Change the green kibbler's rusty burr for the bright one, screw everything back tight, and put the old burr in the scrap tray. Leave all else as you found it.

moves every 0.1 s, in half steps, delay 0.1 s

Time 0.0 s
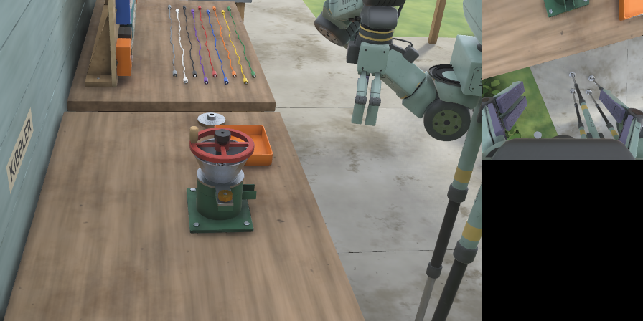C530 R566623529500600500514500599120e563602609

hold
B505501500
B518505500
B533509499
B542512499
B542512499
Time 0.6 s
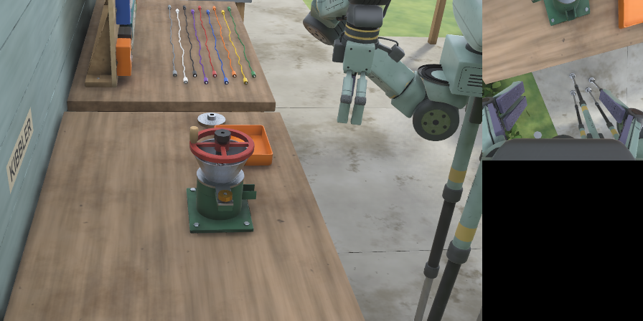C530 R556623528500600500514500599120e555602609

B533509500
B516505500
hold
hold
hold
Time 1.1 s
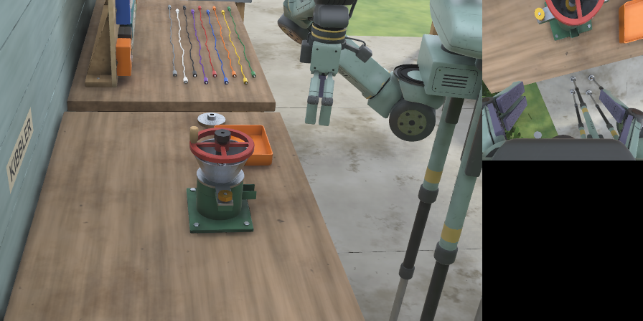C530 R544623526500600500514500599120e541602607

hold
hold
hold
R494502504
R485504511500498500500
R463510529500488500500
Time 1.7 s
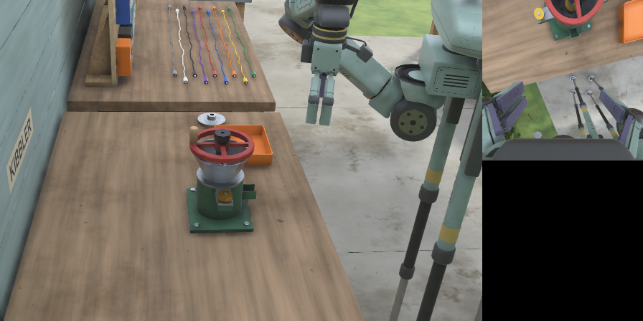C530 R543623527500600500514500599120e541602607

R440518543500478500500e486532535
R430522553500474500500e494528545
R433520551500474500500e501520543
R448516540502480501500e503512531
R461512528502486501500e503508520
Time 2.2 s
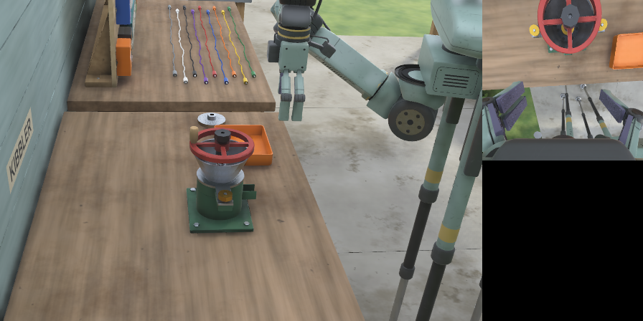C530 R526628539500600500492500600120e539610618

R476506519e501504513
R485504511499498502500e501502509
R492502505
hold
R500500500
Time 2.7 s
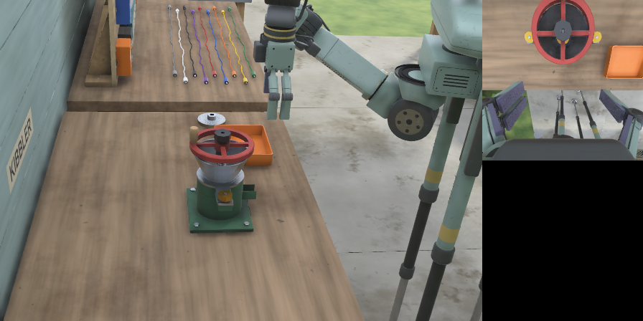C530 R522629542500600500488500599120e540611620

hold
hold
R494500500500506500460
R487500499501518498460
R482498497501548498460
R480498497500576500500
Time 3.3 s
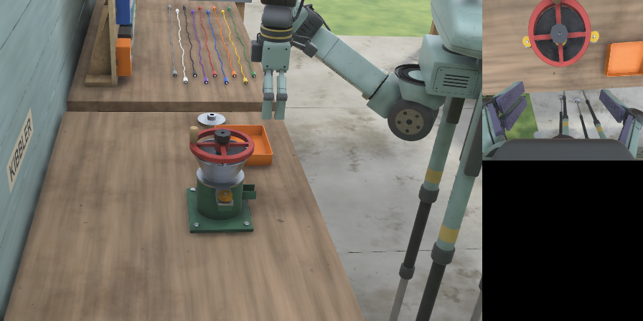C530 R520629542501600500499500600120e540610620

R480498497499594502500
R477498498500602500460
R477498498500602500460e509484493
R477498498500606500460e497500490
R479498498500606500460e497500492
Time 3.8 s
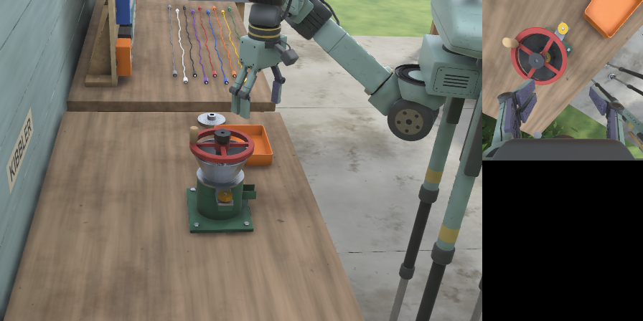C530 R514629541501600500580499561088e544603619

R479498498499604502462e493504491
R478498496499606502500e499498491
R478500496500604500500e496500488
R479498498500604500500e495500490
R479502498500606500500e494504489
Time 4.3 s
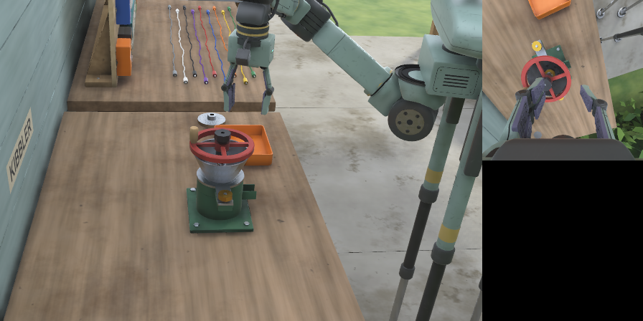C530 R507628541500600500590500456055e543603616

R479502498500604500500e495500490
R478502496500604500500e494504489
R480502497500604500500e500496489
R479504498500604500500e497502490
R480506497501606503500e497500490
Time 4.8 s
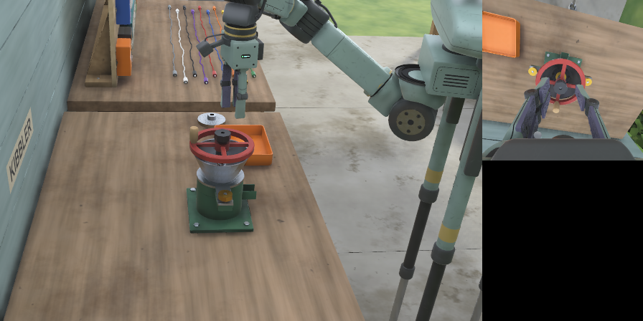C530 R501629540500600500512500401046e542603613

R480510497500606500500e495504492
R482512497500604500500e496506494
R485516501500602500500e498502499
R489528500500596500500e492514505
R492540499500580500500e490518509
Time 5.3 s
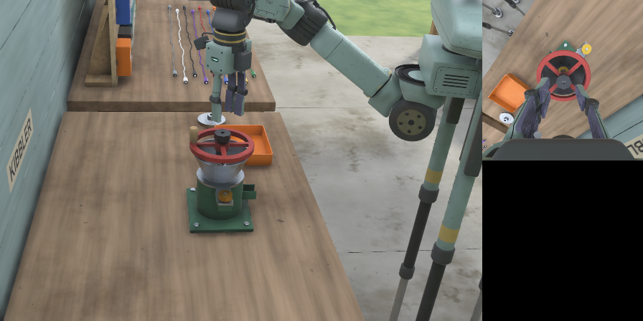C530 R497632539500600500430500428046e541604611

R494550498500546500500e492518514
R500548500500516500500
R499538502
R500526500
R500516500
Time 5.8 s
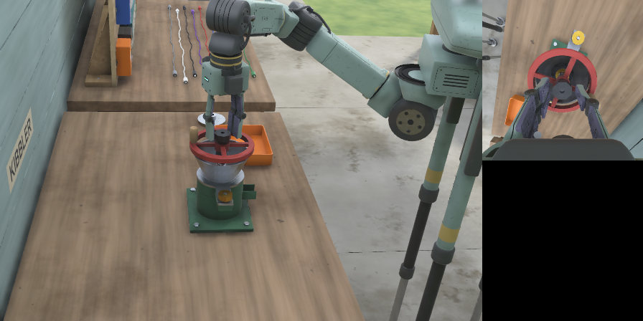C530 R496644539500600500412500452046e539609615

R500508500
hold
hold
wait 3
R500500500500500500460
R500500500500500500460
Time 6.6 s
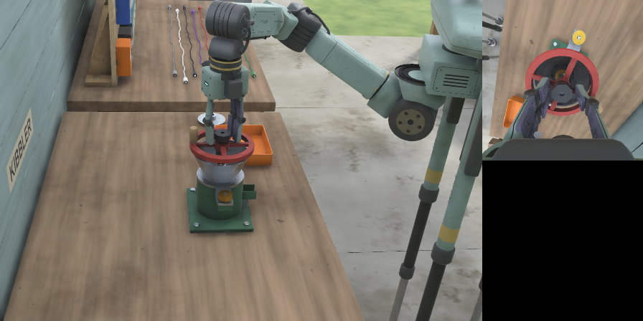C530 R496646539500600500413500451046e538610615

R500500500500500500460
R500500500500500500461
hold
hold
hold
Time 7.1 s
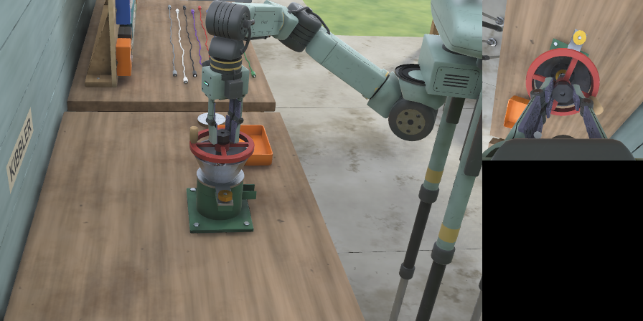C530 R496646539500600500413500451032e538610615

hold
R498500499499492502500
R500500500499480502500
R500500500500454500500
R500500500500424500500
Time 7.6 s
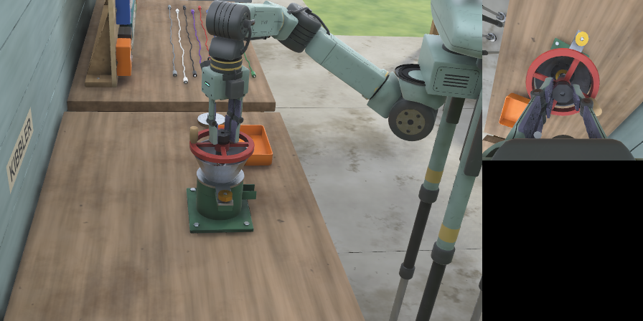C530 R496646539500600500418500442032e538610615

R500500500499404502500
R500500500499398502500
R501500498499396502500
R501500498499398502500
R500500500500400500500e488528498
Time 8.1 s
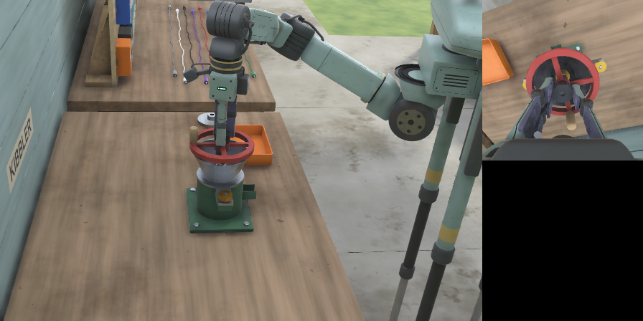C530 R496646539500600500495500400032e535616615

R500500500500398500500e493516497
R500500500498400499500e501500503
R500500500498400499500
R501500498500398500500e498504499
R501500498498398499500e503494503
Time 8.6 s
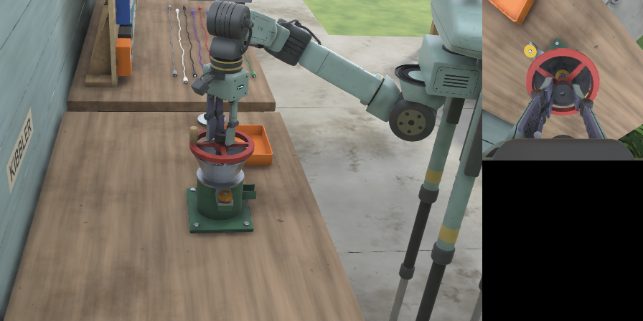C530 R496646539500600500578500438032e534619614

R500500500498398499500
R500500500500400500500e498506499
R500500500500398500500e502498501
R501500498498398499500
R501500498500398500500e498502499
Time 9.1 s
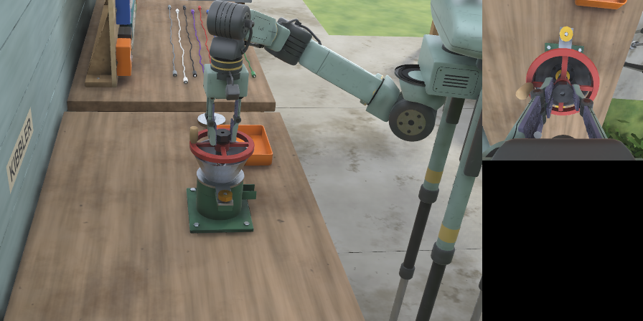C530 R496646539500600500596500529032e534619614

R501500498500400500500e504492501
R500500500501398498500
R500500500501400498500e499504497
R500500500500398500500e502496501
R500500500500398500500
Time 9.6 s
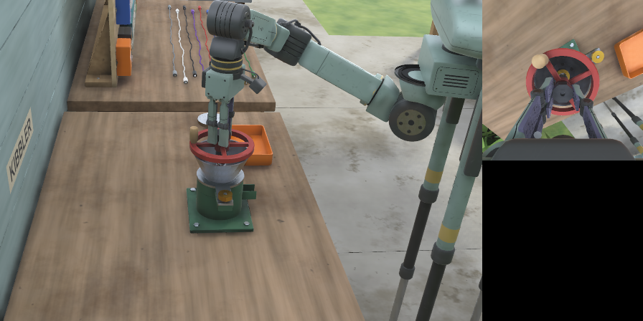C530 R496646539500600500531500595032e533619614

R501500498500398500500e501496498
R501500498500400500500e504490500
R500500500500400500500
R500500500500400500500
R500500500500422500500
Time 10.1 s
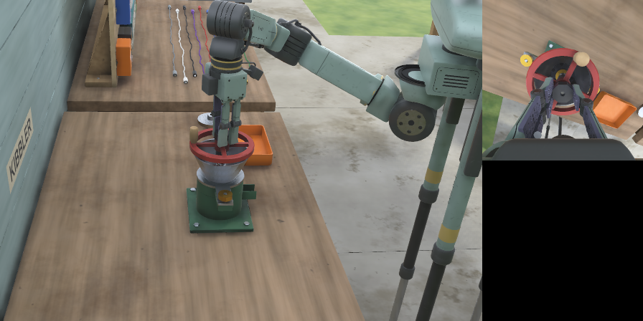C530 R496646539500600500440500580032e534619614

R500500500500462500500
hold
hold
R500500500500506500511
R500500500500518500500
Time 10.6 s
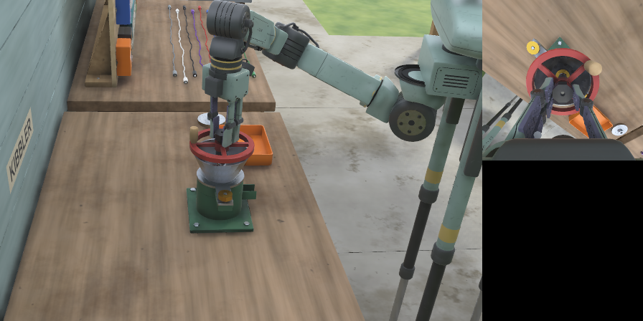C530 R496646539500600500422500562032e533621614

R500500500500552500500
R500498500500584500500
R500498500500600500500
R500500500500602500500
R500500500500602500500
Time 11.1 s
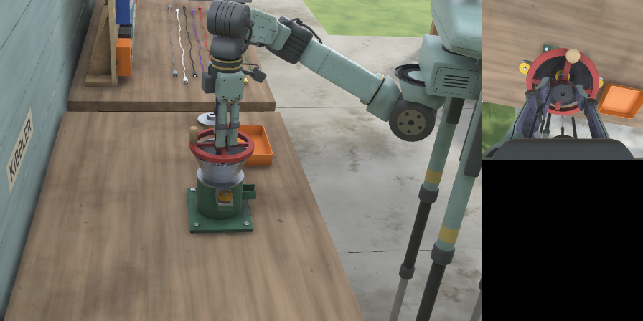C530 R496645539500600500476500597043e534618614

R500500500500604500500
R500500500500602500500
R500500500500602500500
R500500500498602499500
R500500500498602499500e506490502
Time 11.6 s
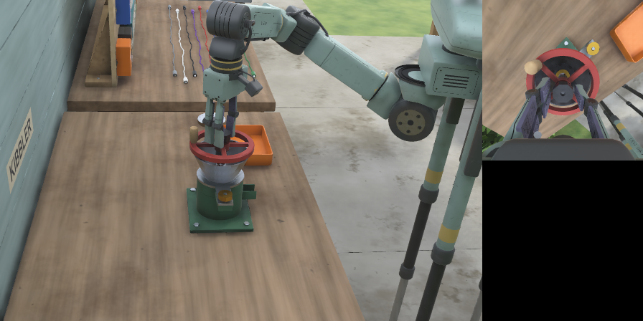C530 R496646539500600500575500567043e538610615

R500500500500602500500
R500500500500602500500e500498500
R502498501500602500500e497504501
R500500500500602500500e502498501
R500500500500600500500e498502499
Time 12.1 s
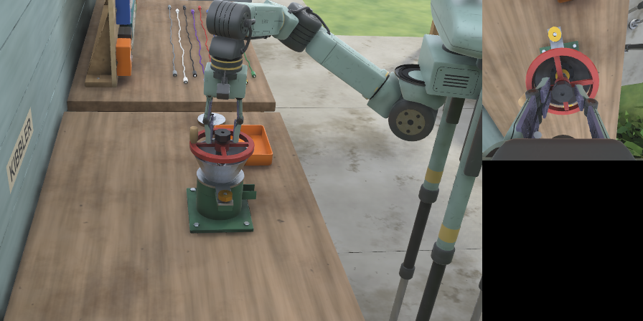C530 R496646539500600500599500485043e538610615

R500500500500604500500e499502502
R500502500500604500500e497506501
R500500500500602500500
R500500500500602500500e500502500
R500498500500602500500
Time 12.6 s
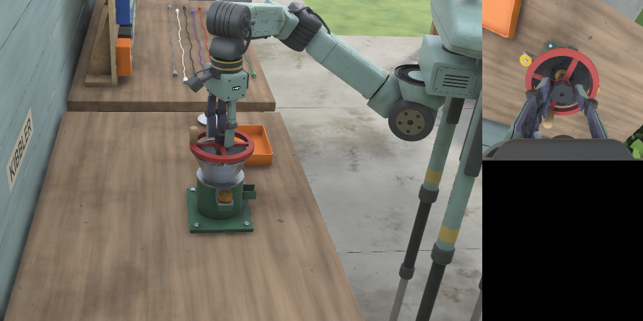C530 R496646539500600500543500410043e539609615

R500500500500602500500e499502502
R500498500500604500500e497504501
R500502500500602500500e500498500
R500500500500602500500e500502500
R500500500500602500500
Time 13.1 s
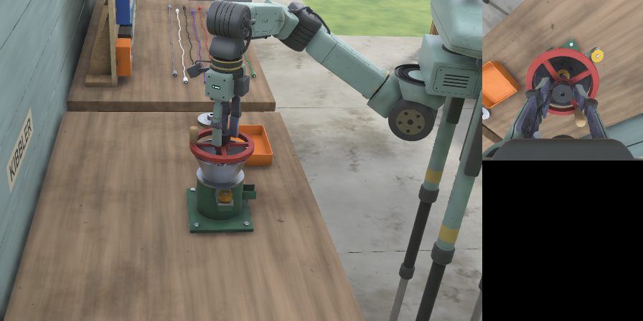C530 R496646539500600500449500414043e539609615

R500500500500602500500e498502499
R500498500500602500500
R500502500500596500500e506488500
R500500500500560500500
hold
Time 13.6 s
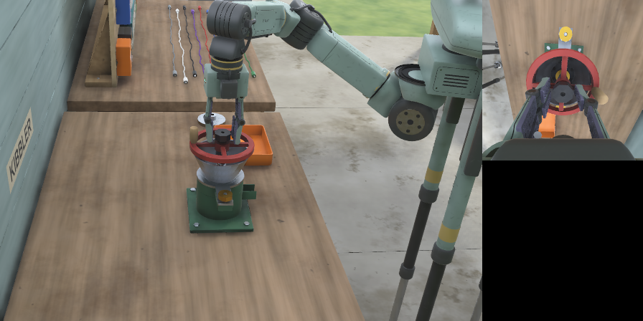C530 R497646539500600500401500487043e539608615

hold
hold
R500500500500496500460
R500500500500488500460
R500500500500468500460
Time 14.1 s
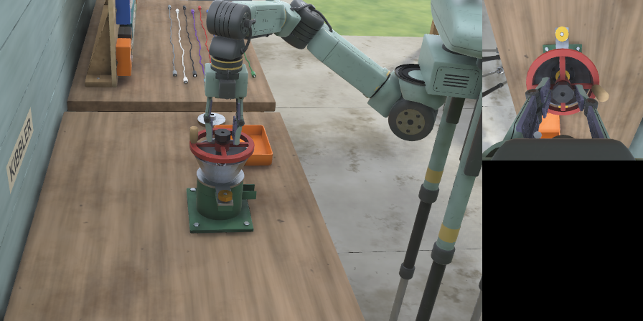C530 R496646539500600500401500487039e539608615

R500500500500444500461
R500500500500418500500
R500500500500402500500
R500500500500394500500
R500500500500394500500
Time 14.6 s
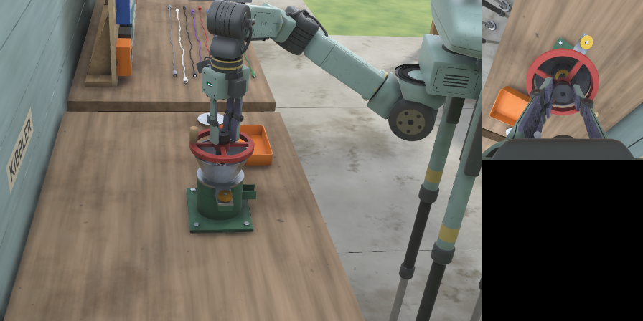C530 R496645539500600500431500428033e537612615

R500500500500392500500
R500500500500392500500e485530494
R500500500500394500500
R500500500500394500500e498504499
R500500500500390500500
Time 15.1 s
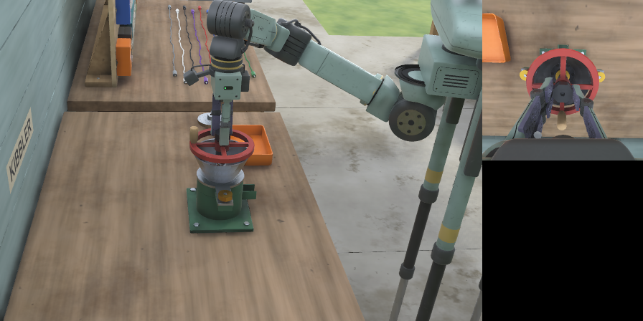C530 R496645539500600500535500406033e534619614

R500500500500394500500e498502499
R501500498500394500500e504492501
R501500498500392500500
R501500498500394500500e497506497
R501500498500394500500e502496501
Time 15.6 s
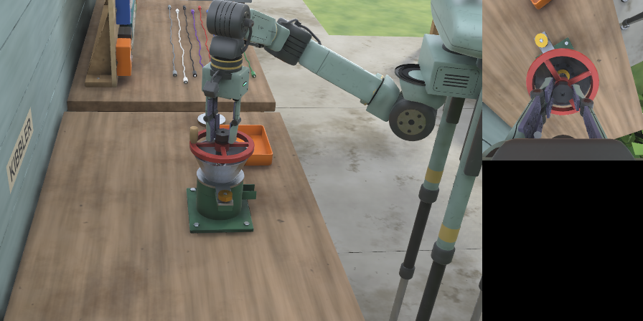C530 R496645539500600500596500470033e533619614

R501500498500392500500
R501500498500392500500e502498501
R501500498500390500500e504494501
R501500498500394500500
R501500498500392500500e502498501
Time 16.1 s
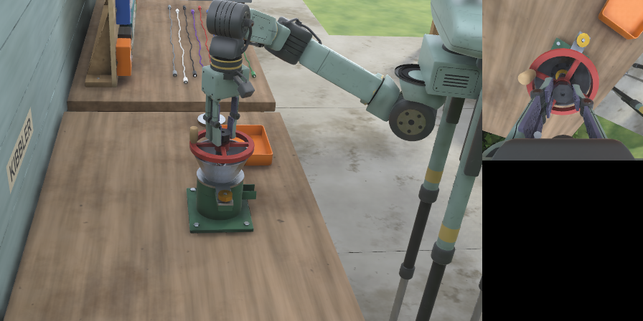C530 R496645539500600500575500566033e534618614

R501500498500394500500
R501500498500392500500e496510499
R501500498500392500500e502496501
R501500498500392500500
R500500500500392500500e494510498
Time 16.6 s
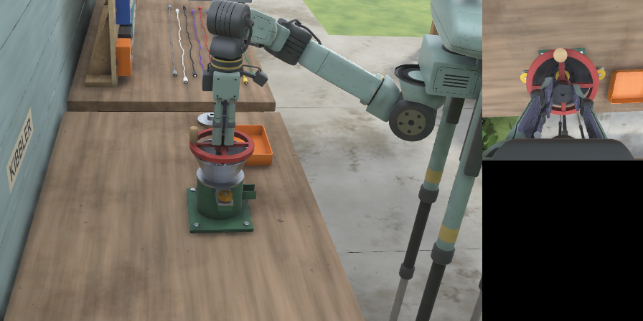C530 R496645539500600500474500597033e533619614

R500500500501390498500
R500500500500400500500
R500500500500438500500
R500500500500480500500
hold
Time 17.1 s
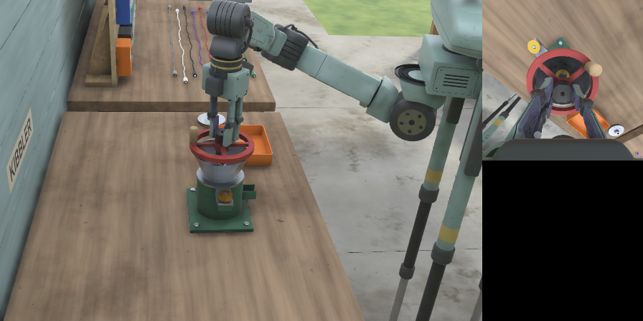C530 R496645539500600500418500558032e532622613

hold
R500500500500506500510
R500500500500518500500
R500500500500552500500
R500500500500586500500
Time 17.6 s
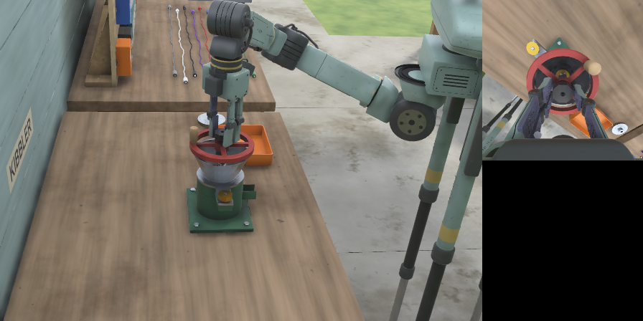C530 R496645539500600500430500572043e532621613

R500500500500602500500
R500500500500604500500
R500500500500606500500
R500500500498604499500
R500500500500604500500
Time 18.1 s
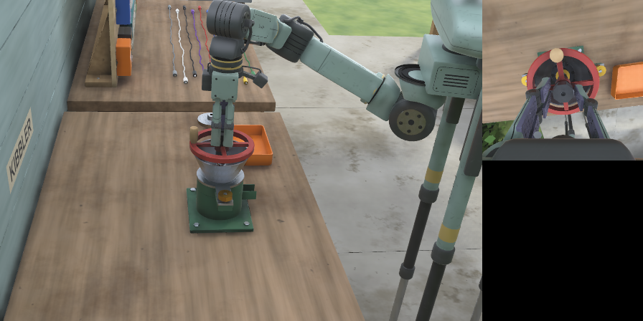C530 R496645539500600500512500599043e534617614

R500500500500604500500
R500500500500602500500
R502500501500604500500
R502498501500604500500e507488503
R500500500500604500500
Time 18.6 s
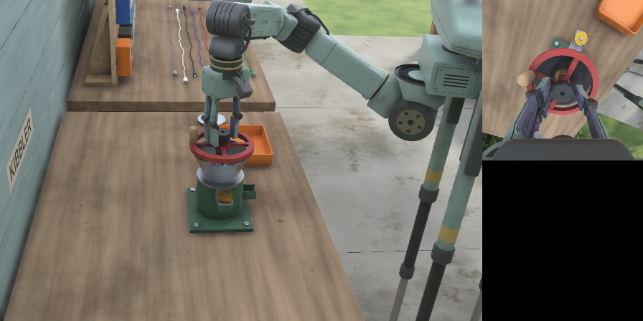C530 R497645539500600500593500536043e538610615

R498500499500606500500e502498501
R500498500499606502500e499502502
R500500500500604500500e499506504
R500500500500606500500e501502503
R500500500500606500500e504496501
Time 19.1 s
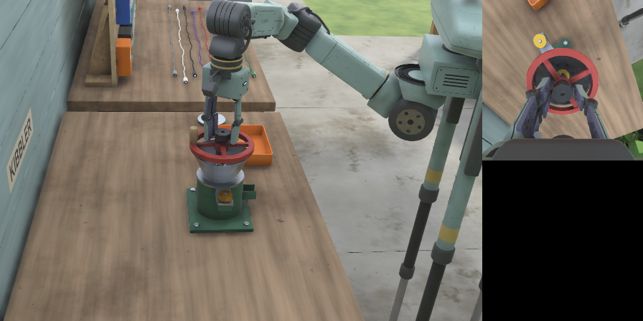C530 R496645539500600500586500449043e538610615

R500500500500604500500e499502502
R500500500500604500500
R500502500500604500500e500502500
R500500500500606500500e500502500
R500500500500606500500e496508500
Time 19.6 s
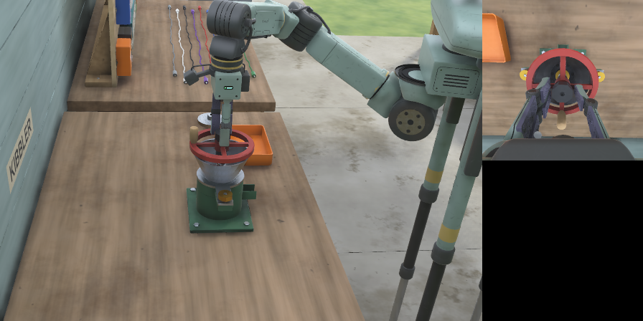C530 R496645539500600500504500400043e539609615

R500498500500604500500
R500500500500604500500e500500500
R500500500500604500500e498504499
R500502500500606500500e501498498
R500500500500606500500e500500500
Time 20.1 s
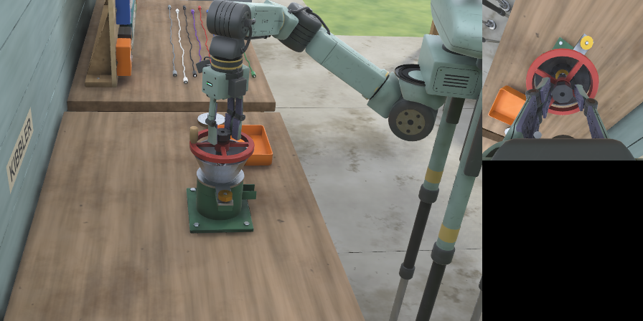C530 R496645539500600500418500443043e538610615

R500498500500596500500
R500500500500562500500
hold
hold
R500500500500500500500
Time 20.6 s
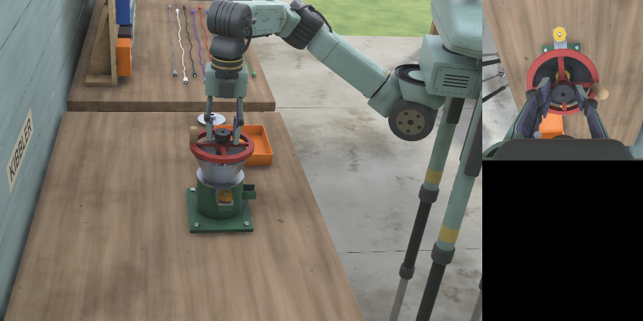C530 R496645539500600500400500495043e539608615

R500500500
R500500500500498500460
R500500500500496500460
R500500500500490500460
R500500500500468500461
R500500500500444500500e487522499
R500500500500418500500
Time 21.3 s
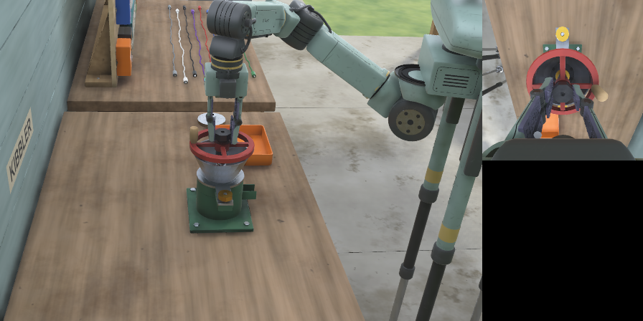C530 R496645539500600500401500484033e539609615

R500500500500400500500
R500500500500394500500
R500500500500392500500
R500500500500390500500
R500500500500390500500
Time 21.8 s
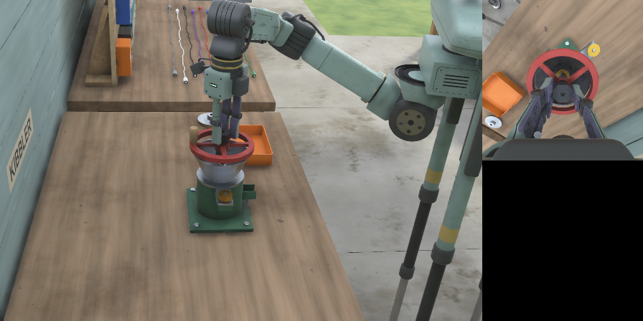C530 R496645539500600500452500412032e535616615

R500500500500390500500e493512497
R500500500500392500500e498502499
R500500500500392500500
R500500500500392500500e503496499
R501500498500392500500
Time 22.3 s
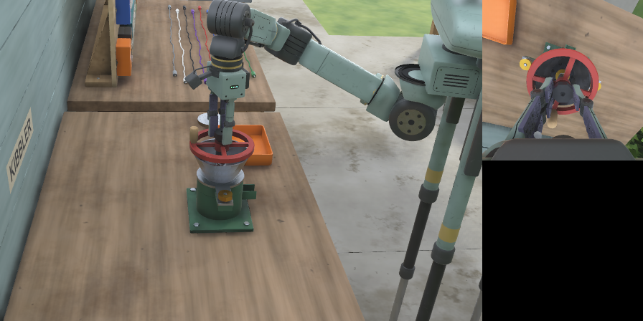C530 R496645539500600500560500420032e534618614

R501500498500394500500e498504499
R501500498500392500500e502492501
R501500498500390500500
R501500498500390500500e502500501
R501500498500394500500e504496501
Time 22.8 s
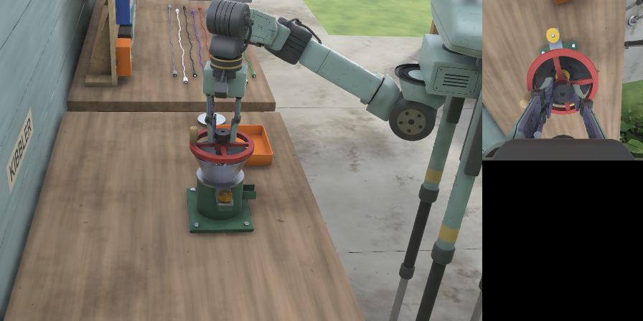C530 R496645539500600500599500510032e534618614

R501500498500392500500
R501500498500392500500e499500497
R501500498500392500500e502496501
R501500498500390500500
R501500498500390500500e502498501
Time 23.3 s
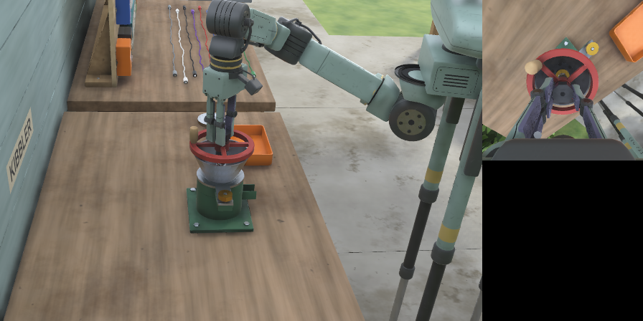C530 R496645539500600500552500585032e534618614

R501500498498392499500
R501500498500392500500e496508499
R503500499500390500500e503496503
R502500501498392499500
R500500500500400500500e496510499
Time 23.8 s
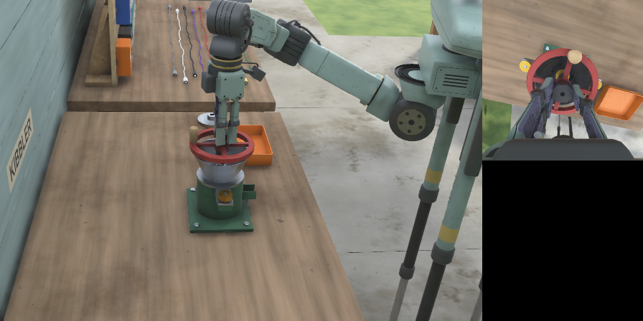C530 R496645539500600500453500588032e534618614

R500500500500438500500
hold
hold
hold
R500500500500506500511
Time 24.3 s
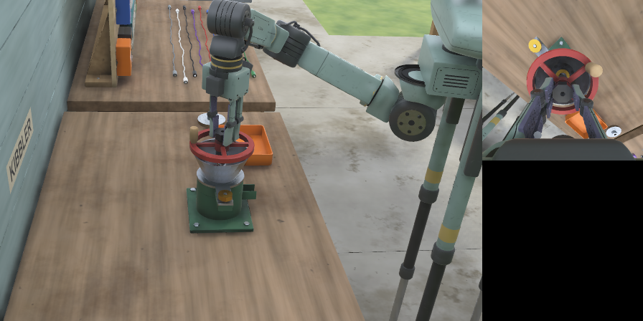C530 R496645539500600500417500556032e533620613

R500500500500518500500
R500500500500550500500
R500500500500586500500
R500500500500602500500
R500500500498604499500
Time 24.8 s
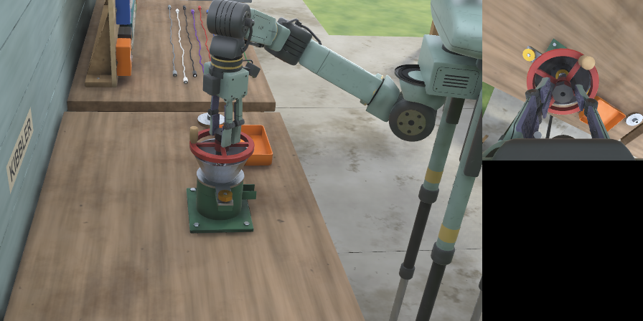C530 R496645539500600500443499582043e534618614

R500500500500602500500
R502500501500604500500
R500500500500602500500
R500500500498602499500e516470502
R500500500500602500500e510482502
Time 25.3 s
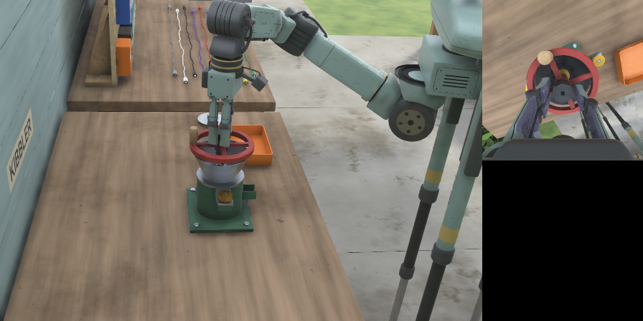C530 R496645539500600500538500593043e537612615

R500498500500604500500e502496501
R500500500500604500500e497506501
R499500502500602500500e499504502
R500500500500602500500e502496501
R500500500500604500500e499500502
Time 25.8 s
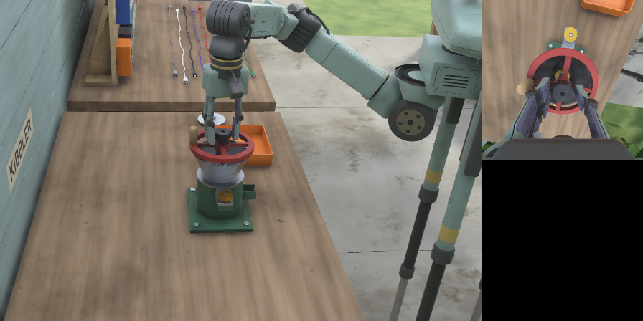C530 R496645539500600500599500511043e538609615

R500500500500604500500
R500500500500604500500e499504502
R500498500500604500500
R500502500500604500500e500502500
R500500500500604500500e499502502
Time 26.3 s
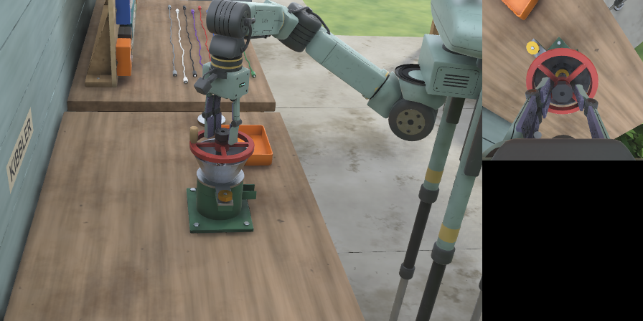C530 R496645539500600500572500430043e539609615

R500500500500602500500e502498501
R500500500500604500500e500500500
R500500500500606500500e500502500
R500500500500602500500e496506500
R500500500500602500500
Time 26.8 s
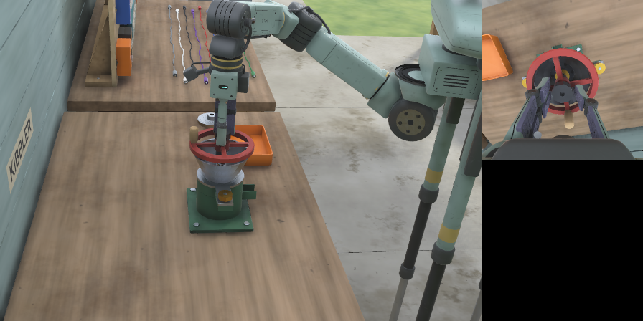C530 R496645539500600500481500402043e539609615

R500500500500602500500e498502499
R500498500500602500500
R500502500500604500500e504494500
R500500500500596500500e498504499
R500500500500560500500
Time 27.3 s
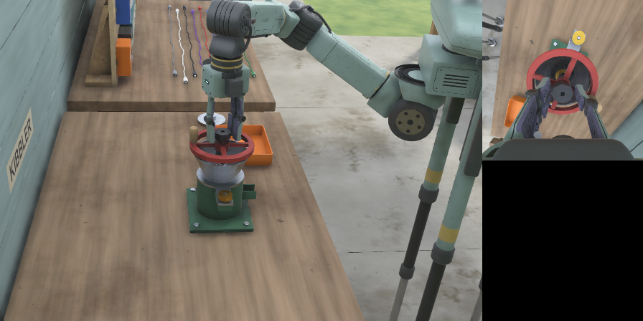C530 R496645539500600500408500461043e539608615

R500500500500522500500
hold
hold
R498500499500496500460
R500500500500488500460
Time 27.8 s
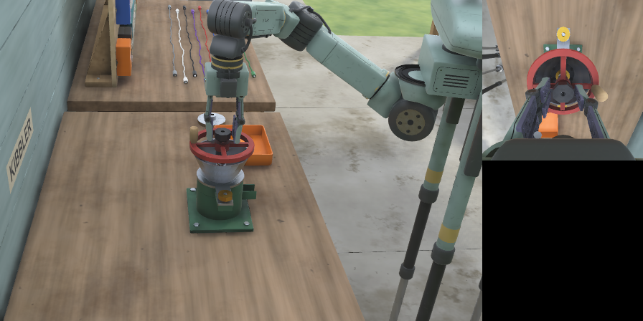C530 R497645539500600500401500487043e539609615

R500500500500466500460
R500500500500444500463
R500500500500420500500
R500500500500402500500e484530498
R500500500500396500500
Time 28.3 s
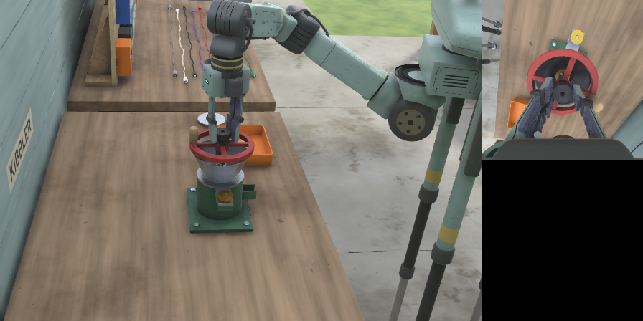C530 R496645539500600500415500448032e537612615

R500500500500392500500
R500500500500392500500
R500500500500392500500
R498500499500394500500e498502499
R498500499500396500500
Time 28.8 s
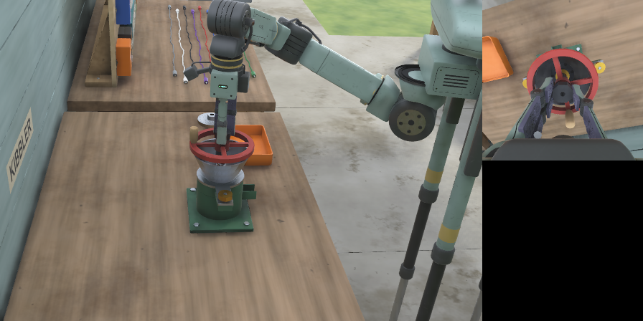C530 R497645539500600500509500400032e534618614

R498500499500396500500e497506497
R498500499500392500500e503494499
R499500497500394500500
R501500498500394500500e502498501
R501500498500394500500e504494501
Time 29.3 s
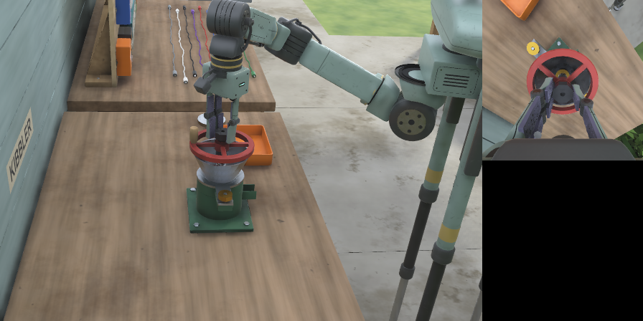C530 R496645539500600500584500446032e533619614

R501500498500394500500
R501500498500392500500e502496501
R501500498500396500500
R501500498500394500500
R501500498500392500500e503494499
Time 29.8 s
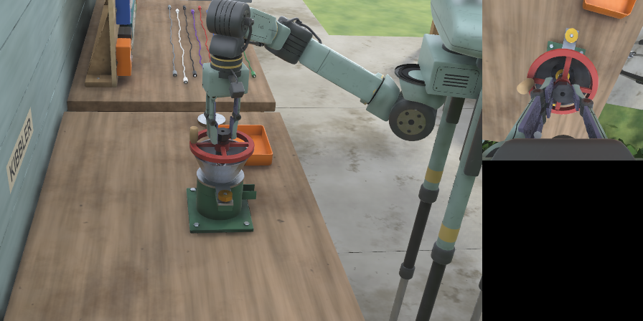C530 R496645539500600500591500541032e534618614

R501500498498394499500
R501500498500392500500e500502500
R501500498500394500500e504494501
R503500499498394499500
R503500499500394500500e496508499
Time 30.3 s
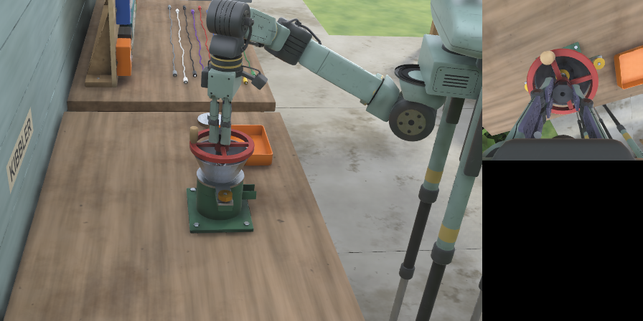C530 R496645539500600500513500599032e534618614

R503500499500394500500e502494501
R502500501500394500500
R502500501500402500500
R502500501500438500500
hold
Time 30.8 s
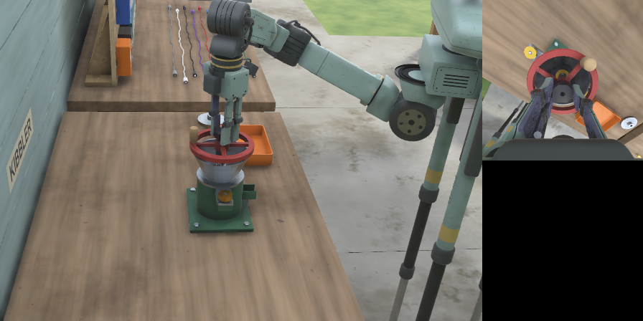C530 R496645539500600500425500566032e533620614

hold
hold
R500504500500506500511
R500506500500518500500
R500506500501552498500
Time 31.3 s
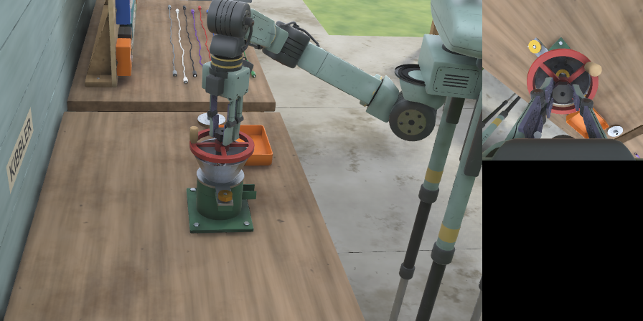C530 R496645539500600500419500559032e533620613

R500502500500588500500
R502498501500602500500
R502498501500604500500
R500500500500606500500e517470506
R499500502500606500500
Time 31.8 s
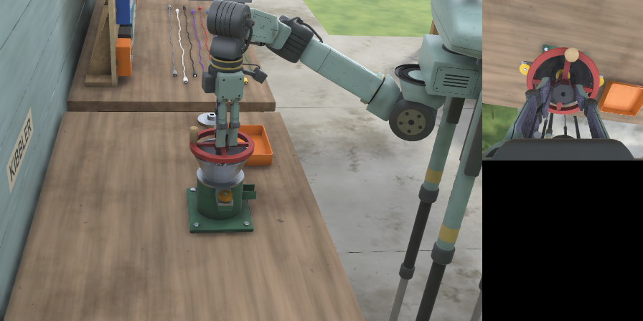C530 R497645539500600500481500598043e535616614

R499500502500602500500
R498500499500602500500
R500500500500604500500e508488501
R500500500500602500500e503498503
R500500500500602500500e503496503
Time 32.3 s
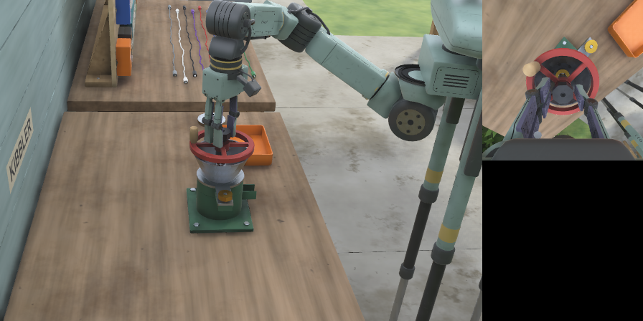C530 R496645539500600500573499569043e538610615

R500500500500606500500e499502502
R500500500500604500500
R500500500500602500500e499502502
R500498500499602502500e499502502
R500500500500604500500e496508500
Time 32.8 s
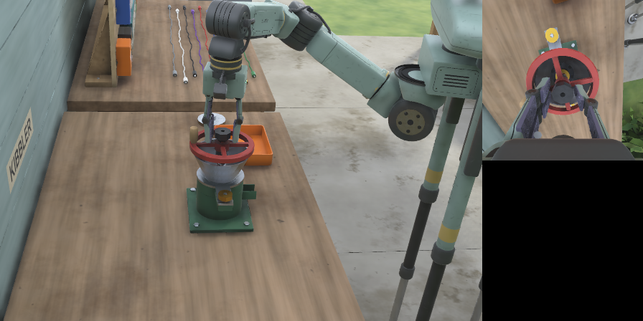C530 R496645539500600500598500478043e539609615

R500500500500604500500
R500500500500604500500e500500500
R500500500500602500500e498504499
R500500500500604500500e500498500
R500500500500604500500e500500500
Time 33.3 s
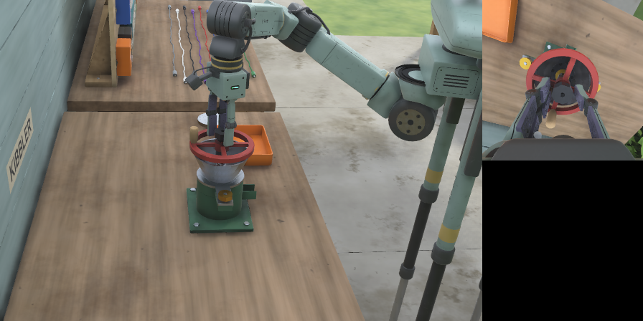C530 R496645539500600500536500407043e538610615

R500500500500602500500
R500500500500606500500e498502499
R500498500500606500500e498502499
R500502500500602500500e496508500
R500500500500602500500
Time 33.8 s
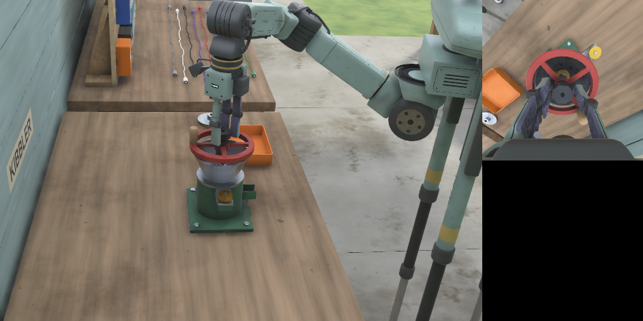C530 R496645539500600500441500419043e539609615

R500500500500602500500e509486499
R500500500500596500500
R500500500500562500500
hold
hold
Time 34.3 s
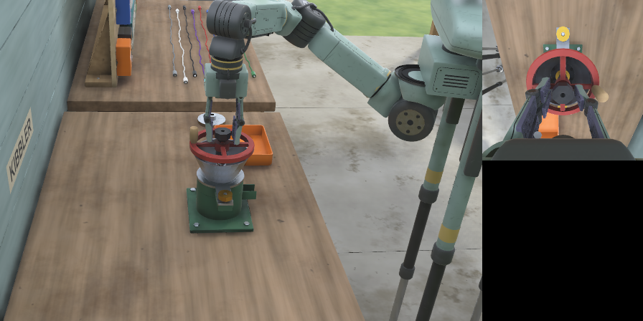C530 R497645539500600500400500491043e541606615

hold
R498500499500496500460
R500500500500488500460
R500500500500468500460
R500500500500444500461
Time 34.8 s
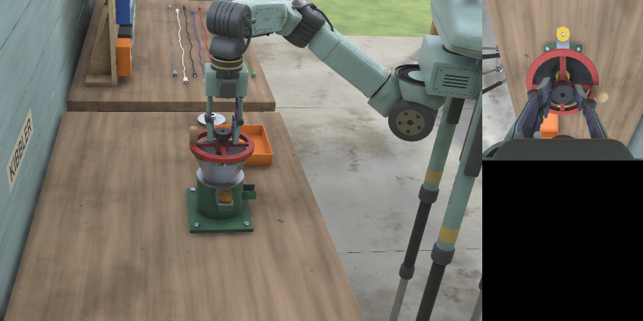C530 R496645539500600500401500484036e540607615

R500500500500422500500
R500500500500408500500
R500500500500402500500
R500500500500400500500
R500500500500400500500
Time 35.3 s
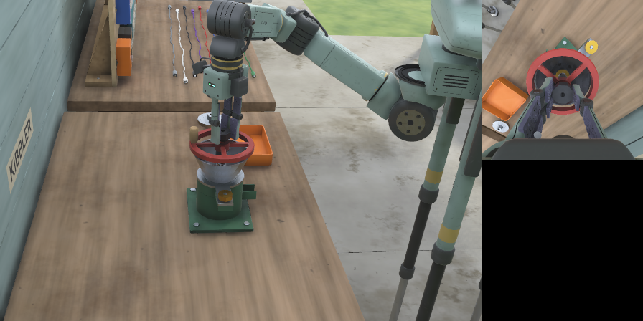C530 R496645539500600500444500417032e537612615

R500500500500400500500
R500500500500400500500e485528494
R500500500500400500500
R500500500500400500500e494508498
R500500500500398500500e502496501
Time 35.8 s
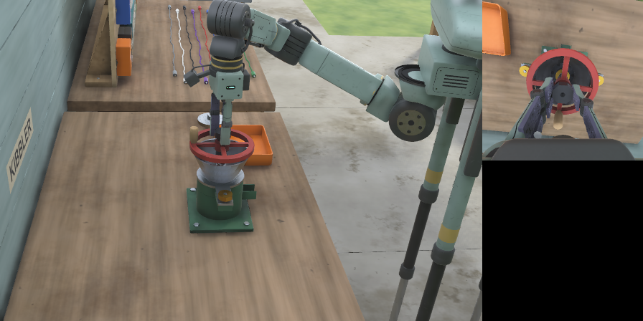C530 R496645539500600500535500406032e534619614

R500500500500400500500
R501500498500400500500e499500497
R501500498500402500500e502494501
R501500498500400500500
R501500498500398500500e500502500
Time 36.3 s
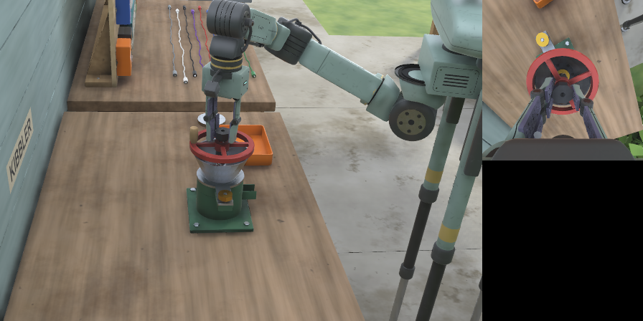C530 R496645539500600500599500483032e533619614

R501500498500400500500e504494501
R501500498500400500500
R501500498500398500500e500502500
R501500498500398500500e502496501
R501500498500400500500
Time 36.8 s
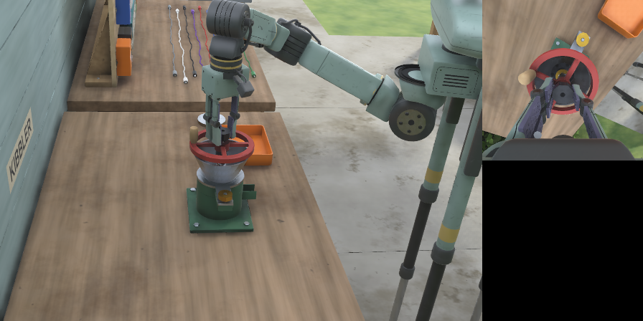C530 R496645539500600500571500571032e534618614

R500500500500400500500e502496501
R500500500500400500500e504494501
R500500500500398500500
R500500500500408500500e502496501
R500498500500442500500e507482503
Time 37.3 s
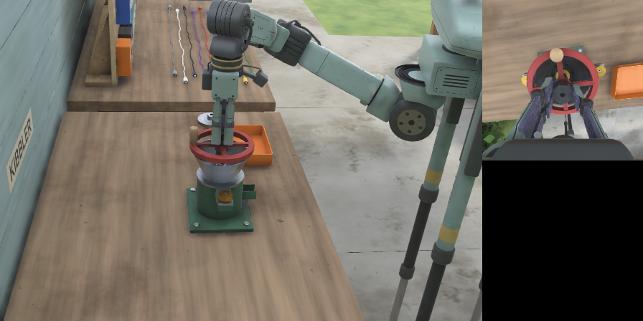C530 R496645539500600500493500600032e533619614

R500494500500478500500
R500494500
hold
hold
hold
R500490500
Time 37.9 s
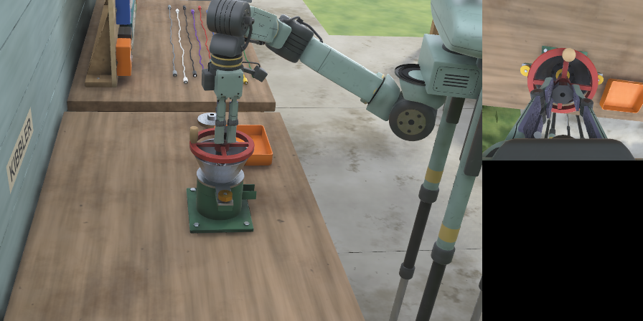C530 R496644539500600500475500597032e534617614

R505480498500502500500
R523470490500508500500
R547466479500518500500
R571484467500534500500
R586510460500546500500
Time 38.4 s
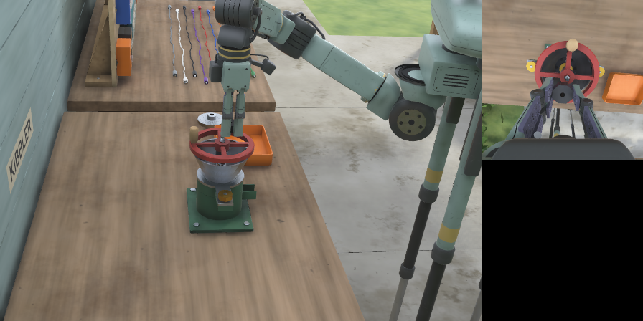C530 R502638537500600500482500598032e536613613

R589534459501552498500
R585552462499556497500
R575570467499556497500e492518503
R562582472499554497500e485528501
R550594476498556499500e479540498
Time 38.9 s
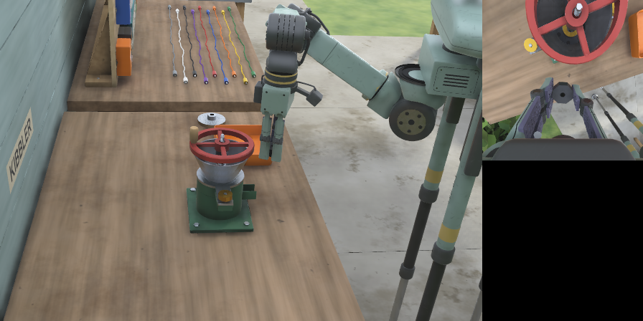C530 R524648527499600501530500595032e537611613

R539598481498556499500e477546498
R529602486498556499500e483540500
R521602491498554499500
R515592495500542500500
R507578498500528500500
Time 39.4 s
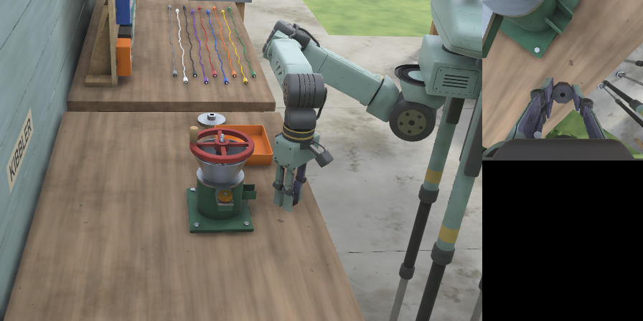C530 R535676522500600500574500567032e532620612

R503562499498516499500
R500542500498506499500
R500526500500502500500
R500516500
hold
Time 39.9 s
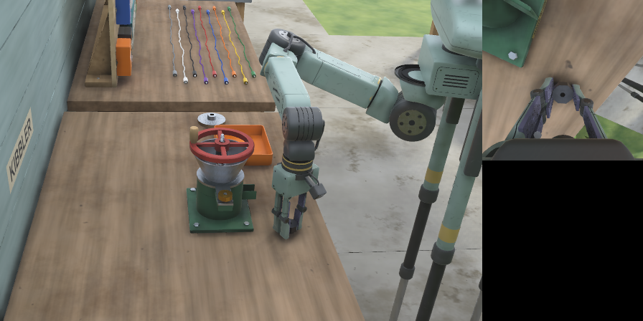C530 R536691522500600500583500556032e530626612

R500502500
hold
hold
R500502500500500500514
hold
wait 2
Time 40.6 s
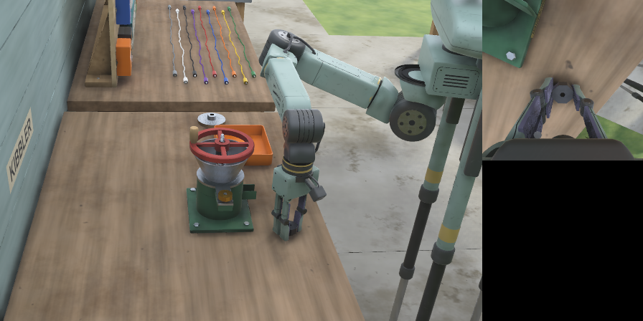C530 R536692522500600500583500556035e531626612

hold
hold
R500490500
R500472500
R500442500500502500500
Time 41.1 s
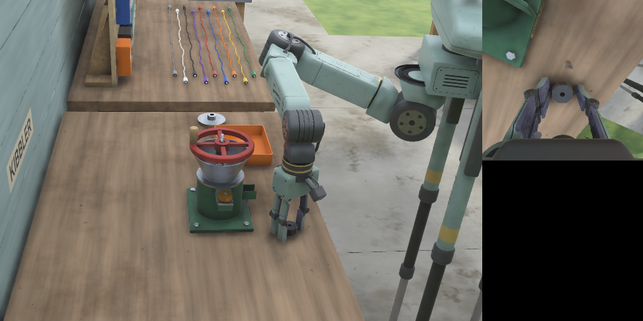C530 R536691522500600500583500556046e531625612

R497412501500508500500e504488501
R495394502500514500500e504486500
R490394505500518500500e512466496
R484392507500520500500
R477390510501520498500
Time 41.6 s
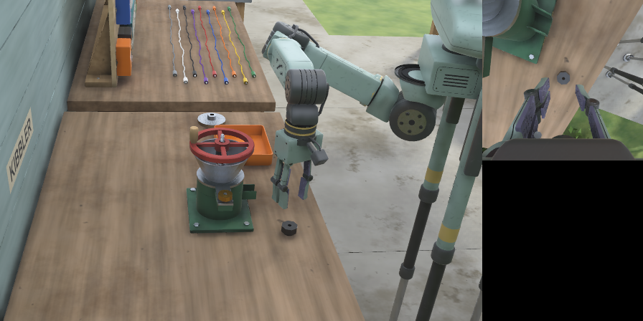C530 R534668522500600499588500548046e533619612

R464396516503520499500
R451408522502520501500
R435424531500520500500
R417448539500520500500
R404474544502520501500
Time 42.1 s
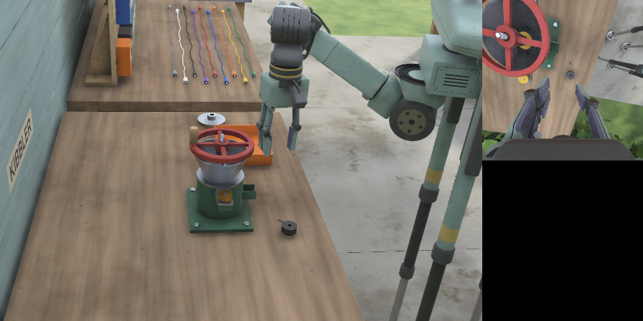C530 R523641527501600500595500530046e538608612

R398492547502520501500
R410508540499516502500
R430522531499510502500
R453532521501506503500
R479538509
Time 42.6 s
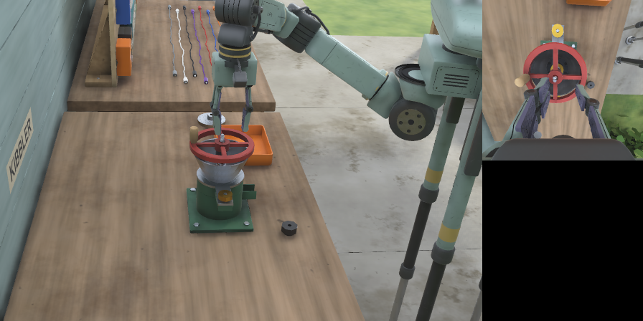C530 R498640539501600499599499515046e537611614

R497534501
R500524500
R500514500
R500508500
hold
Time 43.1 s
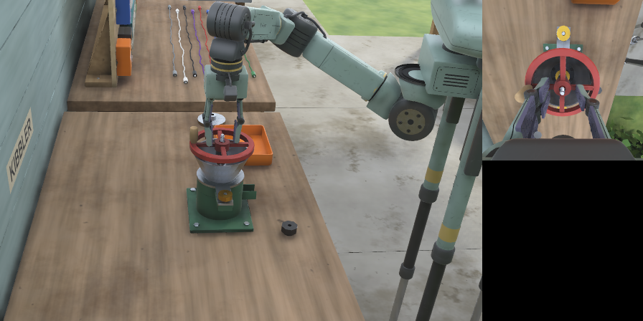C530 R496647539500600500599500514046e536613616

hold
hold
R500500500500500500460
R500500500500500500460
R500500500500500500460
R500500500500500500460
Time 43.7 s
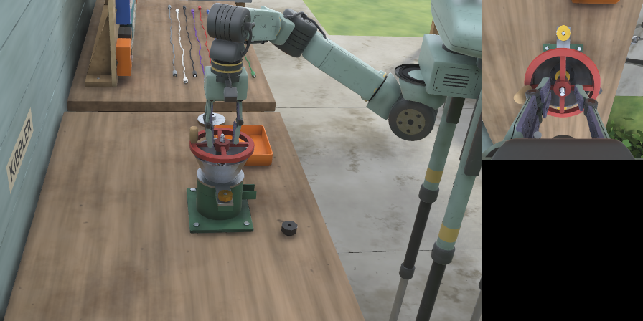C530 R496647539500600500599500514035e536614616

R500500500500500500465
hold
hold
hold
R500498500
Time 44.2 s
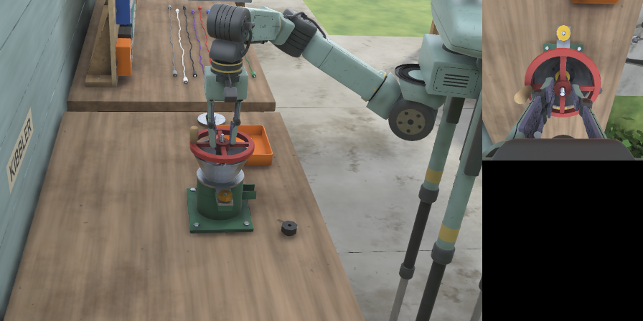C530 R496647539500600500599500514030e536614616

R500494500
R500474500
R500446500
R495428507500506500500
R483428521500516500500
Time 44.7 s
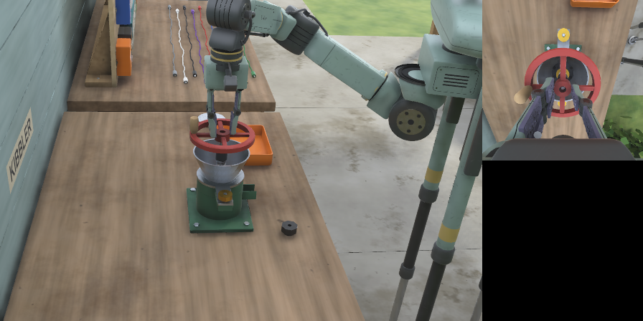C530 R496639540500600500599500513030e537611614

R466450545500532500500
R447482570500552500500
R439516581500562500500
R439540580500564500500
R443558577502568501500
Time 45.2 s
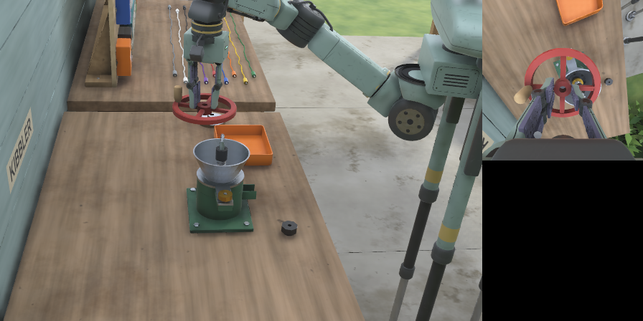C530 R484634555501600499596499471030e540607616

R448570568502568501500
R453580561501566503500
R459586555499566502500
R467590547500566500500
R470598538500566500500
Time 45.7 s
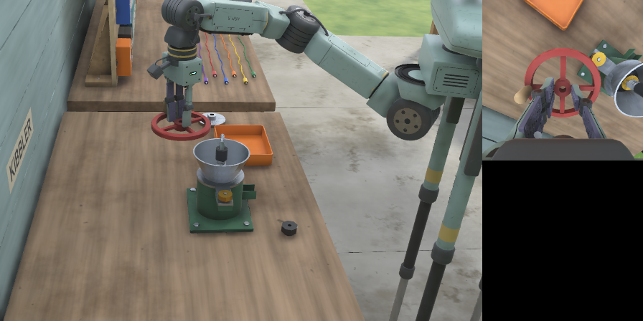C530 R471655573500600500559500419030e540614627

R477600527500562500500
R486596520500558500500
R493584512501544503500
R495568507501524503500
R499546502500508500500
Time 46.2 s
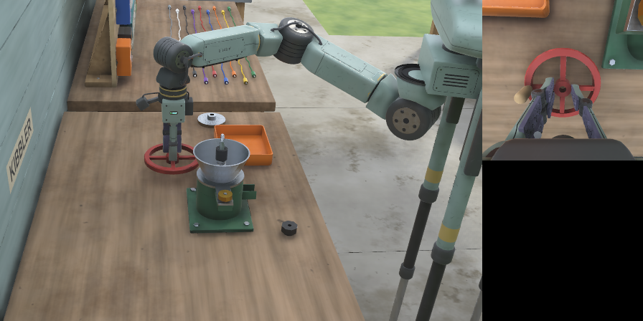C530 R466683579500600500512500401030e538626634

R500530500
R500518500
R500506500500500500500
R500502500
hold
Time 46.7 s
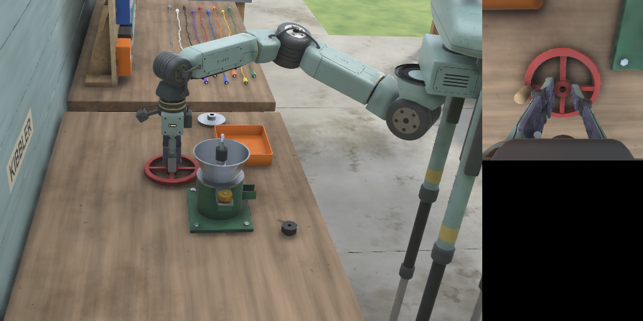C530 R466688579500600500511500401030e538628634

R500500500
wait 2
R500502500500500500510
R500502500500500500509
hold
R500500500
R500496500
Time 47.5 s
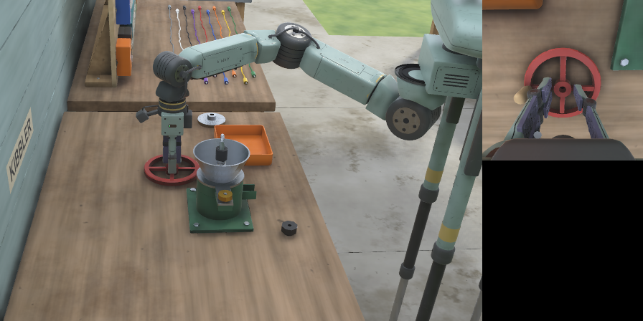C530 R466688579500600500511500401039e538628634

R500490500
R501468498500504500500
R505436493500512500500
R509412482500524500500
R516402470500536500500
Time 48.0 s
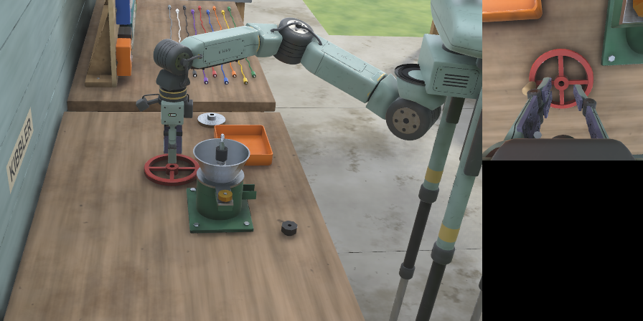C530 R466678578500600500504500400039e538624633

R521402457500546500500
R528408444500550500500e501466464
R534416434500552500500e498472461
R537428426501550498500e499468452
R542434420501550498500e493478450
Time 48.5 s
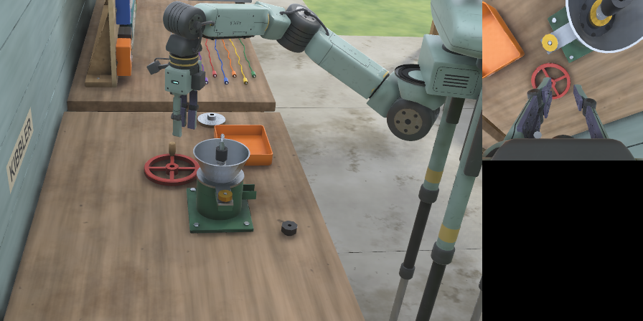C530 R474653564499600500460500408039e540613624

R543440416500550500500e494480448
R543448416500550500500e500476444
R545452410500550500500e495486440
R546462408500550500500e493490440
R548476403498552499500e497488437
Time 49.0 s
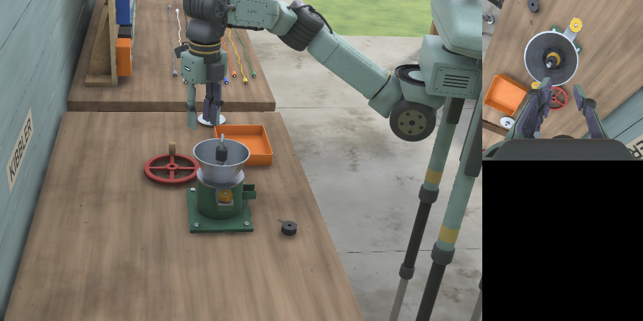C530 R486638540499600500422500437039e539607609

R546502408498550499500e491504445
R545530412500550500500e486516452
R535562430500548500500
R526588450498546499500
R515594473498536499500
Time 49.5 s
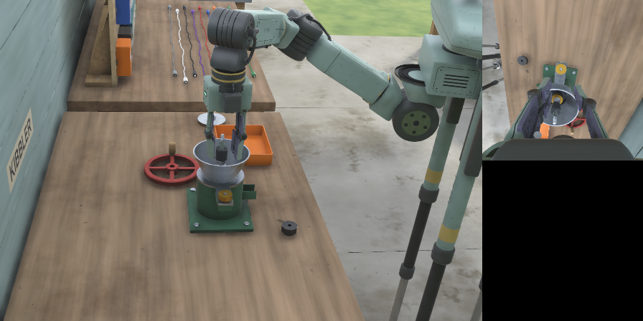C530 R498646517499600501402500479039e536608595

R504582489498520499500
R501564498500510500500
R500548500
R500532500
R500522500
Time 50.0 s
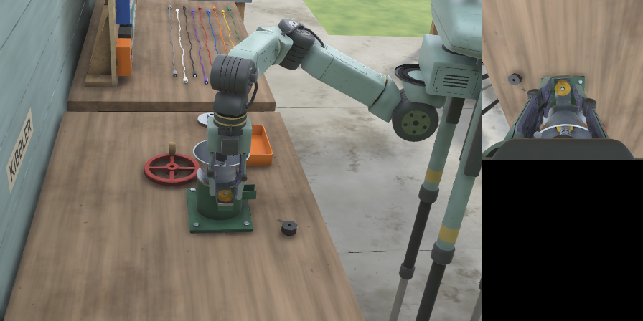C530 R499664514500600501400500494039e533614597

R499512502
R499506502
R500502500
hold
hold
R500500500498500499461
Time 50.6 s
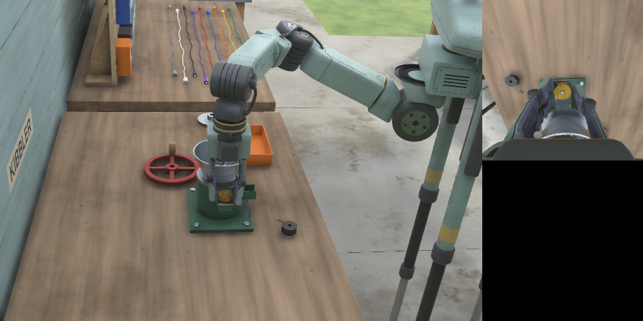C530 R499667514500600501400500493039e533616598

hold
R500500500500500500500
hold
hold
hold
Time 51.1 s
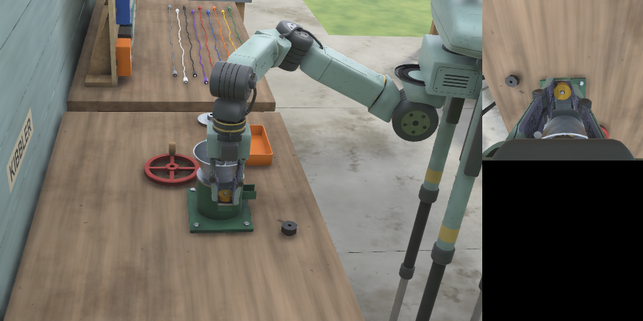C530 R499667514500600500400500494028e532616598

hold
hold
R500500500500492500500
R500500500500480500500
R499500502500454500500
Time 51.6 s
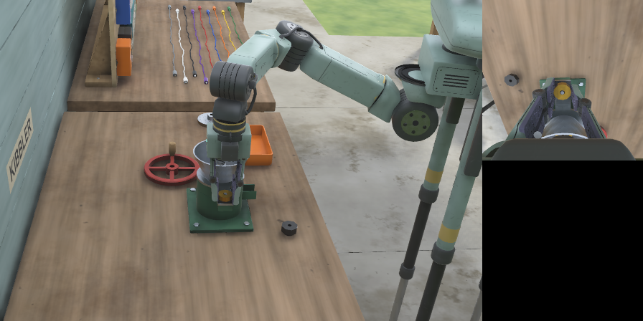C530 R499667514500600500401500489028e532616598

R499500502500422500500
R499500502500404500500
R499500502500396500500
R499500502500398500500
R499500502500396500500
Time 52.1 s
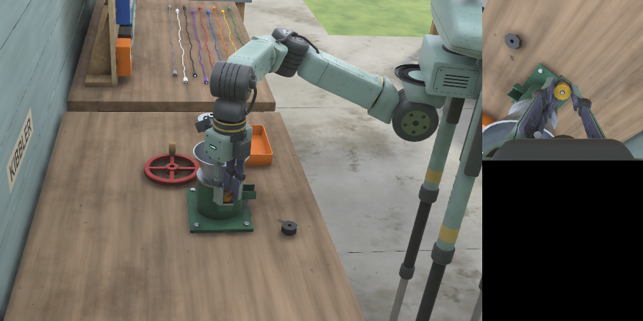C530 R499667514500600500439500421028e531620598

R499500502500396500500e491526501
R499500502500396500500
R499500502500394500500
R499500502500396500500
R499500502500398500500
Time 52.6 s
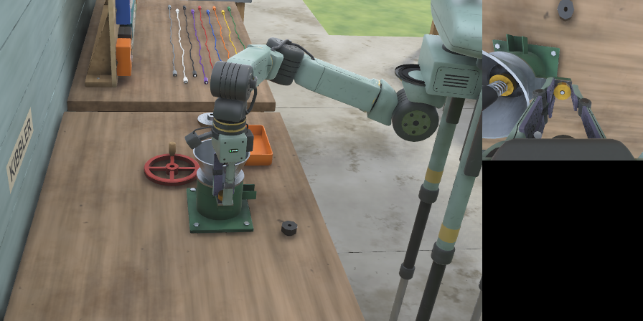C530 R499667514500600500533500405028e529626598

R499500502500396500500
R499500502500398500500e500498500
R497500501500394500500
R497500501500396500500
R497500501500396500500
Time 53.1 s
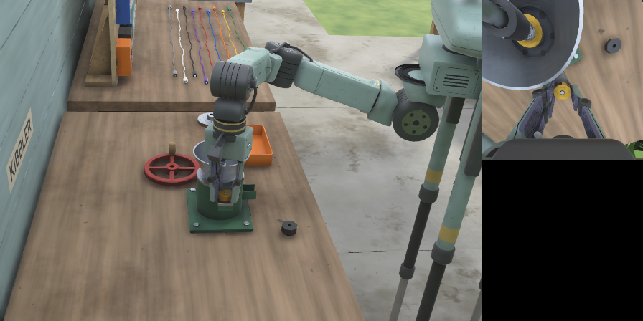C530 R500667515500600500597500475028e528628597

R497500501500396500500e502496501
R498500499500396500500e507482505
R498500499500394500500
R500500500500398500500
R500500500500398500500
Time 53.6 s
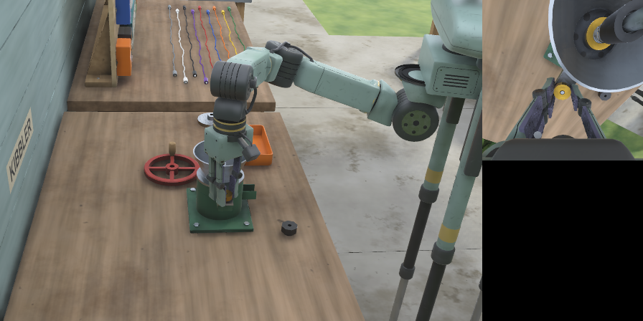C530 R499667515500600500573500568028e528627597

R500500500500396500500e503492503
R500500500500394500500
R500500500500394500500
R500500500500396500500e498506499
R500500500500398500500e504486501
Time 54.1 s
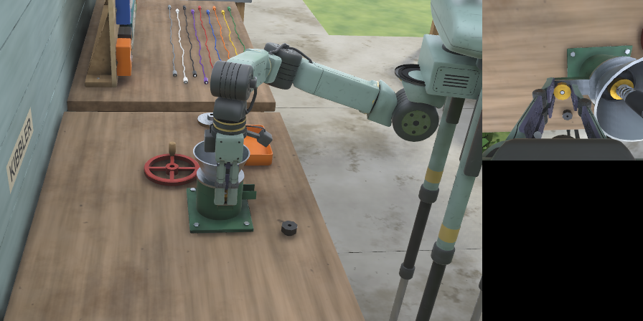C530 R499667515500600500483500599028e528628597

R500500500500396500500
R500500500500396500500
R500500500500422500500
R500500500500462500500
hold
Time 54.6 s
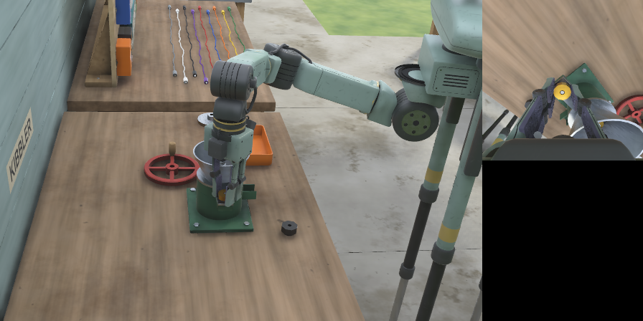C530 R499667515500600500415500553028e528629597

hold
R500500500506506500510
R500500500510518502508
R500500500507554503500
R501498498502590505500
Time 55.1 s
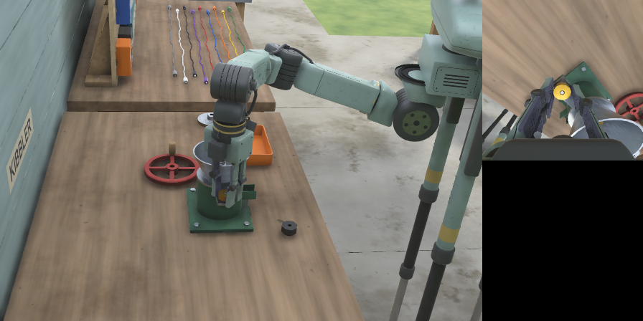C530 R499667515499600505421497561035e528628595

R500500500500604504500
R500500500500608506500
R500500500500610506500
R500500500498608506500
R500500500498610506500e509476504
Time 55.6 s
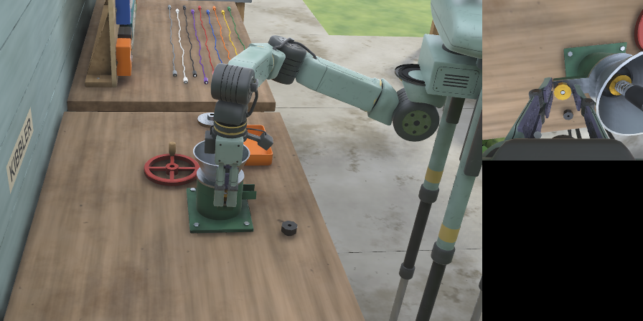C530 R499667514499600505509495599036e529624595

R500498500500608504500
R500498500500610504500
R500500500498610506500
R500500500498610506500
R502500501500608506500e504490500
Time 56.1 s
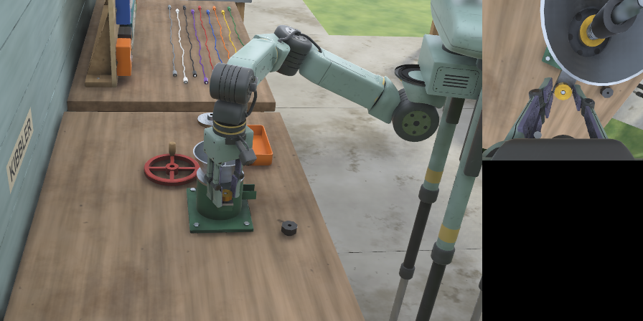C530 R499667515500600505590498543036e532618595

R500500500500610506500e500500500
R501500498500608506500
R500500500500610506500e498502499
R500500500498610506500
R500502500498610506500e501498503
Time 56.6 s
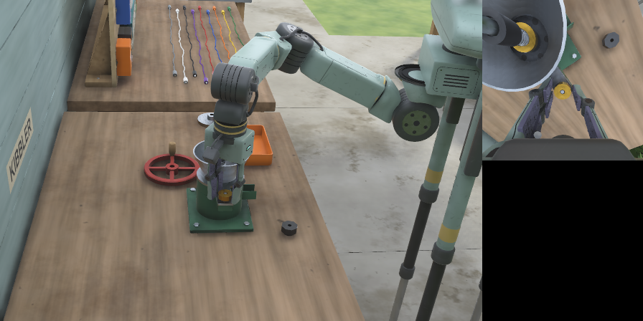C530 R500667514499600505583504444036e532616595

R500498500500608506500e498506499
R500500500500606504500
R500500500499608504500e498502499
R500498500500610506500e497504501
R500500500500610506500
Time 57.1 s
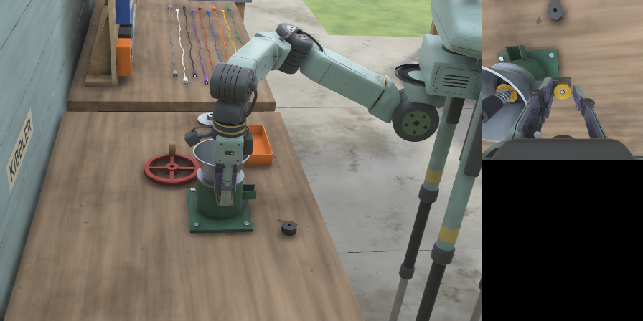C530 R499666514500600505495505400036e532616595

R500502500500610506500e502498501
R500500500498602506500e497506501
R499500502493576502500
R499498502489544500500
R499500502494520500500
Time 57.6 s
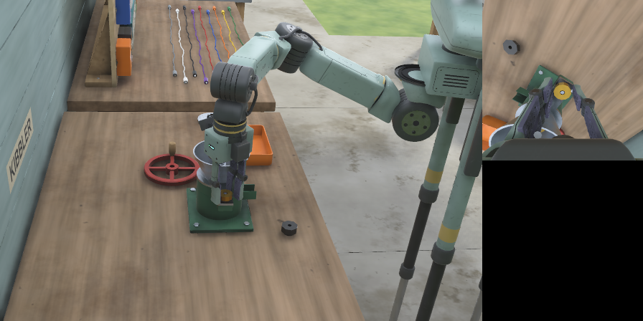C530 R499667515500600502420501440036e532616596

R500500500498506499500
hold
hold
R500500500500496500464
R500500500500488500500
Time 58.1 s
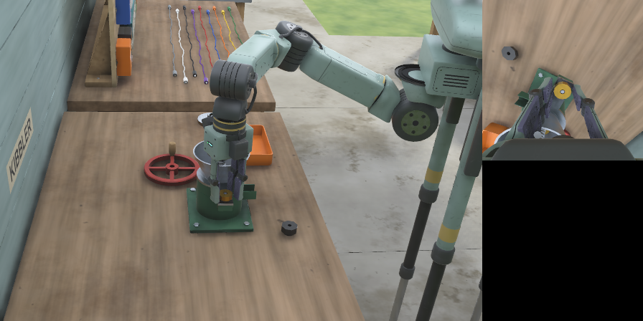C530 R499666515500600500417500444036e532616598

R500500500500466500500
R500500500500444500500
R500500500500420500500
R502500501500400500500
R502500501500394500500
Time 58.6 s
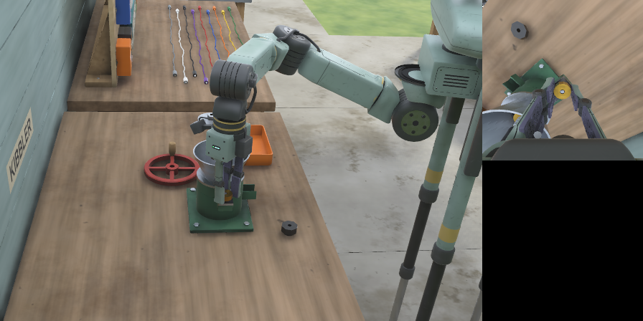C530 R499666515500600500455500411028e531619598

R502500501500392500500
R502500501500392500500
R501500503500392500500
R501500503500394500500
R499500502500392500500
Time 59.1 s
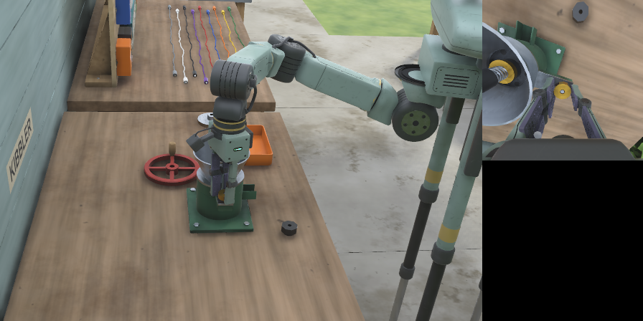C530 R499666514500600500553500415028e529624598

R499500502500390500500
R499500502500394500500
R499500502500392500500e498506499
R499500502500390500500e502496501
R499500502500392500500
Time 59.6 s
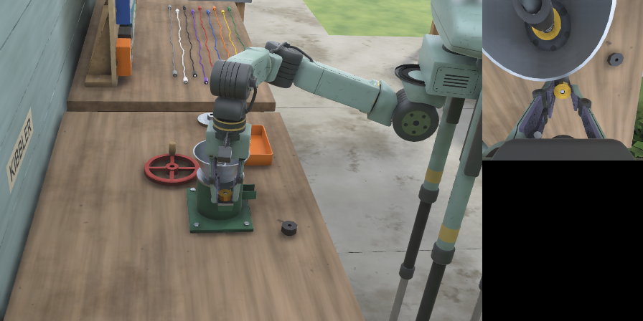C530 R499666514500600500599500511028e528627597

R499500502500392500500
R499500502500392500500e501496503
R499500502500392500500
R497500501499394502500e499500502
R497500501499394502500
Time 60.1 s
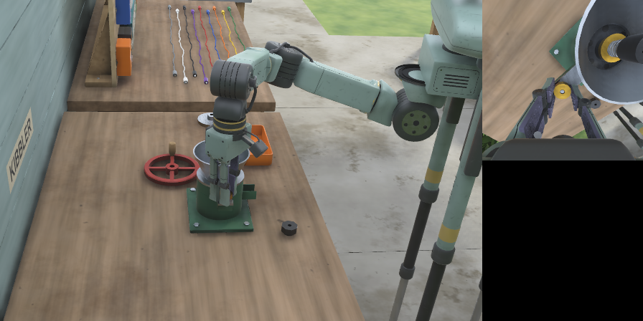C530 R500666515500600500550500587028e528628597

R497500501500394500500e502498501
R497500501500390500500e504490501
R498500499500392500500
R498500499500392500500
R498500499500392500500
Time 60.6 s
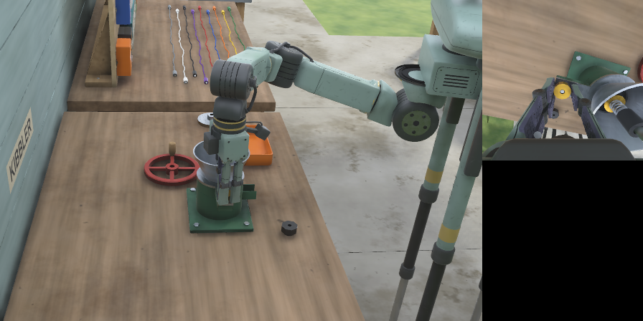C530 R499666515500600500452500588028e528628597

R500500500500400500500
R500500500500438500500
R500500500500478500500
hold
hold
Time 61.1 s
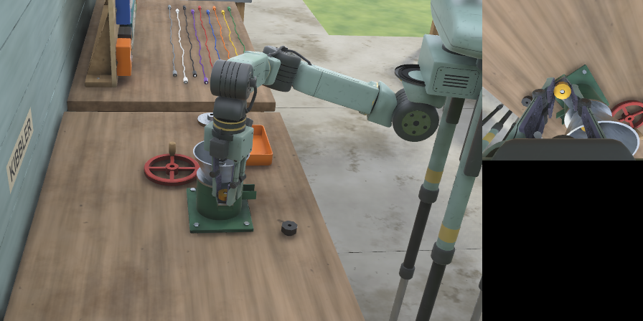C530 R499666515500600500412500547028e527630597

R500500500504506501510
R501500498510518502508
R499500497507552503500
R501500498503584503500
R499500502500598504500
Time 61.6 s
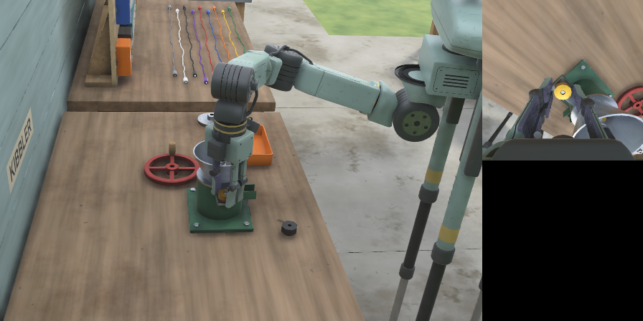C530 R499666514499600505428496570036e528628594

R500500500500600506500
R500502500500602506500
R500500500498600506500
R500500500499602504500
R500500500499600504500
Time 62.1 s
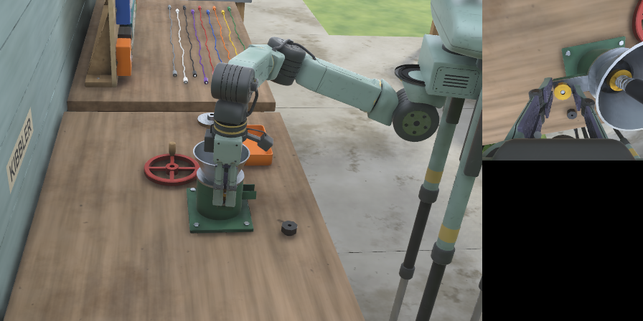C530 R499666515499600505517495598036e529624595

R500500500500600506500
R499498502500602506500
R500498500498602506500
R500500500499600504500
R501500498500602504500
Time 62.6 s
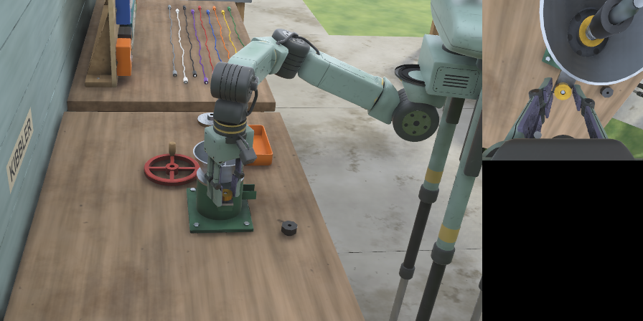C530 R499666515499600505590499543036e531620595

R501500498500602506500
R500500500498600506500e504490501
R499500502499600504500e499500502
R500500500500602504500
R501500498500604506500e500500500
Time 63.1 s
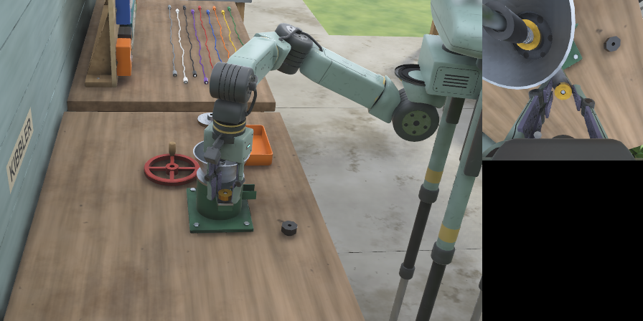C530 R499666515500600505586503450036e532617595

R501500498500600506500e497508501
R499502502498600506500
R500500500500600506500e502498501
R500498500500602504500e498504499
R500500500499602504500
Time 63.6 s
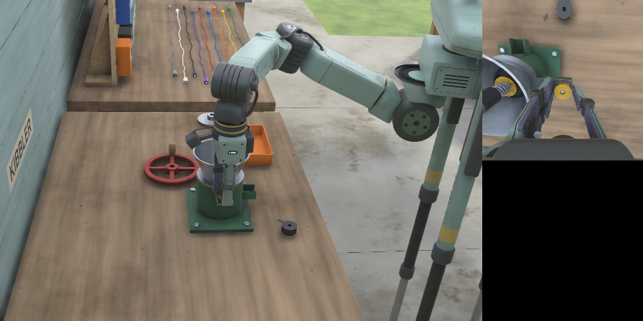C530 R499666514499600505509505401036e532616595

R500500500498602506500e500498500
R502498501500602506500e498506499
R500500500499596504500
R500500500495572502500
R499500502489544500500e497508520
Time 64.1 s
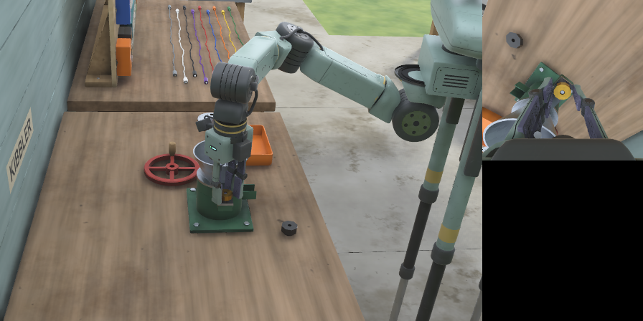C530 R499666514499600504425502433036e532616595

R499500502492520499500
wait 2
R500500500500500500500
hold
R500500500500500500464
R500500500500496500500
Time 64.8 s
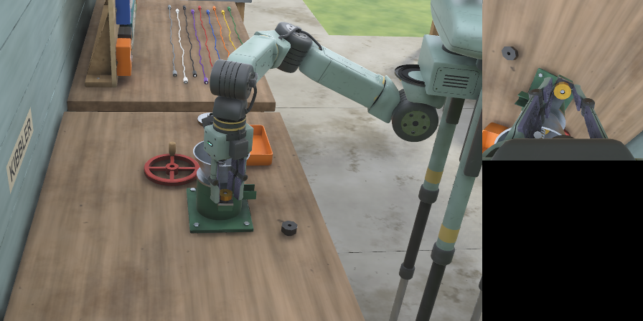C530 R499666515500600500417500444036e532617598

R500500500500488500500
R500500500500468500500
R500500500500444500500
R500500500500418500500
R500500500500402500500
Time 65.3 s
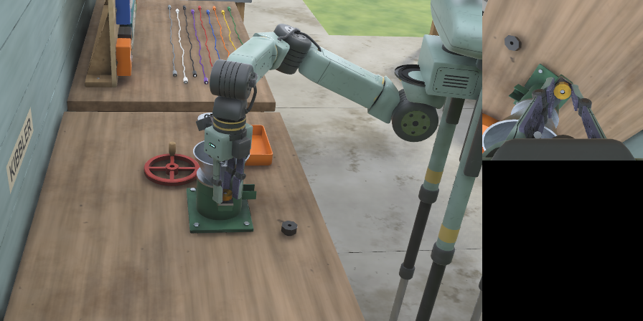C530 R499666515500600500433500425028e531618598

R500500500500394500500
R500500500500392500500
R500500500500392500500
R500500500500392500500
R499500502500392500500
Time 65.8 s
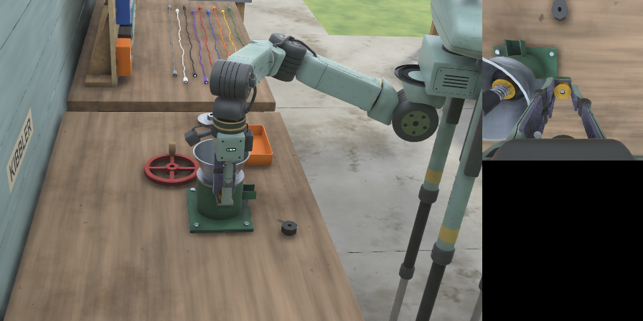C530 R499666514500600500535500406028e529625598

R499500502500394500500
R499500502500392500500
R499500502500392500500
R499500502500392500500e501496503
R499500502500392500500
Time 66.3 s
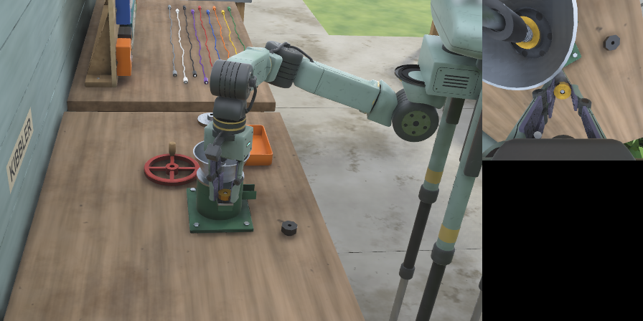C530 R499666514500600500598500481028e528627597

R499500502500392500500
R499500502500394500500
R499500502500392500500e503490503
R499500502500392500500
R499500502500392500500
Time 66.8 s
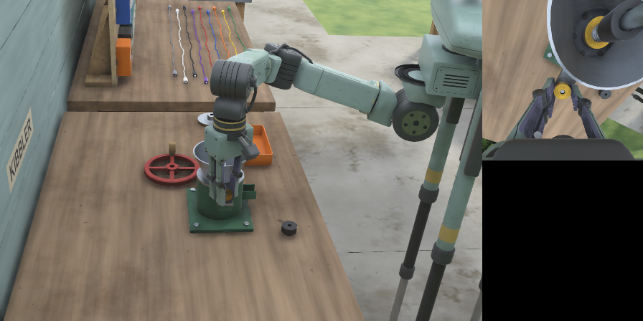C530 R500666515500600500574500567028e528627597

R499500502500390500500e498506499
R499500502500392500500e504488501
R497500501500392500500
R497500501500392500500
R500500500500392500500
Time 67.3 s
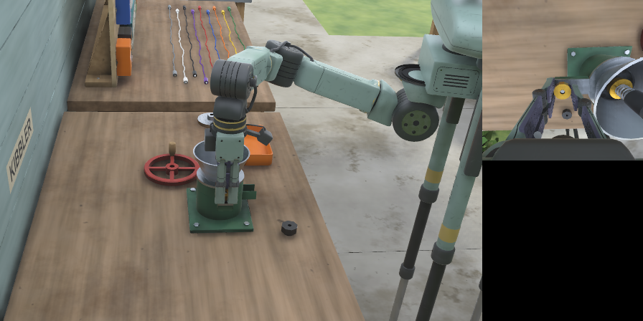C530 R499666515500600500472500596028e528628597

R500500500500392500500
R500500500500400500500
R500500500500438500500
R500500500500478500500
hold
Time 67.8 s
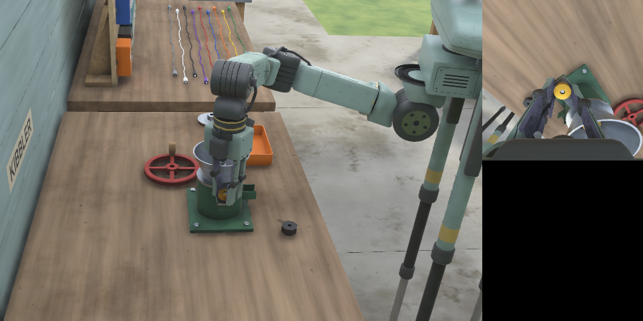C530 R499666515500600500412500548028e527631597

hold
R500500500506506500510
R501500498510518502508
R499500497507550503500
R500500500502582505500
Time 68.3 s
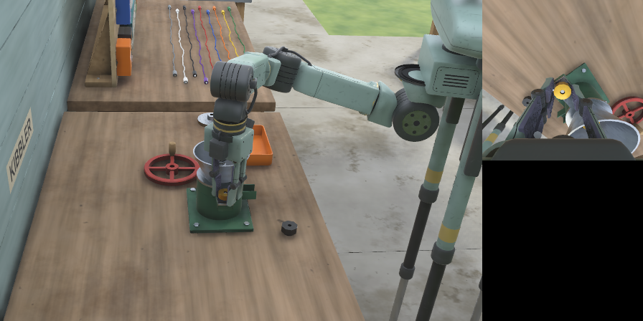C530 R499666515500600504415497552034e527630594

R499500502500598506500
R500498500498600506500
R500500500499602504500
R500502500500600504500
R500500500500600506500
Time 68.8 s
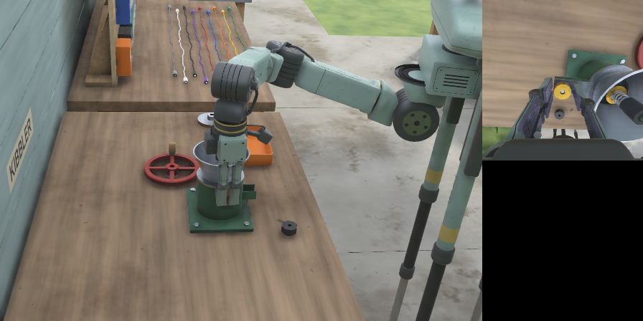C530 R499666515499600505487495599036e528626594

R500498500498600506500
R500500500498602506500
R500500500499600504500
R500500500500598504500
R500500500500600504500
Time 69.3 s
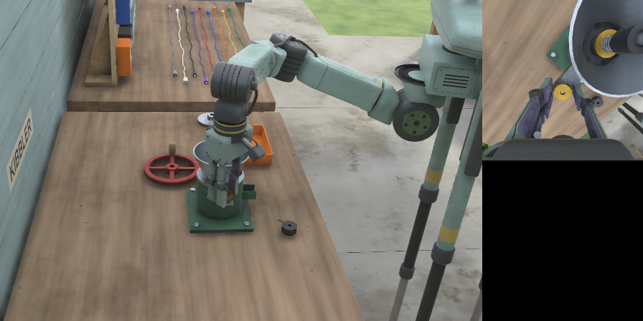C530 R499666515499600505574497568036e530622595

R501500498500600506500
R500500500498600506500
R500500500498600506500
R500498500500602504500e506488500
R500500500500600504500e501498498
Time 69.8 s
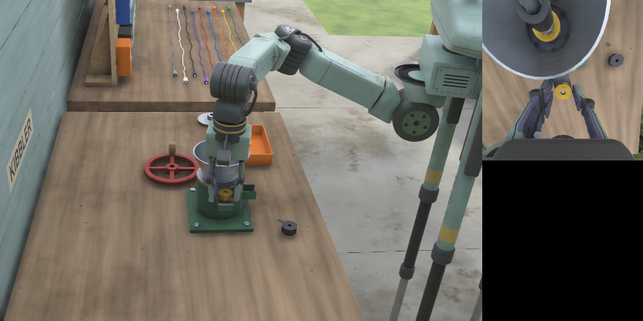C530 R499666515499600505595502470036e532616595

R500500500500602506500
R500500500500602506500e501500503
R500498500498602506500e497506501
R500502500498602506500
R500500500500602504500e498504499
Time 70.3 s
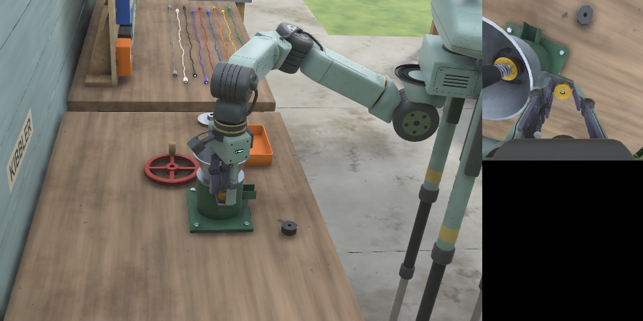C530 R499666514499600505539505408036e532616595

R502498501500600504500
R500502500500602506500e502496501
R500500500500600506500e497508501
R500500500499596504500
R498500499493572502500
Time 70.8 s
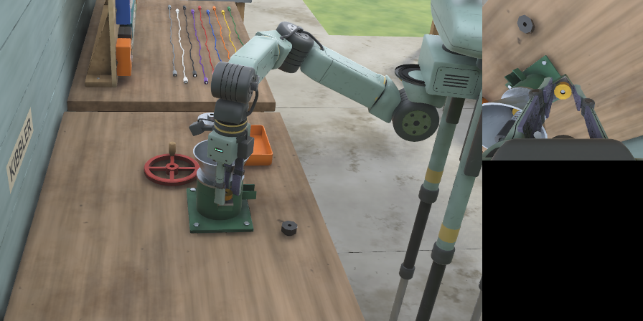C530 R499666515499600505447504415036e532616595

R500498500489544500500
R501500503492520499500
hold
hold
R500500500500500500500
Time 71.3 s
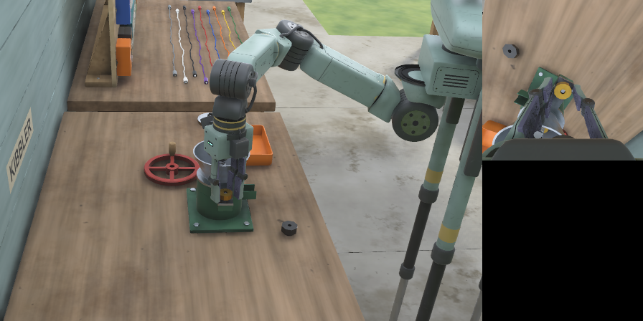C530 R499666515500600500419500441036e533616598

hold
R500500500500500500464
R500500500500496500500
R500500500500488500500
R500500500500468500500
R500500500500444500500
R500500500500418500500
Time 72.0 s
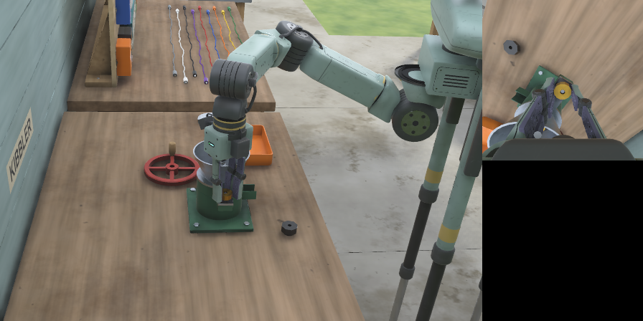C530 R499666515500600500426500432028e532616598

R500500500500402500500e488526498
R500500500500396500500
R500500500500394500500
R500500500500394500500
R500500500500394500500
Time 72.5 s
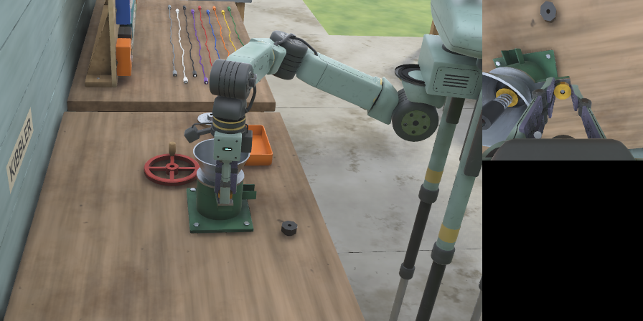C530 R499666515500600500508500400028e530622598

R502500501500394500500
R501500503500390500500
R499500502500392500500
R499500502500394500500
R499500502500392500500e499504502
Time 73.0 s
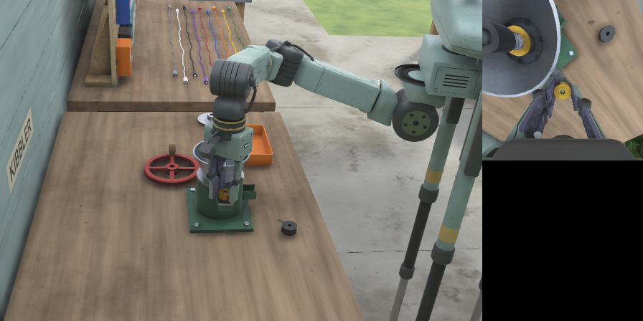C530 R499666514500600500593500463028e528628597

R499500502500390500500e503494503
R499500502500392500500
R499500502500392500500
R499500502500394500500e500500504
R499500502500392500500e503488503
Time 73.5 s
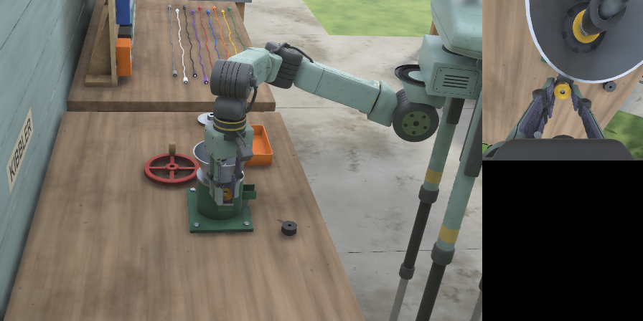C530 R499666514500600500585500552028e528628597

R499500502500392500500
R499500502500394500500
R499500502500392500500e500498500
R499500502500394500500e504486501
R497500501500392500500
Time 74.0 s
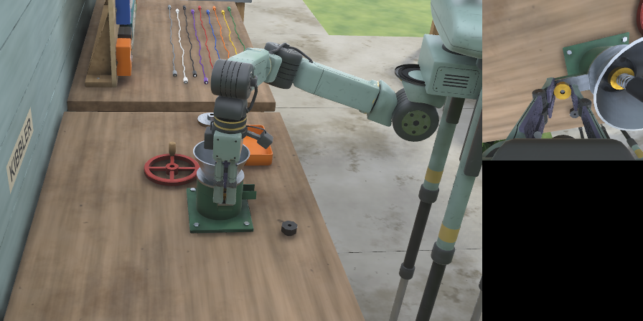C530 R500666515500600500500500600028e528628597

R497500501500392500500
R498500499500394500500
R498500499500402500500
R500500500500438500500
R500500500500478500500
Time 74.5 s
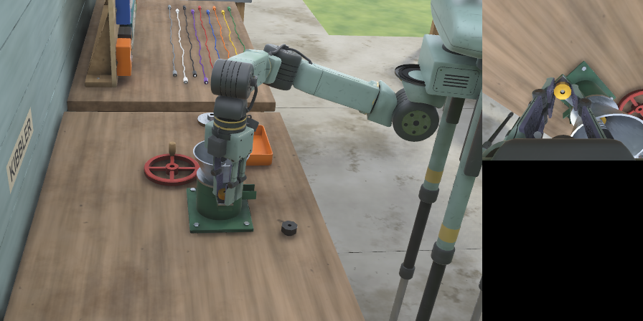C530 R499666515500600500416500554028e527629597

hold
hold
R498500499506506500510
R498500499510518502508
R500500500507550503500
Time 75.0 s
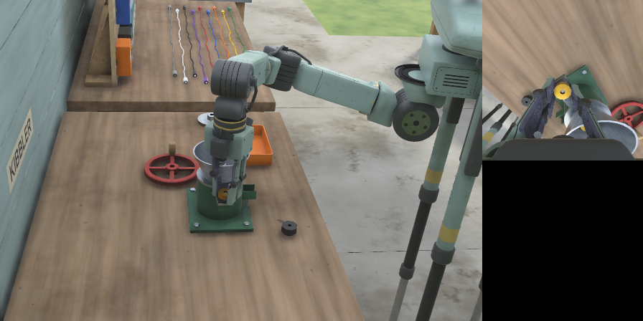C530 R499666515500600502412499547028e527629596

R501500498503582503500
R500500500500596504500
R500500500500602506500
R500500500500602506500
R500498500498602506500
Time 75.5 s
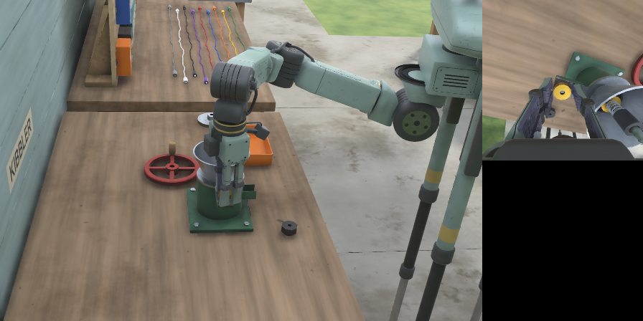C530 R499666515499600506466495594036e529626594

R500500500499600504500
R500500500500602504500
R501500498500598506500
R500500500500598506500
R499500502499602504500
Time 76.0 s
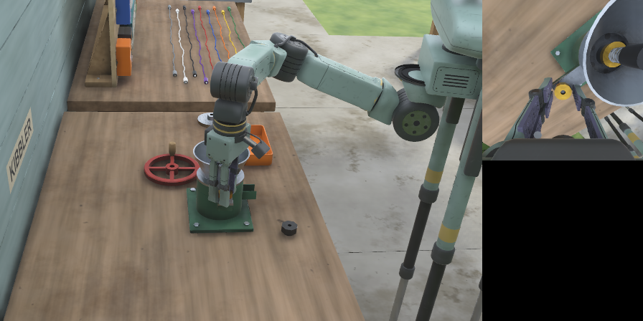C530 R499666514499600506558496581036e530621594

R500500500498602506500
R502500501500600506500
R500498500500602506500
R501500498499600504500e503492499
R500500500499600504500e499502502
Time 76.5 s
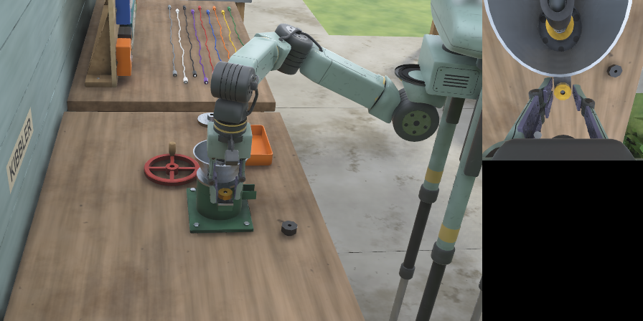C530 R499666515499600506599501488036e532616595

R500500500500598506500
R500500500500600506500e500500500
R501498498498602506500e497508503
R500502500499600504500
R500500500500602504500e501498498
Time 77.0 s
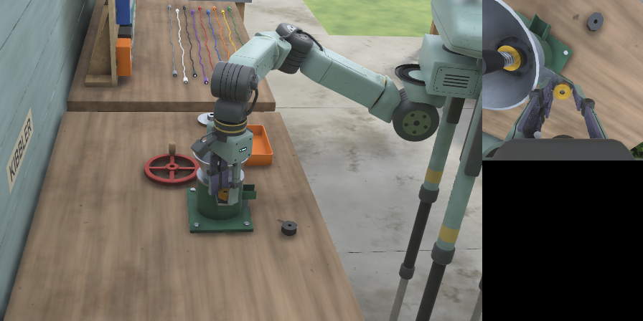C530 R499666514499600505548504412036e532616595

R500498500500602506500e498504499
R500500500500602506500
R499502502500600504500e501498498
R500500500499602504500e498504499
R500500500498594506500
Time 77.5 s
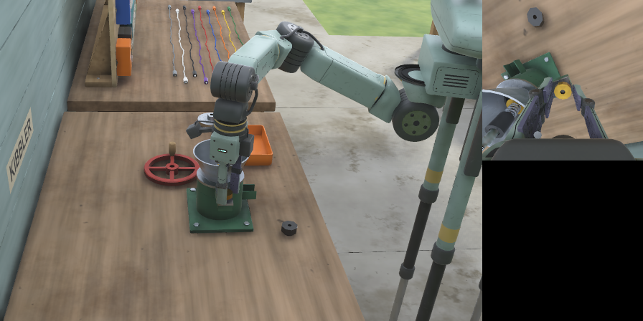C530 R499666515499600505463505407036e532616595

R500500500495570502500
R502498501490544498500e495510519
R499500502492522499500
hold
hold
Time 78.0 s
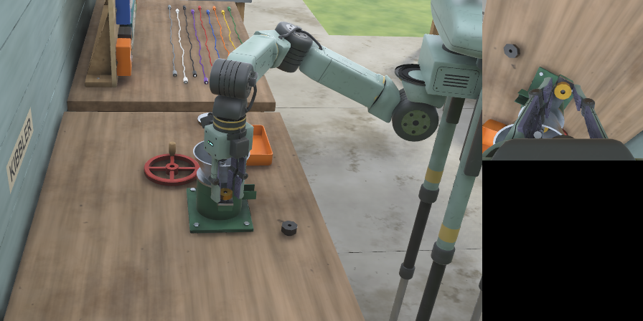C530 R499666515500600500419500442036e532617598

hold
R500500500500496500464
R500500500500488500500
R500500500500466500500
R500500500500444500500
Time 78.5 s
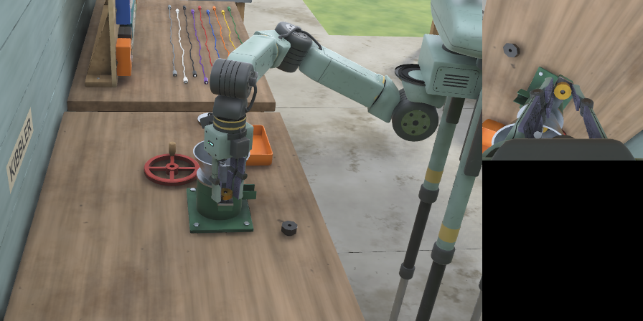C530 R499666515500600500421500438030e532617598

R500500500500420500500
R500500500500402500500
R500500500500394500500
R499500502500390500500
R499500502500394500500
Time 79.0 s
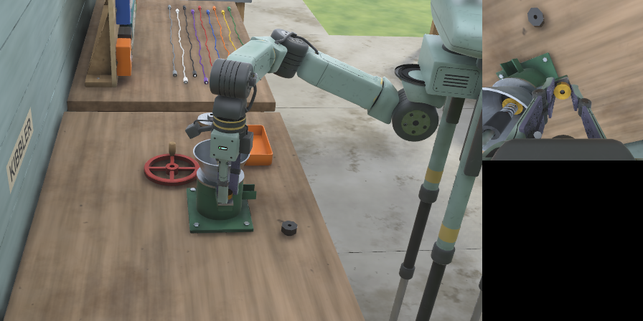C530 R499666514500600500488500401028e530621598

R499500502500392500500
R499500502500392500500
R499500502500394500500
R499500502500394500500e493520495
R499500502500392500500
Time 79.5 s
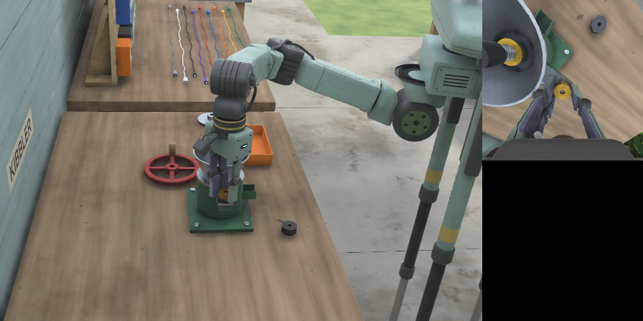C530 R499666514500600500578500437028e528626597

R499500502500392500500e501496503
R499500502500392500500
R499500502500394500500
R499500502500394500500e499506502
R499500502500394500500e505488504
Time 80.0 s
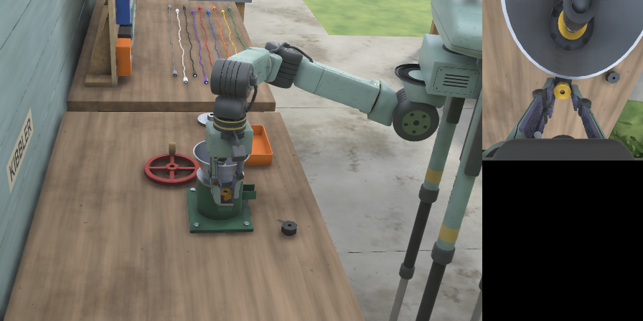C530 R499666515500600500594500535028e528628597

R499500502500392500500
R497500501500392500500
R500500500500392500500e498506499
R500500500500394500500e504488501
R500500500500392500500
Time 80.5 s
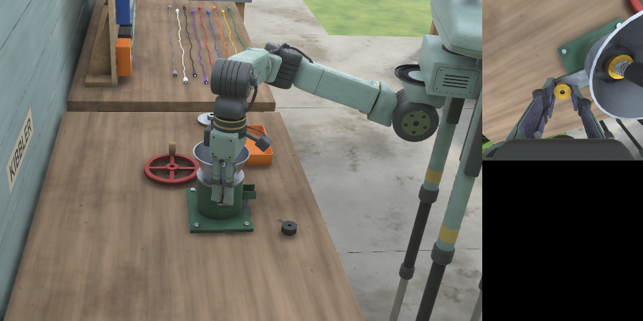C530 R499666515500600500510500599028e528627597

R500500500500392500500
R500500500500392500500
R500500500500394500500
R500500500500400500500
R500496500500436500500
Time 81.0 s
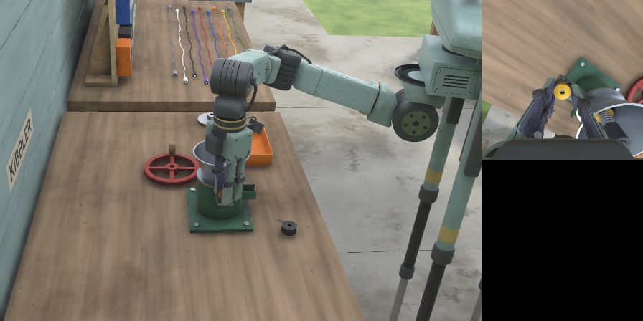C530 R499666515500600500420500560028e527630597

R500492500
hold
hold
R500500500500500500500
hold
R500498500
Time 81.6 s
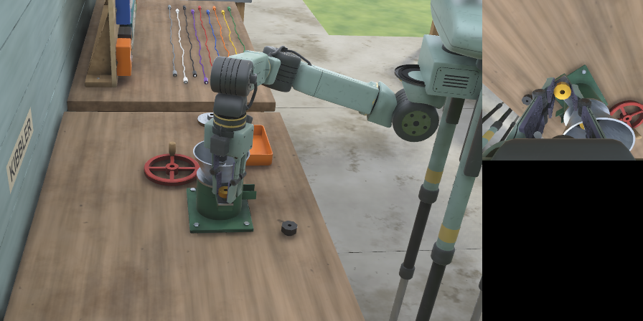C530 R499665515500600500411500546028e527630596

R500490500
R501482498500504500500
R511474494500526500500
R525472486500552500500
R535486481500578500500
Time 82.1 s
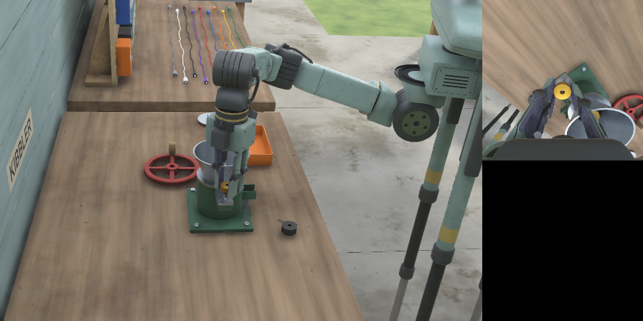C530 R501660514500600500418500558028e528628596

R538508478500596500500
R538524478500604500500
R538530480500606500500
R535530481499606497500
R532532482498604499500
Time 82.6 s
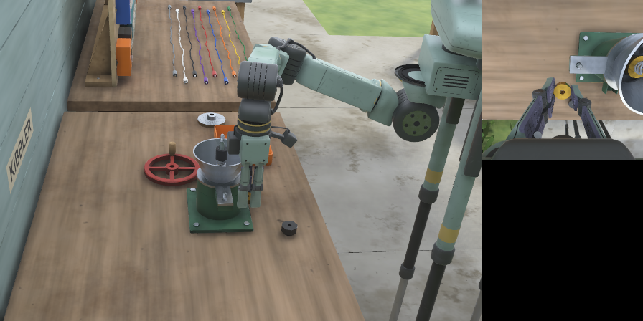C530 R512665508500600500506500600028e529624594

R533536481500606500500
R531536482500606500500
R530540484498608499500e506484496
R529542486498608499500e500500496
R525540486500606500500e494516493
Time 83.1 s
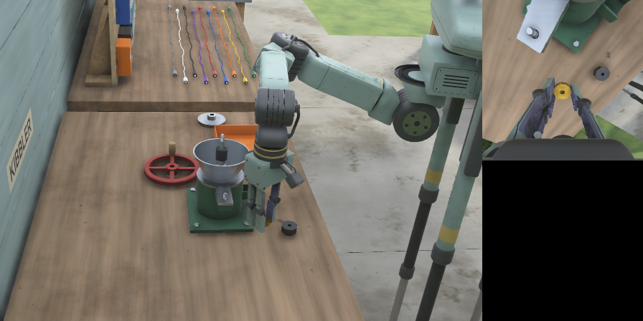C530 R520675503500600500583500556028e530621593

R522544487500602500500e495514492
R519544490500592500500e500502496
R514544492498578499500e501498498
R508542495498550499500
R505536498500522500500
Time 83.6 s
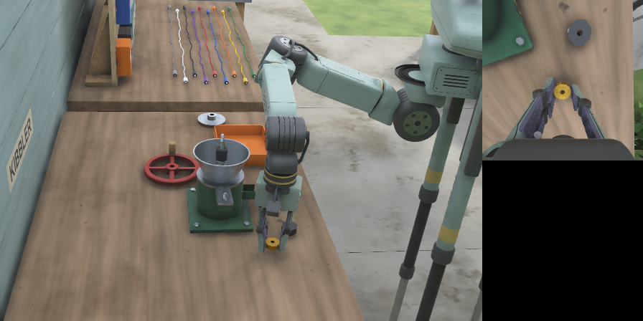C530 R525687501500600500597500476028e530623591

R502524501
R500512500
hold
R500502500
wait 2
R500502500500500500511
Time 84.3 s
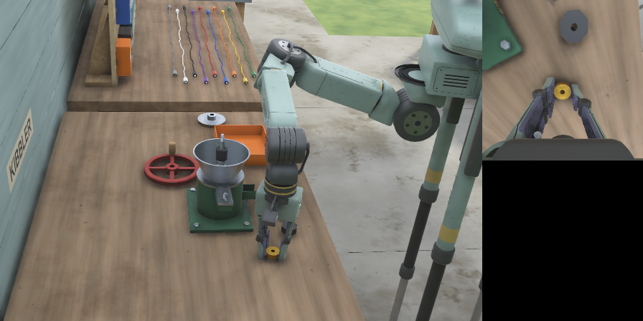C530 R526692500500600500596500471028e529624591

hold
hold
hold
hold
hold
R500492500
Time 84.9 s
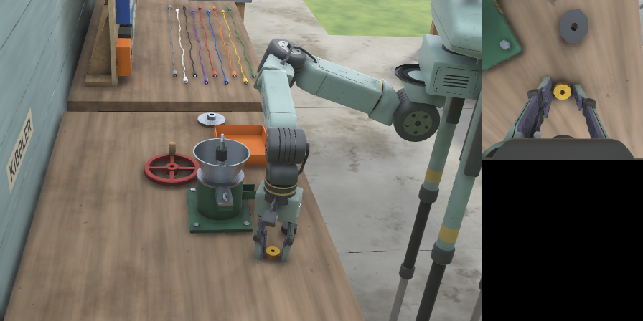C530 R526692500500600500596500471039e529624591

R500478500
R497450503500510500500e502494505
R494420510500528500500e504490512
R489404524500554500500e507478520
R482400536500578500500e511472528
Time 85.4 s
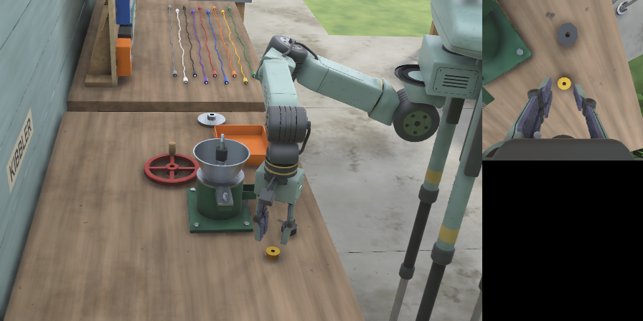C530 R525678502500600500590500456039e530623592

R478408547500592500500e518460537
R471412558501598498500e517466541
R469418565501596498500e517472545
R463424574500598500500e524464550
R462434577502596501500e520478548
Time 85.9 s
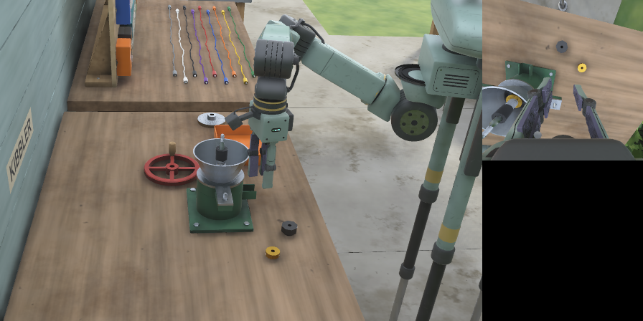C530 R517653517500600499522499403039e534614603

R458442582503596499500e522480549
R454452587501598498500e529474554
R454462592500596500500e520490553
R454476596502596501500e520498555
R451496599503598499500
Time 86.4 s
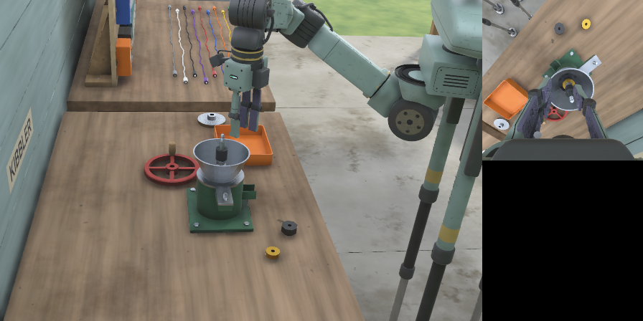C530 R505639541500600499436499423039e540608618

R453522593501598498500e523502558
R458550580500596500500e510528557
R469576559502584501500e505534549
R482588536502564501500
R494578517500540500500
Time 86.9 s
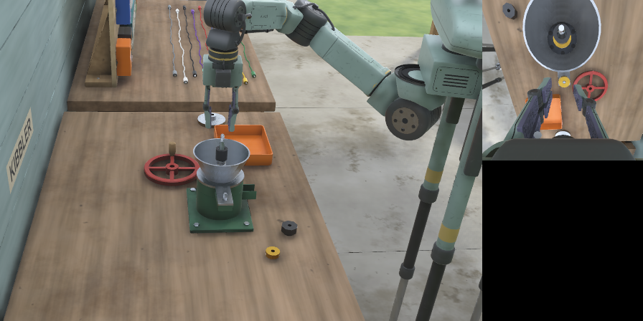C530 R494652563500600500400500499039e545612633

R497564507500520500500
R499548502
R500532500
R500518500
R500512500
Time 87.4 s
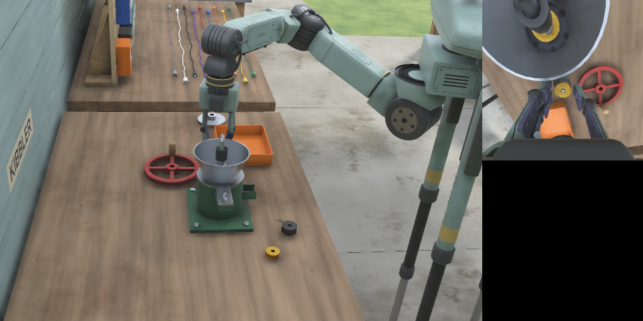C530 R493666564500600500401500513039e544617638

R500506500
hold
hold
R500500500500500500461
hold
hold
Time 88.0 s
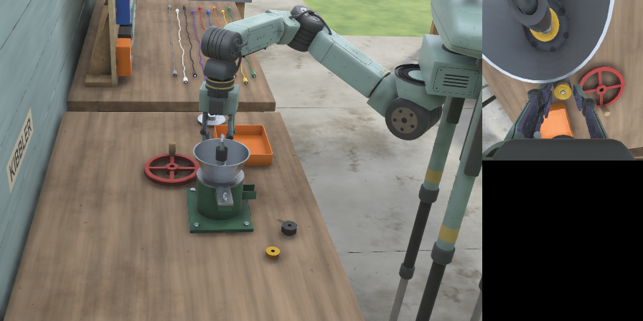C530 R493667564500600500401500512037e544617638

hold
hold
hold
hold
hold
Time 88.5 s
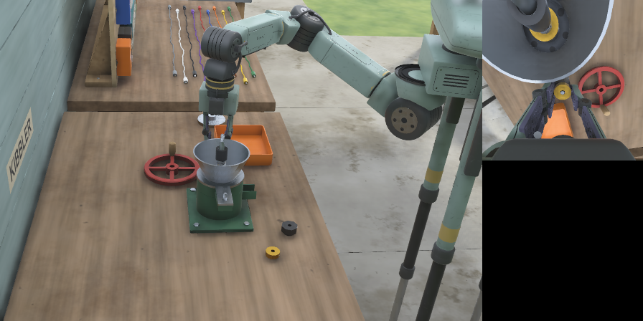C530 R493667564500600500401500513028e544617638

R502500501500492500500
R502500501500480500500
R501500503500454500500
R501500503500420500500
R502500501500400500500e485534501
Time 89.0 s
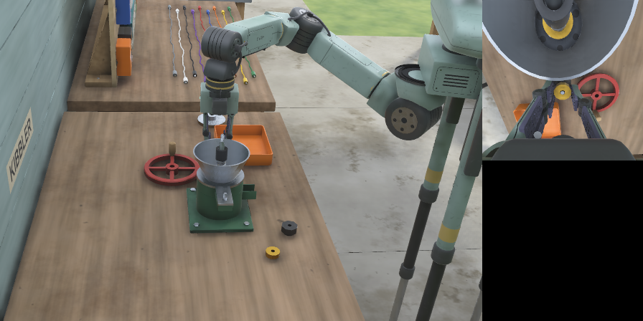C530 R493667564500600500401500486028e544619638

R502500501500394500500
R502500501500390500500
R501500503500390500500
R501500503500390500500e494516500
R499500502500394500500e500500500
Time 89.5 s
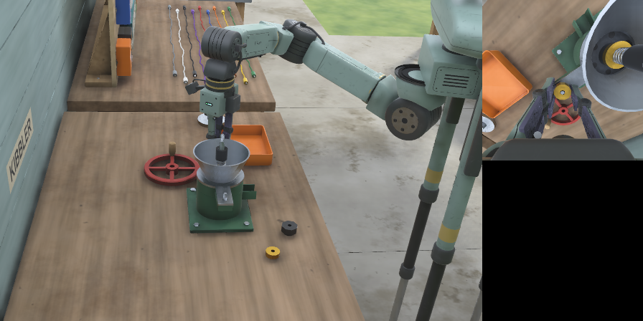C530 R493667564500600500458500409028e541627639

R499500502500390500500
R499500502500392500500e502496501
R499500502500394500500e504492501
R499500502500392500500
R500500500500392500500e502498501
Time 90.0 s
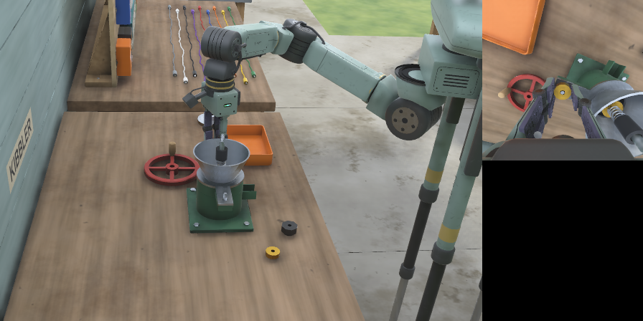C530 R493667564500600500557500418028e541626638

R500500500500392500500
R500500500500392500500e499506502
R500500500500394500500e506490502
R500500500500394500500
R500500500500392500500e497510501
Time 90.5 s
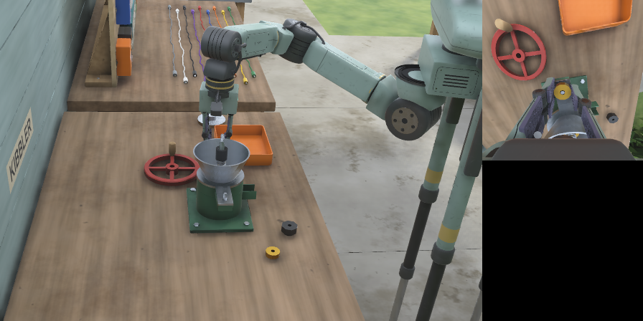C530 R493667564500600500600500505028e541626638

R500500500500392500500e503496503
R500500500500390500500
R502500501500392500500e497510501
R502500501500392500500e504494501
R502500501500392500500
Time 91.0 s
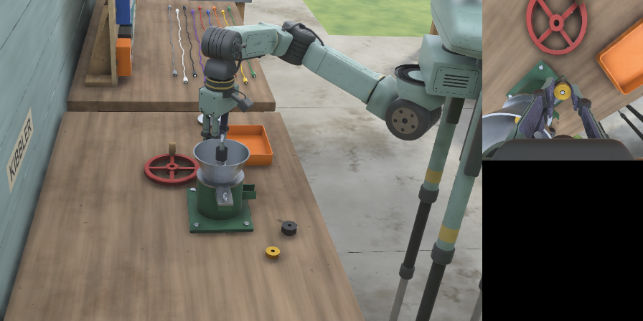C530 R493667564500600500547500588028e540628638

R502500501500394500500e501500503
R502500501500416500500e506482500
R502500501500460500500
hold
R502500501501498498500
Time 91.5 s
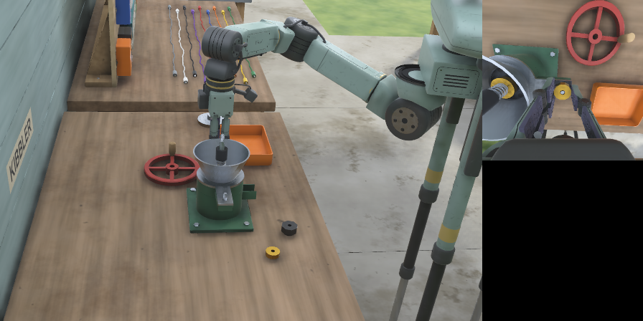C530 R493667564499600500481500598028e541625638

hold
hold
R501500503494508498510
R501500503488520498508
R501498503491554496500
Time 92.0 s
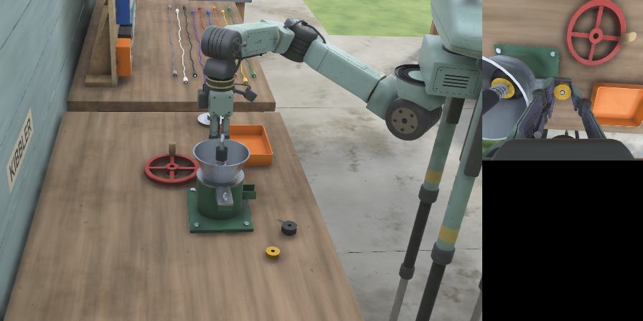C530 R493667564500600497485503599030e541626639

R500500500498590495500
R500500500500608494500
R500498500500606494500
R500500500500606494500
R500500500500608494500e504490500
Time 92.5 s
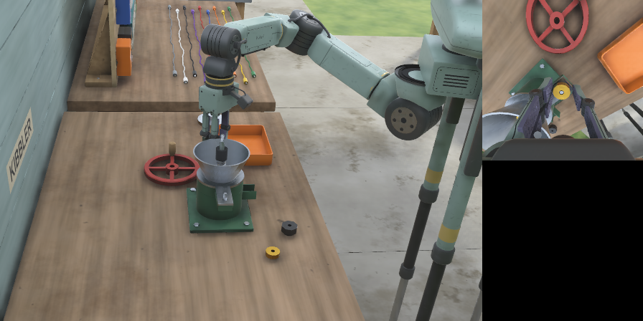C530 R493667565501600495566503575036e544621641

R500500500502608494500
R498500499502608494500e500502500
R500498500500608496500e499502502
R500500500500606496500e499508504
R500500500500608494500
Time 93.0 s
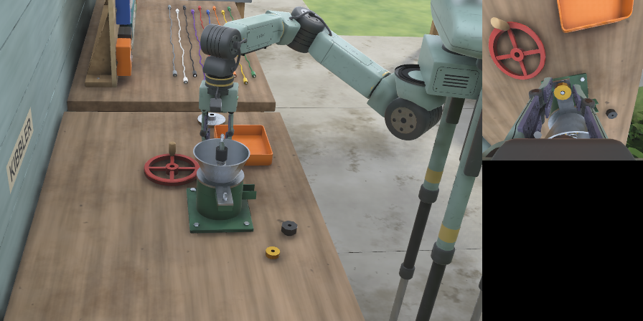C530 R493666565501600495596498472036e545619641

R501502498500606494500e500500500
R500500500502606494500e497504501
R500500500500606494500e502498501
R500500500500610496500e500502500
R500500500501608496500e500502500
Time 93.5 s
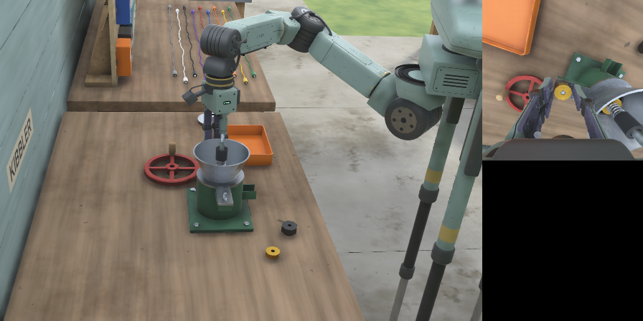C530 R493667565501600494536495407036e545619640

R500500500500608494500e496504499
R500500500500606494500
R500500500500606494500e498502499
R500500500502604494500e498502499
R498500499505578498500
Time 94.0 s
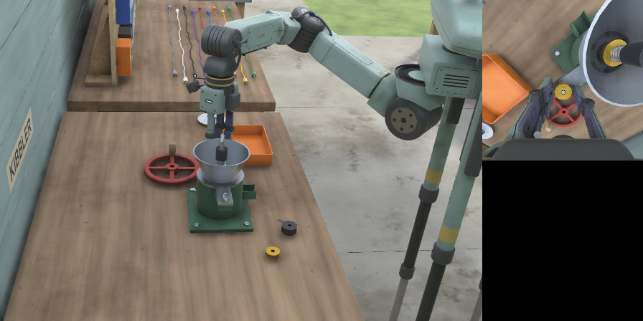C530 R494667564501600495439496421036e545619640

R501498498511544500500e495490485
R501500498508520501500
hold
hold
R502498501500500500500
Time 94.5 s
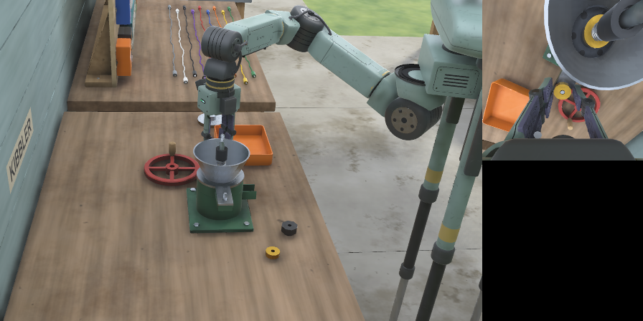C530 R493667564500600500418500443036e544618638

hold
R500500500500500500464
R500500500500496500500
R500500500500488500500
R500500500500468500500
R502500501500444500500
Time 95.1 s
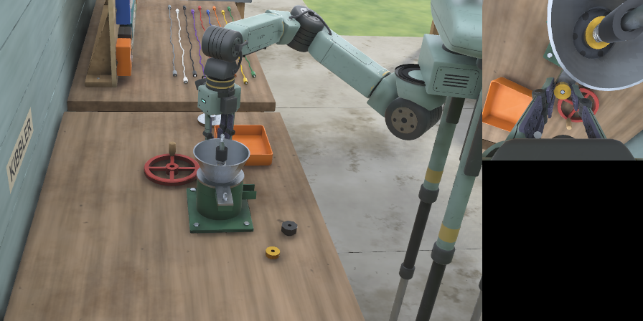C530 R493667564500600500420499440029e544618638

R502500501500420500500
R502500501500402500500
R502500501500396500500e487534501
R502500501500394500500
R502500501500392500500
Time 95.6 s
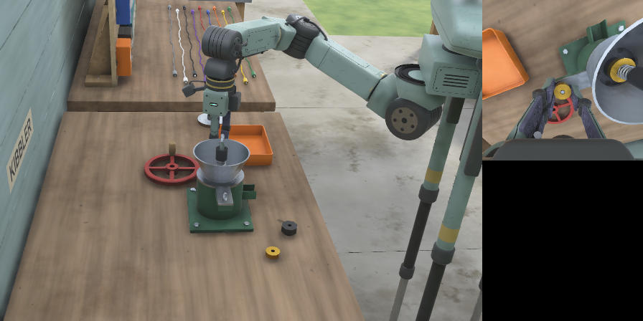C530 R493667564500600500484499401028e542624639

R502500501500392500500e498502499
R502500501502394501500
R501500503502394501500
R501500503500394500500e503494499
R501500503500394500500
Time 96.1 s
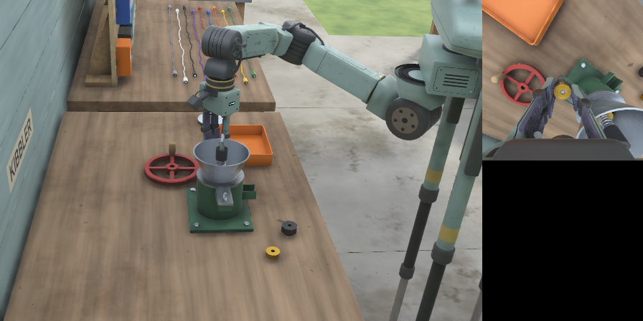C530 R493666564500600500575500434028e540628638

R501500503502392501500
R502500501502394501500e501492498
R500500500500394500500e503488499
R499500502500394500500e500500500
R499500502500394500500e504494501
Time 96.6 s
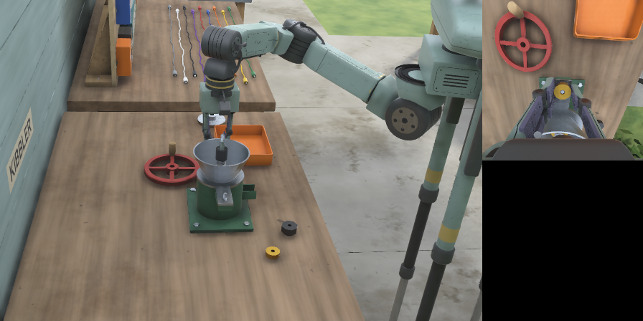C530 R493666564500600500596500528028e540627638

R501500503500394500500
R500500500500392500500e499506502
R500500500500394500500e504492501
R500500500500394500500
R499500502500404500500
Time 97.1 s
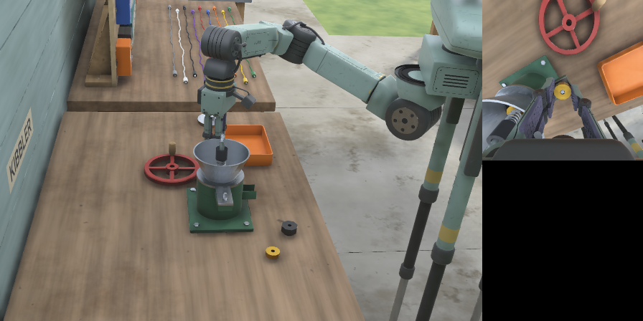C530 R493666564500600500527500596028e541626638

R500500500500438500500
hold
hold
hold
R501500503494506500510
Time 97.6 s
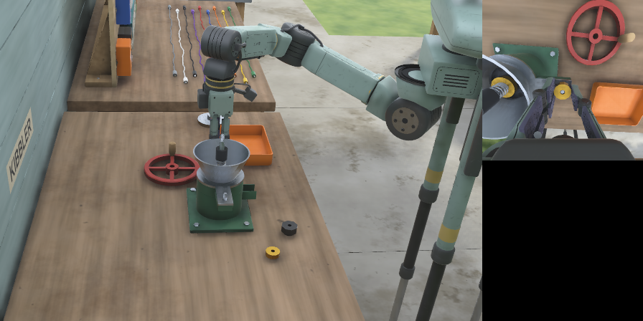C530 R493666564500600500481500598028e540629638

R501500503489518500508
R499500502493552497500
R500500500498588495500
R500500500500604496500
R500500500500608496500
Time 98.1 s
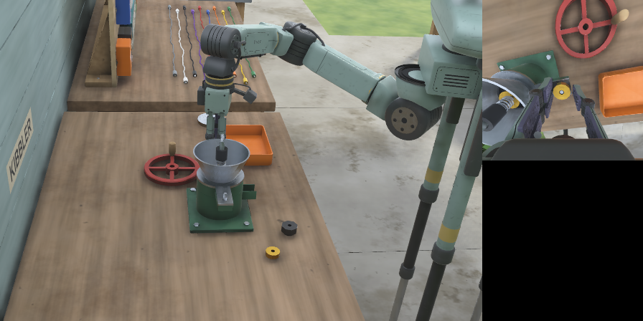C530 R493667565501600495519505598036e541628640

R500498500500604494500
R500500500500604494500e514464497
R500500500500608494500
R500498500500606496500e504490500
R500498500500608496500
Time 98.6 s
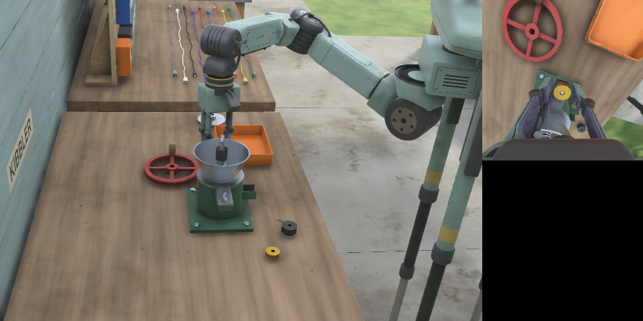C530 R493667565501600495593501536036e545619640

R500502500500608494500e498502499
R500500500500606494500e496508500
R500500500500606494500e500498500
R500500500502606494500e500500500
R500500500502608494500e500500500
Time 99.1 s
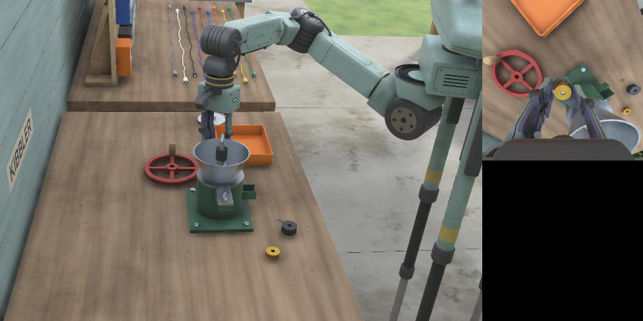C530 R493666565501600495580496440036e545619640

R500500500500606496500e497506501
R500500500500604496500
R500500500500606494500e500502500
R500500500500606494500e498502499
R498500499500604494500e498502499
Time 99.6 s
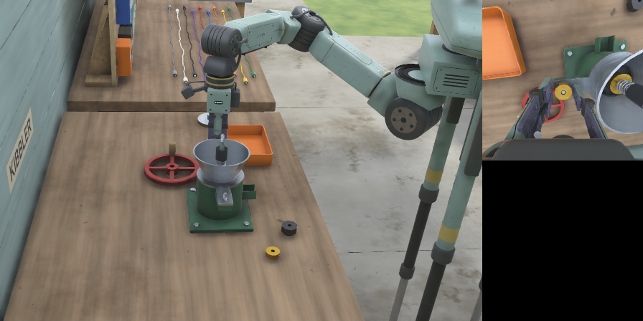C530 R494666565501600495489495401036e545619641

R500500500502608494500e501498498
R500500500502606494500e503494499
R500500500500606494500e498502499
R500500500500604496500
R500500500501598496500e508480497
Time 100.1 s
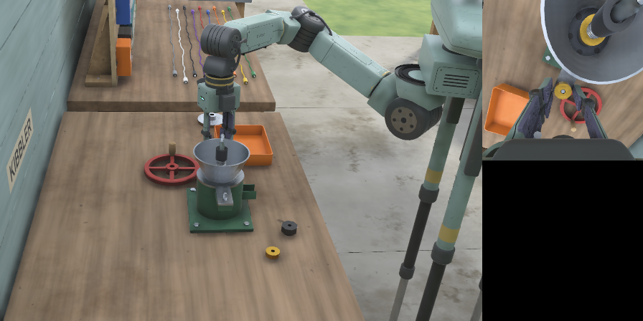C530 R493666565501600495410498457036e545619640

R500498500507576498500e500488489
R501500498511546500500e489502485
R501502498506520500500
R500500500502506501500
hold
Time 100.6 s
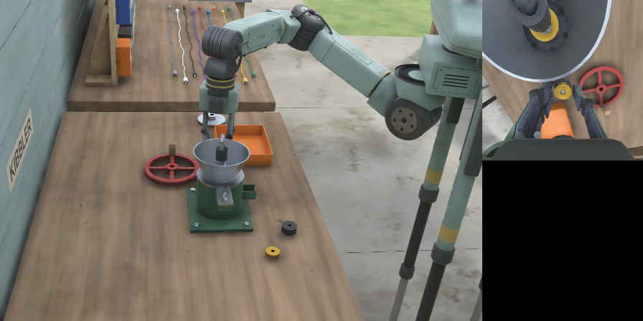C530 R493666564500600500401500514036e545617638

R500500500
R500500500501498498464
R500500500501496498500
R500500500500490500500
R501500498500468500500
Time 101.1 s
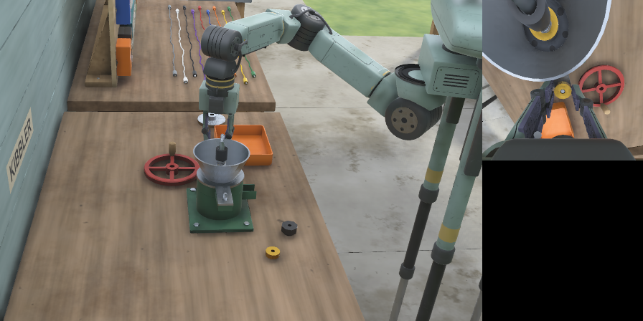C530 R493666564500600500401500513029e544617638

R501500498500444500500
R501500498500420500500
R503500499500404500500
R503500499500400500500e488534504
R503500499500396500500
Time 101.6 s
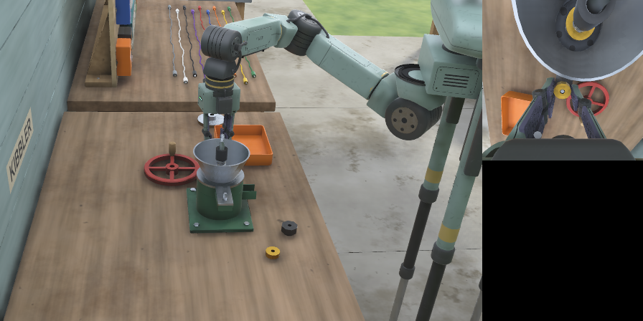C530 R493666564500600500410500457028e543621638

R503500499500398500500
R502500501500396500500
R504500501500396500500e501500503
R504500501500398500500
R504500501501398498500e498506499
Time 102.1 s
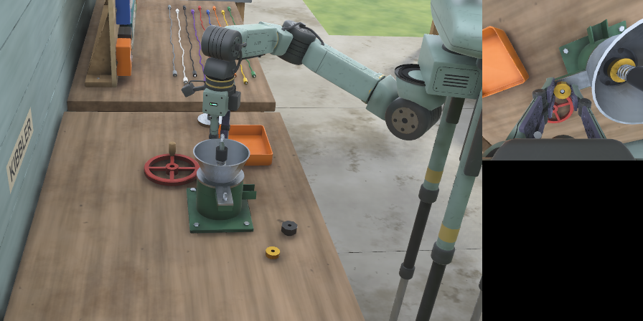C530 R493666564499600500486500401028e541627638

R504500501501398498500e503494499
R503500503501398498500
R503500503501398498500e497508501
R503500503500398500500e504490501
R501500503500398500500
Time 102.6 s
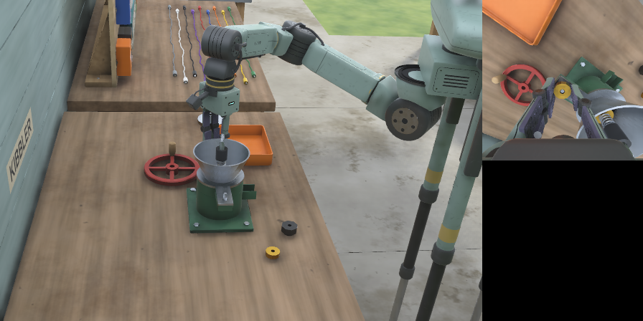C530 R493666564500600500573500432028e540628638

R501500503503396499500e498506499
R501500503503400499500e503492499
R500500504500398500500
R500500504500398500500e499506502
R499500504502398501500e503490499
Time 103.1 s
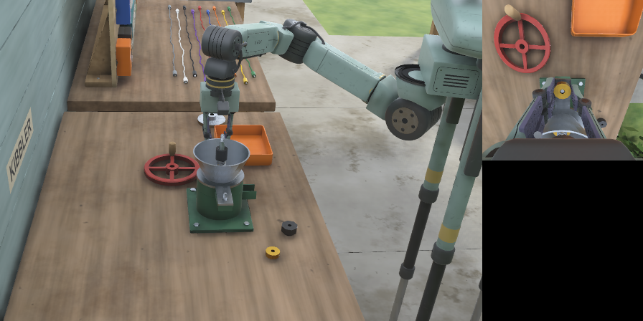C530 R493666564500600499597500522028e540627638

R499500502502398501500
R499500502502400501500e498504499
R499500502500398500500e504488500
R499500502500398500500
R499500502502396501500e498506499
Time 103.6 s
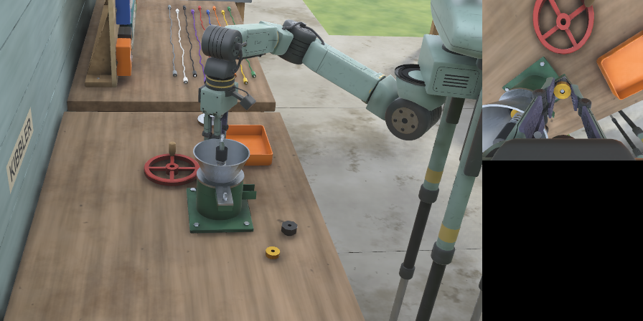C530 R494666564500600500529500596028e541627638

R497500501500396500500e501494498
R497500501500400500500
R498500499499400502500
R500500500499406502500
R500500500499440502500
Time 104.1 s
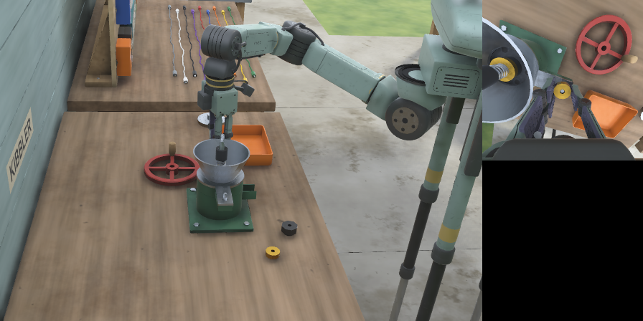C530 R493666564500600500438500578028e539629638

R500500500500478500500
hold
hold
R500500500494506500510
R500500500490518498508
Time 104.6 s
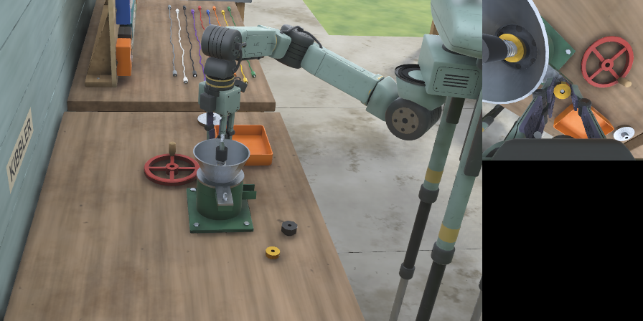C530 R493666564500600500425500566028e539630638

R500500500493552497500
R500500500497586497500
R500500500500600496500e512470502
R500500500500602494500
R499500502500604494500
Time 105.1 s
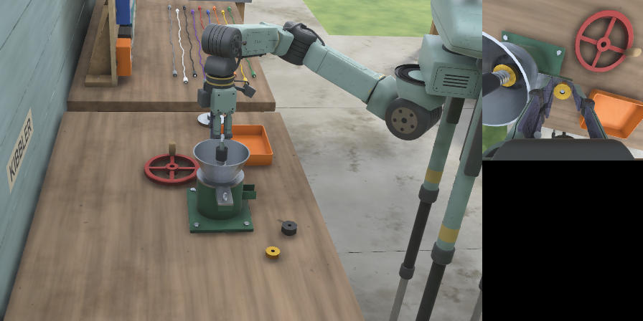C530 R493666564500600495482505598036e542626641

R500500500500606494500
R500500500500604494500
R500500500500602494500
R500498500501602496500e504490500
R500500500501604496500
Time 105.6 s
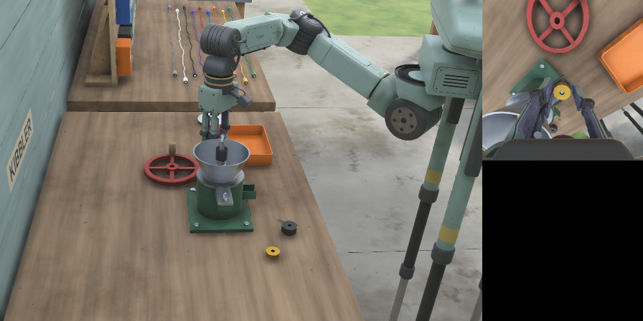C530 R493666564501600495565503576036e545620640

R500502500500602494500e500500500
R500500500500600494500e499504502
R500500500500604496500e502498501
R500500500500604496500e499502502
R500498500500604494500
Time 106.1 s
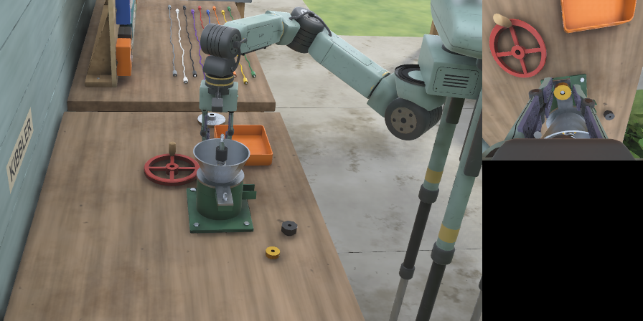C530 R493666565501600495599499487036e545619640

R500500500500602494500e498504499
R500500500502604494500e500504500
R500500500500604494500e500500500
R500498500500602496500e499500502
R500500500500604496500e500498500
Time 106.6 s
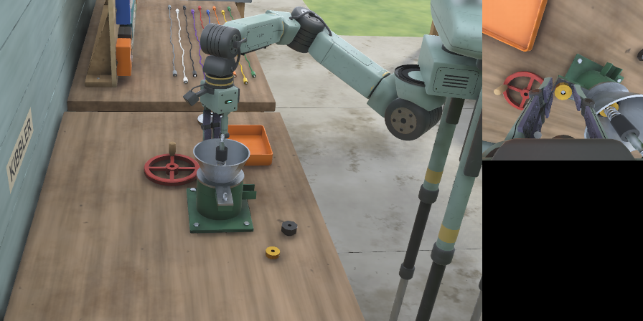C530 R493666565501600495544495410036e545619640

R500502500502604494500e498504499
R500500500502604494500
R500500500500604494500e500502500
R500500500500602496500e499504502
R500500500500604496500e499504502
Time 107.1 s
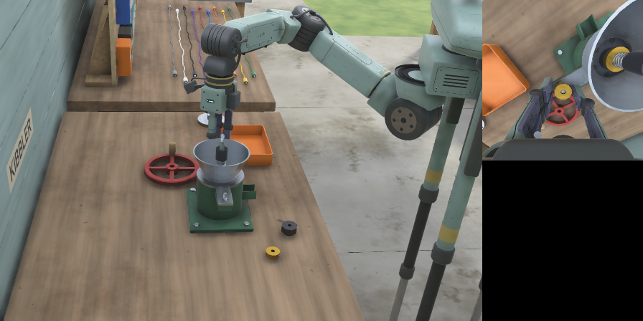C530 R494666565501600495442496419036e545619640

R500500500500606494500e500500500
R500500500500602494500
R500500500502598494500e508476495
R500498500507574498500e498488489
R500500500511544500500e489502485
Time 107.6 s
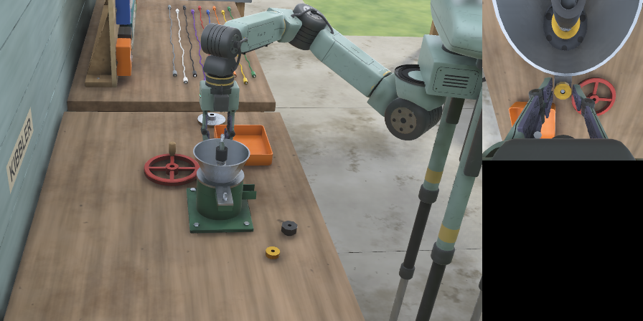C530 R493666565501600495400500493036e546616640

R501500498506520500500
R501500498502506501500
hold
hold
R500500500500496500464
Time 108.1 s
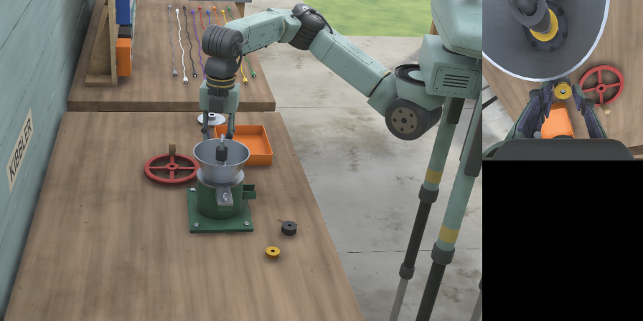C530 R493666564500600500401500514036e545616638

R500500500500488500500
R500500500500468500500
R500500500501444498500
R502500501501422498500
R503500499500406500500
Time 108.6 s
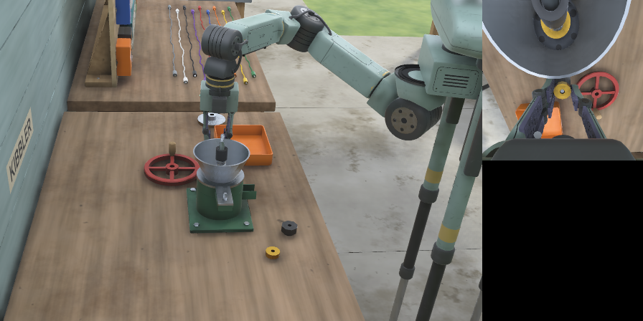C530 R493666564500600500400500490028e544618638

R503500499500398500500e486534503
R502500501500398500500
R502500501500396500500
R502500501500396500500
R502500501500398500500e502500501
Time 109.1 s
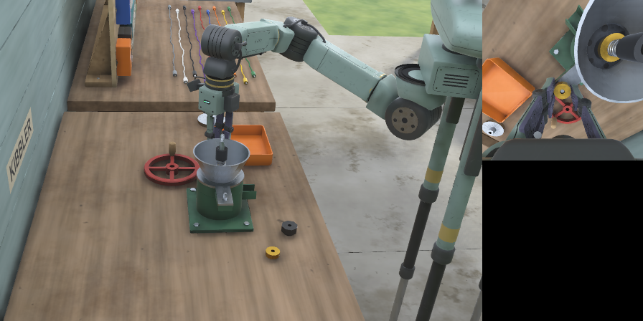C530 R493666564500600500449500414028e541626638

R502500501500398500500
R504500501500396500500e499506502
R503500503500396500500e502494501
R501500503500398500500
R501500503500398500500e497506501
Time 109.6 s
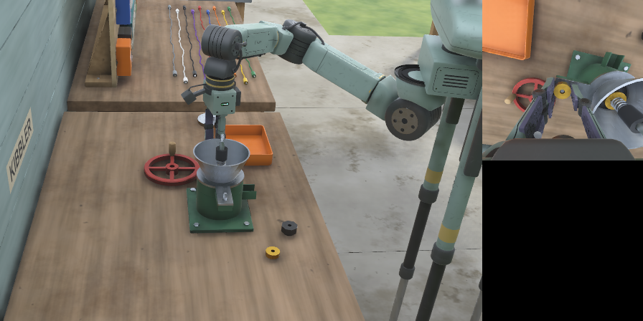C530 R493666564500600500542500409028e541626638

R501500503500400500500e504490501
R501500503500398500500
R501500503500396500500e498506499
R501500503502398501500e503492499
R501500503502400501500
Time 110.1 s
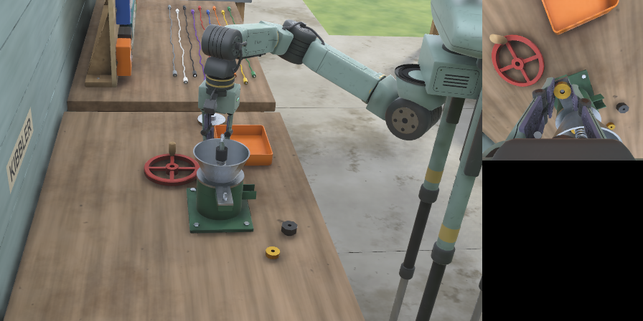C530 R493666564500600499599500484028e540627638

R499500502500398500500e496506499
R499500502500396500500e503492499
R499500502500398500500
R499500502500398500500e498504499
R499500502500398500500e502494501
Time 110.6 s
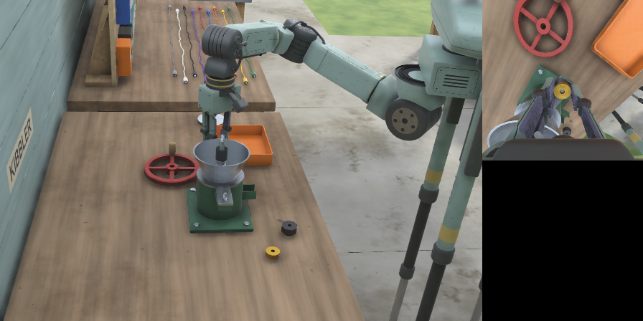C530 R494666564500600500569500572028e541627638

R499500502500398500500
R499500502500398500500e498504499
R500500500500400500500e504488500
R500500500500400500500
R500500500500396500500
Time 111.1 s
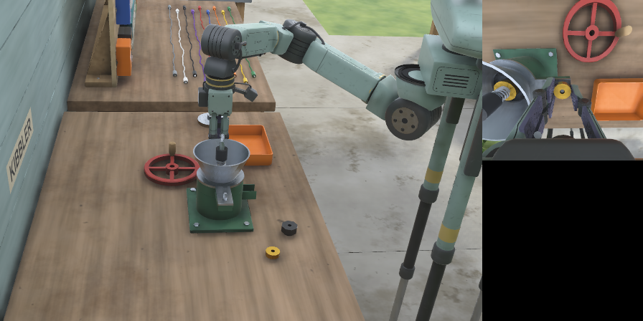C530 R493666564500600500471500596028e540627638

R500500500500404500500
R500500500499442502500
R500500500500482500500
R500500500500496500500
hold
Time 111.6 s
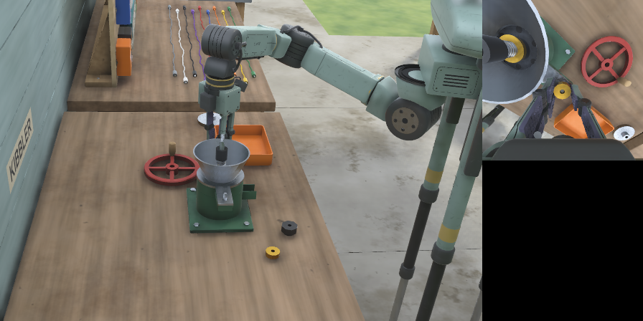C530 R493666564500600500425500566028e539630638

hold
R500500500494506500510
R500500500490518498508
R500500500493552497500
R500500500497586497500
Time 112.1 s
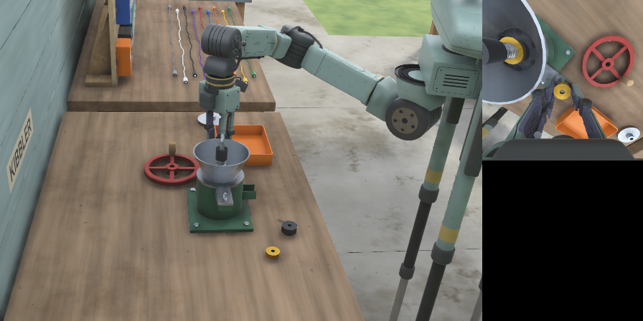C530 R493666564501600496429503570033e540631640

R500500500500602496500e513470505
R502500501500602494500
R499500502500604494500
R499500502500604494500
R500500500500604494500
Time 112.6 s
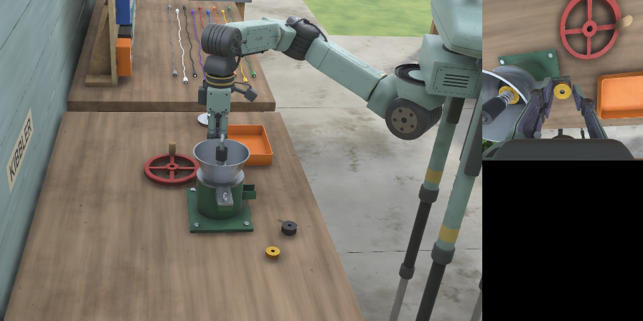C530 R493666565501600495521505598036e543623641

R501500498500604496500
R500500500501604496500e504490500
R499500502500602494500
R500500500500604494500e500500500
R500498500500602494500e498504499
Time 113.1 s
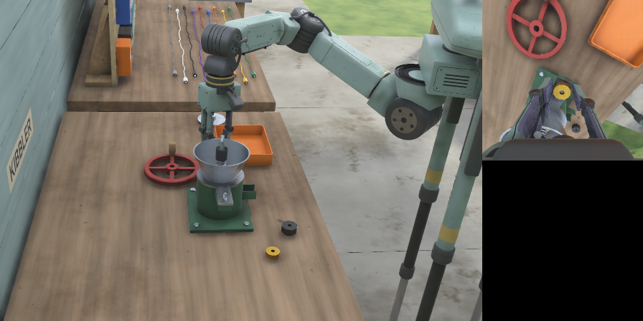C530 R493666565501600495590502544036e545619640

R501500498500604496500e502498501
R500502500501604496500e500502500
R500500500500602494500
R500500500500604494500e498504499
R500498500500604494500
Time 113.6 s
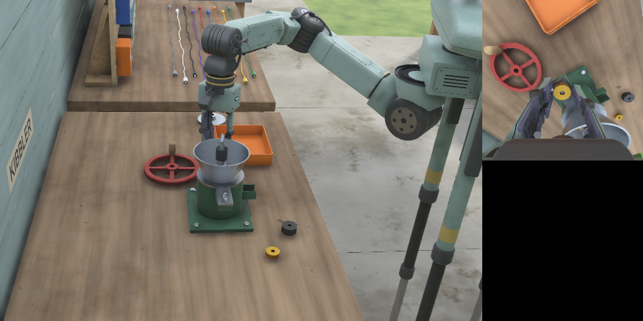C530 R493666565501600495582496442036e545619640

R500500500500604494500e499502502
R500500500501606496500e499504502
R500502500501604496500e502496501
R500500500500604494500e500500500
R500498500500604494500e501496498
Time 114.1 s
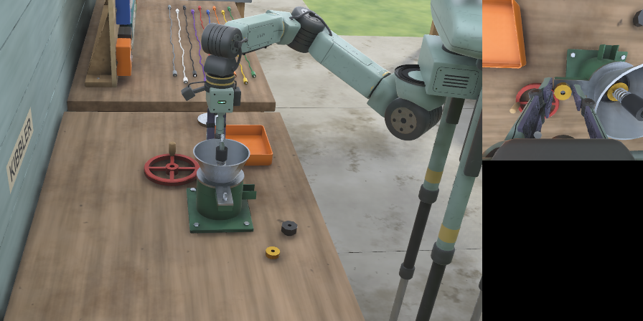C530 R493666565500600495497495400036e545619640

R500500500500606494500e498504499
R500500500500606494500e500500500
R500500500500602496500e496508500
R500500500501602496500e500500500
R500502500502602494500
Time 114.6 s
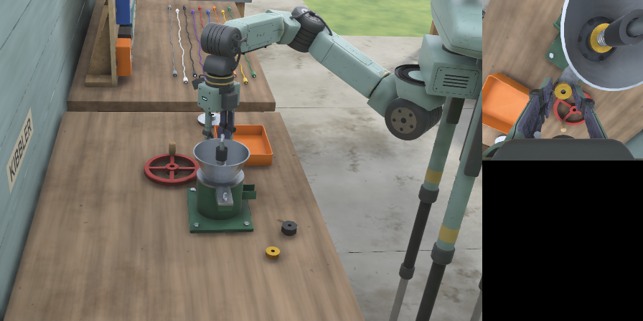C530 R493666565500600494420497441036e545619641

R500500500502600494500e501494498
R500498500505572498500e494502493
R500502500509544499500
R501500498508520501500
R501498498
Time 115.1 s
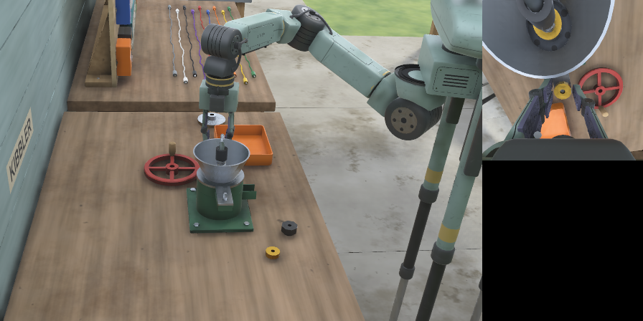C530 R493666565500600499401500512036e545617639

hold
hold
R500500500500496500464
R500500500500488500500
R500500500500468500500
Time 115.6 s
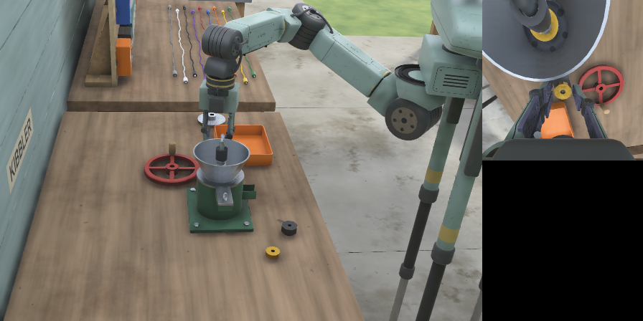C530 R493666564500600500401500513035e545616638

R500500500500444500500
R502500501500422500500
R502500501500408500500e486532503
R502500501500400500500
R502500501500398500500
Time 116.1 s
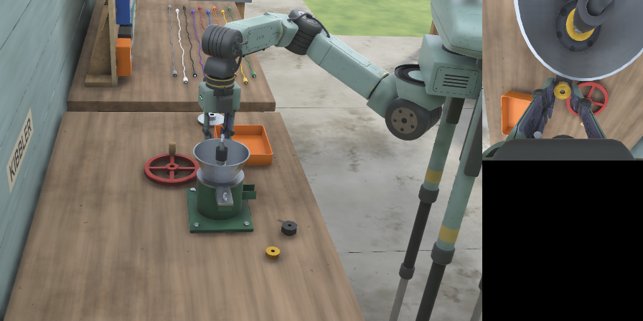C530 R493666564499600500410500456028e543621638

R502500501501396498500
R502500501501400498500
R502500501500398500500e498504499
R502500501500398500500
R502500501500398500500
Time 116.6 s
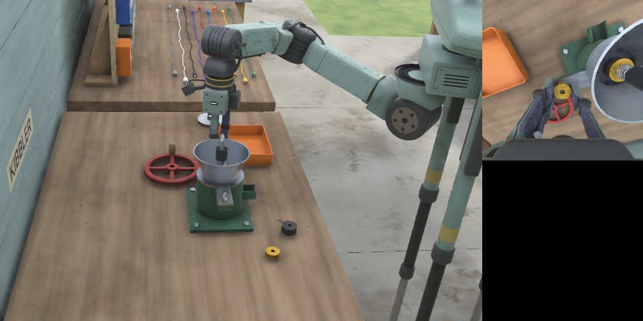C530 R493666564500600500485500401028e541626638

R502500501500396500500e504492501
R501500503500398500500
R501500503500400500500
R501500503500400500500e503492499
R501500503500400500500
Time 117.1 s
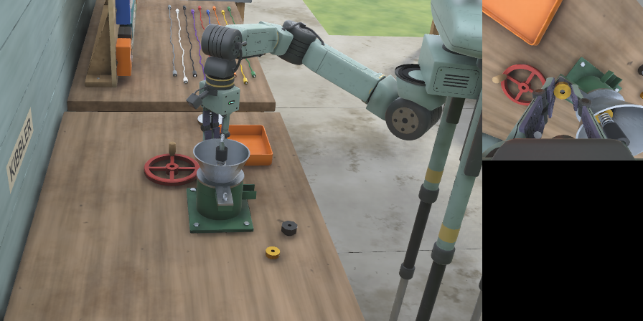C530 R493666564500600499580500440028e541627638

R501500503502398501500
R501500503502398501500e503492499
R501500503500398500500
R499500502500398500500e497506501
R499500502500400500500e503490499
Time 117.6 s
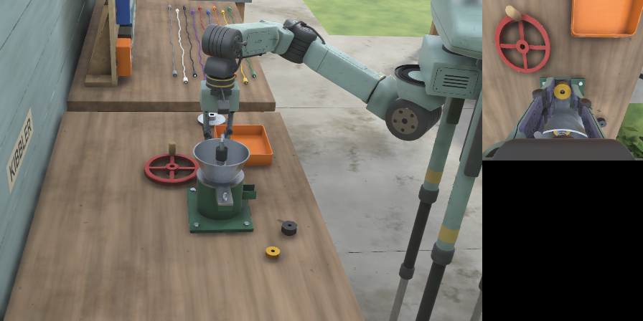C530 R493666564500600500597500523028e540627638

R499500502500400500500
R499500502502396501500
R499500502500396500500e502494501
R499500502500400500500
R499500502502400501500e498506499
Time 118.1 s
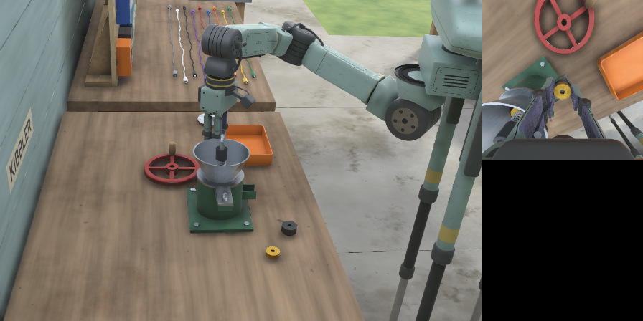C530 R494666564500600500536500593028e540627638

R500500500500400500500e504490500
R500500500500398500500
R500500500500398500500e496510500
R500500500500406500500
R500496500500442500500
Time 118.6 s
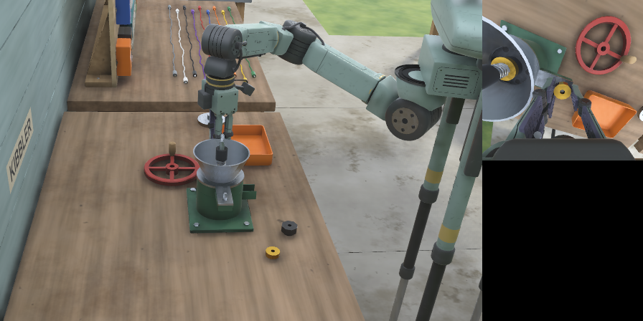C530 R493666564500600500437500578028e540628638

R500494500500480500500
R500494500
hold
hold
hold
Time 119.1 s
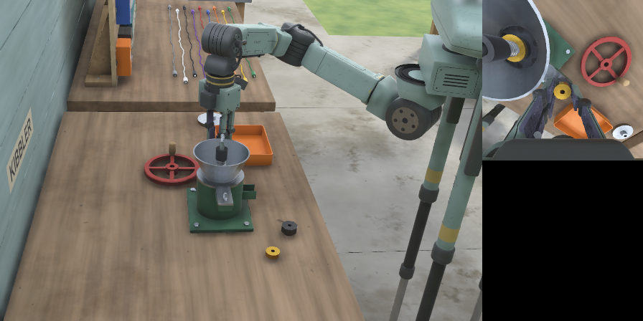C530 R493665564500600500425500566028e540629638

R500492500
R503482499500502500500
R518478505500512500500
R538482512500526500500
R559504519500546500500
R573530522500566500500
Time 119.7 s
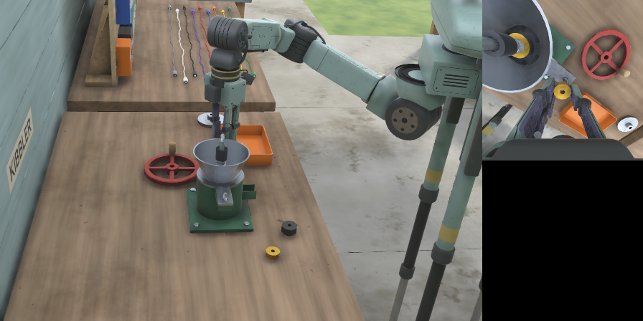C530 R498661566500600500432500573028e542626640

R575548522501576498500
R569560520499578497500
R562570517499578497500e539498543
R550576515499574497500
R536574512500562500500
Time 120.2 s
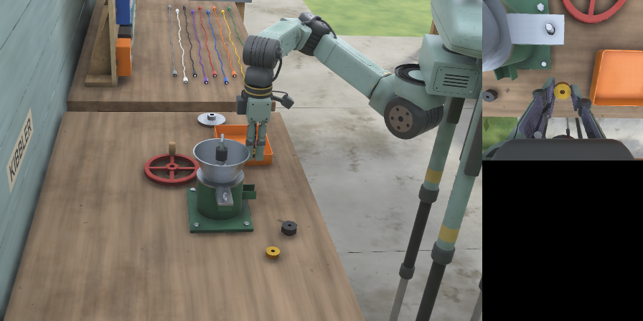C530 R518677572500600500501500600028e554625655

R521564506500544500500
R510550502500524500500
R502534501500508500500
R500520500498502499500
R500510500
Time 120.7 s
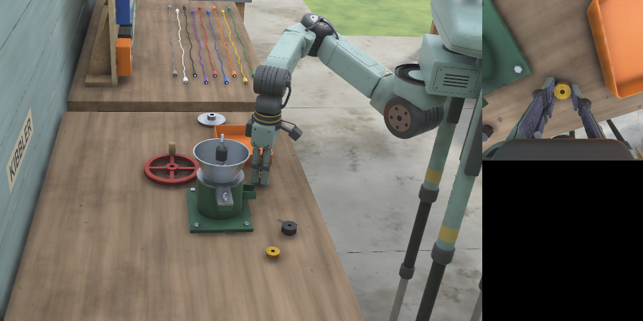C530 R522690573500600500529500596028e555628657

R499502502500500500500
hold
hold
R500502500500500500510
R500502500500500500506
hold
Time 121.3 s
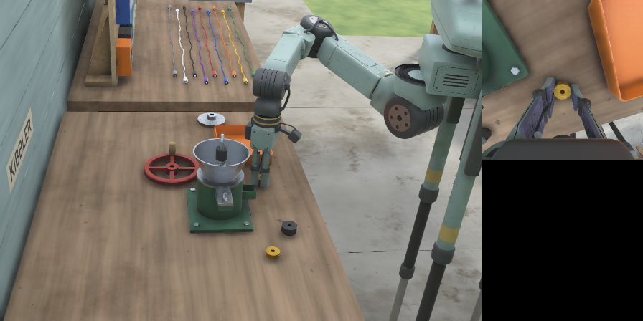C530 R522692573500600500530500596028e555629657

hold
R500498500
R500484500
R499466497499504502500
R498436493494520504500
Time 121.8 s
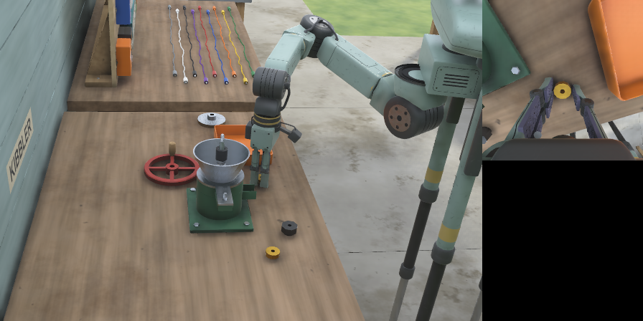C530 R522689573500600500530500595034e556627657

R498410484485540505500
R497398469481558510500e516474502
R496400455479568516500e507478494
R493404441480572518500e487480478
R490410432481572521500e465486458
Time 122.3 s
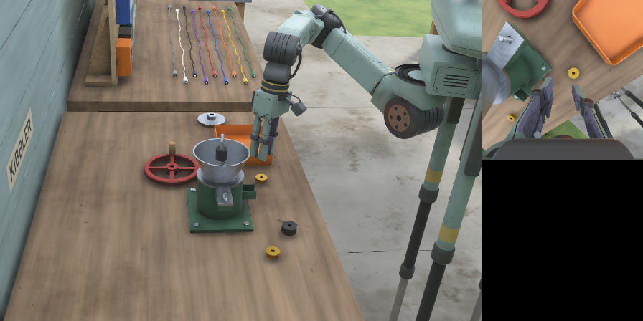C530 R521667567489599489564515575034e559621657

R485424421485570522500e448482435
R481438416489568524500e439474412
R474468422491556522500e446476413
R471502437494540517500e453496426
R469534463496522509500e465516457
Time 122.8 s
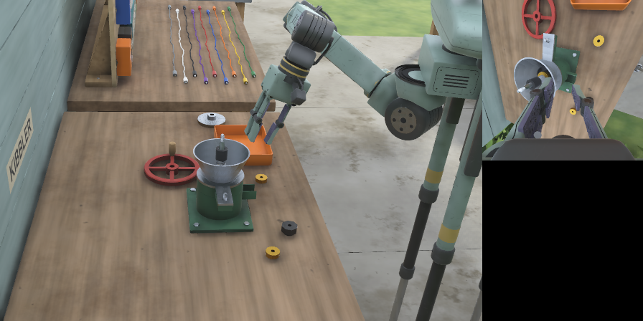C530 R517649546462592492590539521034e546614639

R470552482499508504500e479524483
R477548498e487526499
R485536499500500500500e492520503
R490524498
R494512500
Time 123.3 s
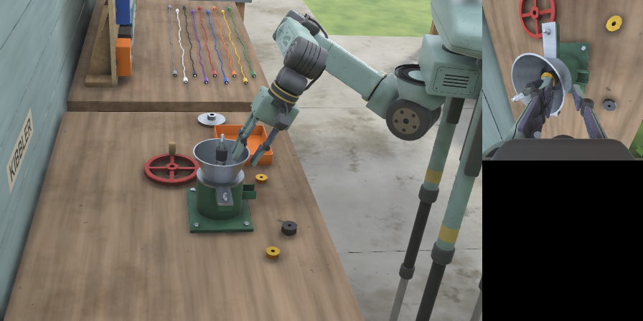C530 R510659541458591495590542511034e540619633

R497504501
R499502502
R500502500
hold
hold
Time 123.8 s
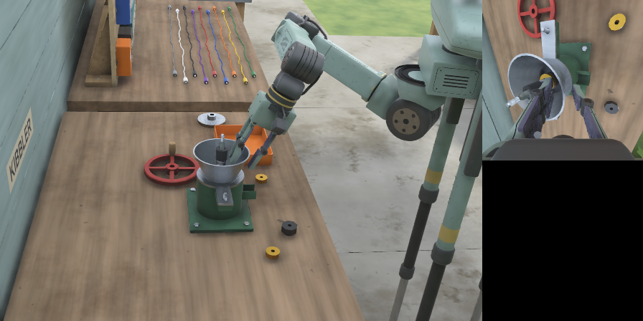C530 R509661541458591495590542511034e540620633

hold
R500500500500500500466
hold
hold
hold
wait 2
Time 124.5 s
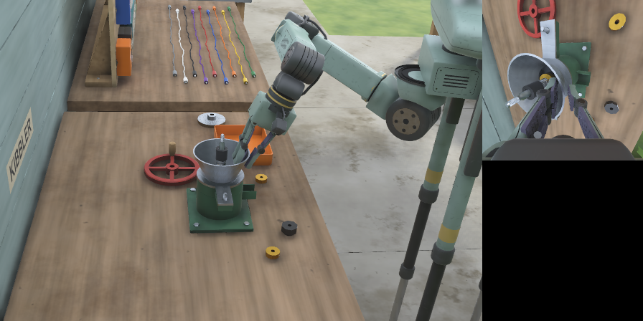C530 R509661541458591495590542511014e540620633

hold
hold
hold
hold
R500488500
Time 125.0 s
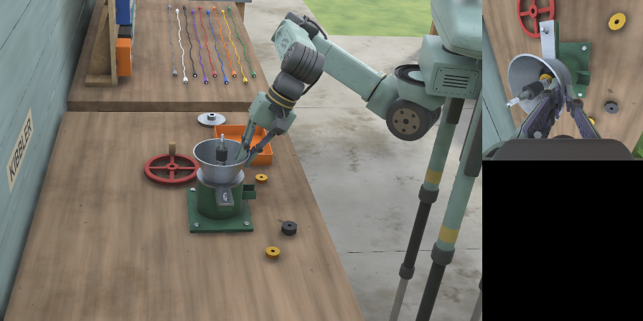C530 R509661541458591495590542511008e540620633

R500464500
R500440500
R500426500
R500418500
R500416500
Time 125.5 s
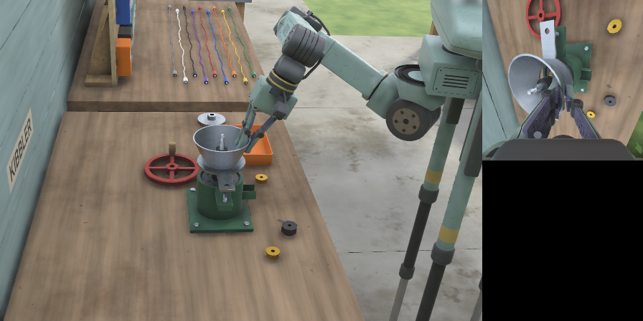C530 R509650541458591495590542511008e542615631

R505412493499498502500
R509408482499496502500
R520426459501492503500
R535454432501486503500e493474441
R541490415499484504500e473502432
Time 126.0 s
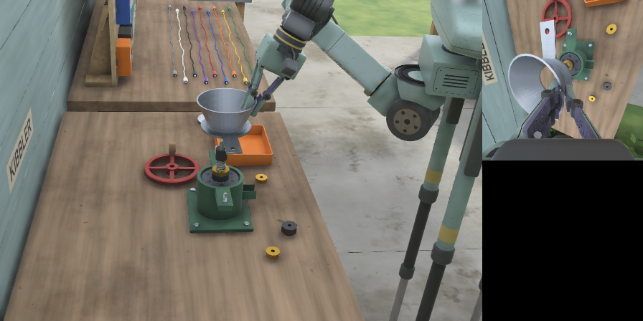C530 R512627536459591494590542514008e545605624

R543518410499484504500e463522428
R546540408499482502500
R545552410500482500500
R544558414497482501500
R541562421497482501500
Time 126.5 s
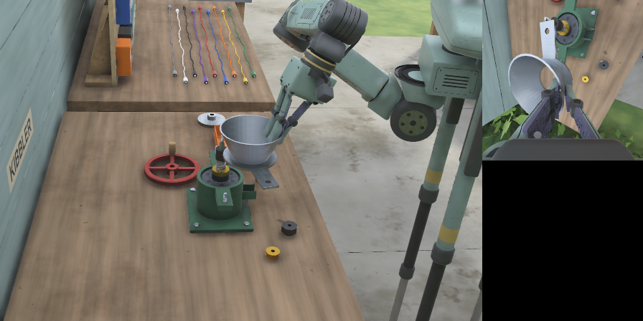C530 R525635509459590487585543530008e537608601

R540568423497482501500e472542438
R538572424497482501500e468560432
R535578430500482500500e478552440
R534582434499482502500e486542447
R532582439497482501500
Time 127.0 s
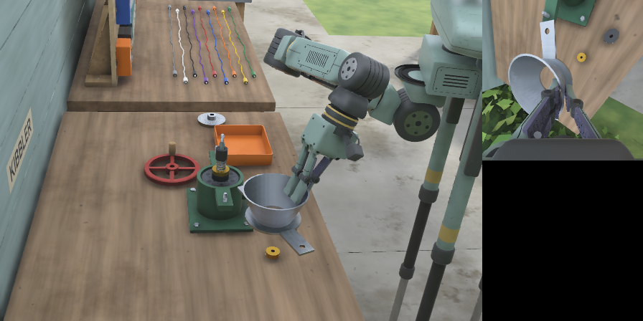C530 R535653491462590480580543543008e532618587

R530590445497482501500
R522588455497486501500
R516582470498490499500
R508564484498494499500
R502546494
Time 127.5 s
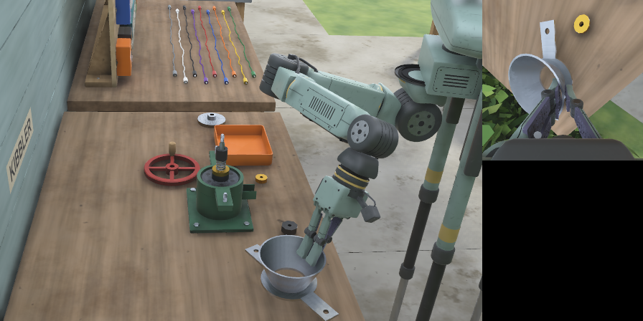C530 R542678477465590474572544553008e529630576

R500532500
R500518500
R500506500
hold
hold
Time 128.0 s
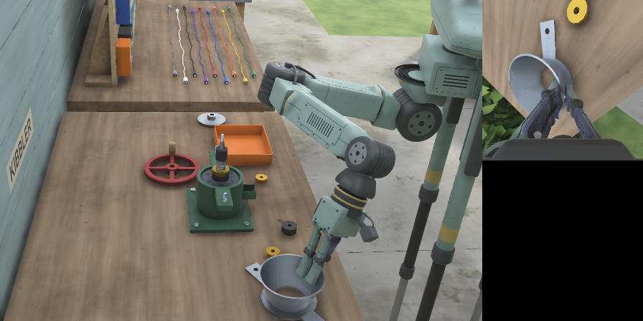C530 R542685476464590473572544553008e529632575

hold
R499500502500500500532
hold
hold
hold
hold
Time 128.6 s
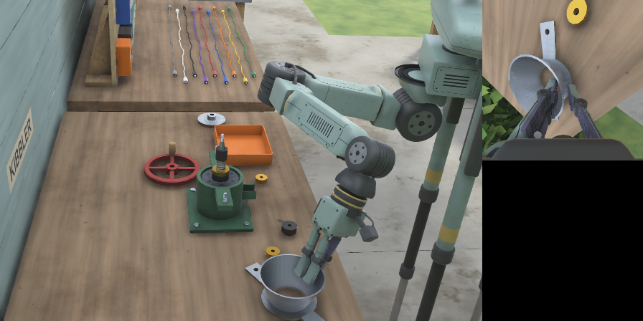C530 R542685476464590474572544553022e529632576

hold
hold
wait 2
R502496501
R509478505
R518452514
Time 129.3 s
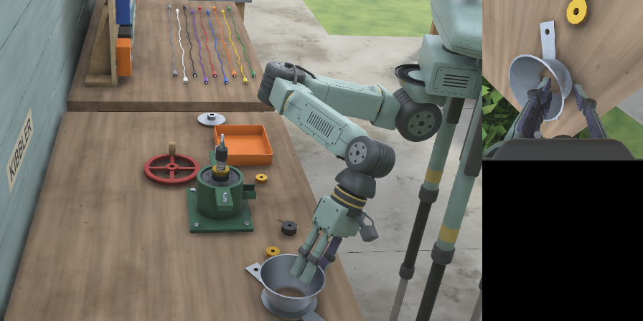C530 R543684476465590474572544553040e529631576

R520428525501500498500
R515414538504500495500e506466524
R500410551507500492500e505468536
R478416562509500488500e502476550
R458426570509500487500
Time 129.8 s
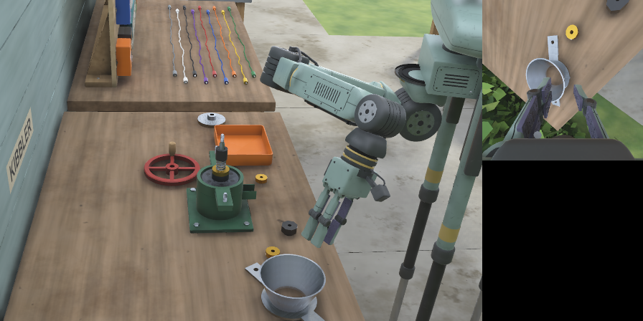C530 R545663486468592476574540555040e530622585

R445436575512500485500
R436446576512500485500
R432452577512500485500
R427456577512502485500
R426462576511502487500
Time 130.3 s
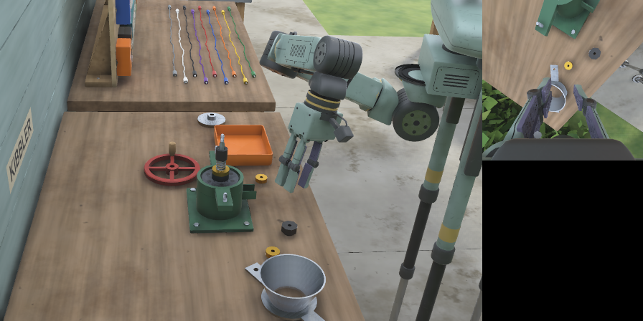C530 R529647507481597485578524558040e531621600

R424466576511500487500e513480544
R426470576510500485500e515476538
R423474578509500487500
R423482578511500487500
R430500571511500489500e512484520
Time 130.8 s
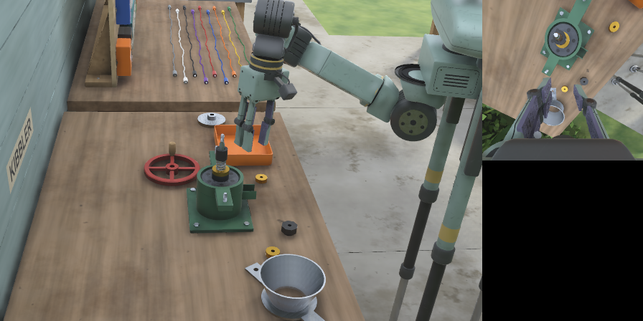C530 R510639526493600494580509560040e533618609

R438524560507500492500e510492525
R459544540505500498500
R479562520
R496562505502500501500
R500548500
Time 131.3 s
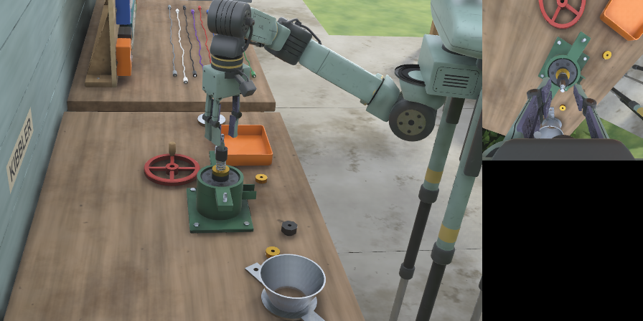C530 R496647539500600500580500560040e533619615

R500532500
R500520500
R500510500
R500504500
R500502500
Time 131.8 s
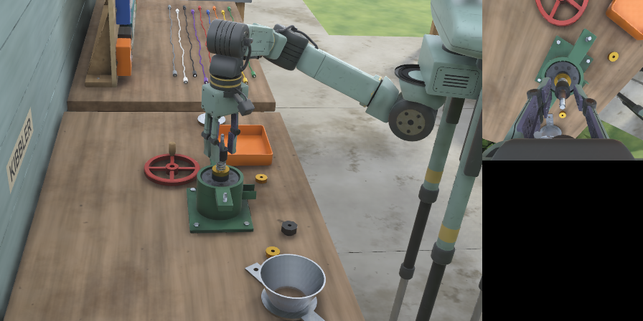C530 R496655539500600500580500560040e532623617

hold
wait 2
R501500498500500500481
hold
R500500500
hold
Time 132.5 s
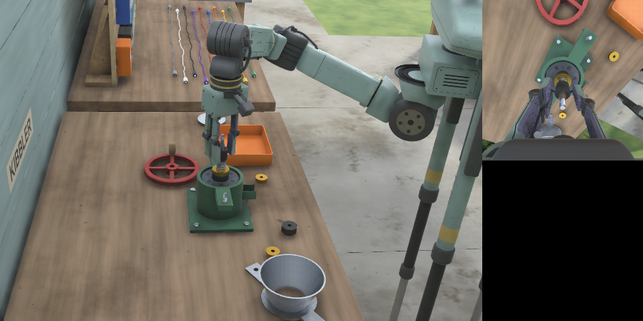C530 R496655539500600500580500560033e532624617

hold
hold
R500486500500500500496
R500462500
R500440500
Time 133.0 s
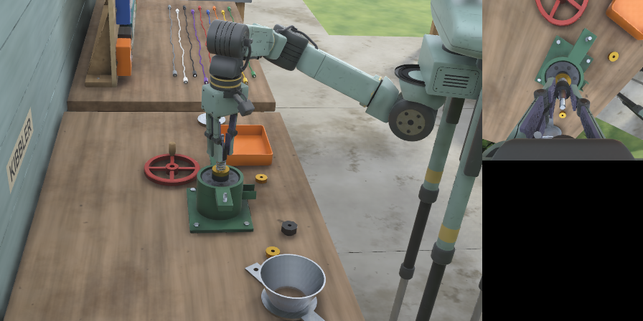C530 R496653539500600500580500560024e533622616

R500426500
R509430505
R525446512
R545480522
R566520534
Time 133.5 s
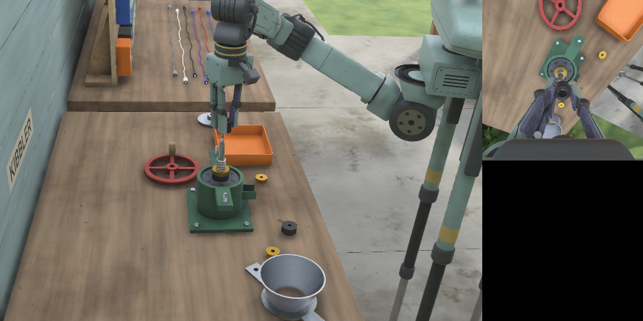C530 R499637540499600500580500560024e535615614

R574550541
R575570540
R566580534e520526570
R561592532e528516566
R554600527e522526555
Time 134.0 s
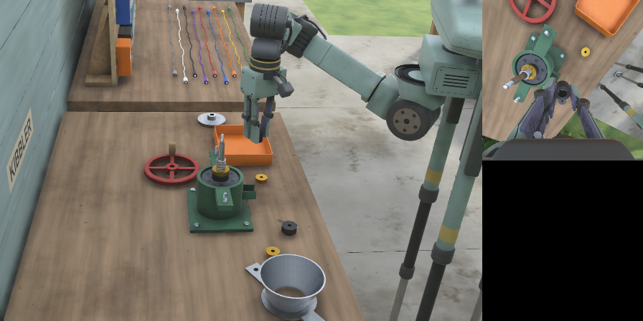C530 R519653551499600500580501560024e542620636

R543604521
R530600516
R521596512
R514582508
R507562503
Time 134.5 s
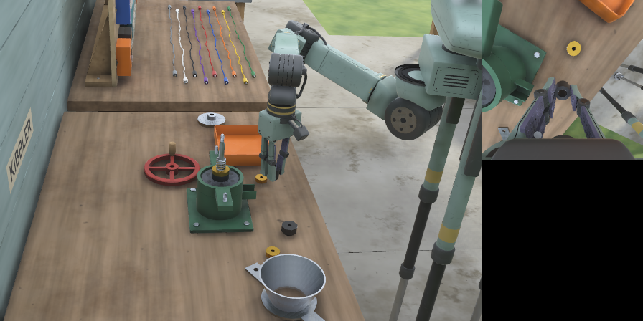C530 R528678556500600500580500560024e543630644

R502544501
R500526500
R500516500
R500508500
hold
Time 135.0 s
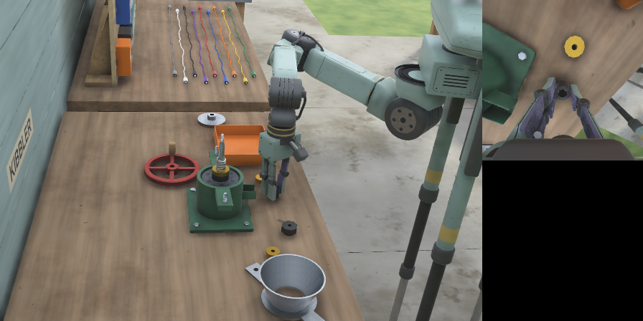C530 R529690556500600500580500560024e542635645

hold
R500500500500500500514
hold
hold
hold
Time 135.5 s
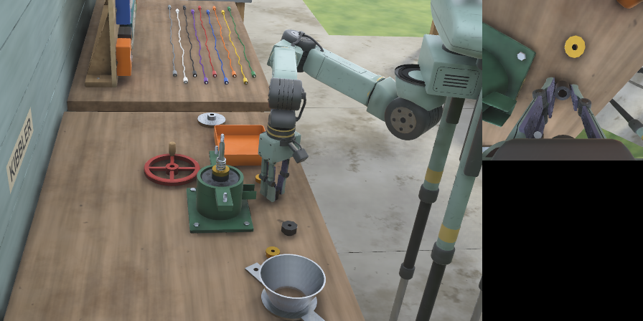C530 R529690556500600500580500560031e542635645

hold
hold
R500496500
R500480500
R500456500
R498428499
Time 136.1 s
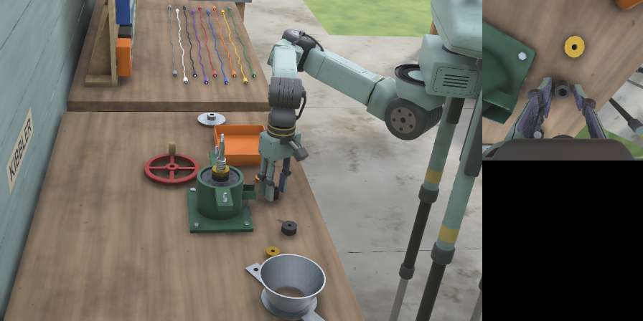C530 R529688556500600500580500560038e543635645

R493404497
R486392492
R478390490
R470394484
R461402479
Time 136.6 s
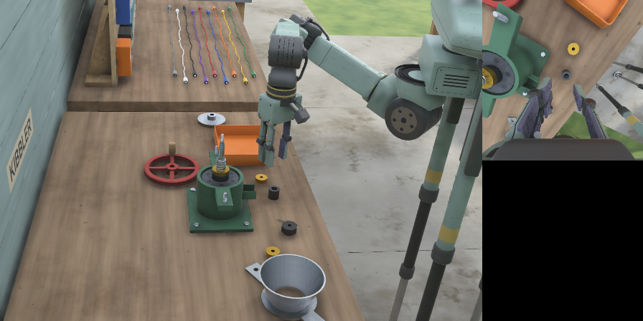C530 R526662555500600500580500560038e544623641

R448408474
R438418467
R423434460
R416456457
R421494461
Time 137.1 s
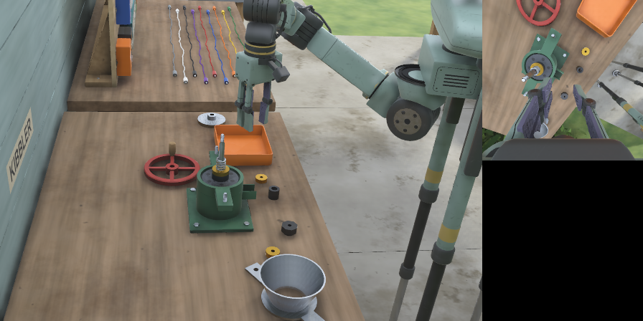C530 R511638547500600500580500560038e540612625

R433534468
R459572480
R482594491
R494590500
R497568501
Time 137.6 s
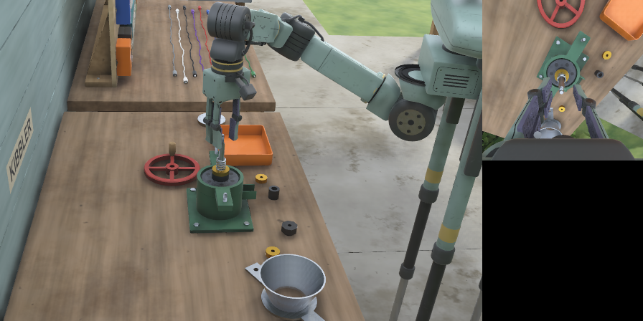C530 R497652539500600500580500560038e534619617

R500548500
R500534500
R500520500
R500510500
R500504500
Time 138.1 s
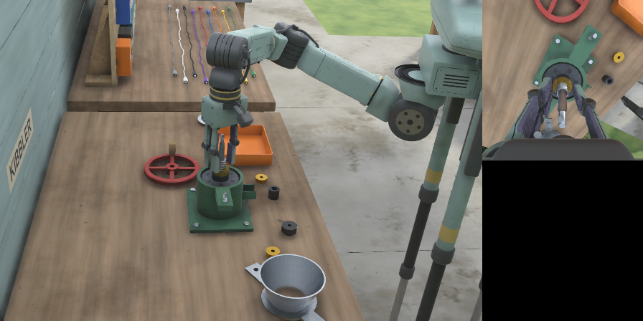C530 R497662539500600500580500560038e533623619

hold
hold
R500500500500500500462
hold
hold
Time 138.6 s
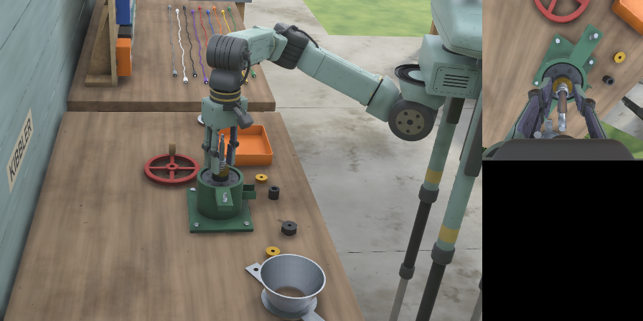C530 R496662539500600500580500560035e533623619

hold
hold
hold
hold
hold
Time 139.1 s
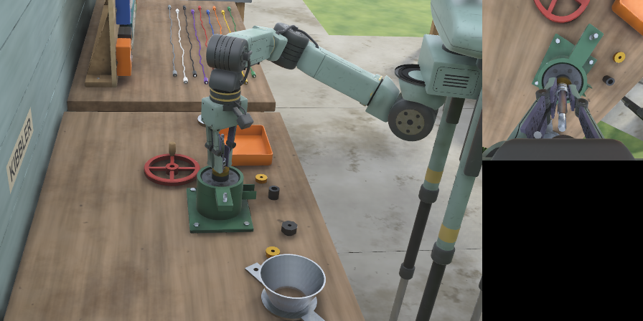C530 R496662539500600500580500560020e533623619

R500492500
R500476500
R500454500
R500434500
R500422500
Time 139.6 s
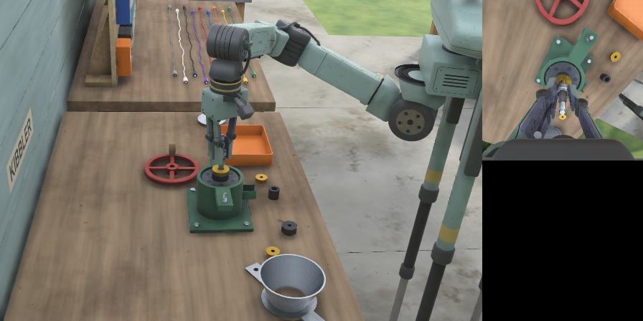C530 R496655539500600500580500560019e534621618

R500418500
R511430500
R530450501
R556480504
R581514506
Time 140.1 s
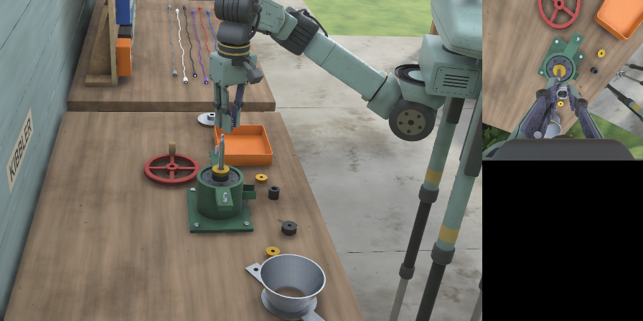C530 R501637540499600500580500560019e537612614

R592540505
R591558507
R585570507
R581582506
R571588504
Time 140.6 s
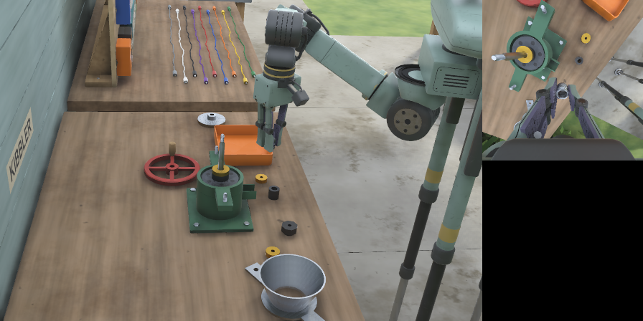C530 R525651541499600500580501560019e540614626

R563594503
R551598502
R542604503499500497500
R527592502
R515574501
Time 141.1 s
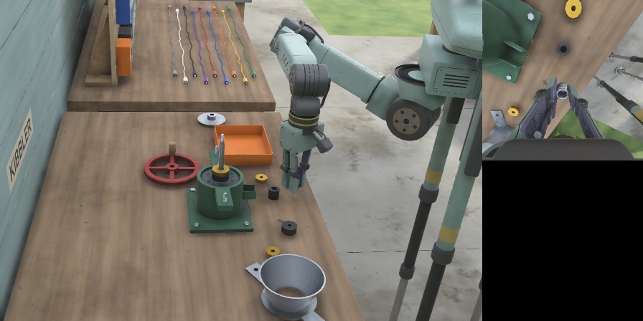C530 R539678542500600500580500560019e538623632

R506560500
R502544501
R502526501
R500512500
R500504500
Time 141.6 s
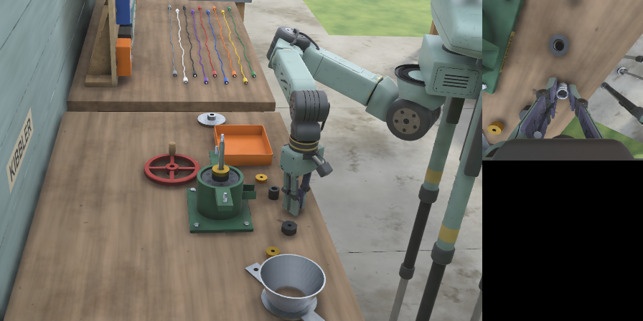C530 R541690543500600500580500560019e537630633

R500502500
hold
hold
R500502500500500500530
hold
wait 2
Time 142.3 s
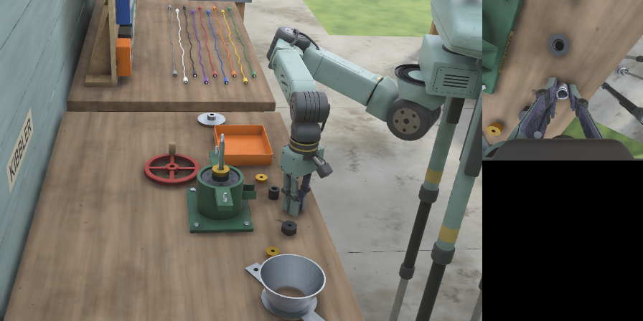C530 R541691543500600500580500560023e537630633

hold
hold
hold
hold
R500486500
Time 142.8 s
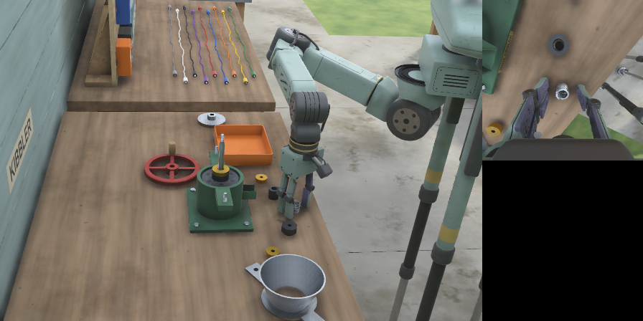C530 R541691543500600500580500560050e537630633

R500464500
R496438499
R490412498
R481398499
R468396499
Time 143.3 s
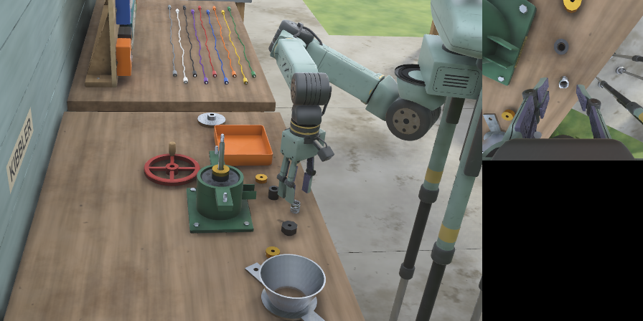C530 R540678542500600500580500560050e538624633

R456400498
R444404496
R434414494
R425422495
R414432495
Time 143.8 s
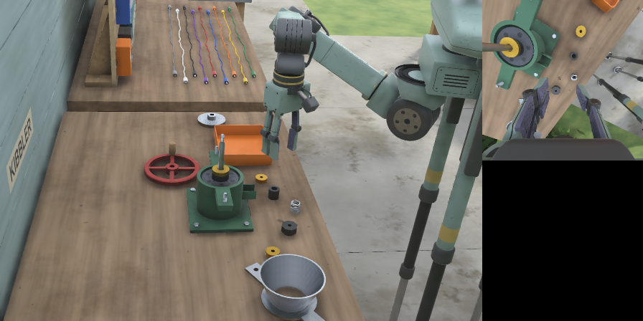C530 R527650541500600500580500560050e540615627

R406444494
R402466492
R406496494
R429532496
R456570498
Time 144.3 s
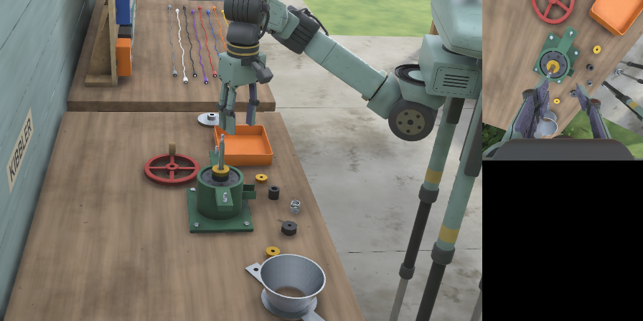C530 R502638540501600500580499560050e537612615

R481592499
R494592500
R500576500
R500554500
R500536500
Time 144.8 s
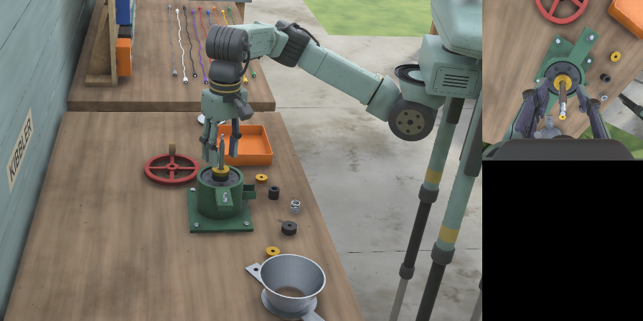C530 R497661539500600500580500560050e533623619

R500522500
R500512500
R500506500
hold
hold
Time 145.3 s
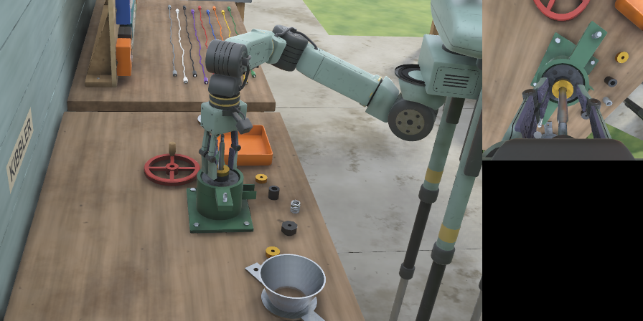C530 R496665539500600500580500560050e533625619

R500500500
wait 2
R500500500500500500460
R500500500500500500460
R500500500500500500460
R500500500500500500460
R500500500500500500463
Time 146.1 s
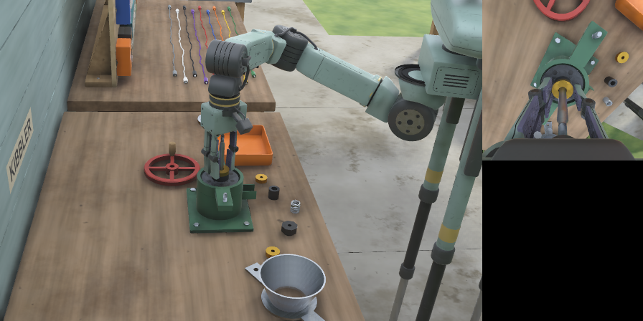C530 R496665539500600500580500560037e533625620

hold
hold
hold
R500486500
R500462500
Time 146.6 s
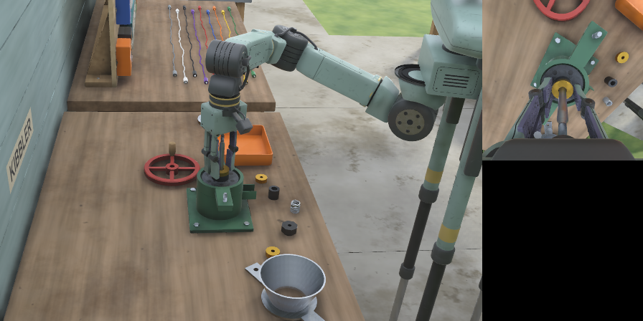C530 R496664539500600500580500560036e533624619

R500440500
R500426500
R500418500
R500416500
R493432502
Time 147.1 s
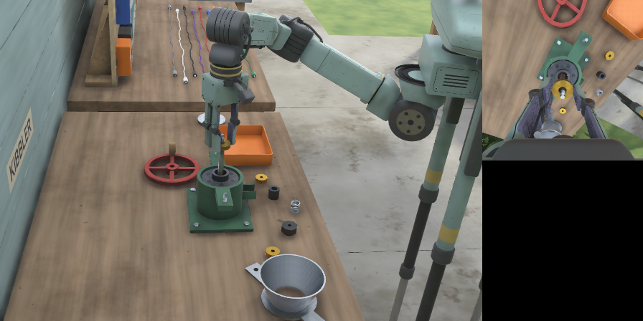C530 R496647539500600500580500560036e535617616

R475456503
R452490507
R429528511
R418556513
R418570513
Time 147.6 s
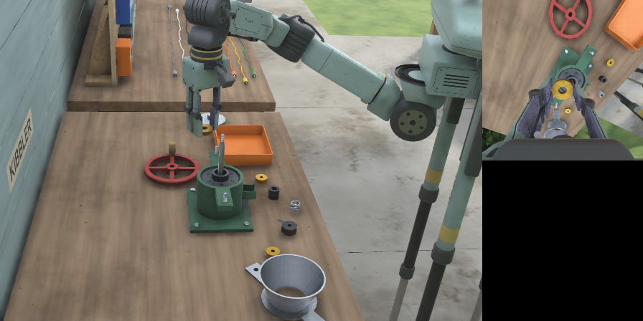C530 R484643541501600500580499560036e534615609

R423580511
R429586511
R436592510
R443596508
R452600507
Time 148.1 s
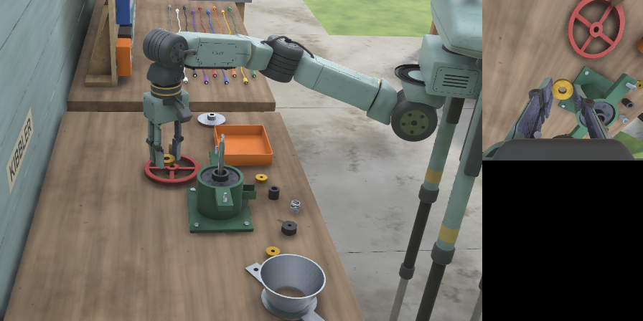C530 R465666544501600500580499560036e529626604

R464598505
R475586503
R489564502
R497544501
R500528500
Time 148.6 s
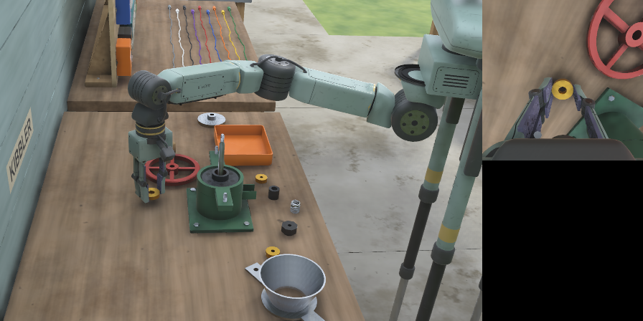C530 R457688545500600500580500560036e526638603

R500516500
R500508500
hold
hold
R500502500500500500512
hold
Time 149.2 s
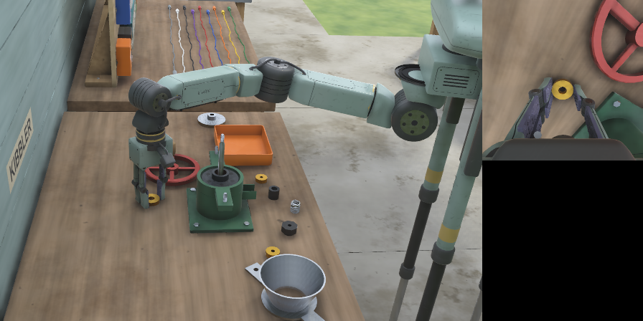C530 R457691545500600500580500560036e526640604

hold
hold
hold
hold
R500494500
R500484500
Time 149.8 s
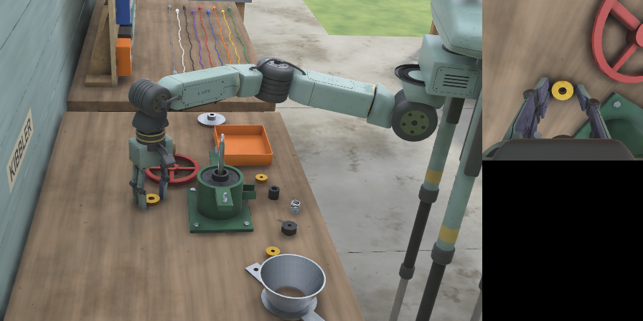C530 R457692545500600500580500560048e526640604

R503460499
R507430498
R514406497
R525394497
R536396495
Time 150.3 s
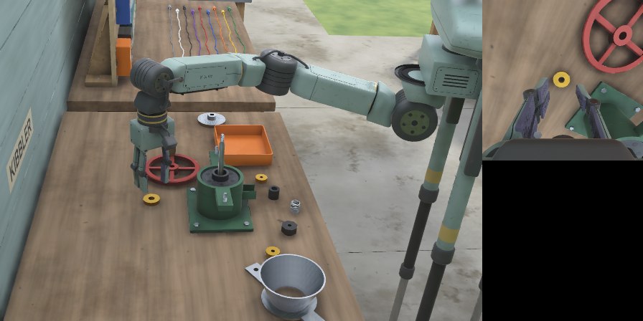C530 R459677545500600500580500560048e527633602

R545400494
R555404491
R564410488
R573418488
R582430489
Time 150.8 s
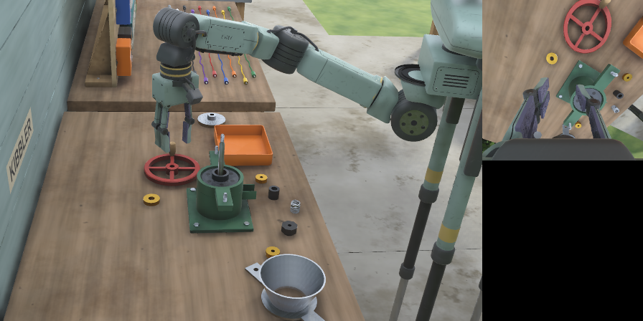C530 R473650543499600500580501560048e532619605

R589448487
R587476486
R567516487
R537558493
R516588498
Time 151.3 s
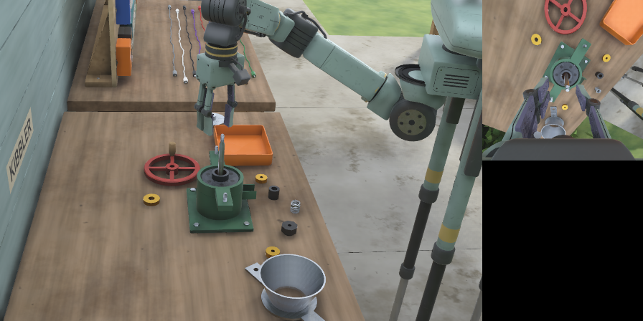C530 R494640540499600500580501560048e536613613

R504600500
R501588498
R500568500
R500546500
R500530500
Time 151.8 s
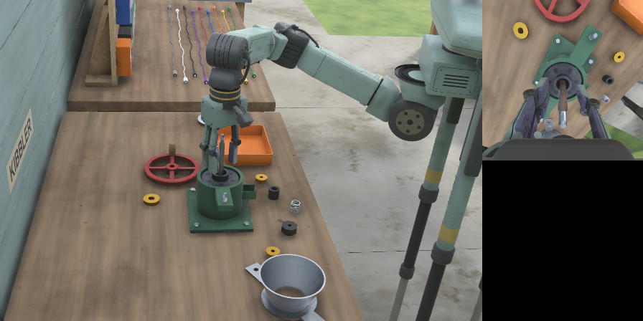C530 R496663539500600500580500560048e533623619

R500520500
R500512500
hold
hold
hold
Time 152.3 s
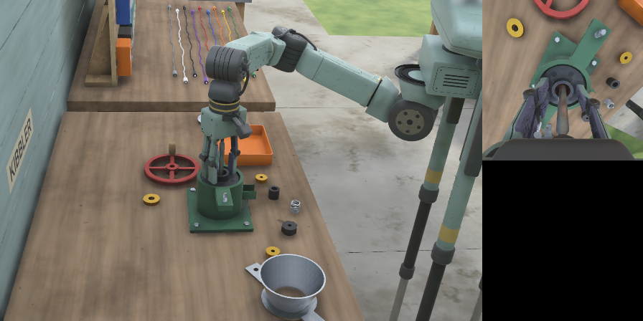C530 R496668539500600500580500560048e533626620

R500500500500500500460
R500500500500500500460
R500500500500500500460
R500500500500500500460
R500500500500500500463
hold
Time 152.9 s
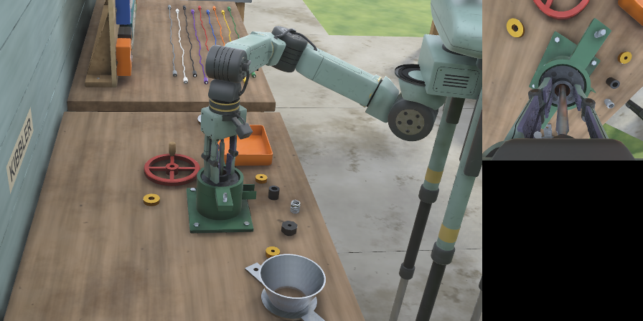C530 R497668539500600500580500560037e533626620

hold
hold
R500492500
R500480500
R500456500
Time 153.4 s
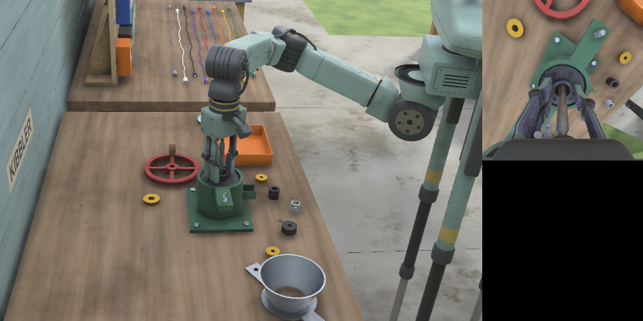C530 R496667539500600500580500560036e533625620

R500434500
R500416500
R501414498
R500416500
R500416500
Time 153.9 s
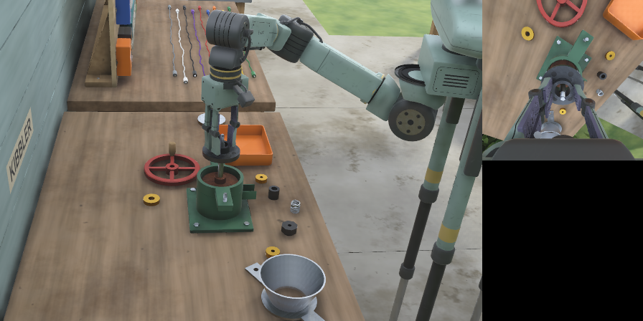C530 R496648539500600500580500560036e535618616

R498424510
R493438529500498500500
R484464558500494500500
R474494584500488500500
R470516600500484500500
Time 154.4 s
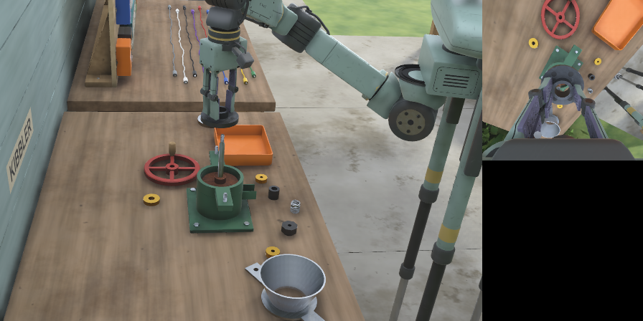C530 R494633548500600500578500563036e538610615

R471532603500484500500
R473540599502484501500
R472546596502484501500e521524564
R473550592500484500500e528516562
R474554591500484500500e526524559
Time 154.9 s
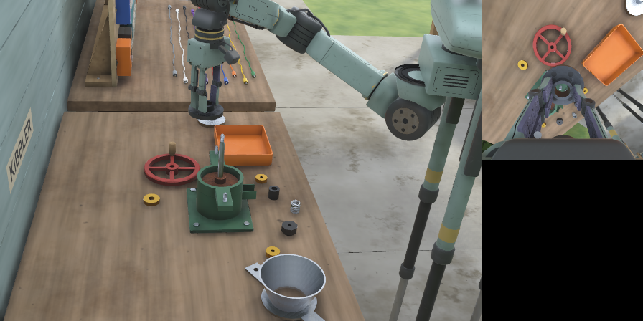C530 R485644576500600500567500574036e542617634

R476560591500484500500e520538555
R476562585500484500500e523526547
R475566581500484500500e525512540
R479572578502484501500e522524538
R481578572502484501500e514540535
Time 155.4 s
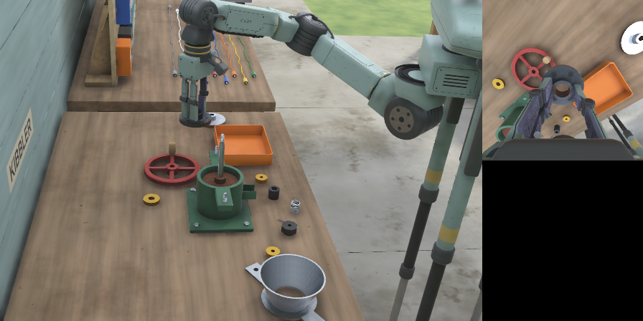C530 R478662599500600500555500584036e549624649

R482584564500484500500e513548533
R486580548500488500500
R491568529500494500500
R498550512
R500538504502498501500
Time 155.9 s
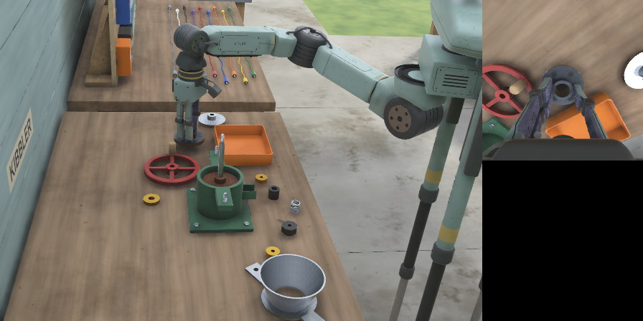C530 R474684612500600500546500589036e552636657

R500520500
R501510498500500500500
hold
hold
R500502500500500500510
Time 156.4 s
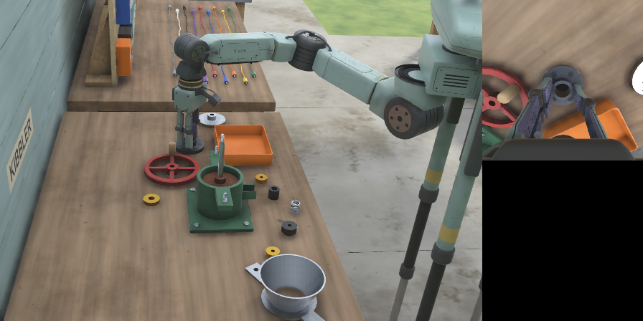C530 R474688613500600500545500589036e552639657

R500502500500500500506
hold
hold
R500494500
R500482500
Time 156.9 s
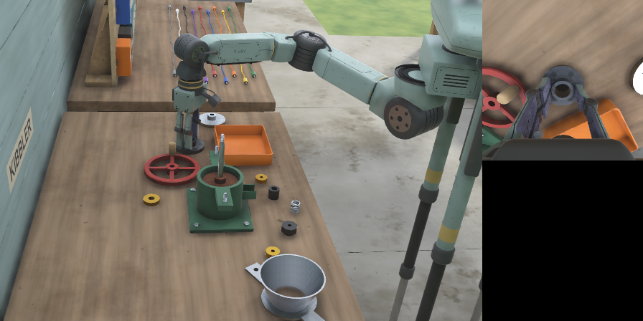C530 R474688613500600500545500589043e552639657

R503460493
R506432479501496503500
R513412460502490505500
R518410443503486508500
R520416433503486510500
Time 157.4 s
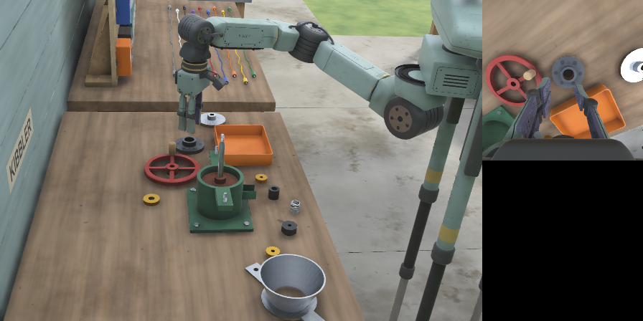C530 R477672606497600501541500591043e552632655

R521420429503486510500
R525424424503484508500
R525428419505484508500
R525432418503484510500
R526436416503484510500
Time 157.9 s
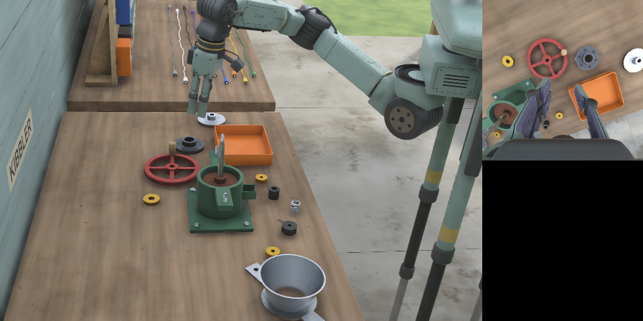C530 R483650585487599504527499596043e550619647

R527438412503484510500
R528444410500484511500
R528450404500484511500
R529460402500486511500
R529478402501486509500
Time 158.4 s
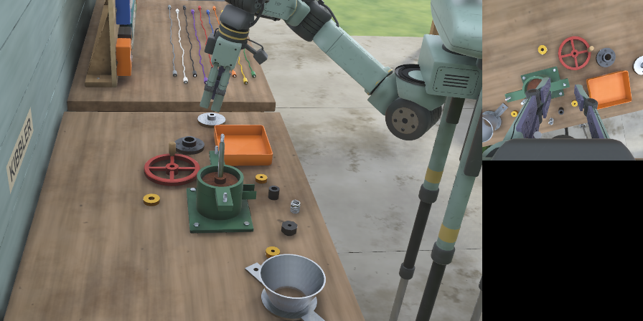C530 R491635560477597503512500599043e547609634

R531500403501484509500e473502447
R525534419501486509500e465530463
R516572448500492506500e470542489
R508596473499496504500
R501606492
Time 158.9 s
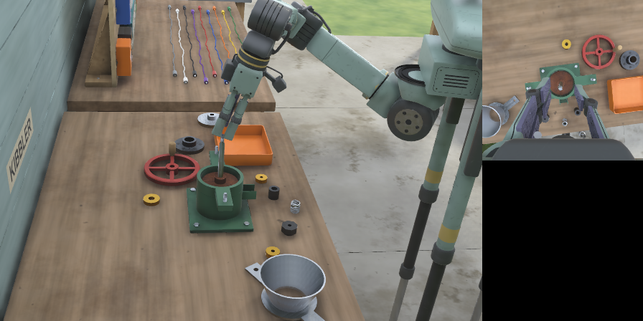C530 R498646539469595501501499600043e539613623

R500600500
R500584500
R502566501
R500546500
R499528502
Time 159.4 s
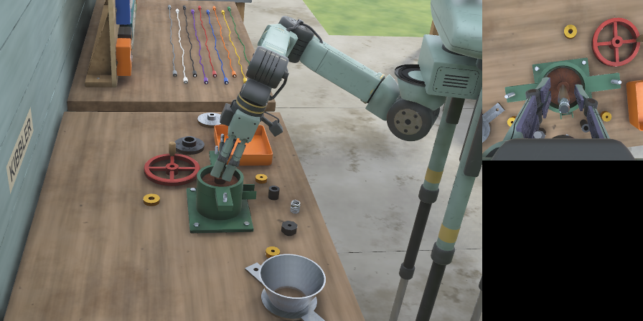C530 R498667539469595501501500600043e536621626

R500516500
R500508500
R500504500
hold
hold
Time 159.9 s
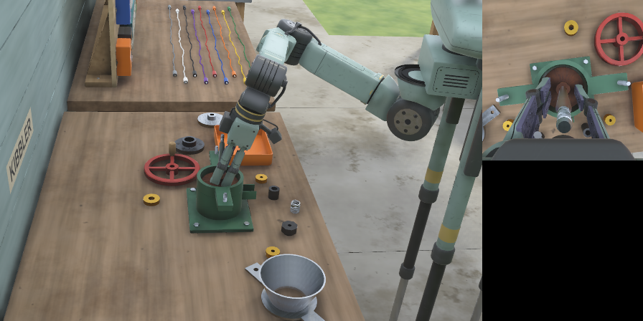C530 R498670539469595500501500600043e536623627

hold
R500500500500500500460
R500500500500500500460
R500500500500500500460
R500500500500500500463
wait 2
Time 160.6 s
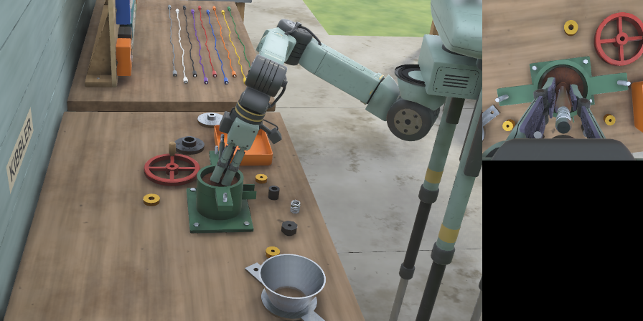C530 R498670539469595501501500600025e536623627

hold
hold
R500488500
R500464500
R500438500
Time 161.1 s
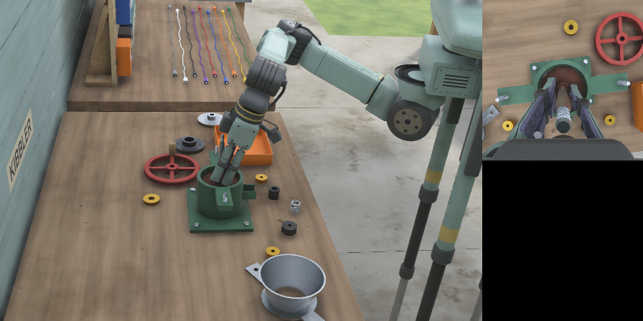C530 R498670539469595501501500600024e536623627

R503420499
R503414499
R500414500
R500418500
R500420500
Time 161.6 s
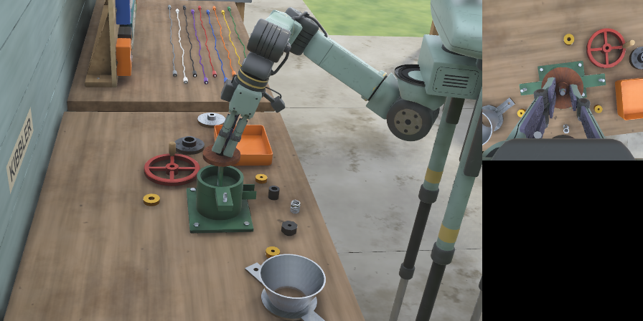C530 R498650539470595500501500600024e539614624

R502430511
R507450531
R511476560
R515500589500502500500e526520578
R518518603500504500500
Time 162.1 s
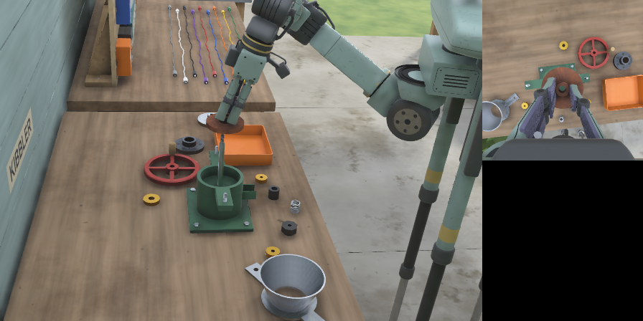C530 R499635549469595500501500600024e545610632

R519530608
R520536604501504498500
R521542602501504498500
R520546600501504498500
R518548599500504500500e573526577
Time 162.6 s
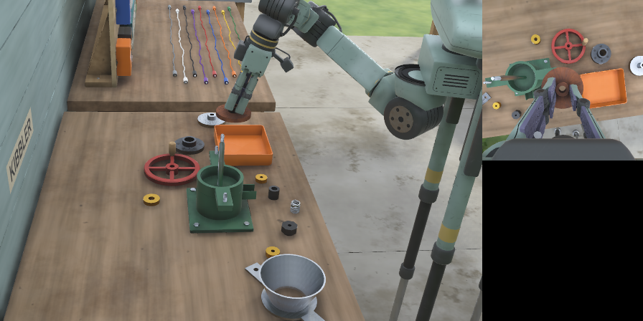C530 R504643575469595501504500600024e554619652

R518554597500504500500e581526574
R520558593e574540565
R516562586501504498500
R514566580
R513564567
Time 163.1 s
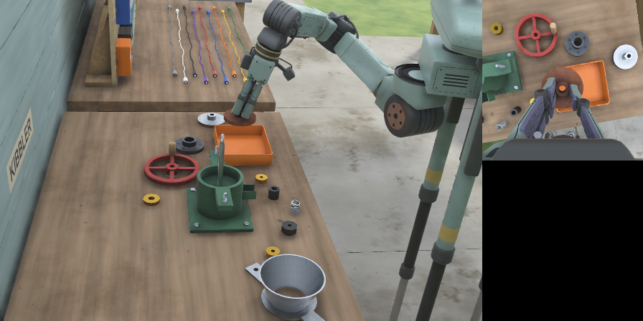C530 R508659601469595502507500600024e574630671

R509554544500502500500
R505542526
R504530512
R502518505
R502508501
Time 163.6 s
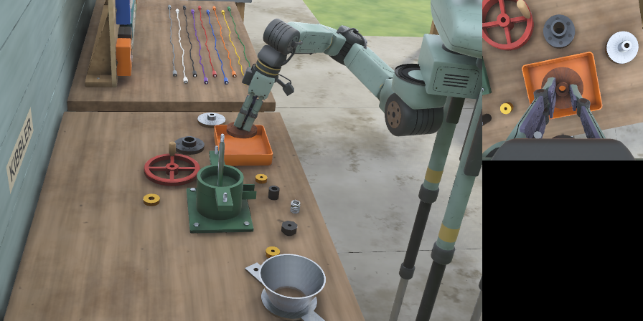C530 R510674612469595502508500600024e584641678

hold
R500498500
R500498500
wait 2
R500502500
R500510500
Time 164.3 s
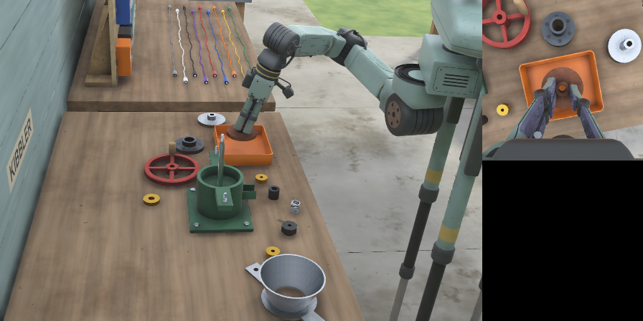C530 R510676612470595502508500600024e584643678

R502528501
R502544501
R500544500
R501530498
R502516501
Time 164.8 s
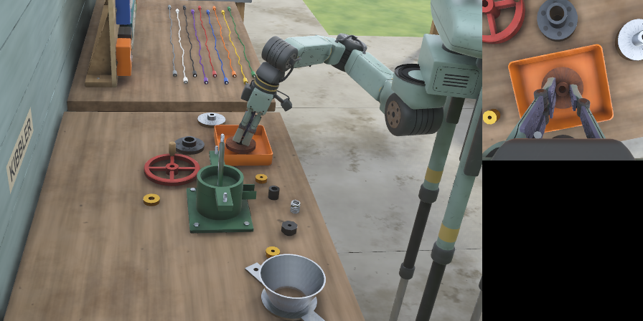C530 R510685612469595502508500600024e585647679

R502506501
R500500500
hold
hold
R500502500500500500515
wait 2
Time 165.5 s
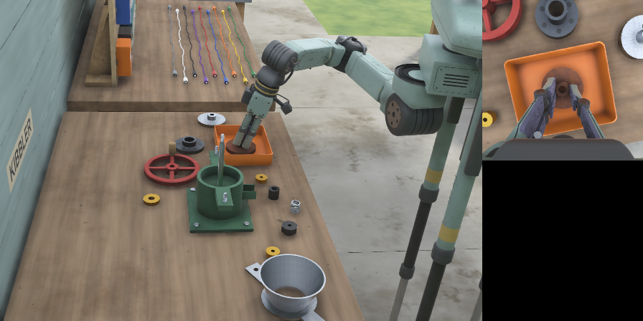C530 R511687612469595503508500600025e585648679

hold
hold
hold
R500490500
R500474500
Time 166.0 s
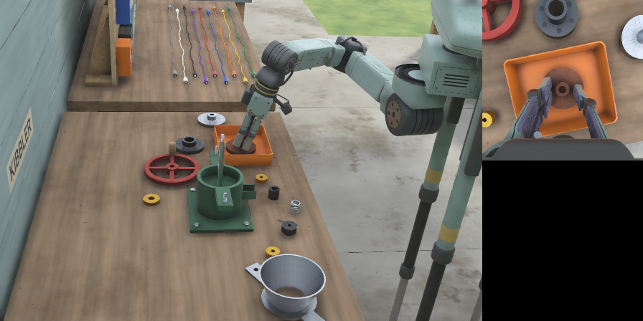C530 R511687612469595502508500600040e585648679

R494462510500502500500
R483460532500506500500
R469468559500512500500
R454480581500516500500
R446492595500518500500e507508503
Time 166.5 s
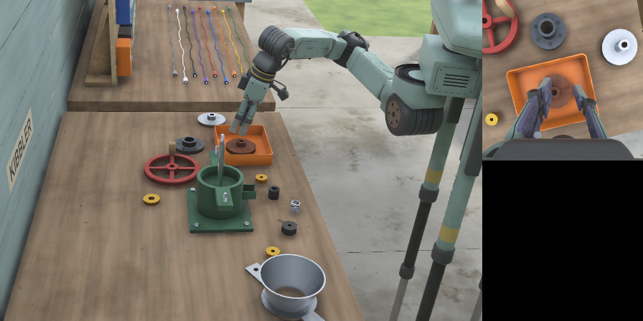C530 R507678619470595504513500599040e586644679

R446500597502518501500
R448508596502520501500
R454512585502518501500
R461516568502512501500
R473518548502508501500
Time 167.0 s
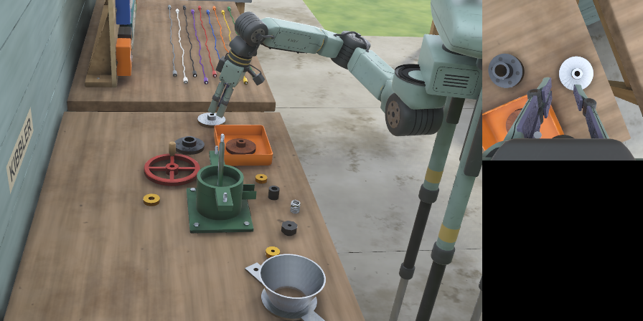C530 R491679647471595509531500595040e587645680

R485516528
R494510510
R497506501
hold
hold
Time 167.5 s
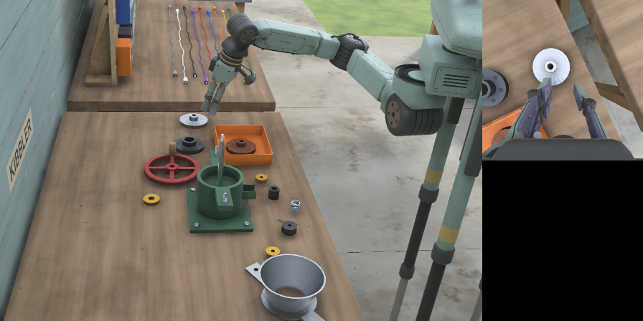C530 R488682652471595511534500594040e586647680

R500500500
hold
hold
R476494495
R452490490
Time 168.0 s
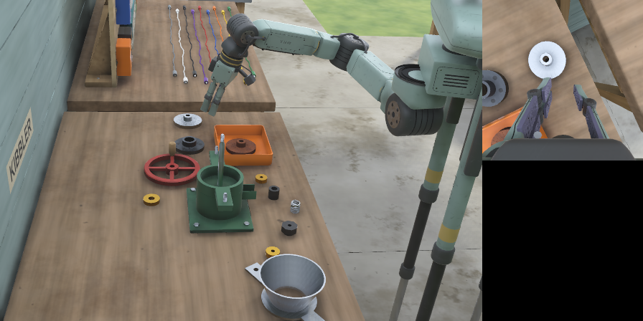C530 R488682652471595511533499594040e586647680

R437496486
R435504486
R447506488499500502500
R468506494
R486504497
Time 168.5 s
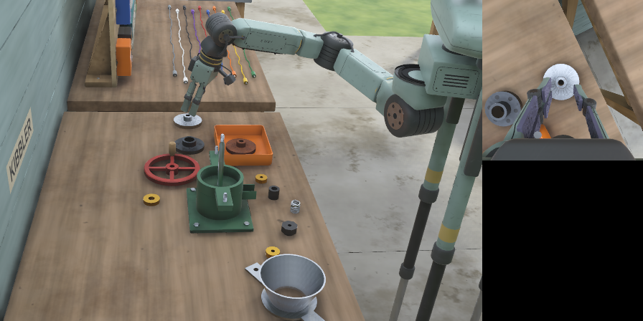C530 R473681649472595510533500594040e573644674

R496500499
hold
hold
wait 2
R501506503
R500514504
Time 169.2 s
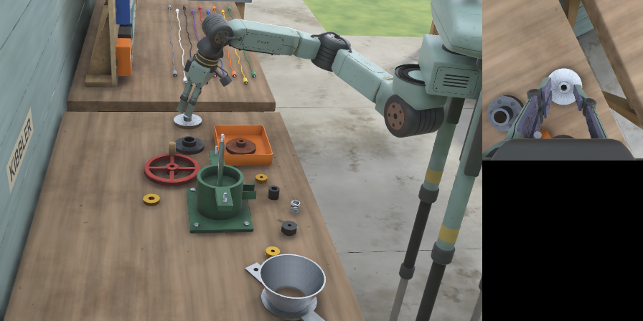C530 R472682648471595510533500594040e572645673

R500522504
R501526503
R500520500
R500512500
hold
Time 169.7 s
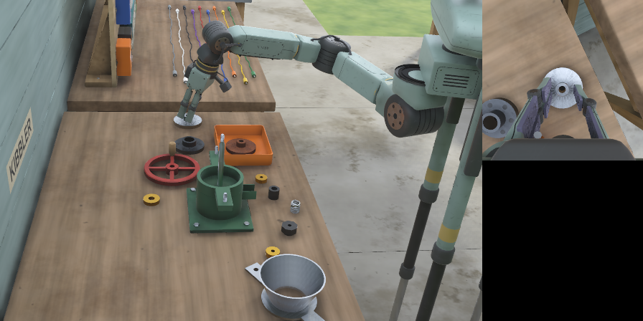C530 R472687649471595510534500594040e572647674

R500502500
hold
hold
R500500500500500500461
hold
hold
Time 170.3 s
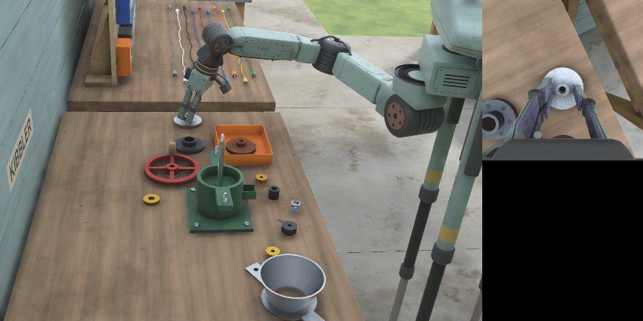C530 R472688649471595510534500594035e573648674

hold
hold
hold
hold
hold
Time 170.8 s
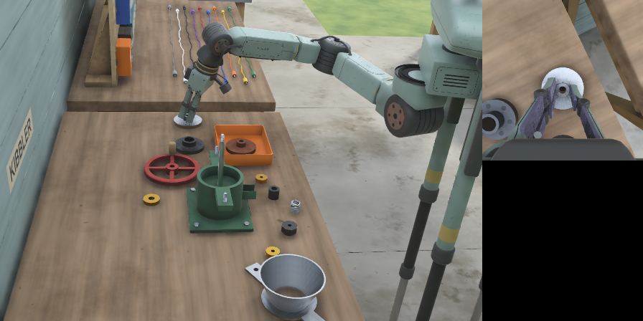C530 R472688649471595510534500594025e573648674

R500496500
R500492500
R501470492e495490496
R504438478500498500500e490472492
R509418459500496500500e487460489
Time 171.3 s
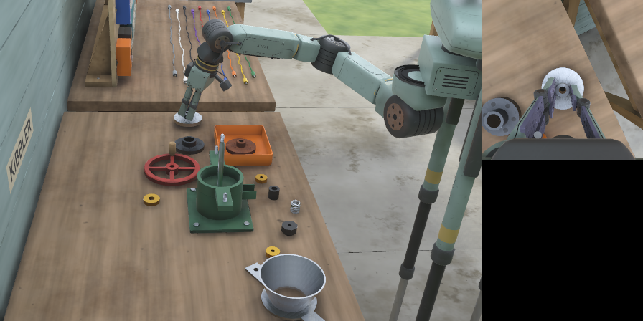C530 R472684648471595510533500594025e572647673

R515412439502494501500e486456486
R519420422500492500500
R520430414500490500500
R521436407500490500500
R521442405500490500500
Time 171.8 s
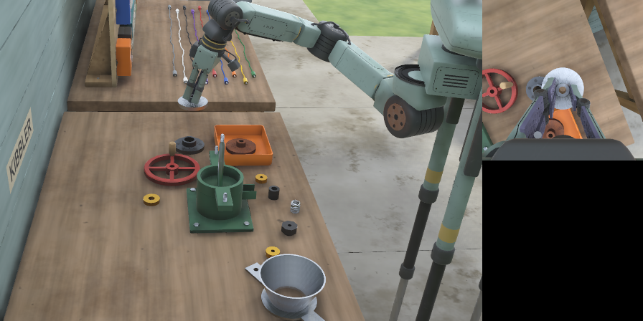C530 R476663628470595508526500596025e568636669

R522444404500490500500
R521448405500492500500
R524450400500490500500
R523456402500490500500
R524456400497490501500
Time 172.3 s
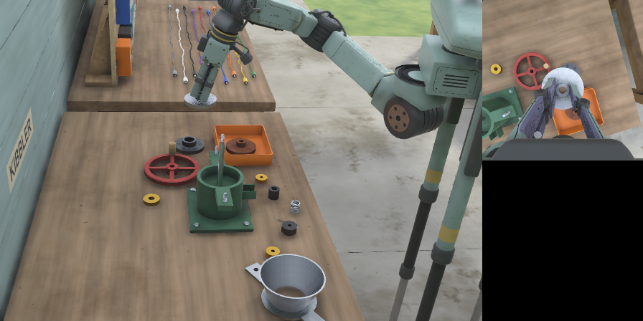C530 R483649601470595506518499598025e560625660

R524458400497492501500
R524460398500492500500
R522462397500490500500e463472441
R523466395500490500500
R522470397500490500500
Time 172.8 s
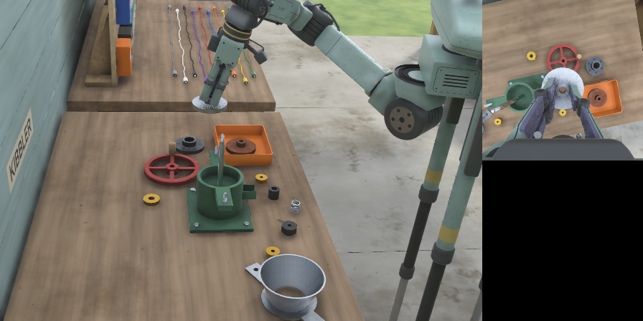C530 R490637570470595503508500600025e549614642

R525472396500490500500
R525476396499492502500
R523486402499492502500
R519500417
R513508443
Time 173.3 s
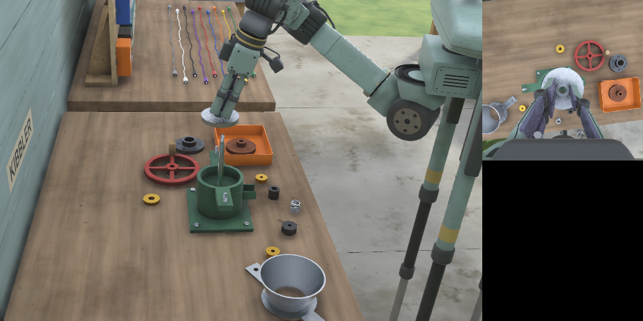C530 R496633545469595501501499600025e543608626

R507514471
R504512491498498499500
R500506500
hold
hold
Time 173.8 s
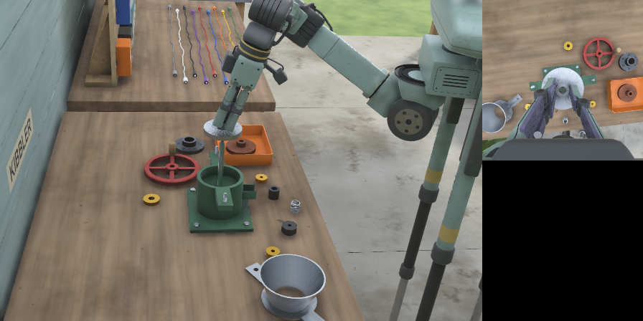C530 R497636539469595500500500600025e541609621

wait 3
R502496501
hold
hold
R502498501
hold
hold
R500500500
R500506500
R500518500
R500530500
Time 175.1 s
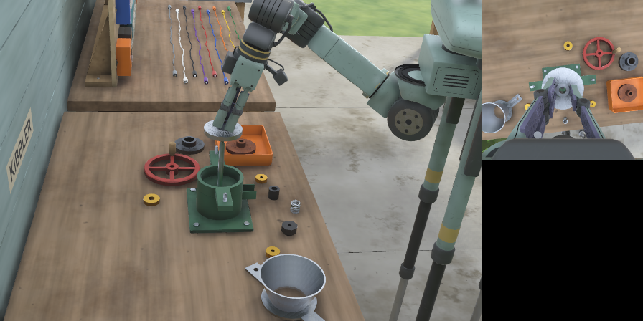C530 R498637539469595500500500600025e541609621

R502538501
R503542499
R500556500
R500572500
R502580501
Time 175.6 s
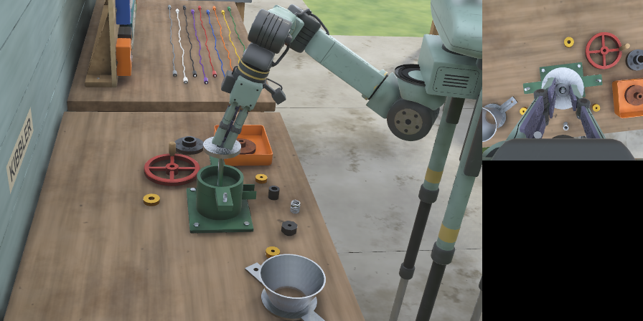C530 R498649539469595500500500600025e539614624

R502578501
R500562500
R500544500
R503526499
R502508501
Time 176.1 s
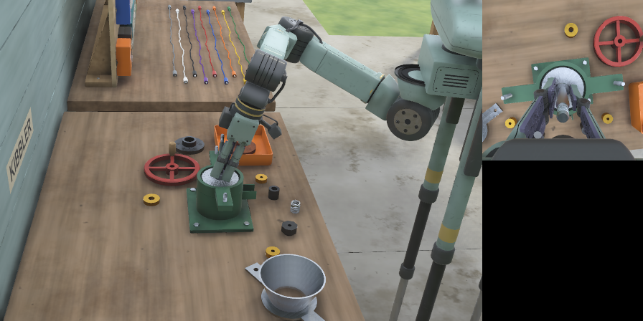C530 R498669539469595500500500600024e536623627

R502500501
hold
hold
R500500500500500500517
hold
hold
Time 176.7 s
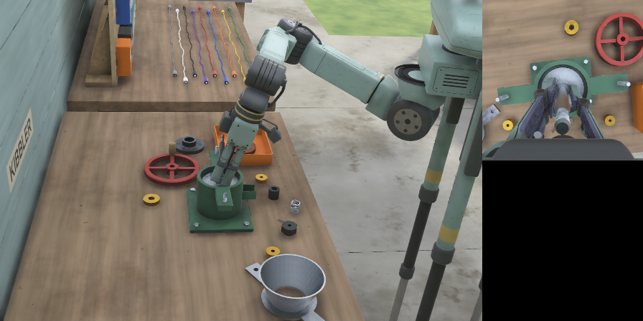C530 R498670539469595500500500600025e536623627

hold
hold
hold
R500492500
R500476500e501496498
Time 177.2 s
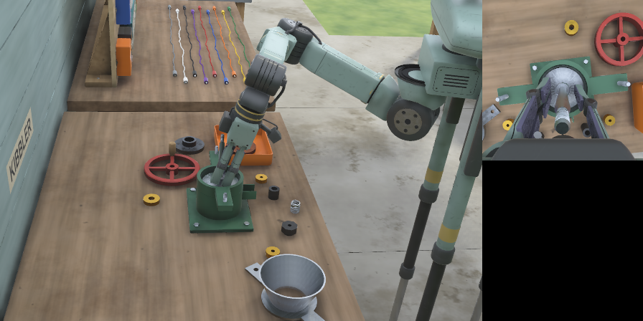C530 R498670539469595500500500600042e536623627

R500450500
R500424500
R500408500
R500402500
R497402507
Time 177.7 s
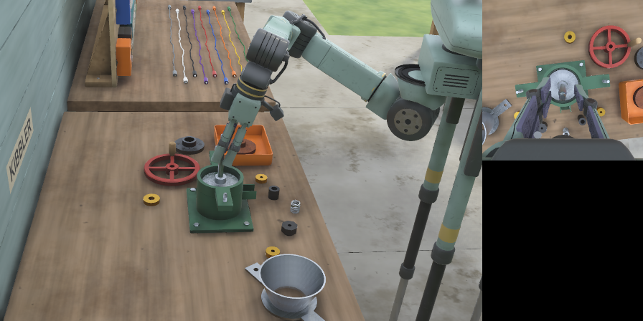C530 R498654539469595500500500600042e538616625

R494406521501502498500
R486426546500502494500
R477458577501500492500
R469492597500500489500
R468518601500500489500
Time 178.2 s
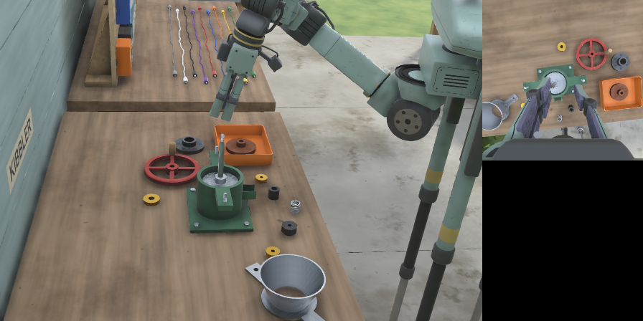C530 R495632549473596500501500600042e543609626

R469536597502500490500
R470548595502500490500
R470556594500500489500
R472558590500500489500
R473562586502500490500e520530544
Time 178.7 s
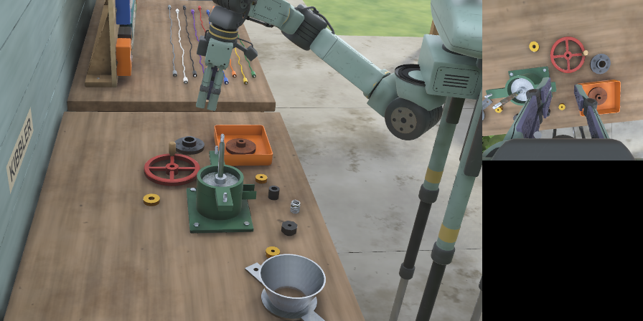C530 R485644579484599499500501600042e547621645

R473568586502500490500e522520538
R475570582500500489500e519526535
R475574576500502489500
R476578572502500490500
R479580565501500492500e509528521
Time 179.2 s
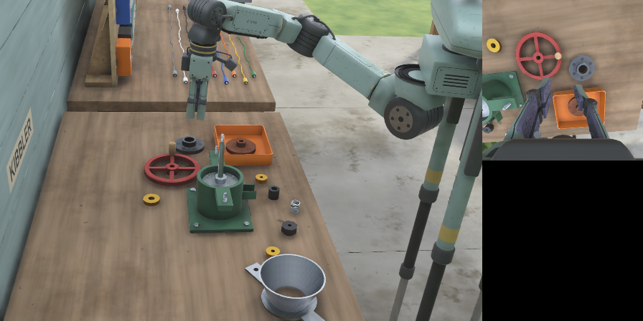C530 R478664601495600500501500600042e551630653

R484576554500500494500e511516517
R489566541501500496500e509516514
R494548521501500498500e503514508
R498534510e499512504
R499518504e502512505
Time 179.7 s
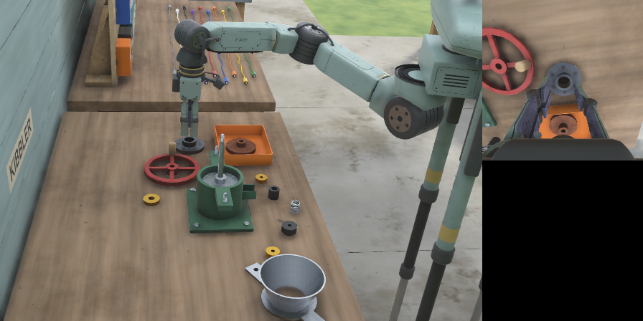C530 R474680612500600500500500600042e552634656

R499508502
hold
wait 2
R500500500500500500508
hold
hold
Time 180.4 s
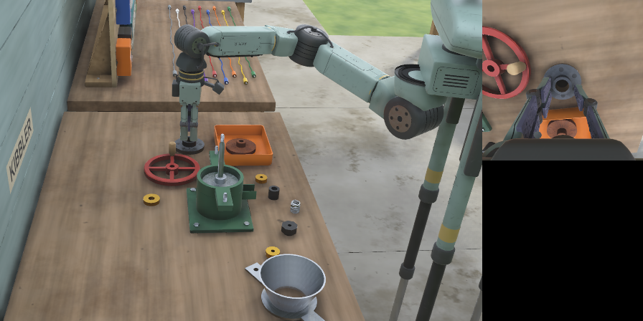C530 R474683613500600500500500600042e552635657

hold
R500504500
R500512500
R500518500
R500520500
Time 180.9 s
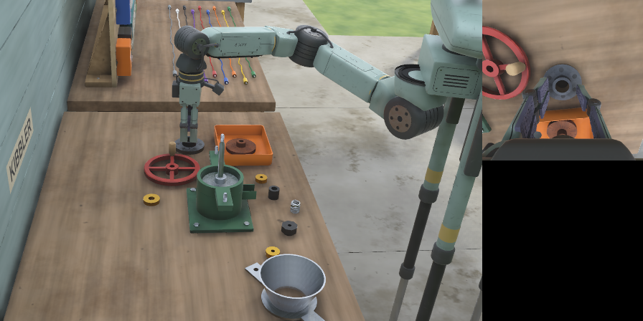C530 R474684613500600500500500600050e552636657

R500518500
R500510500
R500506500
hold
hold
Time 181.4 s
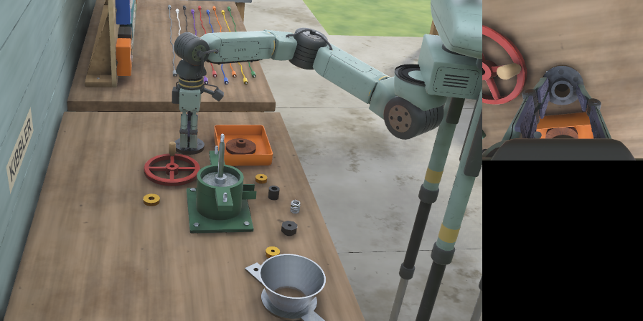C530 R474688613500600500500500600050e552638658

hold
R500498500500500500460
R500498500500500500460
R500500500500500500460
hold
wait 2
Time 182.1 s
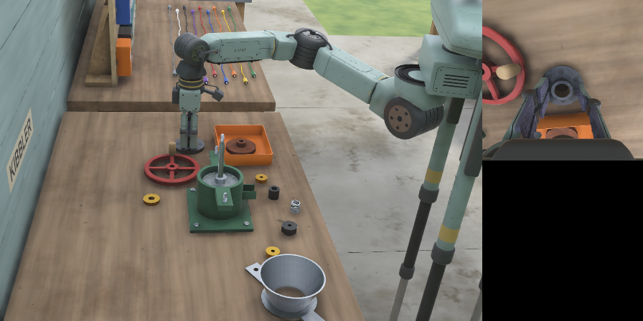C530 R474688613500600500500500600048e552638658

R500500500500500500460
R500500500500500500461
hold
hold
hold
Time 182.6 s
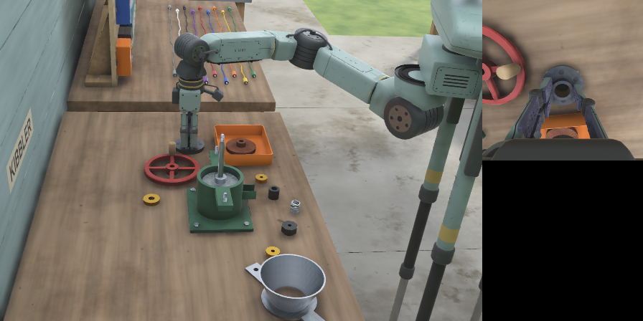C530 R474688613500600500500500600037e552638658

hold
R500496500
R500492500
R501468496
R501434492
R505408481
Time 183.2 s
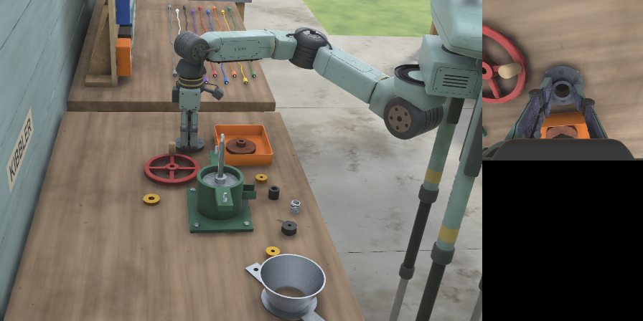C530 R474684612500600500500500600036e552634656

R511398466
R515400450
R518408436
R522420425
R526428416
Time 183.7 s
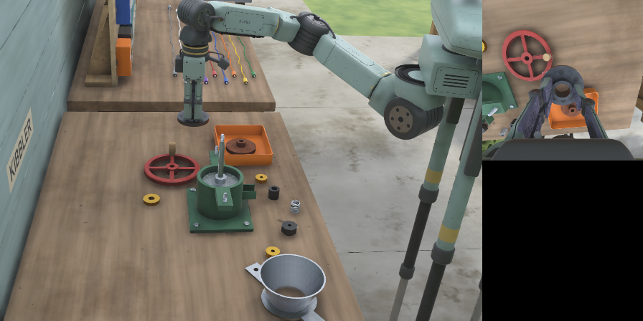C530 R478660602500600500500500600036e550624650

R526438411
R527444408
R528450406
R530452400
R529458402
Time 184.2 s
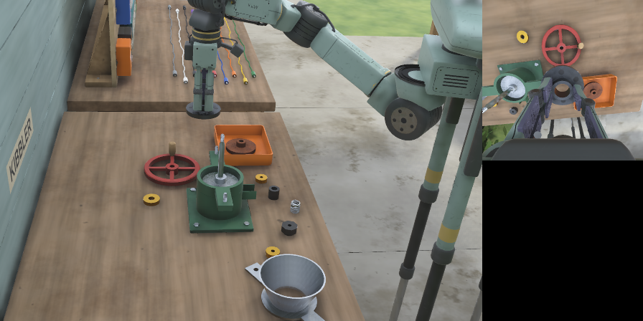C530 R486643575500600500500500600036e545612633

R531460398
R531466398
R531470398
R524486415
R520502433e492492459
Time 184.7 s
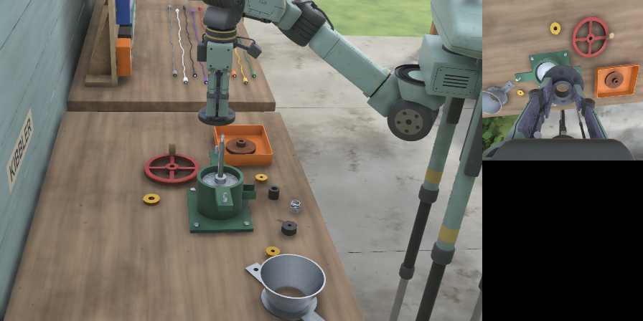C530 R494634549500600501500499600036e541607618

R513514460e495498479
R506514485e497504497
R499508497e499504502
hold
hold
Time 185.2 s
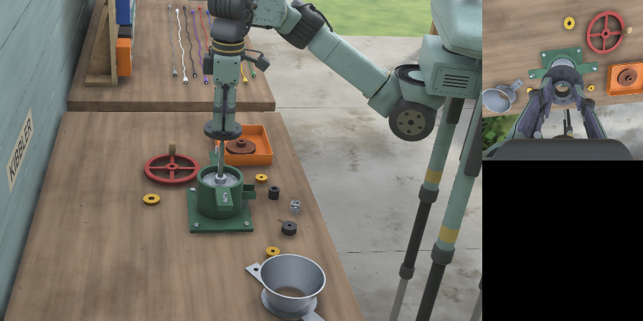C530 R496637539500600500500500600036e540607612

hold
R502500501
R502506501
R500520500
R499532502
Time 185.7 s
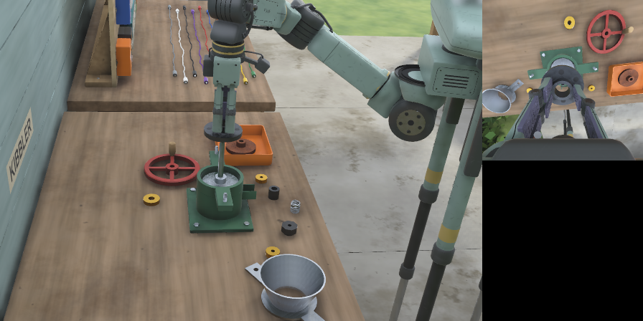C530 R497638539500600500500500600036e539607613

R500536500
R502542501
R500556500
R500572500
R500576500
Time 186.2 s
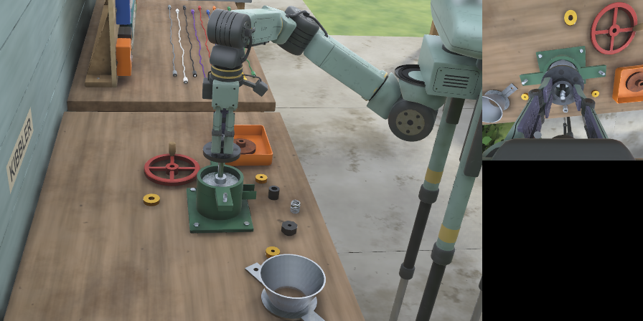C530 R496652539500600500500500600036e537612617

R500572500
R500552500
R502534501
R502516501
R500506500
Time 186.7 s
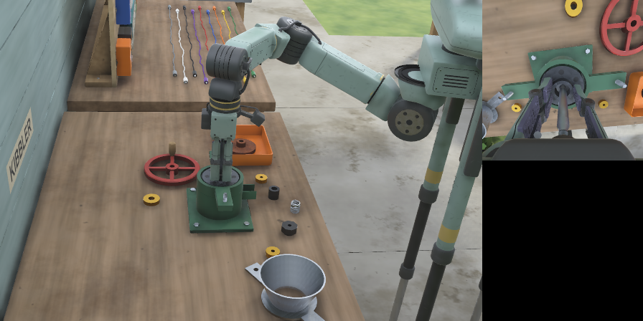C530 R497668539500600500500500600036e535620620

hold
hold
R500502500500500500514
hold
hold
hold
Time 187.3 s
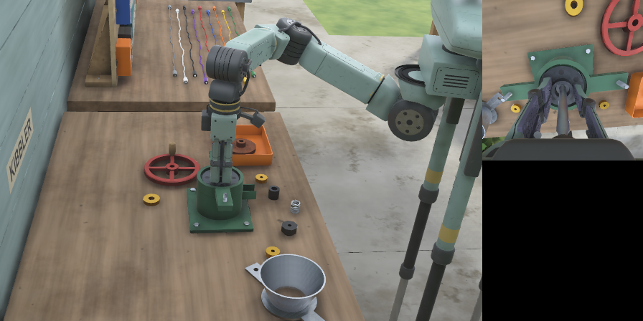C530 R497668539500600500500500600041e535621620

hold
hold
R500494500
R500482500
R500460500
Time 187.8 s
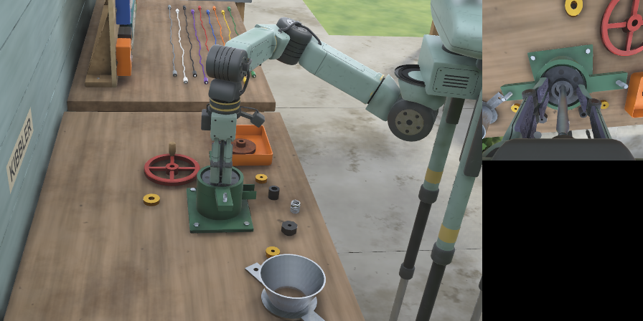C530 R497667539500600500500500600051e535620620

R500430500
R500412500
R500402500e516452476
R493414502
R480434503
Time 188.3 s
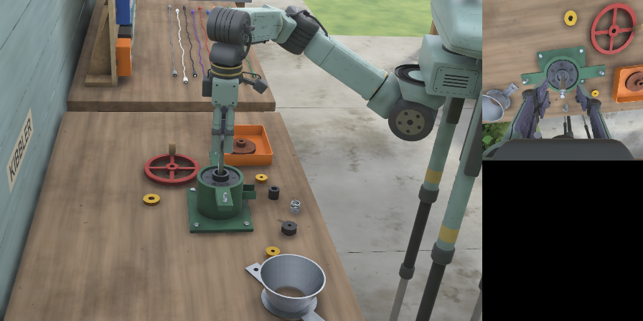C530 R496644539500600500500500600051e538610615

R457472507
R434514511
R420550512
R416570513
R422582513
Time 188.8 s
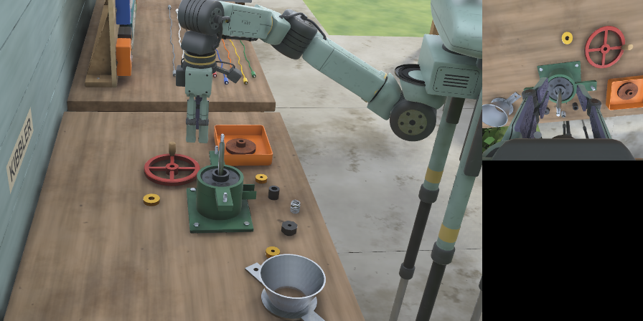C530 R478649542500600500500500600051e534615608

R428588513
R434592511
R439596509
R448594508
R459590506
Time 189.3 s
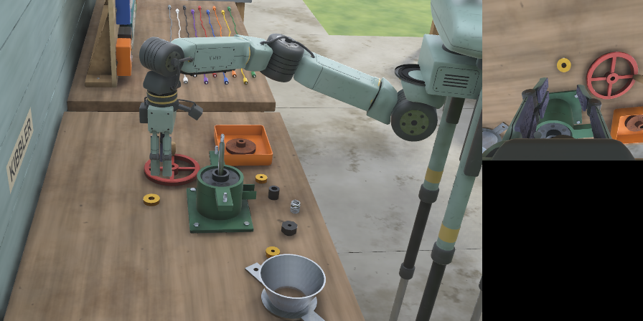C530 R461674545501600500500500600051e528629603

R475574503
R486554503
R493532502
R498518499
R500508500500500500500
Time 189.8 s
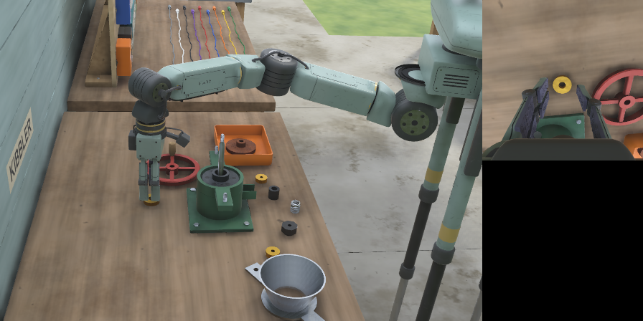C530 R457686545500600500500500600051e527635603

hold
hold
hold
R500504500
R500510500
R500518500
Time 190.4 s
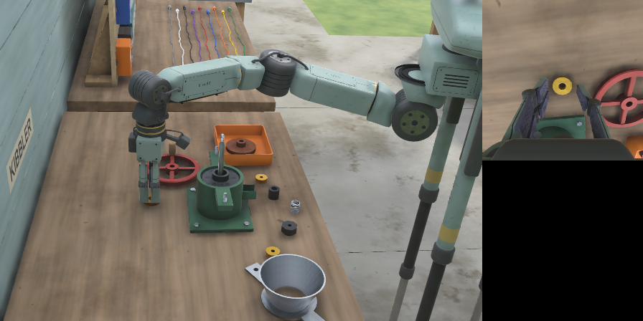C530 R457687545500600500500500600051e526635603

R500520500
R500516500
R500510500
hold
hold
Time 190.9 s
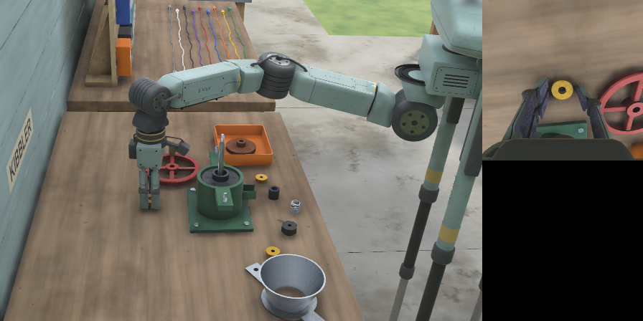C530 R457691545500600500500500600051e526637604

R500500500
hold
R500500500500500500460
R500500500500500500460
R500500500500500500460
R500500500500500500460
R500500500500500500463
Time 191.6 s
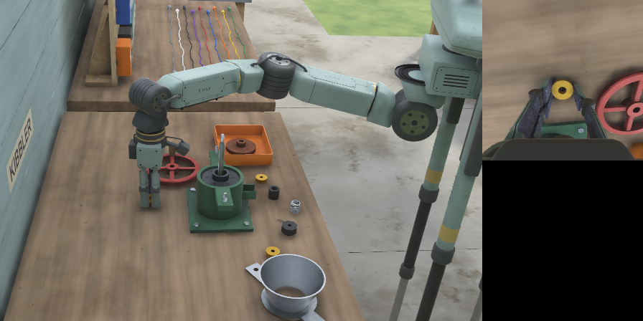C530 R457691545500600500500500600036e526637604

hold
hold
hold
hold
R500494500
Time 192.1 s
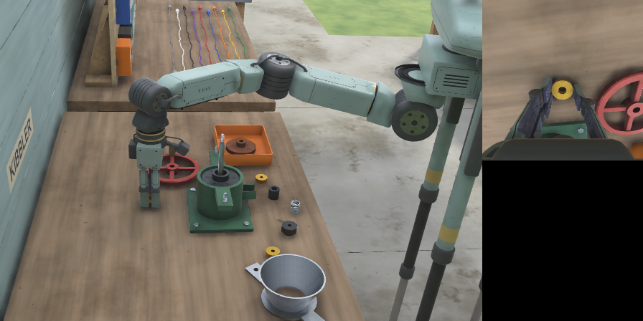C530 R457691546500600500500500600036e526637604

R500484500
R503452499
R507422498
R514400497
R520396497
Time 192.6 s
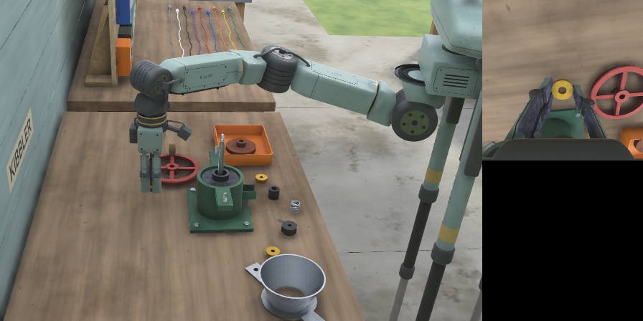C530 R458679545500600500500500600036e527633603

R532396495
R543396493
R555406491
R566410489
R575422488
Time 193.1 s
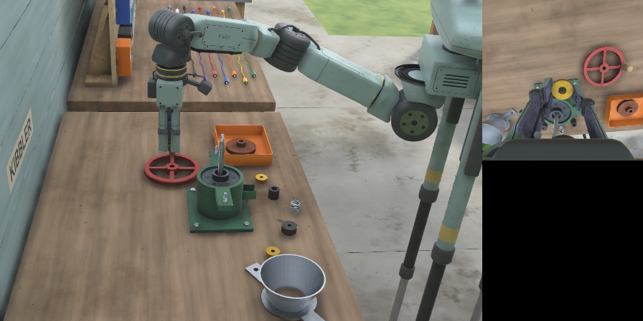C530 R470651543499600500500500600036e532618603

R584432487e527454525
R591452486
R589472485
R564496488
R539514494
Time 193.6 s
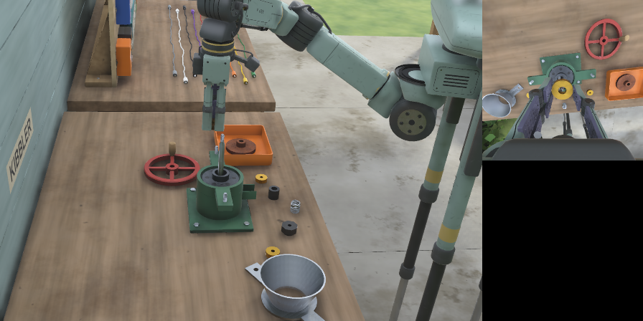C530 R493637540499600500500500600036e538608611

R519518496
hold
hold
R500502500
R500502500
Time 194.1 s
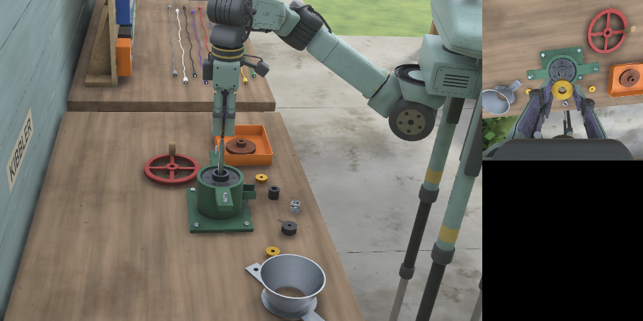C530 R497640539500600500500500600036e539608614

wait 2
R500502500
R500508500
R500522500
R500534500
R500540500
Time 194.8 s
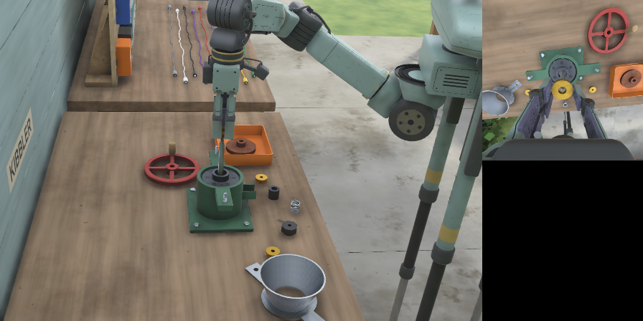C530 R497642539500600500500500600036e538609614

R500542500
R499558502
R500572500
R500566500
R500550500
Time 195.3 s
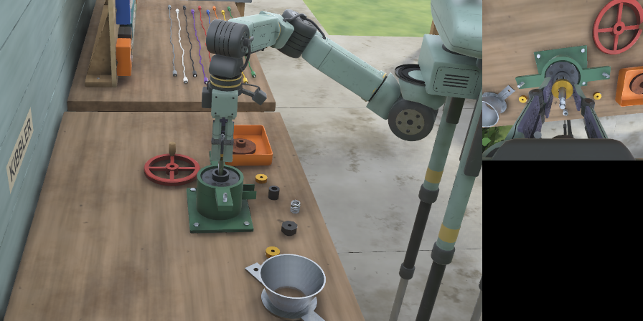C530 R496657539500600500500500600036e536616618

R500530500
R500516500
R500506500
R500502500
hold
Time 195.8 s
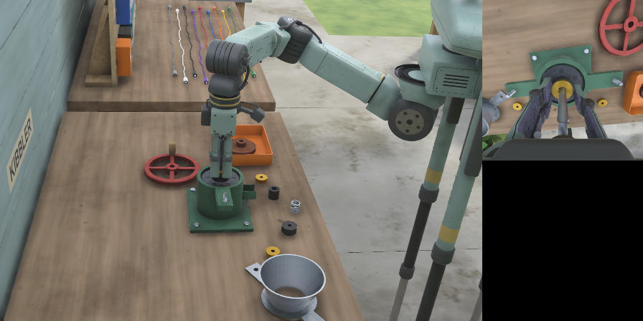C530 R496665539500600500500500600036e535619620

hold
R500500500500500500510
R500500500500500500508
hold
hold
R500498500
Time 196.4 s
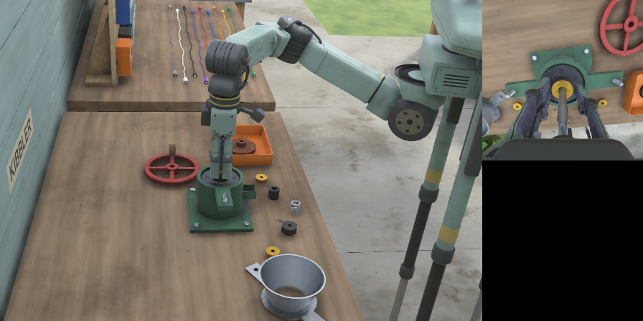C530 R496665539500600500500500600044e535619620

R500494500
R502474501
R502444501e511470489
R500420500e514458482
R501408498
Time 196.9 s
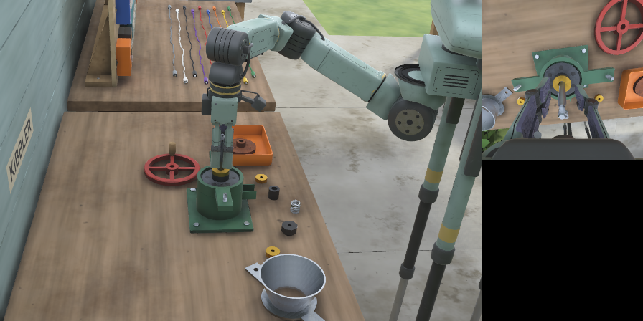C530 R497654539500600500500500600044e537614618

R509414499
R523432500
R547468505
R574506507
R590538507e502526546
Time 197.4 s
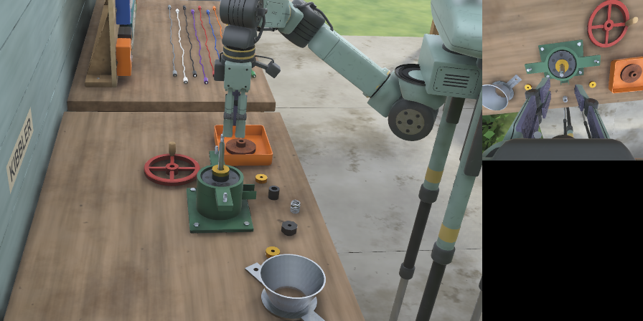C530 R504640540500600500500500600044e540607617

R590560507e495540545
R583572506e499534542
R581578506
R577584506
R568588507
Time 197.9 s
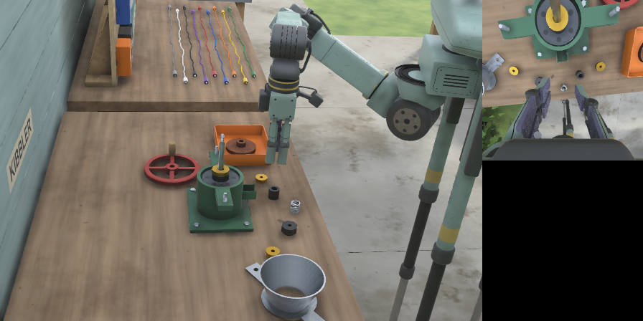C530 R530660542499600500500500600044e541615630

R558588505
R544584502
R528568500
R515550501
R508532501
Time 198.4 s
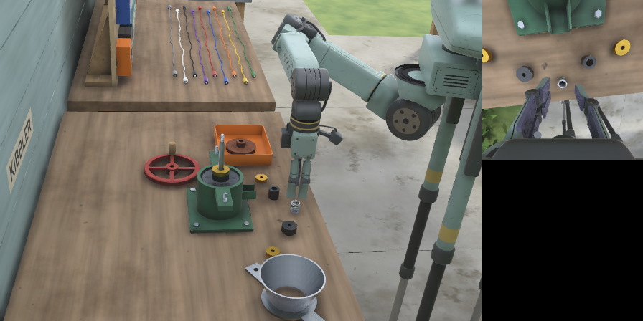C530 R540679543500600500500500600044e540621633

R502516501
R500506500
hold
hold
R500518500500500500494
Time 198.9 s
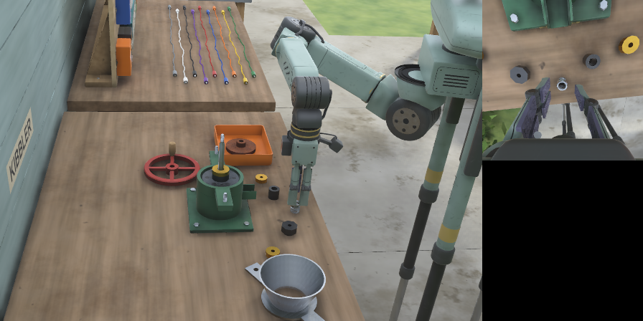C530 R541683543500600500500500600044e539624633

R500536500
R500536500
R500526500
R500514500
R498508499
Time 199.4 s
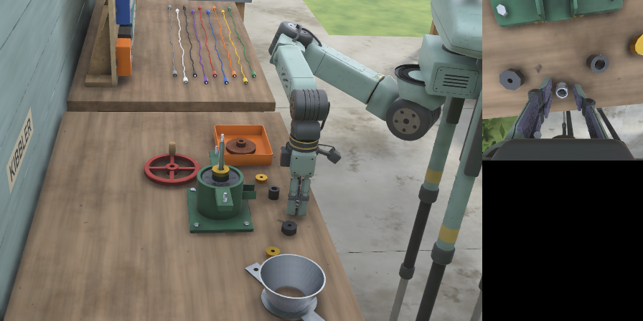C530 R541690543500600500500500600038e538626633

hold
hold
hold
R500500500500500500462
hold
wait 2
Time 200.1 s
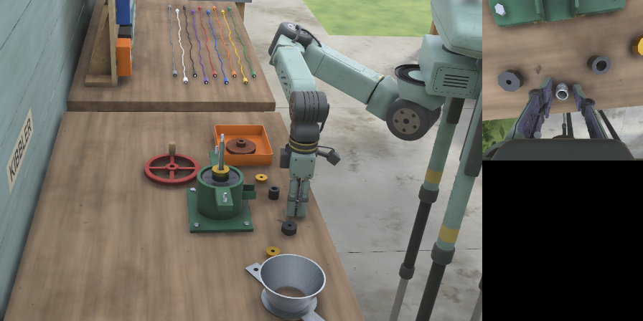C530 R540691543500600500500500600034e538627633

hold
hold
hold
hold
R500496500
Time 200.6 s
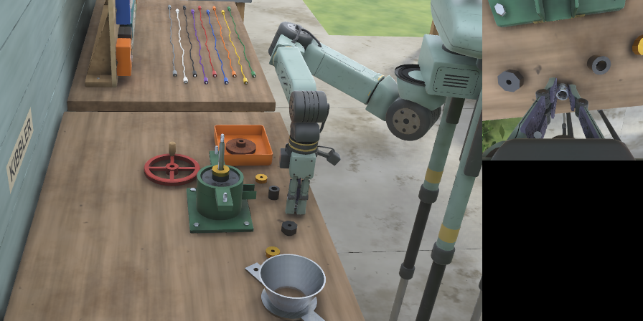C530 R540691543500600500500500600020e538627633

R500490500
R498470499
R494438500
R485412501
R475400499
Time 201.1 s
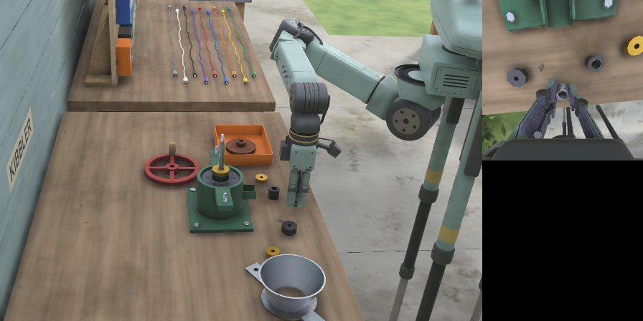C530 R540683543500600500500500600020e539624633

R461400496e511460487
R448402495e510460480
R439410496
R429416494
R421422493
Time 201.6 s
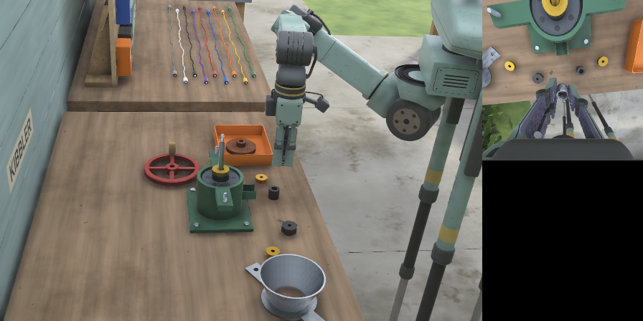C530 R528656542500600500500500600020e541614629

R412430494
R406442494
R407456492
R419474493
R444500496
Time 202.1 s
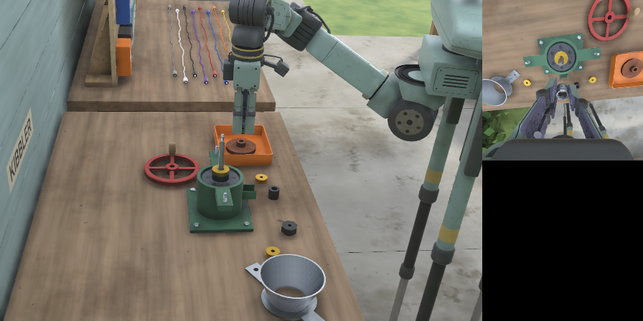C530 R505638540501600500500500600020e539610617

R467512498
R485512501
hold
R500502500
hold
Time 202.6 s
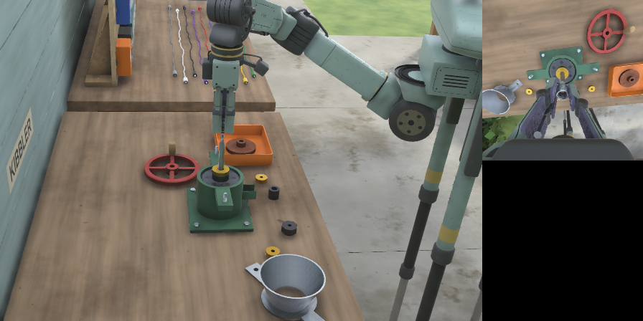C530 R496639539500600500500500600020e537611613

hold
hold
R498504499
R498508499
R498520499
R500534500
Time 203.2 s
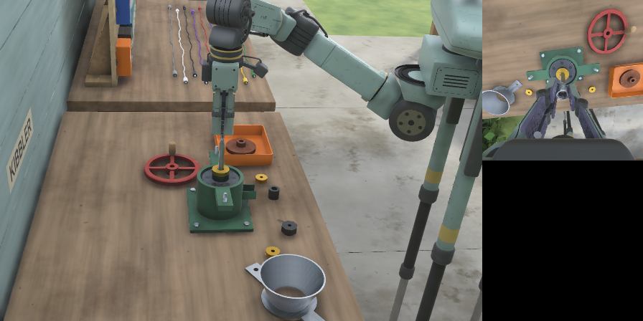C530 R496642539500600500500500600020e537612613

R500540500
R500544500
R500556500
R500566500
R500558500
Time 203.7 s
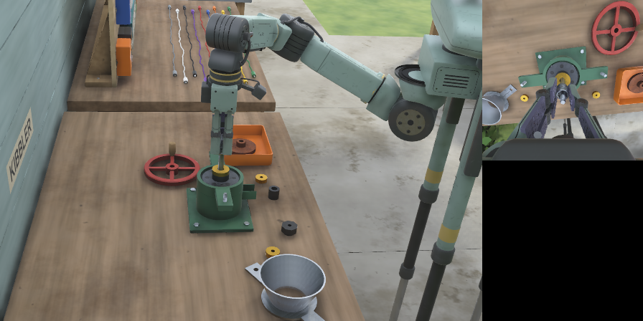C530 R496654539500600500500500600020e535617616

R500542500
R500524500
R500512500
R500506500
hold
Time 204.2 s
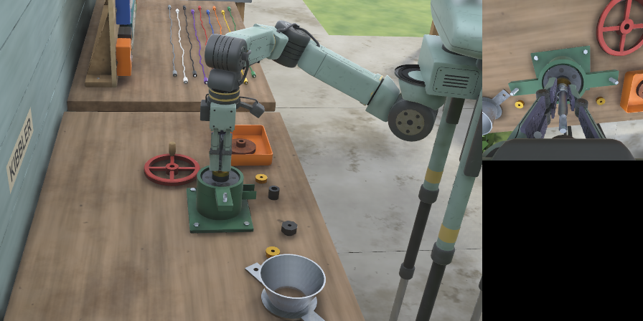C530 R496662539500600500500500600020e534622619

hold
R500500500500500500520
hold
hold
R500500500
hold
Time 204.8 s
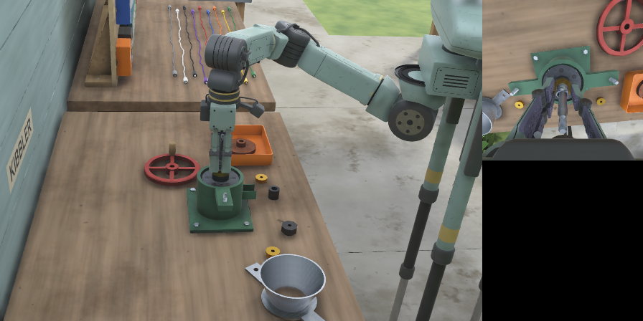C530 R496663539500600500500500600038e534622619

hold
R500486500
R500458500
R500430500
R500412500
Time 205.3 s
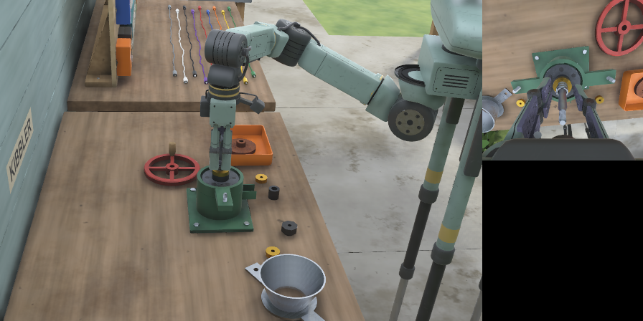C530 R496658539500600500500500600040e534620618

R506408502e518452481
R516418508
R534446517
R553492529
R565534536
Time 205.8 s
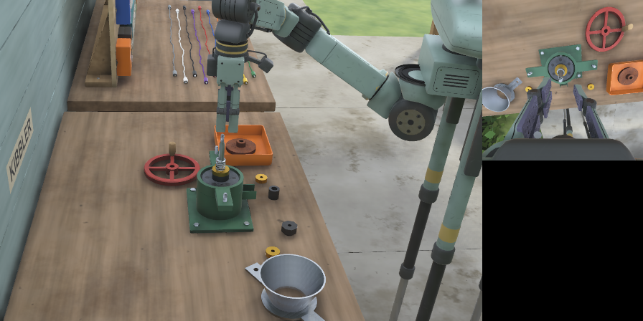C530 R500637541500600500500500600040e539610616

R572562536
R566578534
R562588533
R557594530
R552598526
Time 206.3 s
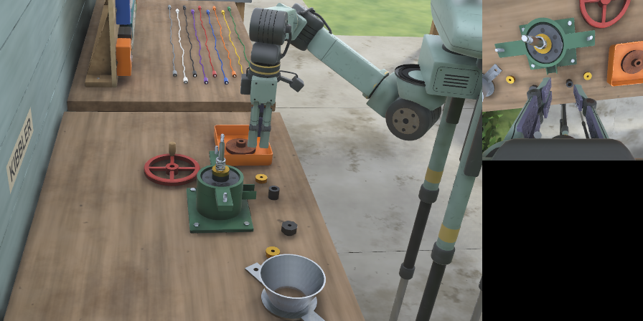C530 R518653551499600500500500600040e543616634

R543596521e510536540
R532588517
R521570512
R510552506
R506534502
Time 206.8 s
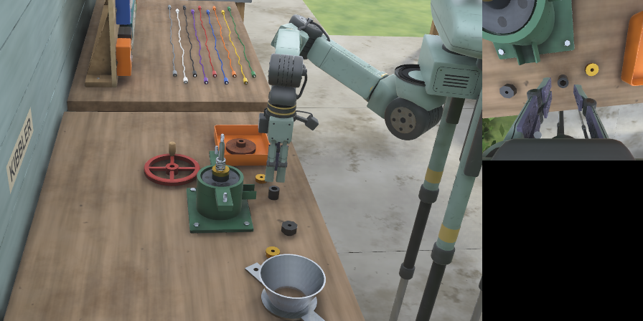C530 R528678556500600500500500600040e545626645

R502518501
R500506500
R500502500
hold
hold
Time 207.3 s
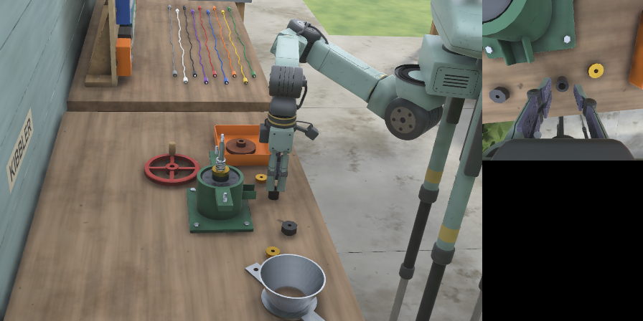C530 R529683557500600500500500600040e545628645

R500516500
R500530500
R500532500
R500524500
R500516500
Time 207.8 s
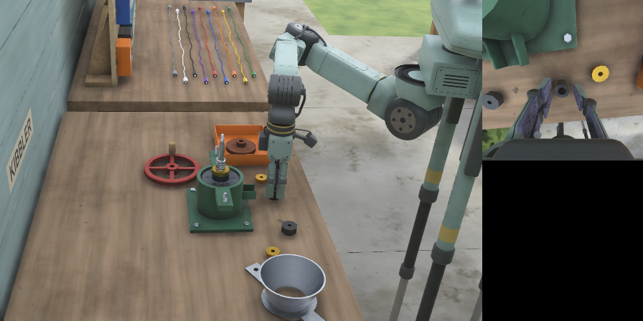C530 R529689557500600500500500600040e544631646

R500508500
hold
hold
R500500500500500500460
hold
hold
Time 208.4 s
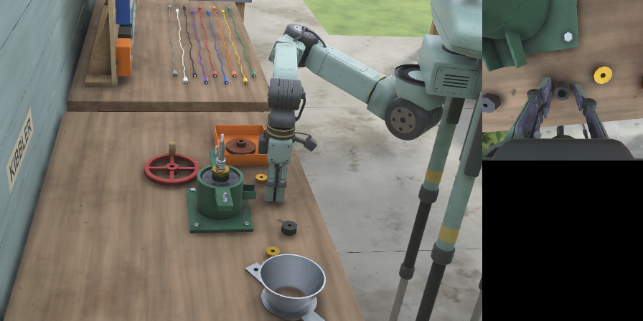C530 R529690557500600500500500600037e544632646

hold
hold
hold
hold
hold
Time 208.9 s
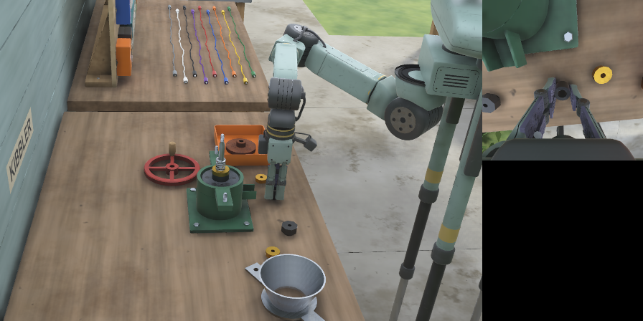C530 R529690557500600500500500600024e544632646

hold
R500494500
R500482500
R498454499500506500500
R494424498500512500500
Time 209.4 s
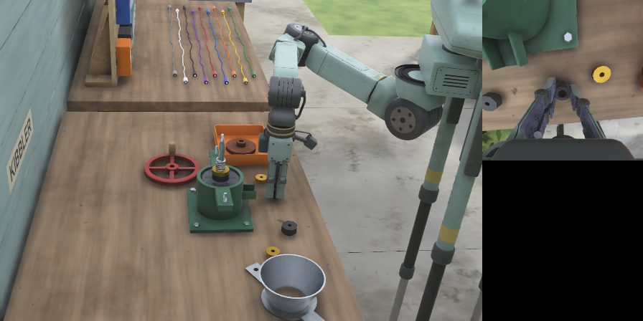C530 R529688557500600500500500600024e544631646

R490402494500516500500
R482394491500520500500
R472394485501522498500
R463398479501524498500
R452404475500524500500
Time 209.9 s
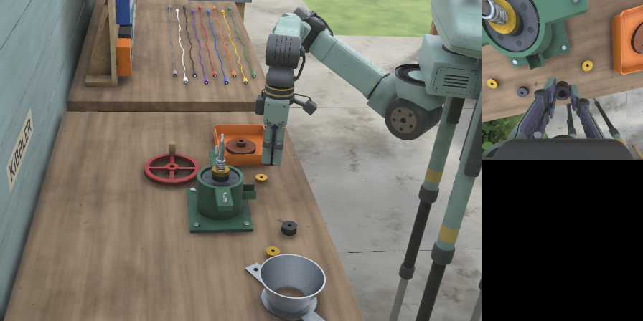C530 R525663555500600500517500599024e546618641

R445412470499522502500
R435422464501522503500
R423434460502522501500
R420454458500520500500
R426478463499516502500
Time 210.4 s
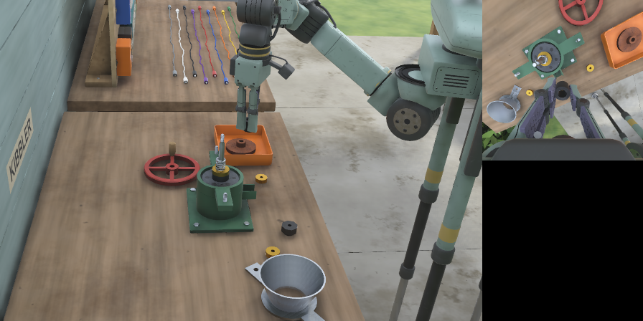C530 R508639546501600500538500593024e543607624

R446500473500510504500
R469518486
R487518495
R496510499500500500500
hold
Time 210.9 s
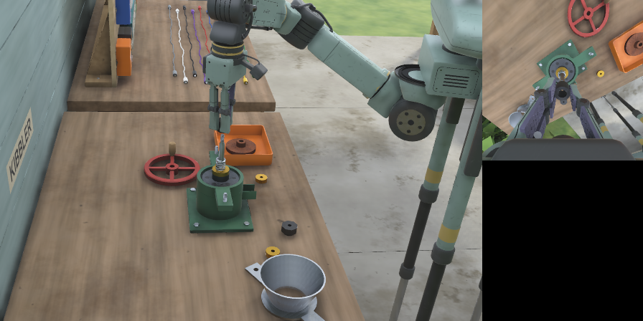C530 R497638540500600500545500589024e539607613

hold
hold
R500502500
R500508500
R500522500
R500534500
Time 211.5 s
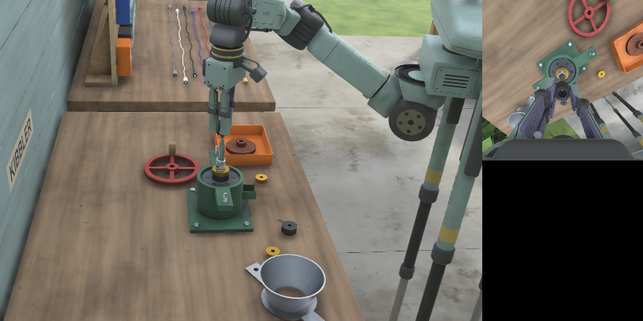C530 R496640539500600500545500589023e539608613

R500540500e498510512
R500542500
R502544501
R500546500
R500532500
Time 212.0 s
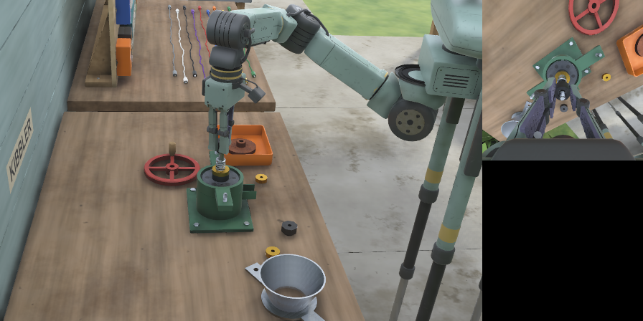C530 R497653539500600500545500589023e537612617

R500516500
R500506500
hold
hold
hold
R500500500500500500510
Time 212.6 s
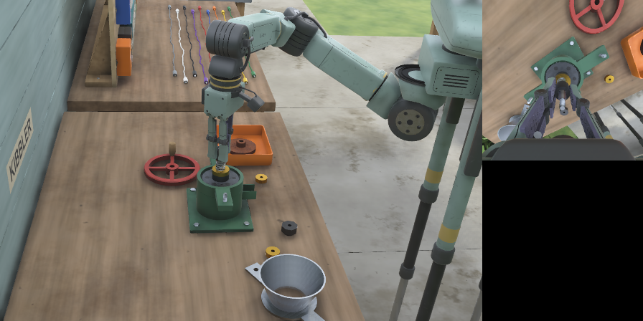C530 R496655539500600500545500589023e537613618

R500500500500500500509
hold
hold
R500498500
R500492500
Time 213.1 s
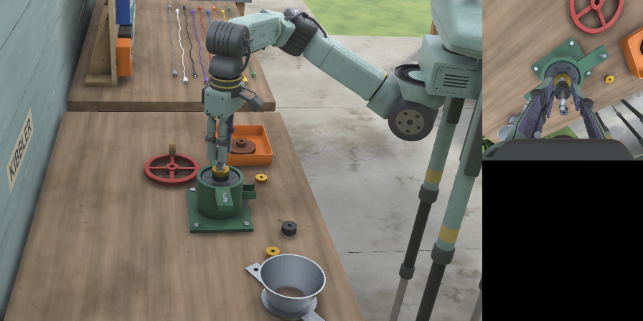C530 R496655539500600500545500589033e537613618

R501468498
R500438500
R507422492497502501500
R521422478497506503500e507476477
R540442458494510504500e500490478
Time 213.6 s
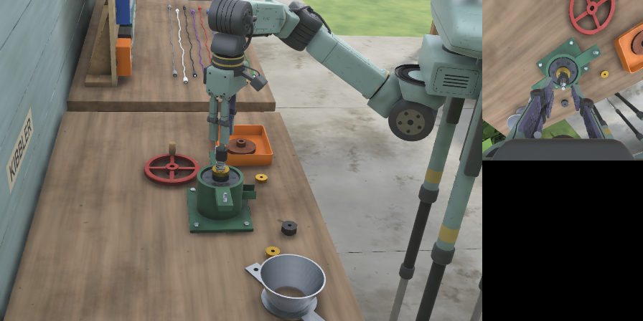C530 R498641538500600499546501589033e539609615

R557476436489512506500e497500486
R570504424486516508500e488516487
R574522419486518508500e487518484
R571534422486516508500e483522478
R571540422486516509500e480526473
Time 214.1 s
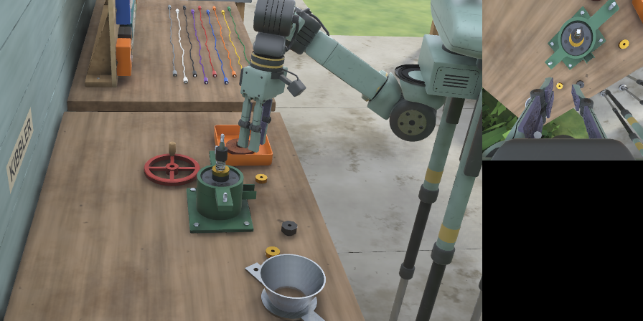C530 R515639520492599489557514581033e537609610

R565546424486518509500e477534465
R565550424486518509500e476536456
R564554424487516512500e485522451
R560556429487516512500e487522444
R558560428488518510500e487530435
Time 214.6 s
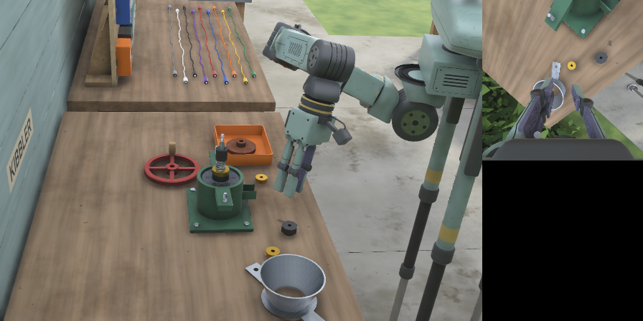C530 R533653499478595479567530568033e532617599

R556564427488518510500e493522429
R547564434489514511500
R536560445492510510500
R519548462496506505500
R507538477497504501500
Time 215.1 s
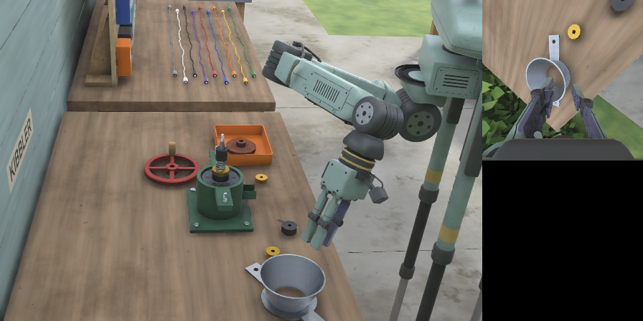C530 R546671481466591475572542555033e531622579

R501524487
R500512496
hold
hold
hold
R495512496
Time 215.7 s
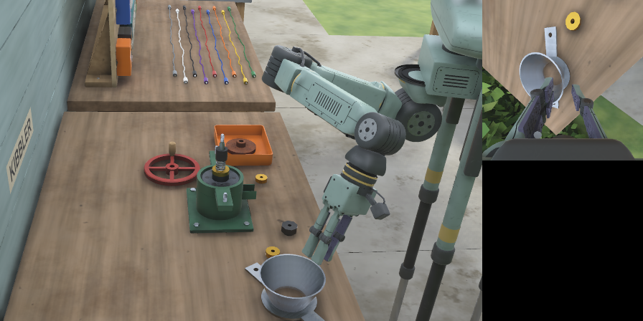C530 R546674479466590474572543554033e531623578

R490526494
R487534491
R487536491
R488530491
R490522492
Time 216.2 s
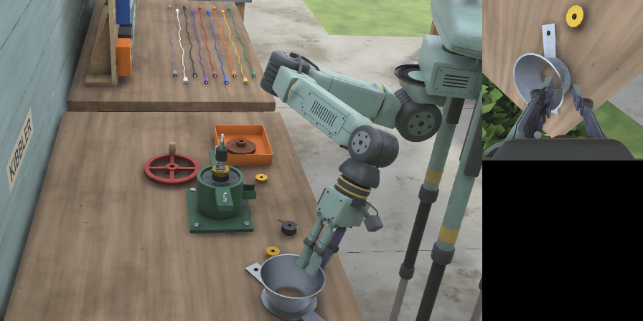C530 R544681477466591474572542554033e530627576

R495514496
R496508499
hold
R500500500
hold
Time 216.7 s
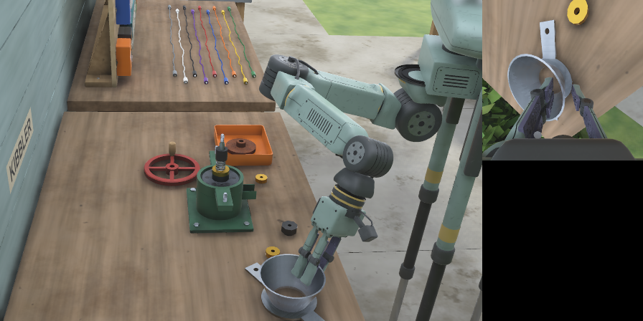C530 R542685476466591474572543554033e530628576

hold
R500500500500500500467
hold
hold
hold
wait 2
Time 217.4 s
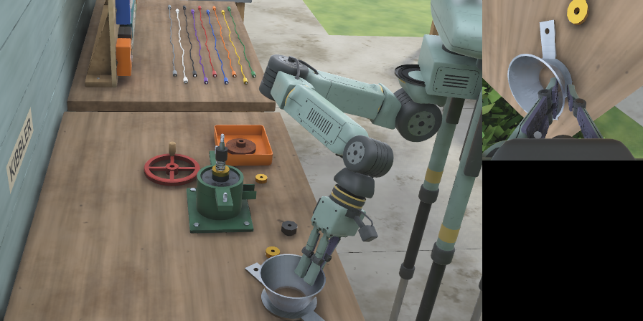C530 R542685476466590474572543554011e530628576

hold
hold
R500498500
R500494500
R500482500
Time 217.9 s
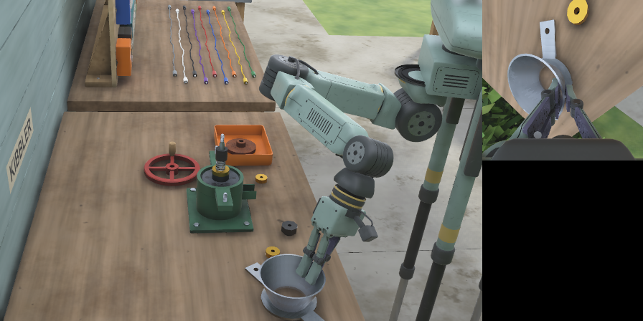C530 R542685476466591474572542555008e530628576

R499452504499502502500
R496422509499506502500
R490402520499510502500
R484394530499514502500e507474516
R480400541499518502500e499492519
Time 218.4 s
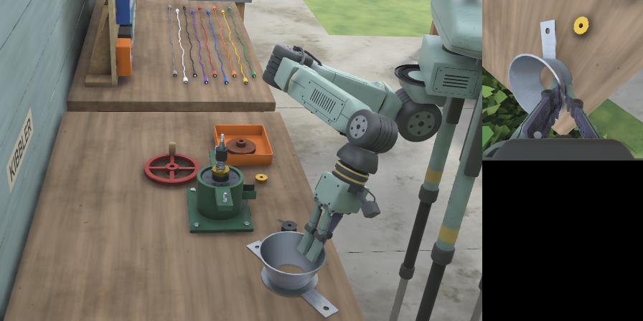C530 R541669478465591476575542551008e532621578

R472406551499518502500e504478529
R468412561499518502500
R465416570499518502500
R463426574499518502500
R459432579501518503500
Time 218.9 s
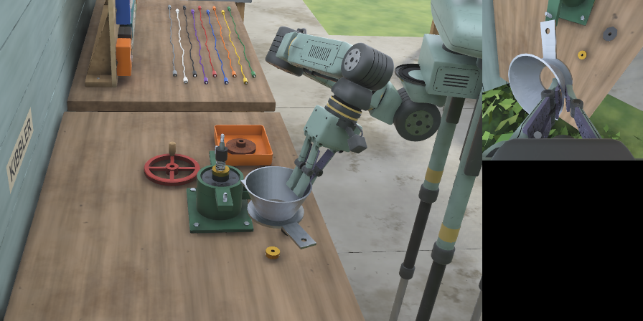C530 R533644493461590481582543538008e533614588

R456438586501518503500
R455448588499518502500e510492564
R454456592499518502500e517488573
R453468595502518501500e522486577
R452482597501518503500
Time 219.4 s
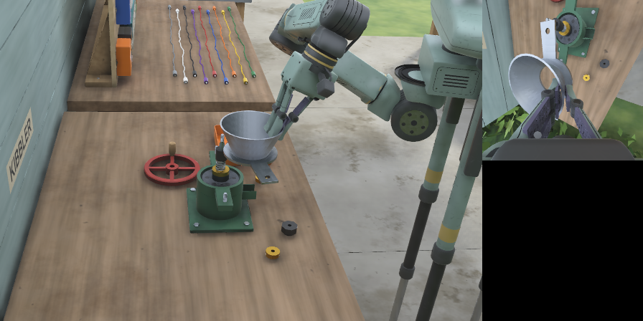C530 R521628517458590488587544524008e537609606

R450502596499518502500
R459536579500514500500
R471564559502510501500
R483588532501506503500
R495594509e488550525
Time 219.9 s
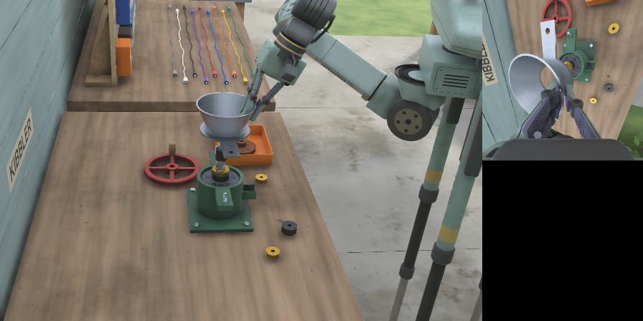C530 R510634540456590494589544511008e540615626

R500582500e487544512
R503562499
R502536501
R502516501
R500506500
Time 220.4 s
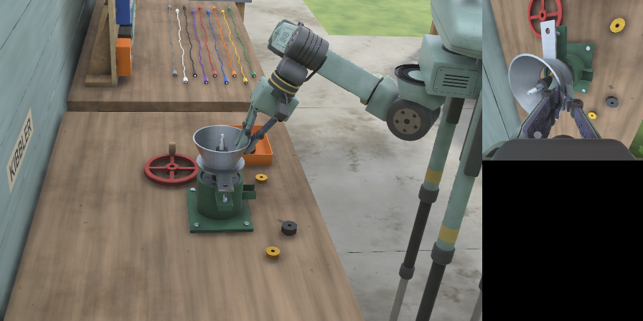C530 R509653541456589495589545511008e537625631

R500502500
hold
hold
R503500499500502500500
R503504499
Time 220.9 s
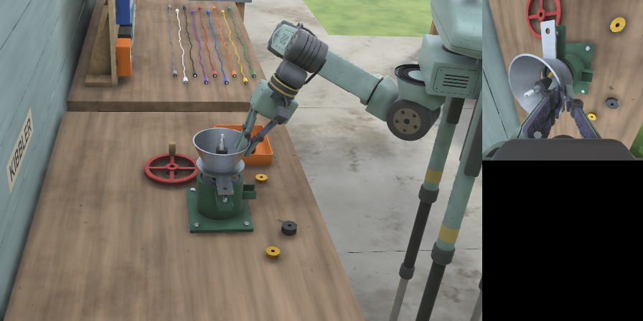C530 R509655541456590495589544510008e537625631

R501510498
R500514500
R500512500
hold
R500500500
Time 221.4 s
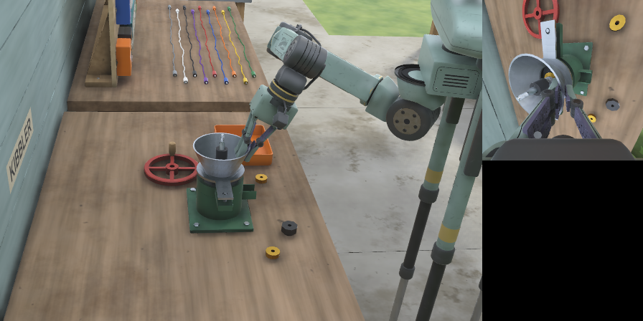C530 R509658541456590495589544510008e537626631

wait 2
R502508501
R502518501
R500516500
R500508500
hold
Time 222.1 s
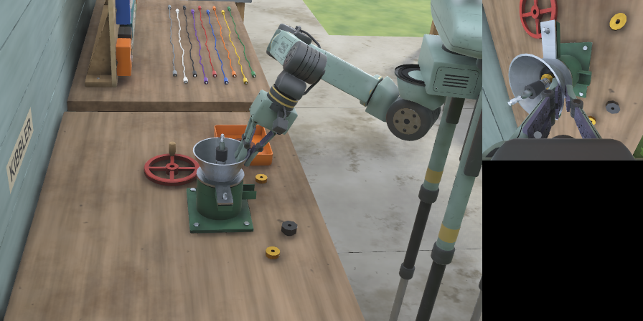C530 R509661541456590495589544510008e536628631

hold
R500500500500500500526
hold
hold
hold
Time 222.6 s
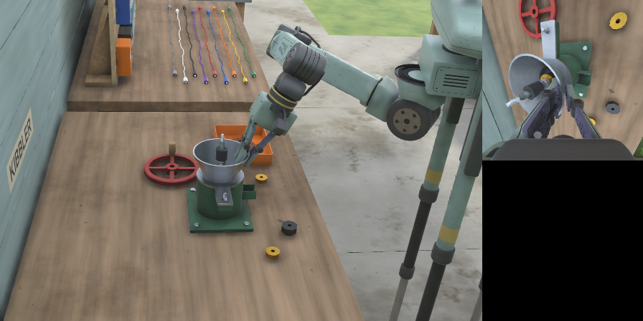C530 R509661541456590495589544510012e536628632

hold
hold
hold
R502498501
R506490502
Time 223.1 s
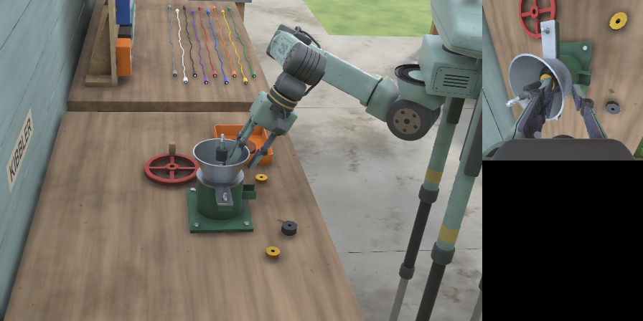C530 R509661541456590495589544510034e536628632

R516464502
R528440504501498498500
R536438518502490494500
R536456533502480488500e529474535
R532492555505470482500e536500563
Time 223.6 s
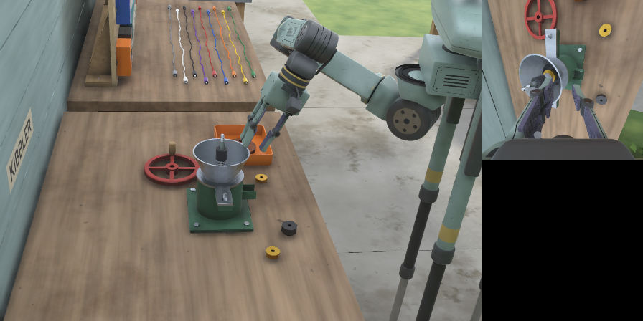C530 R516649544459591493590542515034e539623632

R525528574506460479500e544526581
R515560577509454476500e546536582
R512574573512452475500e541536567
R509582566514452475500e534532552
R506586558515452478500e525526535
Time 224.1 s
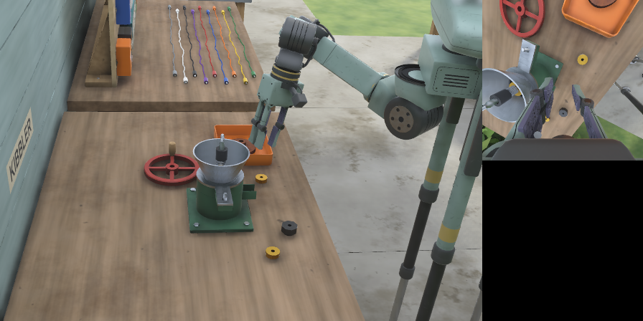C530 R521661563482598489582521553034e550628652

R504586546516456480500
R502580535517460485500
R500564522512472490500
R500546511507486494500
R500530504
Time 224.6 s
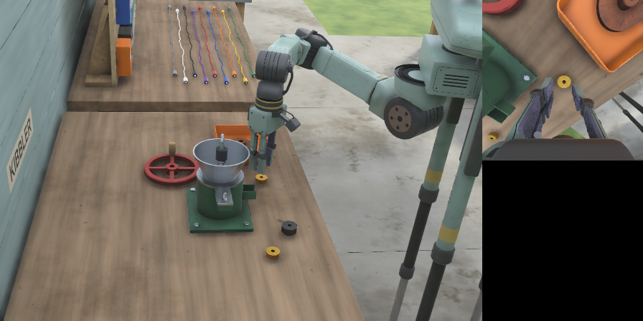C530 R522684573500600499560501580034e552639657

R499516502502498501500
hold
R500502500500500500500
hold
hold
hold
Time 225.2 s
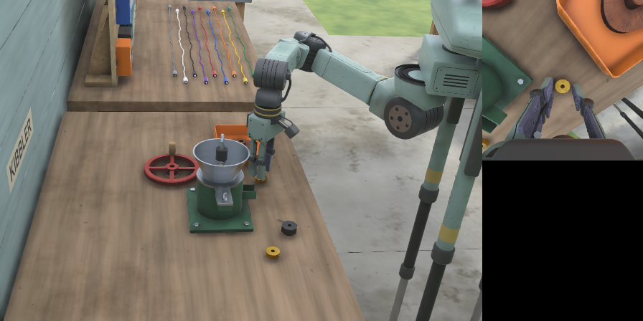C530 R522686573500600500559500581034e551640657

R500498500500500500508
hold
R500500500
hold
R500506500
R501516498
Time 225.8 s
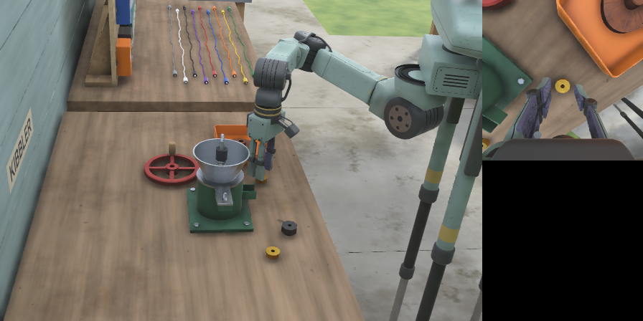C530 R522686573500600500559500581042e551640657

R501522498
R500524500
R499520502
R500512500
R500504500
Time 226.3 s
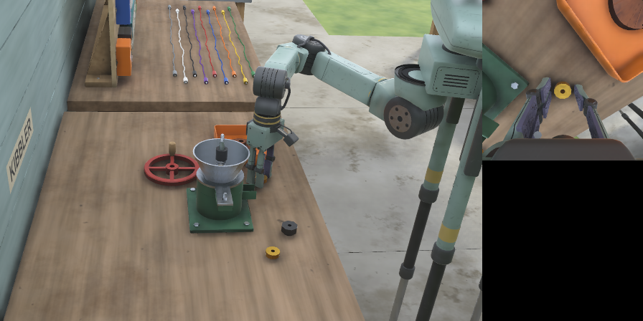C530 R522691573500600500559500581042e551642658

hold
hold
R500500500500500500460
R500500500500500500460
R500500500500500500460
hold
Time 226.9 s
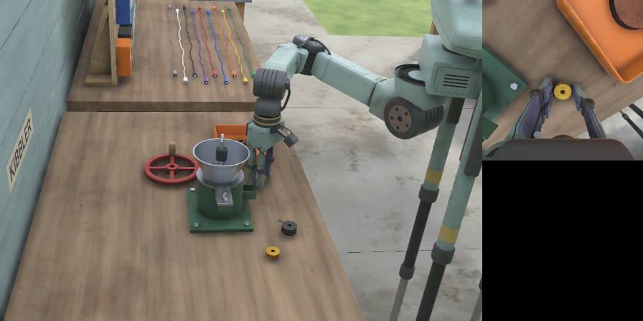C530 R522692573500600500559500581032e551643658

hold
hold
hold
hold
R500498500
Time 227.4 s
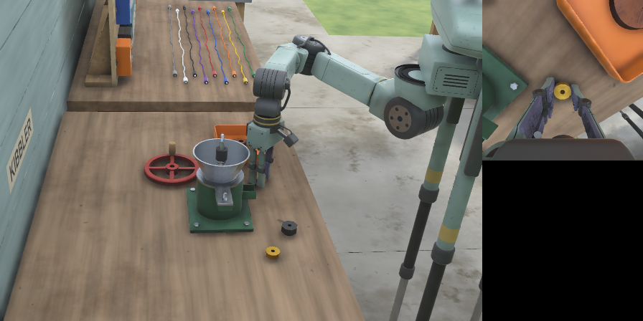C530 R522692573500600500559500581028e551643658

R500492500
R498470499500492500500
R494438500500480500500e503454493
R482416495500466500500e502432484
R469406490500454500500e493440474
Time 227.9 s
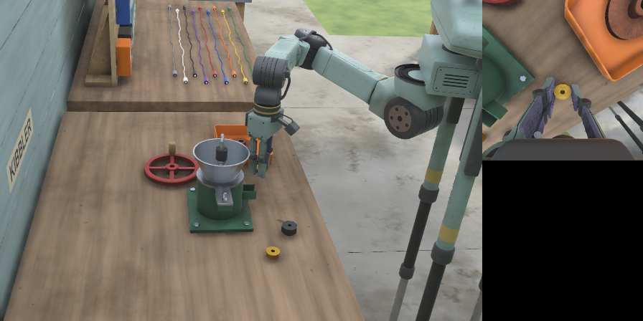C530 R520679573500600500547500589028e552634656

R454410485500448500500e490436464
R441418481500446500500e480448456
R429428479500446500500e467474447
R419444477500446500500e460490442
R423466477501454503500
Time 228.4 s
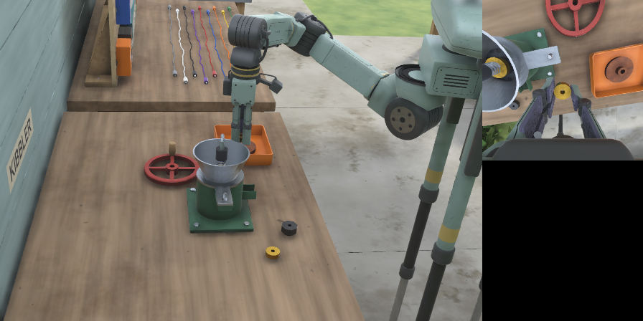C530 R505659568501600499503500600028e547624646

R437496480501468503500
R459518489501482503500
R480528497
R494522500
R500512500
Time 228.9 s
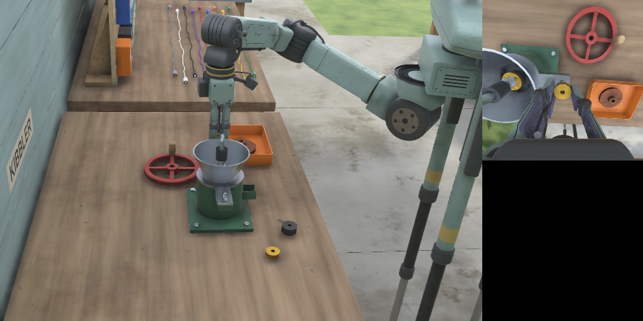C530 R493660564500600500481500598028e540625637

R502506501
hold
R500500500
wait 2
R501502498e503496503
R503506499e507490505
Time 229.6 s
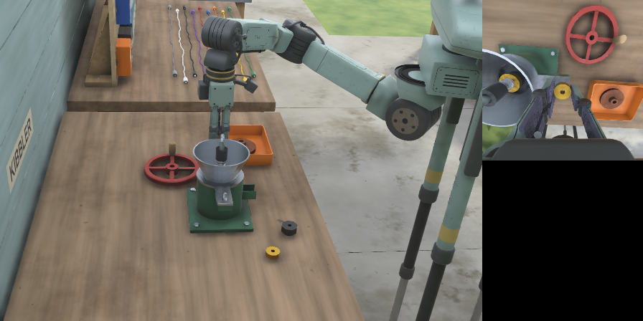C530 R493661564500600500481500598028e540626637

R502516501e507490505
R499522502e508494507
R497518501498500499500e504498506
R500510500
hold
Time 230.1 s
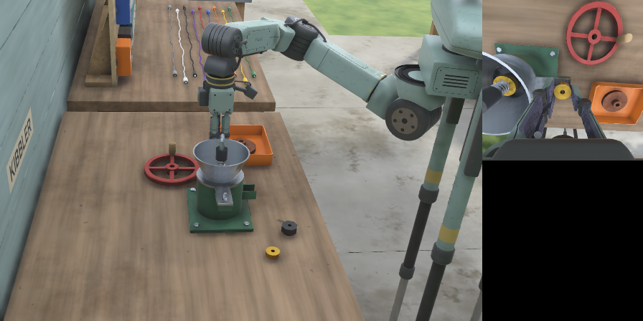C530 R493666564500600500481500598028e541624638

R502502501500502500500
R501504503500514500500
R499504502500530500500
R500504500500560500500
R502504501500588500500e506486500
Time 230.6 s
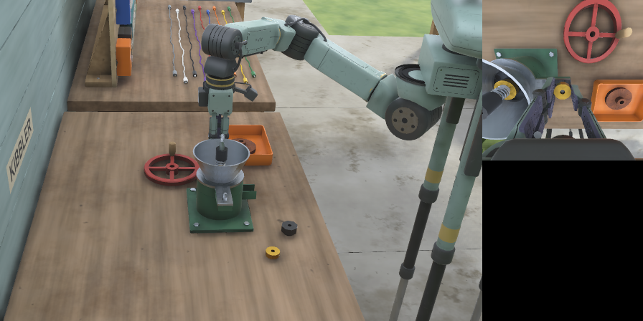C530 R493666564500600500492500600028e542624638

R502504501500600500500
R501504503500600500500
R500504500500602500500
R500504500500602500500e507484498
R500504500500604500500e504492500
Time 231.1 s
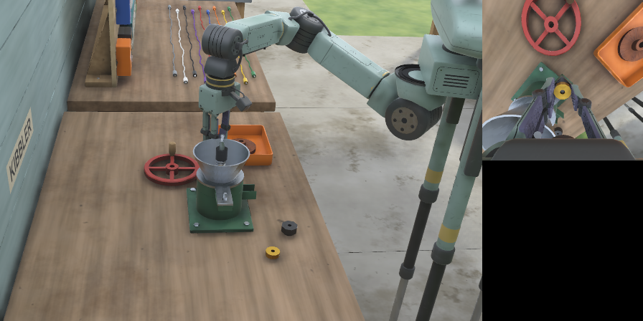C530 R493666564500600500572500569028e544618638

R500504500500602500500e497508501
R502504501500602500500
R500504500498600499500e499502502
R500504500500602500500e497508503
R500504500500604500500e499502502
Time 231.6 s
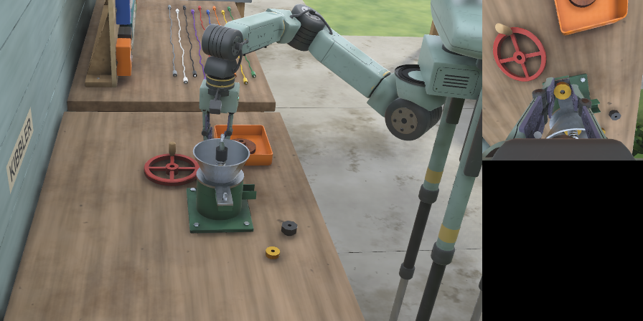C530 R493666564500600500595500470028e544618638

R500504500498602499500e497506501
R500504500500602500500
R500504500500602500500e500500500
R499504502498602499500e499508504
R499504502500602500500e500502500
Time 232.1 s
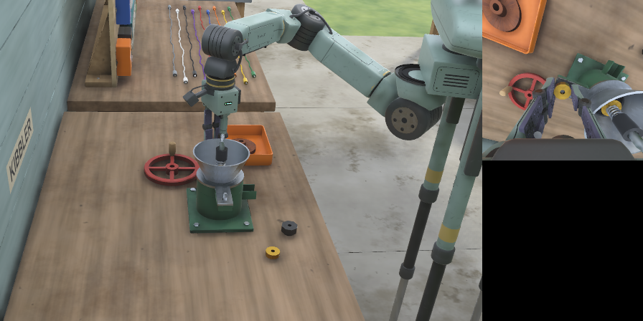C530 R493666564500600500540500408028e544617638

R500504500500602500500e497506501
R500504500500602500500
R500504500500600500500e500500500
R499504502500602500500e497508501
R499504502500604500500e501502503
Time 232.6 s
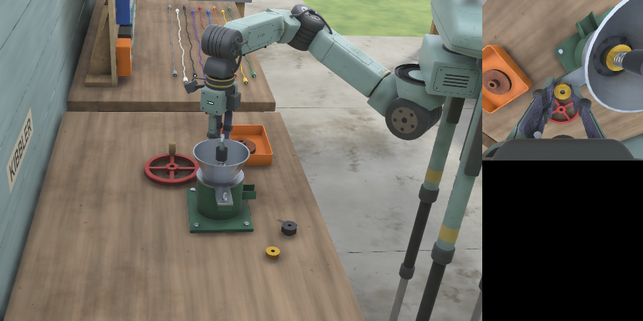C530 R493666564500600500439500421028e544618638

R499504502500600500500e499504502
R499504502500602500500
R499504502500602500500e509482499
R499504502500596500500
R499504502500558500500
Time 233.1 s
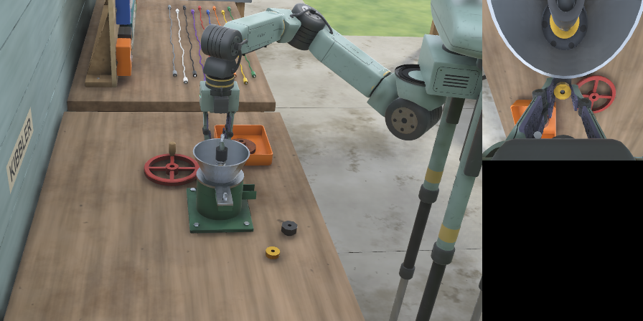C530 R493666564500600500400500496028e545616637

hold
hold
hold
R501502503494494500510
R501500503490482498508
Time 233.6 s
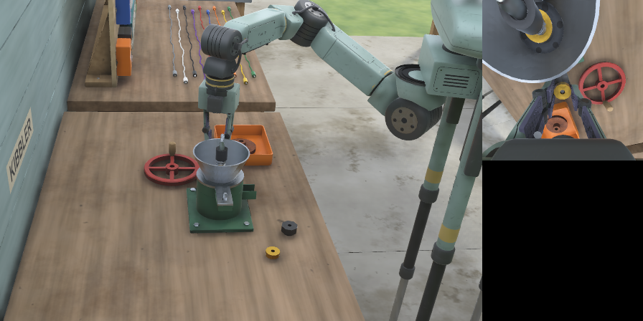C530 R493666564500600500402500521028e546613637

R500500500493446502500
R500498500496412505500
R500500500499396504500
R500500500500392504500
R500500500500392506500e485536501
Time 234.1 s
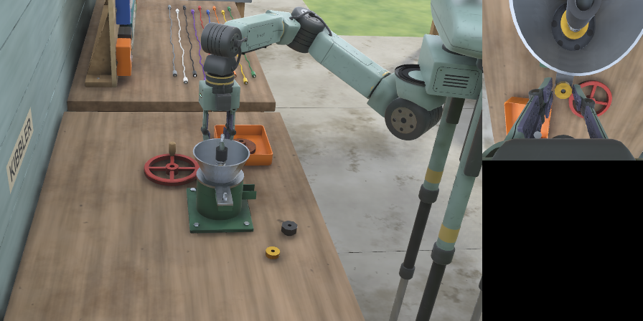C530 R493666565501600495407499463036e545620640

R501500498500392506500
R500502500500392506500
R500500500500394506500
R500500500500392506500e498502499
R500500500500392504500
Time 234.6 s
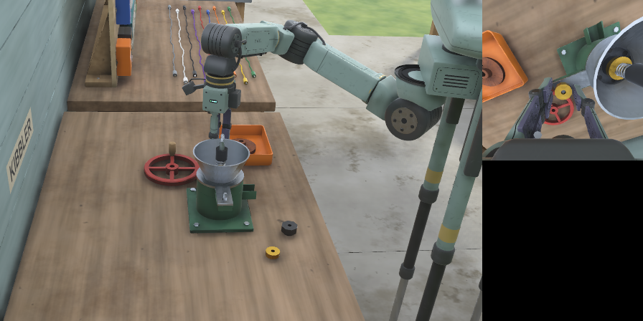C530 R493666565500600495483495402036e541628640

R500500500500394504500e498506499
R498502499498392506500e502496501
R500500500498392506500
R502498501500394506500e500498500
R500502500500394506500e502494501
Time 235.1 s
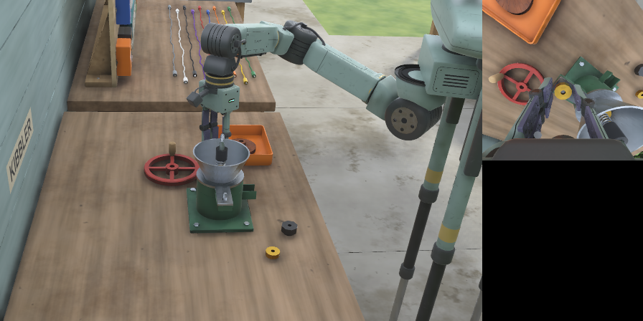C530 R493666565500600495575496434036e541629640

R500500500500394506500
R500500500500394504500e502496501
R500500500500394504500
R500500500500394506500e496510499
R500500500500398504500e503494499
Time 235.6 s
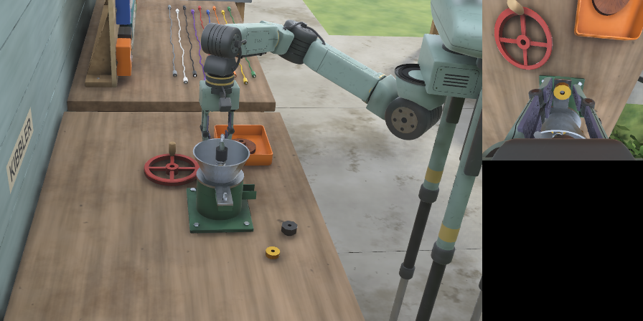C530 R493666565500600495596501529036e541628640

R500500500506424502500e503480493
R501498498510456502500
R499500497506480502500
R498502499502494501500
hold
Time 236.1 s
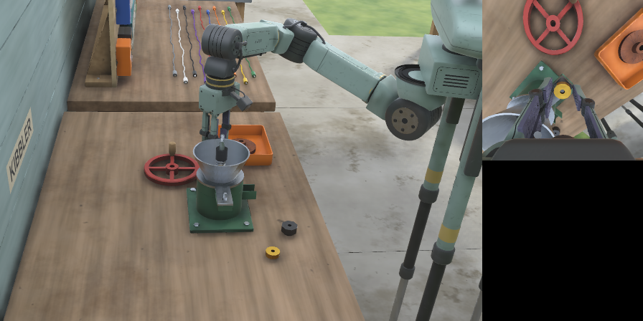C530 R493666564500600500562500578036e541626638

hold
R500500500500504500464
R502500501500512500500
R502500501500532500500
R500500500500556500500
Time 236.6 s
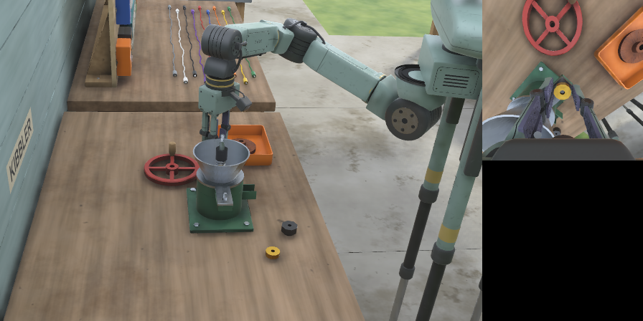C530 R493666564500600500565500576030e541626638

R500500500500582500500
R500500500500598500500
R500500500500602500500
R499500502500606500500
R499500502500606500500e507484498
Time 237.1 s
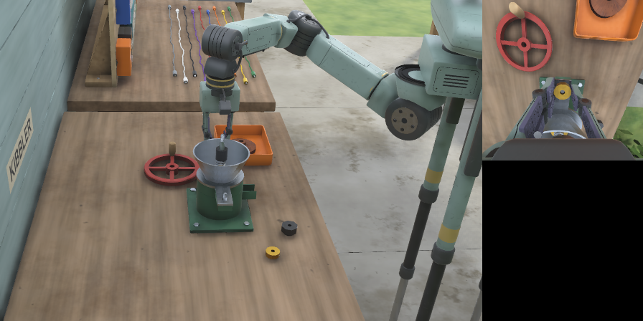C530 R493666564500600500600500499028e544618638

R499500502500606500500e502496501
R500500500500606500500e503494499
R500500500500608500500e498502499
R499500502500606500500
R499500502500606500500e498502499
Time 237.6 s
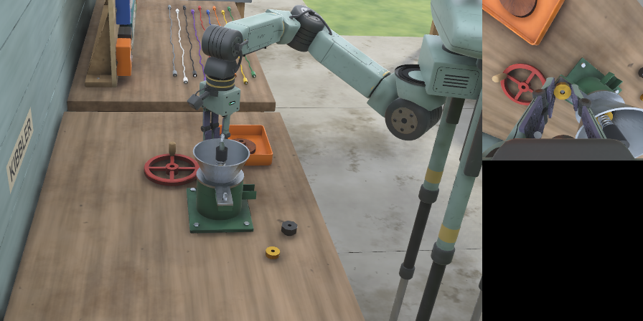C530 R493666564500600500560500420028e544618638

R499500502500606500500e499504502
R499500502500608500500e499504502
R501500503500608500500e500500500
R501500503500608500500e502496501
R501500503500606500500e499502502
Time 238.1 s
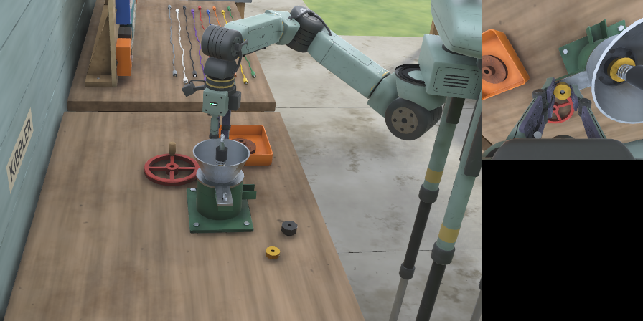C530 R493666564500600500455500411028e544617638

R502500501500606500500
R502500501500608500500e499504502
R501500503500606500500
R501500503500606500500e509486499
R502500501500600500500
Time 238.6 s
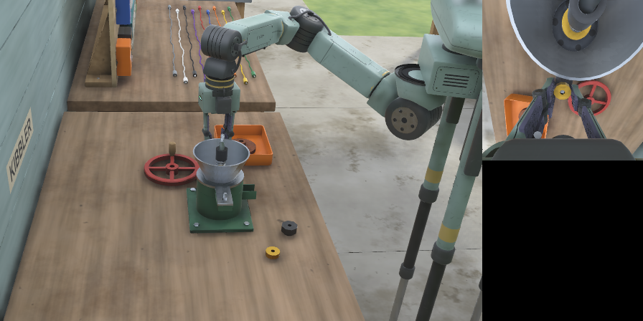C530 R493666564500600500400500491028e545616638

R502500501500560500500
R502500501500522500500
hold
hold
R501500503494494500510
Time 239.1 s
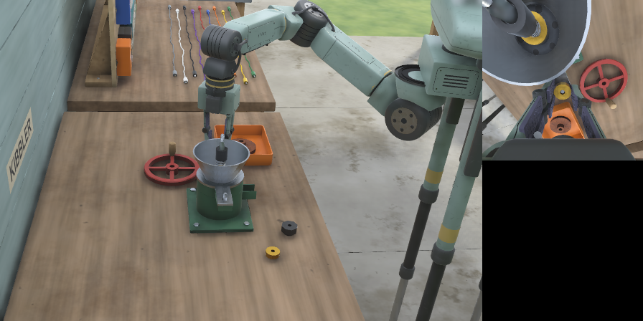C530 R493666564500600500404500528028e546614637

R501500503489482500508
R501500503491444501500
R500500500497408503500
R498500499500394504500
R501500498500394506500
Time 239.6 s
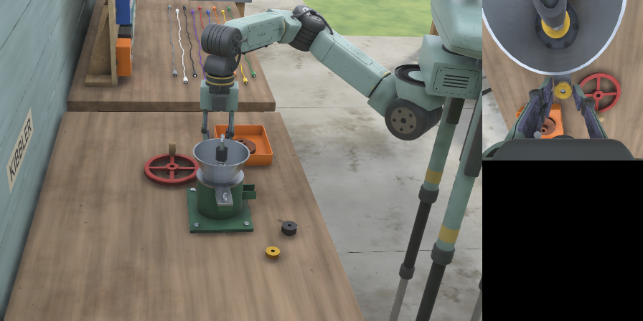C530 R493666565501600495401500488036e545619640

R500500500500392506500e484538502
R500500500500390506500
R500500500500390506500
R500500500500392504500
R500500500500390504500e499500497
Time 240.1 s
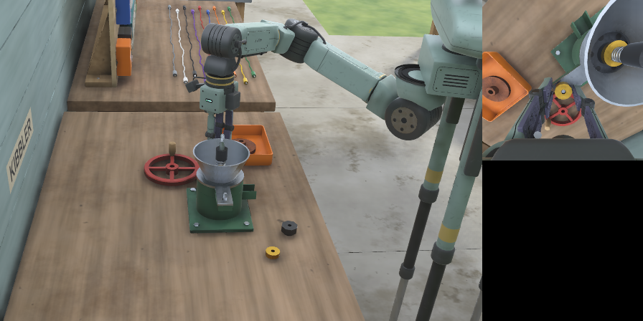C530 R493666565500600495469495405036e541629640

R501502498498392506500
R500500500498392506500e500498500
R500500500500390506500e504492501
R500500500500392506500
R500500500500392506500e502498501
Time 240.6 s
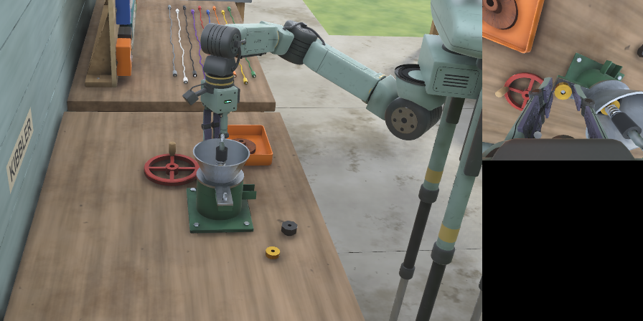C530 R493666564501600495558495419036e541628641

R500500500500390506500
R500500500500392506500e498504499
R500500500500390504500e504492501
R500500500500392504500
R500500500500392506500e497510501
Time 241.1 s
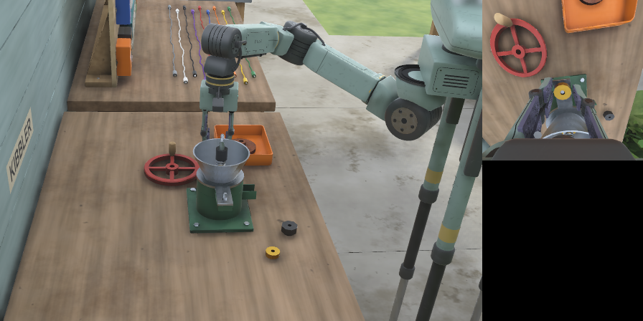C530 R493666564501600495600500509036e541628640

R500500500500396506500e502494501
R500500500506424502500
R500500500510454502500
R499500497506478500500
hold
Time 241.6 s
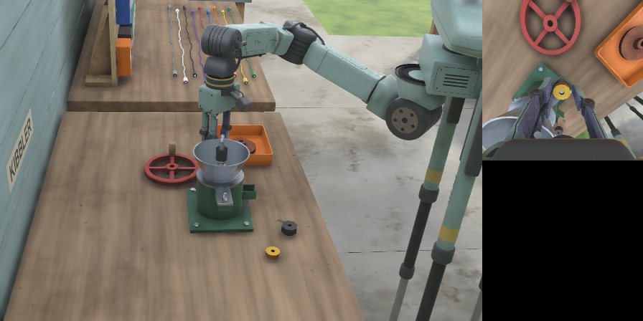C530 R493666564500600499564501577036e541627639

hold
hold
R500500500502504501464
R500500500502512501500
R500500500500532500500
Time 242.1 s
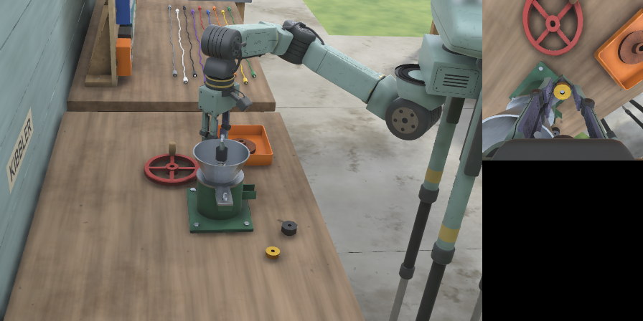C530 R493666564500600500565500576031e540627638

R500500500500556500500
R500500500500580500500
R500500500500598500500
R500500500500604500500
R499500502500608500500
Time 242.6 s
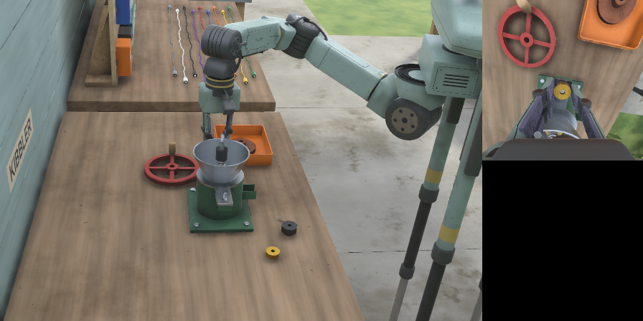C530 R493666564500600500598500519028e542623638

R499500502500606500500
R499500502500608500500e504490500
R499500502502604501500
R499500502502608501500e498504499
R499500502500608500500
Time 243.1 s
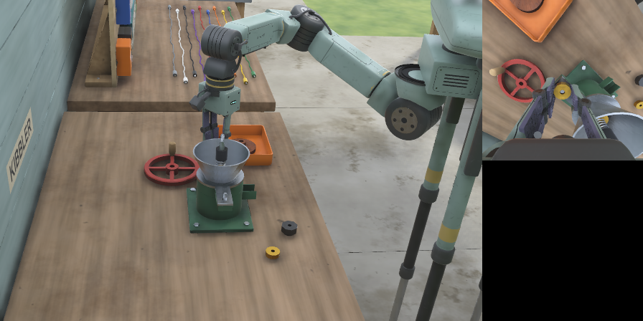C530 R493666564500600500561500421028e544618638

R499500502500608500500e500502500
R499500502500608500500e498504499
R499500502500606500500e500498500
R501500503500606500500e497504501
R501500503500606500500
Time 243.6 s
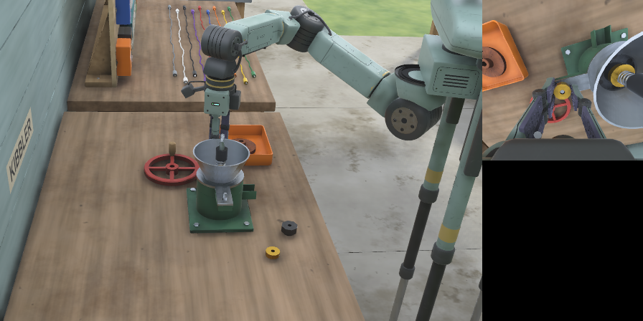C530 R493666564500600500474500403028e544618638

R501500503500606500500e498502499
R501500503501606498500
R501500503501608498500e498502499
R502500501500606500500e497506501
R502500501500606500500
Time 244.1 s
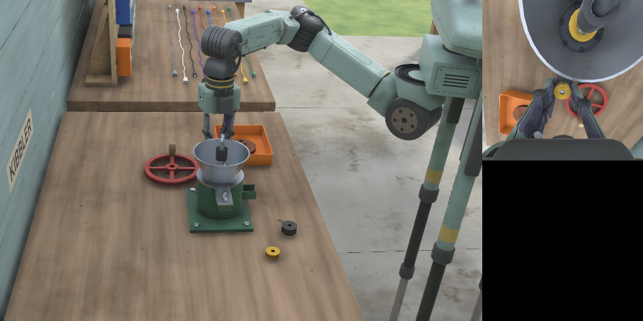C530 R493666564500600500404500470028e544618638

R502500501501600498500
R502500501501564498500
hold
hold
hold
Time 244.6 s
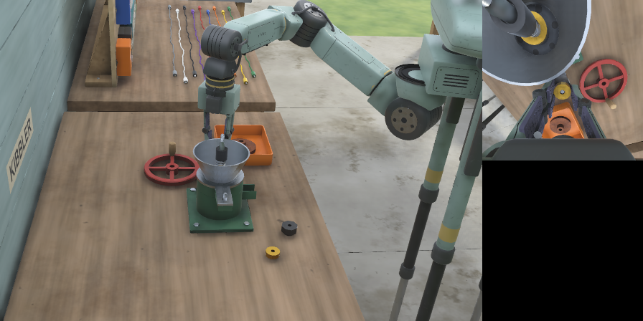C530 R493666564500600500404500528028e546614637

R501500503494494500510
R501500503490482498508
R501500503492446499500e492534514
R500500500497408503500
R498502499500394506500
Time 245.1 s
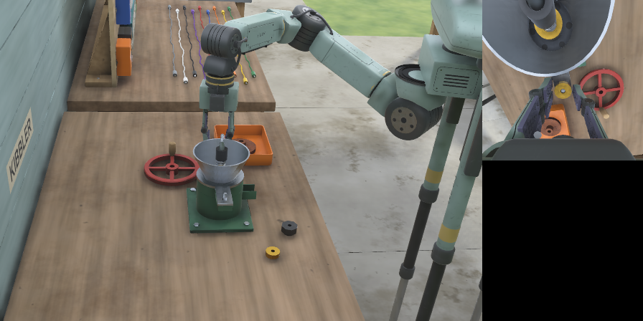C530 R493666565501600495400501500036e546618640

R501500498500390506500
R501500498500394506500
R500500500500392506500
R500500500500390506500e485534499
R500500500500390504500e493516497
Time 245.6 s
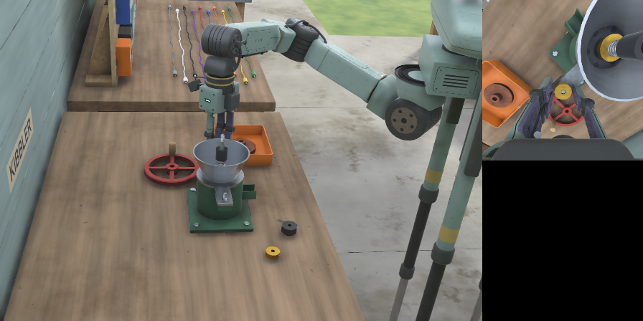C530 R493666565500600495449496414036e542626641

R500500500500392504500e501496498
R500500500500392506500
R500500500500392506500e501500503
R500502500500392506500e502496501
R500500500498394506500e500500500
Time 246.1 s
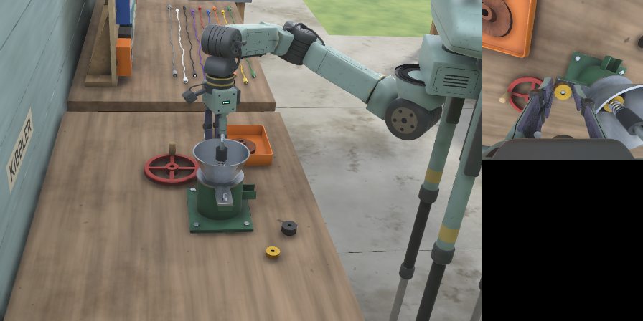C530 R493666564500600495549496413036e541628640

R500500500499392504500e502496501
R499500502500390506500
R500500500500392506500e497510501
R500500500500392506500e502496501
R500500500500392506500
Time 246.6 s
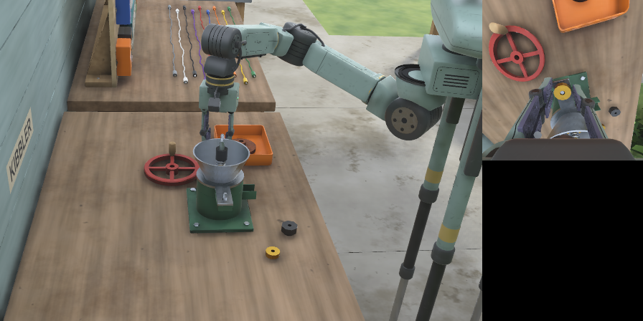C530 R493666564500600495600499497036e541629641

R500500500500392504500e500500500
R500500500500398504500e503490499
R501498498505422504500
R501500498510454502500
R499500497508480501500
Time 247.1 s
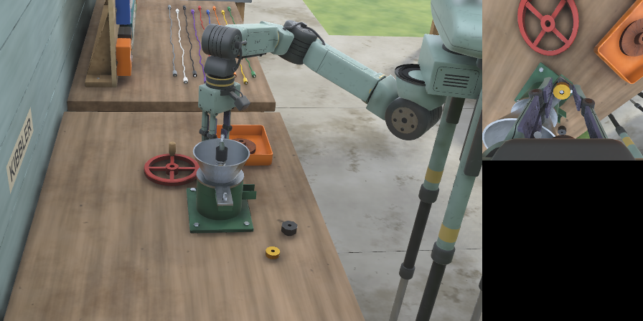C530 R494666564500600497567502574036e541628640

R500500500
hold
R500500500500500500500
hold
R500500500500500500464
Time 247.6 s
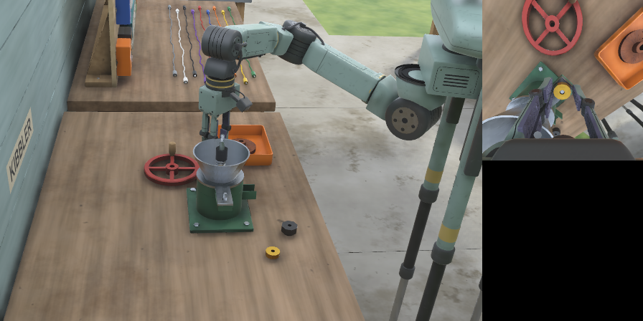C530 R493666564500600500563500578036e540627638

R499500502500504500500
R500500500500512500500
R500500500500532500500
R500500500500556500500
R500500500500580500500
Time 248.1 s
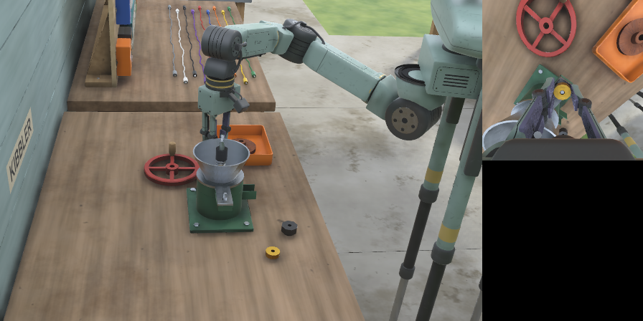C530 R493666564500600500580500560028e541626638

R500500500500598500500
R500500500500604500500
R500500500500604500500
R500500500500606500500
R500500500500606500500e504490500
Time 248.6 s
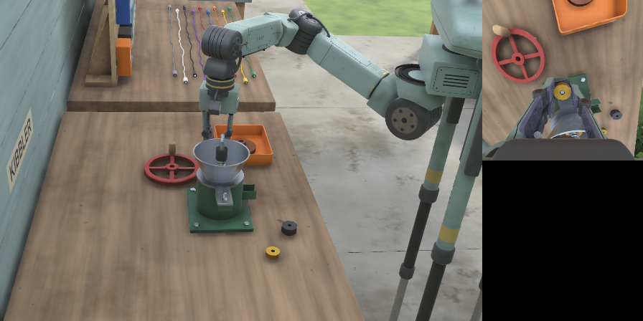C530 R493666564500600500598500478028e543620638

R500500500500608500500
R500500500500606500500e500502500
R499500502500604500500e496508500
R499500502500604500500e500498500
R499500502500608500500e498502499
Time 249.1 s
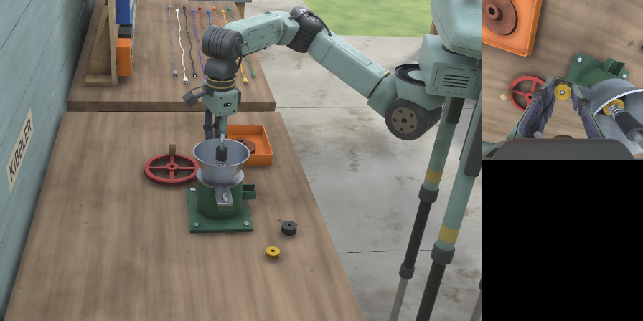C530 R493666564500600500534500406028e544618638

R499500502500608500500
R499500502500608500500e498504499
R499500502500606500500
R499500502500604500500e500502500
R501500503500606500500e497506501
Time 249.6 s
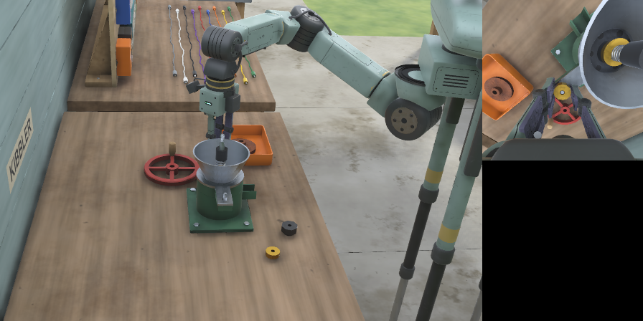C530 R493666564500600500438500422028e544617638

R501500503500606500500
R501500503500606500500e502496501
R501500503500604500500e499504502
R501500503500598500500
R501500503500560500500
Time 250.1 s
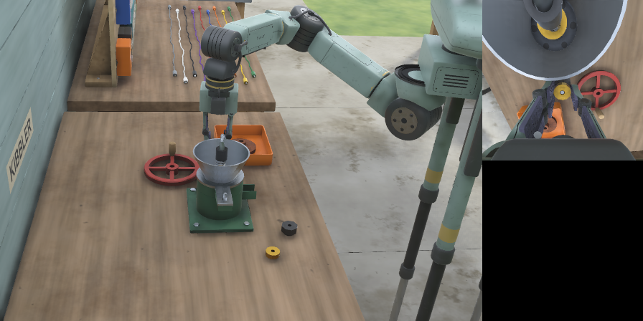C530 R493667564500600500400500510028e544617638

R501500503500524500500
hold
hold
R501500503494492498510
R501500503490480498508
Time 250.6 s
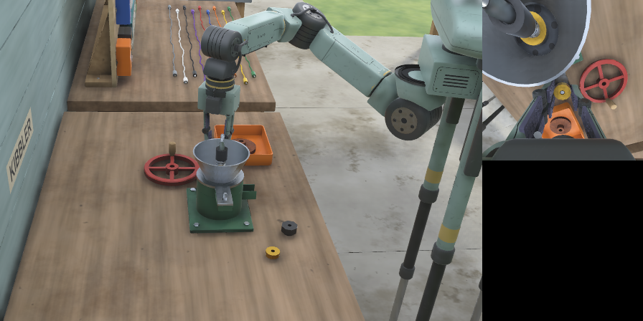C530 R493667564500600498404501527028e545616638

R501500503491446501500
R502500501497410503500
R500500500500394506500
R500500500500390506500e485536501
R500500500500390506500
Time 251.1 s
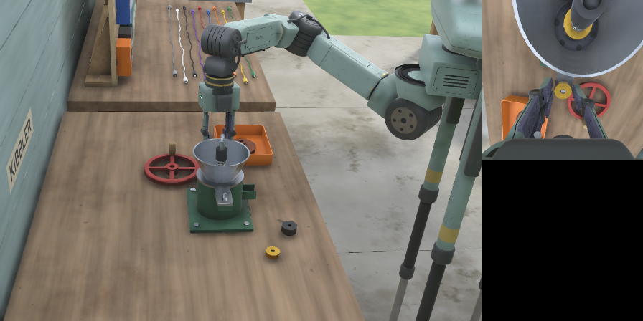C530 R493666565501600495414498449036e543624641

R498500499500392506500
R501500498500392504500
R501500498500392504500e498504499
R500500500500390506500
R499500502500392506500e499506502
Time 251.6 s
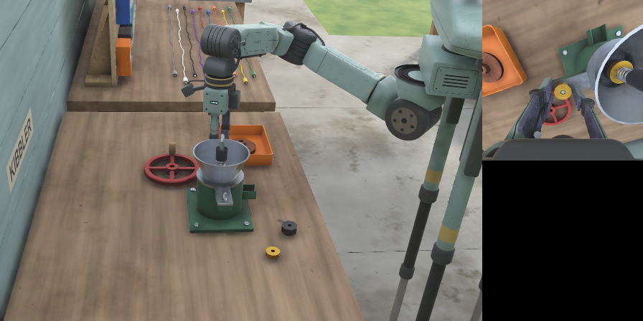C530 R493666565500600495500495400036e541629640

R500502500498394506500e504492501
R500500500498392506500
R502500501500390506500e500498500
R500500500500392506500e501494498
R500500500500392506500
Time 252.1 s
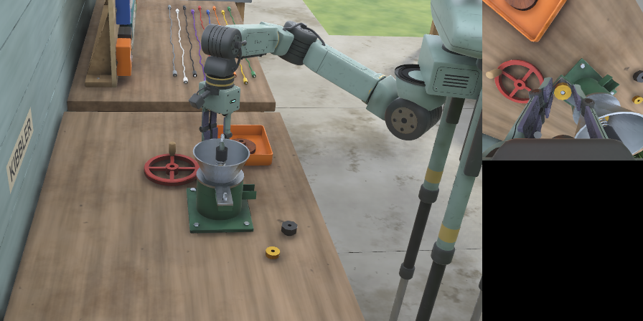C530 R493667564500600495580497440036e541628641

R500500500500392506500e502496501
R500500500500390504500
R500498500500392504500
R500500500500390506500e502498501
R500502500500398506500e506488502
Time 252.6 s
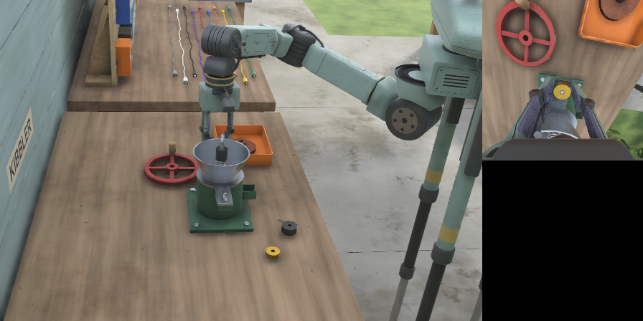C530 R493667564501600495592501538036e541630640

R500498500505422504500
R498500499510454502500
R499502497508480501500
hold
R502500501500500500500
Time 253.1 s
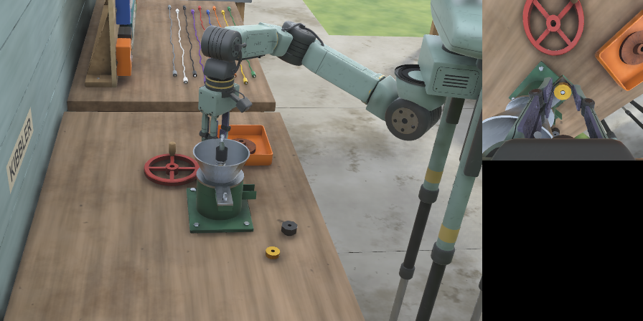C530 R493667564500600500562500578036e540628638

hold
R500500500500500500464
R500498500500504500500
R500500500500512500500
R500500500500532500500
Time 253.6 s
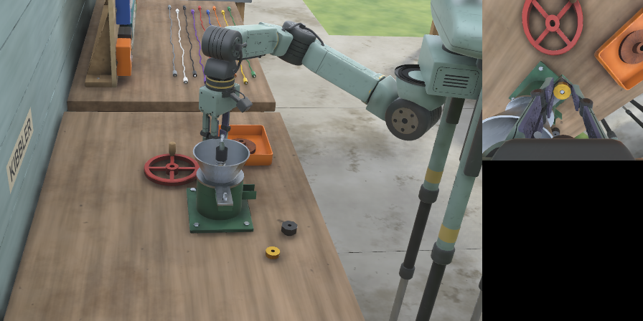C530 R493666564500600500565500576029e540628638

R499500502500556500500
R499500502500580500500
R499500502500596500500
R499500502500606500500
R499500502500608500500
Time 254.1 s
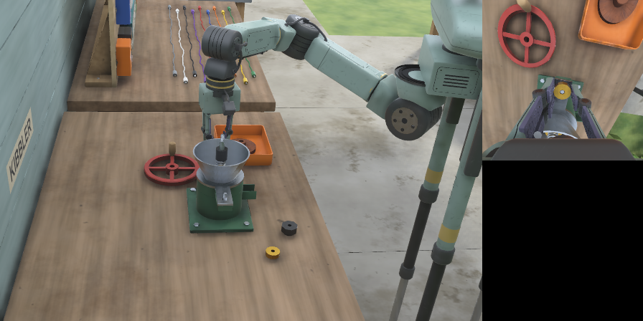C530 R493667564500600500598500520028e542624639

R499500502502606501500
R499500502501606498500e505484498
R499500502500608500500e501496498
R499500502500606500500
R499500502501608498500e500500500
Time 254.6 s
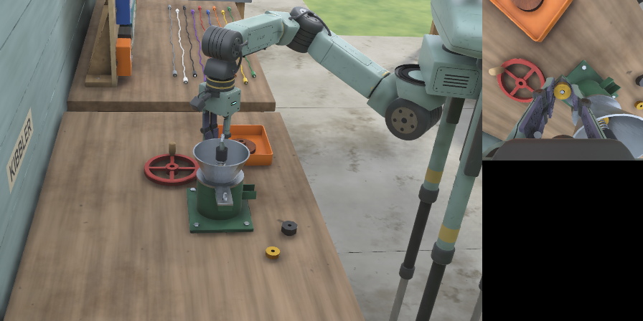C530 R493667564500600500561500421028e545617638

R501500503501606498500e498502499
R501500503500606500500e498502499
R501500503500606500500e500500500
R501500503500608500500e502496501
R501500503500606500500e499504502
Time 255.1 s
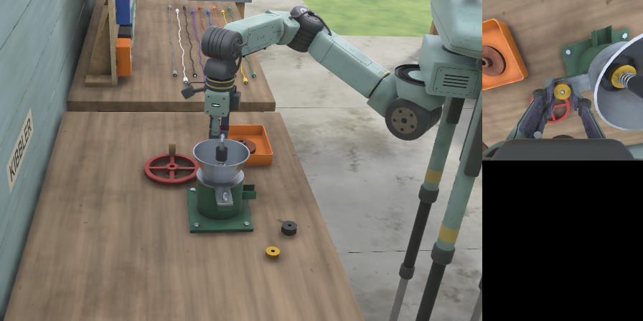C530 R493667564500600500475500403028e544618638

R501500503500606500500
R501500503500606500500e499504502
R502500501500606500500
R502500501498606499500e507486498
R502500501498606499500e501500503
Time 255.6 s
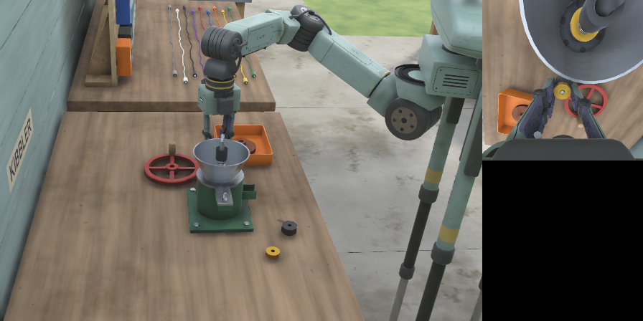C530 R493667564500600500405500469028e544617638

R502500501500600500500e499504502
R502500501500560500500
R502500501500522500500
hold
hold
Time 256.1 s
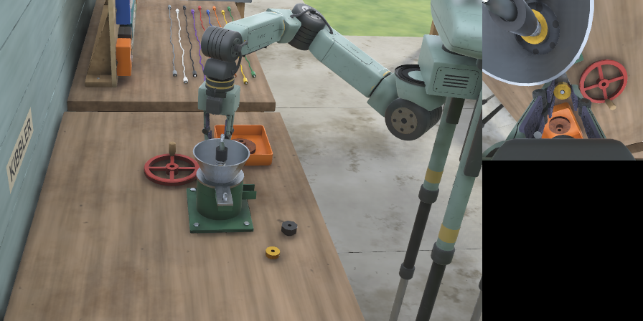C530 R493667564500600500404500527028e545616638

R502500501494492498510
R501500503490480498508
R502500501491444501500
R500500500496410505500
R498500499498394506500
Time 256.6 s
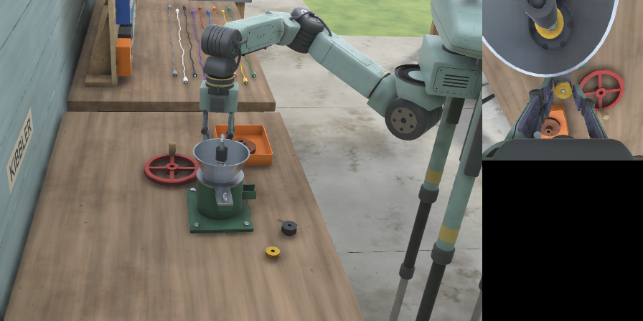C530 R494667565501600495400500497036e545619640

R500500500500392504500
R500500500500392506500e485534499
R501500498500390506500
R500502500500394506500
R500500500500392506500e500498500
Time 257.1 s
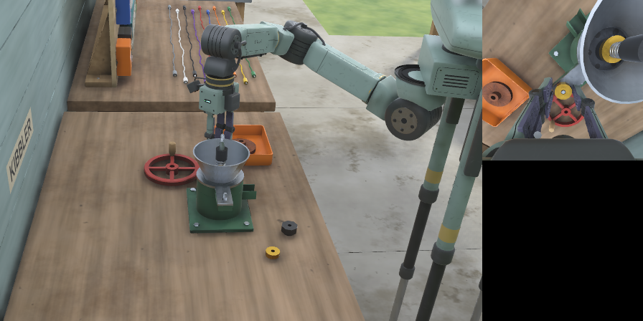C530 R493667565500600495461495408036e541629641

R500500500500394504500
R500500500500394504500e502496501
R500502500500390506500e502496501
R500500500500394506500
R500498500498390506500e502496501
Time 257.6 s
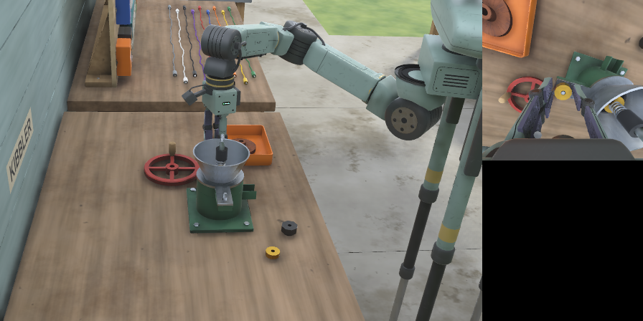C530 R493667565500600495550496414036e541628641

R500500500499392504500
R499500502500392506500
R500500500500394506500e502496501
R500500500500394506500e503490499
R500500500500392506500e500502500
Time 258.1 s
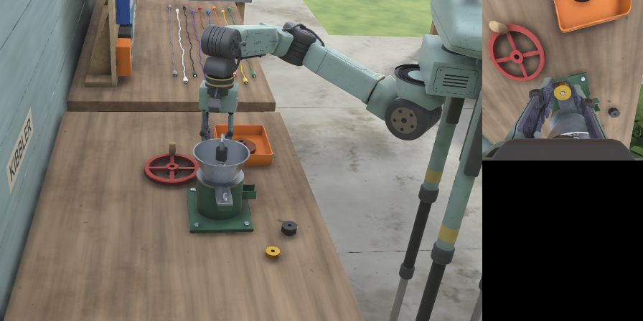C530 R493667565500600495600500499036e541629641

R500502500500392504500e502496501
R500500500500398504500
R500498500505424504500
R501500498510456502500
R499500497508480501500
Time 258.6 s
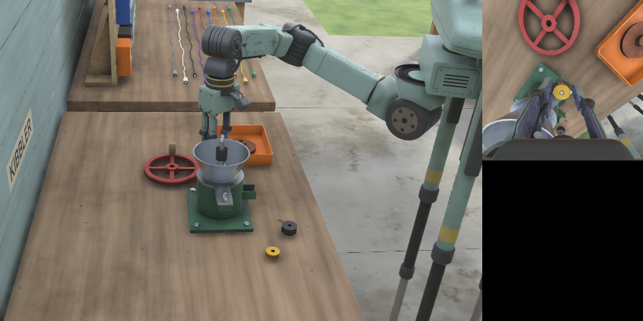C530 R493667565500600497566502575036e541629640

hold
hold
hold
R502500501500504500464
R502500501500512500500
R500500500500532500500
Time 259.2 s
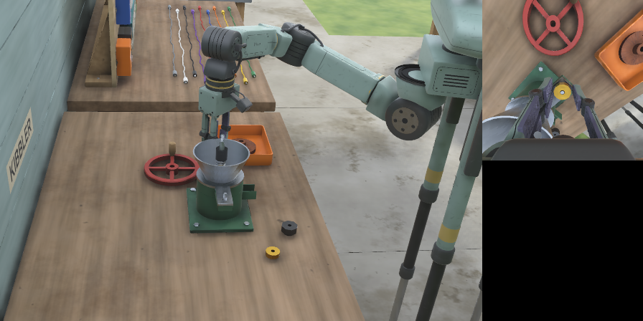C530 R493667564500600500563500578035e540629638

R498500499500556500500
R500500500500580500500
R500500500500596500500
R500500500500602500500
R499500502500604500500
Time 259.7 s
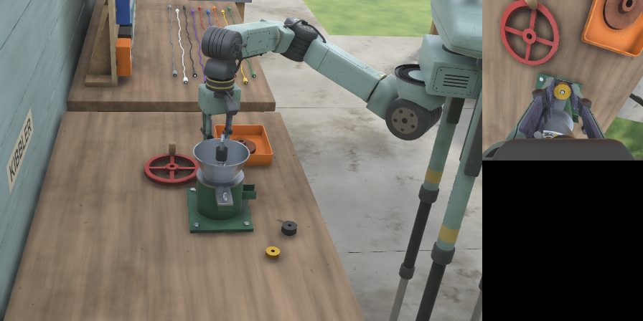C530 R493667564500600500596500529028e541624639

R499500502500604500500
R499500502500604500500
R499500502500606500500e504490500
R499500502500604500500
R499500502500604500500e496506499
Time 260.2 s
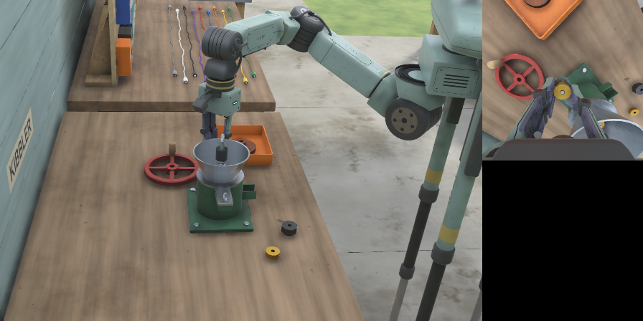C530 R493667564500600500576500435028e544618638

R499500502500606500500
R499500502501606498500e503492499
R499500502501606498500e498504499
R501500503500602500500
R501500503500604500500e497506501
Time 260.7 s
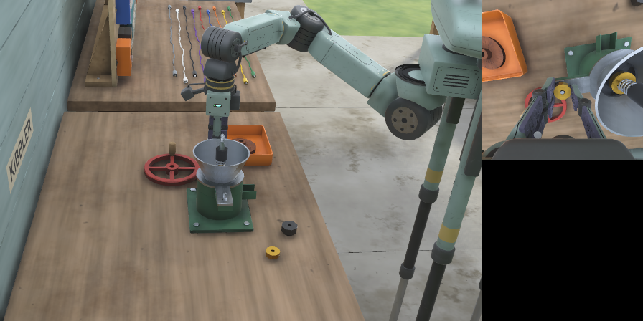C530 R493667564500600500487500401028e544618638

R501500503500604500500
R501500503500604500500e498502499
R501500503501608498500e498504499
R501500503501604498500
R502500501500582500500
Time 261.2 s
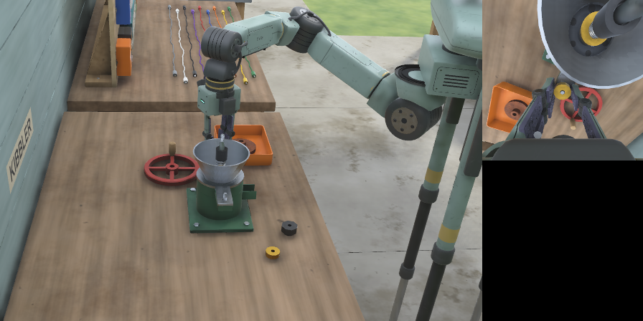C530 R493667564500600500410500456028e544618638

R502498501500560500500
R501498503500532500500
hold
hold
R502498501500530500500e498502499
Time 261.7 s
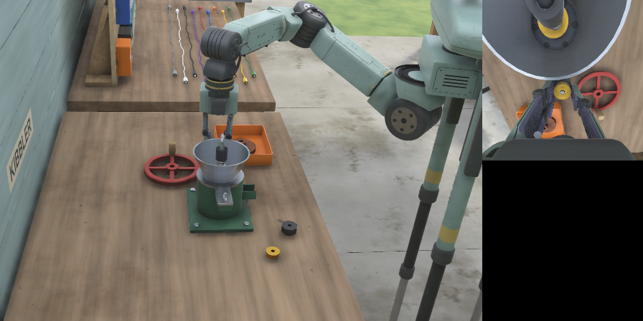C530 R493667564500600500400500500028e546614638

R502498501500554500500e493514502
R501498498500540500500
R500500500500516500500
hold
R500500500500502500500
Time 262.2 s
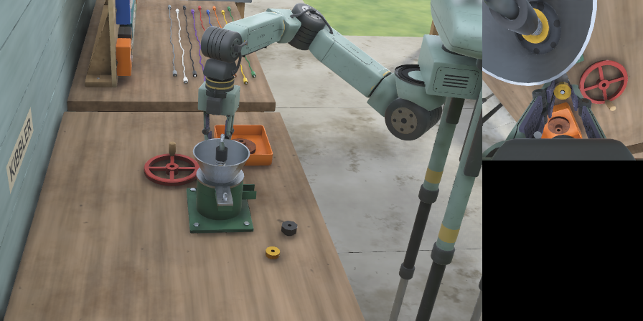C530 R493667564500600500403500526028e545616638

R500500500500502500510
hold
hold
hold
R500498500
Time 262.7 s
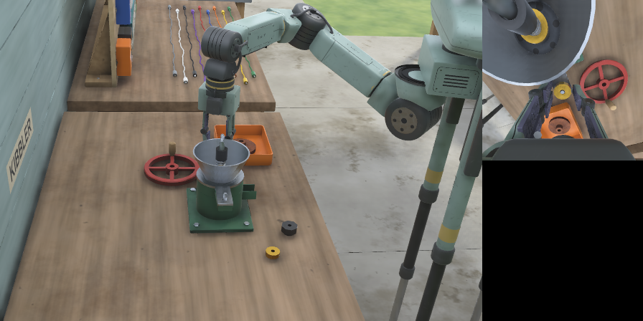C530 R493667564500600500404500526038e545616638

R500494500
R501486503e498502499
R500460506
R500432511500496500500
R505410504500480500500
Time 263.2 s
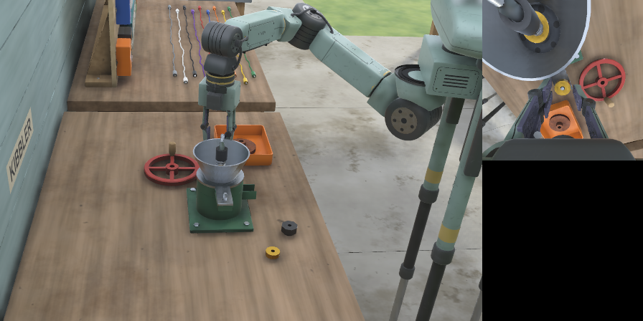C530 R493663565500600500404500526038e546615638

R511400489500458500500
R525412458501432498500
R537434431503412499500
R543464411502404501500e467504440
R547486400500402500500e462516438
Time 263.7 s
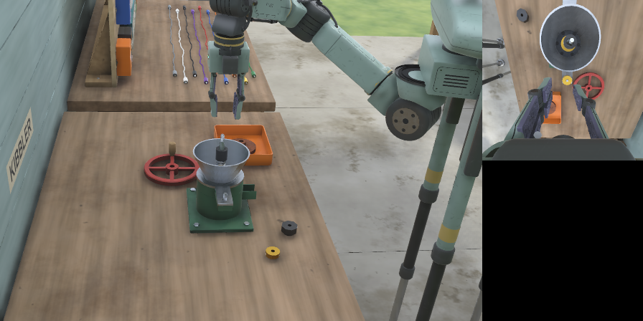C530 R498639558500600500402500478038e545608629

R548508398500402500500
R546522402500404500500
R545534406498404499500
R542544407498402499500
R540554413500404500500
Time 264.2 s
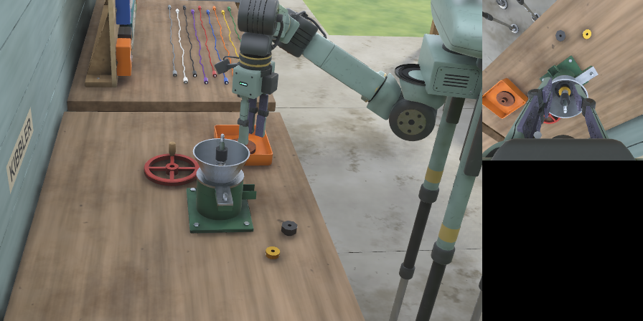C530 R511642531500600500460500408038e535614611

R539562416500404500500
R536572424498402499500e481536448
R530580432498404499500e485536456
R526588444498406499500e483548461
R522594453498408499500e489534472
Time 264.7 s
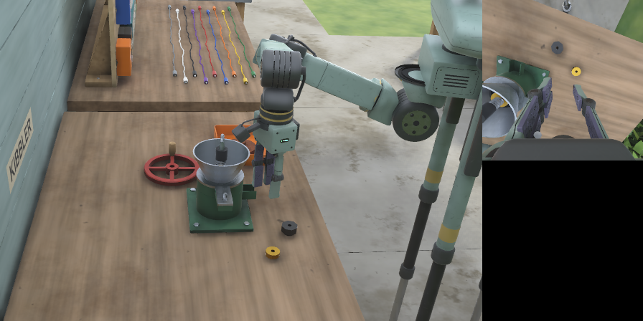C530 R522660509500600501550501413038e529624595

R515590467497426501500e493526484
R509576482499450502500
R503556493500472500500
R501536496498488499500
R501520498
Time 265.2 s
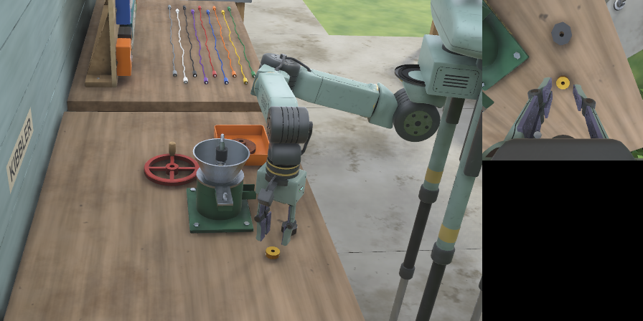C530 R526683501500600501590500456038e526634590

R500510500
R500506500500500500500
R500504500
R500502500
hold
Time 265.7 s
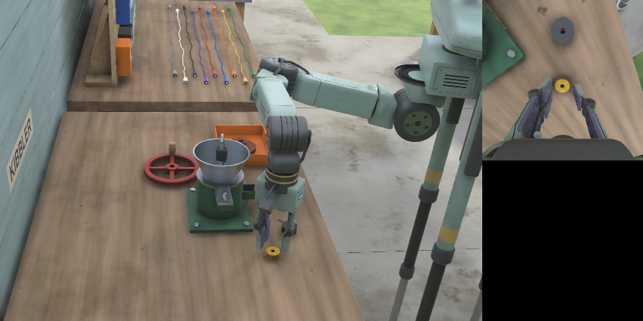C530 R526686500500600500590500457038e526635590

hold
R500512500500500500504
R500522500
R500526500
R500522500
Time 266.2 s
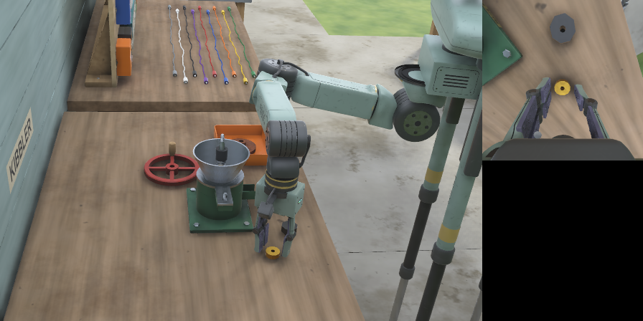C530 R526689500500600500590500457042e526636590

R500514500
R500508500
hold
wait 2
R497500501500500500460
R497500501500500500460
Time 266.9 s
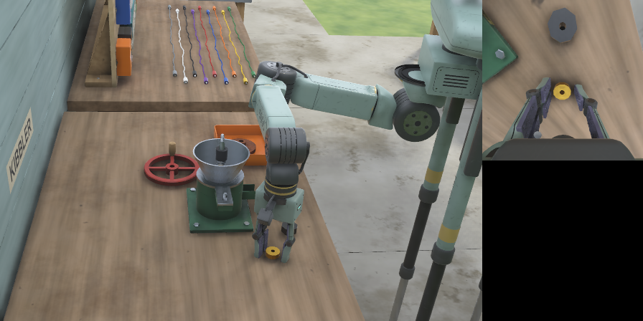C530 R526692500500600500590500457042e526638591

R500500500500500500460
R502500501500500500463
hold
R500500500
hold
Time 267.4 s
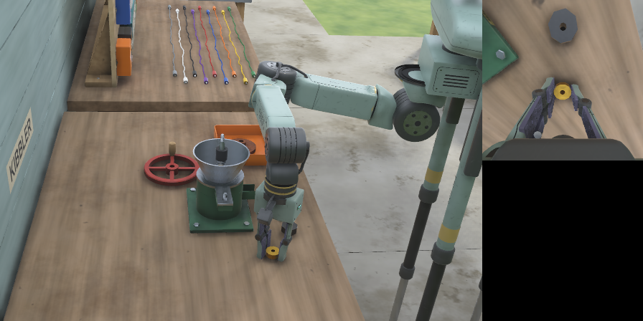C530 R526692501500600500590500457028e526638591

hold
R500496500
R500490500
R498474499500482500500
R497452501500452500500
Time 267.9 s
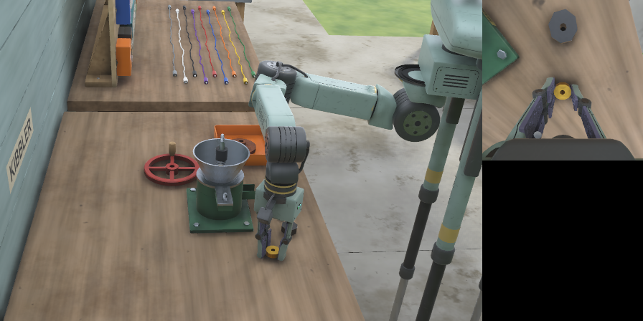C530 R526690501500600500591500459028e526637591

R497440503500426500500
R494440504500406500500
R490444505500398500500e507470498
R486444508500394500500e508466501
R481446510500396500500
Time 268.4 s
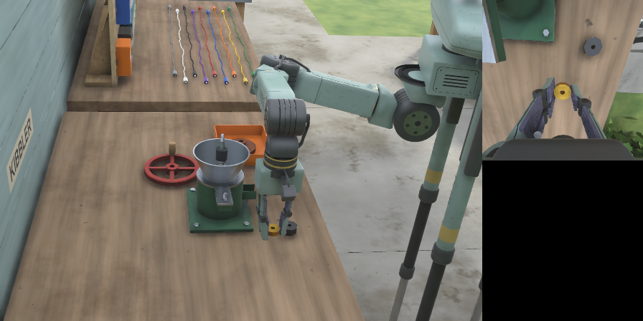C530 R524676501500600500596500528028e527632590

R476448512500392500500e507474503
R471454514502394501500e509470505
R468456518501396503500
R462462520500394500500e503490508
R459470523500396500500e506482511
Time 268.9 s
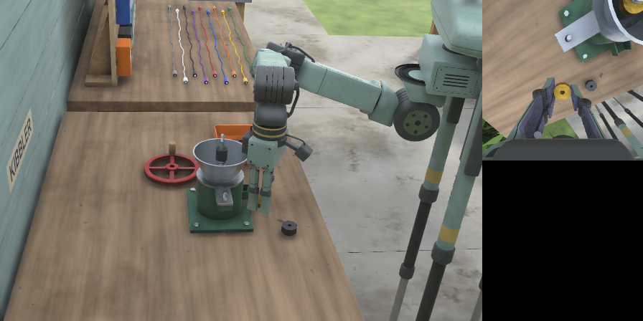C530 R517662505500600500528500596028e529626591

R456474524500394500500e503490508
R454482525500394500500
R451494526500402500500
R451504526499418502500e501494513
R462514522501442503500e504490517
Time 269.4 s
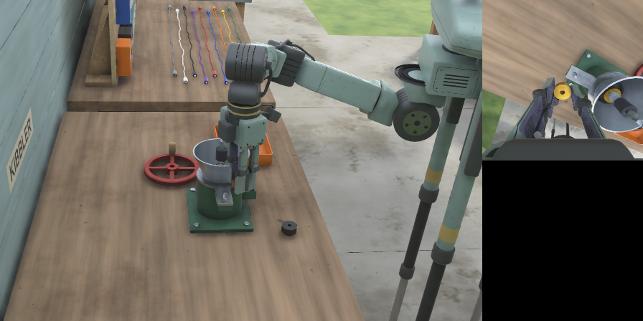C530 R505656512501600500437501577028e529626593

R480524512501472503500
R493526502500492500500
R497516501
hold
hold
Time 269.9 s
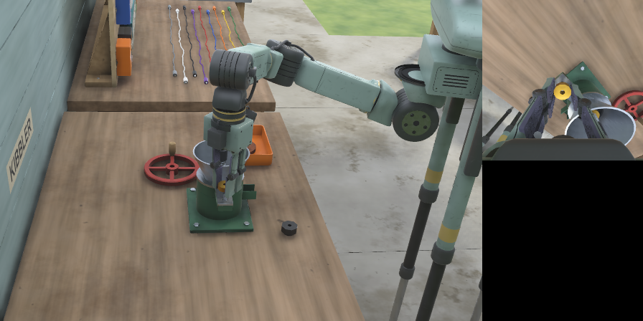C530 R499661515500600500418500557028e528626596

hold
R500504500
R502508501
R502514501
R500520500
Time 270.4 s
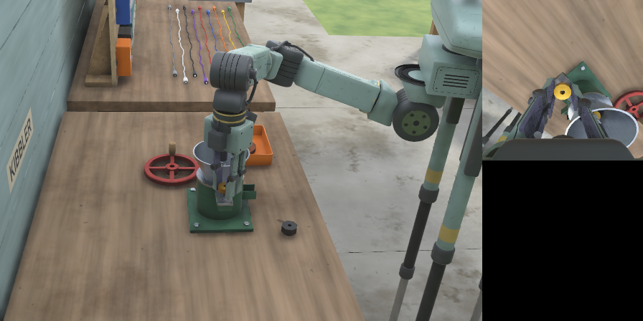C530 R499663515500600500418500558028e528627596

R500518500
R500512500
hold
R499504502500502500500
R499504502500514500500
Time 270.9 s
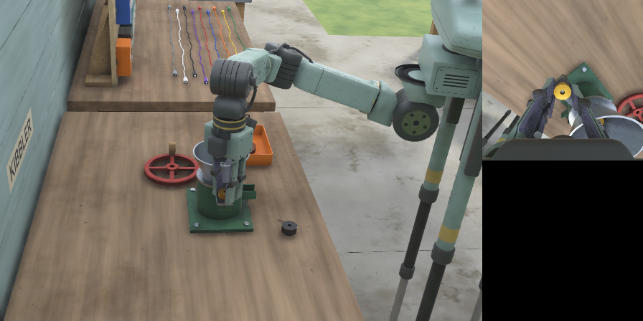C530 R499666515500600500418500558028e528628597

R499504502500532500500
R500504500500562500500
R500504500500590500500
R500504500500602500500
R500504500500604500500
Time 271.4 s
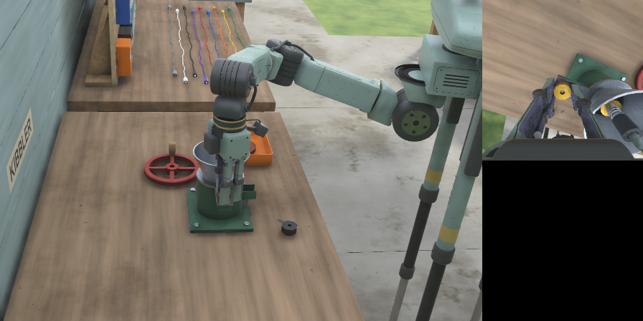C530 R499666515500600500460500592028e528626598

R500504500500604500500
R500504500500604500500
R500504500500606500500
R500504500500606500500
R500504500500608500500
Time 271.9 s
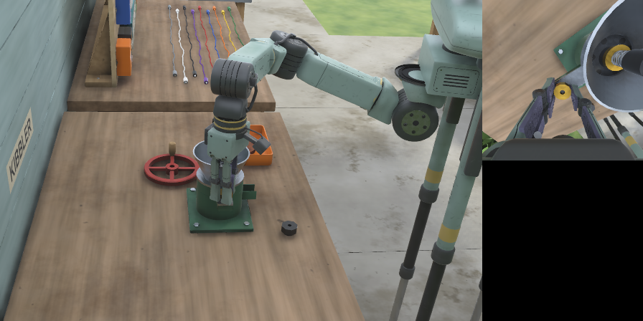C530 R499666515500600500554500584028e530622598

R500504500501606498500
R500504500501606498500
R500504500500608500500e502496501
R500504500500604500500
R500504500500606500500e502496501
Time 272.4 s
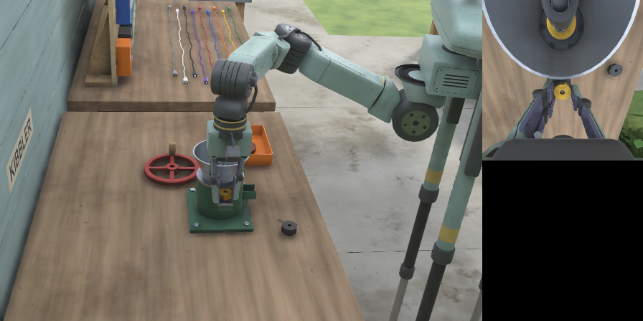C530 R499666515500600500600500500028e532618598

R500504500500606500500e496506499
R500504500501604498500
R500504500500604500500e498504499
R500504500500604500500e496510500
R500504500500604500500
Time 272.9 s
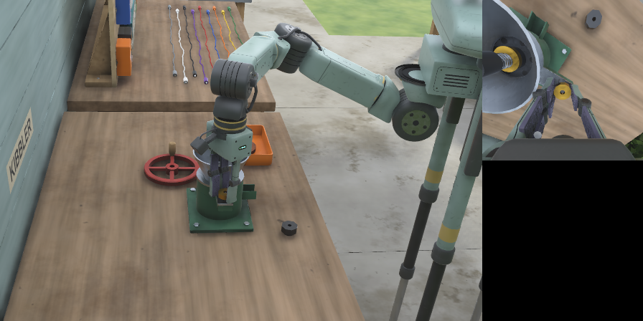C530 R499666515500600500555500416028e532617598

R500504500500604500500e500500500
R499504502500606500500e497506501
R499504502500606500500
R499504502500606500500e497506501
R500504500500606500500
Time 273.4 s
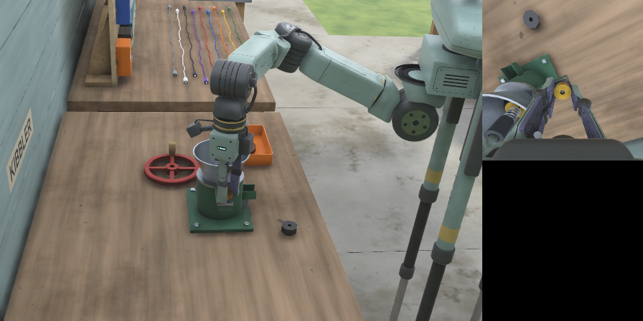C530 R499666515500600500451500413028e532618598

R500504500500604500500
R499504502500606500500e501500503
R499504502500604500500e497510503
R499504502500598500500
R499504502500562500500
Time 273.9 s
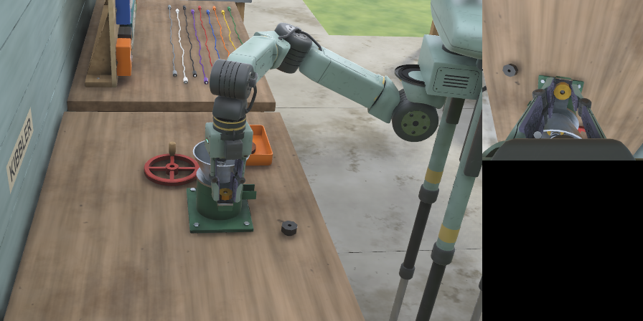C530 R499666515500600500402500482028e532617598

hold
R499504502500504500500
hold
hold
R500502500506494500510
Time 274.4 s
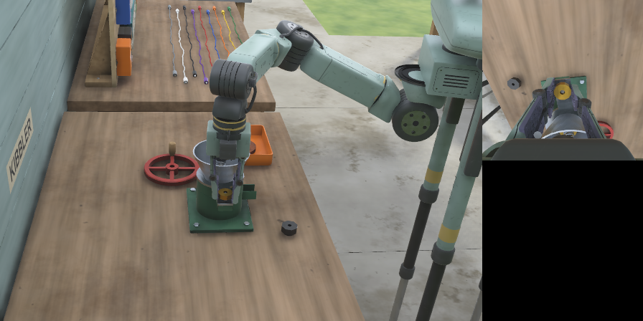C530 R499666515500600500400500501028e533616598

R500500500511482500508
R500498500509448499500
R500498500503414497500
R501500498500400496500
R501500498500400496500
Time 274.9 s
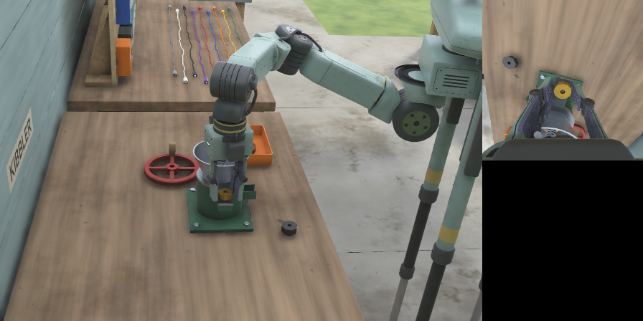C530 R499666515500600506411502455036e532617595

R501500498500396494500
R500500500500398494500
R500502500500398496500
R500500500500396496500
R500500500501400496500e491524496
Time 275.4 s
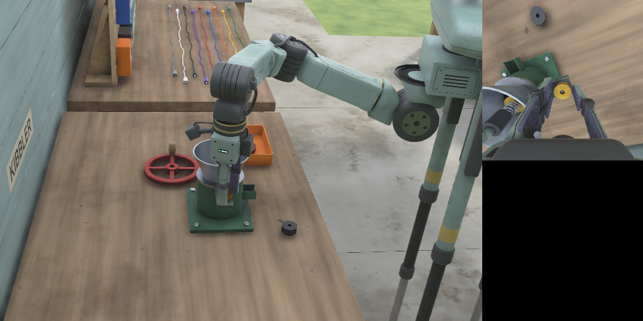C530 R499666514499600505487505401036e530622595

R500500500501398496500
R500500500500396494500
R500500500500398494500
R500500500501398496500e503490499
R500502500501398496500
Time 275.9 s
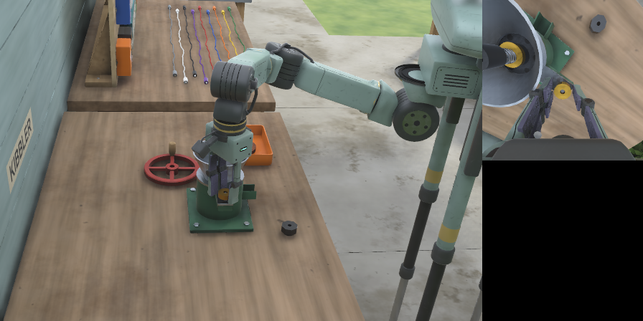C530 R499666514499600505575504434036e528627594

R500500500500400494500
R500500500500400494500
R500500500500400496500e501494503
R500500500500398496500e505484504
R499500502502396494500
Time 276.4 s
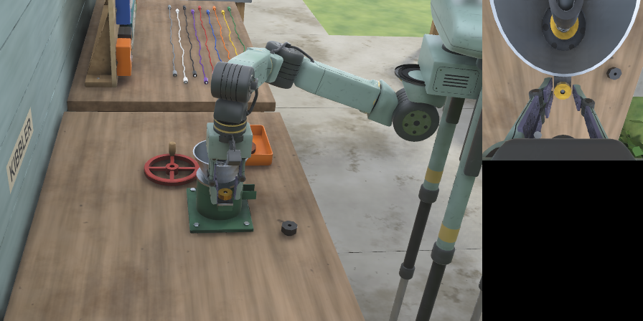C530 R499666514499600505597500524036e528627594

R500500500502398494500
R501500498500400496500
R500500500500398496500e503490503
R499500502502400494500
R500500500502398494500
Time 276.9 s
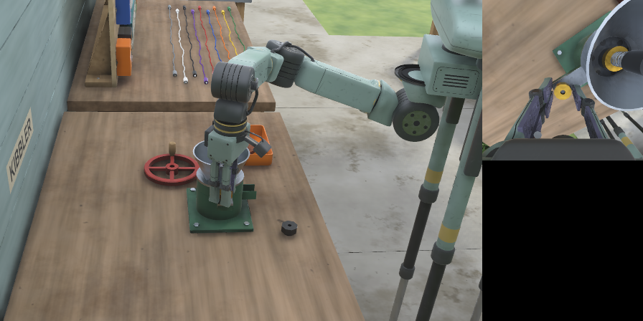C530 R499666515499600505534496594036e528626595

R501502498500398494500
R500500500500402496500e503490503
R499500502494428498500
R499498502490456498500
R499500502493480497500
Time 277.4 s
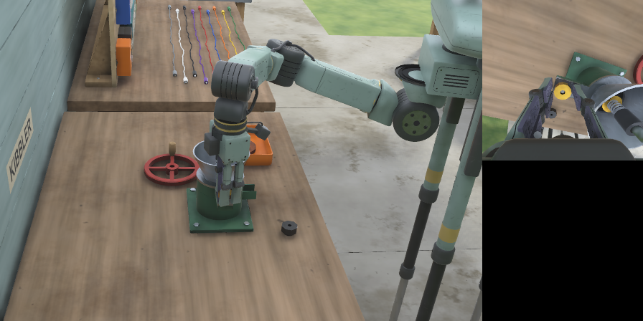C530 R499666515499600502455498589036e528626596

R500500500496494499500
hold
R500500500
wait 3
R500502500
hold
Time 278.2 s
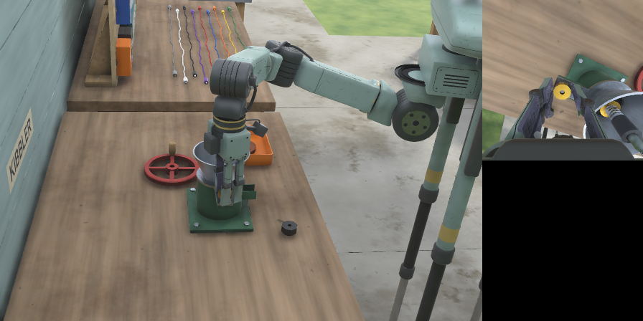C530 R499666515500600500450500587036e528627598

hold
hold
R500500500500504500464
R500500500500512500500
R500500500500532500500
R500500500500554500500e506482502
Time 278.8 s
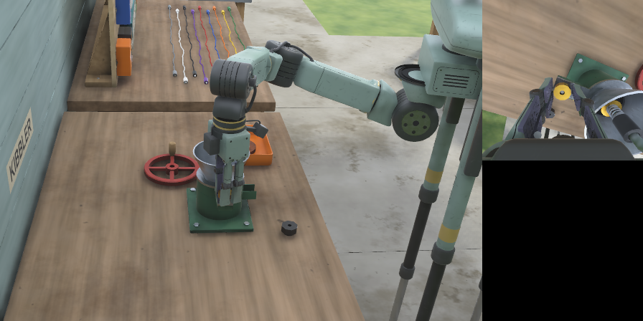C530 R499666515500600500454500589032e528627598

R500500500500578500500
R500500500500594500500
R500500500500600500500
R500500500500602500500
R498500499500598500500
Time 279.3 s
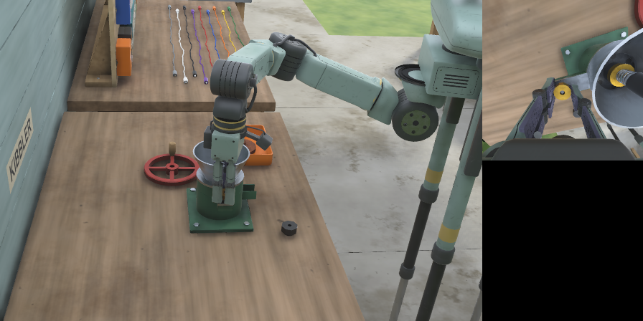C530 R499666515500600500527500596028e530622598

R498500499500600500500
R498500499500602500500
R498500499500602500500
R498500499500600500500e501498498
R498500499500602500500
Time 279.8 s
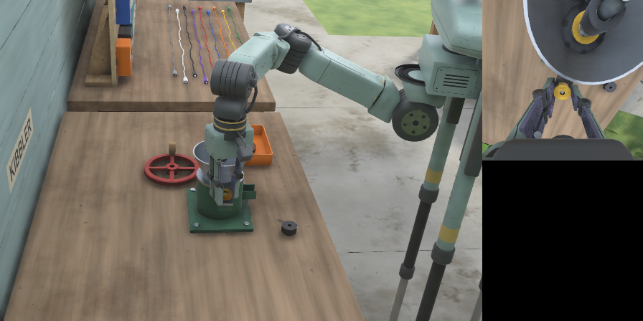C530 R499666515500600500594500534028e532617598

R498500499500600500500e501498498
R498500499500602500500e496510499
R498500499500600500500
R498500499500600500500e502496501
R498500499500602500500e496508500
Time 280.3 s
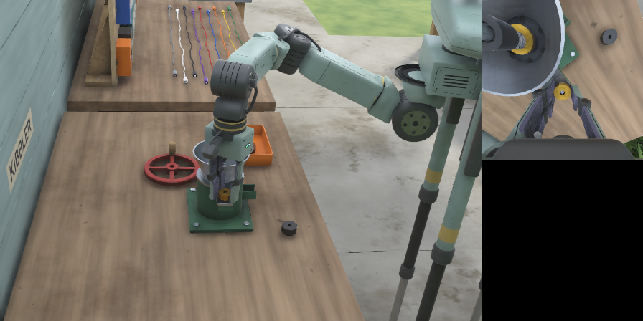C530 R500666515500600500582500442028e532617598

R497500501500602500500
R497500501500600500500e504494501
R497500501500600500500e498506499
R497500501500602500500
R497500501500600500500e502496501
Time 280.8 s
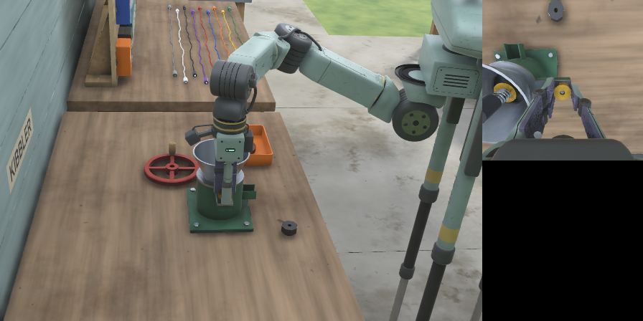C530 R499666514500600500490500401028e532617598

R497500501500600500500e497506501
R497500501500600500500
R499500502499602502500e506488502
R499500502500600500500e499504504
R499500502500602500500e497506501
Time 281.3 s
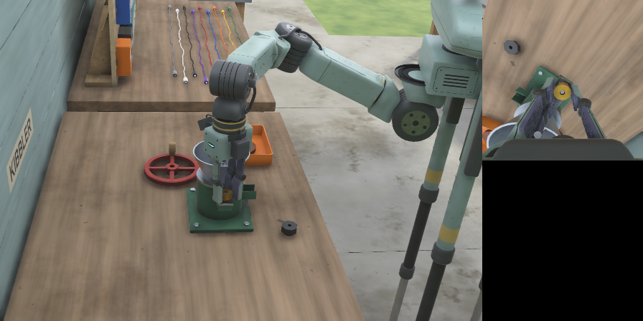C530 R499666514500600500413500451028e532617598

R499500502500594500500
R499500502500560500500
hold
hold
hold
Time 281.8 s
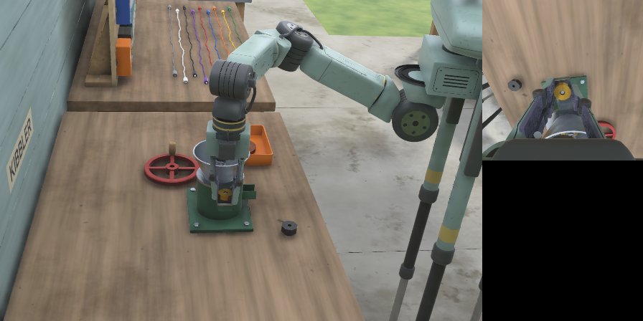C530 R499666514500600500400500503028e532616598

R500500500506496500510
R500500500513484501508
R501500498509448499500
R501500498503414497500
R500500500500400496500
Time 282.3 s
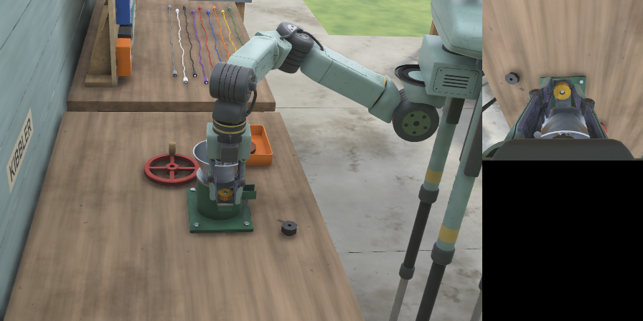C530 R499666514500600505401501485036e532616595

R500500500500400496500
R500500500500396494500
R500500500500396494500
R500500500500396496500
R500500500501396496500
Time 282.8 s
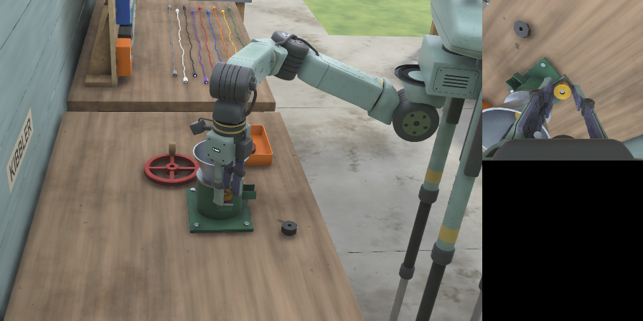C530 R499666514500600505456505410036e530621595

R500500500501398496500
R500502500500398494500
R500500500500398494500
R500500500500396494500
R500500500501398496500
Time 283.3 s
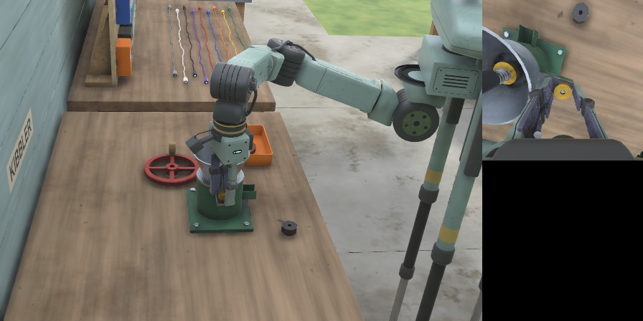C530 R499666514500600505550505414036e529625594

R500500500500396496500e501494503
R500500500500398494500
R500500500500398494500
R501500498500398496500
R500500500501398496500e504490501
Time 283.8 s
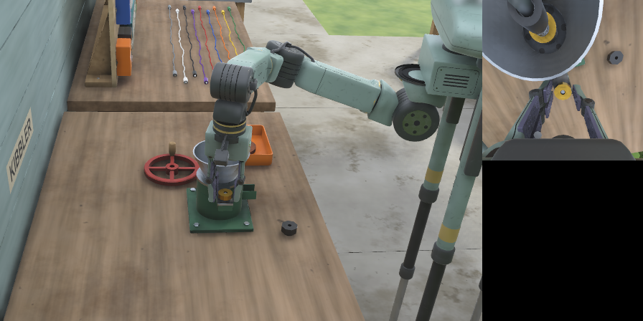C530 R499666514500600505600500503036e528627594

R499500502501398496500
R500500500500398494500
R500502500500398494500
R498500499500398496500e502492501
R500500500501396496500e506484502
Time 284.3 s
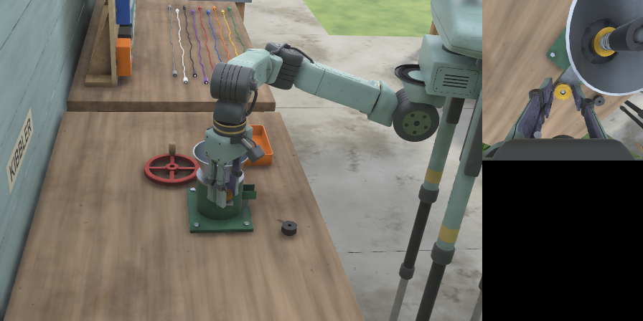C530 R499667514499600505554496584036e528627594

R500498500502396494500
R500500500500398494500
R500500500500404496500e499502504
R499500502494428498500e503488514
R499500502490456498500
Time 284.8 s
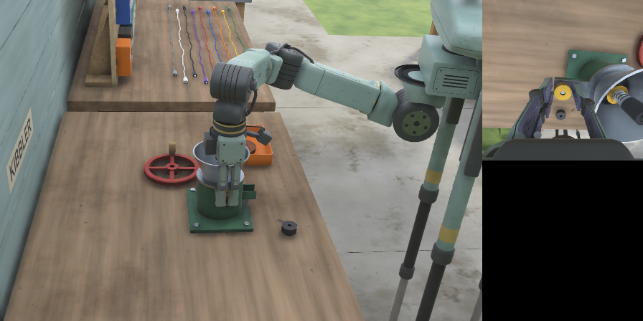C530 R499666514499600505471495596036e528627594

R499500502493480497500
R500500500
R501500498500500500500
hold
R500500500500500500464
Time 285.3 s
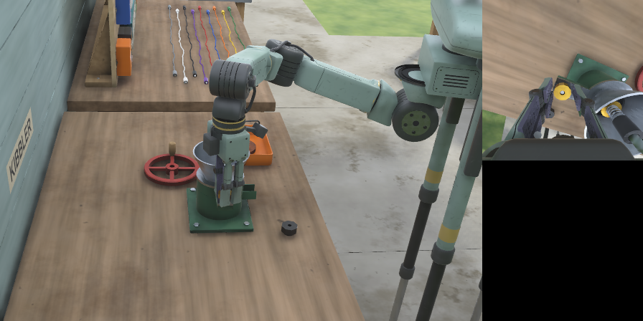C530 R499666514500600500452500588036e528627597

R499500502500504500500
R499500502500512500500
R500500500500532500500
R500500500500556500500
R500500500500582500500
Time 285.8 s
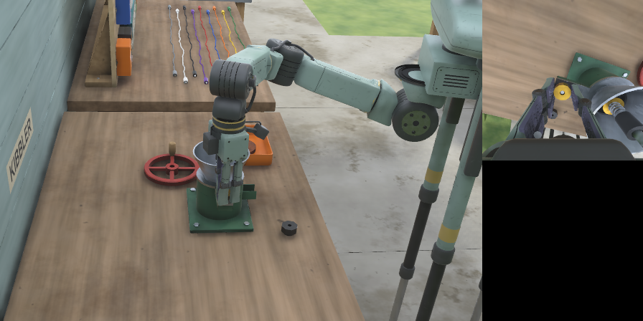C530 R499666515500600500468500595028e529625598

R500500500500600500500
R500500500500606500500
R500500500500610500500
R501500498500610500500
R501500498500608500500
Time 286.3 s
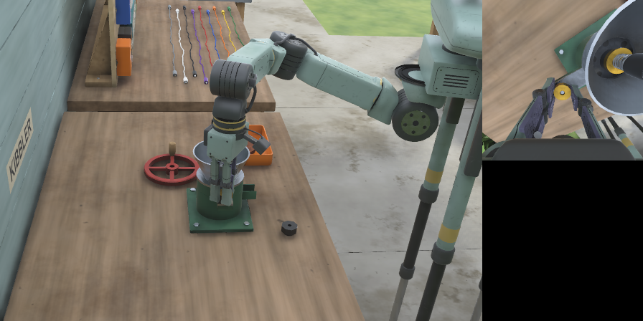C530 R499666515500600500551500586028e530621598

R499500497500608500500
R498500499500608500500e503492499
R498500499500610500500
R498500499500608500500e503494499
R498500499500608500500e496508499
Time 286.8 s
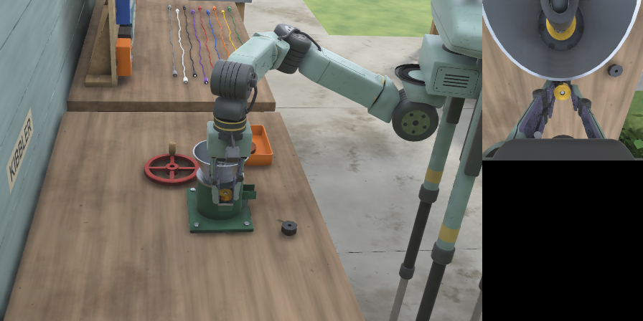C530 R499666515500600500600500500028e532617598

R498500499500608500500
R496500499500608500500e499502497
R496500499500610500500e498508499
R496500499500610500500
R496500499500610500500e500504500
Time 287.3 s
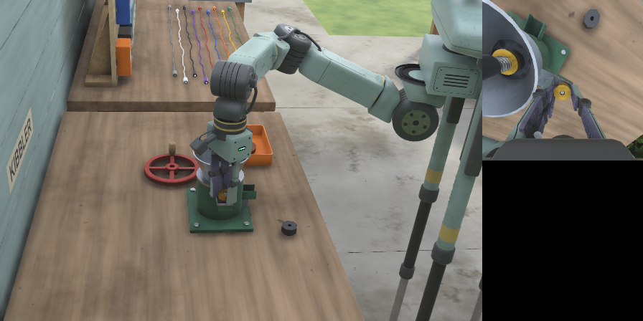C530 R500666515500600500552500414028e532618598

R497500501499610502500
R497500501499608502500e503492503
R497500501500610500500e497506501
R497500501500608500500
R497500501500610500500e502496501
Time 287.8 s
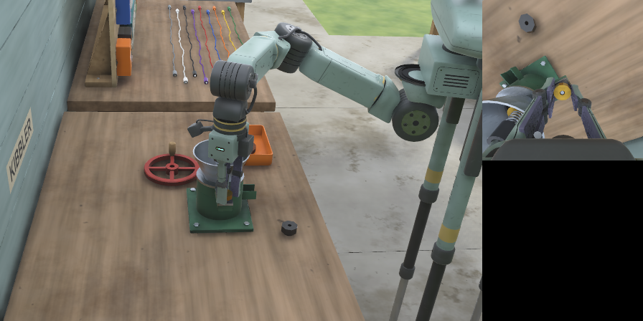C530 R500666514500600500443500418028e532617598

R497500501500608500500e497508503
R497500501500610500500
R499500502500600500500
R499500502500562500500
hold
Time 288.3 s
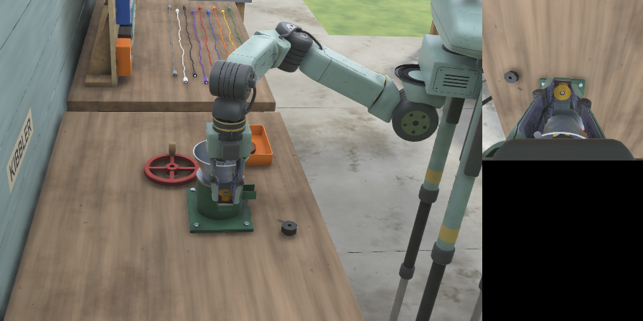C530 R499667514500600500400500494028e532616598

hold
hold
R499500502506494500510
R500500500511482500508
R500500500509448499500
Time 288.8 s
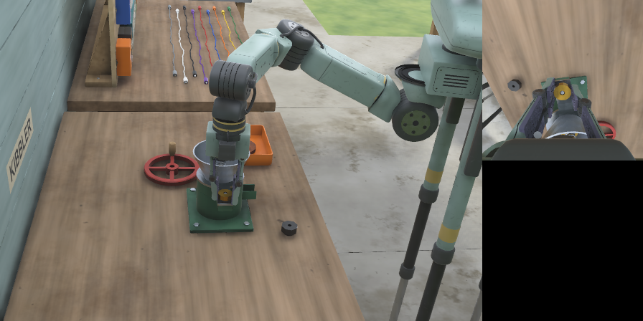C530 R499667514500600503400500500029e533615596

R500500500503416497500
R500502500501400496500e489526500
R500500500500396496500
R500500500500398496500
R500500500501398496500
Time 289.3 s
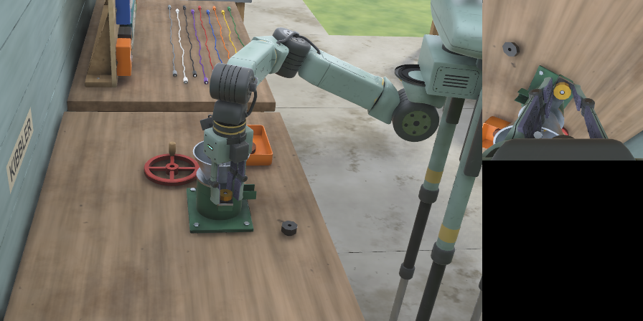C530 R499667515500600505432503427036e530621595

R500500500502398494500
R501500498500400494500
R500500500500398496500
R500500500501398496500
R500500500502400494500
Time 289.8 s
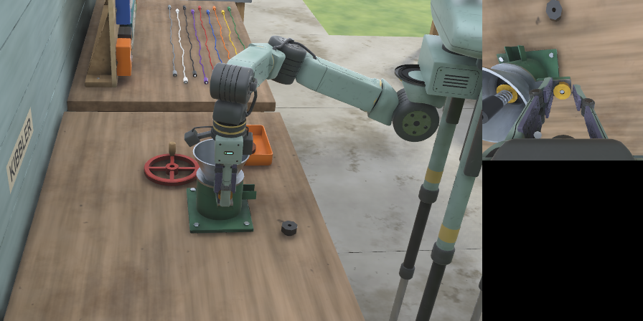C530 R499667514499600505514505401036e529624595

R500502500500398494500
R500502500500398494500e499504502
R500500500500398496500e500496500
R500498500500400496500
R500500500500400496500
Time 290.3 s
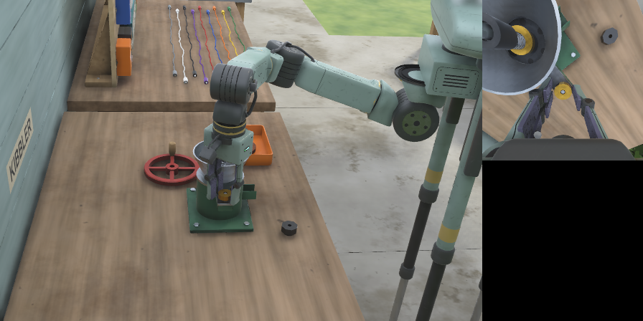C530 R499667514499600505590503456036e528626594

R500500500502398494500
R500500500502398494500e504490500
R500500500500396494500
R499500502500398496500
R500500500500398496500
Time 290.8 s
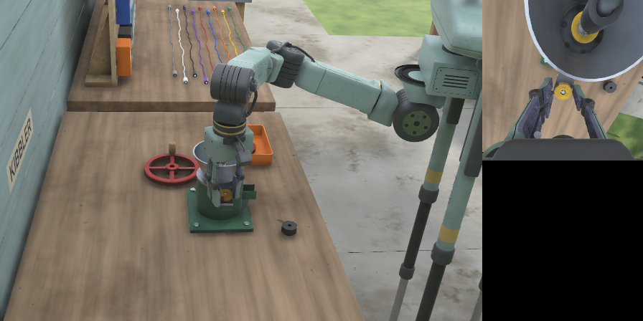C530 R499667514500600505587498550036e528626594

R500500500502398494500e503490499
R500500500502398494500e504482500
R500500500500398496500
R500500500500396494500
R500500500500402496500
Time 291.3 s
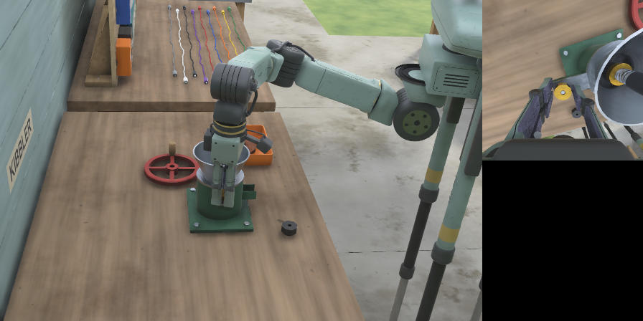C530 R499667514499600505509495600036e528626595

R500500500494426498500
R499500502490458498500e500502522
R499500502493480497500
R500500500498494499500
hold
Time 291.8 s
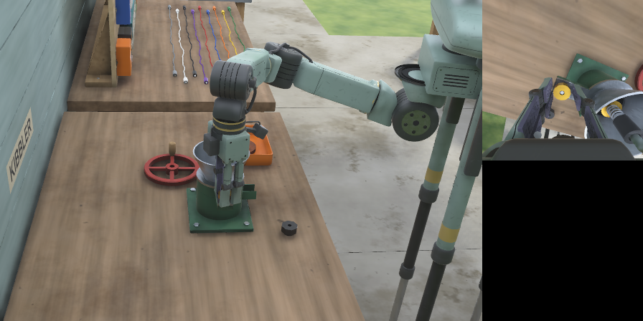C530 R499667515500600500452500588036e528628597

hold
R500500500500504500464
R500500500500512500500
R500500500500534500500
R500500500500556500500
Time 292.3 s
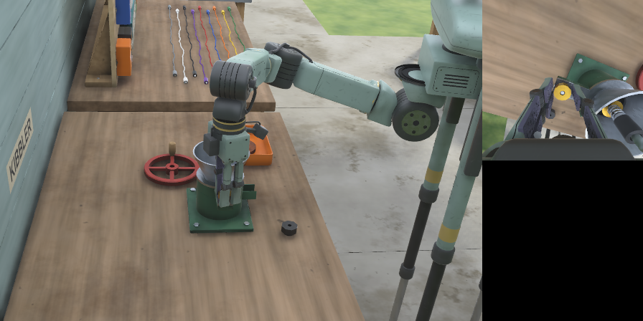C530 R499667514500600500455500589031e528628597

R502500501500580500500
R500500500500600500500
R500500500500608500500
R501500498500610500500
R501500498500608500500
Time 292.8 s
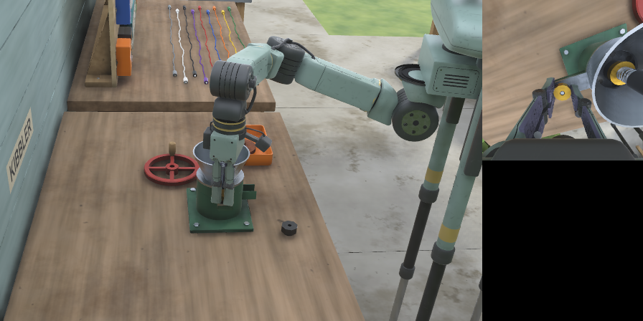C530 R499667515500600500532500595028e529625598

R501500498500608500500
R501500498500606500500
R499500497500608500500e511472498
R499500497500610500500
R499500497500610500500e501498498
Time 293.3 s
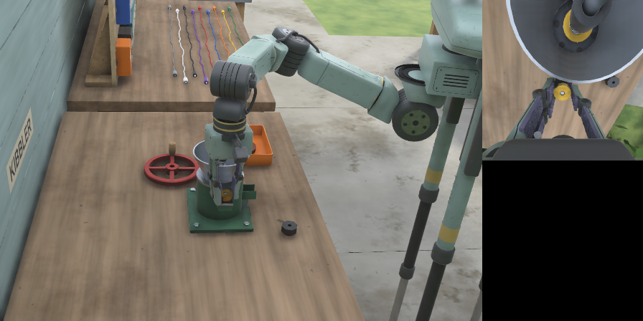C530 R499667515500600500599500510028e532617598

R499500497500608500500
R496500499500608500500e498504499
R496500499500608500500e497508501
R496500499499608502500
R496500499499608502500e499504502
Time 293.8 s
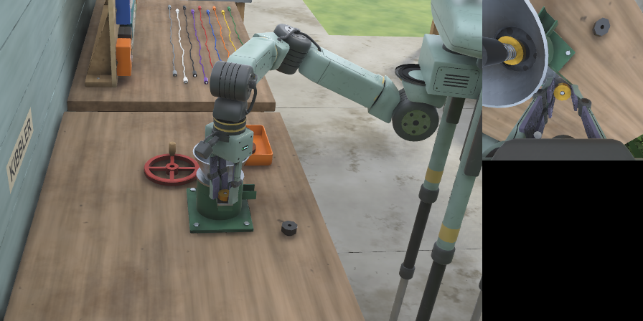C530 R500667515500600500568500426028e531618598

R496500499499610502500
R496500500500608500500e504492500
R496500500500612500500e498504499
R497500501500610500500
R497500501502608501500e502496501
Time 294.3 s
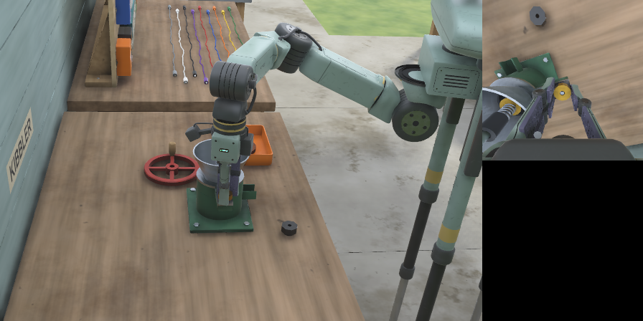C530 R500667514501600500471500404028e532618598

R497500501502610501500e497508501
R497500501502610501500
R497500501500608500500
R499500502500604500500
R499500502502562501500
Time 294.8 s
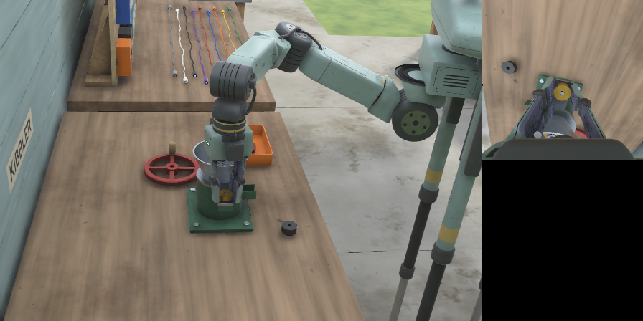C530 R499667514500600499401500485028e533615598

hold
R499500502500504500500
hold
hold
R499500502506494500510
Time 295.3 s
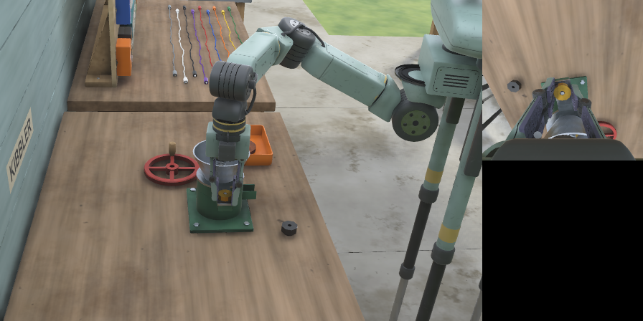C530 R499667514500600499400500504028e533614598

R500500500513482501508
R500500500509448499500
R500500500503414497500e489524496
R500500500500400496500
R501500498500396494500
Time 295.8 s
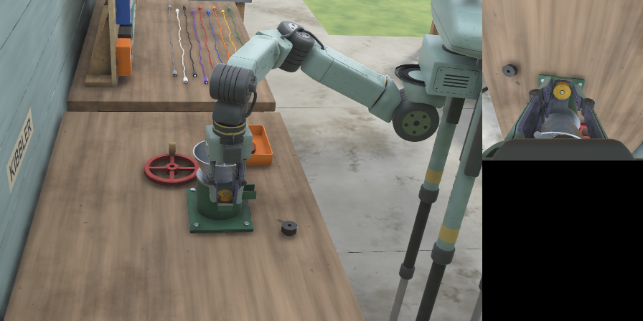C530 R499667515499600505405501468036e532616595

R501500498502398494500
R500500500501400496500
R500500500500398496500
R500500500500398494500
R500500500500400494500
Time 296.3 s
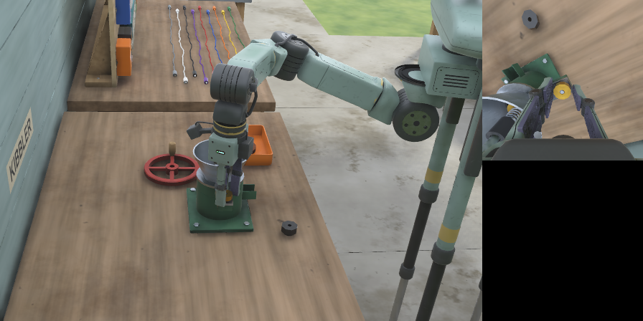C530 R499667514499600505484505401036e530622595

R500502500500396496500
R500502500501396496500
R500500500502398494500
R500500500500400494500
R500500500500398496500
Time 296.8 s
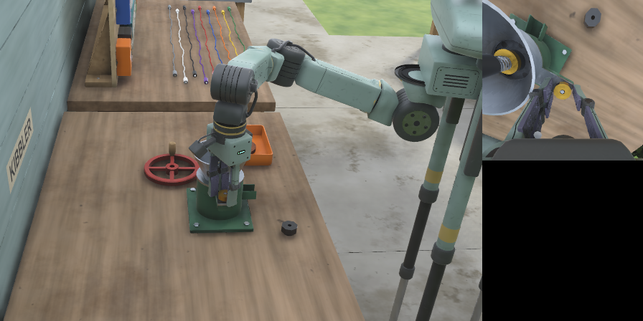C530 R499667514499600506566505425036e529626594

R500500500500398496500e501494503
R500500500502398494500
R499500502502400494500
R500500500500398494500
R500500500500398496500e503492503
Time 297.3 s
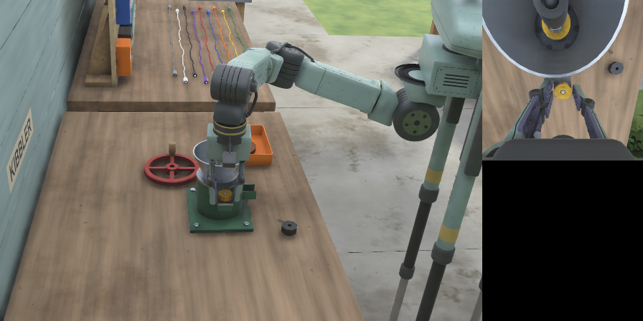C530 R499667514499600506599500512036e528627594

R500500500500398496500
R500500500500396494500
R500500500500398494500
R500502500500398496500e501494503
R500500500501398496500e506482502
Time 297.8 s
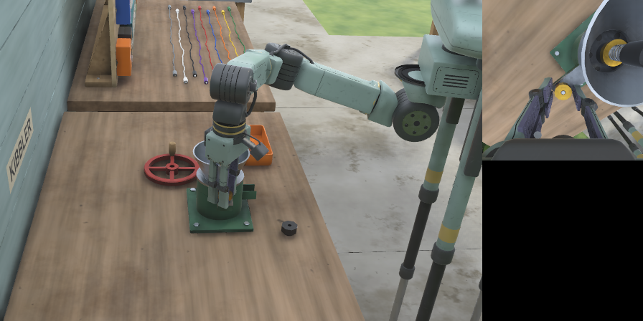C530 R499667514500600505545496589036e528628594

R500500500501400496500
R500500500500402494500
R500500500495428496500
R500500500490456498500
R499500502492480499500
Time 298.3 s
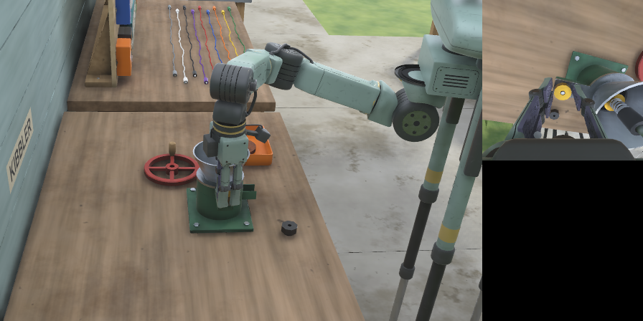C530 R499667514500600503460497592036e528628595

hold
R502500501500500500500
hold
R500500500500500500464
R498500499500504500500
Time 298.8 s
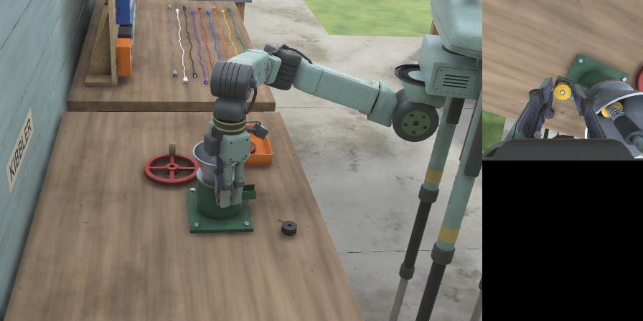C530 R499667515500600500452500588036e528629597

R500500500500512500500
R500500500500532500500
R500500500500556500500
R500500500500582500500
R500500500500600500500
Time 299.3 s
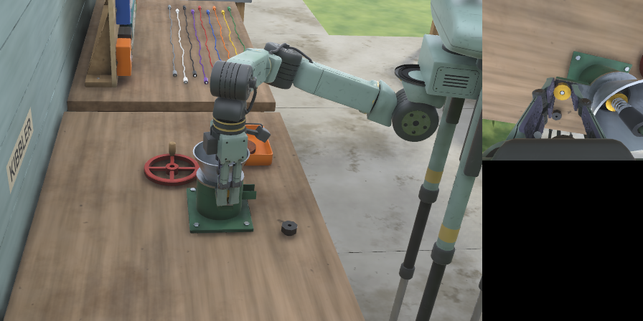C530 R499667515500600500482500598028e528627598

R500500500500608500500
R500500500500608500500
R501500498500610500500
R501500498500608500500
R499500497500606500500
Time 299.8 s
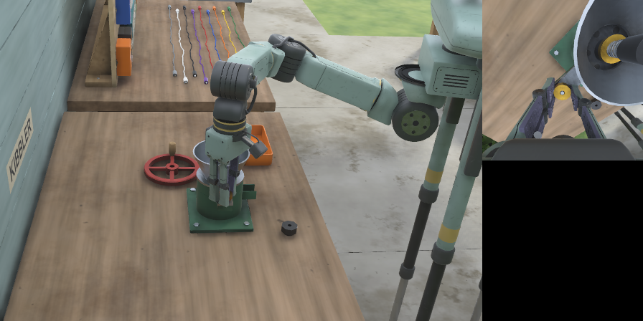C530 R499667515500600500568500574028e529623598

R498500499500608500500
R498500499500608500500
R498500499500608500500
R498500499500608500500e503494499
R498500499500610500500
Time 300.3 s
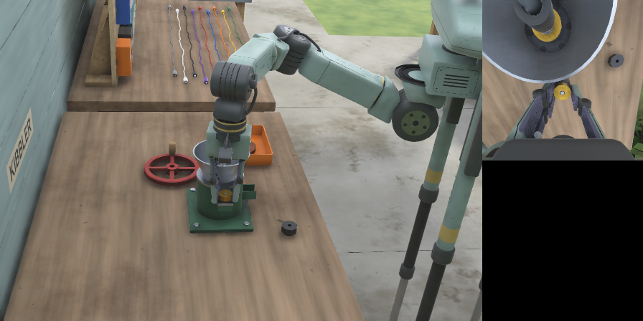C530 R500667515500600500598500481028e532618598

R496500499500608500500e502496501
R496500499500610500500e497508501
R496500499500608500500
R497500501500608500500e499502502
R497500501499608502500e497508503
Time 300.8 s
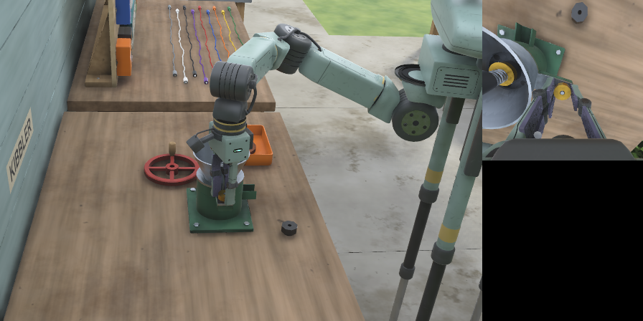C530 R500667515500600500534500406028e532617598

R497500501499606502500
R497500501500610500500e498504499
R497500501500608500500
R497500501500608500500e504492501
R500500500500606500500e498504499
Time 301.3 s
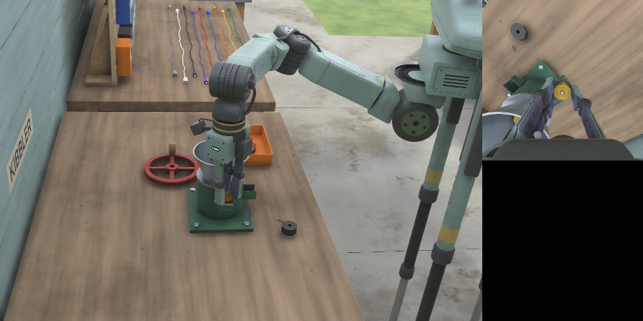C530 R499667515500600500437500422028e532618598

R501500498500584500500e496510500
R500500500500558500500
R500500500500532500500
hold
hold
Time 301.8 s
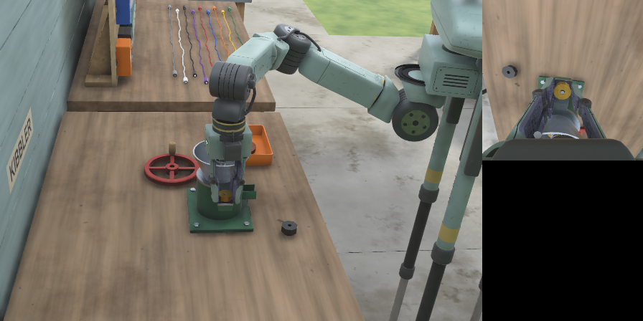C530 R499667515500600500403500477028e532618598

R500500500500530500500
R500500500500554500500
R498500499500542500500
hold
hold
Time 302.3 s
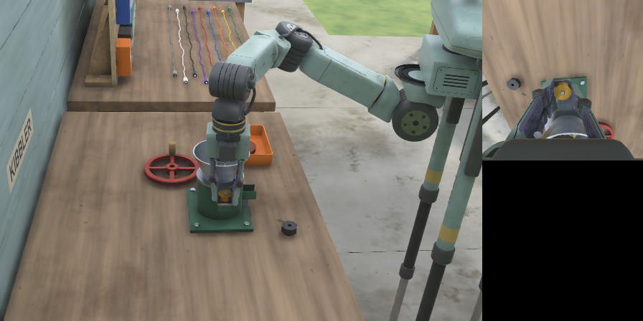C530 R499667514501600500400501503028e532616598

R500500500499502502510
hold
hold
hold
hold
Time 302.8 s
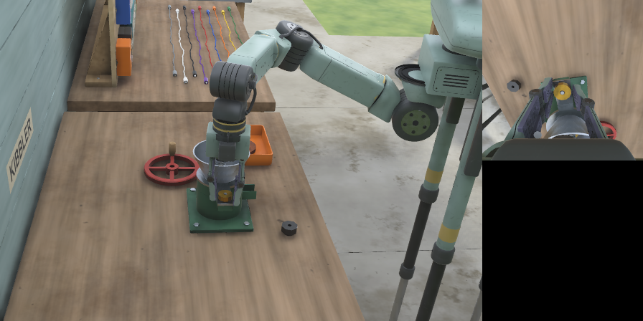C530 R499667514500600500400500504038e532616598

R500496500
R501486498
R500458494
R500430489501498498500
R500410489501488498500
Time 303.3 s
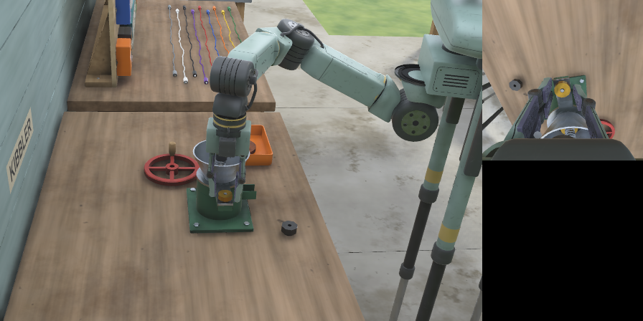C530 R499663514500600500400500504038e533614597

R496398494500474500500
R486400514499462502500
R477412538500452500500
R463442567502446501500
R454476585502446501500
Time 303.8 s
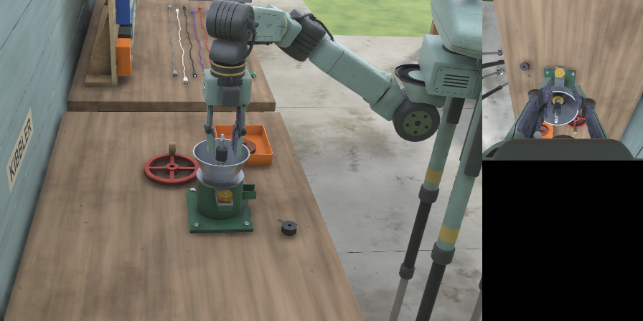C530 R495635518500600499404500471038e538606592

R451504595500446500500
R452524597500444500500
R454540592500446500500
R457546589500446500500
R460554587502444501500
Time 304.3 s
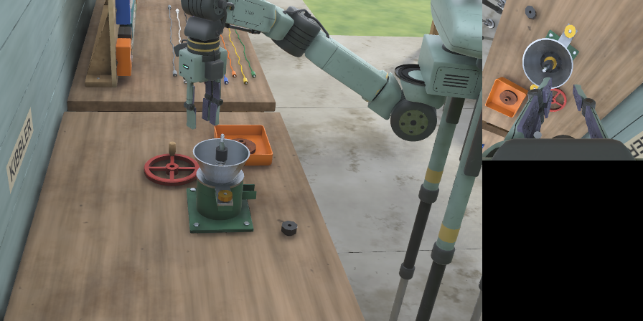C530 R483638541500600499428500431038e536610607

R462558582502446501500e493546557
R461564579500446500500
R463570580500444500500
R468574573500446500500
R469578569502448501500
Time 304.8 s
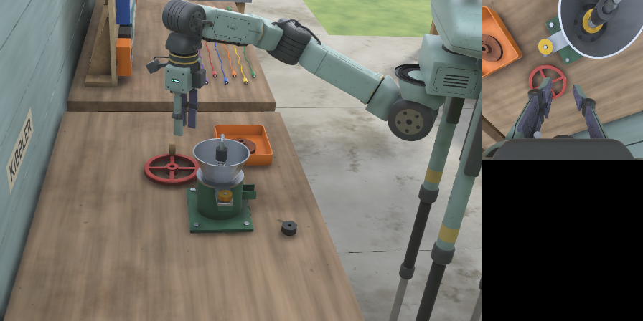C530 R473655564500600500472500404038e535622623

R473576558502458501500
R479568543500468500500
R488554525500482500500
R492540514499492502500
R498522506
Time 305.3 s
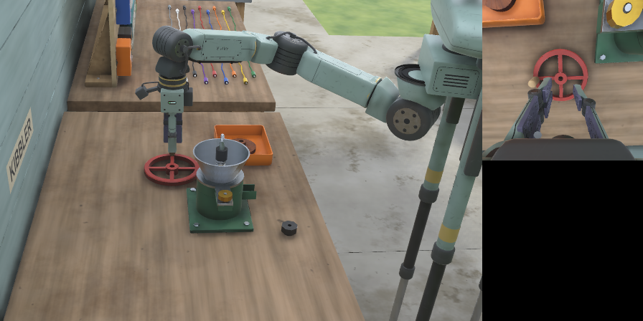C530 R466674578500600500507500400038e535633632

R499510502500500500500
hold
hold
hold
R501500498500500500508
hold
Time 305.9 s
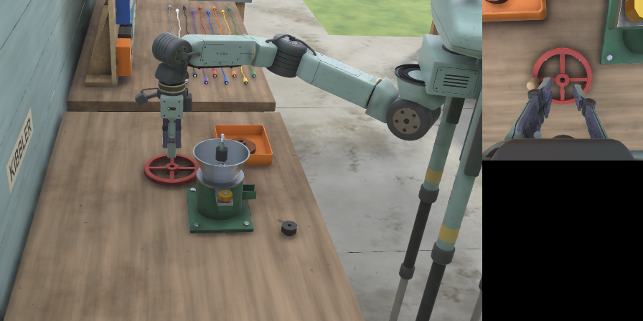C530 R466677579500600500508500400038e535635633

R500500500
hold
R500506500
R500516500
R502528501
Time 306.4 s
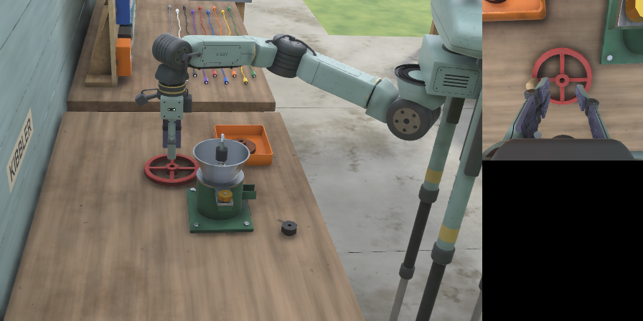C530 R466678579500600500509500400046e535635633

R502540501
R500540500
R500532500
R500522500
R499512502
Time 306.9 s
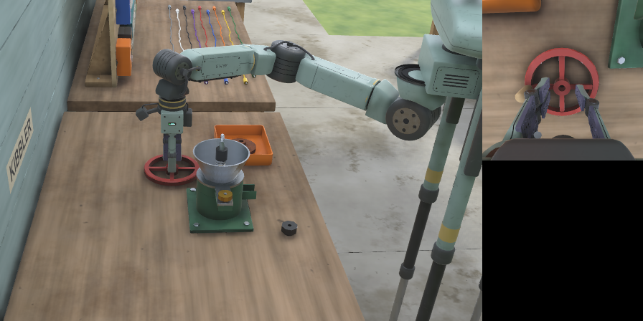C530 R466688579500600500508500400046e535640635

hold
R500502500
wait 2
R500502500500500500490
R500502500500500500490
R500502500500500500490
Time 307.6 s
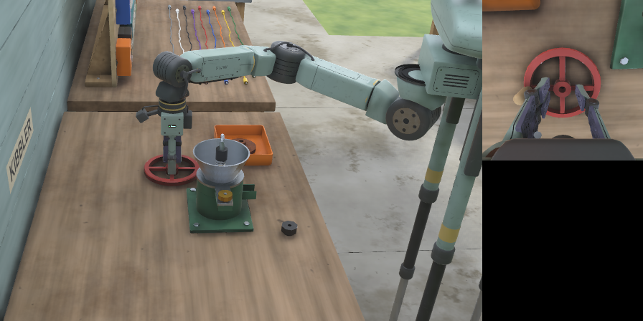C530 R466688579500600500508500400044e535640635

R500502500500500500460
R498502499500500500490
R498502499500500500468
hold
hold
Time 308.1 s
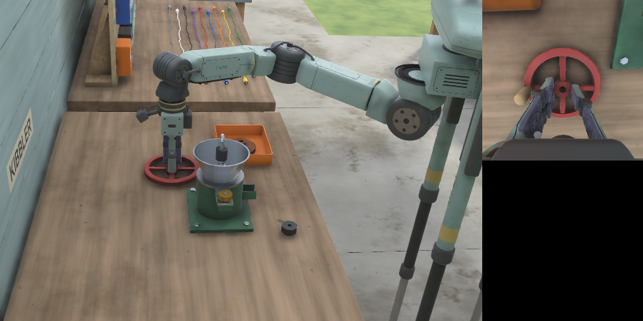C530 R466688579500600500508500400030e535640635

hold
hold
R500500500
R500494500
R500470500500492500500
R501434498500480500500
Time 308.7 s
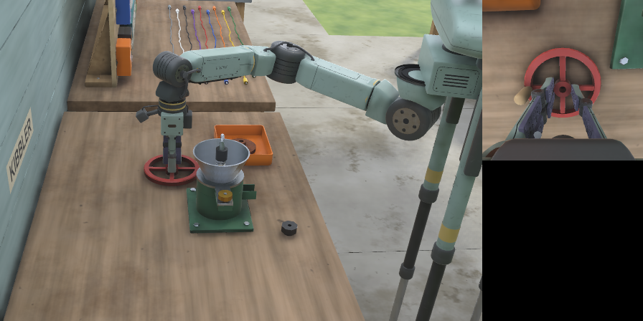C530 R466688579500600500508500400030e535640635

R505408491500464500500
R510394485500446500500e507434477
R517390479500436500500e508430473
R523392473500434500500
R530400462500432500500
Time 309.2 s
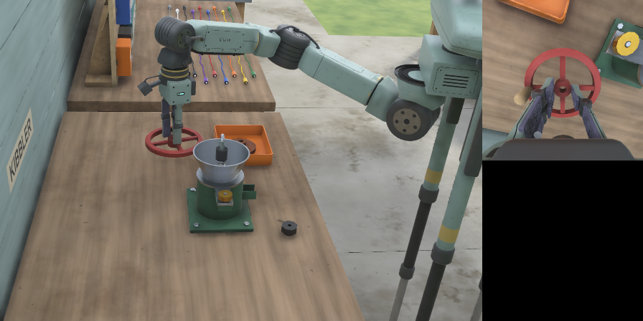C530 R468664576500600500547500412030e536626630

R536408452500432500500
R543416444502432501500
R549426433500432500500
R557440425500432500500
R560456422500434500500
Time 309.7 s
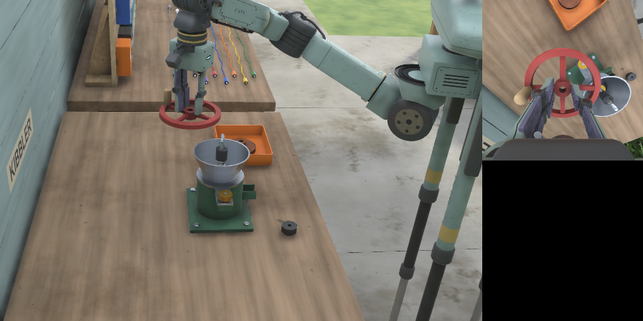C530 R479639562500600500591500459030e537615620

R561472419500436500500
R557490423500446500500
R548508437501460498500
R530520460499480497500
R514520482498494499500
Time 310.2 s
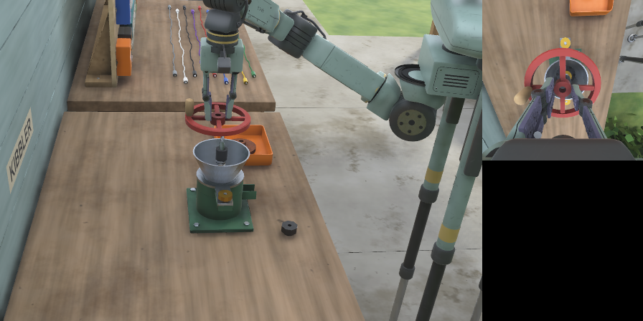C530 R495635540500600501599500513030e535614611

R504512495
hold
hold
hold
R500502500
R502508501
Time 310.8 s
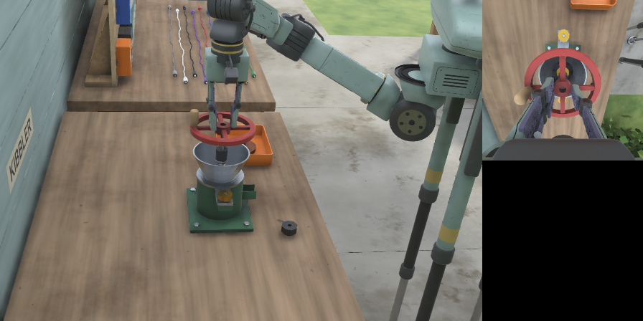C530 R496637539500600500599500514030e535615611

R502520501
R499530502
R499536502
R500536500
R500526500
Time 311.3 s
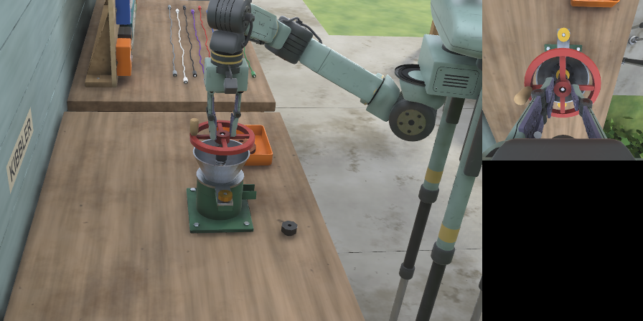C530 R496644539500600500599500514030e534618614

R500512500
hold
R500502500
hold
hold
R500502500500500500518
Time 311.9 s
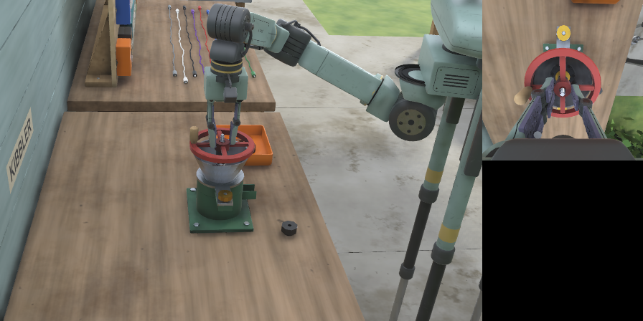C530 R496647539500600500599500514030e533620615

hold
hold
hold
hold
R500502500
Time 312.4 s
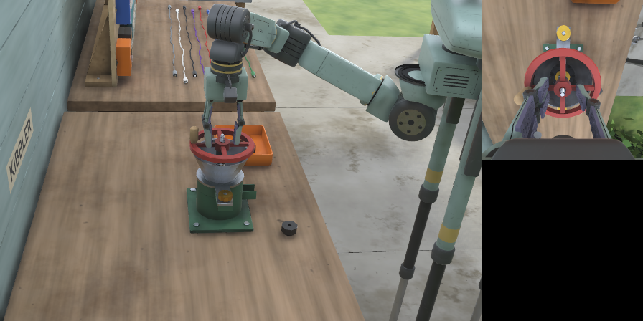C530 R496647539500600500599500514048e533620615

R500498500
R500492500
R508472497500496500500
R519448490500488500500
R542448480500474500500
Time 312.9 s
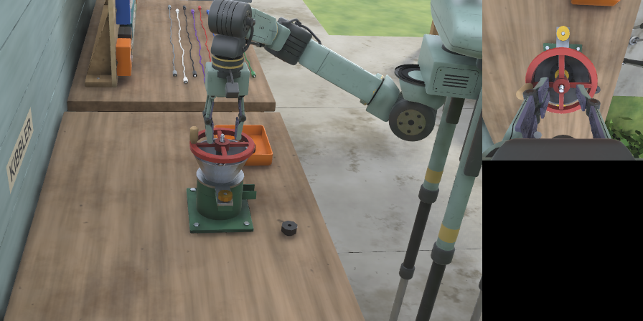C530 R498643539500600500599500516048e534618614

R573472466500460500500
R590500460500450500500
R593524459500448500500
R589546459501446498500e496506494
R579564462501446498500e494510493
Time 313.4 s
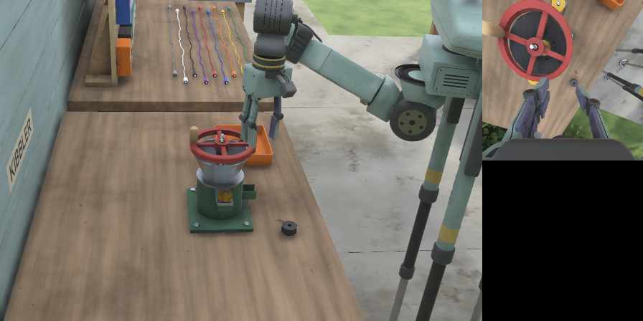C530 R519641529499600500584501555048e534617611

R570582469501444498500
R554596476499444497500
R537604482499446497500e488536504
R526608489500446500500e491532507
R516596493500454500500
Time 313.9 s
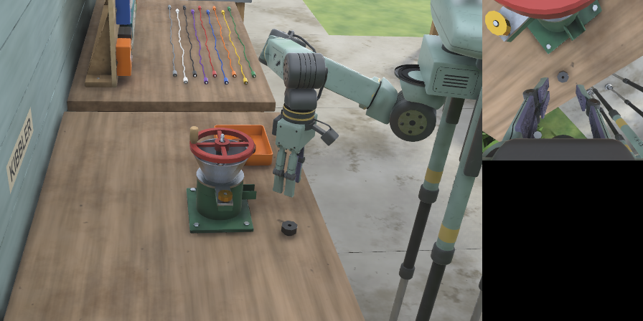C530 R534666522500600500545500589048e531624610

R508578497499468497500
R504556500498482499500
R503534499
R500520500500498500500
R500512500
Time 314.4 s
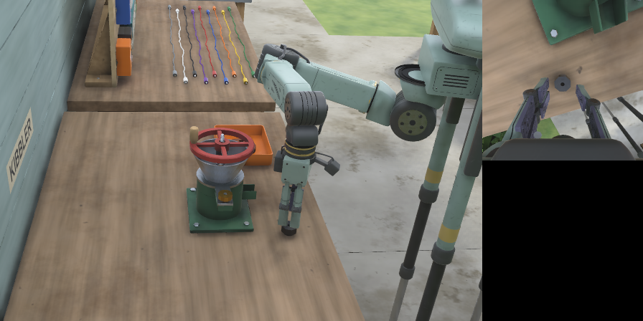C530 R536683522500600500524500597048e528634611

R500508500
R500506500
hold
hold
hold
R500516500
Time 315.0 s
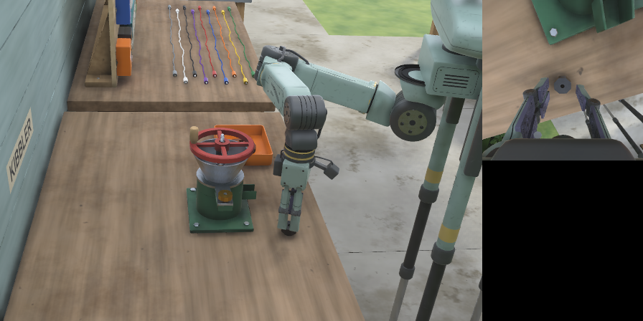C530 R536684522500600500524500597048e528635611

R500530500
R500532500
R500524500
R500514500
R500508500
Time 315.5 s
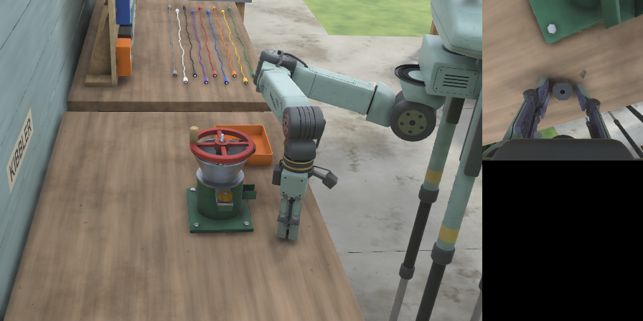C530 R536690522500600500524500597048e527638611

hold
hold
hold
R500500500500500500460
R500500500500500500460
R500500500500500500460
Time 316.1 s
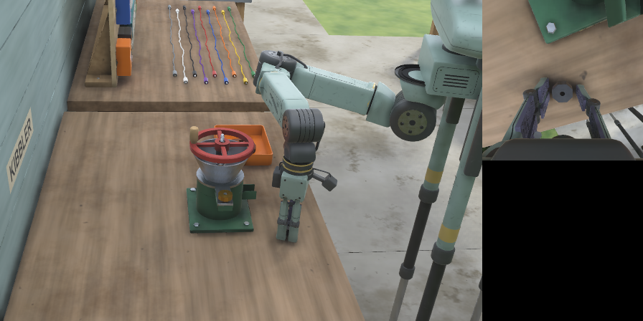C530 R536692522500600500524500597044e527638611

R500500500500500500460
hold
hold
hold
hold
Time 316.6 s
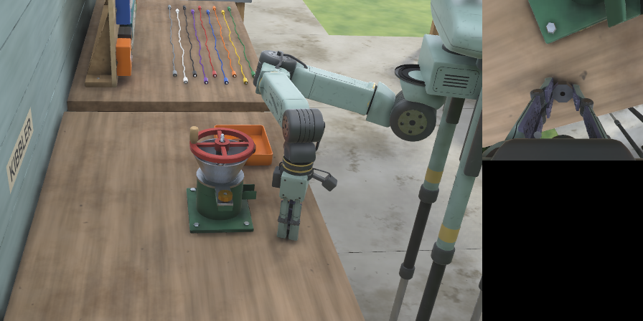C530 R536692522500600500524500597032e527638611

R500496500
R500492500
R498470499500494500500
R497438501500484500500
R495410502500472500500
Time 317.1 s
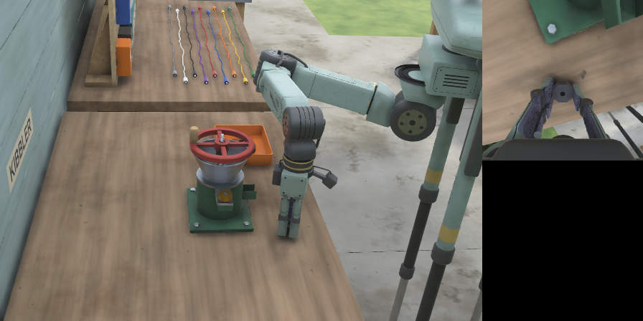C530 R536689522500600500522500597032e527637611

R492396505500462500500e514444497
R484390507500454500500e520432499
R477394510500454500500e517446496
R466394515502452501500
R456400520502452501500
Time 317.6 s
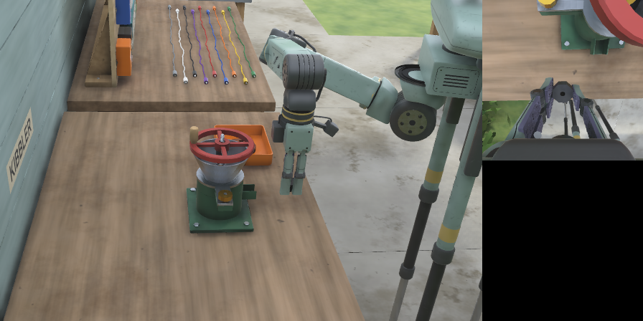C530 R531658524500600499482501598032e532622611

R443410525502452501500e512468496
R430426531502454501500e516462502
R417442537500452500500e510478502
R407464541500452500500e502498501
R409488542501458503500e500504504
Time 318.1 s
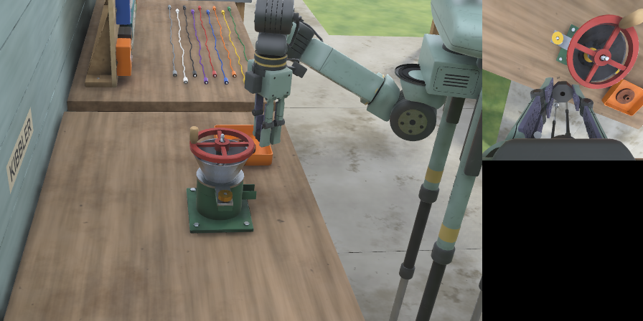C530 R515638531501600500444501583032e534616610

R422510536501470503500e498508506
R442520527501482503500
R465524514501490503500
R483518504
R496508500
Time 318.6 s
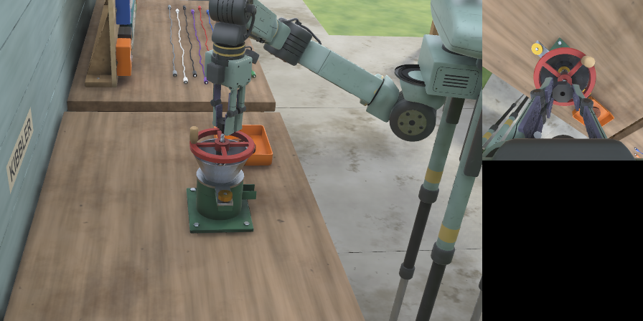C530 R497639539500600500425500566032e533618611

R500502500
hold
hold
R500504500
R502508501
R502516501
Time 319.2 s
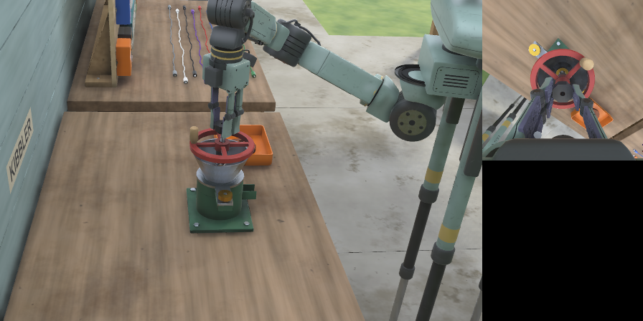C530 R496640539500600500425500566032e533619612

R500522500
R498518499
R500512500498500499500
R500506500
R500504500500502500500
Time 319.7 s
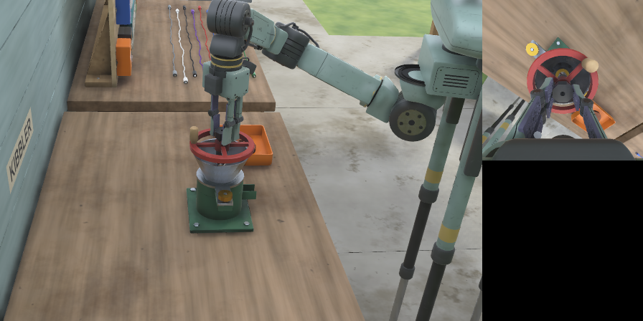C530 R496645539500600500425500566032e532621613

R500504500500514500500
R500504500500532500500
R500504500500562500500
R500504500500590500500
R501504498500604500500
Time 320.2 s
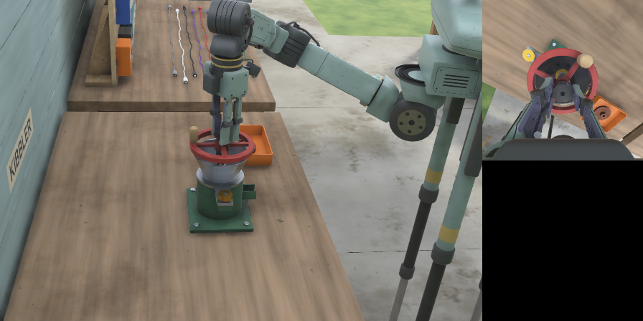C530 R496645539500600500451500587032e534619614

R501504498500606500500
R500504500498604499500
R500504500500606500500
R501504498500606500500
R501504498498604499500
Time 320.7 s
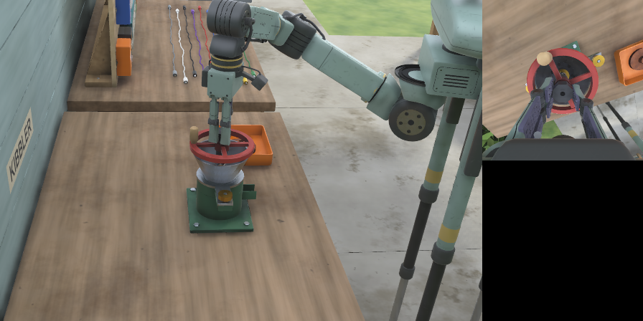C530 R496645539500600500547500588032e537613615

R501504498500606500500
R501504498500604500500e506490502
R501504498500606500500
R501504498500604500500e502498501
R501504498500606500500e497506501
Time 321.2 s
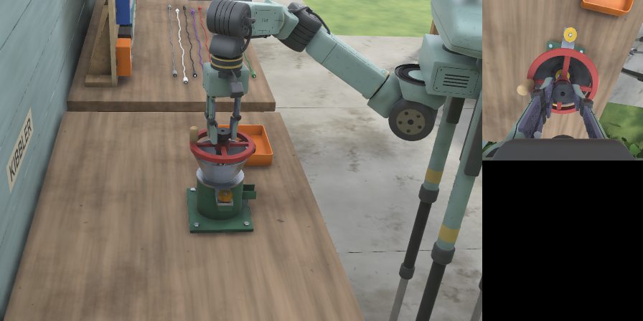C530 R496645539500600500598500520032e539609615

R501504498500606500500e496508500
R501504498500606500500e497504501
R501504498500604500500e502498501
R501504498500606500500e500502500
R501504498500604500500
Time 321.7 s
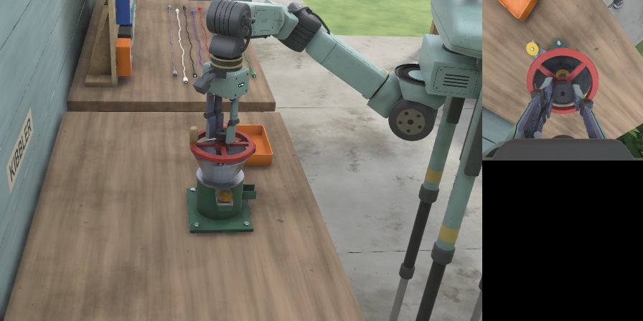C530 R496645539500600500570500428032e538609615

R501504498500604500500e498502499
R499504497500604500500
R499504497500606500500e498502499
R499504497500604500500e497506501
R499504497500604500500e502500501
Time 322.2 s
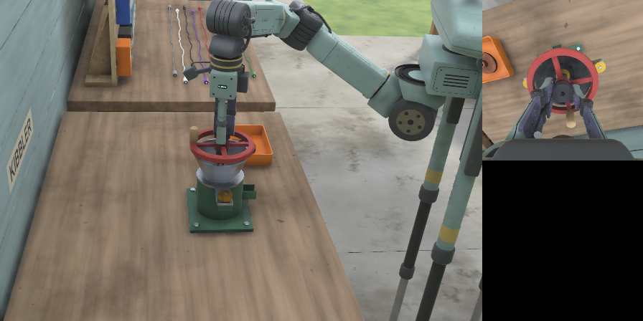C530 R496645539500600500478500402032e539609615

R501504498500604500500e499502502
R500504500500606500500e499504504
R500504500500606500500e496506500
R499504497500604500500
R499504497500598500500
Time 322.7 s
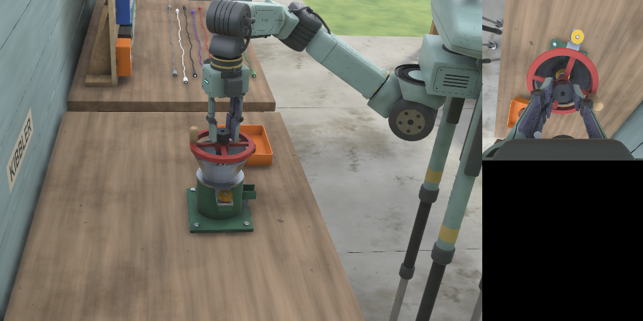C530 R496645539500600500407500464032e538610615

R501504498500560500500
R498504499500522500500
hold
hold
R501502498500496500511
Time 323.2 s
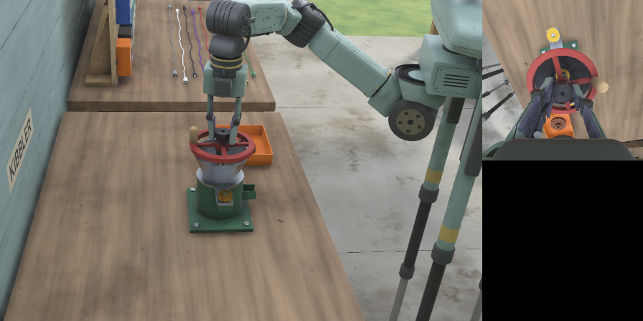C530 R496645539500600500401500510032e540606615

R501500498500484500500
R500500500500448500500e489520500
R500498500500414500500
R498500499500400500500
R500500500500396500500
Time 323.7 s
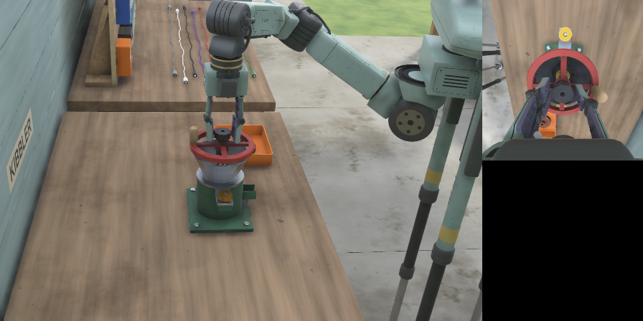C530 R496645539500600500404500473043e538610615

R500500500500394500500
R500500500500394500500
R500500500500396500500
R500500500500396500500
R500500500500398500500
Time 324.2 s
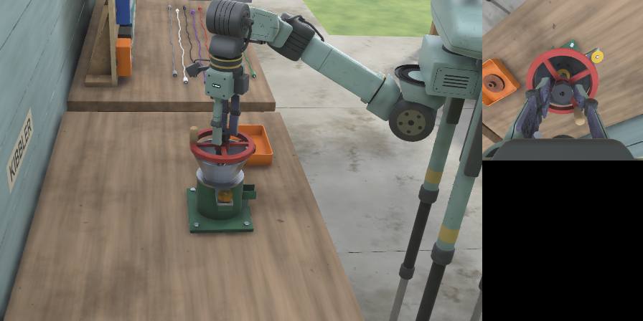C530 R496645539500600500470500405043e535616614

R500502500500396500500e497504501
R501502498500396500500
R500500500500394500500e502498501
R500500500500396500500e504494501
R500498500500398500500
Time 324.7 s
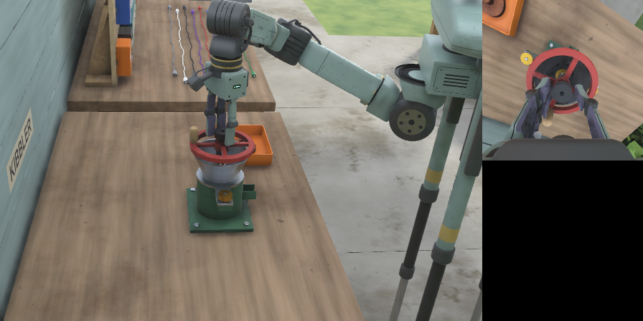C530 R496645539500600500563500422043e534618614

R501500498500396500500e499502502
R500502500500398500500e503496503
R501500503500396500500
R500500500500394500500e500502500
R498500499500398500500e502496501
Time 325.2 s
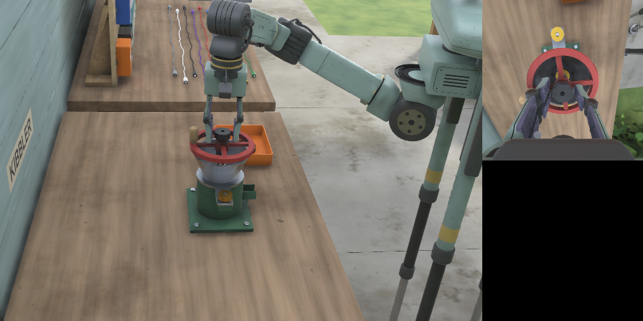C530 R496645539500600500599500510043e534619614

R500498500500396500500
R500500500500398500500e502496501
R500502500500398500500
R502500501500396500500e496506499
R500500500500398500500e502494501
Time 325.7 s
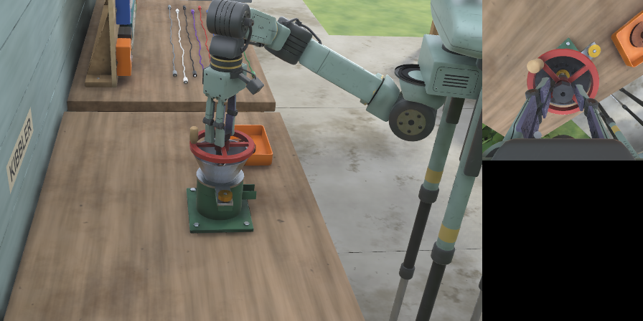C530 R496645539500600500546500589043e534619614

R498500499500398500500
R500500500500396500500
R500502500500396500500e500500500
R500500500500402500500e506488502
R500498500500440500500
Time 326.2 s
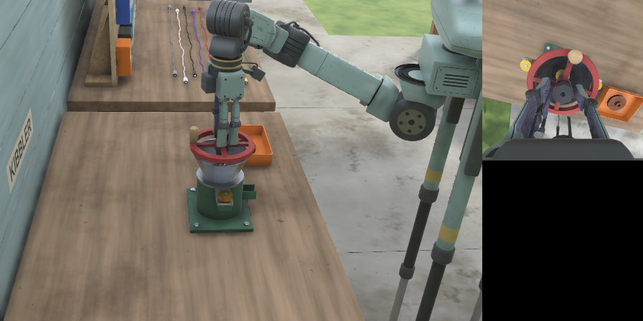C530 R496645539500600500452500587043e533619614

R500500500
hold
hold
R500500500500504500460
R500500500500512500460
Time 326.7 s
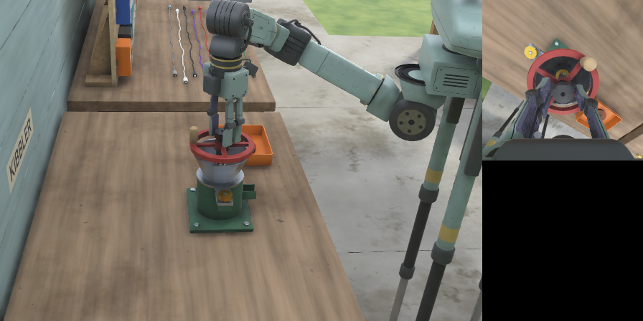C530 R496645539500600500431500572043e533619614

R500500500500532500460
R500500500500556500462
R500500500500582500500
R500500500500600500500
R500500500500606500500
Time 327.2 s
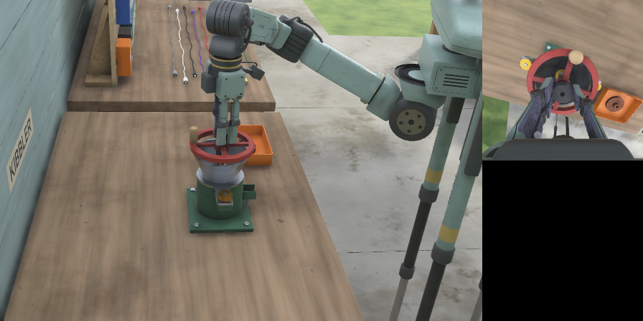C530 R496645539500600500475500597032e535615615

R501500498500610500500
R501500498500610500500e519466501
R501500498500606500500e511480500
R501500498500608500500e503496499
R501500498500608500500e503494499
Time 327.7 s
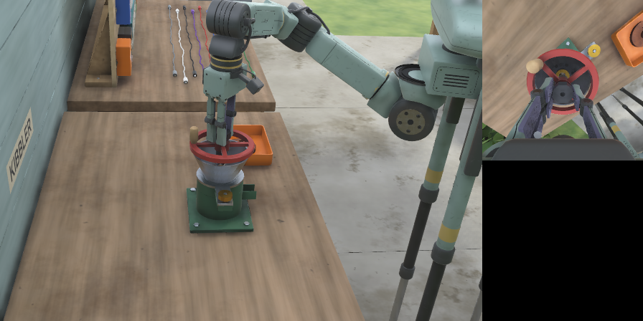C530 R496645539500600500570500571032e538610615

R501500498500610500500e499500497
R501500498500608500500e499500497
R501500498500610500500e497504497
R501500498500610500500
R499500497500612500500e499502497
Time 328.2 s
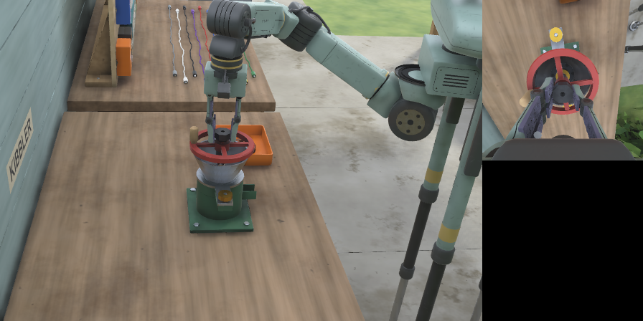C530 R496645539500600500599500486032e538610615

R499500497500608500500
R499500497500606500500e496506499
R499500497500610500500
R499500497500612500500e498502499
R499500497500610500500e496504499
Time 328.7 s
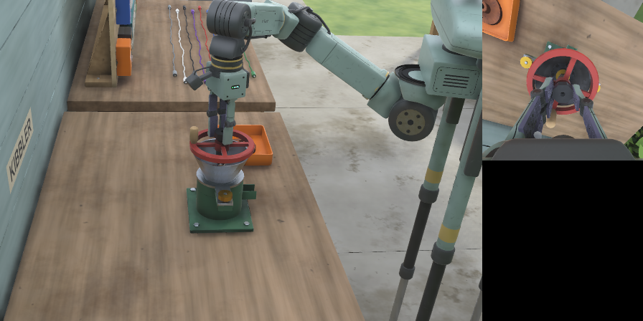C530 R496645539500600500527500404032e539609615

R499500497500606500500e496506499
R498500499500608500500e500502500
R498500499500610500500e503496499
R498500499500608500500e500500500
R498500499500608500500e500500500
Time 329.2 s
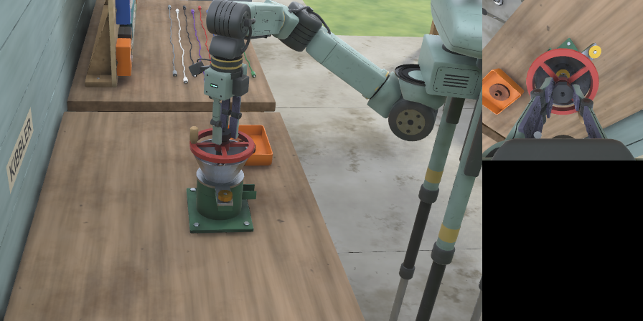C530 R496645539500600500439500421032e539609615

R498500499500608500500e498504499
R500500500500610500500
R500500500500604500500e511484500
R500500500500562500500
R500500500500522500500
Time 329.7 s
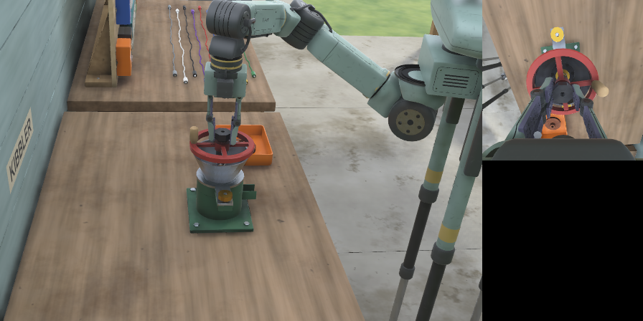C530 R496645539500600500400500510032e540607615

hold
R500500500500500500500
R500500500500500500511
R500500500500494500500
R500500500500482500500
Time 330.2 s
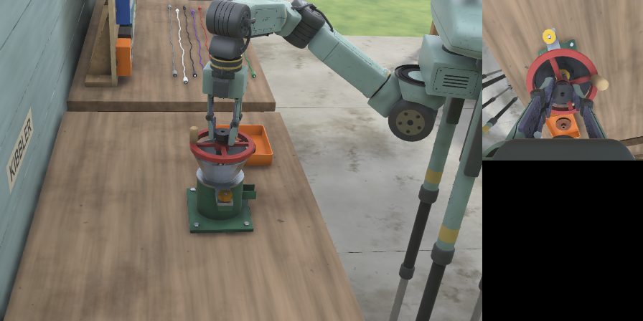C530 R496645539500600500402500519034e540607615

R500500500500448500500
R500500500500416500500
R500500500500400500500
R500500500500396500500
R500500500500398500500
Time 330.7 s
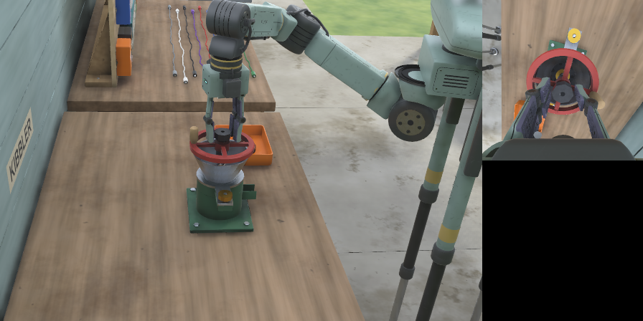C530 R496645539500600500416500445043e537612615

R501500498500398500500
R501500498500396500500e484528496
R500500500500394500500
R500502500500398500500
R500500500500400500500e500502500
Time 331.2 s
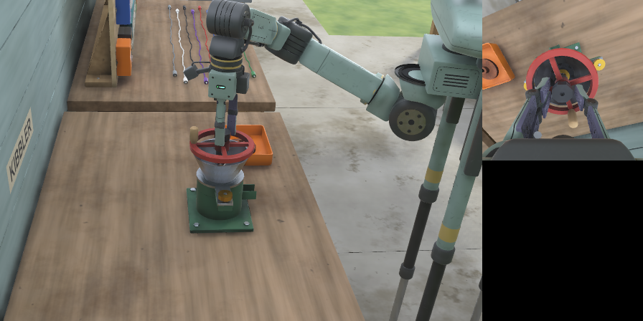C530 R496645539500600500489500401043e534618614

R500500500500396500500
R500500500500398500500e500502500
R500500500500396500500e504492501
R500500500500398500500
R500500500500396500500e498506499
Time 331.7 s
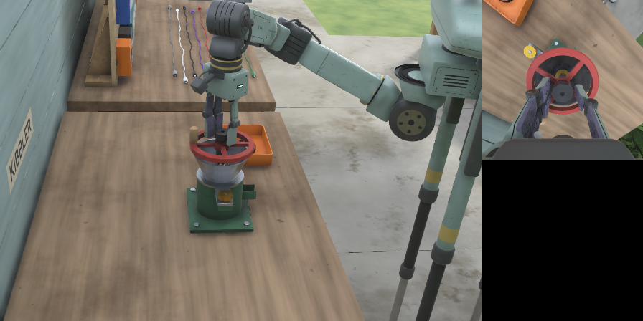C530 R496645539500600500582500443043e533619614

R500502500500396500500e504492501
R500498500500398500500
R500498500500394500500
R500502500500396500500e501498503
R500502500500396500500
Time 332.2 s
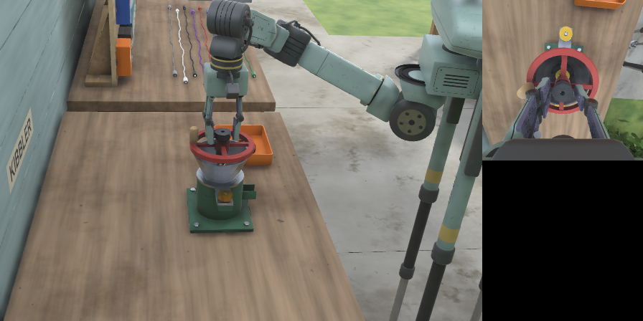C530 R496645539500600500596500529043e533620614

R500498500500396500500e504496501
R498500499500398500500e504494501
R499500502500398500500
R502500501500398500500e499502502
R500500500500398500500e504494501
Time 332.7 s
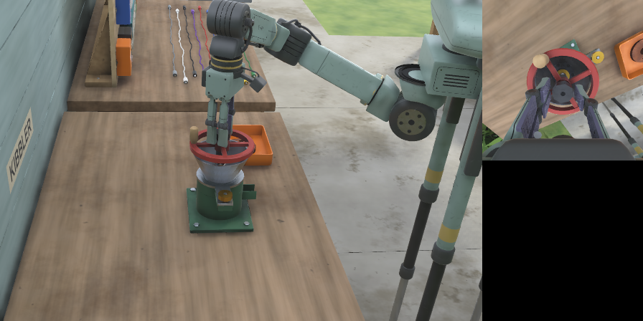C530 R496645539500600500529500596043e533619614

R500498500500398500500
R500500500500396500500e498502499
R498502499500404500500e502494501
R500500500500440500500
R500500500500478500500
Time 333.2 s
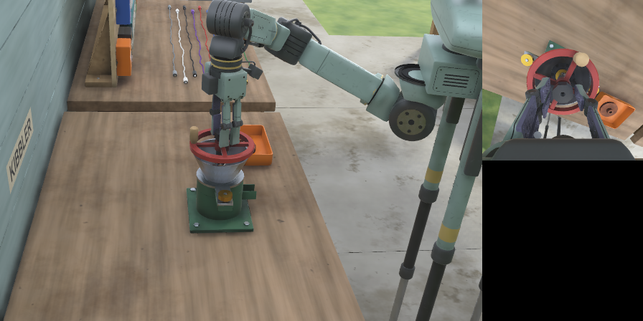C530 R496645539500600500442500581043e534618614

hold
hold
R500500500500504500460
R500500500500512500460
R500500500500534500460
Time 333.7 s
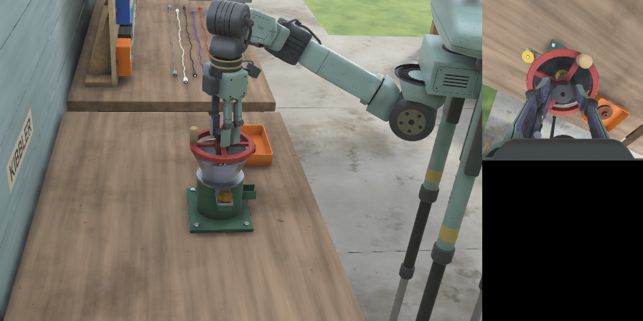C530 R496645539500600500440500580041e534619614

R500500500500556500461
R500500500500580500500
R500500500500598500500
R501500498500604500500
R501500498500608500500
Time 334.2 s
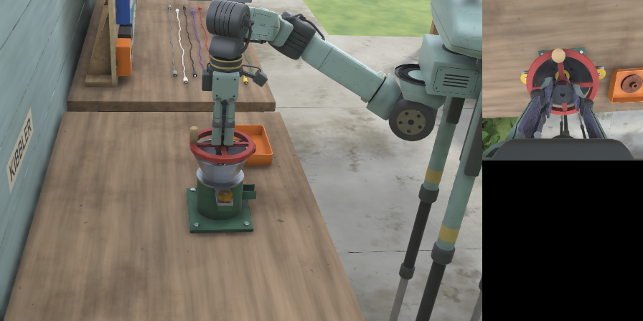C530 R496645539500600500506500600032e535615615

R501500498500606500500e518468503
R501500498500606500500e513480501
R501500498500604500500e504496500
R501500498500606500500e498504499
R501500498500606500500e497502501
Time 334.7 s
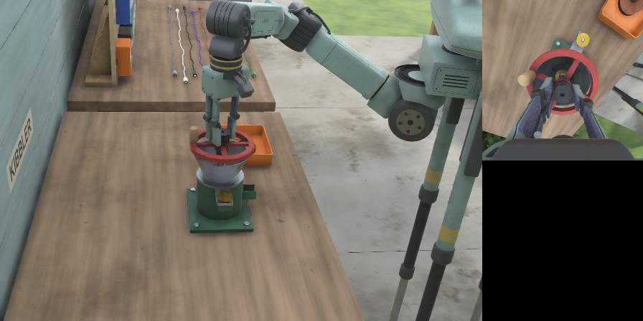C530 R496645540500600500588500548032e539609615

R501500498500604500500e502496501
R501500498500604500500e498502499
R499500497500608500500
R499500497500606500500e499502497
R499500497500608500500e499502497
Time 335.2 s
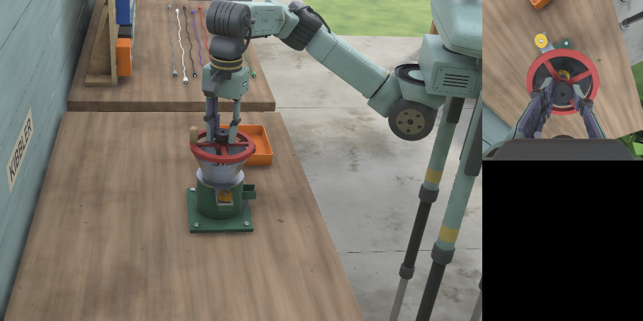C530 R496645540500600500588500452032e539609615

R499500497500608500500e496508499
R499500497500606500500
R499500497500608500500e499500497
R499500497500604500500e496504499
R499500497500606500500e501498498
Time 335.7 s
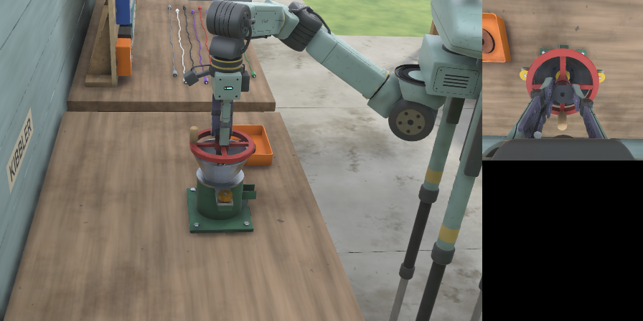C530 R497645539500600500505500400032e539609615

R498500499500608500500e497502497
R498500499500608500500e498502499
R498500499500608500500e496504499
R498500499500606500500
R498500499500608500500e503496499
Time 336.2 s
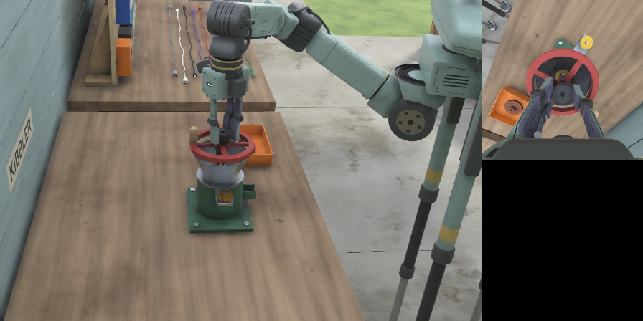C530 R496645539500600500418500443032e538610615

R500500500500606500500e499502497
R500500500500600500500
R500500500500562500500
R500500500500522500500
hold
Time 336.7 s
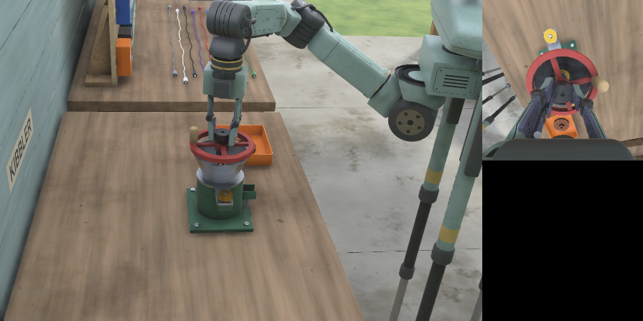C530 R496646539500600500402500518032e540607615

hold
R500500500500492500511
R500500500500482500500
R500500500500448500500
R500500500500414500500
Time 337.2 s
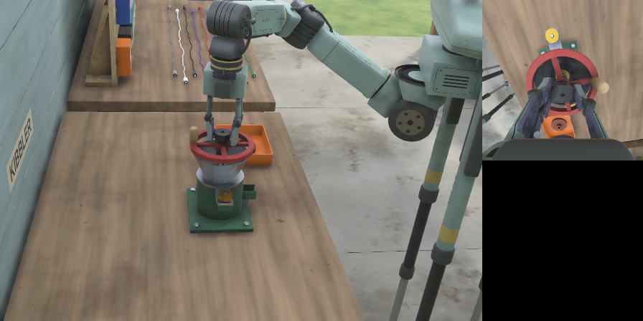C530 R496646539500600500400500506042e540608615

R500500500500402500500
R500500500500396500500e482530497
R500500500500394500500
R500500500502396501500
R500500500502398501500
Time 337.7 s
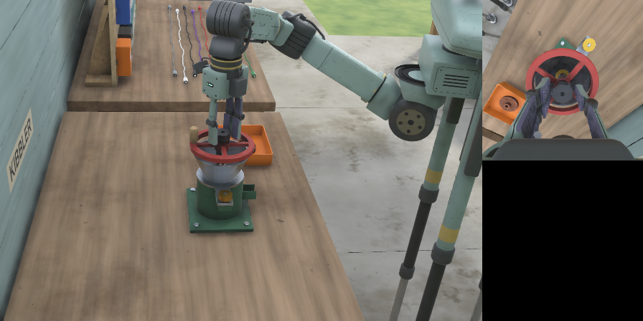C530 R496645539500600500437500422043e536615615

R500500500500398500500
R500500500500398500500
R500500500500398500500e498502499
R500500500500398500500
R500500500500396500500e502496501
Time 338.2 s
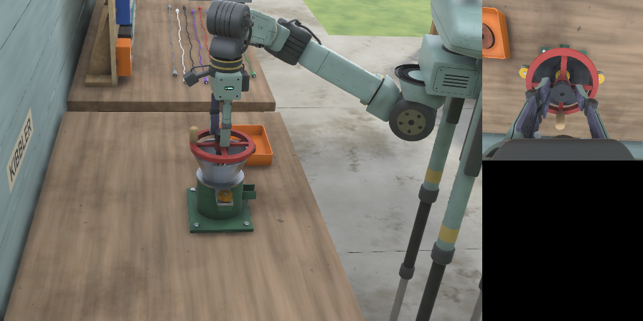C530 R496645539500600500540500408043e533619614

R500502500500398500500e504494501
R500500500500396500500
R501500498500398500500e498502499
R500500500500398500500e502494501
R500500500500398500500
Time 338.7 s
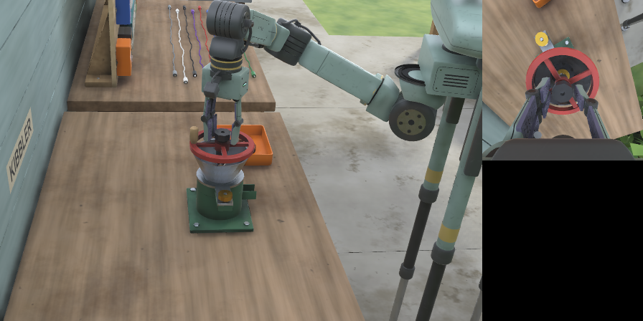C530 R496645539500600500598500482043e534618614

R500500500500398500500e500502500
R500500500500394500500e502496501
R500498500500394500500
R500500500500396500500e502496501
R500502500500398500500
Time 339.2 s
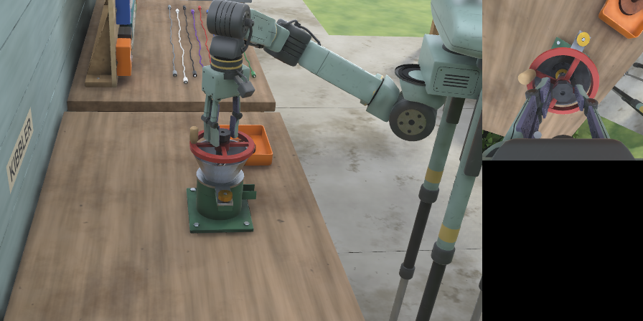C530 R496645539500600500576500565043e533619614

R500500500500398500500e498506499
R500500500500404500500e504492501
R500500500500440500500
hold
hold
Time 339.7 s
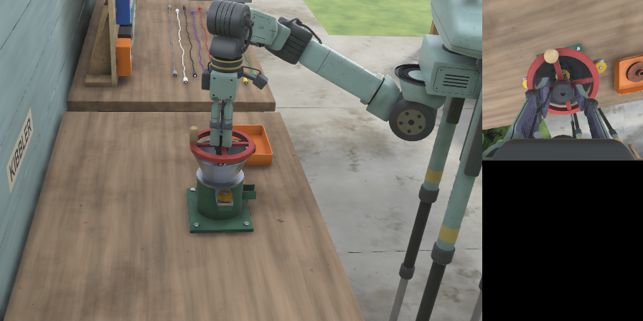C530 R496645539500600500511500599043e534618614

R500500500500500500500
hold
R500500500500500500460
R500500500500504500460
R500500500500512500460
R500500500500532500462e507486503
R498500499500556500500
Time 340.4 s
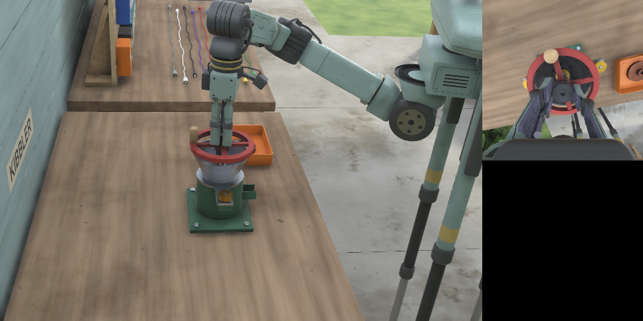C530 R496645539500600500515500599033e534618614

R498500499500580500500
R500500500500600500500
R500500500500606500500
R500500500500606500500
R500500500500606500500e508486501
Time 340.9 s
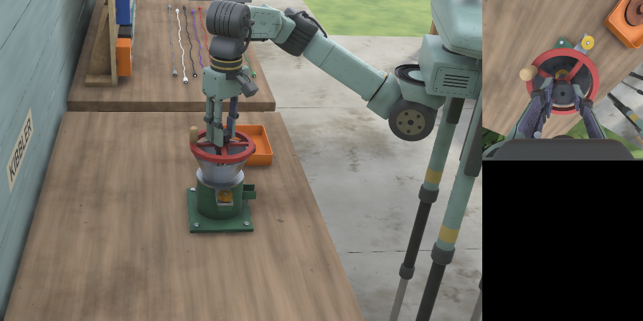C530 R496645539500600500586500552032e538611615

R500500500500608500500e503494499
R500500500500608500500e503494499
R500500500500608500500e500500500
R500500500500610500500
R500500500500608500500e498500499
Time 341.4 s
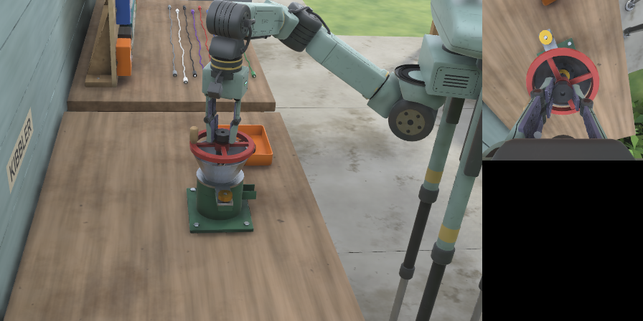C530 R496646539500600500593500463032e538610615

R500500500500608500500e498502499
R501500498500606500500e496506499
R501500498500608500500
R501500498500608500500e499500497
R501500498500608500500e496504499
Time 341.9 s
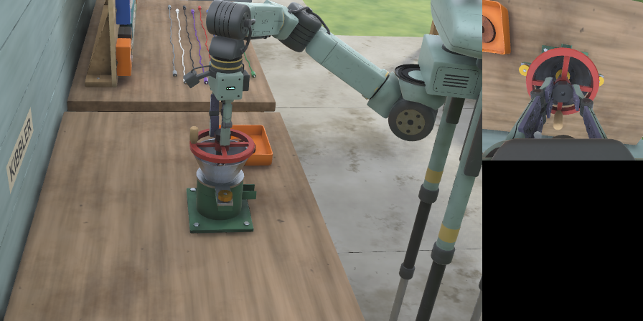C530 R496646539500600500517500401032e539609615

R501500498500608500500e496506499
R501500498500610500500e498502499
R501500498500606500500e503496499
R501500498500608500500e500500500
R501500498498608499500
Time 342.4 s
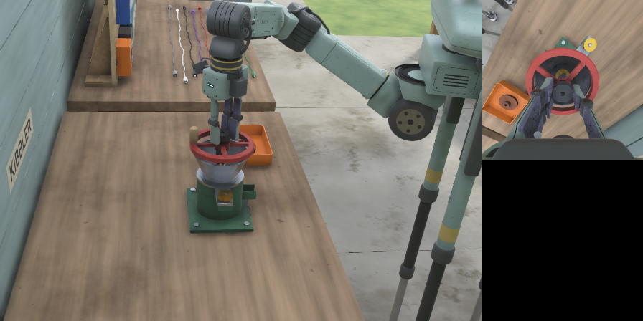C530 R496646539500600500424500434032e539609615

R501500498500608500500
R501500498500600500500
R501500498498562499500
R499500497500522500500
hold
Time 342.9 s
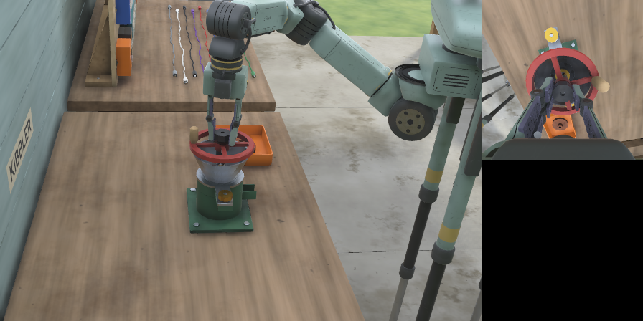C530 R496646539500600500402500517032e541604615

hold
R501500498498492499511
R501500498498480499500
R501500498500448500500
R500500500500414500500e483530500
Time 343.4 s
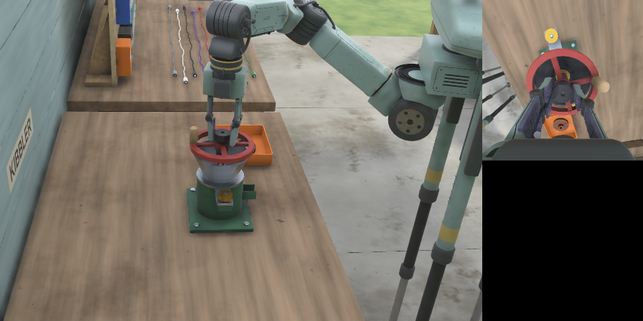C530 R496646539500600500401500512038e541605615

R497500501500400500500
R497502501500398500500
R500500500500398500500
R502500501500396500500
R500500500500396500500
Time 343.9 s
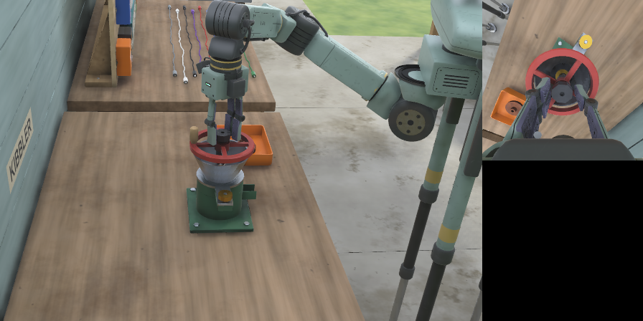C530 R496646539500600500436500423043e536614615

R500502500500396500500
R500500500500396500500
R500500500499398502500
R500500500499398502500e496506499
R501500498500396500500
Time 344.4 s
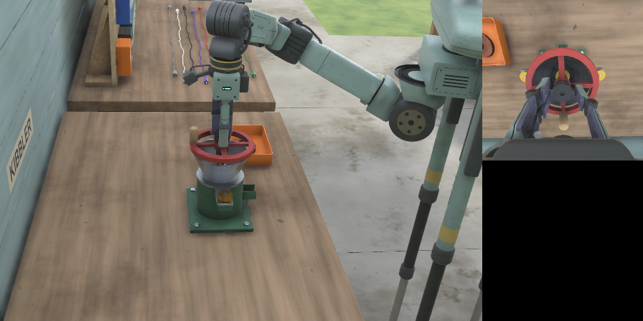C530 R496646539500600500519500402043e534618614

R500500500500398500500
R500500500500398500500e502494501
R500500500500396500500
R500498500500398500500e500500500
R500502500500398500500e504492501
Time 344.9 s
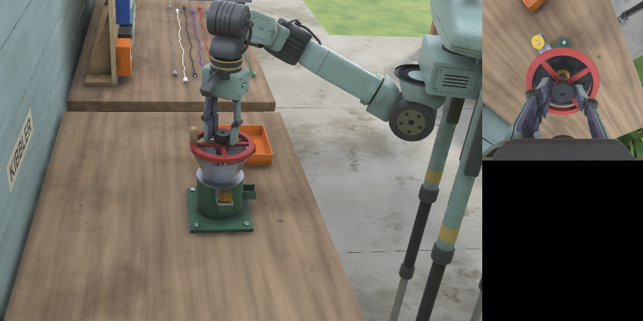C530 R496645539500600500592500462043e533619614

R500500500500396500500
R500500500500396500500e498506499
R500500500500396500500e503496503
R500500500500398500500
R500500500500398500500e498506499
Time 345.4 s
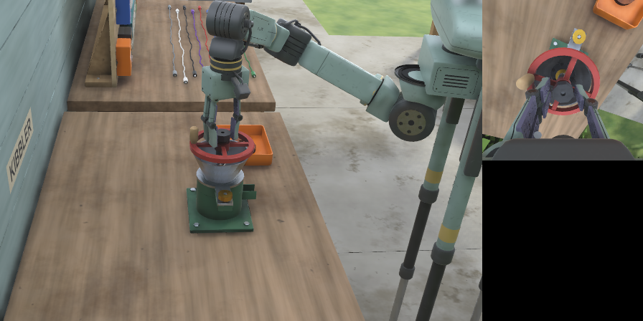C530 R496646539500600500583500556043e534619614

R500502500500396500500e504494501
R500500500500404500500
R500498500500442500500
R500500500500480500500
R500500500
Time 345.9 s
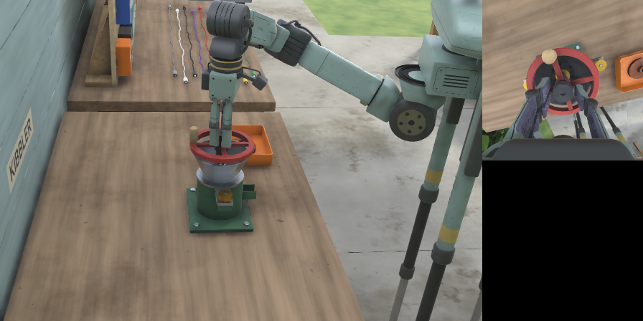C530 R496646539500600500515500599043e533619614

hold
R500500500500502500460
R500500500500504500460
R500500500500510500460
R500500500500532500461
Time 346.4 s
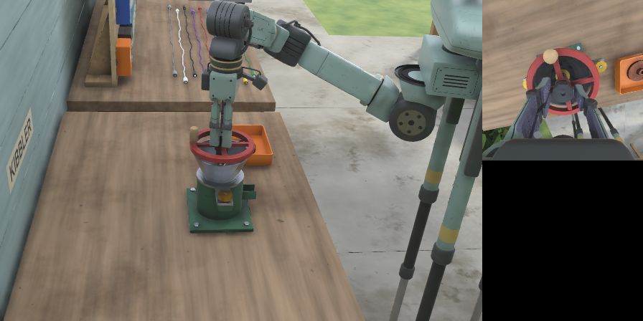C530 R496646539500600500514500599039e533619614

R500500500500556500500
R500500500500578500500
R500500500500594500500
R500500500500602500500
R500500500500602500500
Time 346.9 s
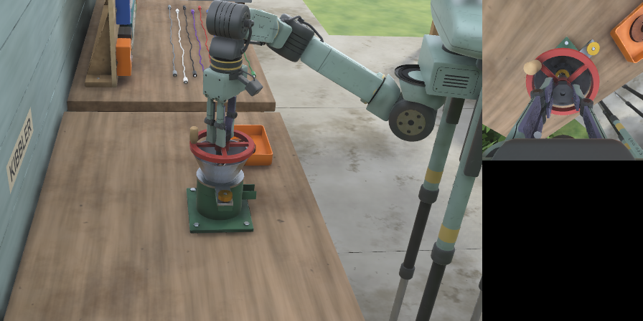C530 R496646539500600500567500574032e535616615

R500500500500604500500
R500500500500604500500
R500500500500604500500e506488500
R500500500500604500500
R500500500500602500500e500498500
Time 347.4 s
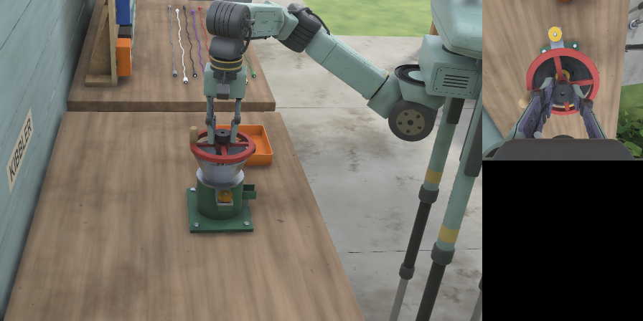C530 R496646539500600500599500485032e538610615

R501500498500604500500e496504499
R501500498500602500500e501498498
R501500498500604500500e499502497
R500500500500602500500
R500500500500604500500e498502499
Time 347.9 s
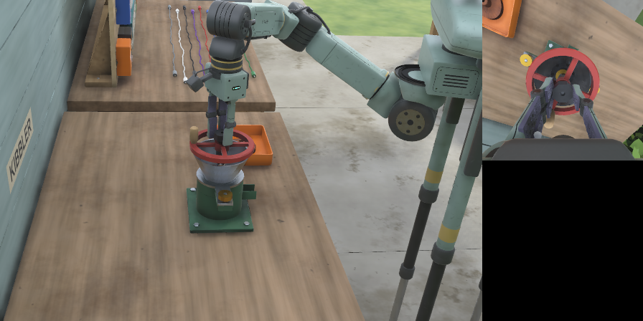C530 R496646539500600500543500410032e538610615

R501500498500604500500
R501500498500602500500e499500497
R501500498500604500500e496504499
R501500498500598500500e496506499
R501500498500580500500e494510498
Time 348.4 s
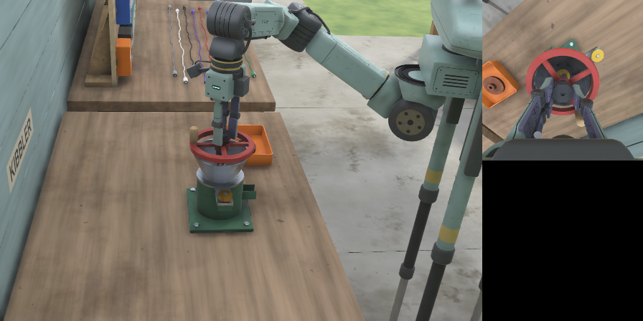C530 R496646539500600500449500414032e538610615

R501500498500556500500
R498500499498536499500
hold
R499500502
hold
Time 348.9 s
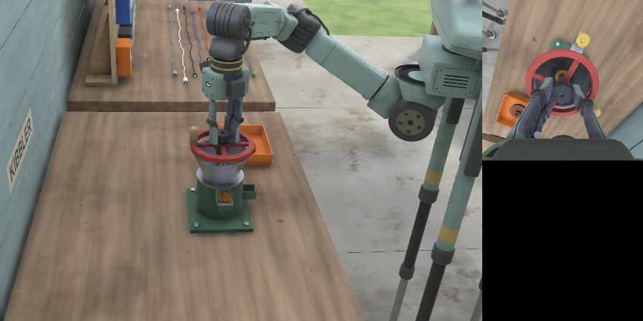C530 R496646539500600500418500443033e538610615

R499500502500510500500
R499500502500542500500
R499500502500570500500
R502500501500554500500
hold
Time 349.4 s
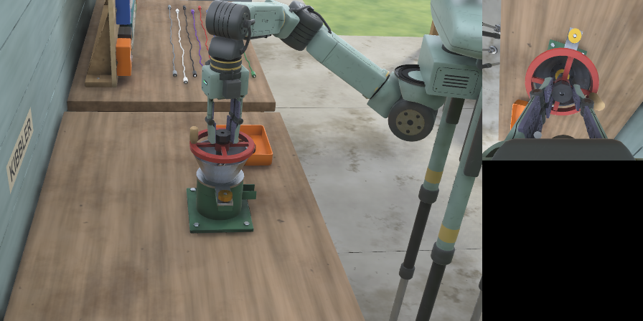C530 R496646540500600500404500472033e540607616

R501500496
hold
R501500496500502500513
hold
hold
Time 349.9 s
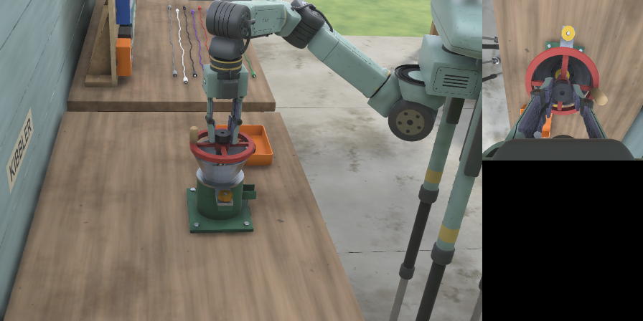C530 R496646540500600500403500476034e540607615

hold
R500496500
R500478500
R500458500
R500452500
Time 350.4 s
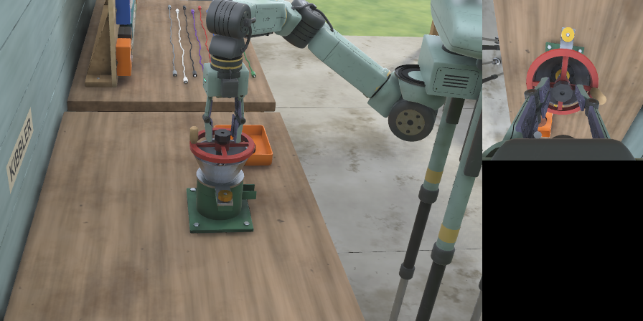C530 R496644539500600500403500476046e540606615

R501456498
R501472498e497500490
R500488500e491510496
hold
hold
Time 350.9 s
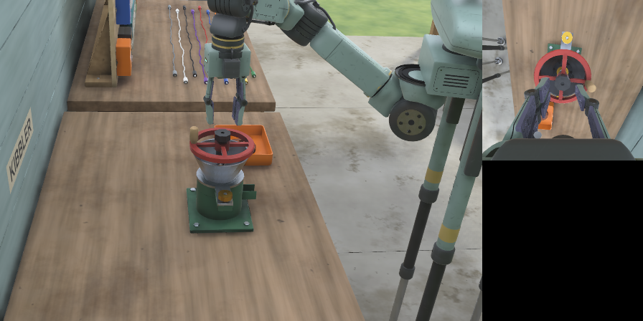C530 R496635539500600500403500476046e540605612

hold
R506498502500500500540
R514496508500500500540
R541490520500500500540
R569484531500500500540
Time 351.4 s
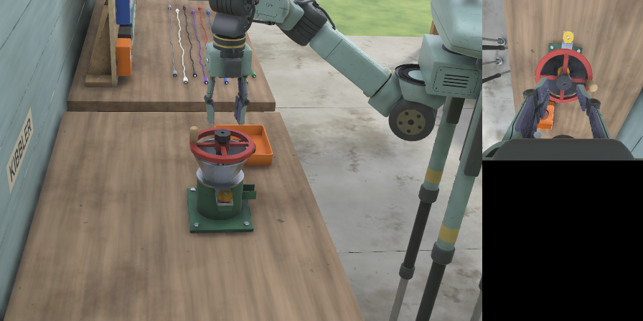C530 R498634540500600500403500476052e541604613

R587478540501500498540
R595476543501500498540e538486562
R593478542501500498540e535494559
R587480540501500498534e533496553
R564486529
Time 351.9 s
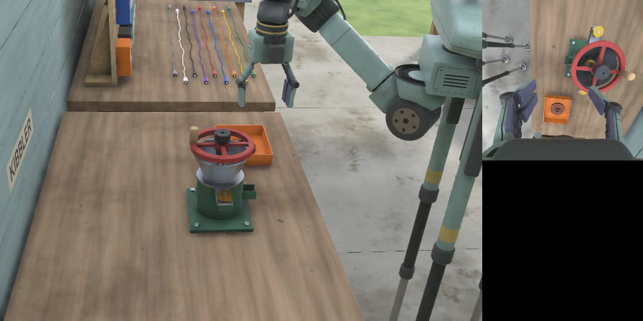C530 R520629550499600500403499476095e551600629

R540490518
R519496507
R506498502
R502500501
hold
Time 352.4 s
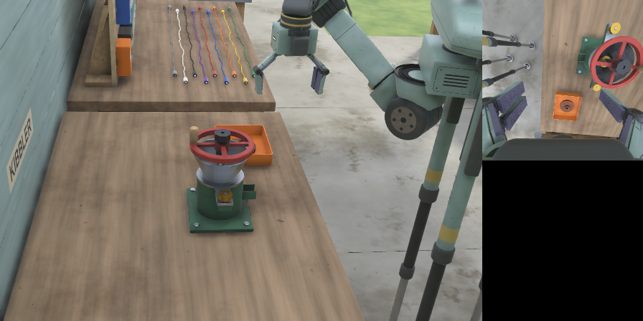C530 R530626555500600500403500476120e555599635

hold
hold
hold
hold
hold
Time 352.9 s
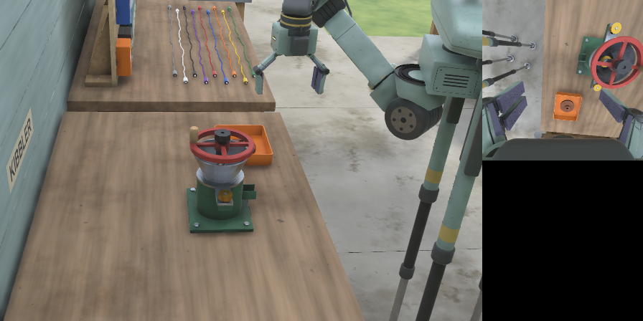C530 R530627555500600500403500476120e555599635

hold
hold
hold
hold
hold
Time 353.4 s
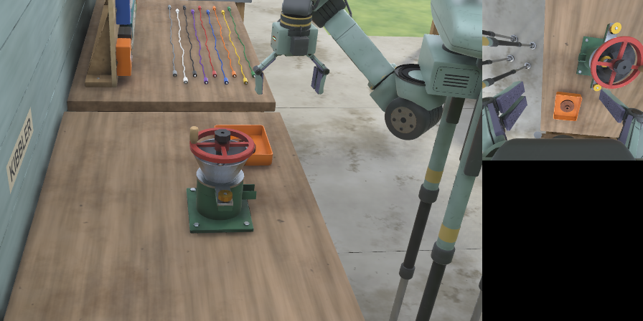C530 R530627555500600500403500476120e555599635

done
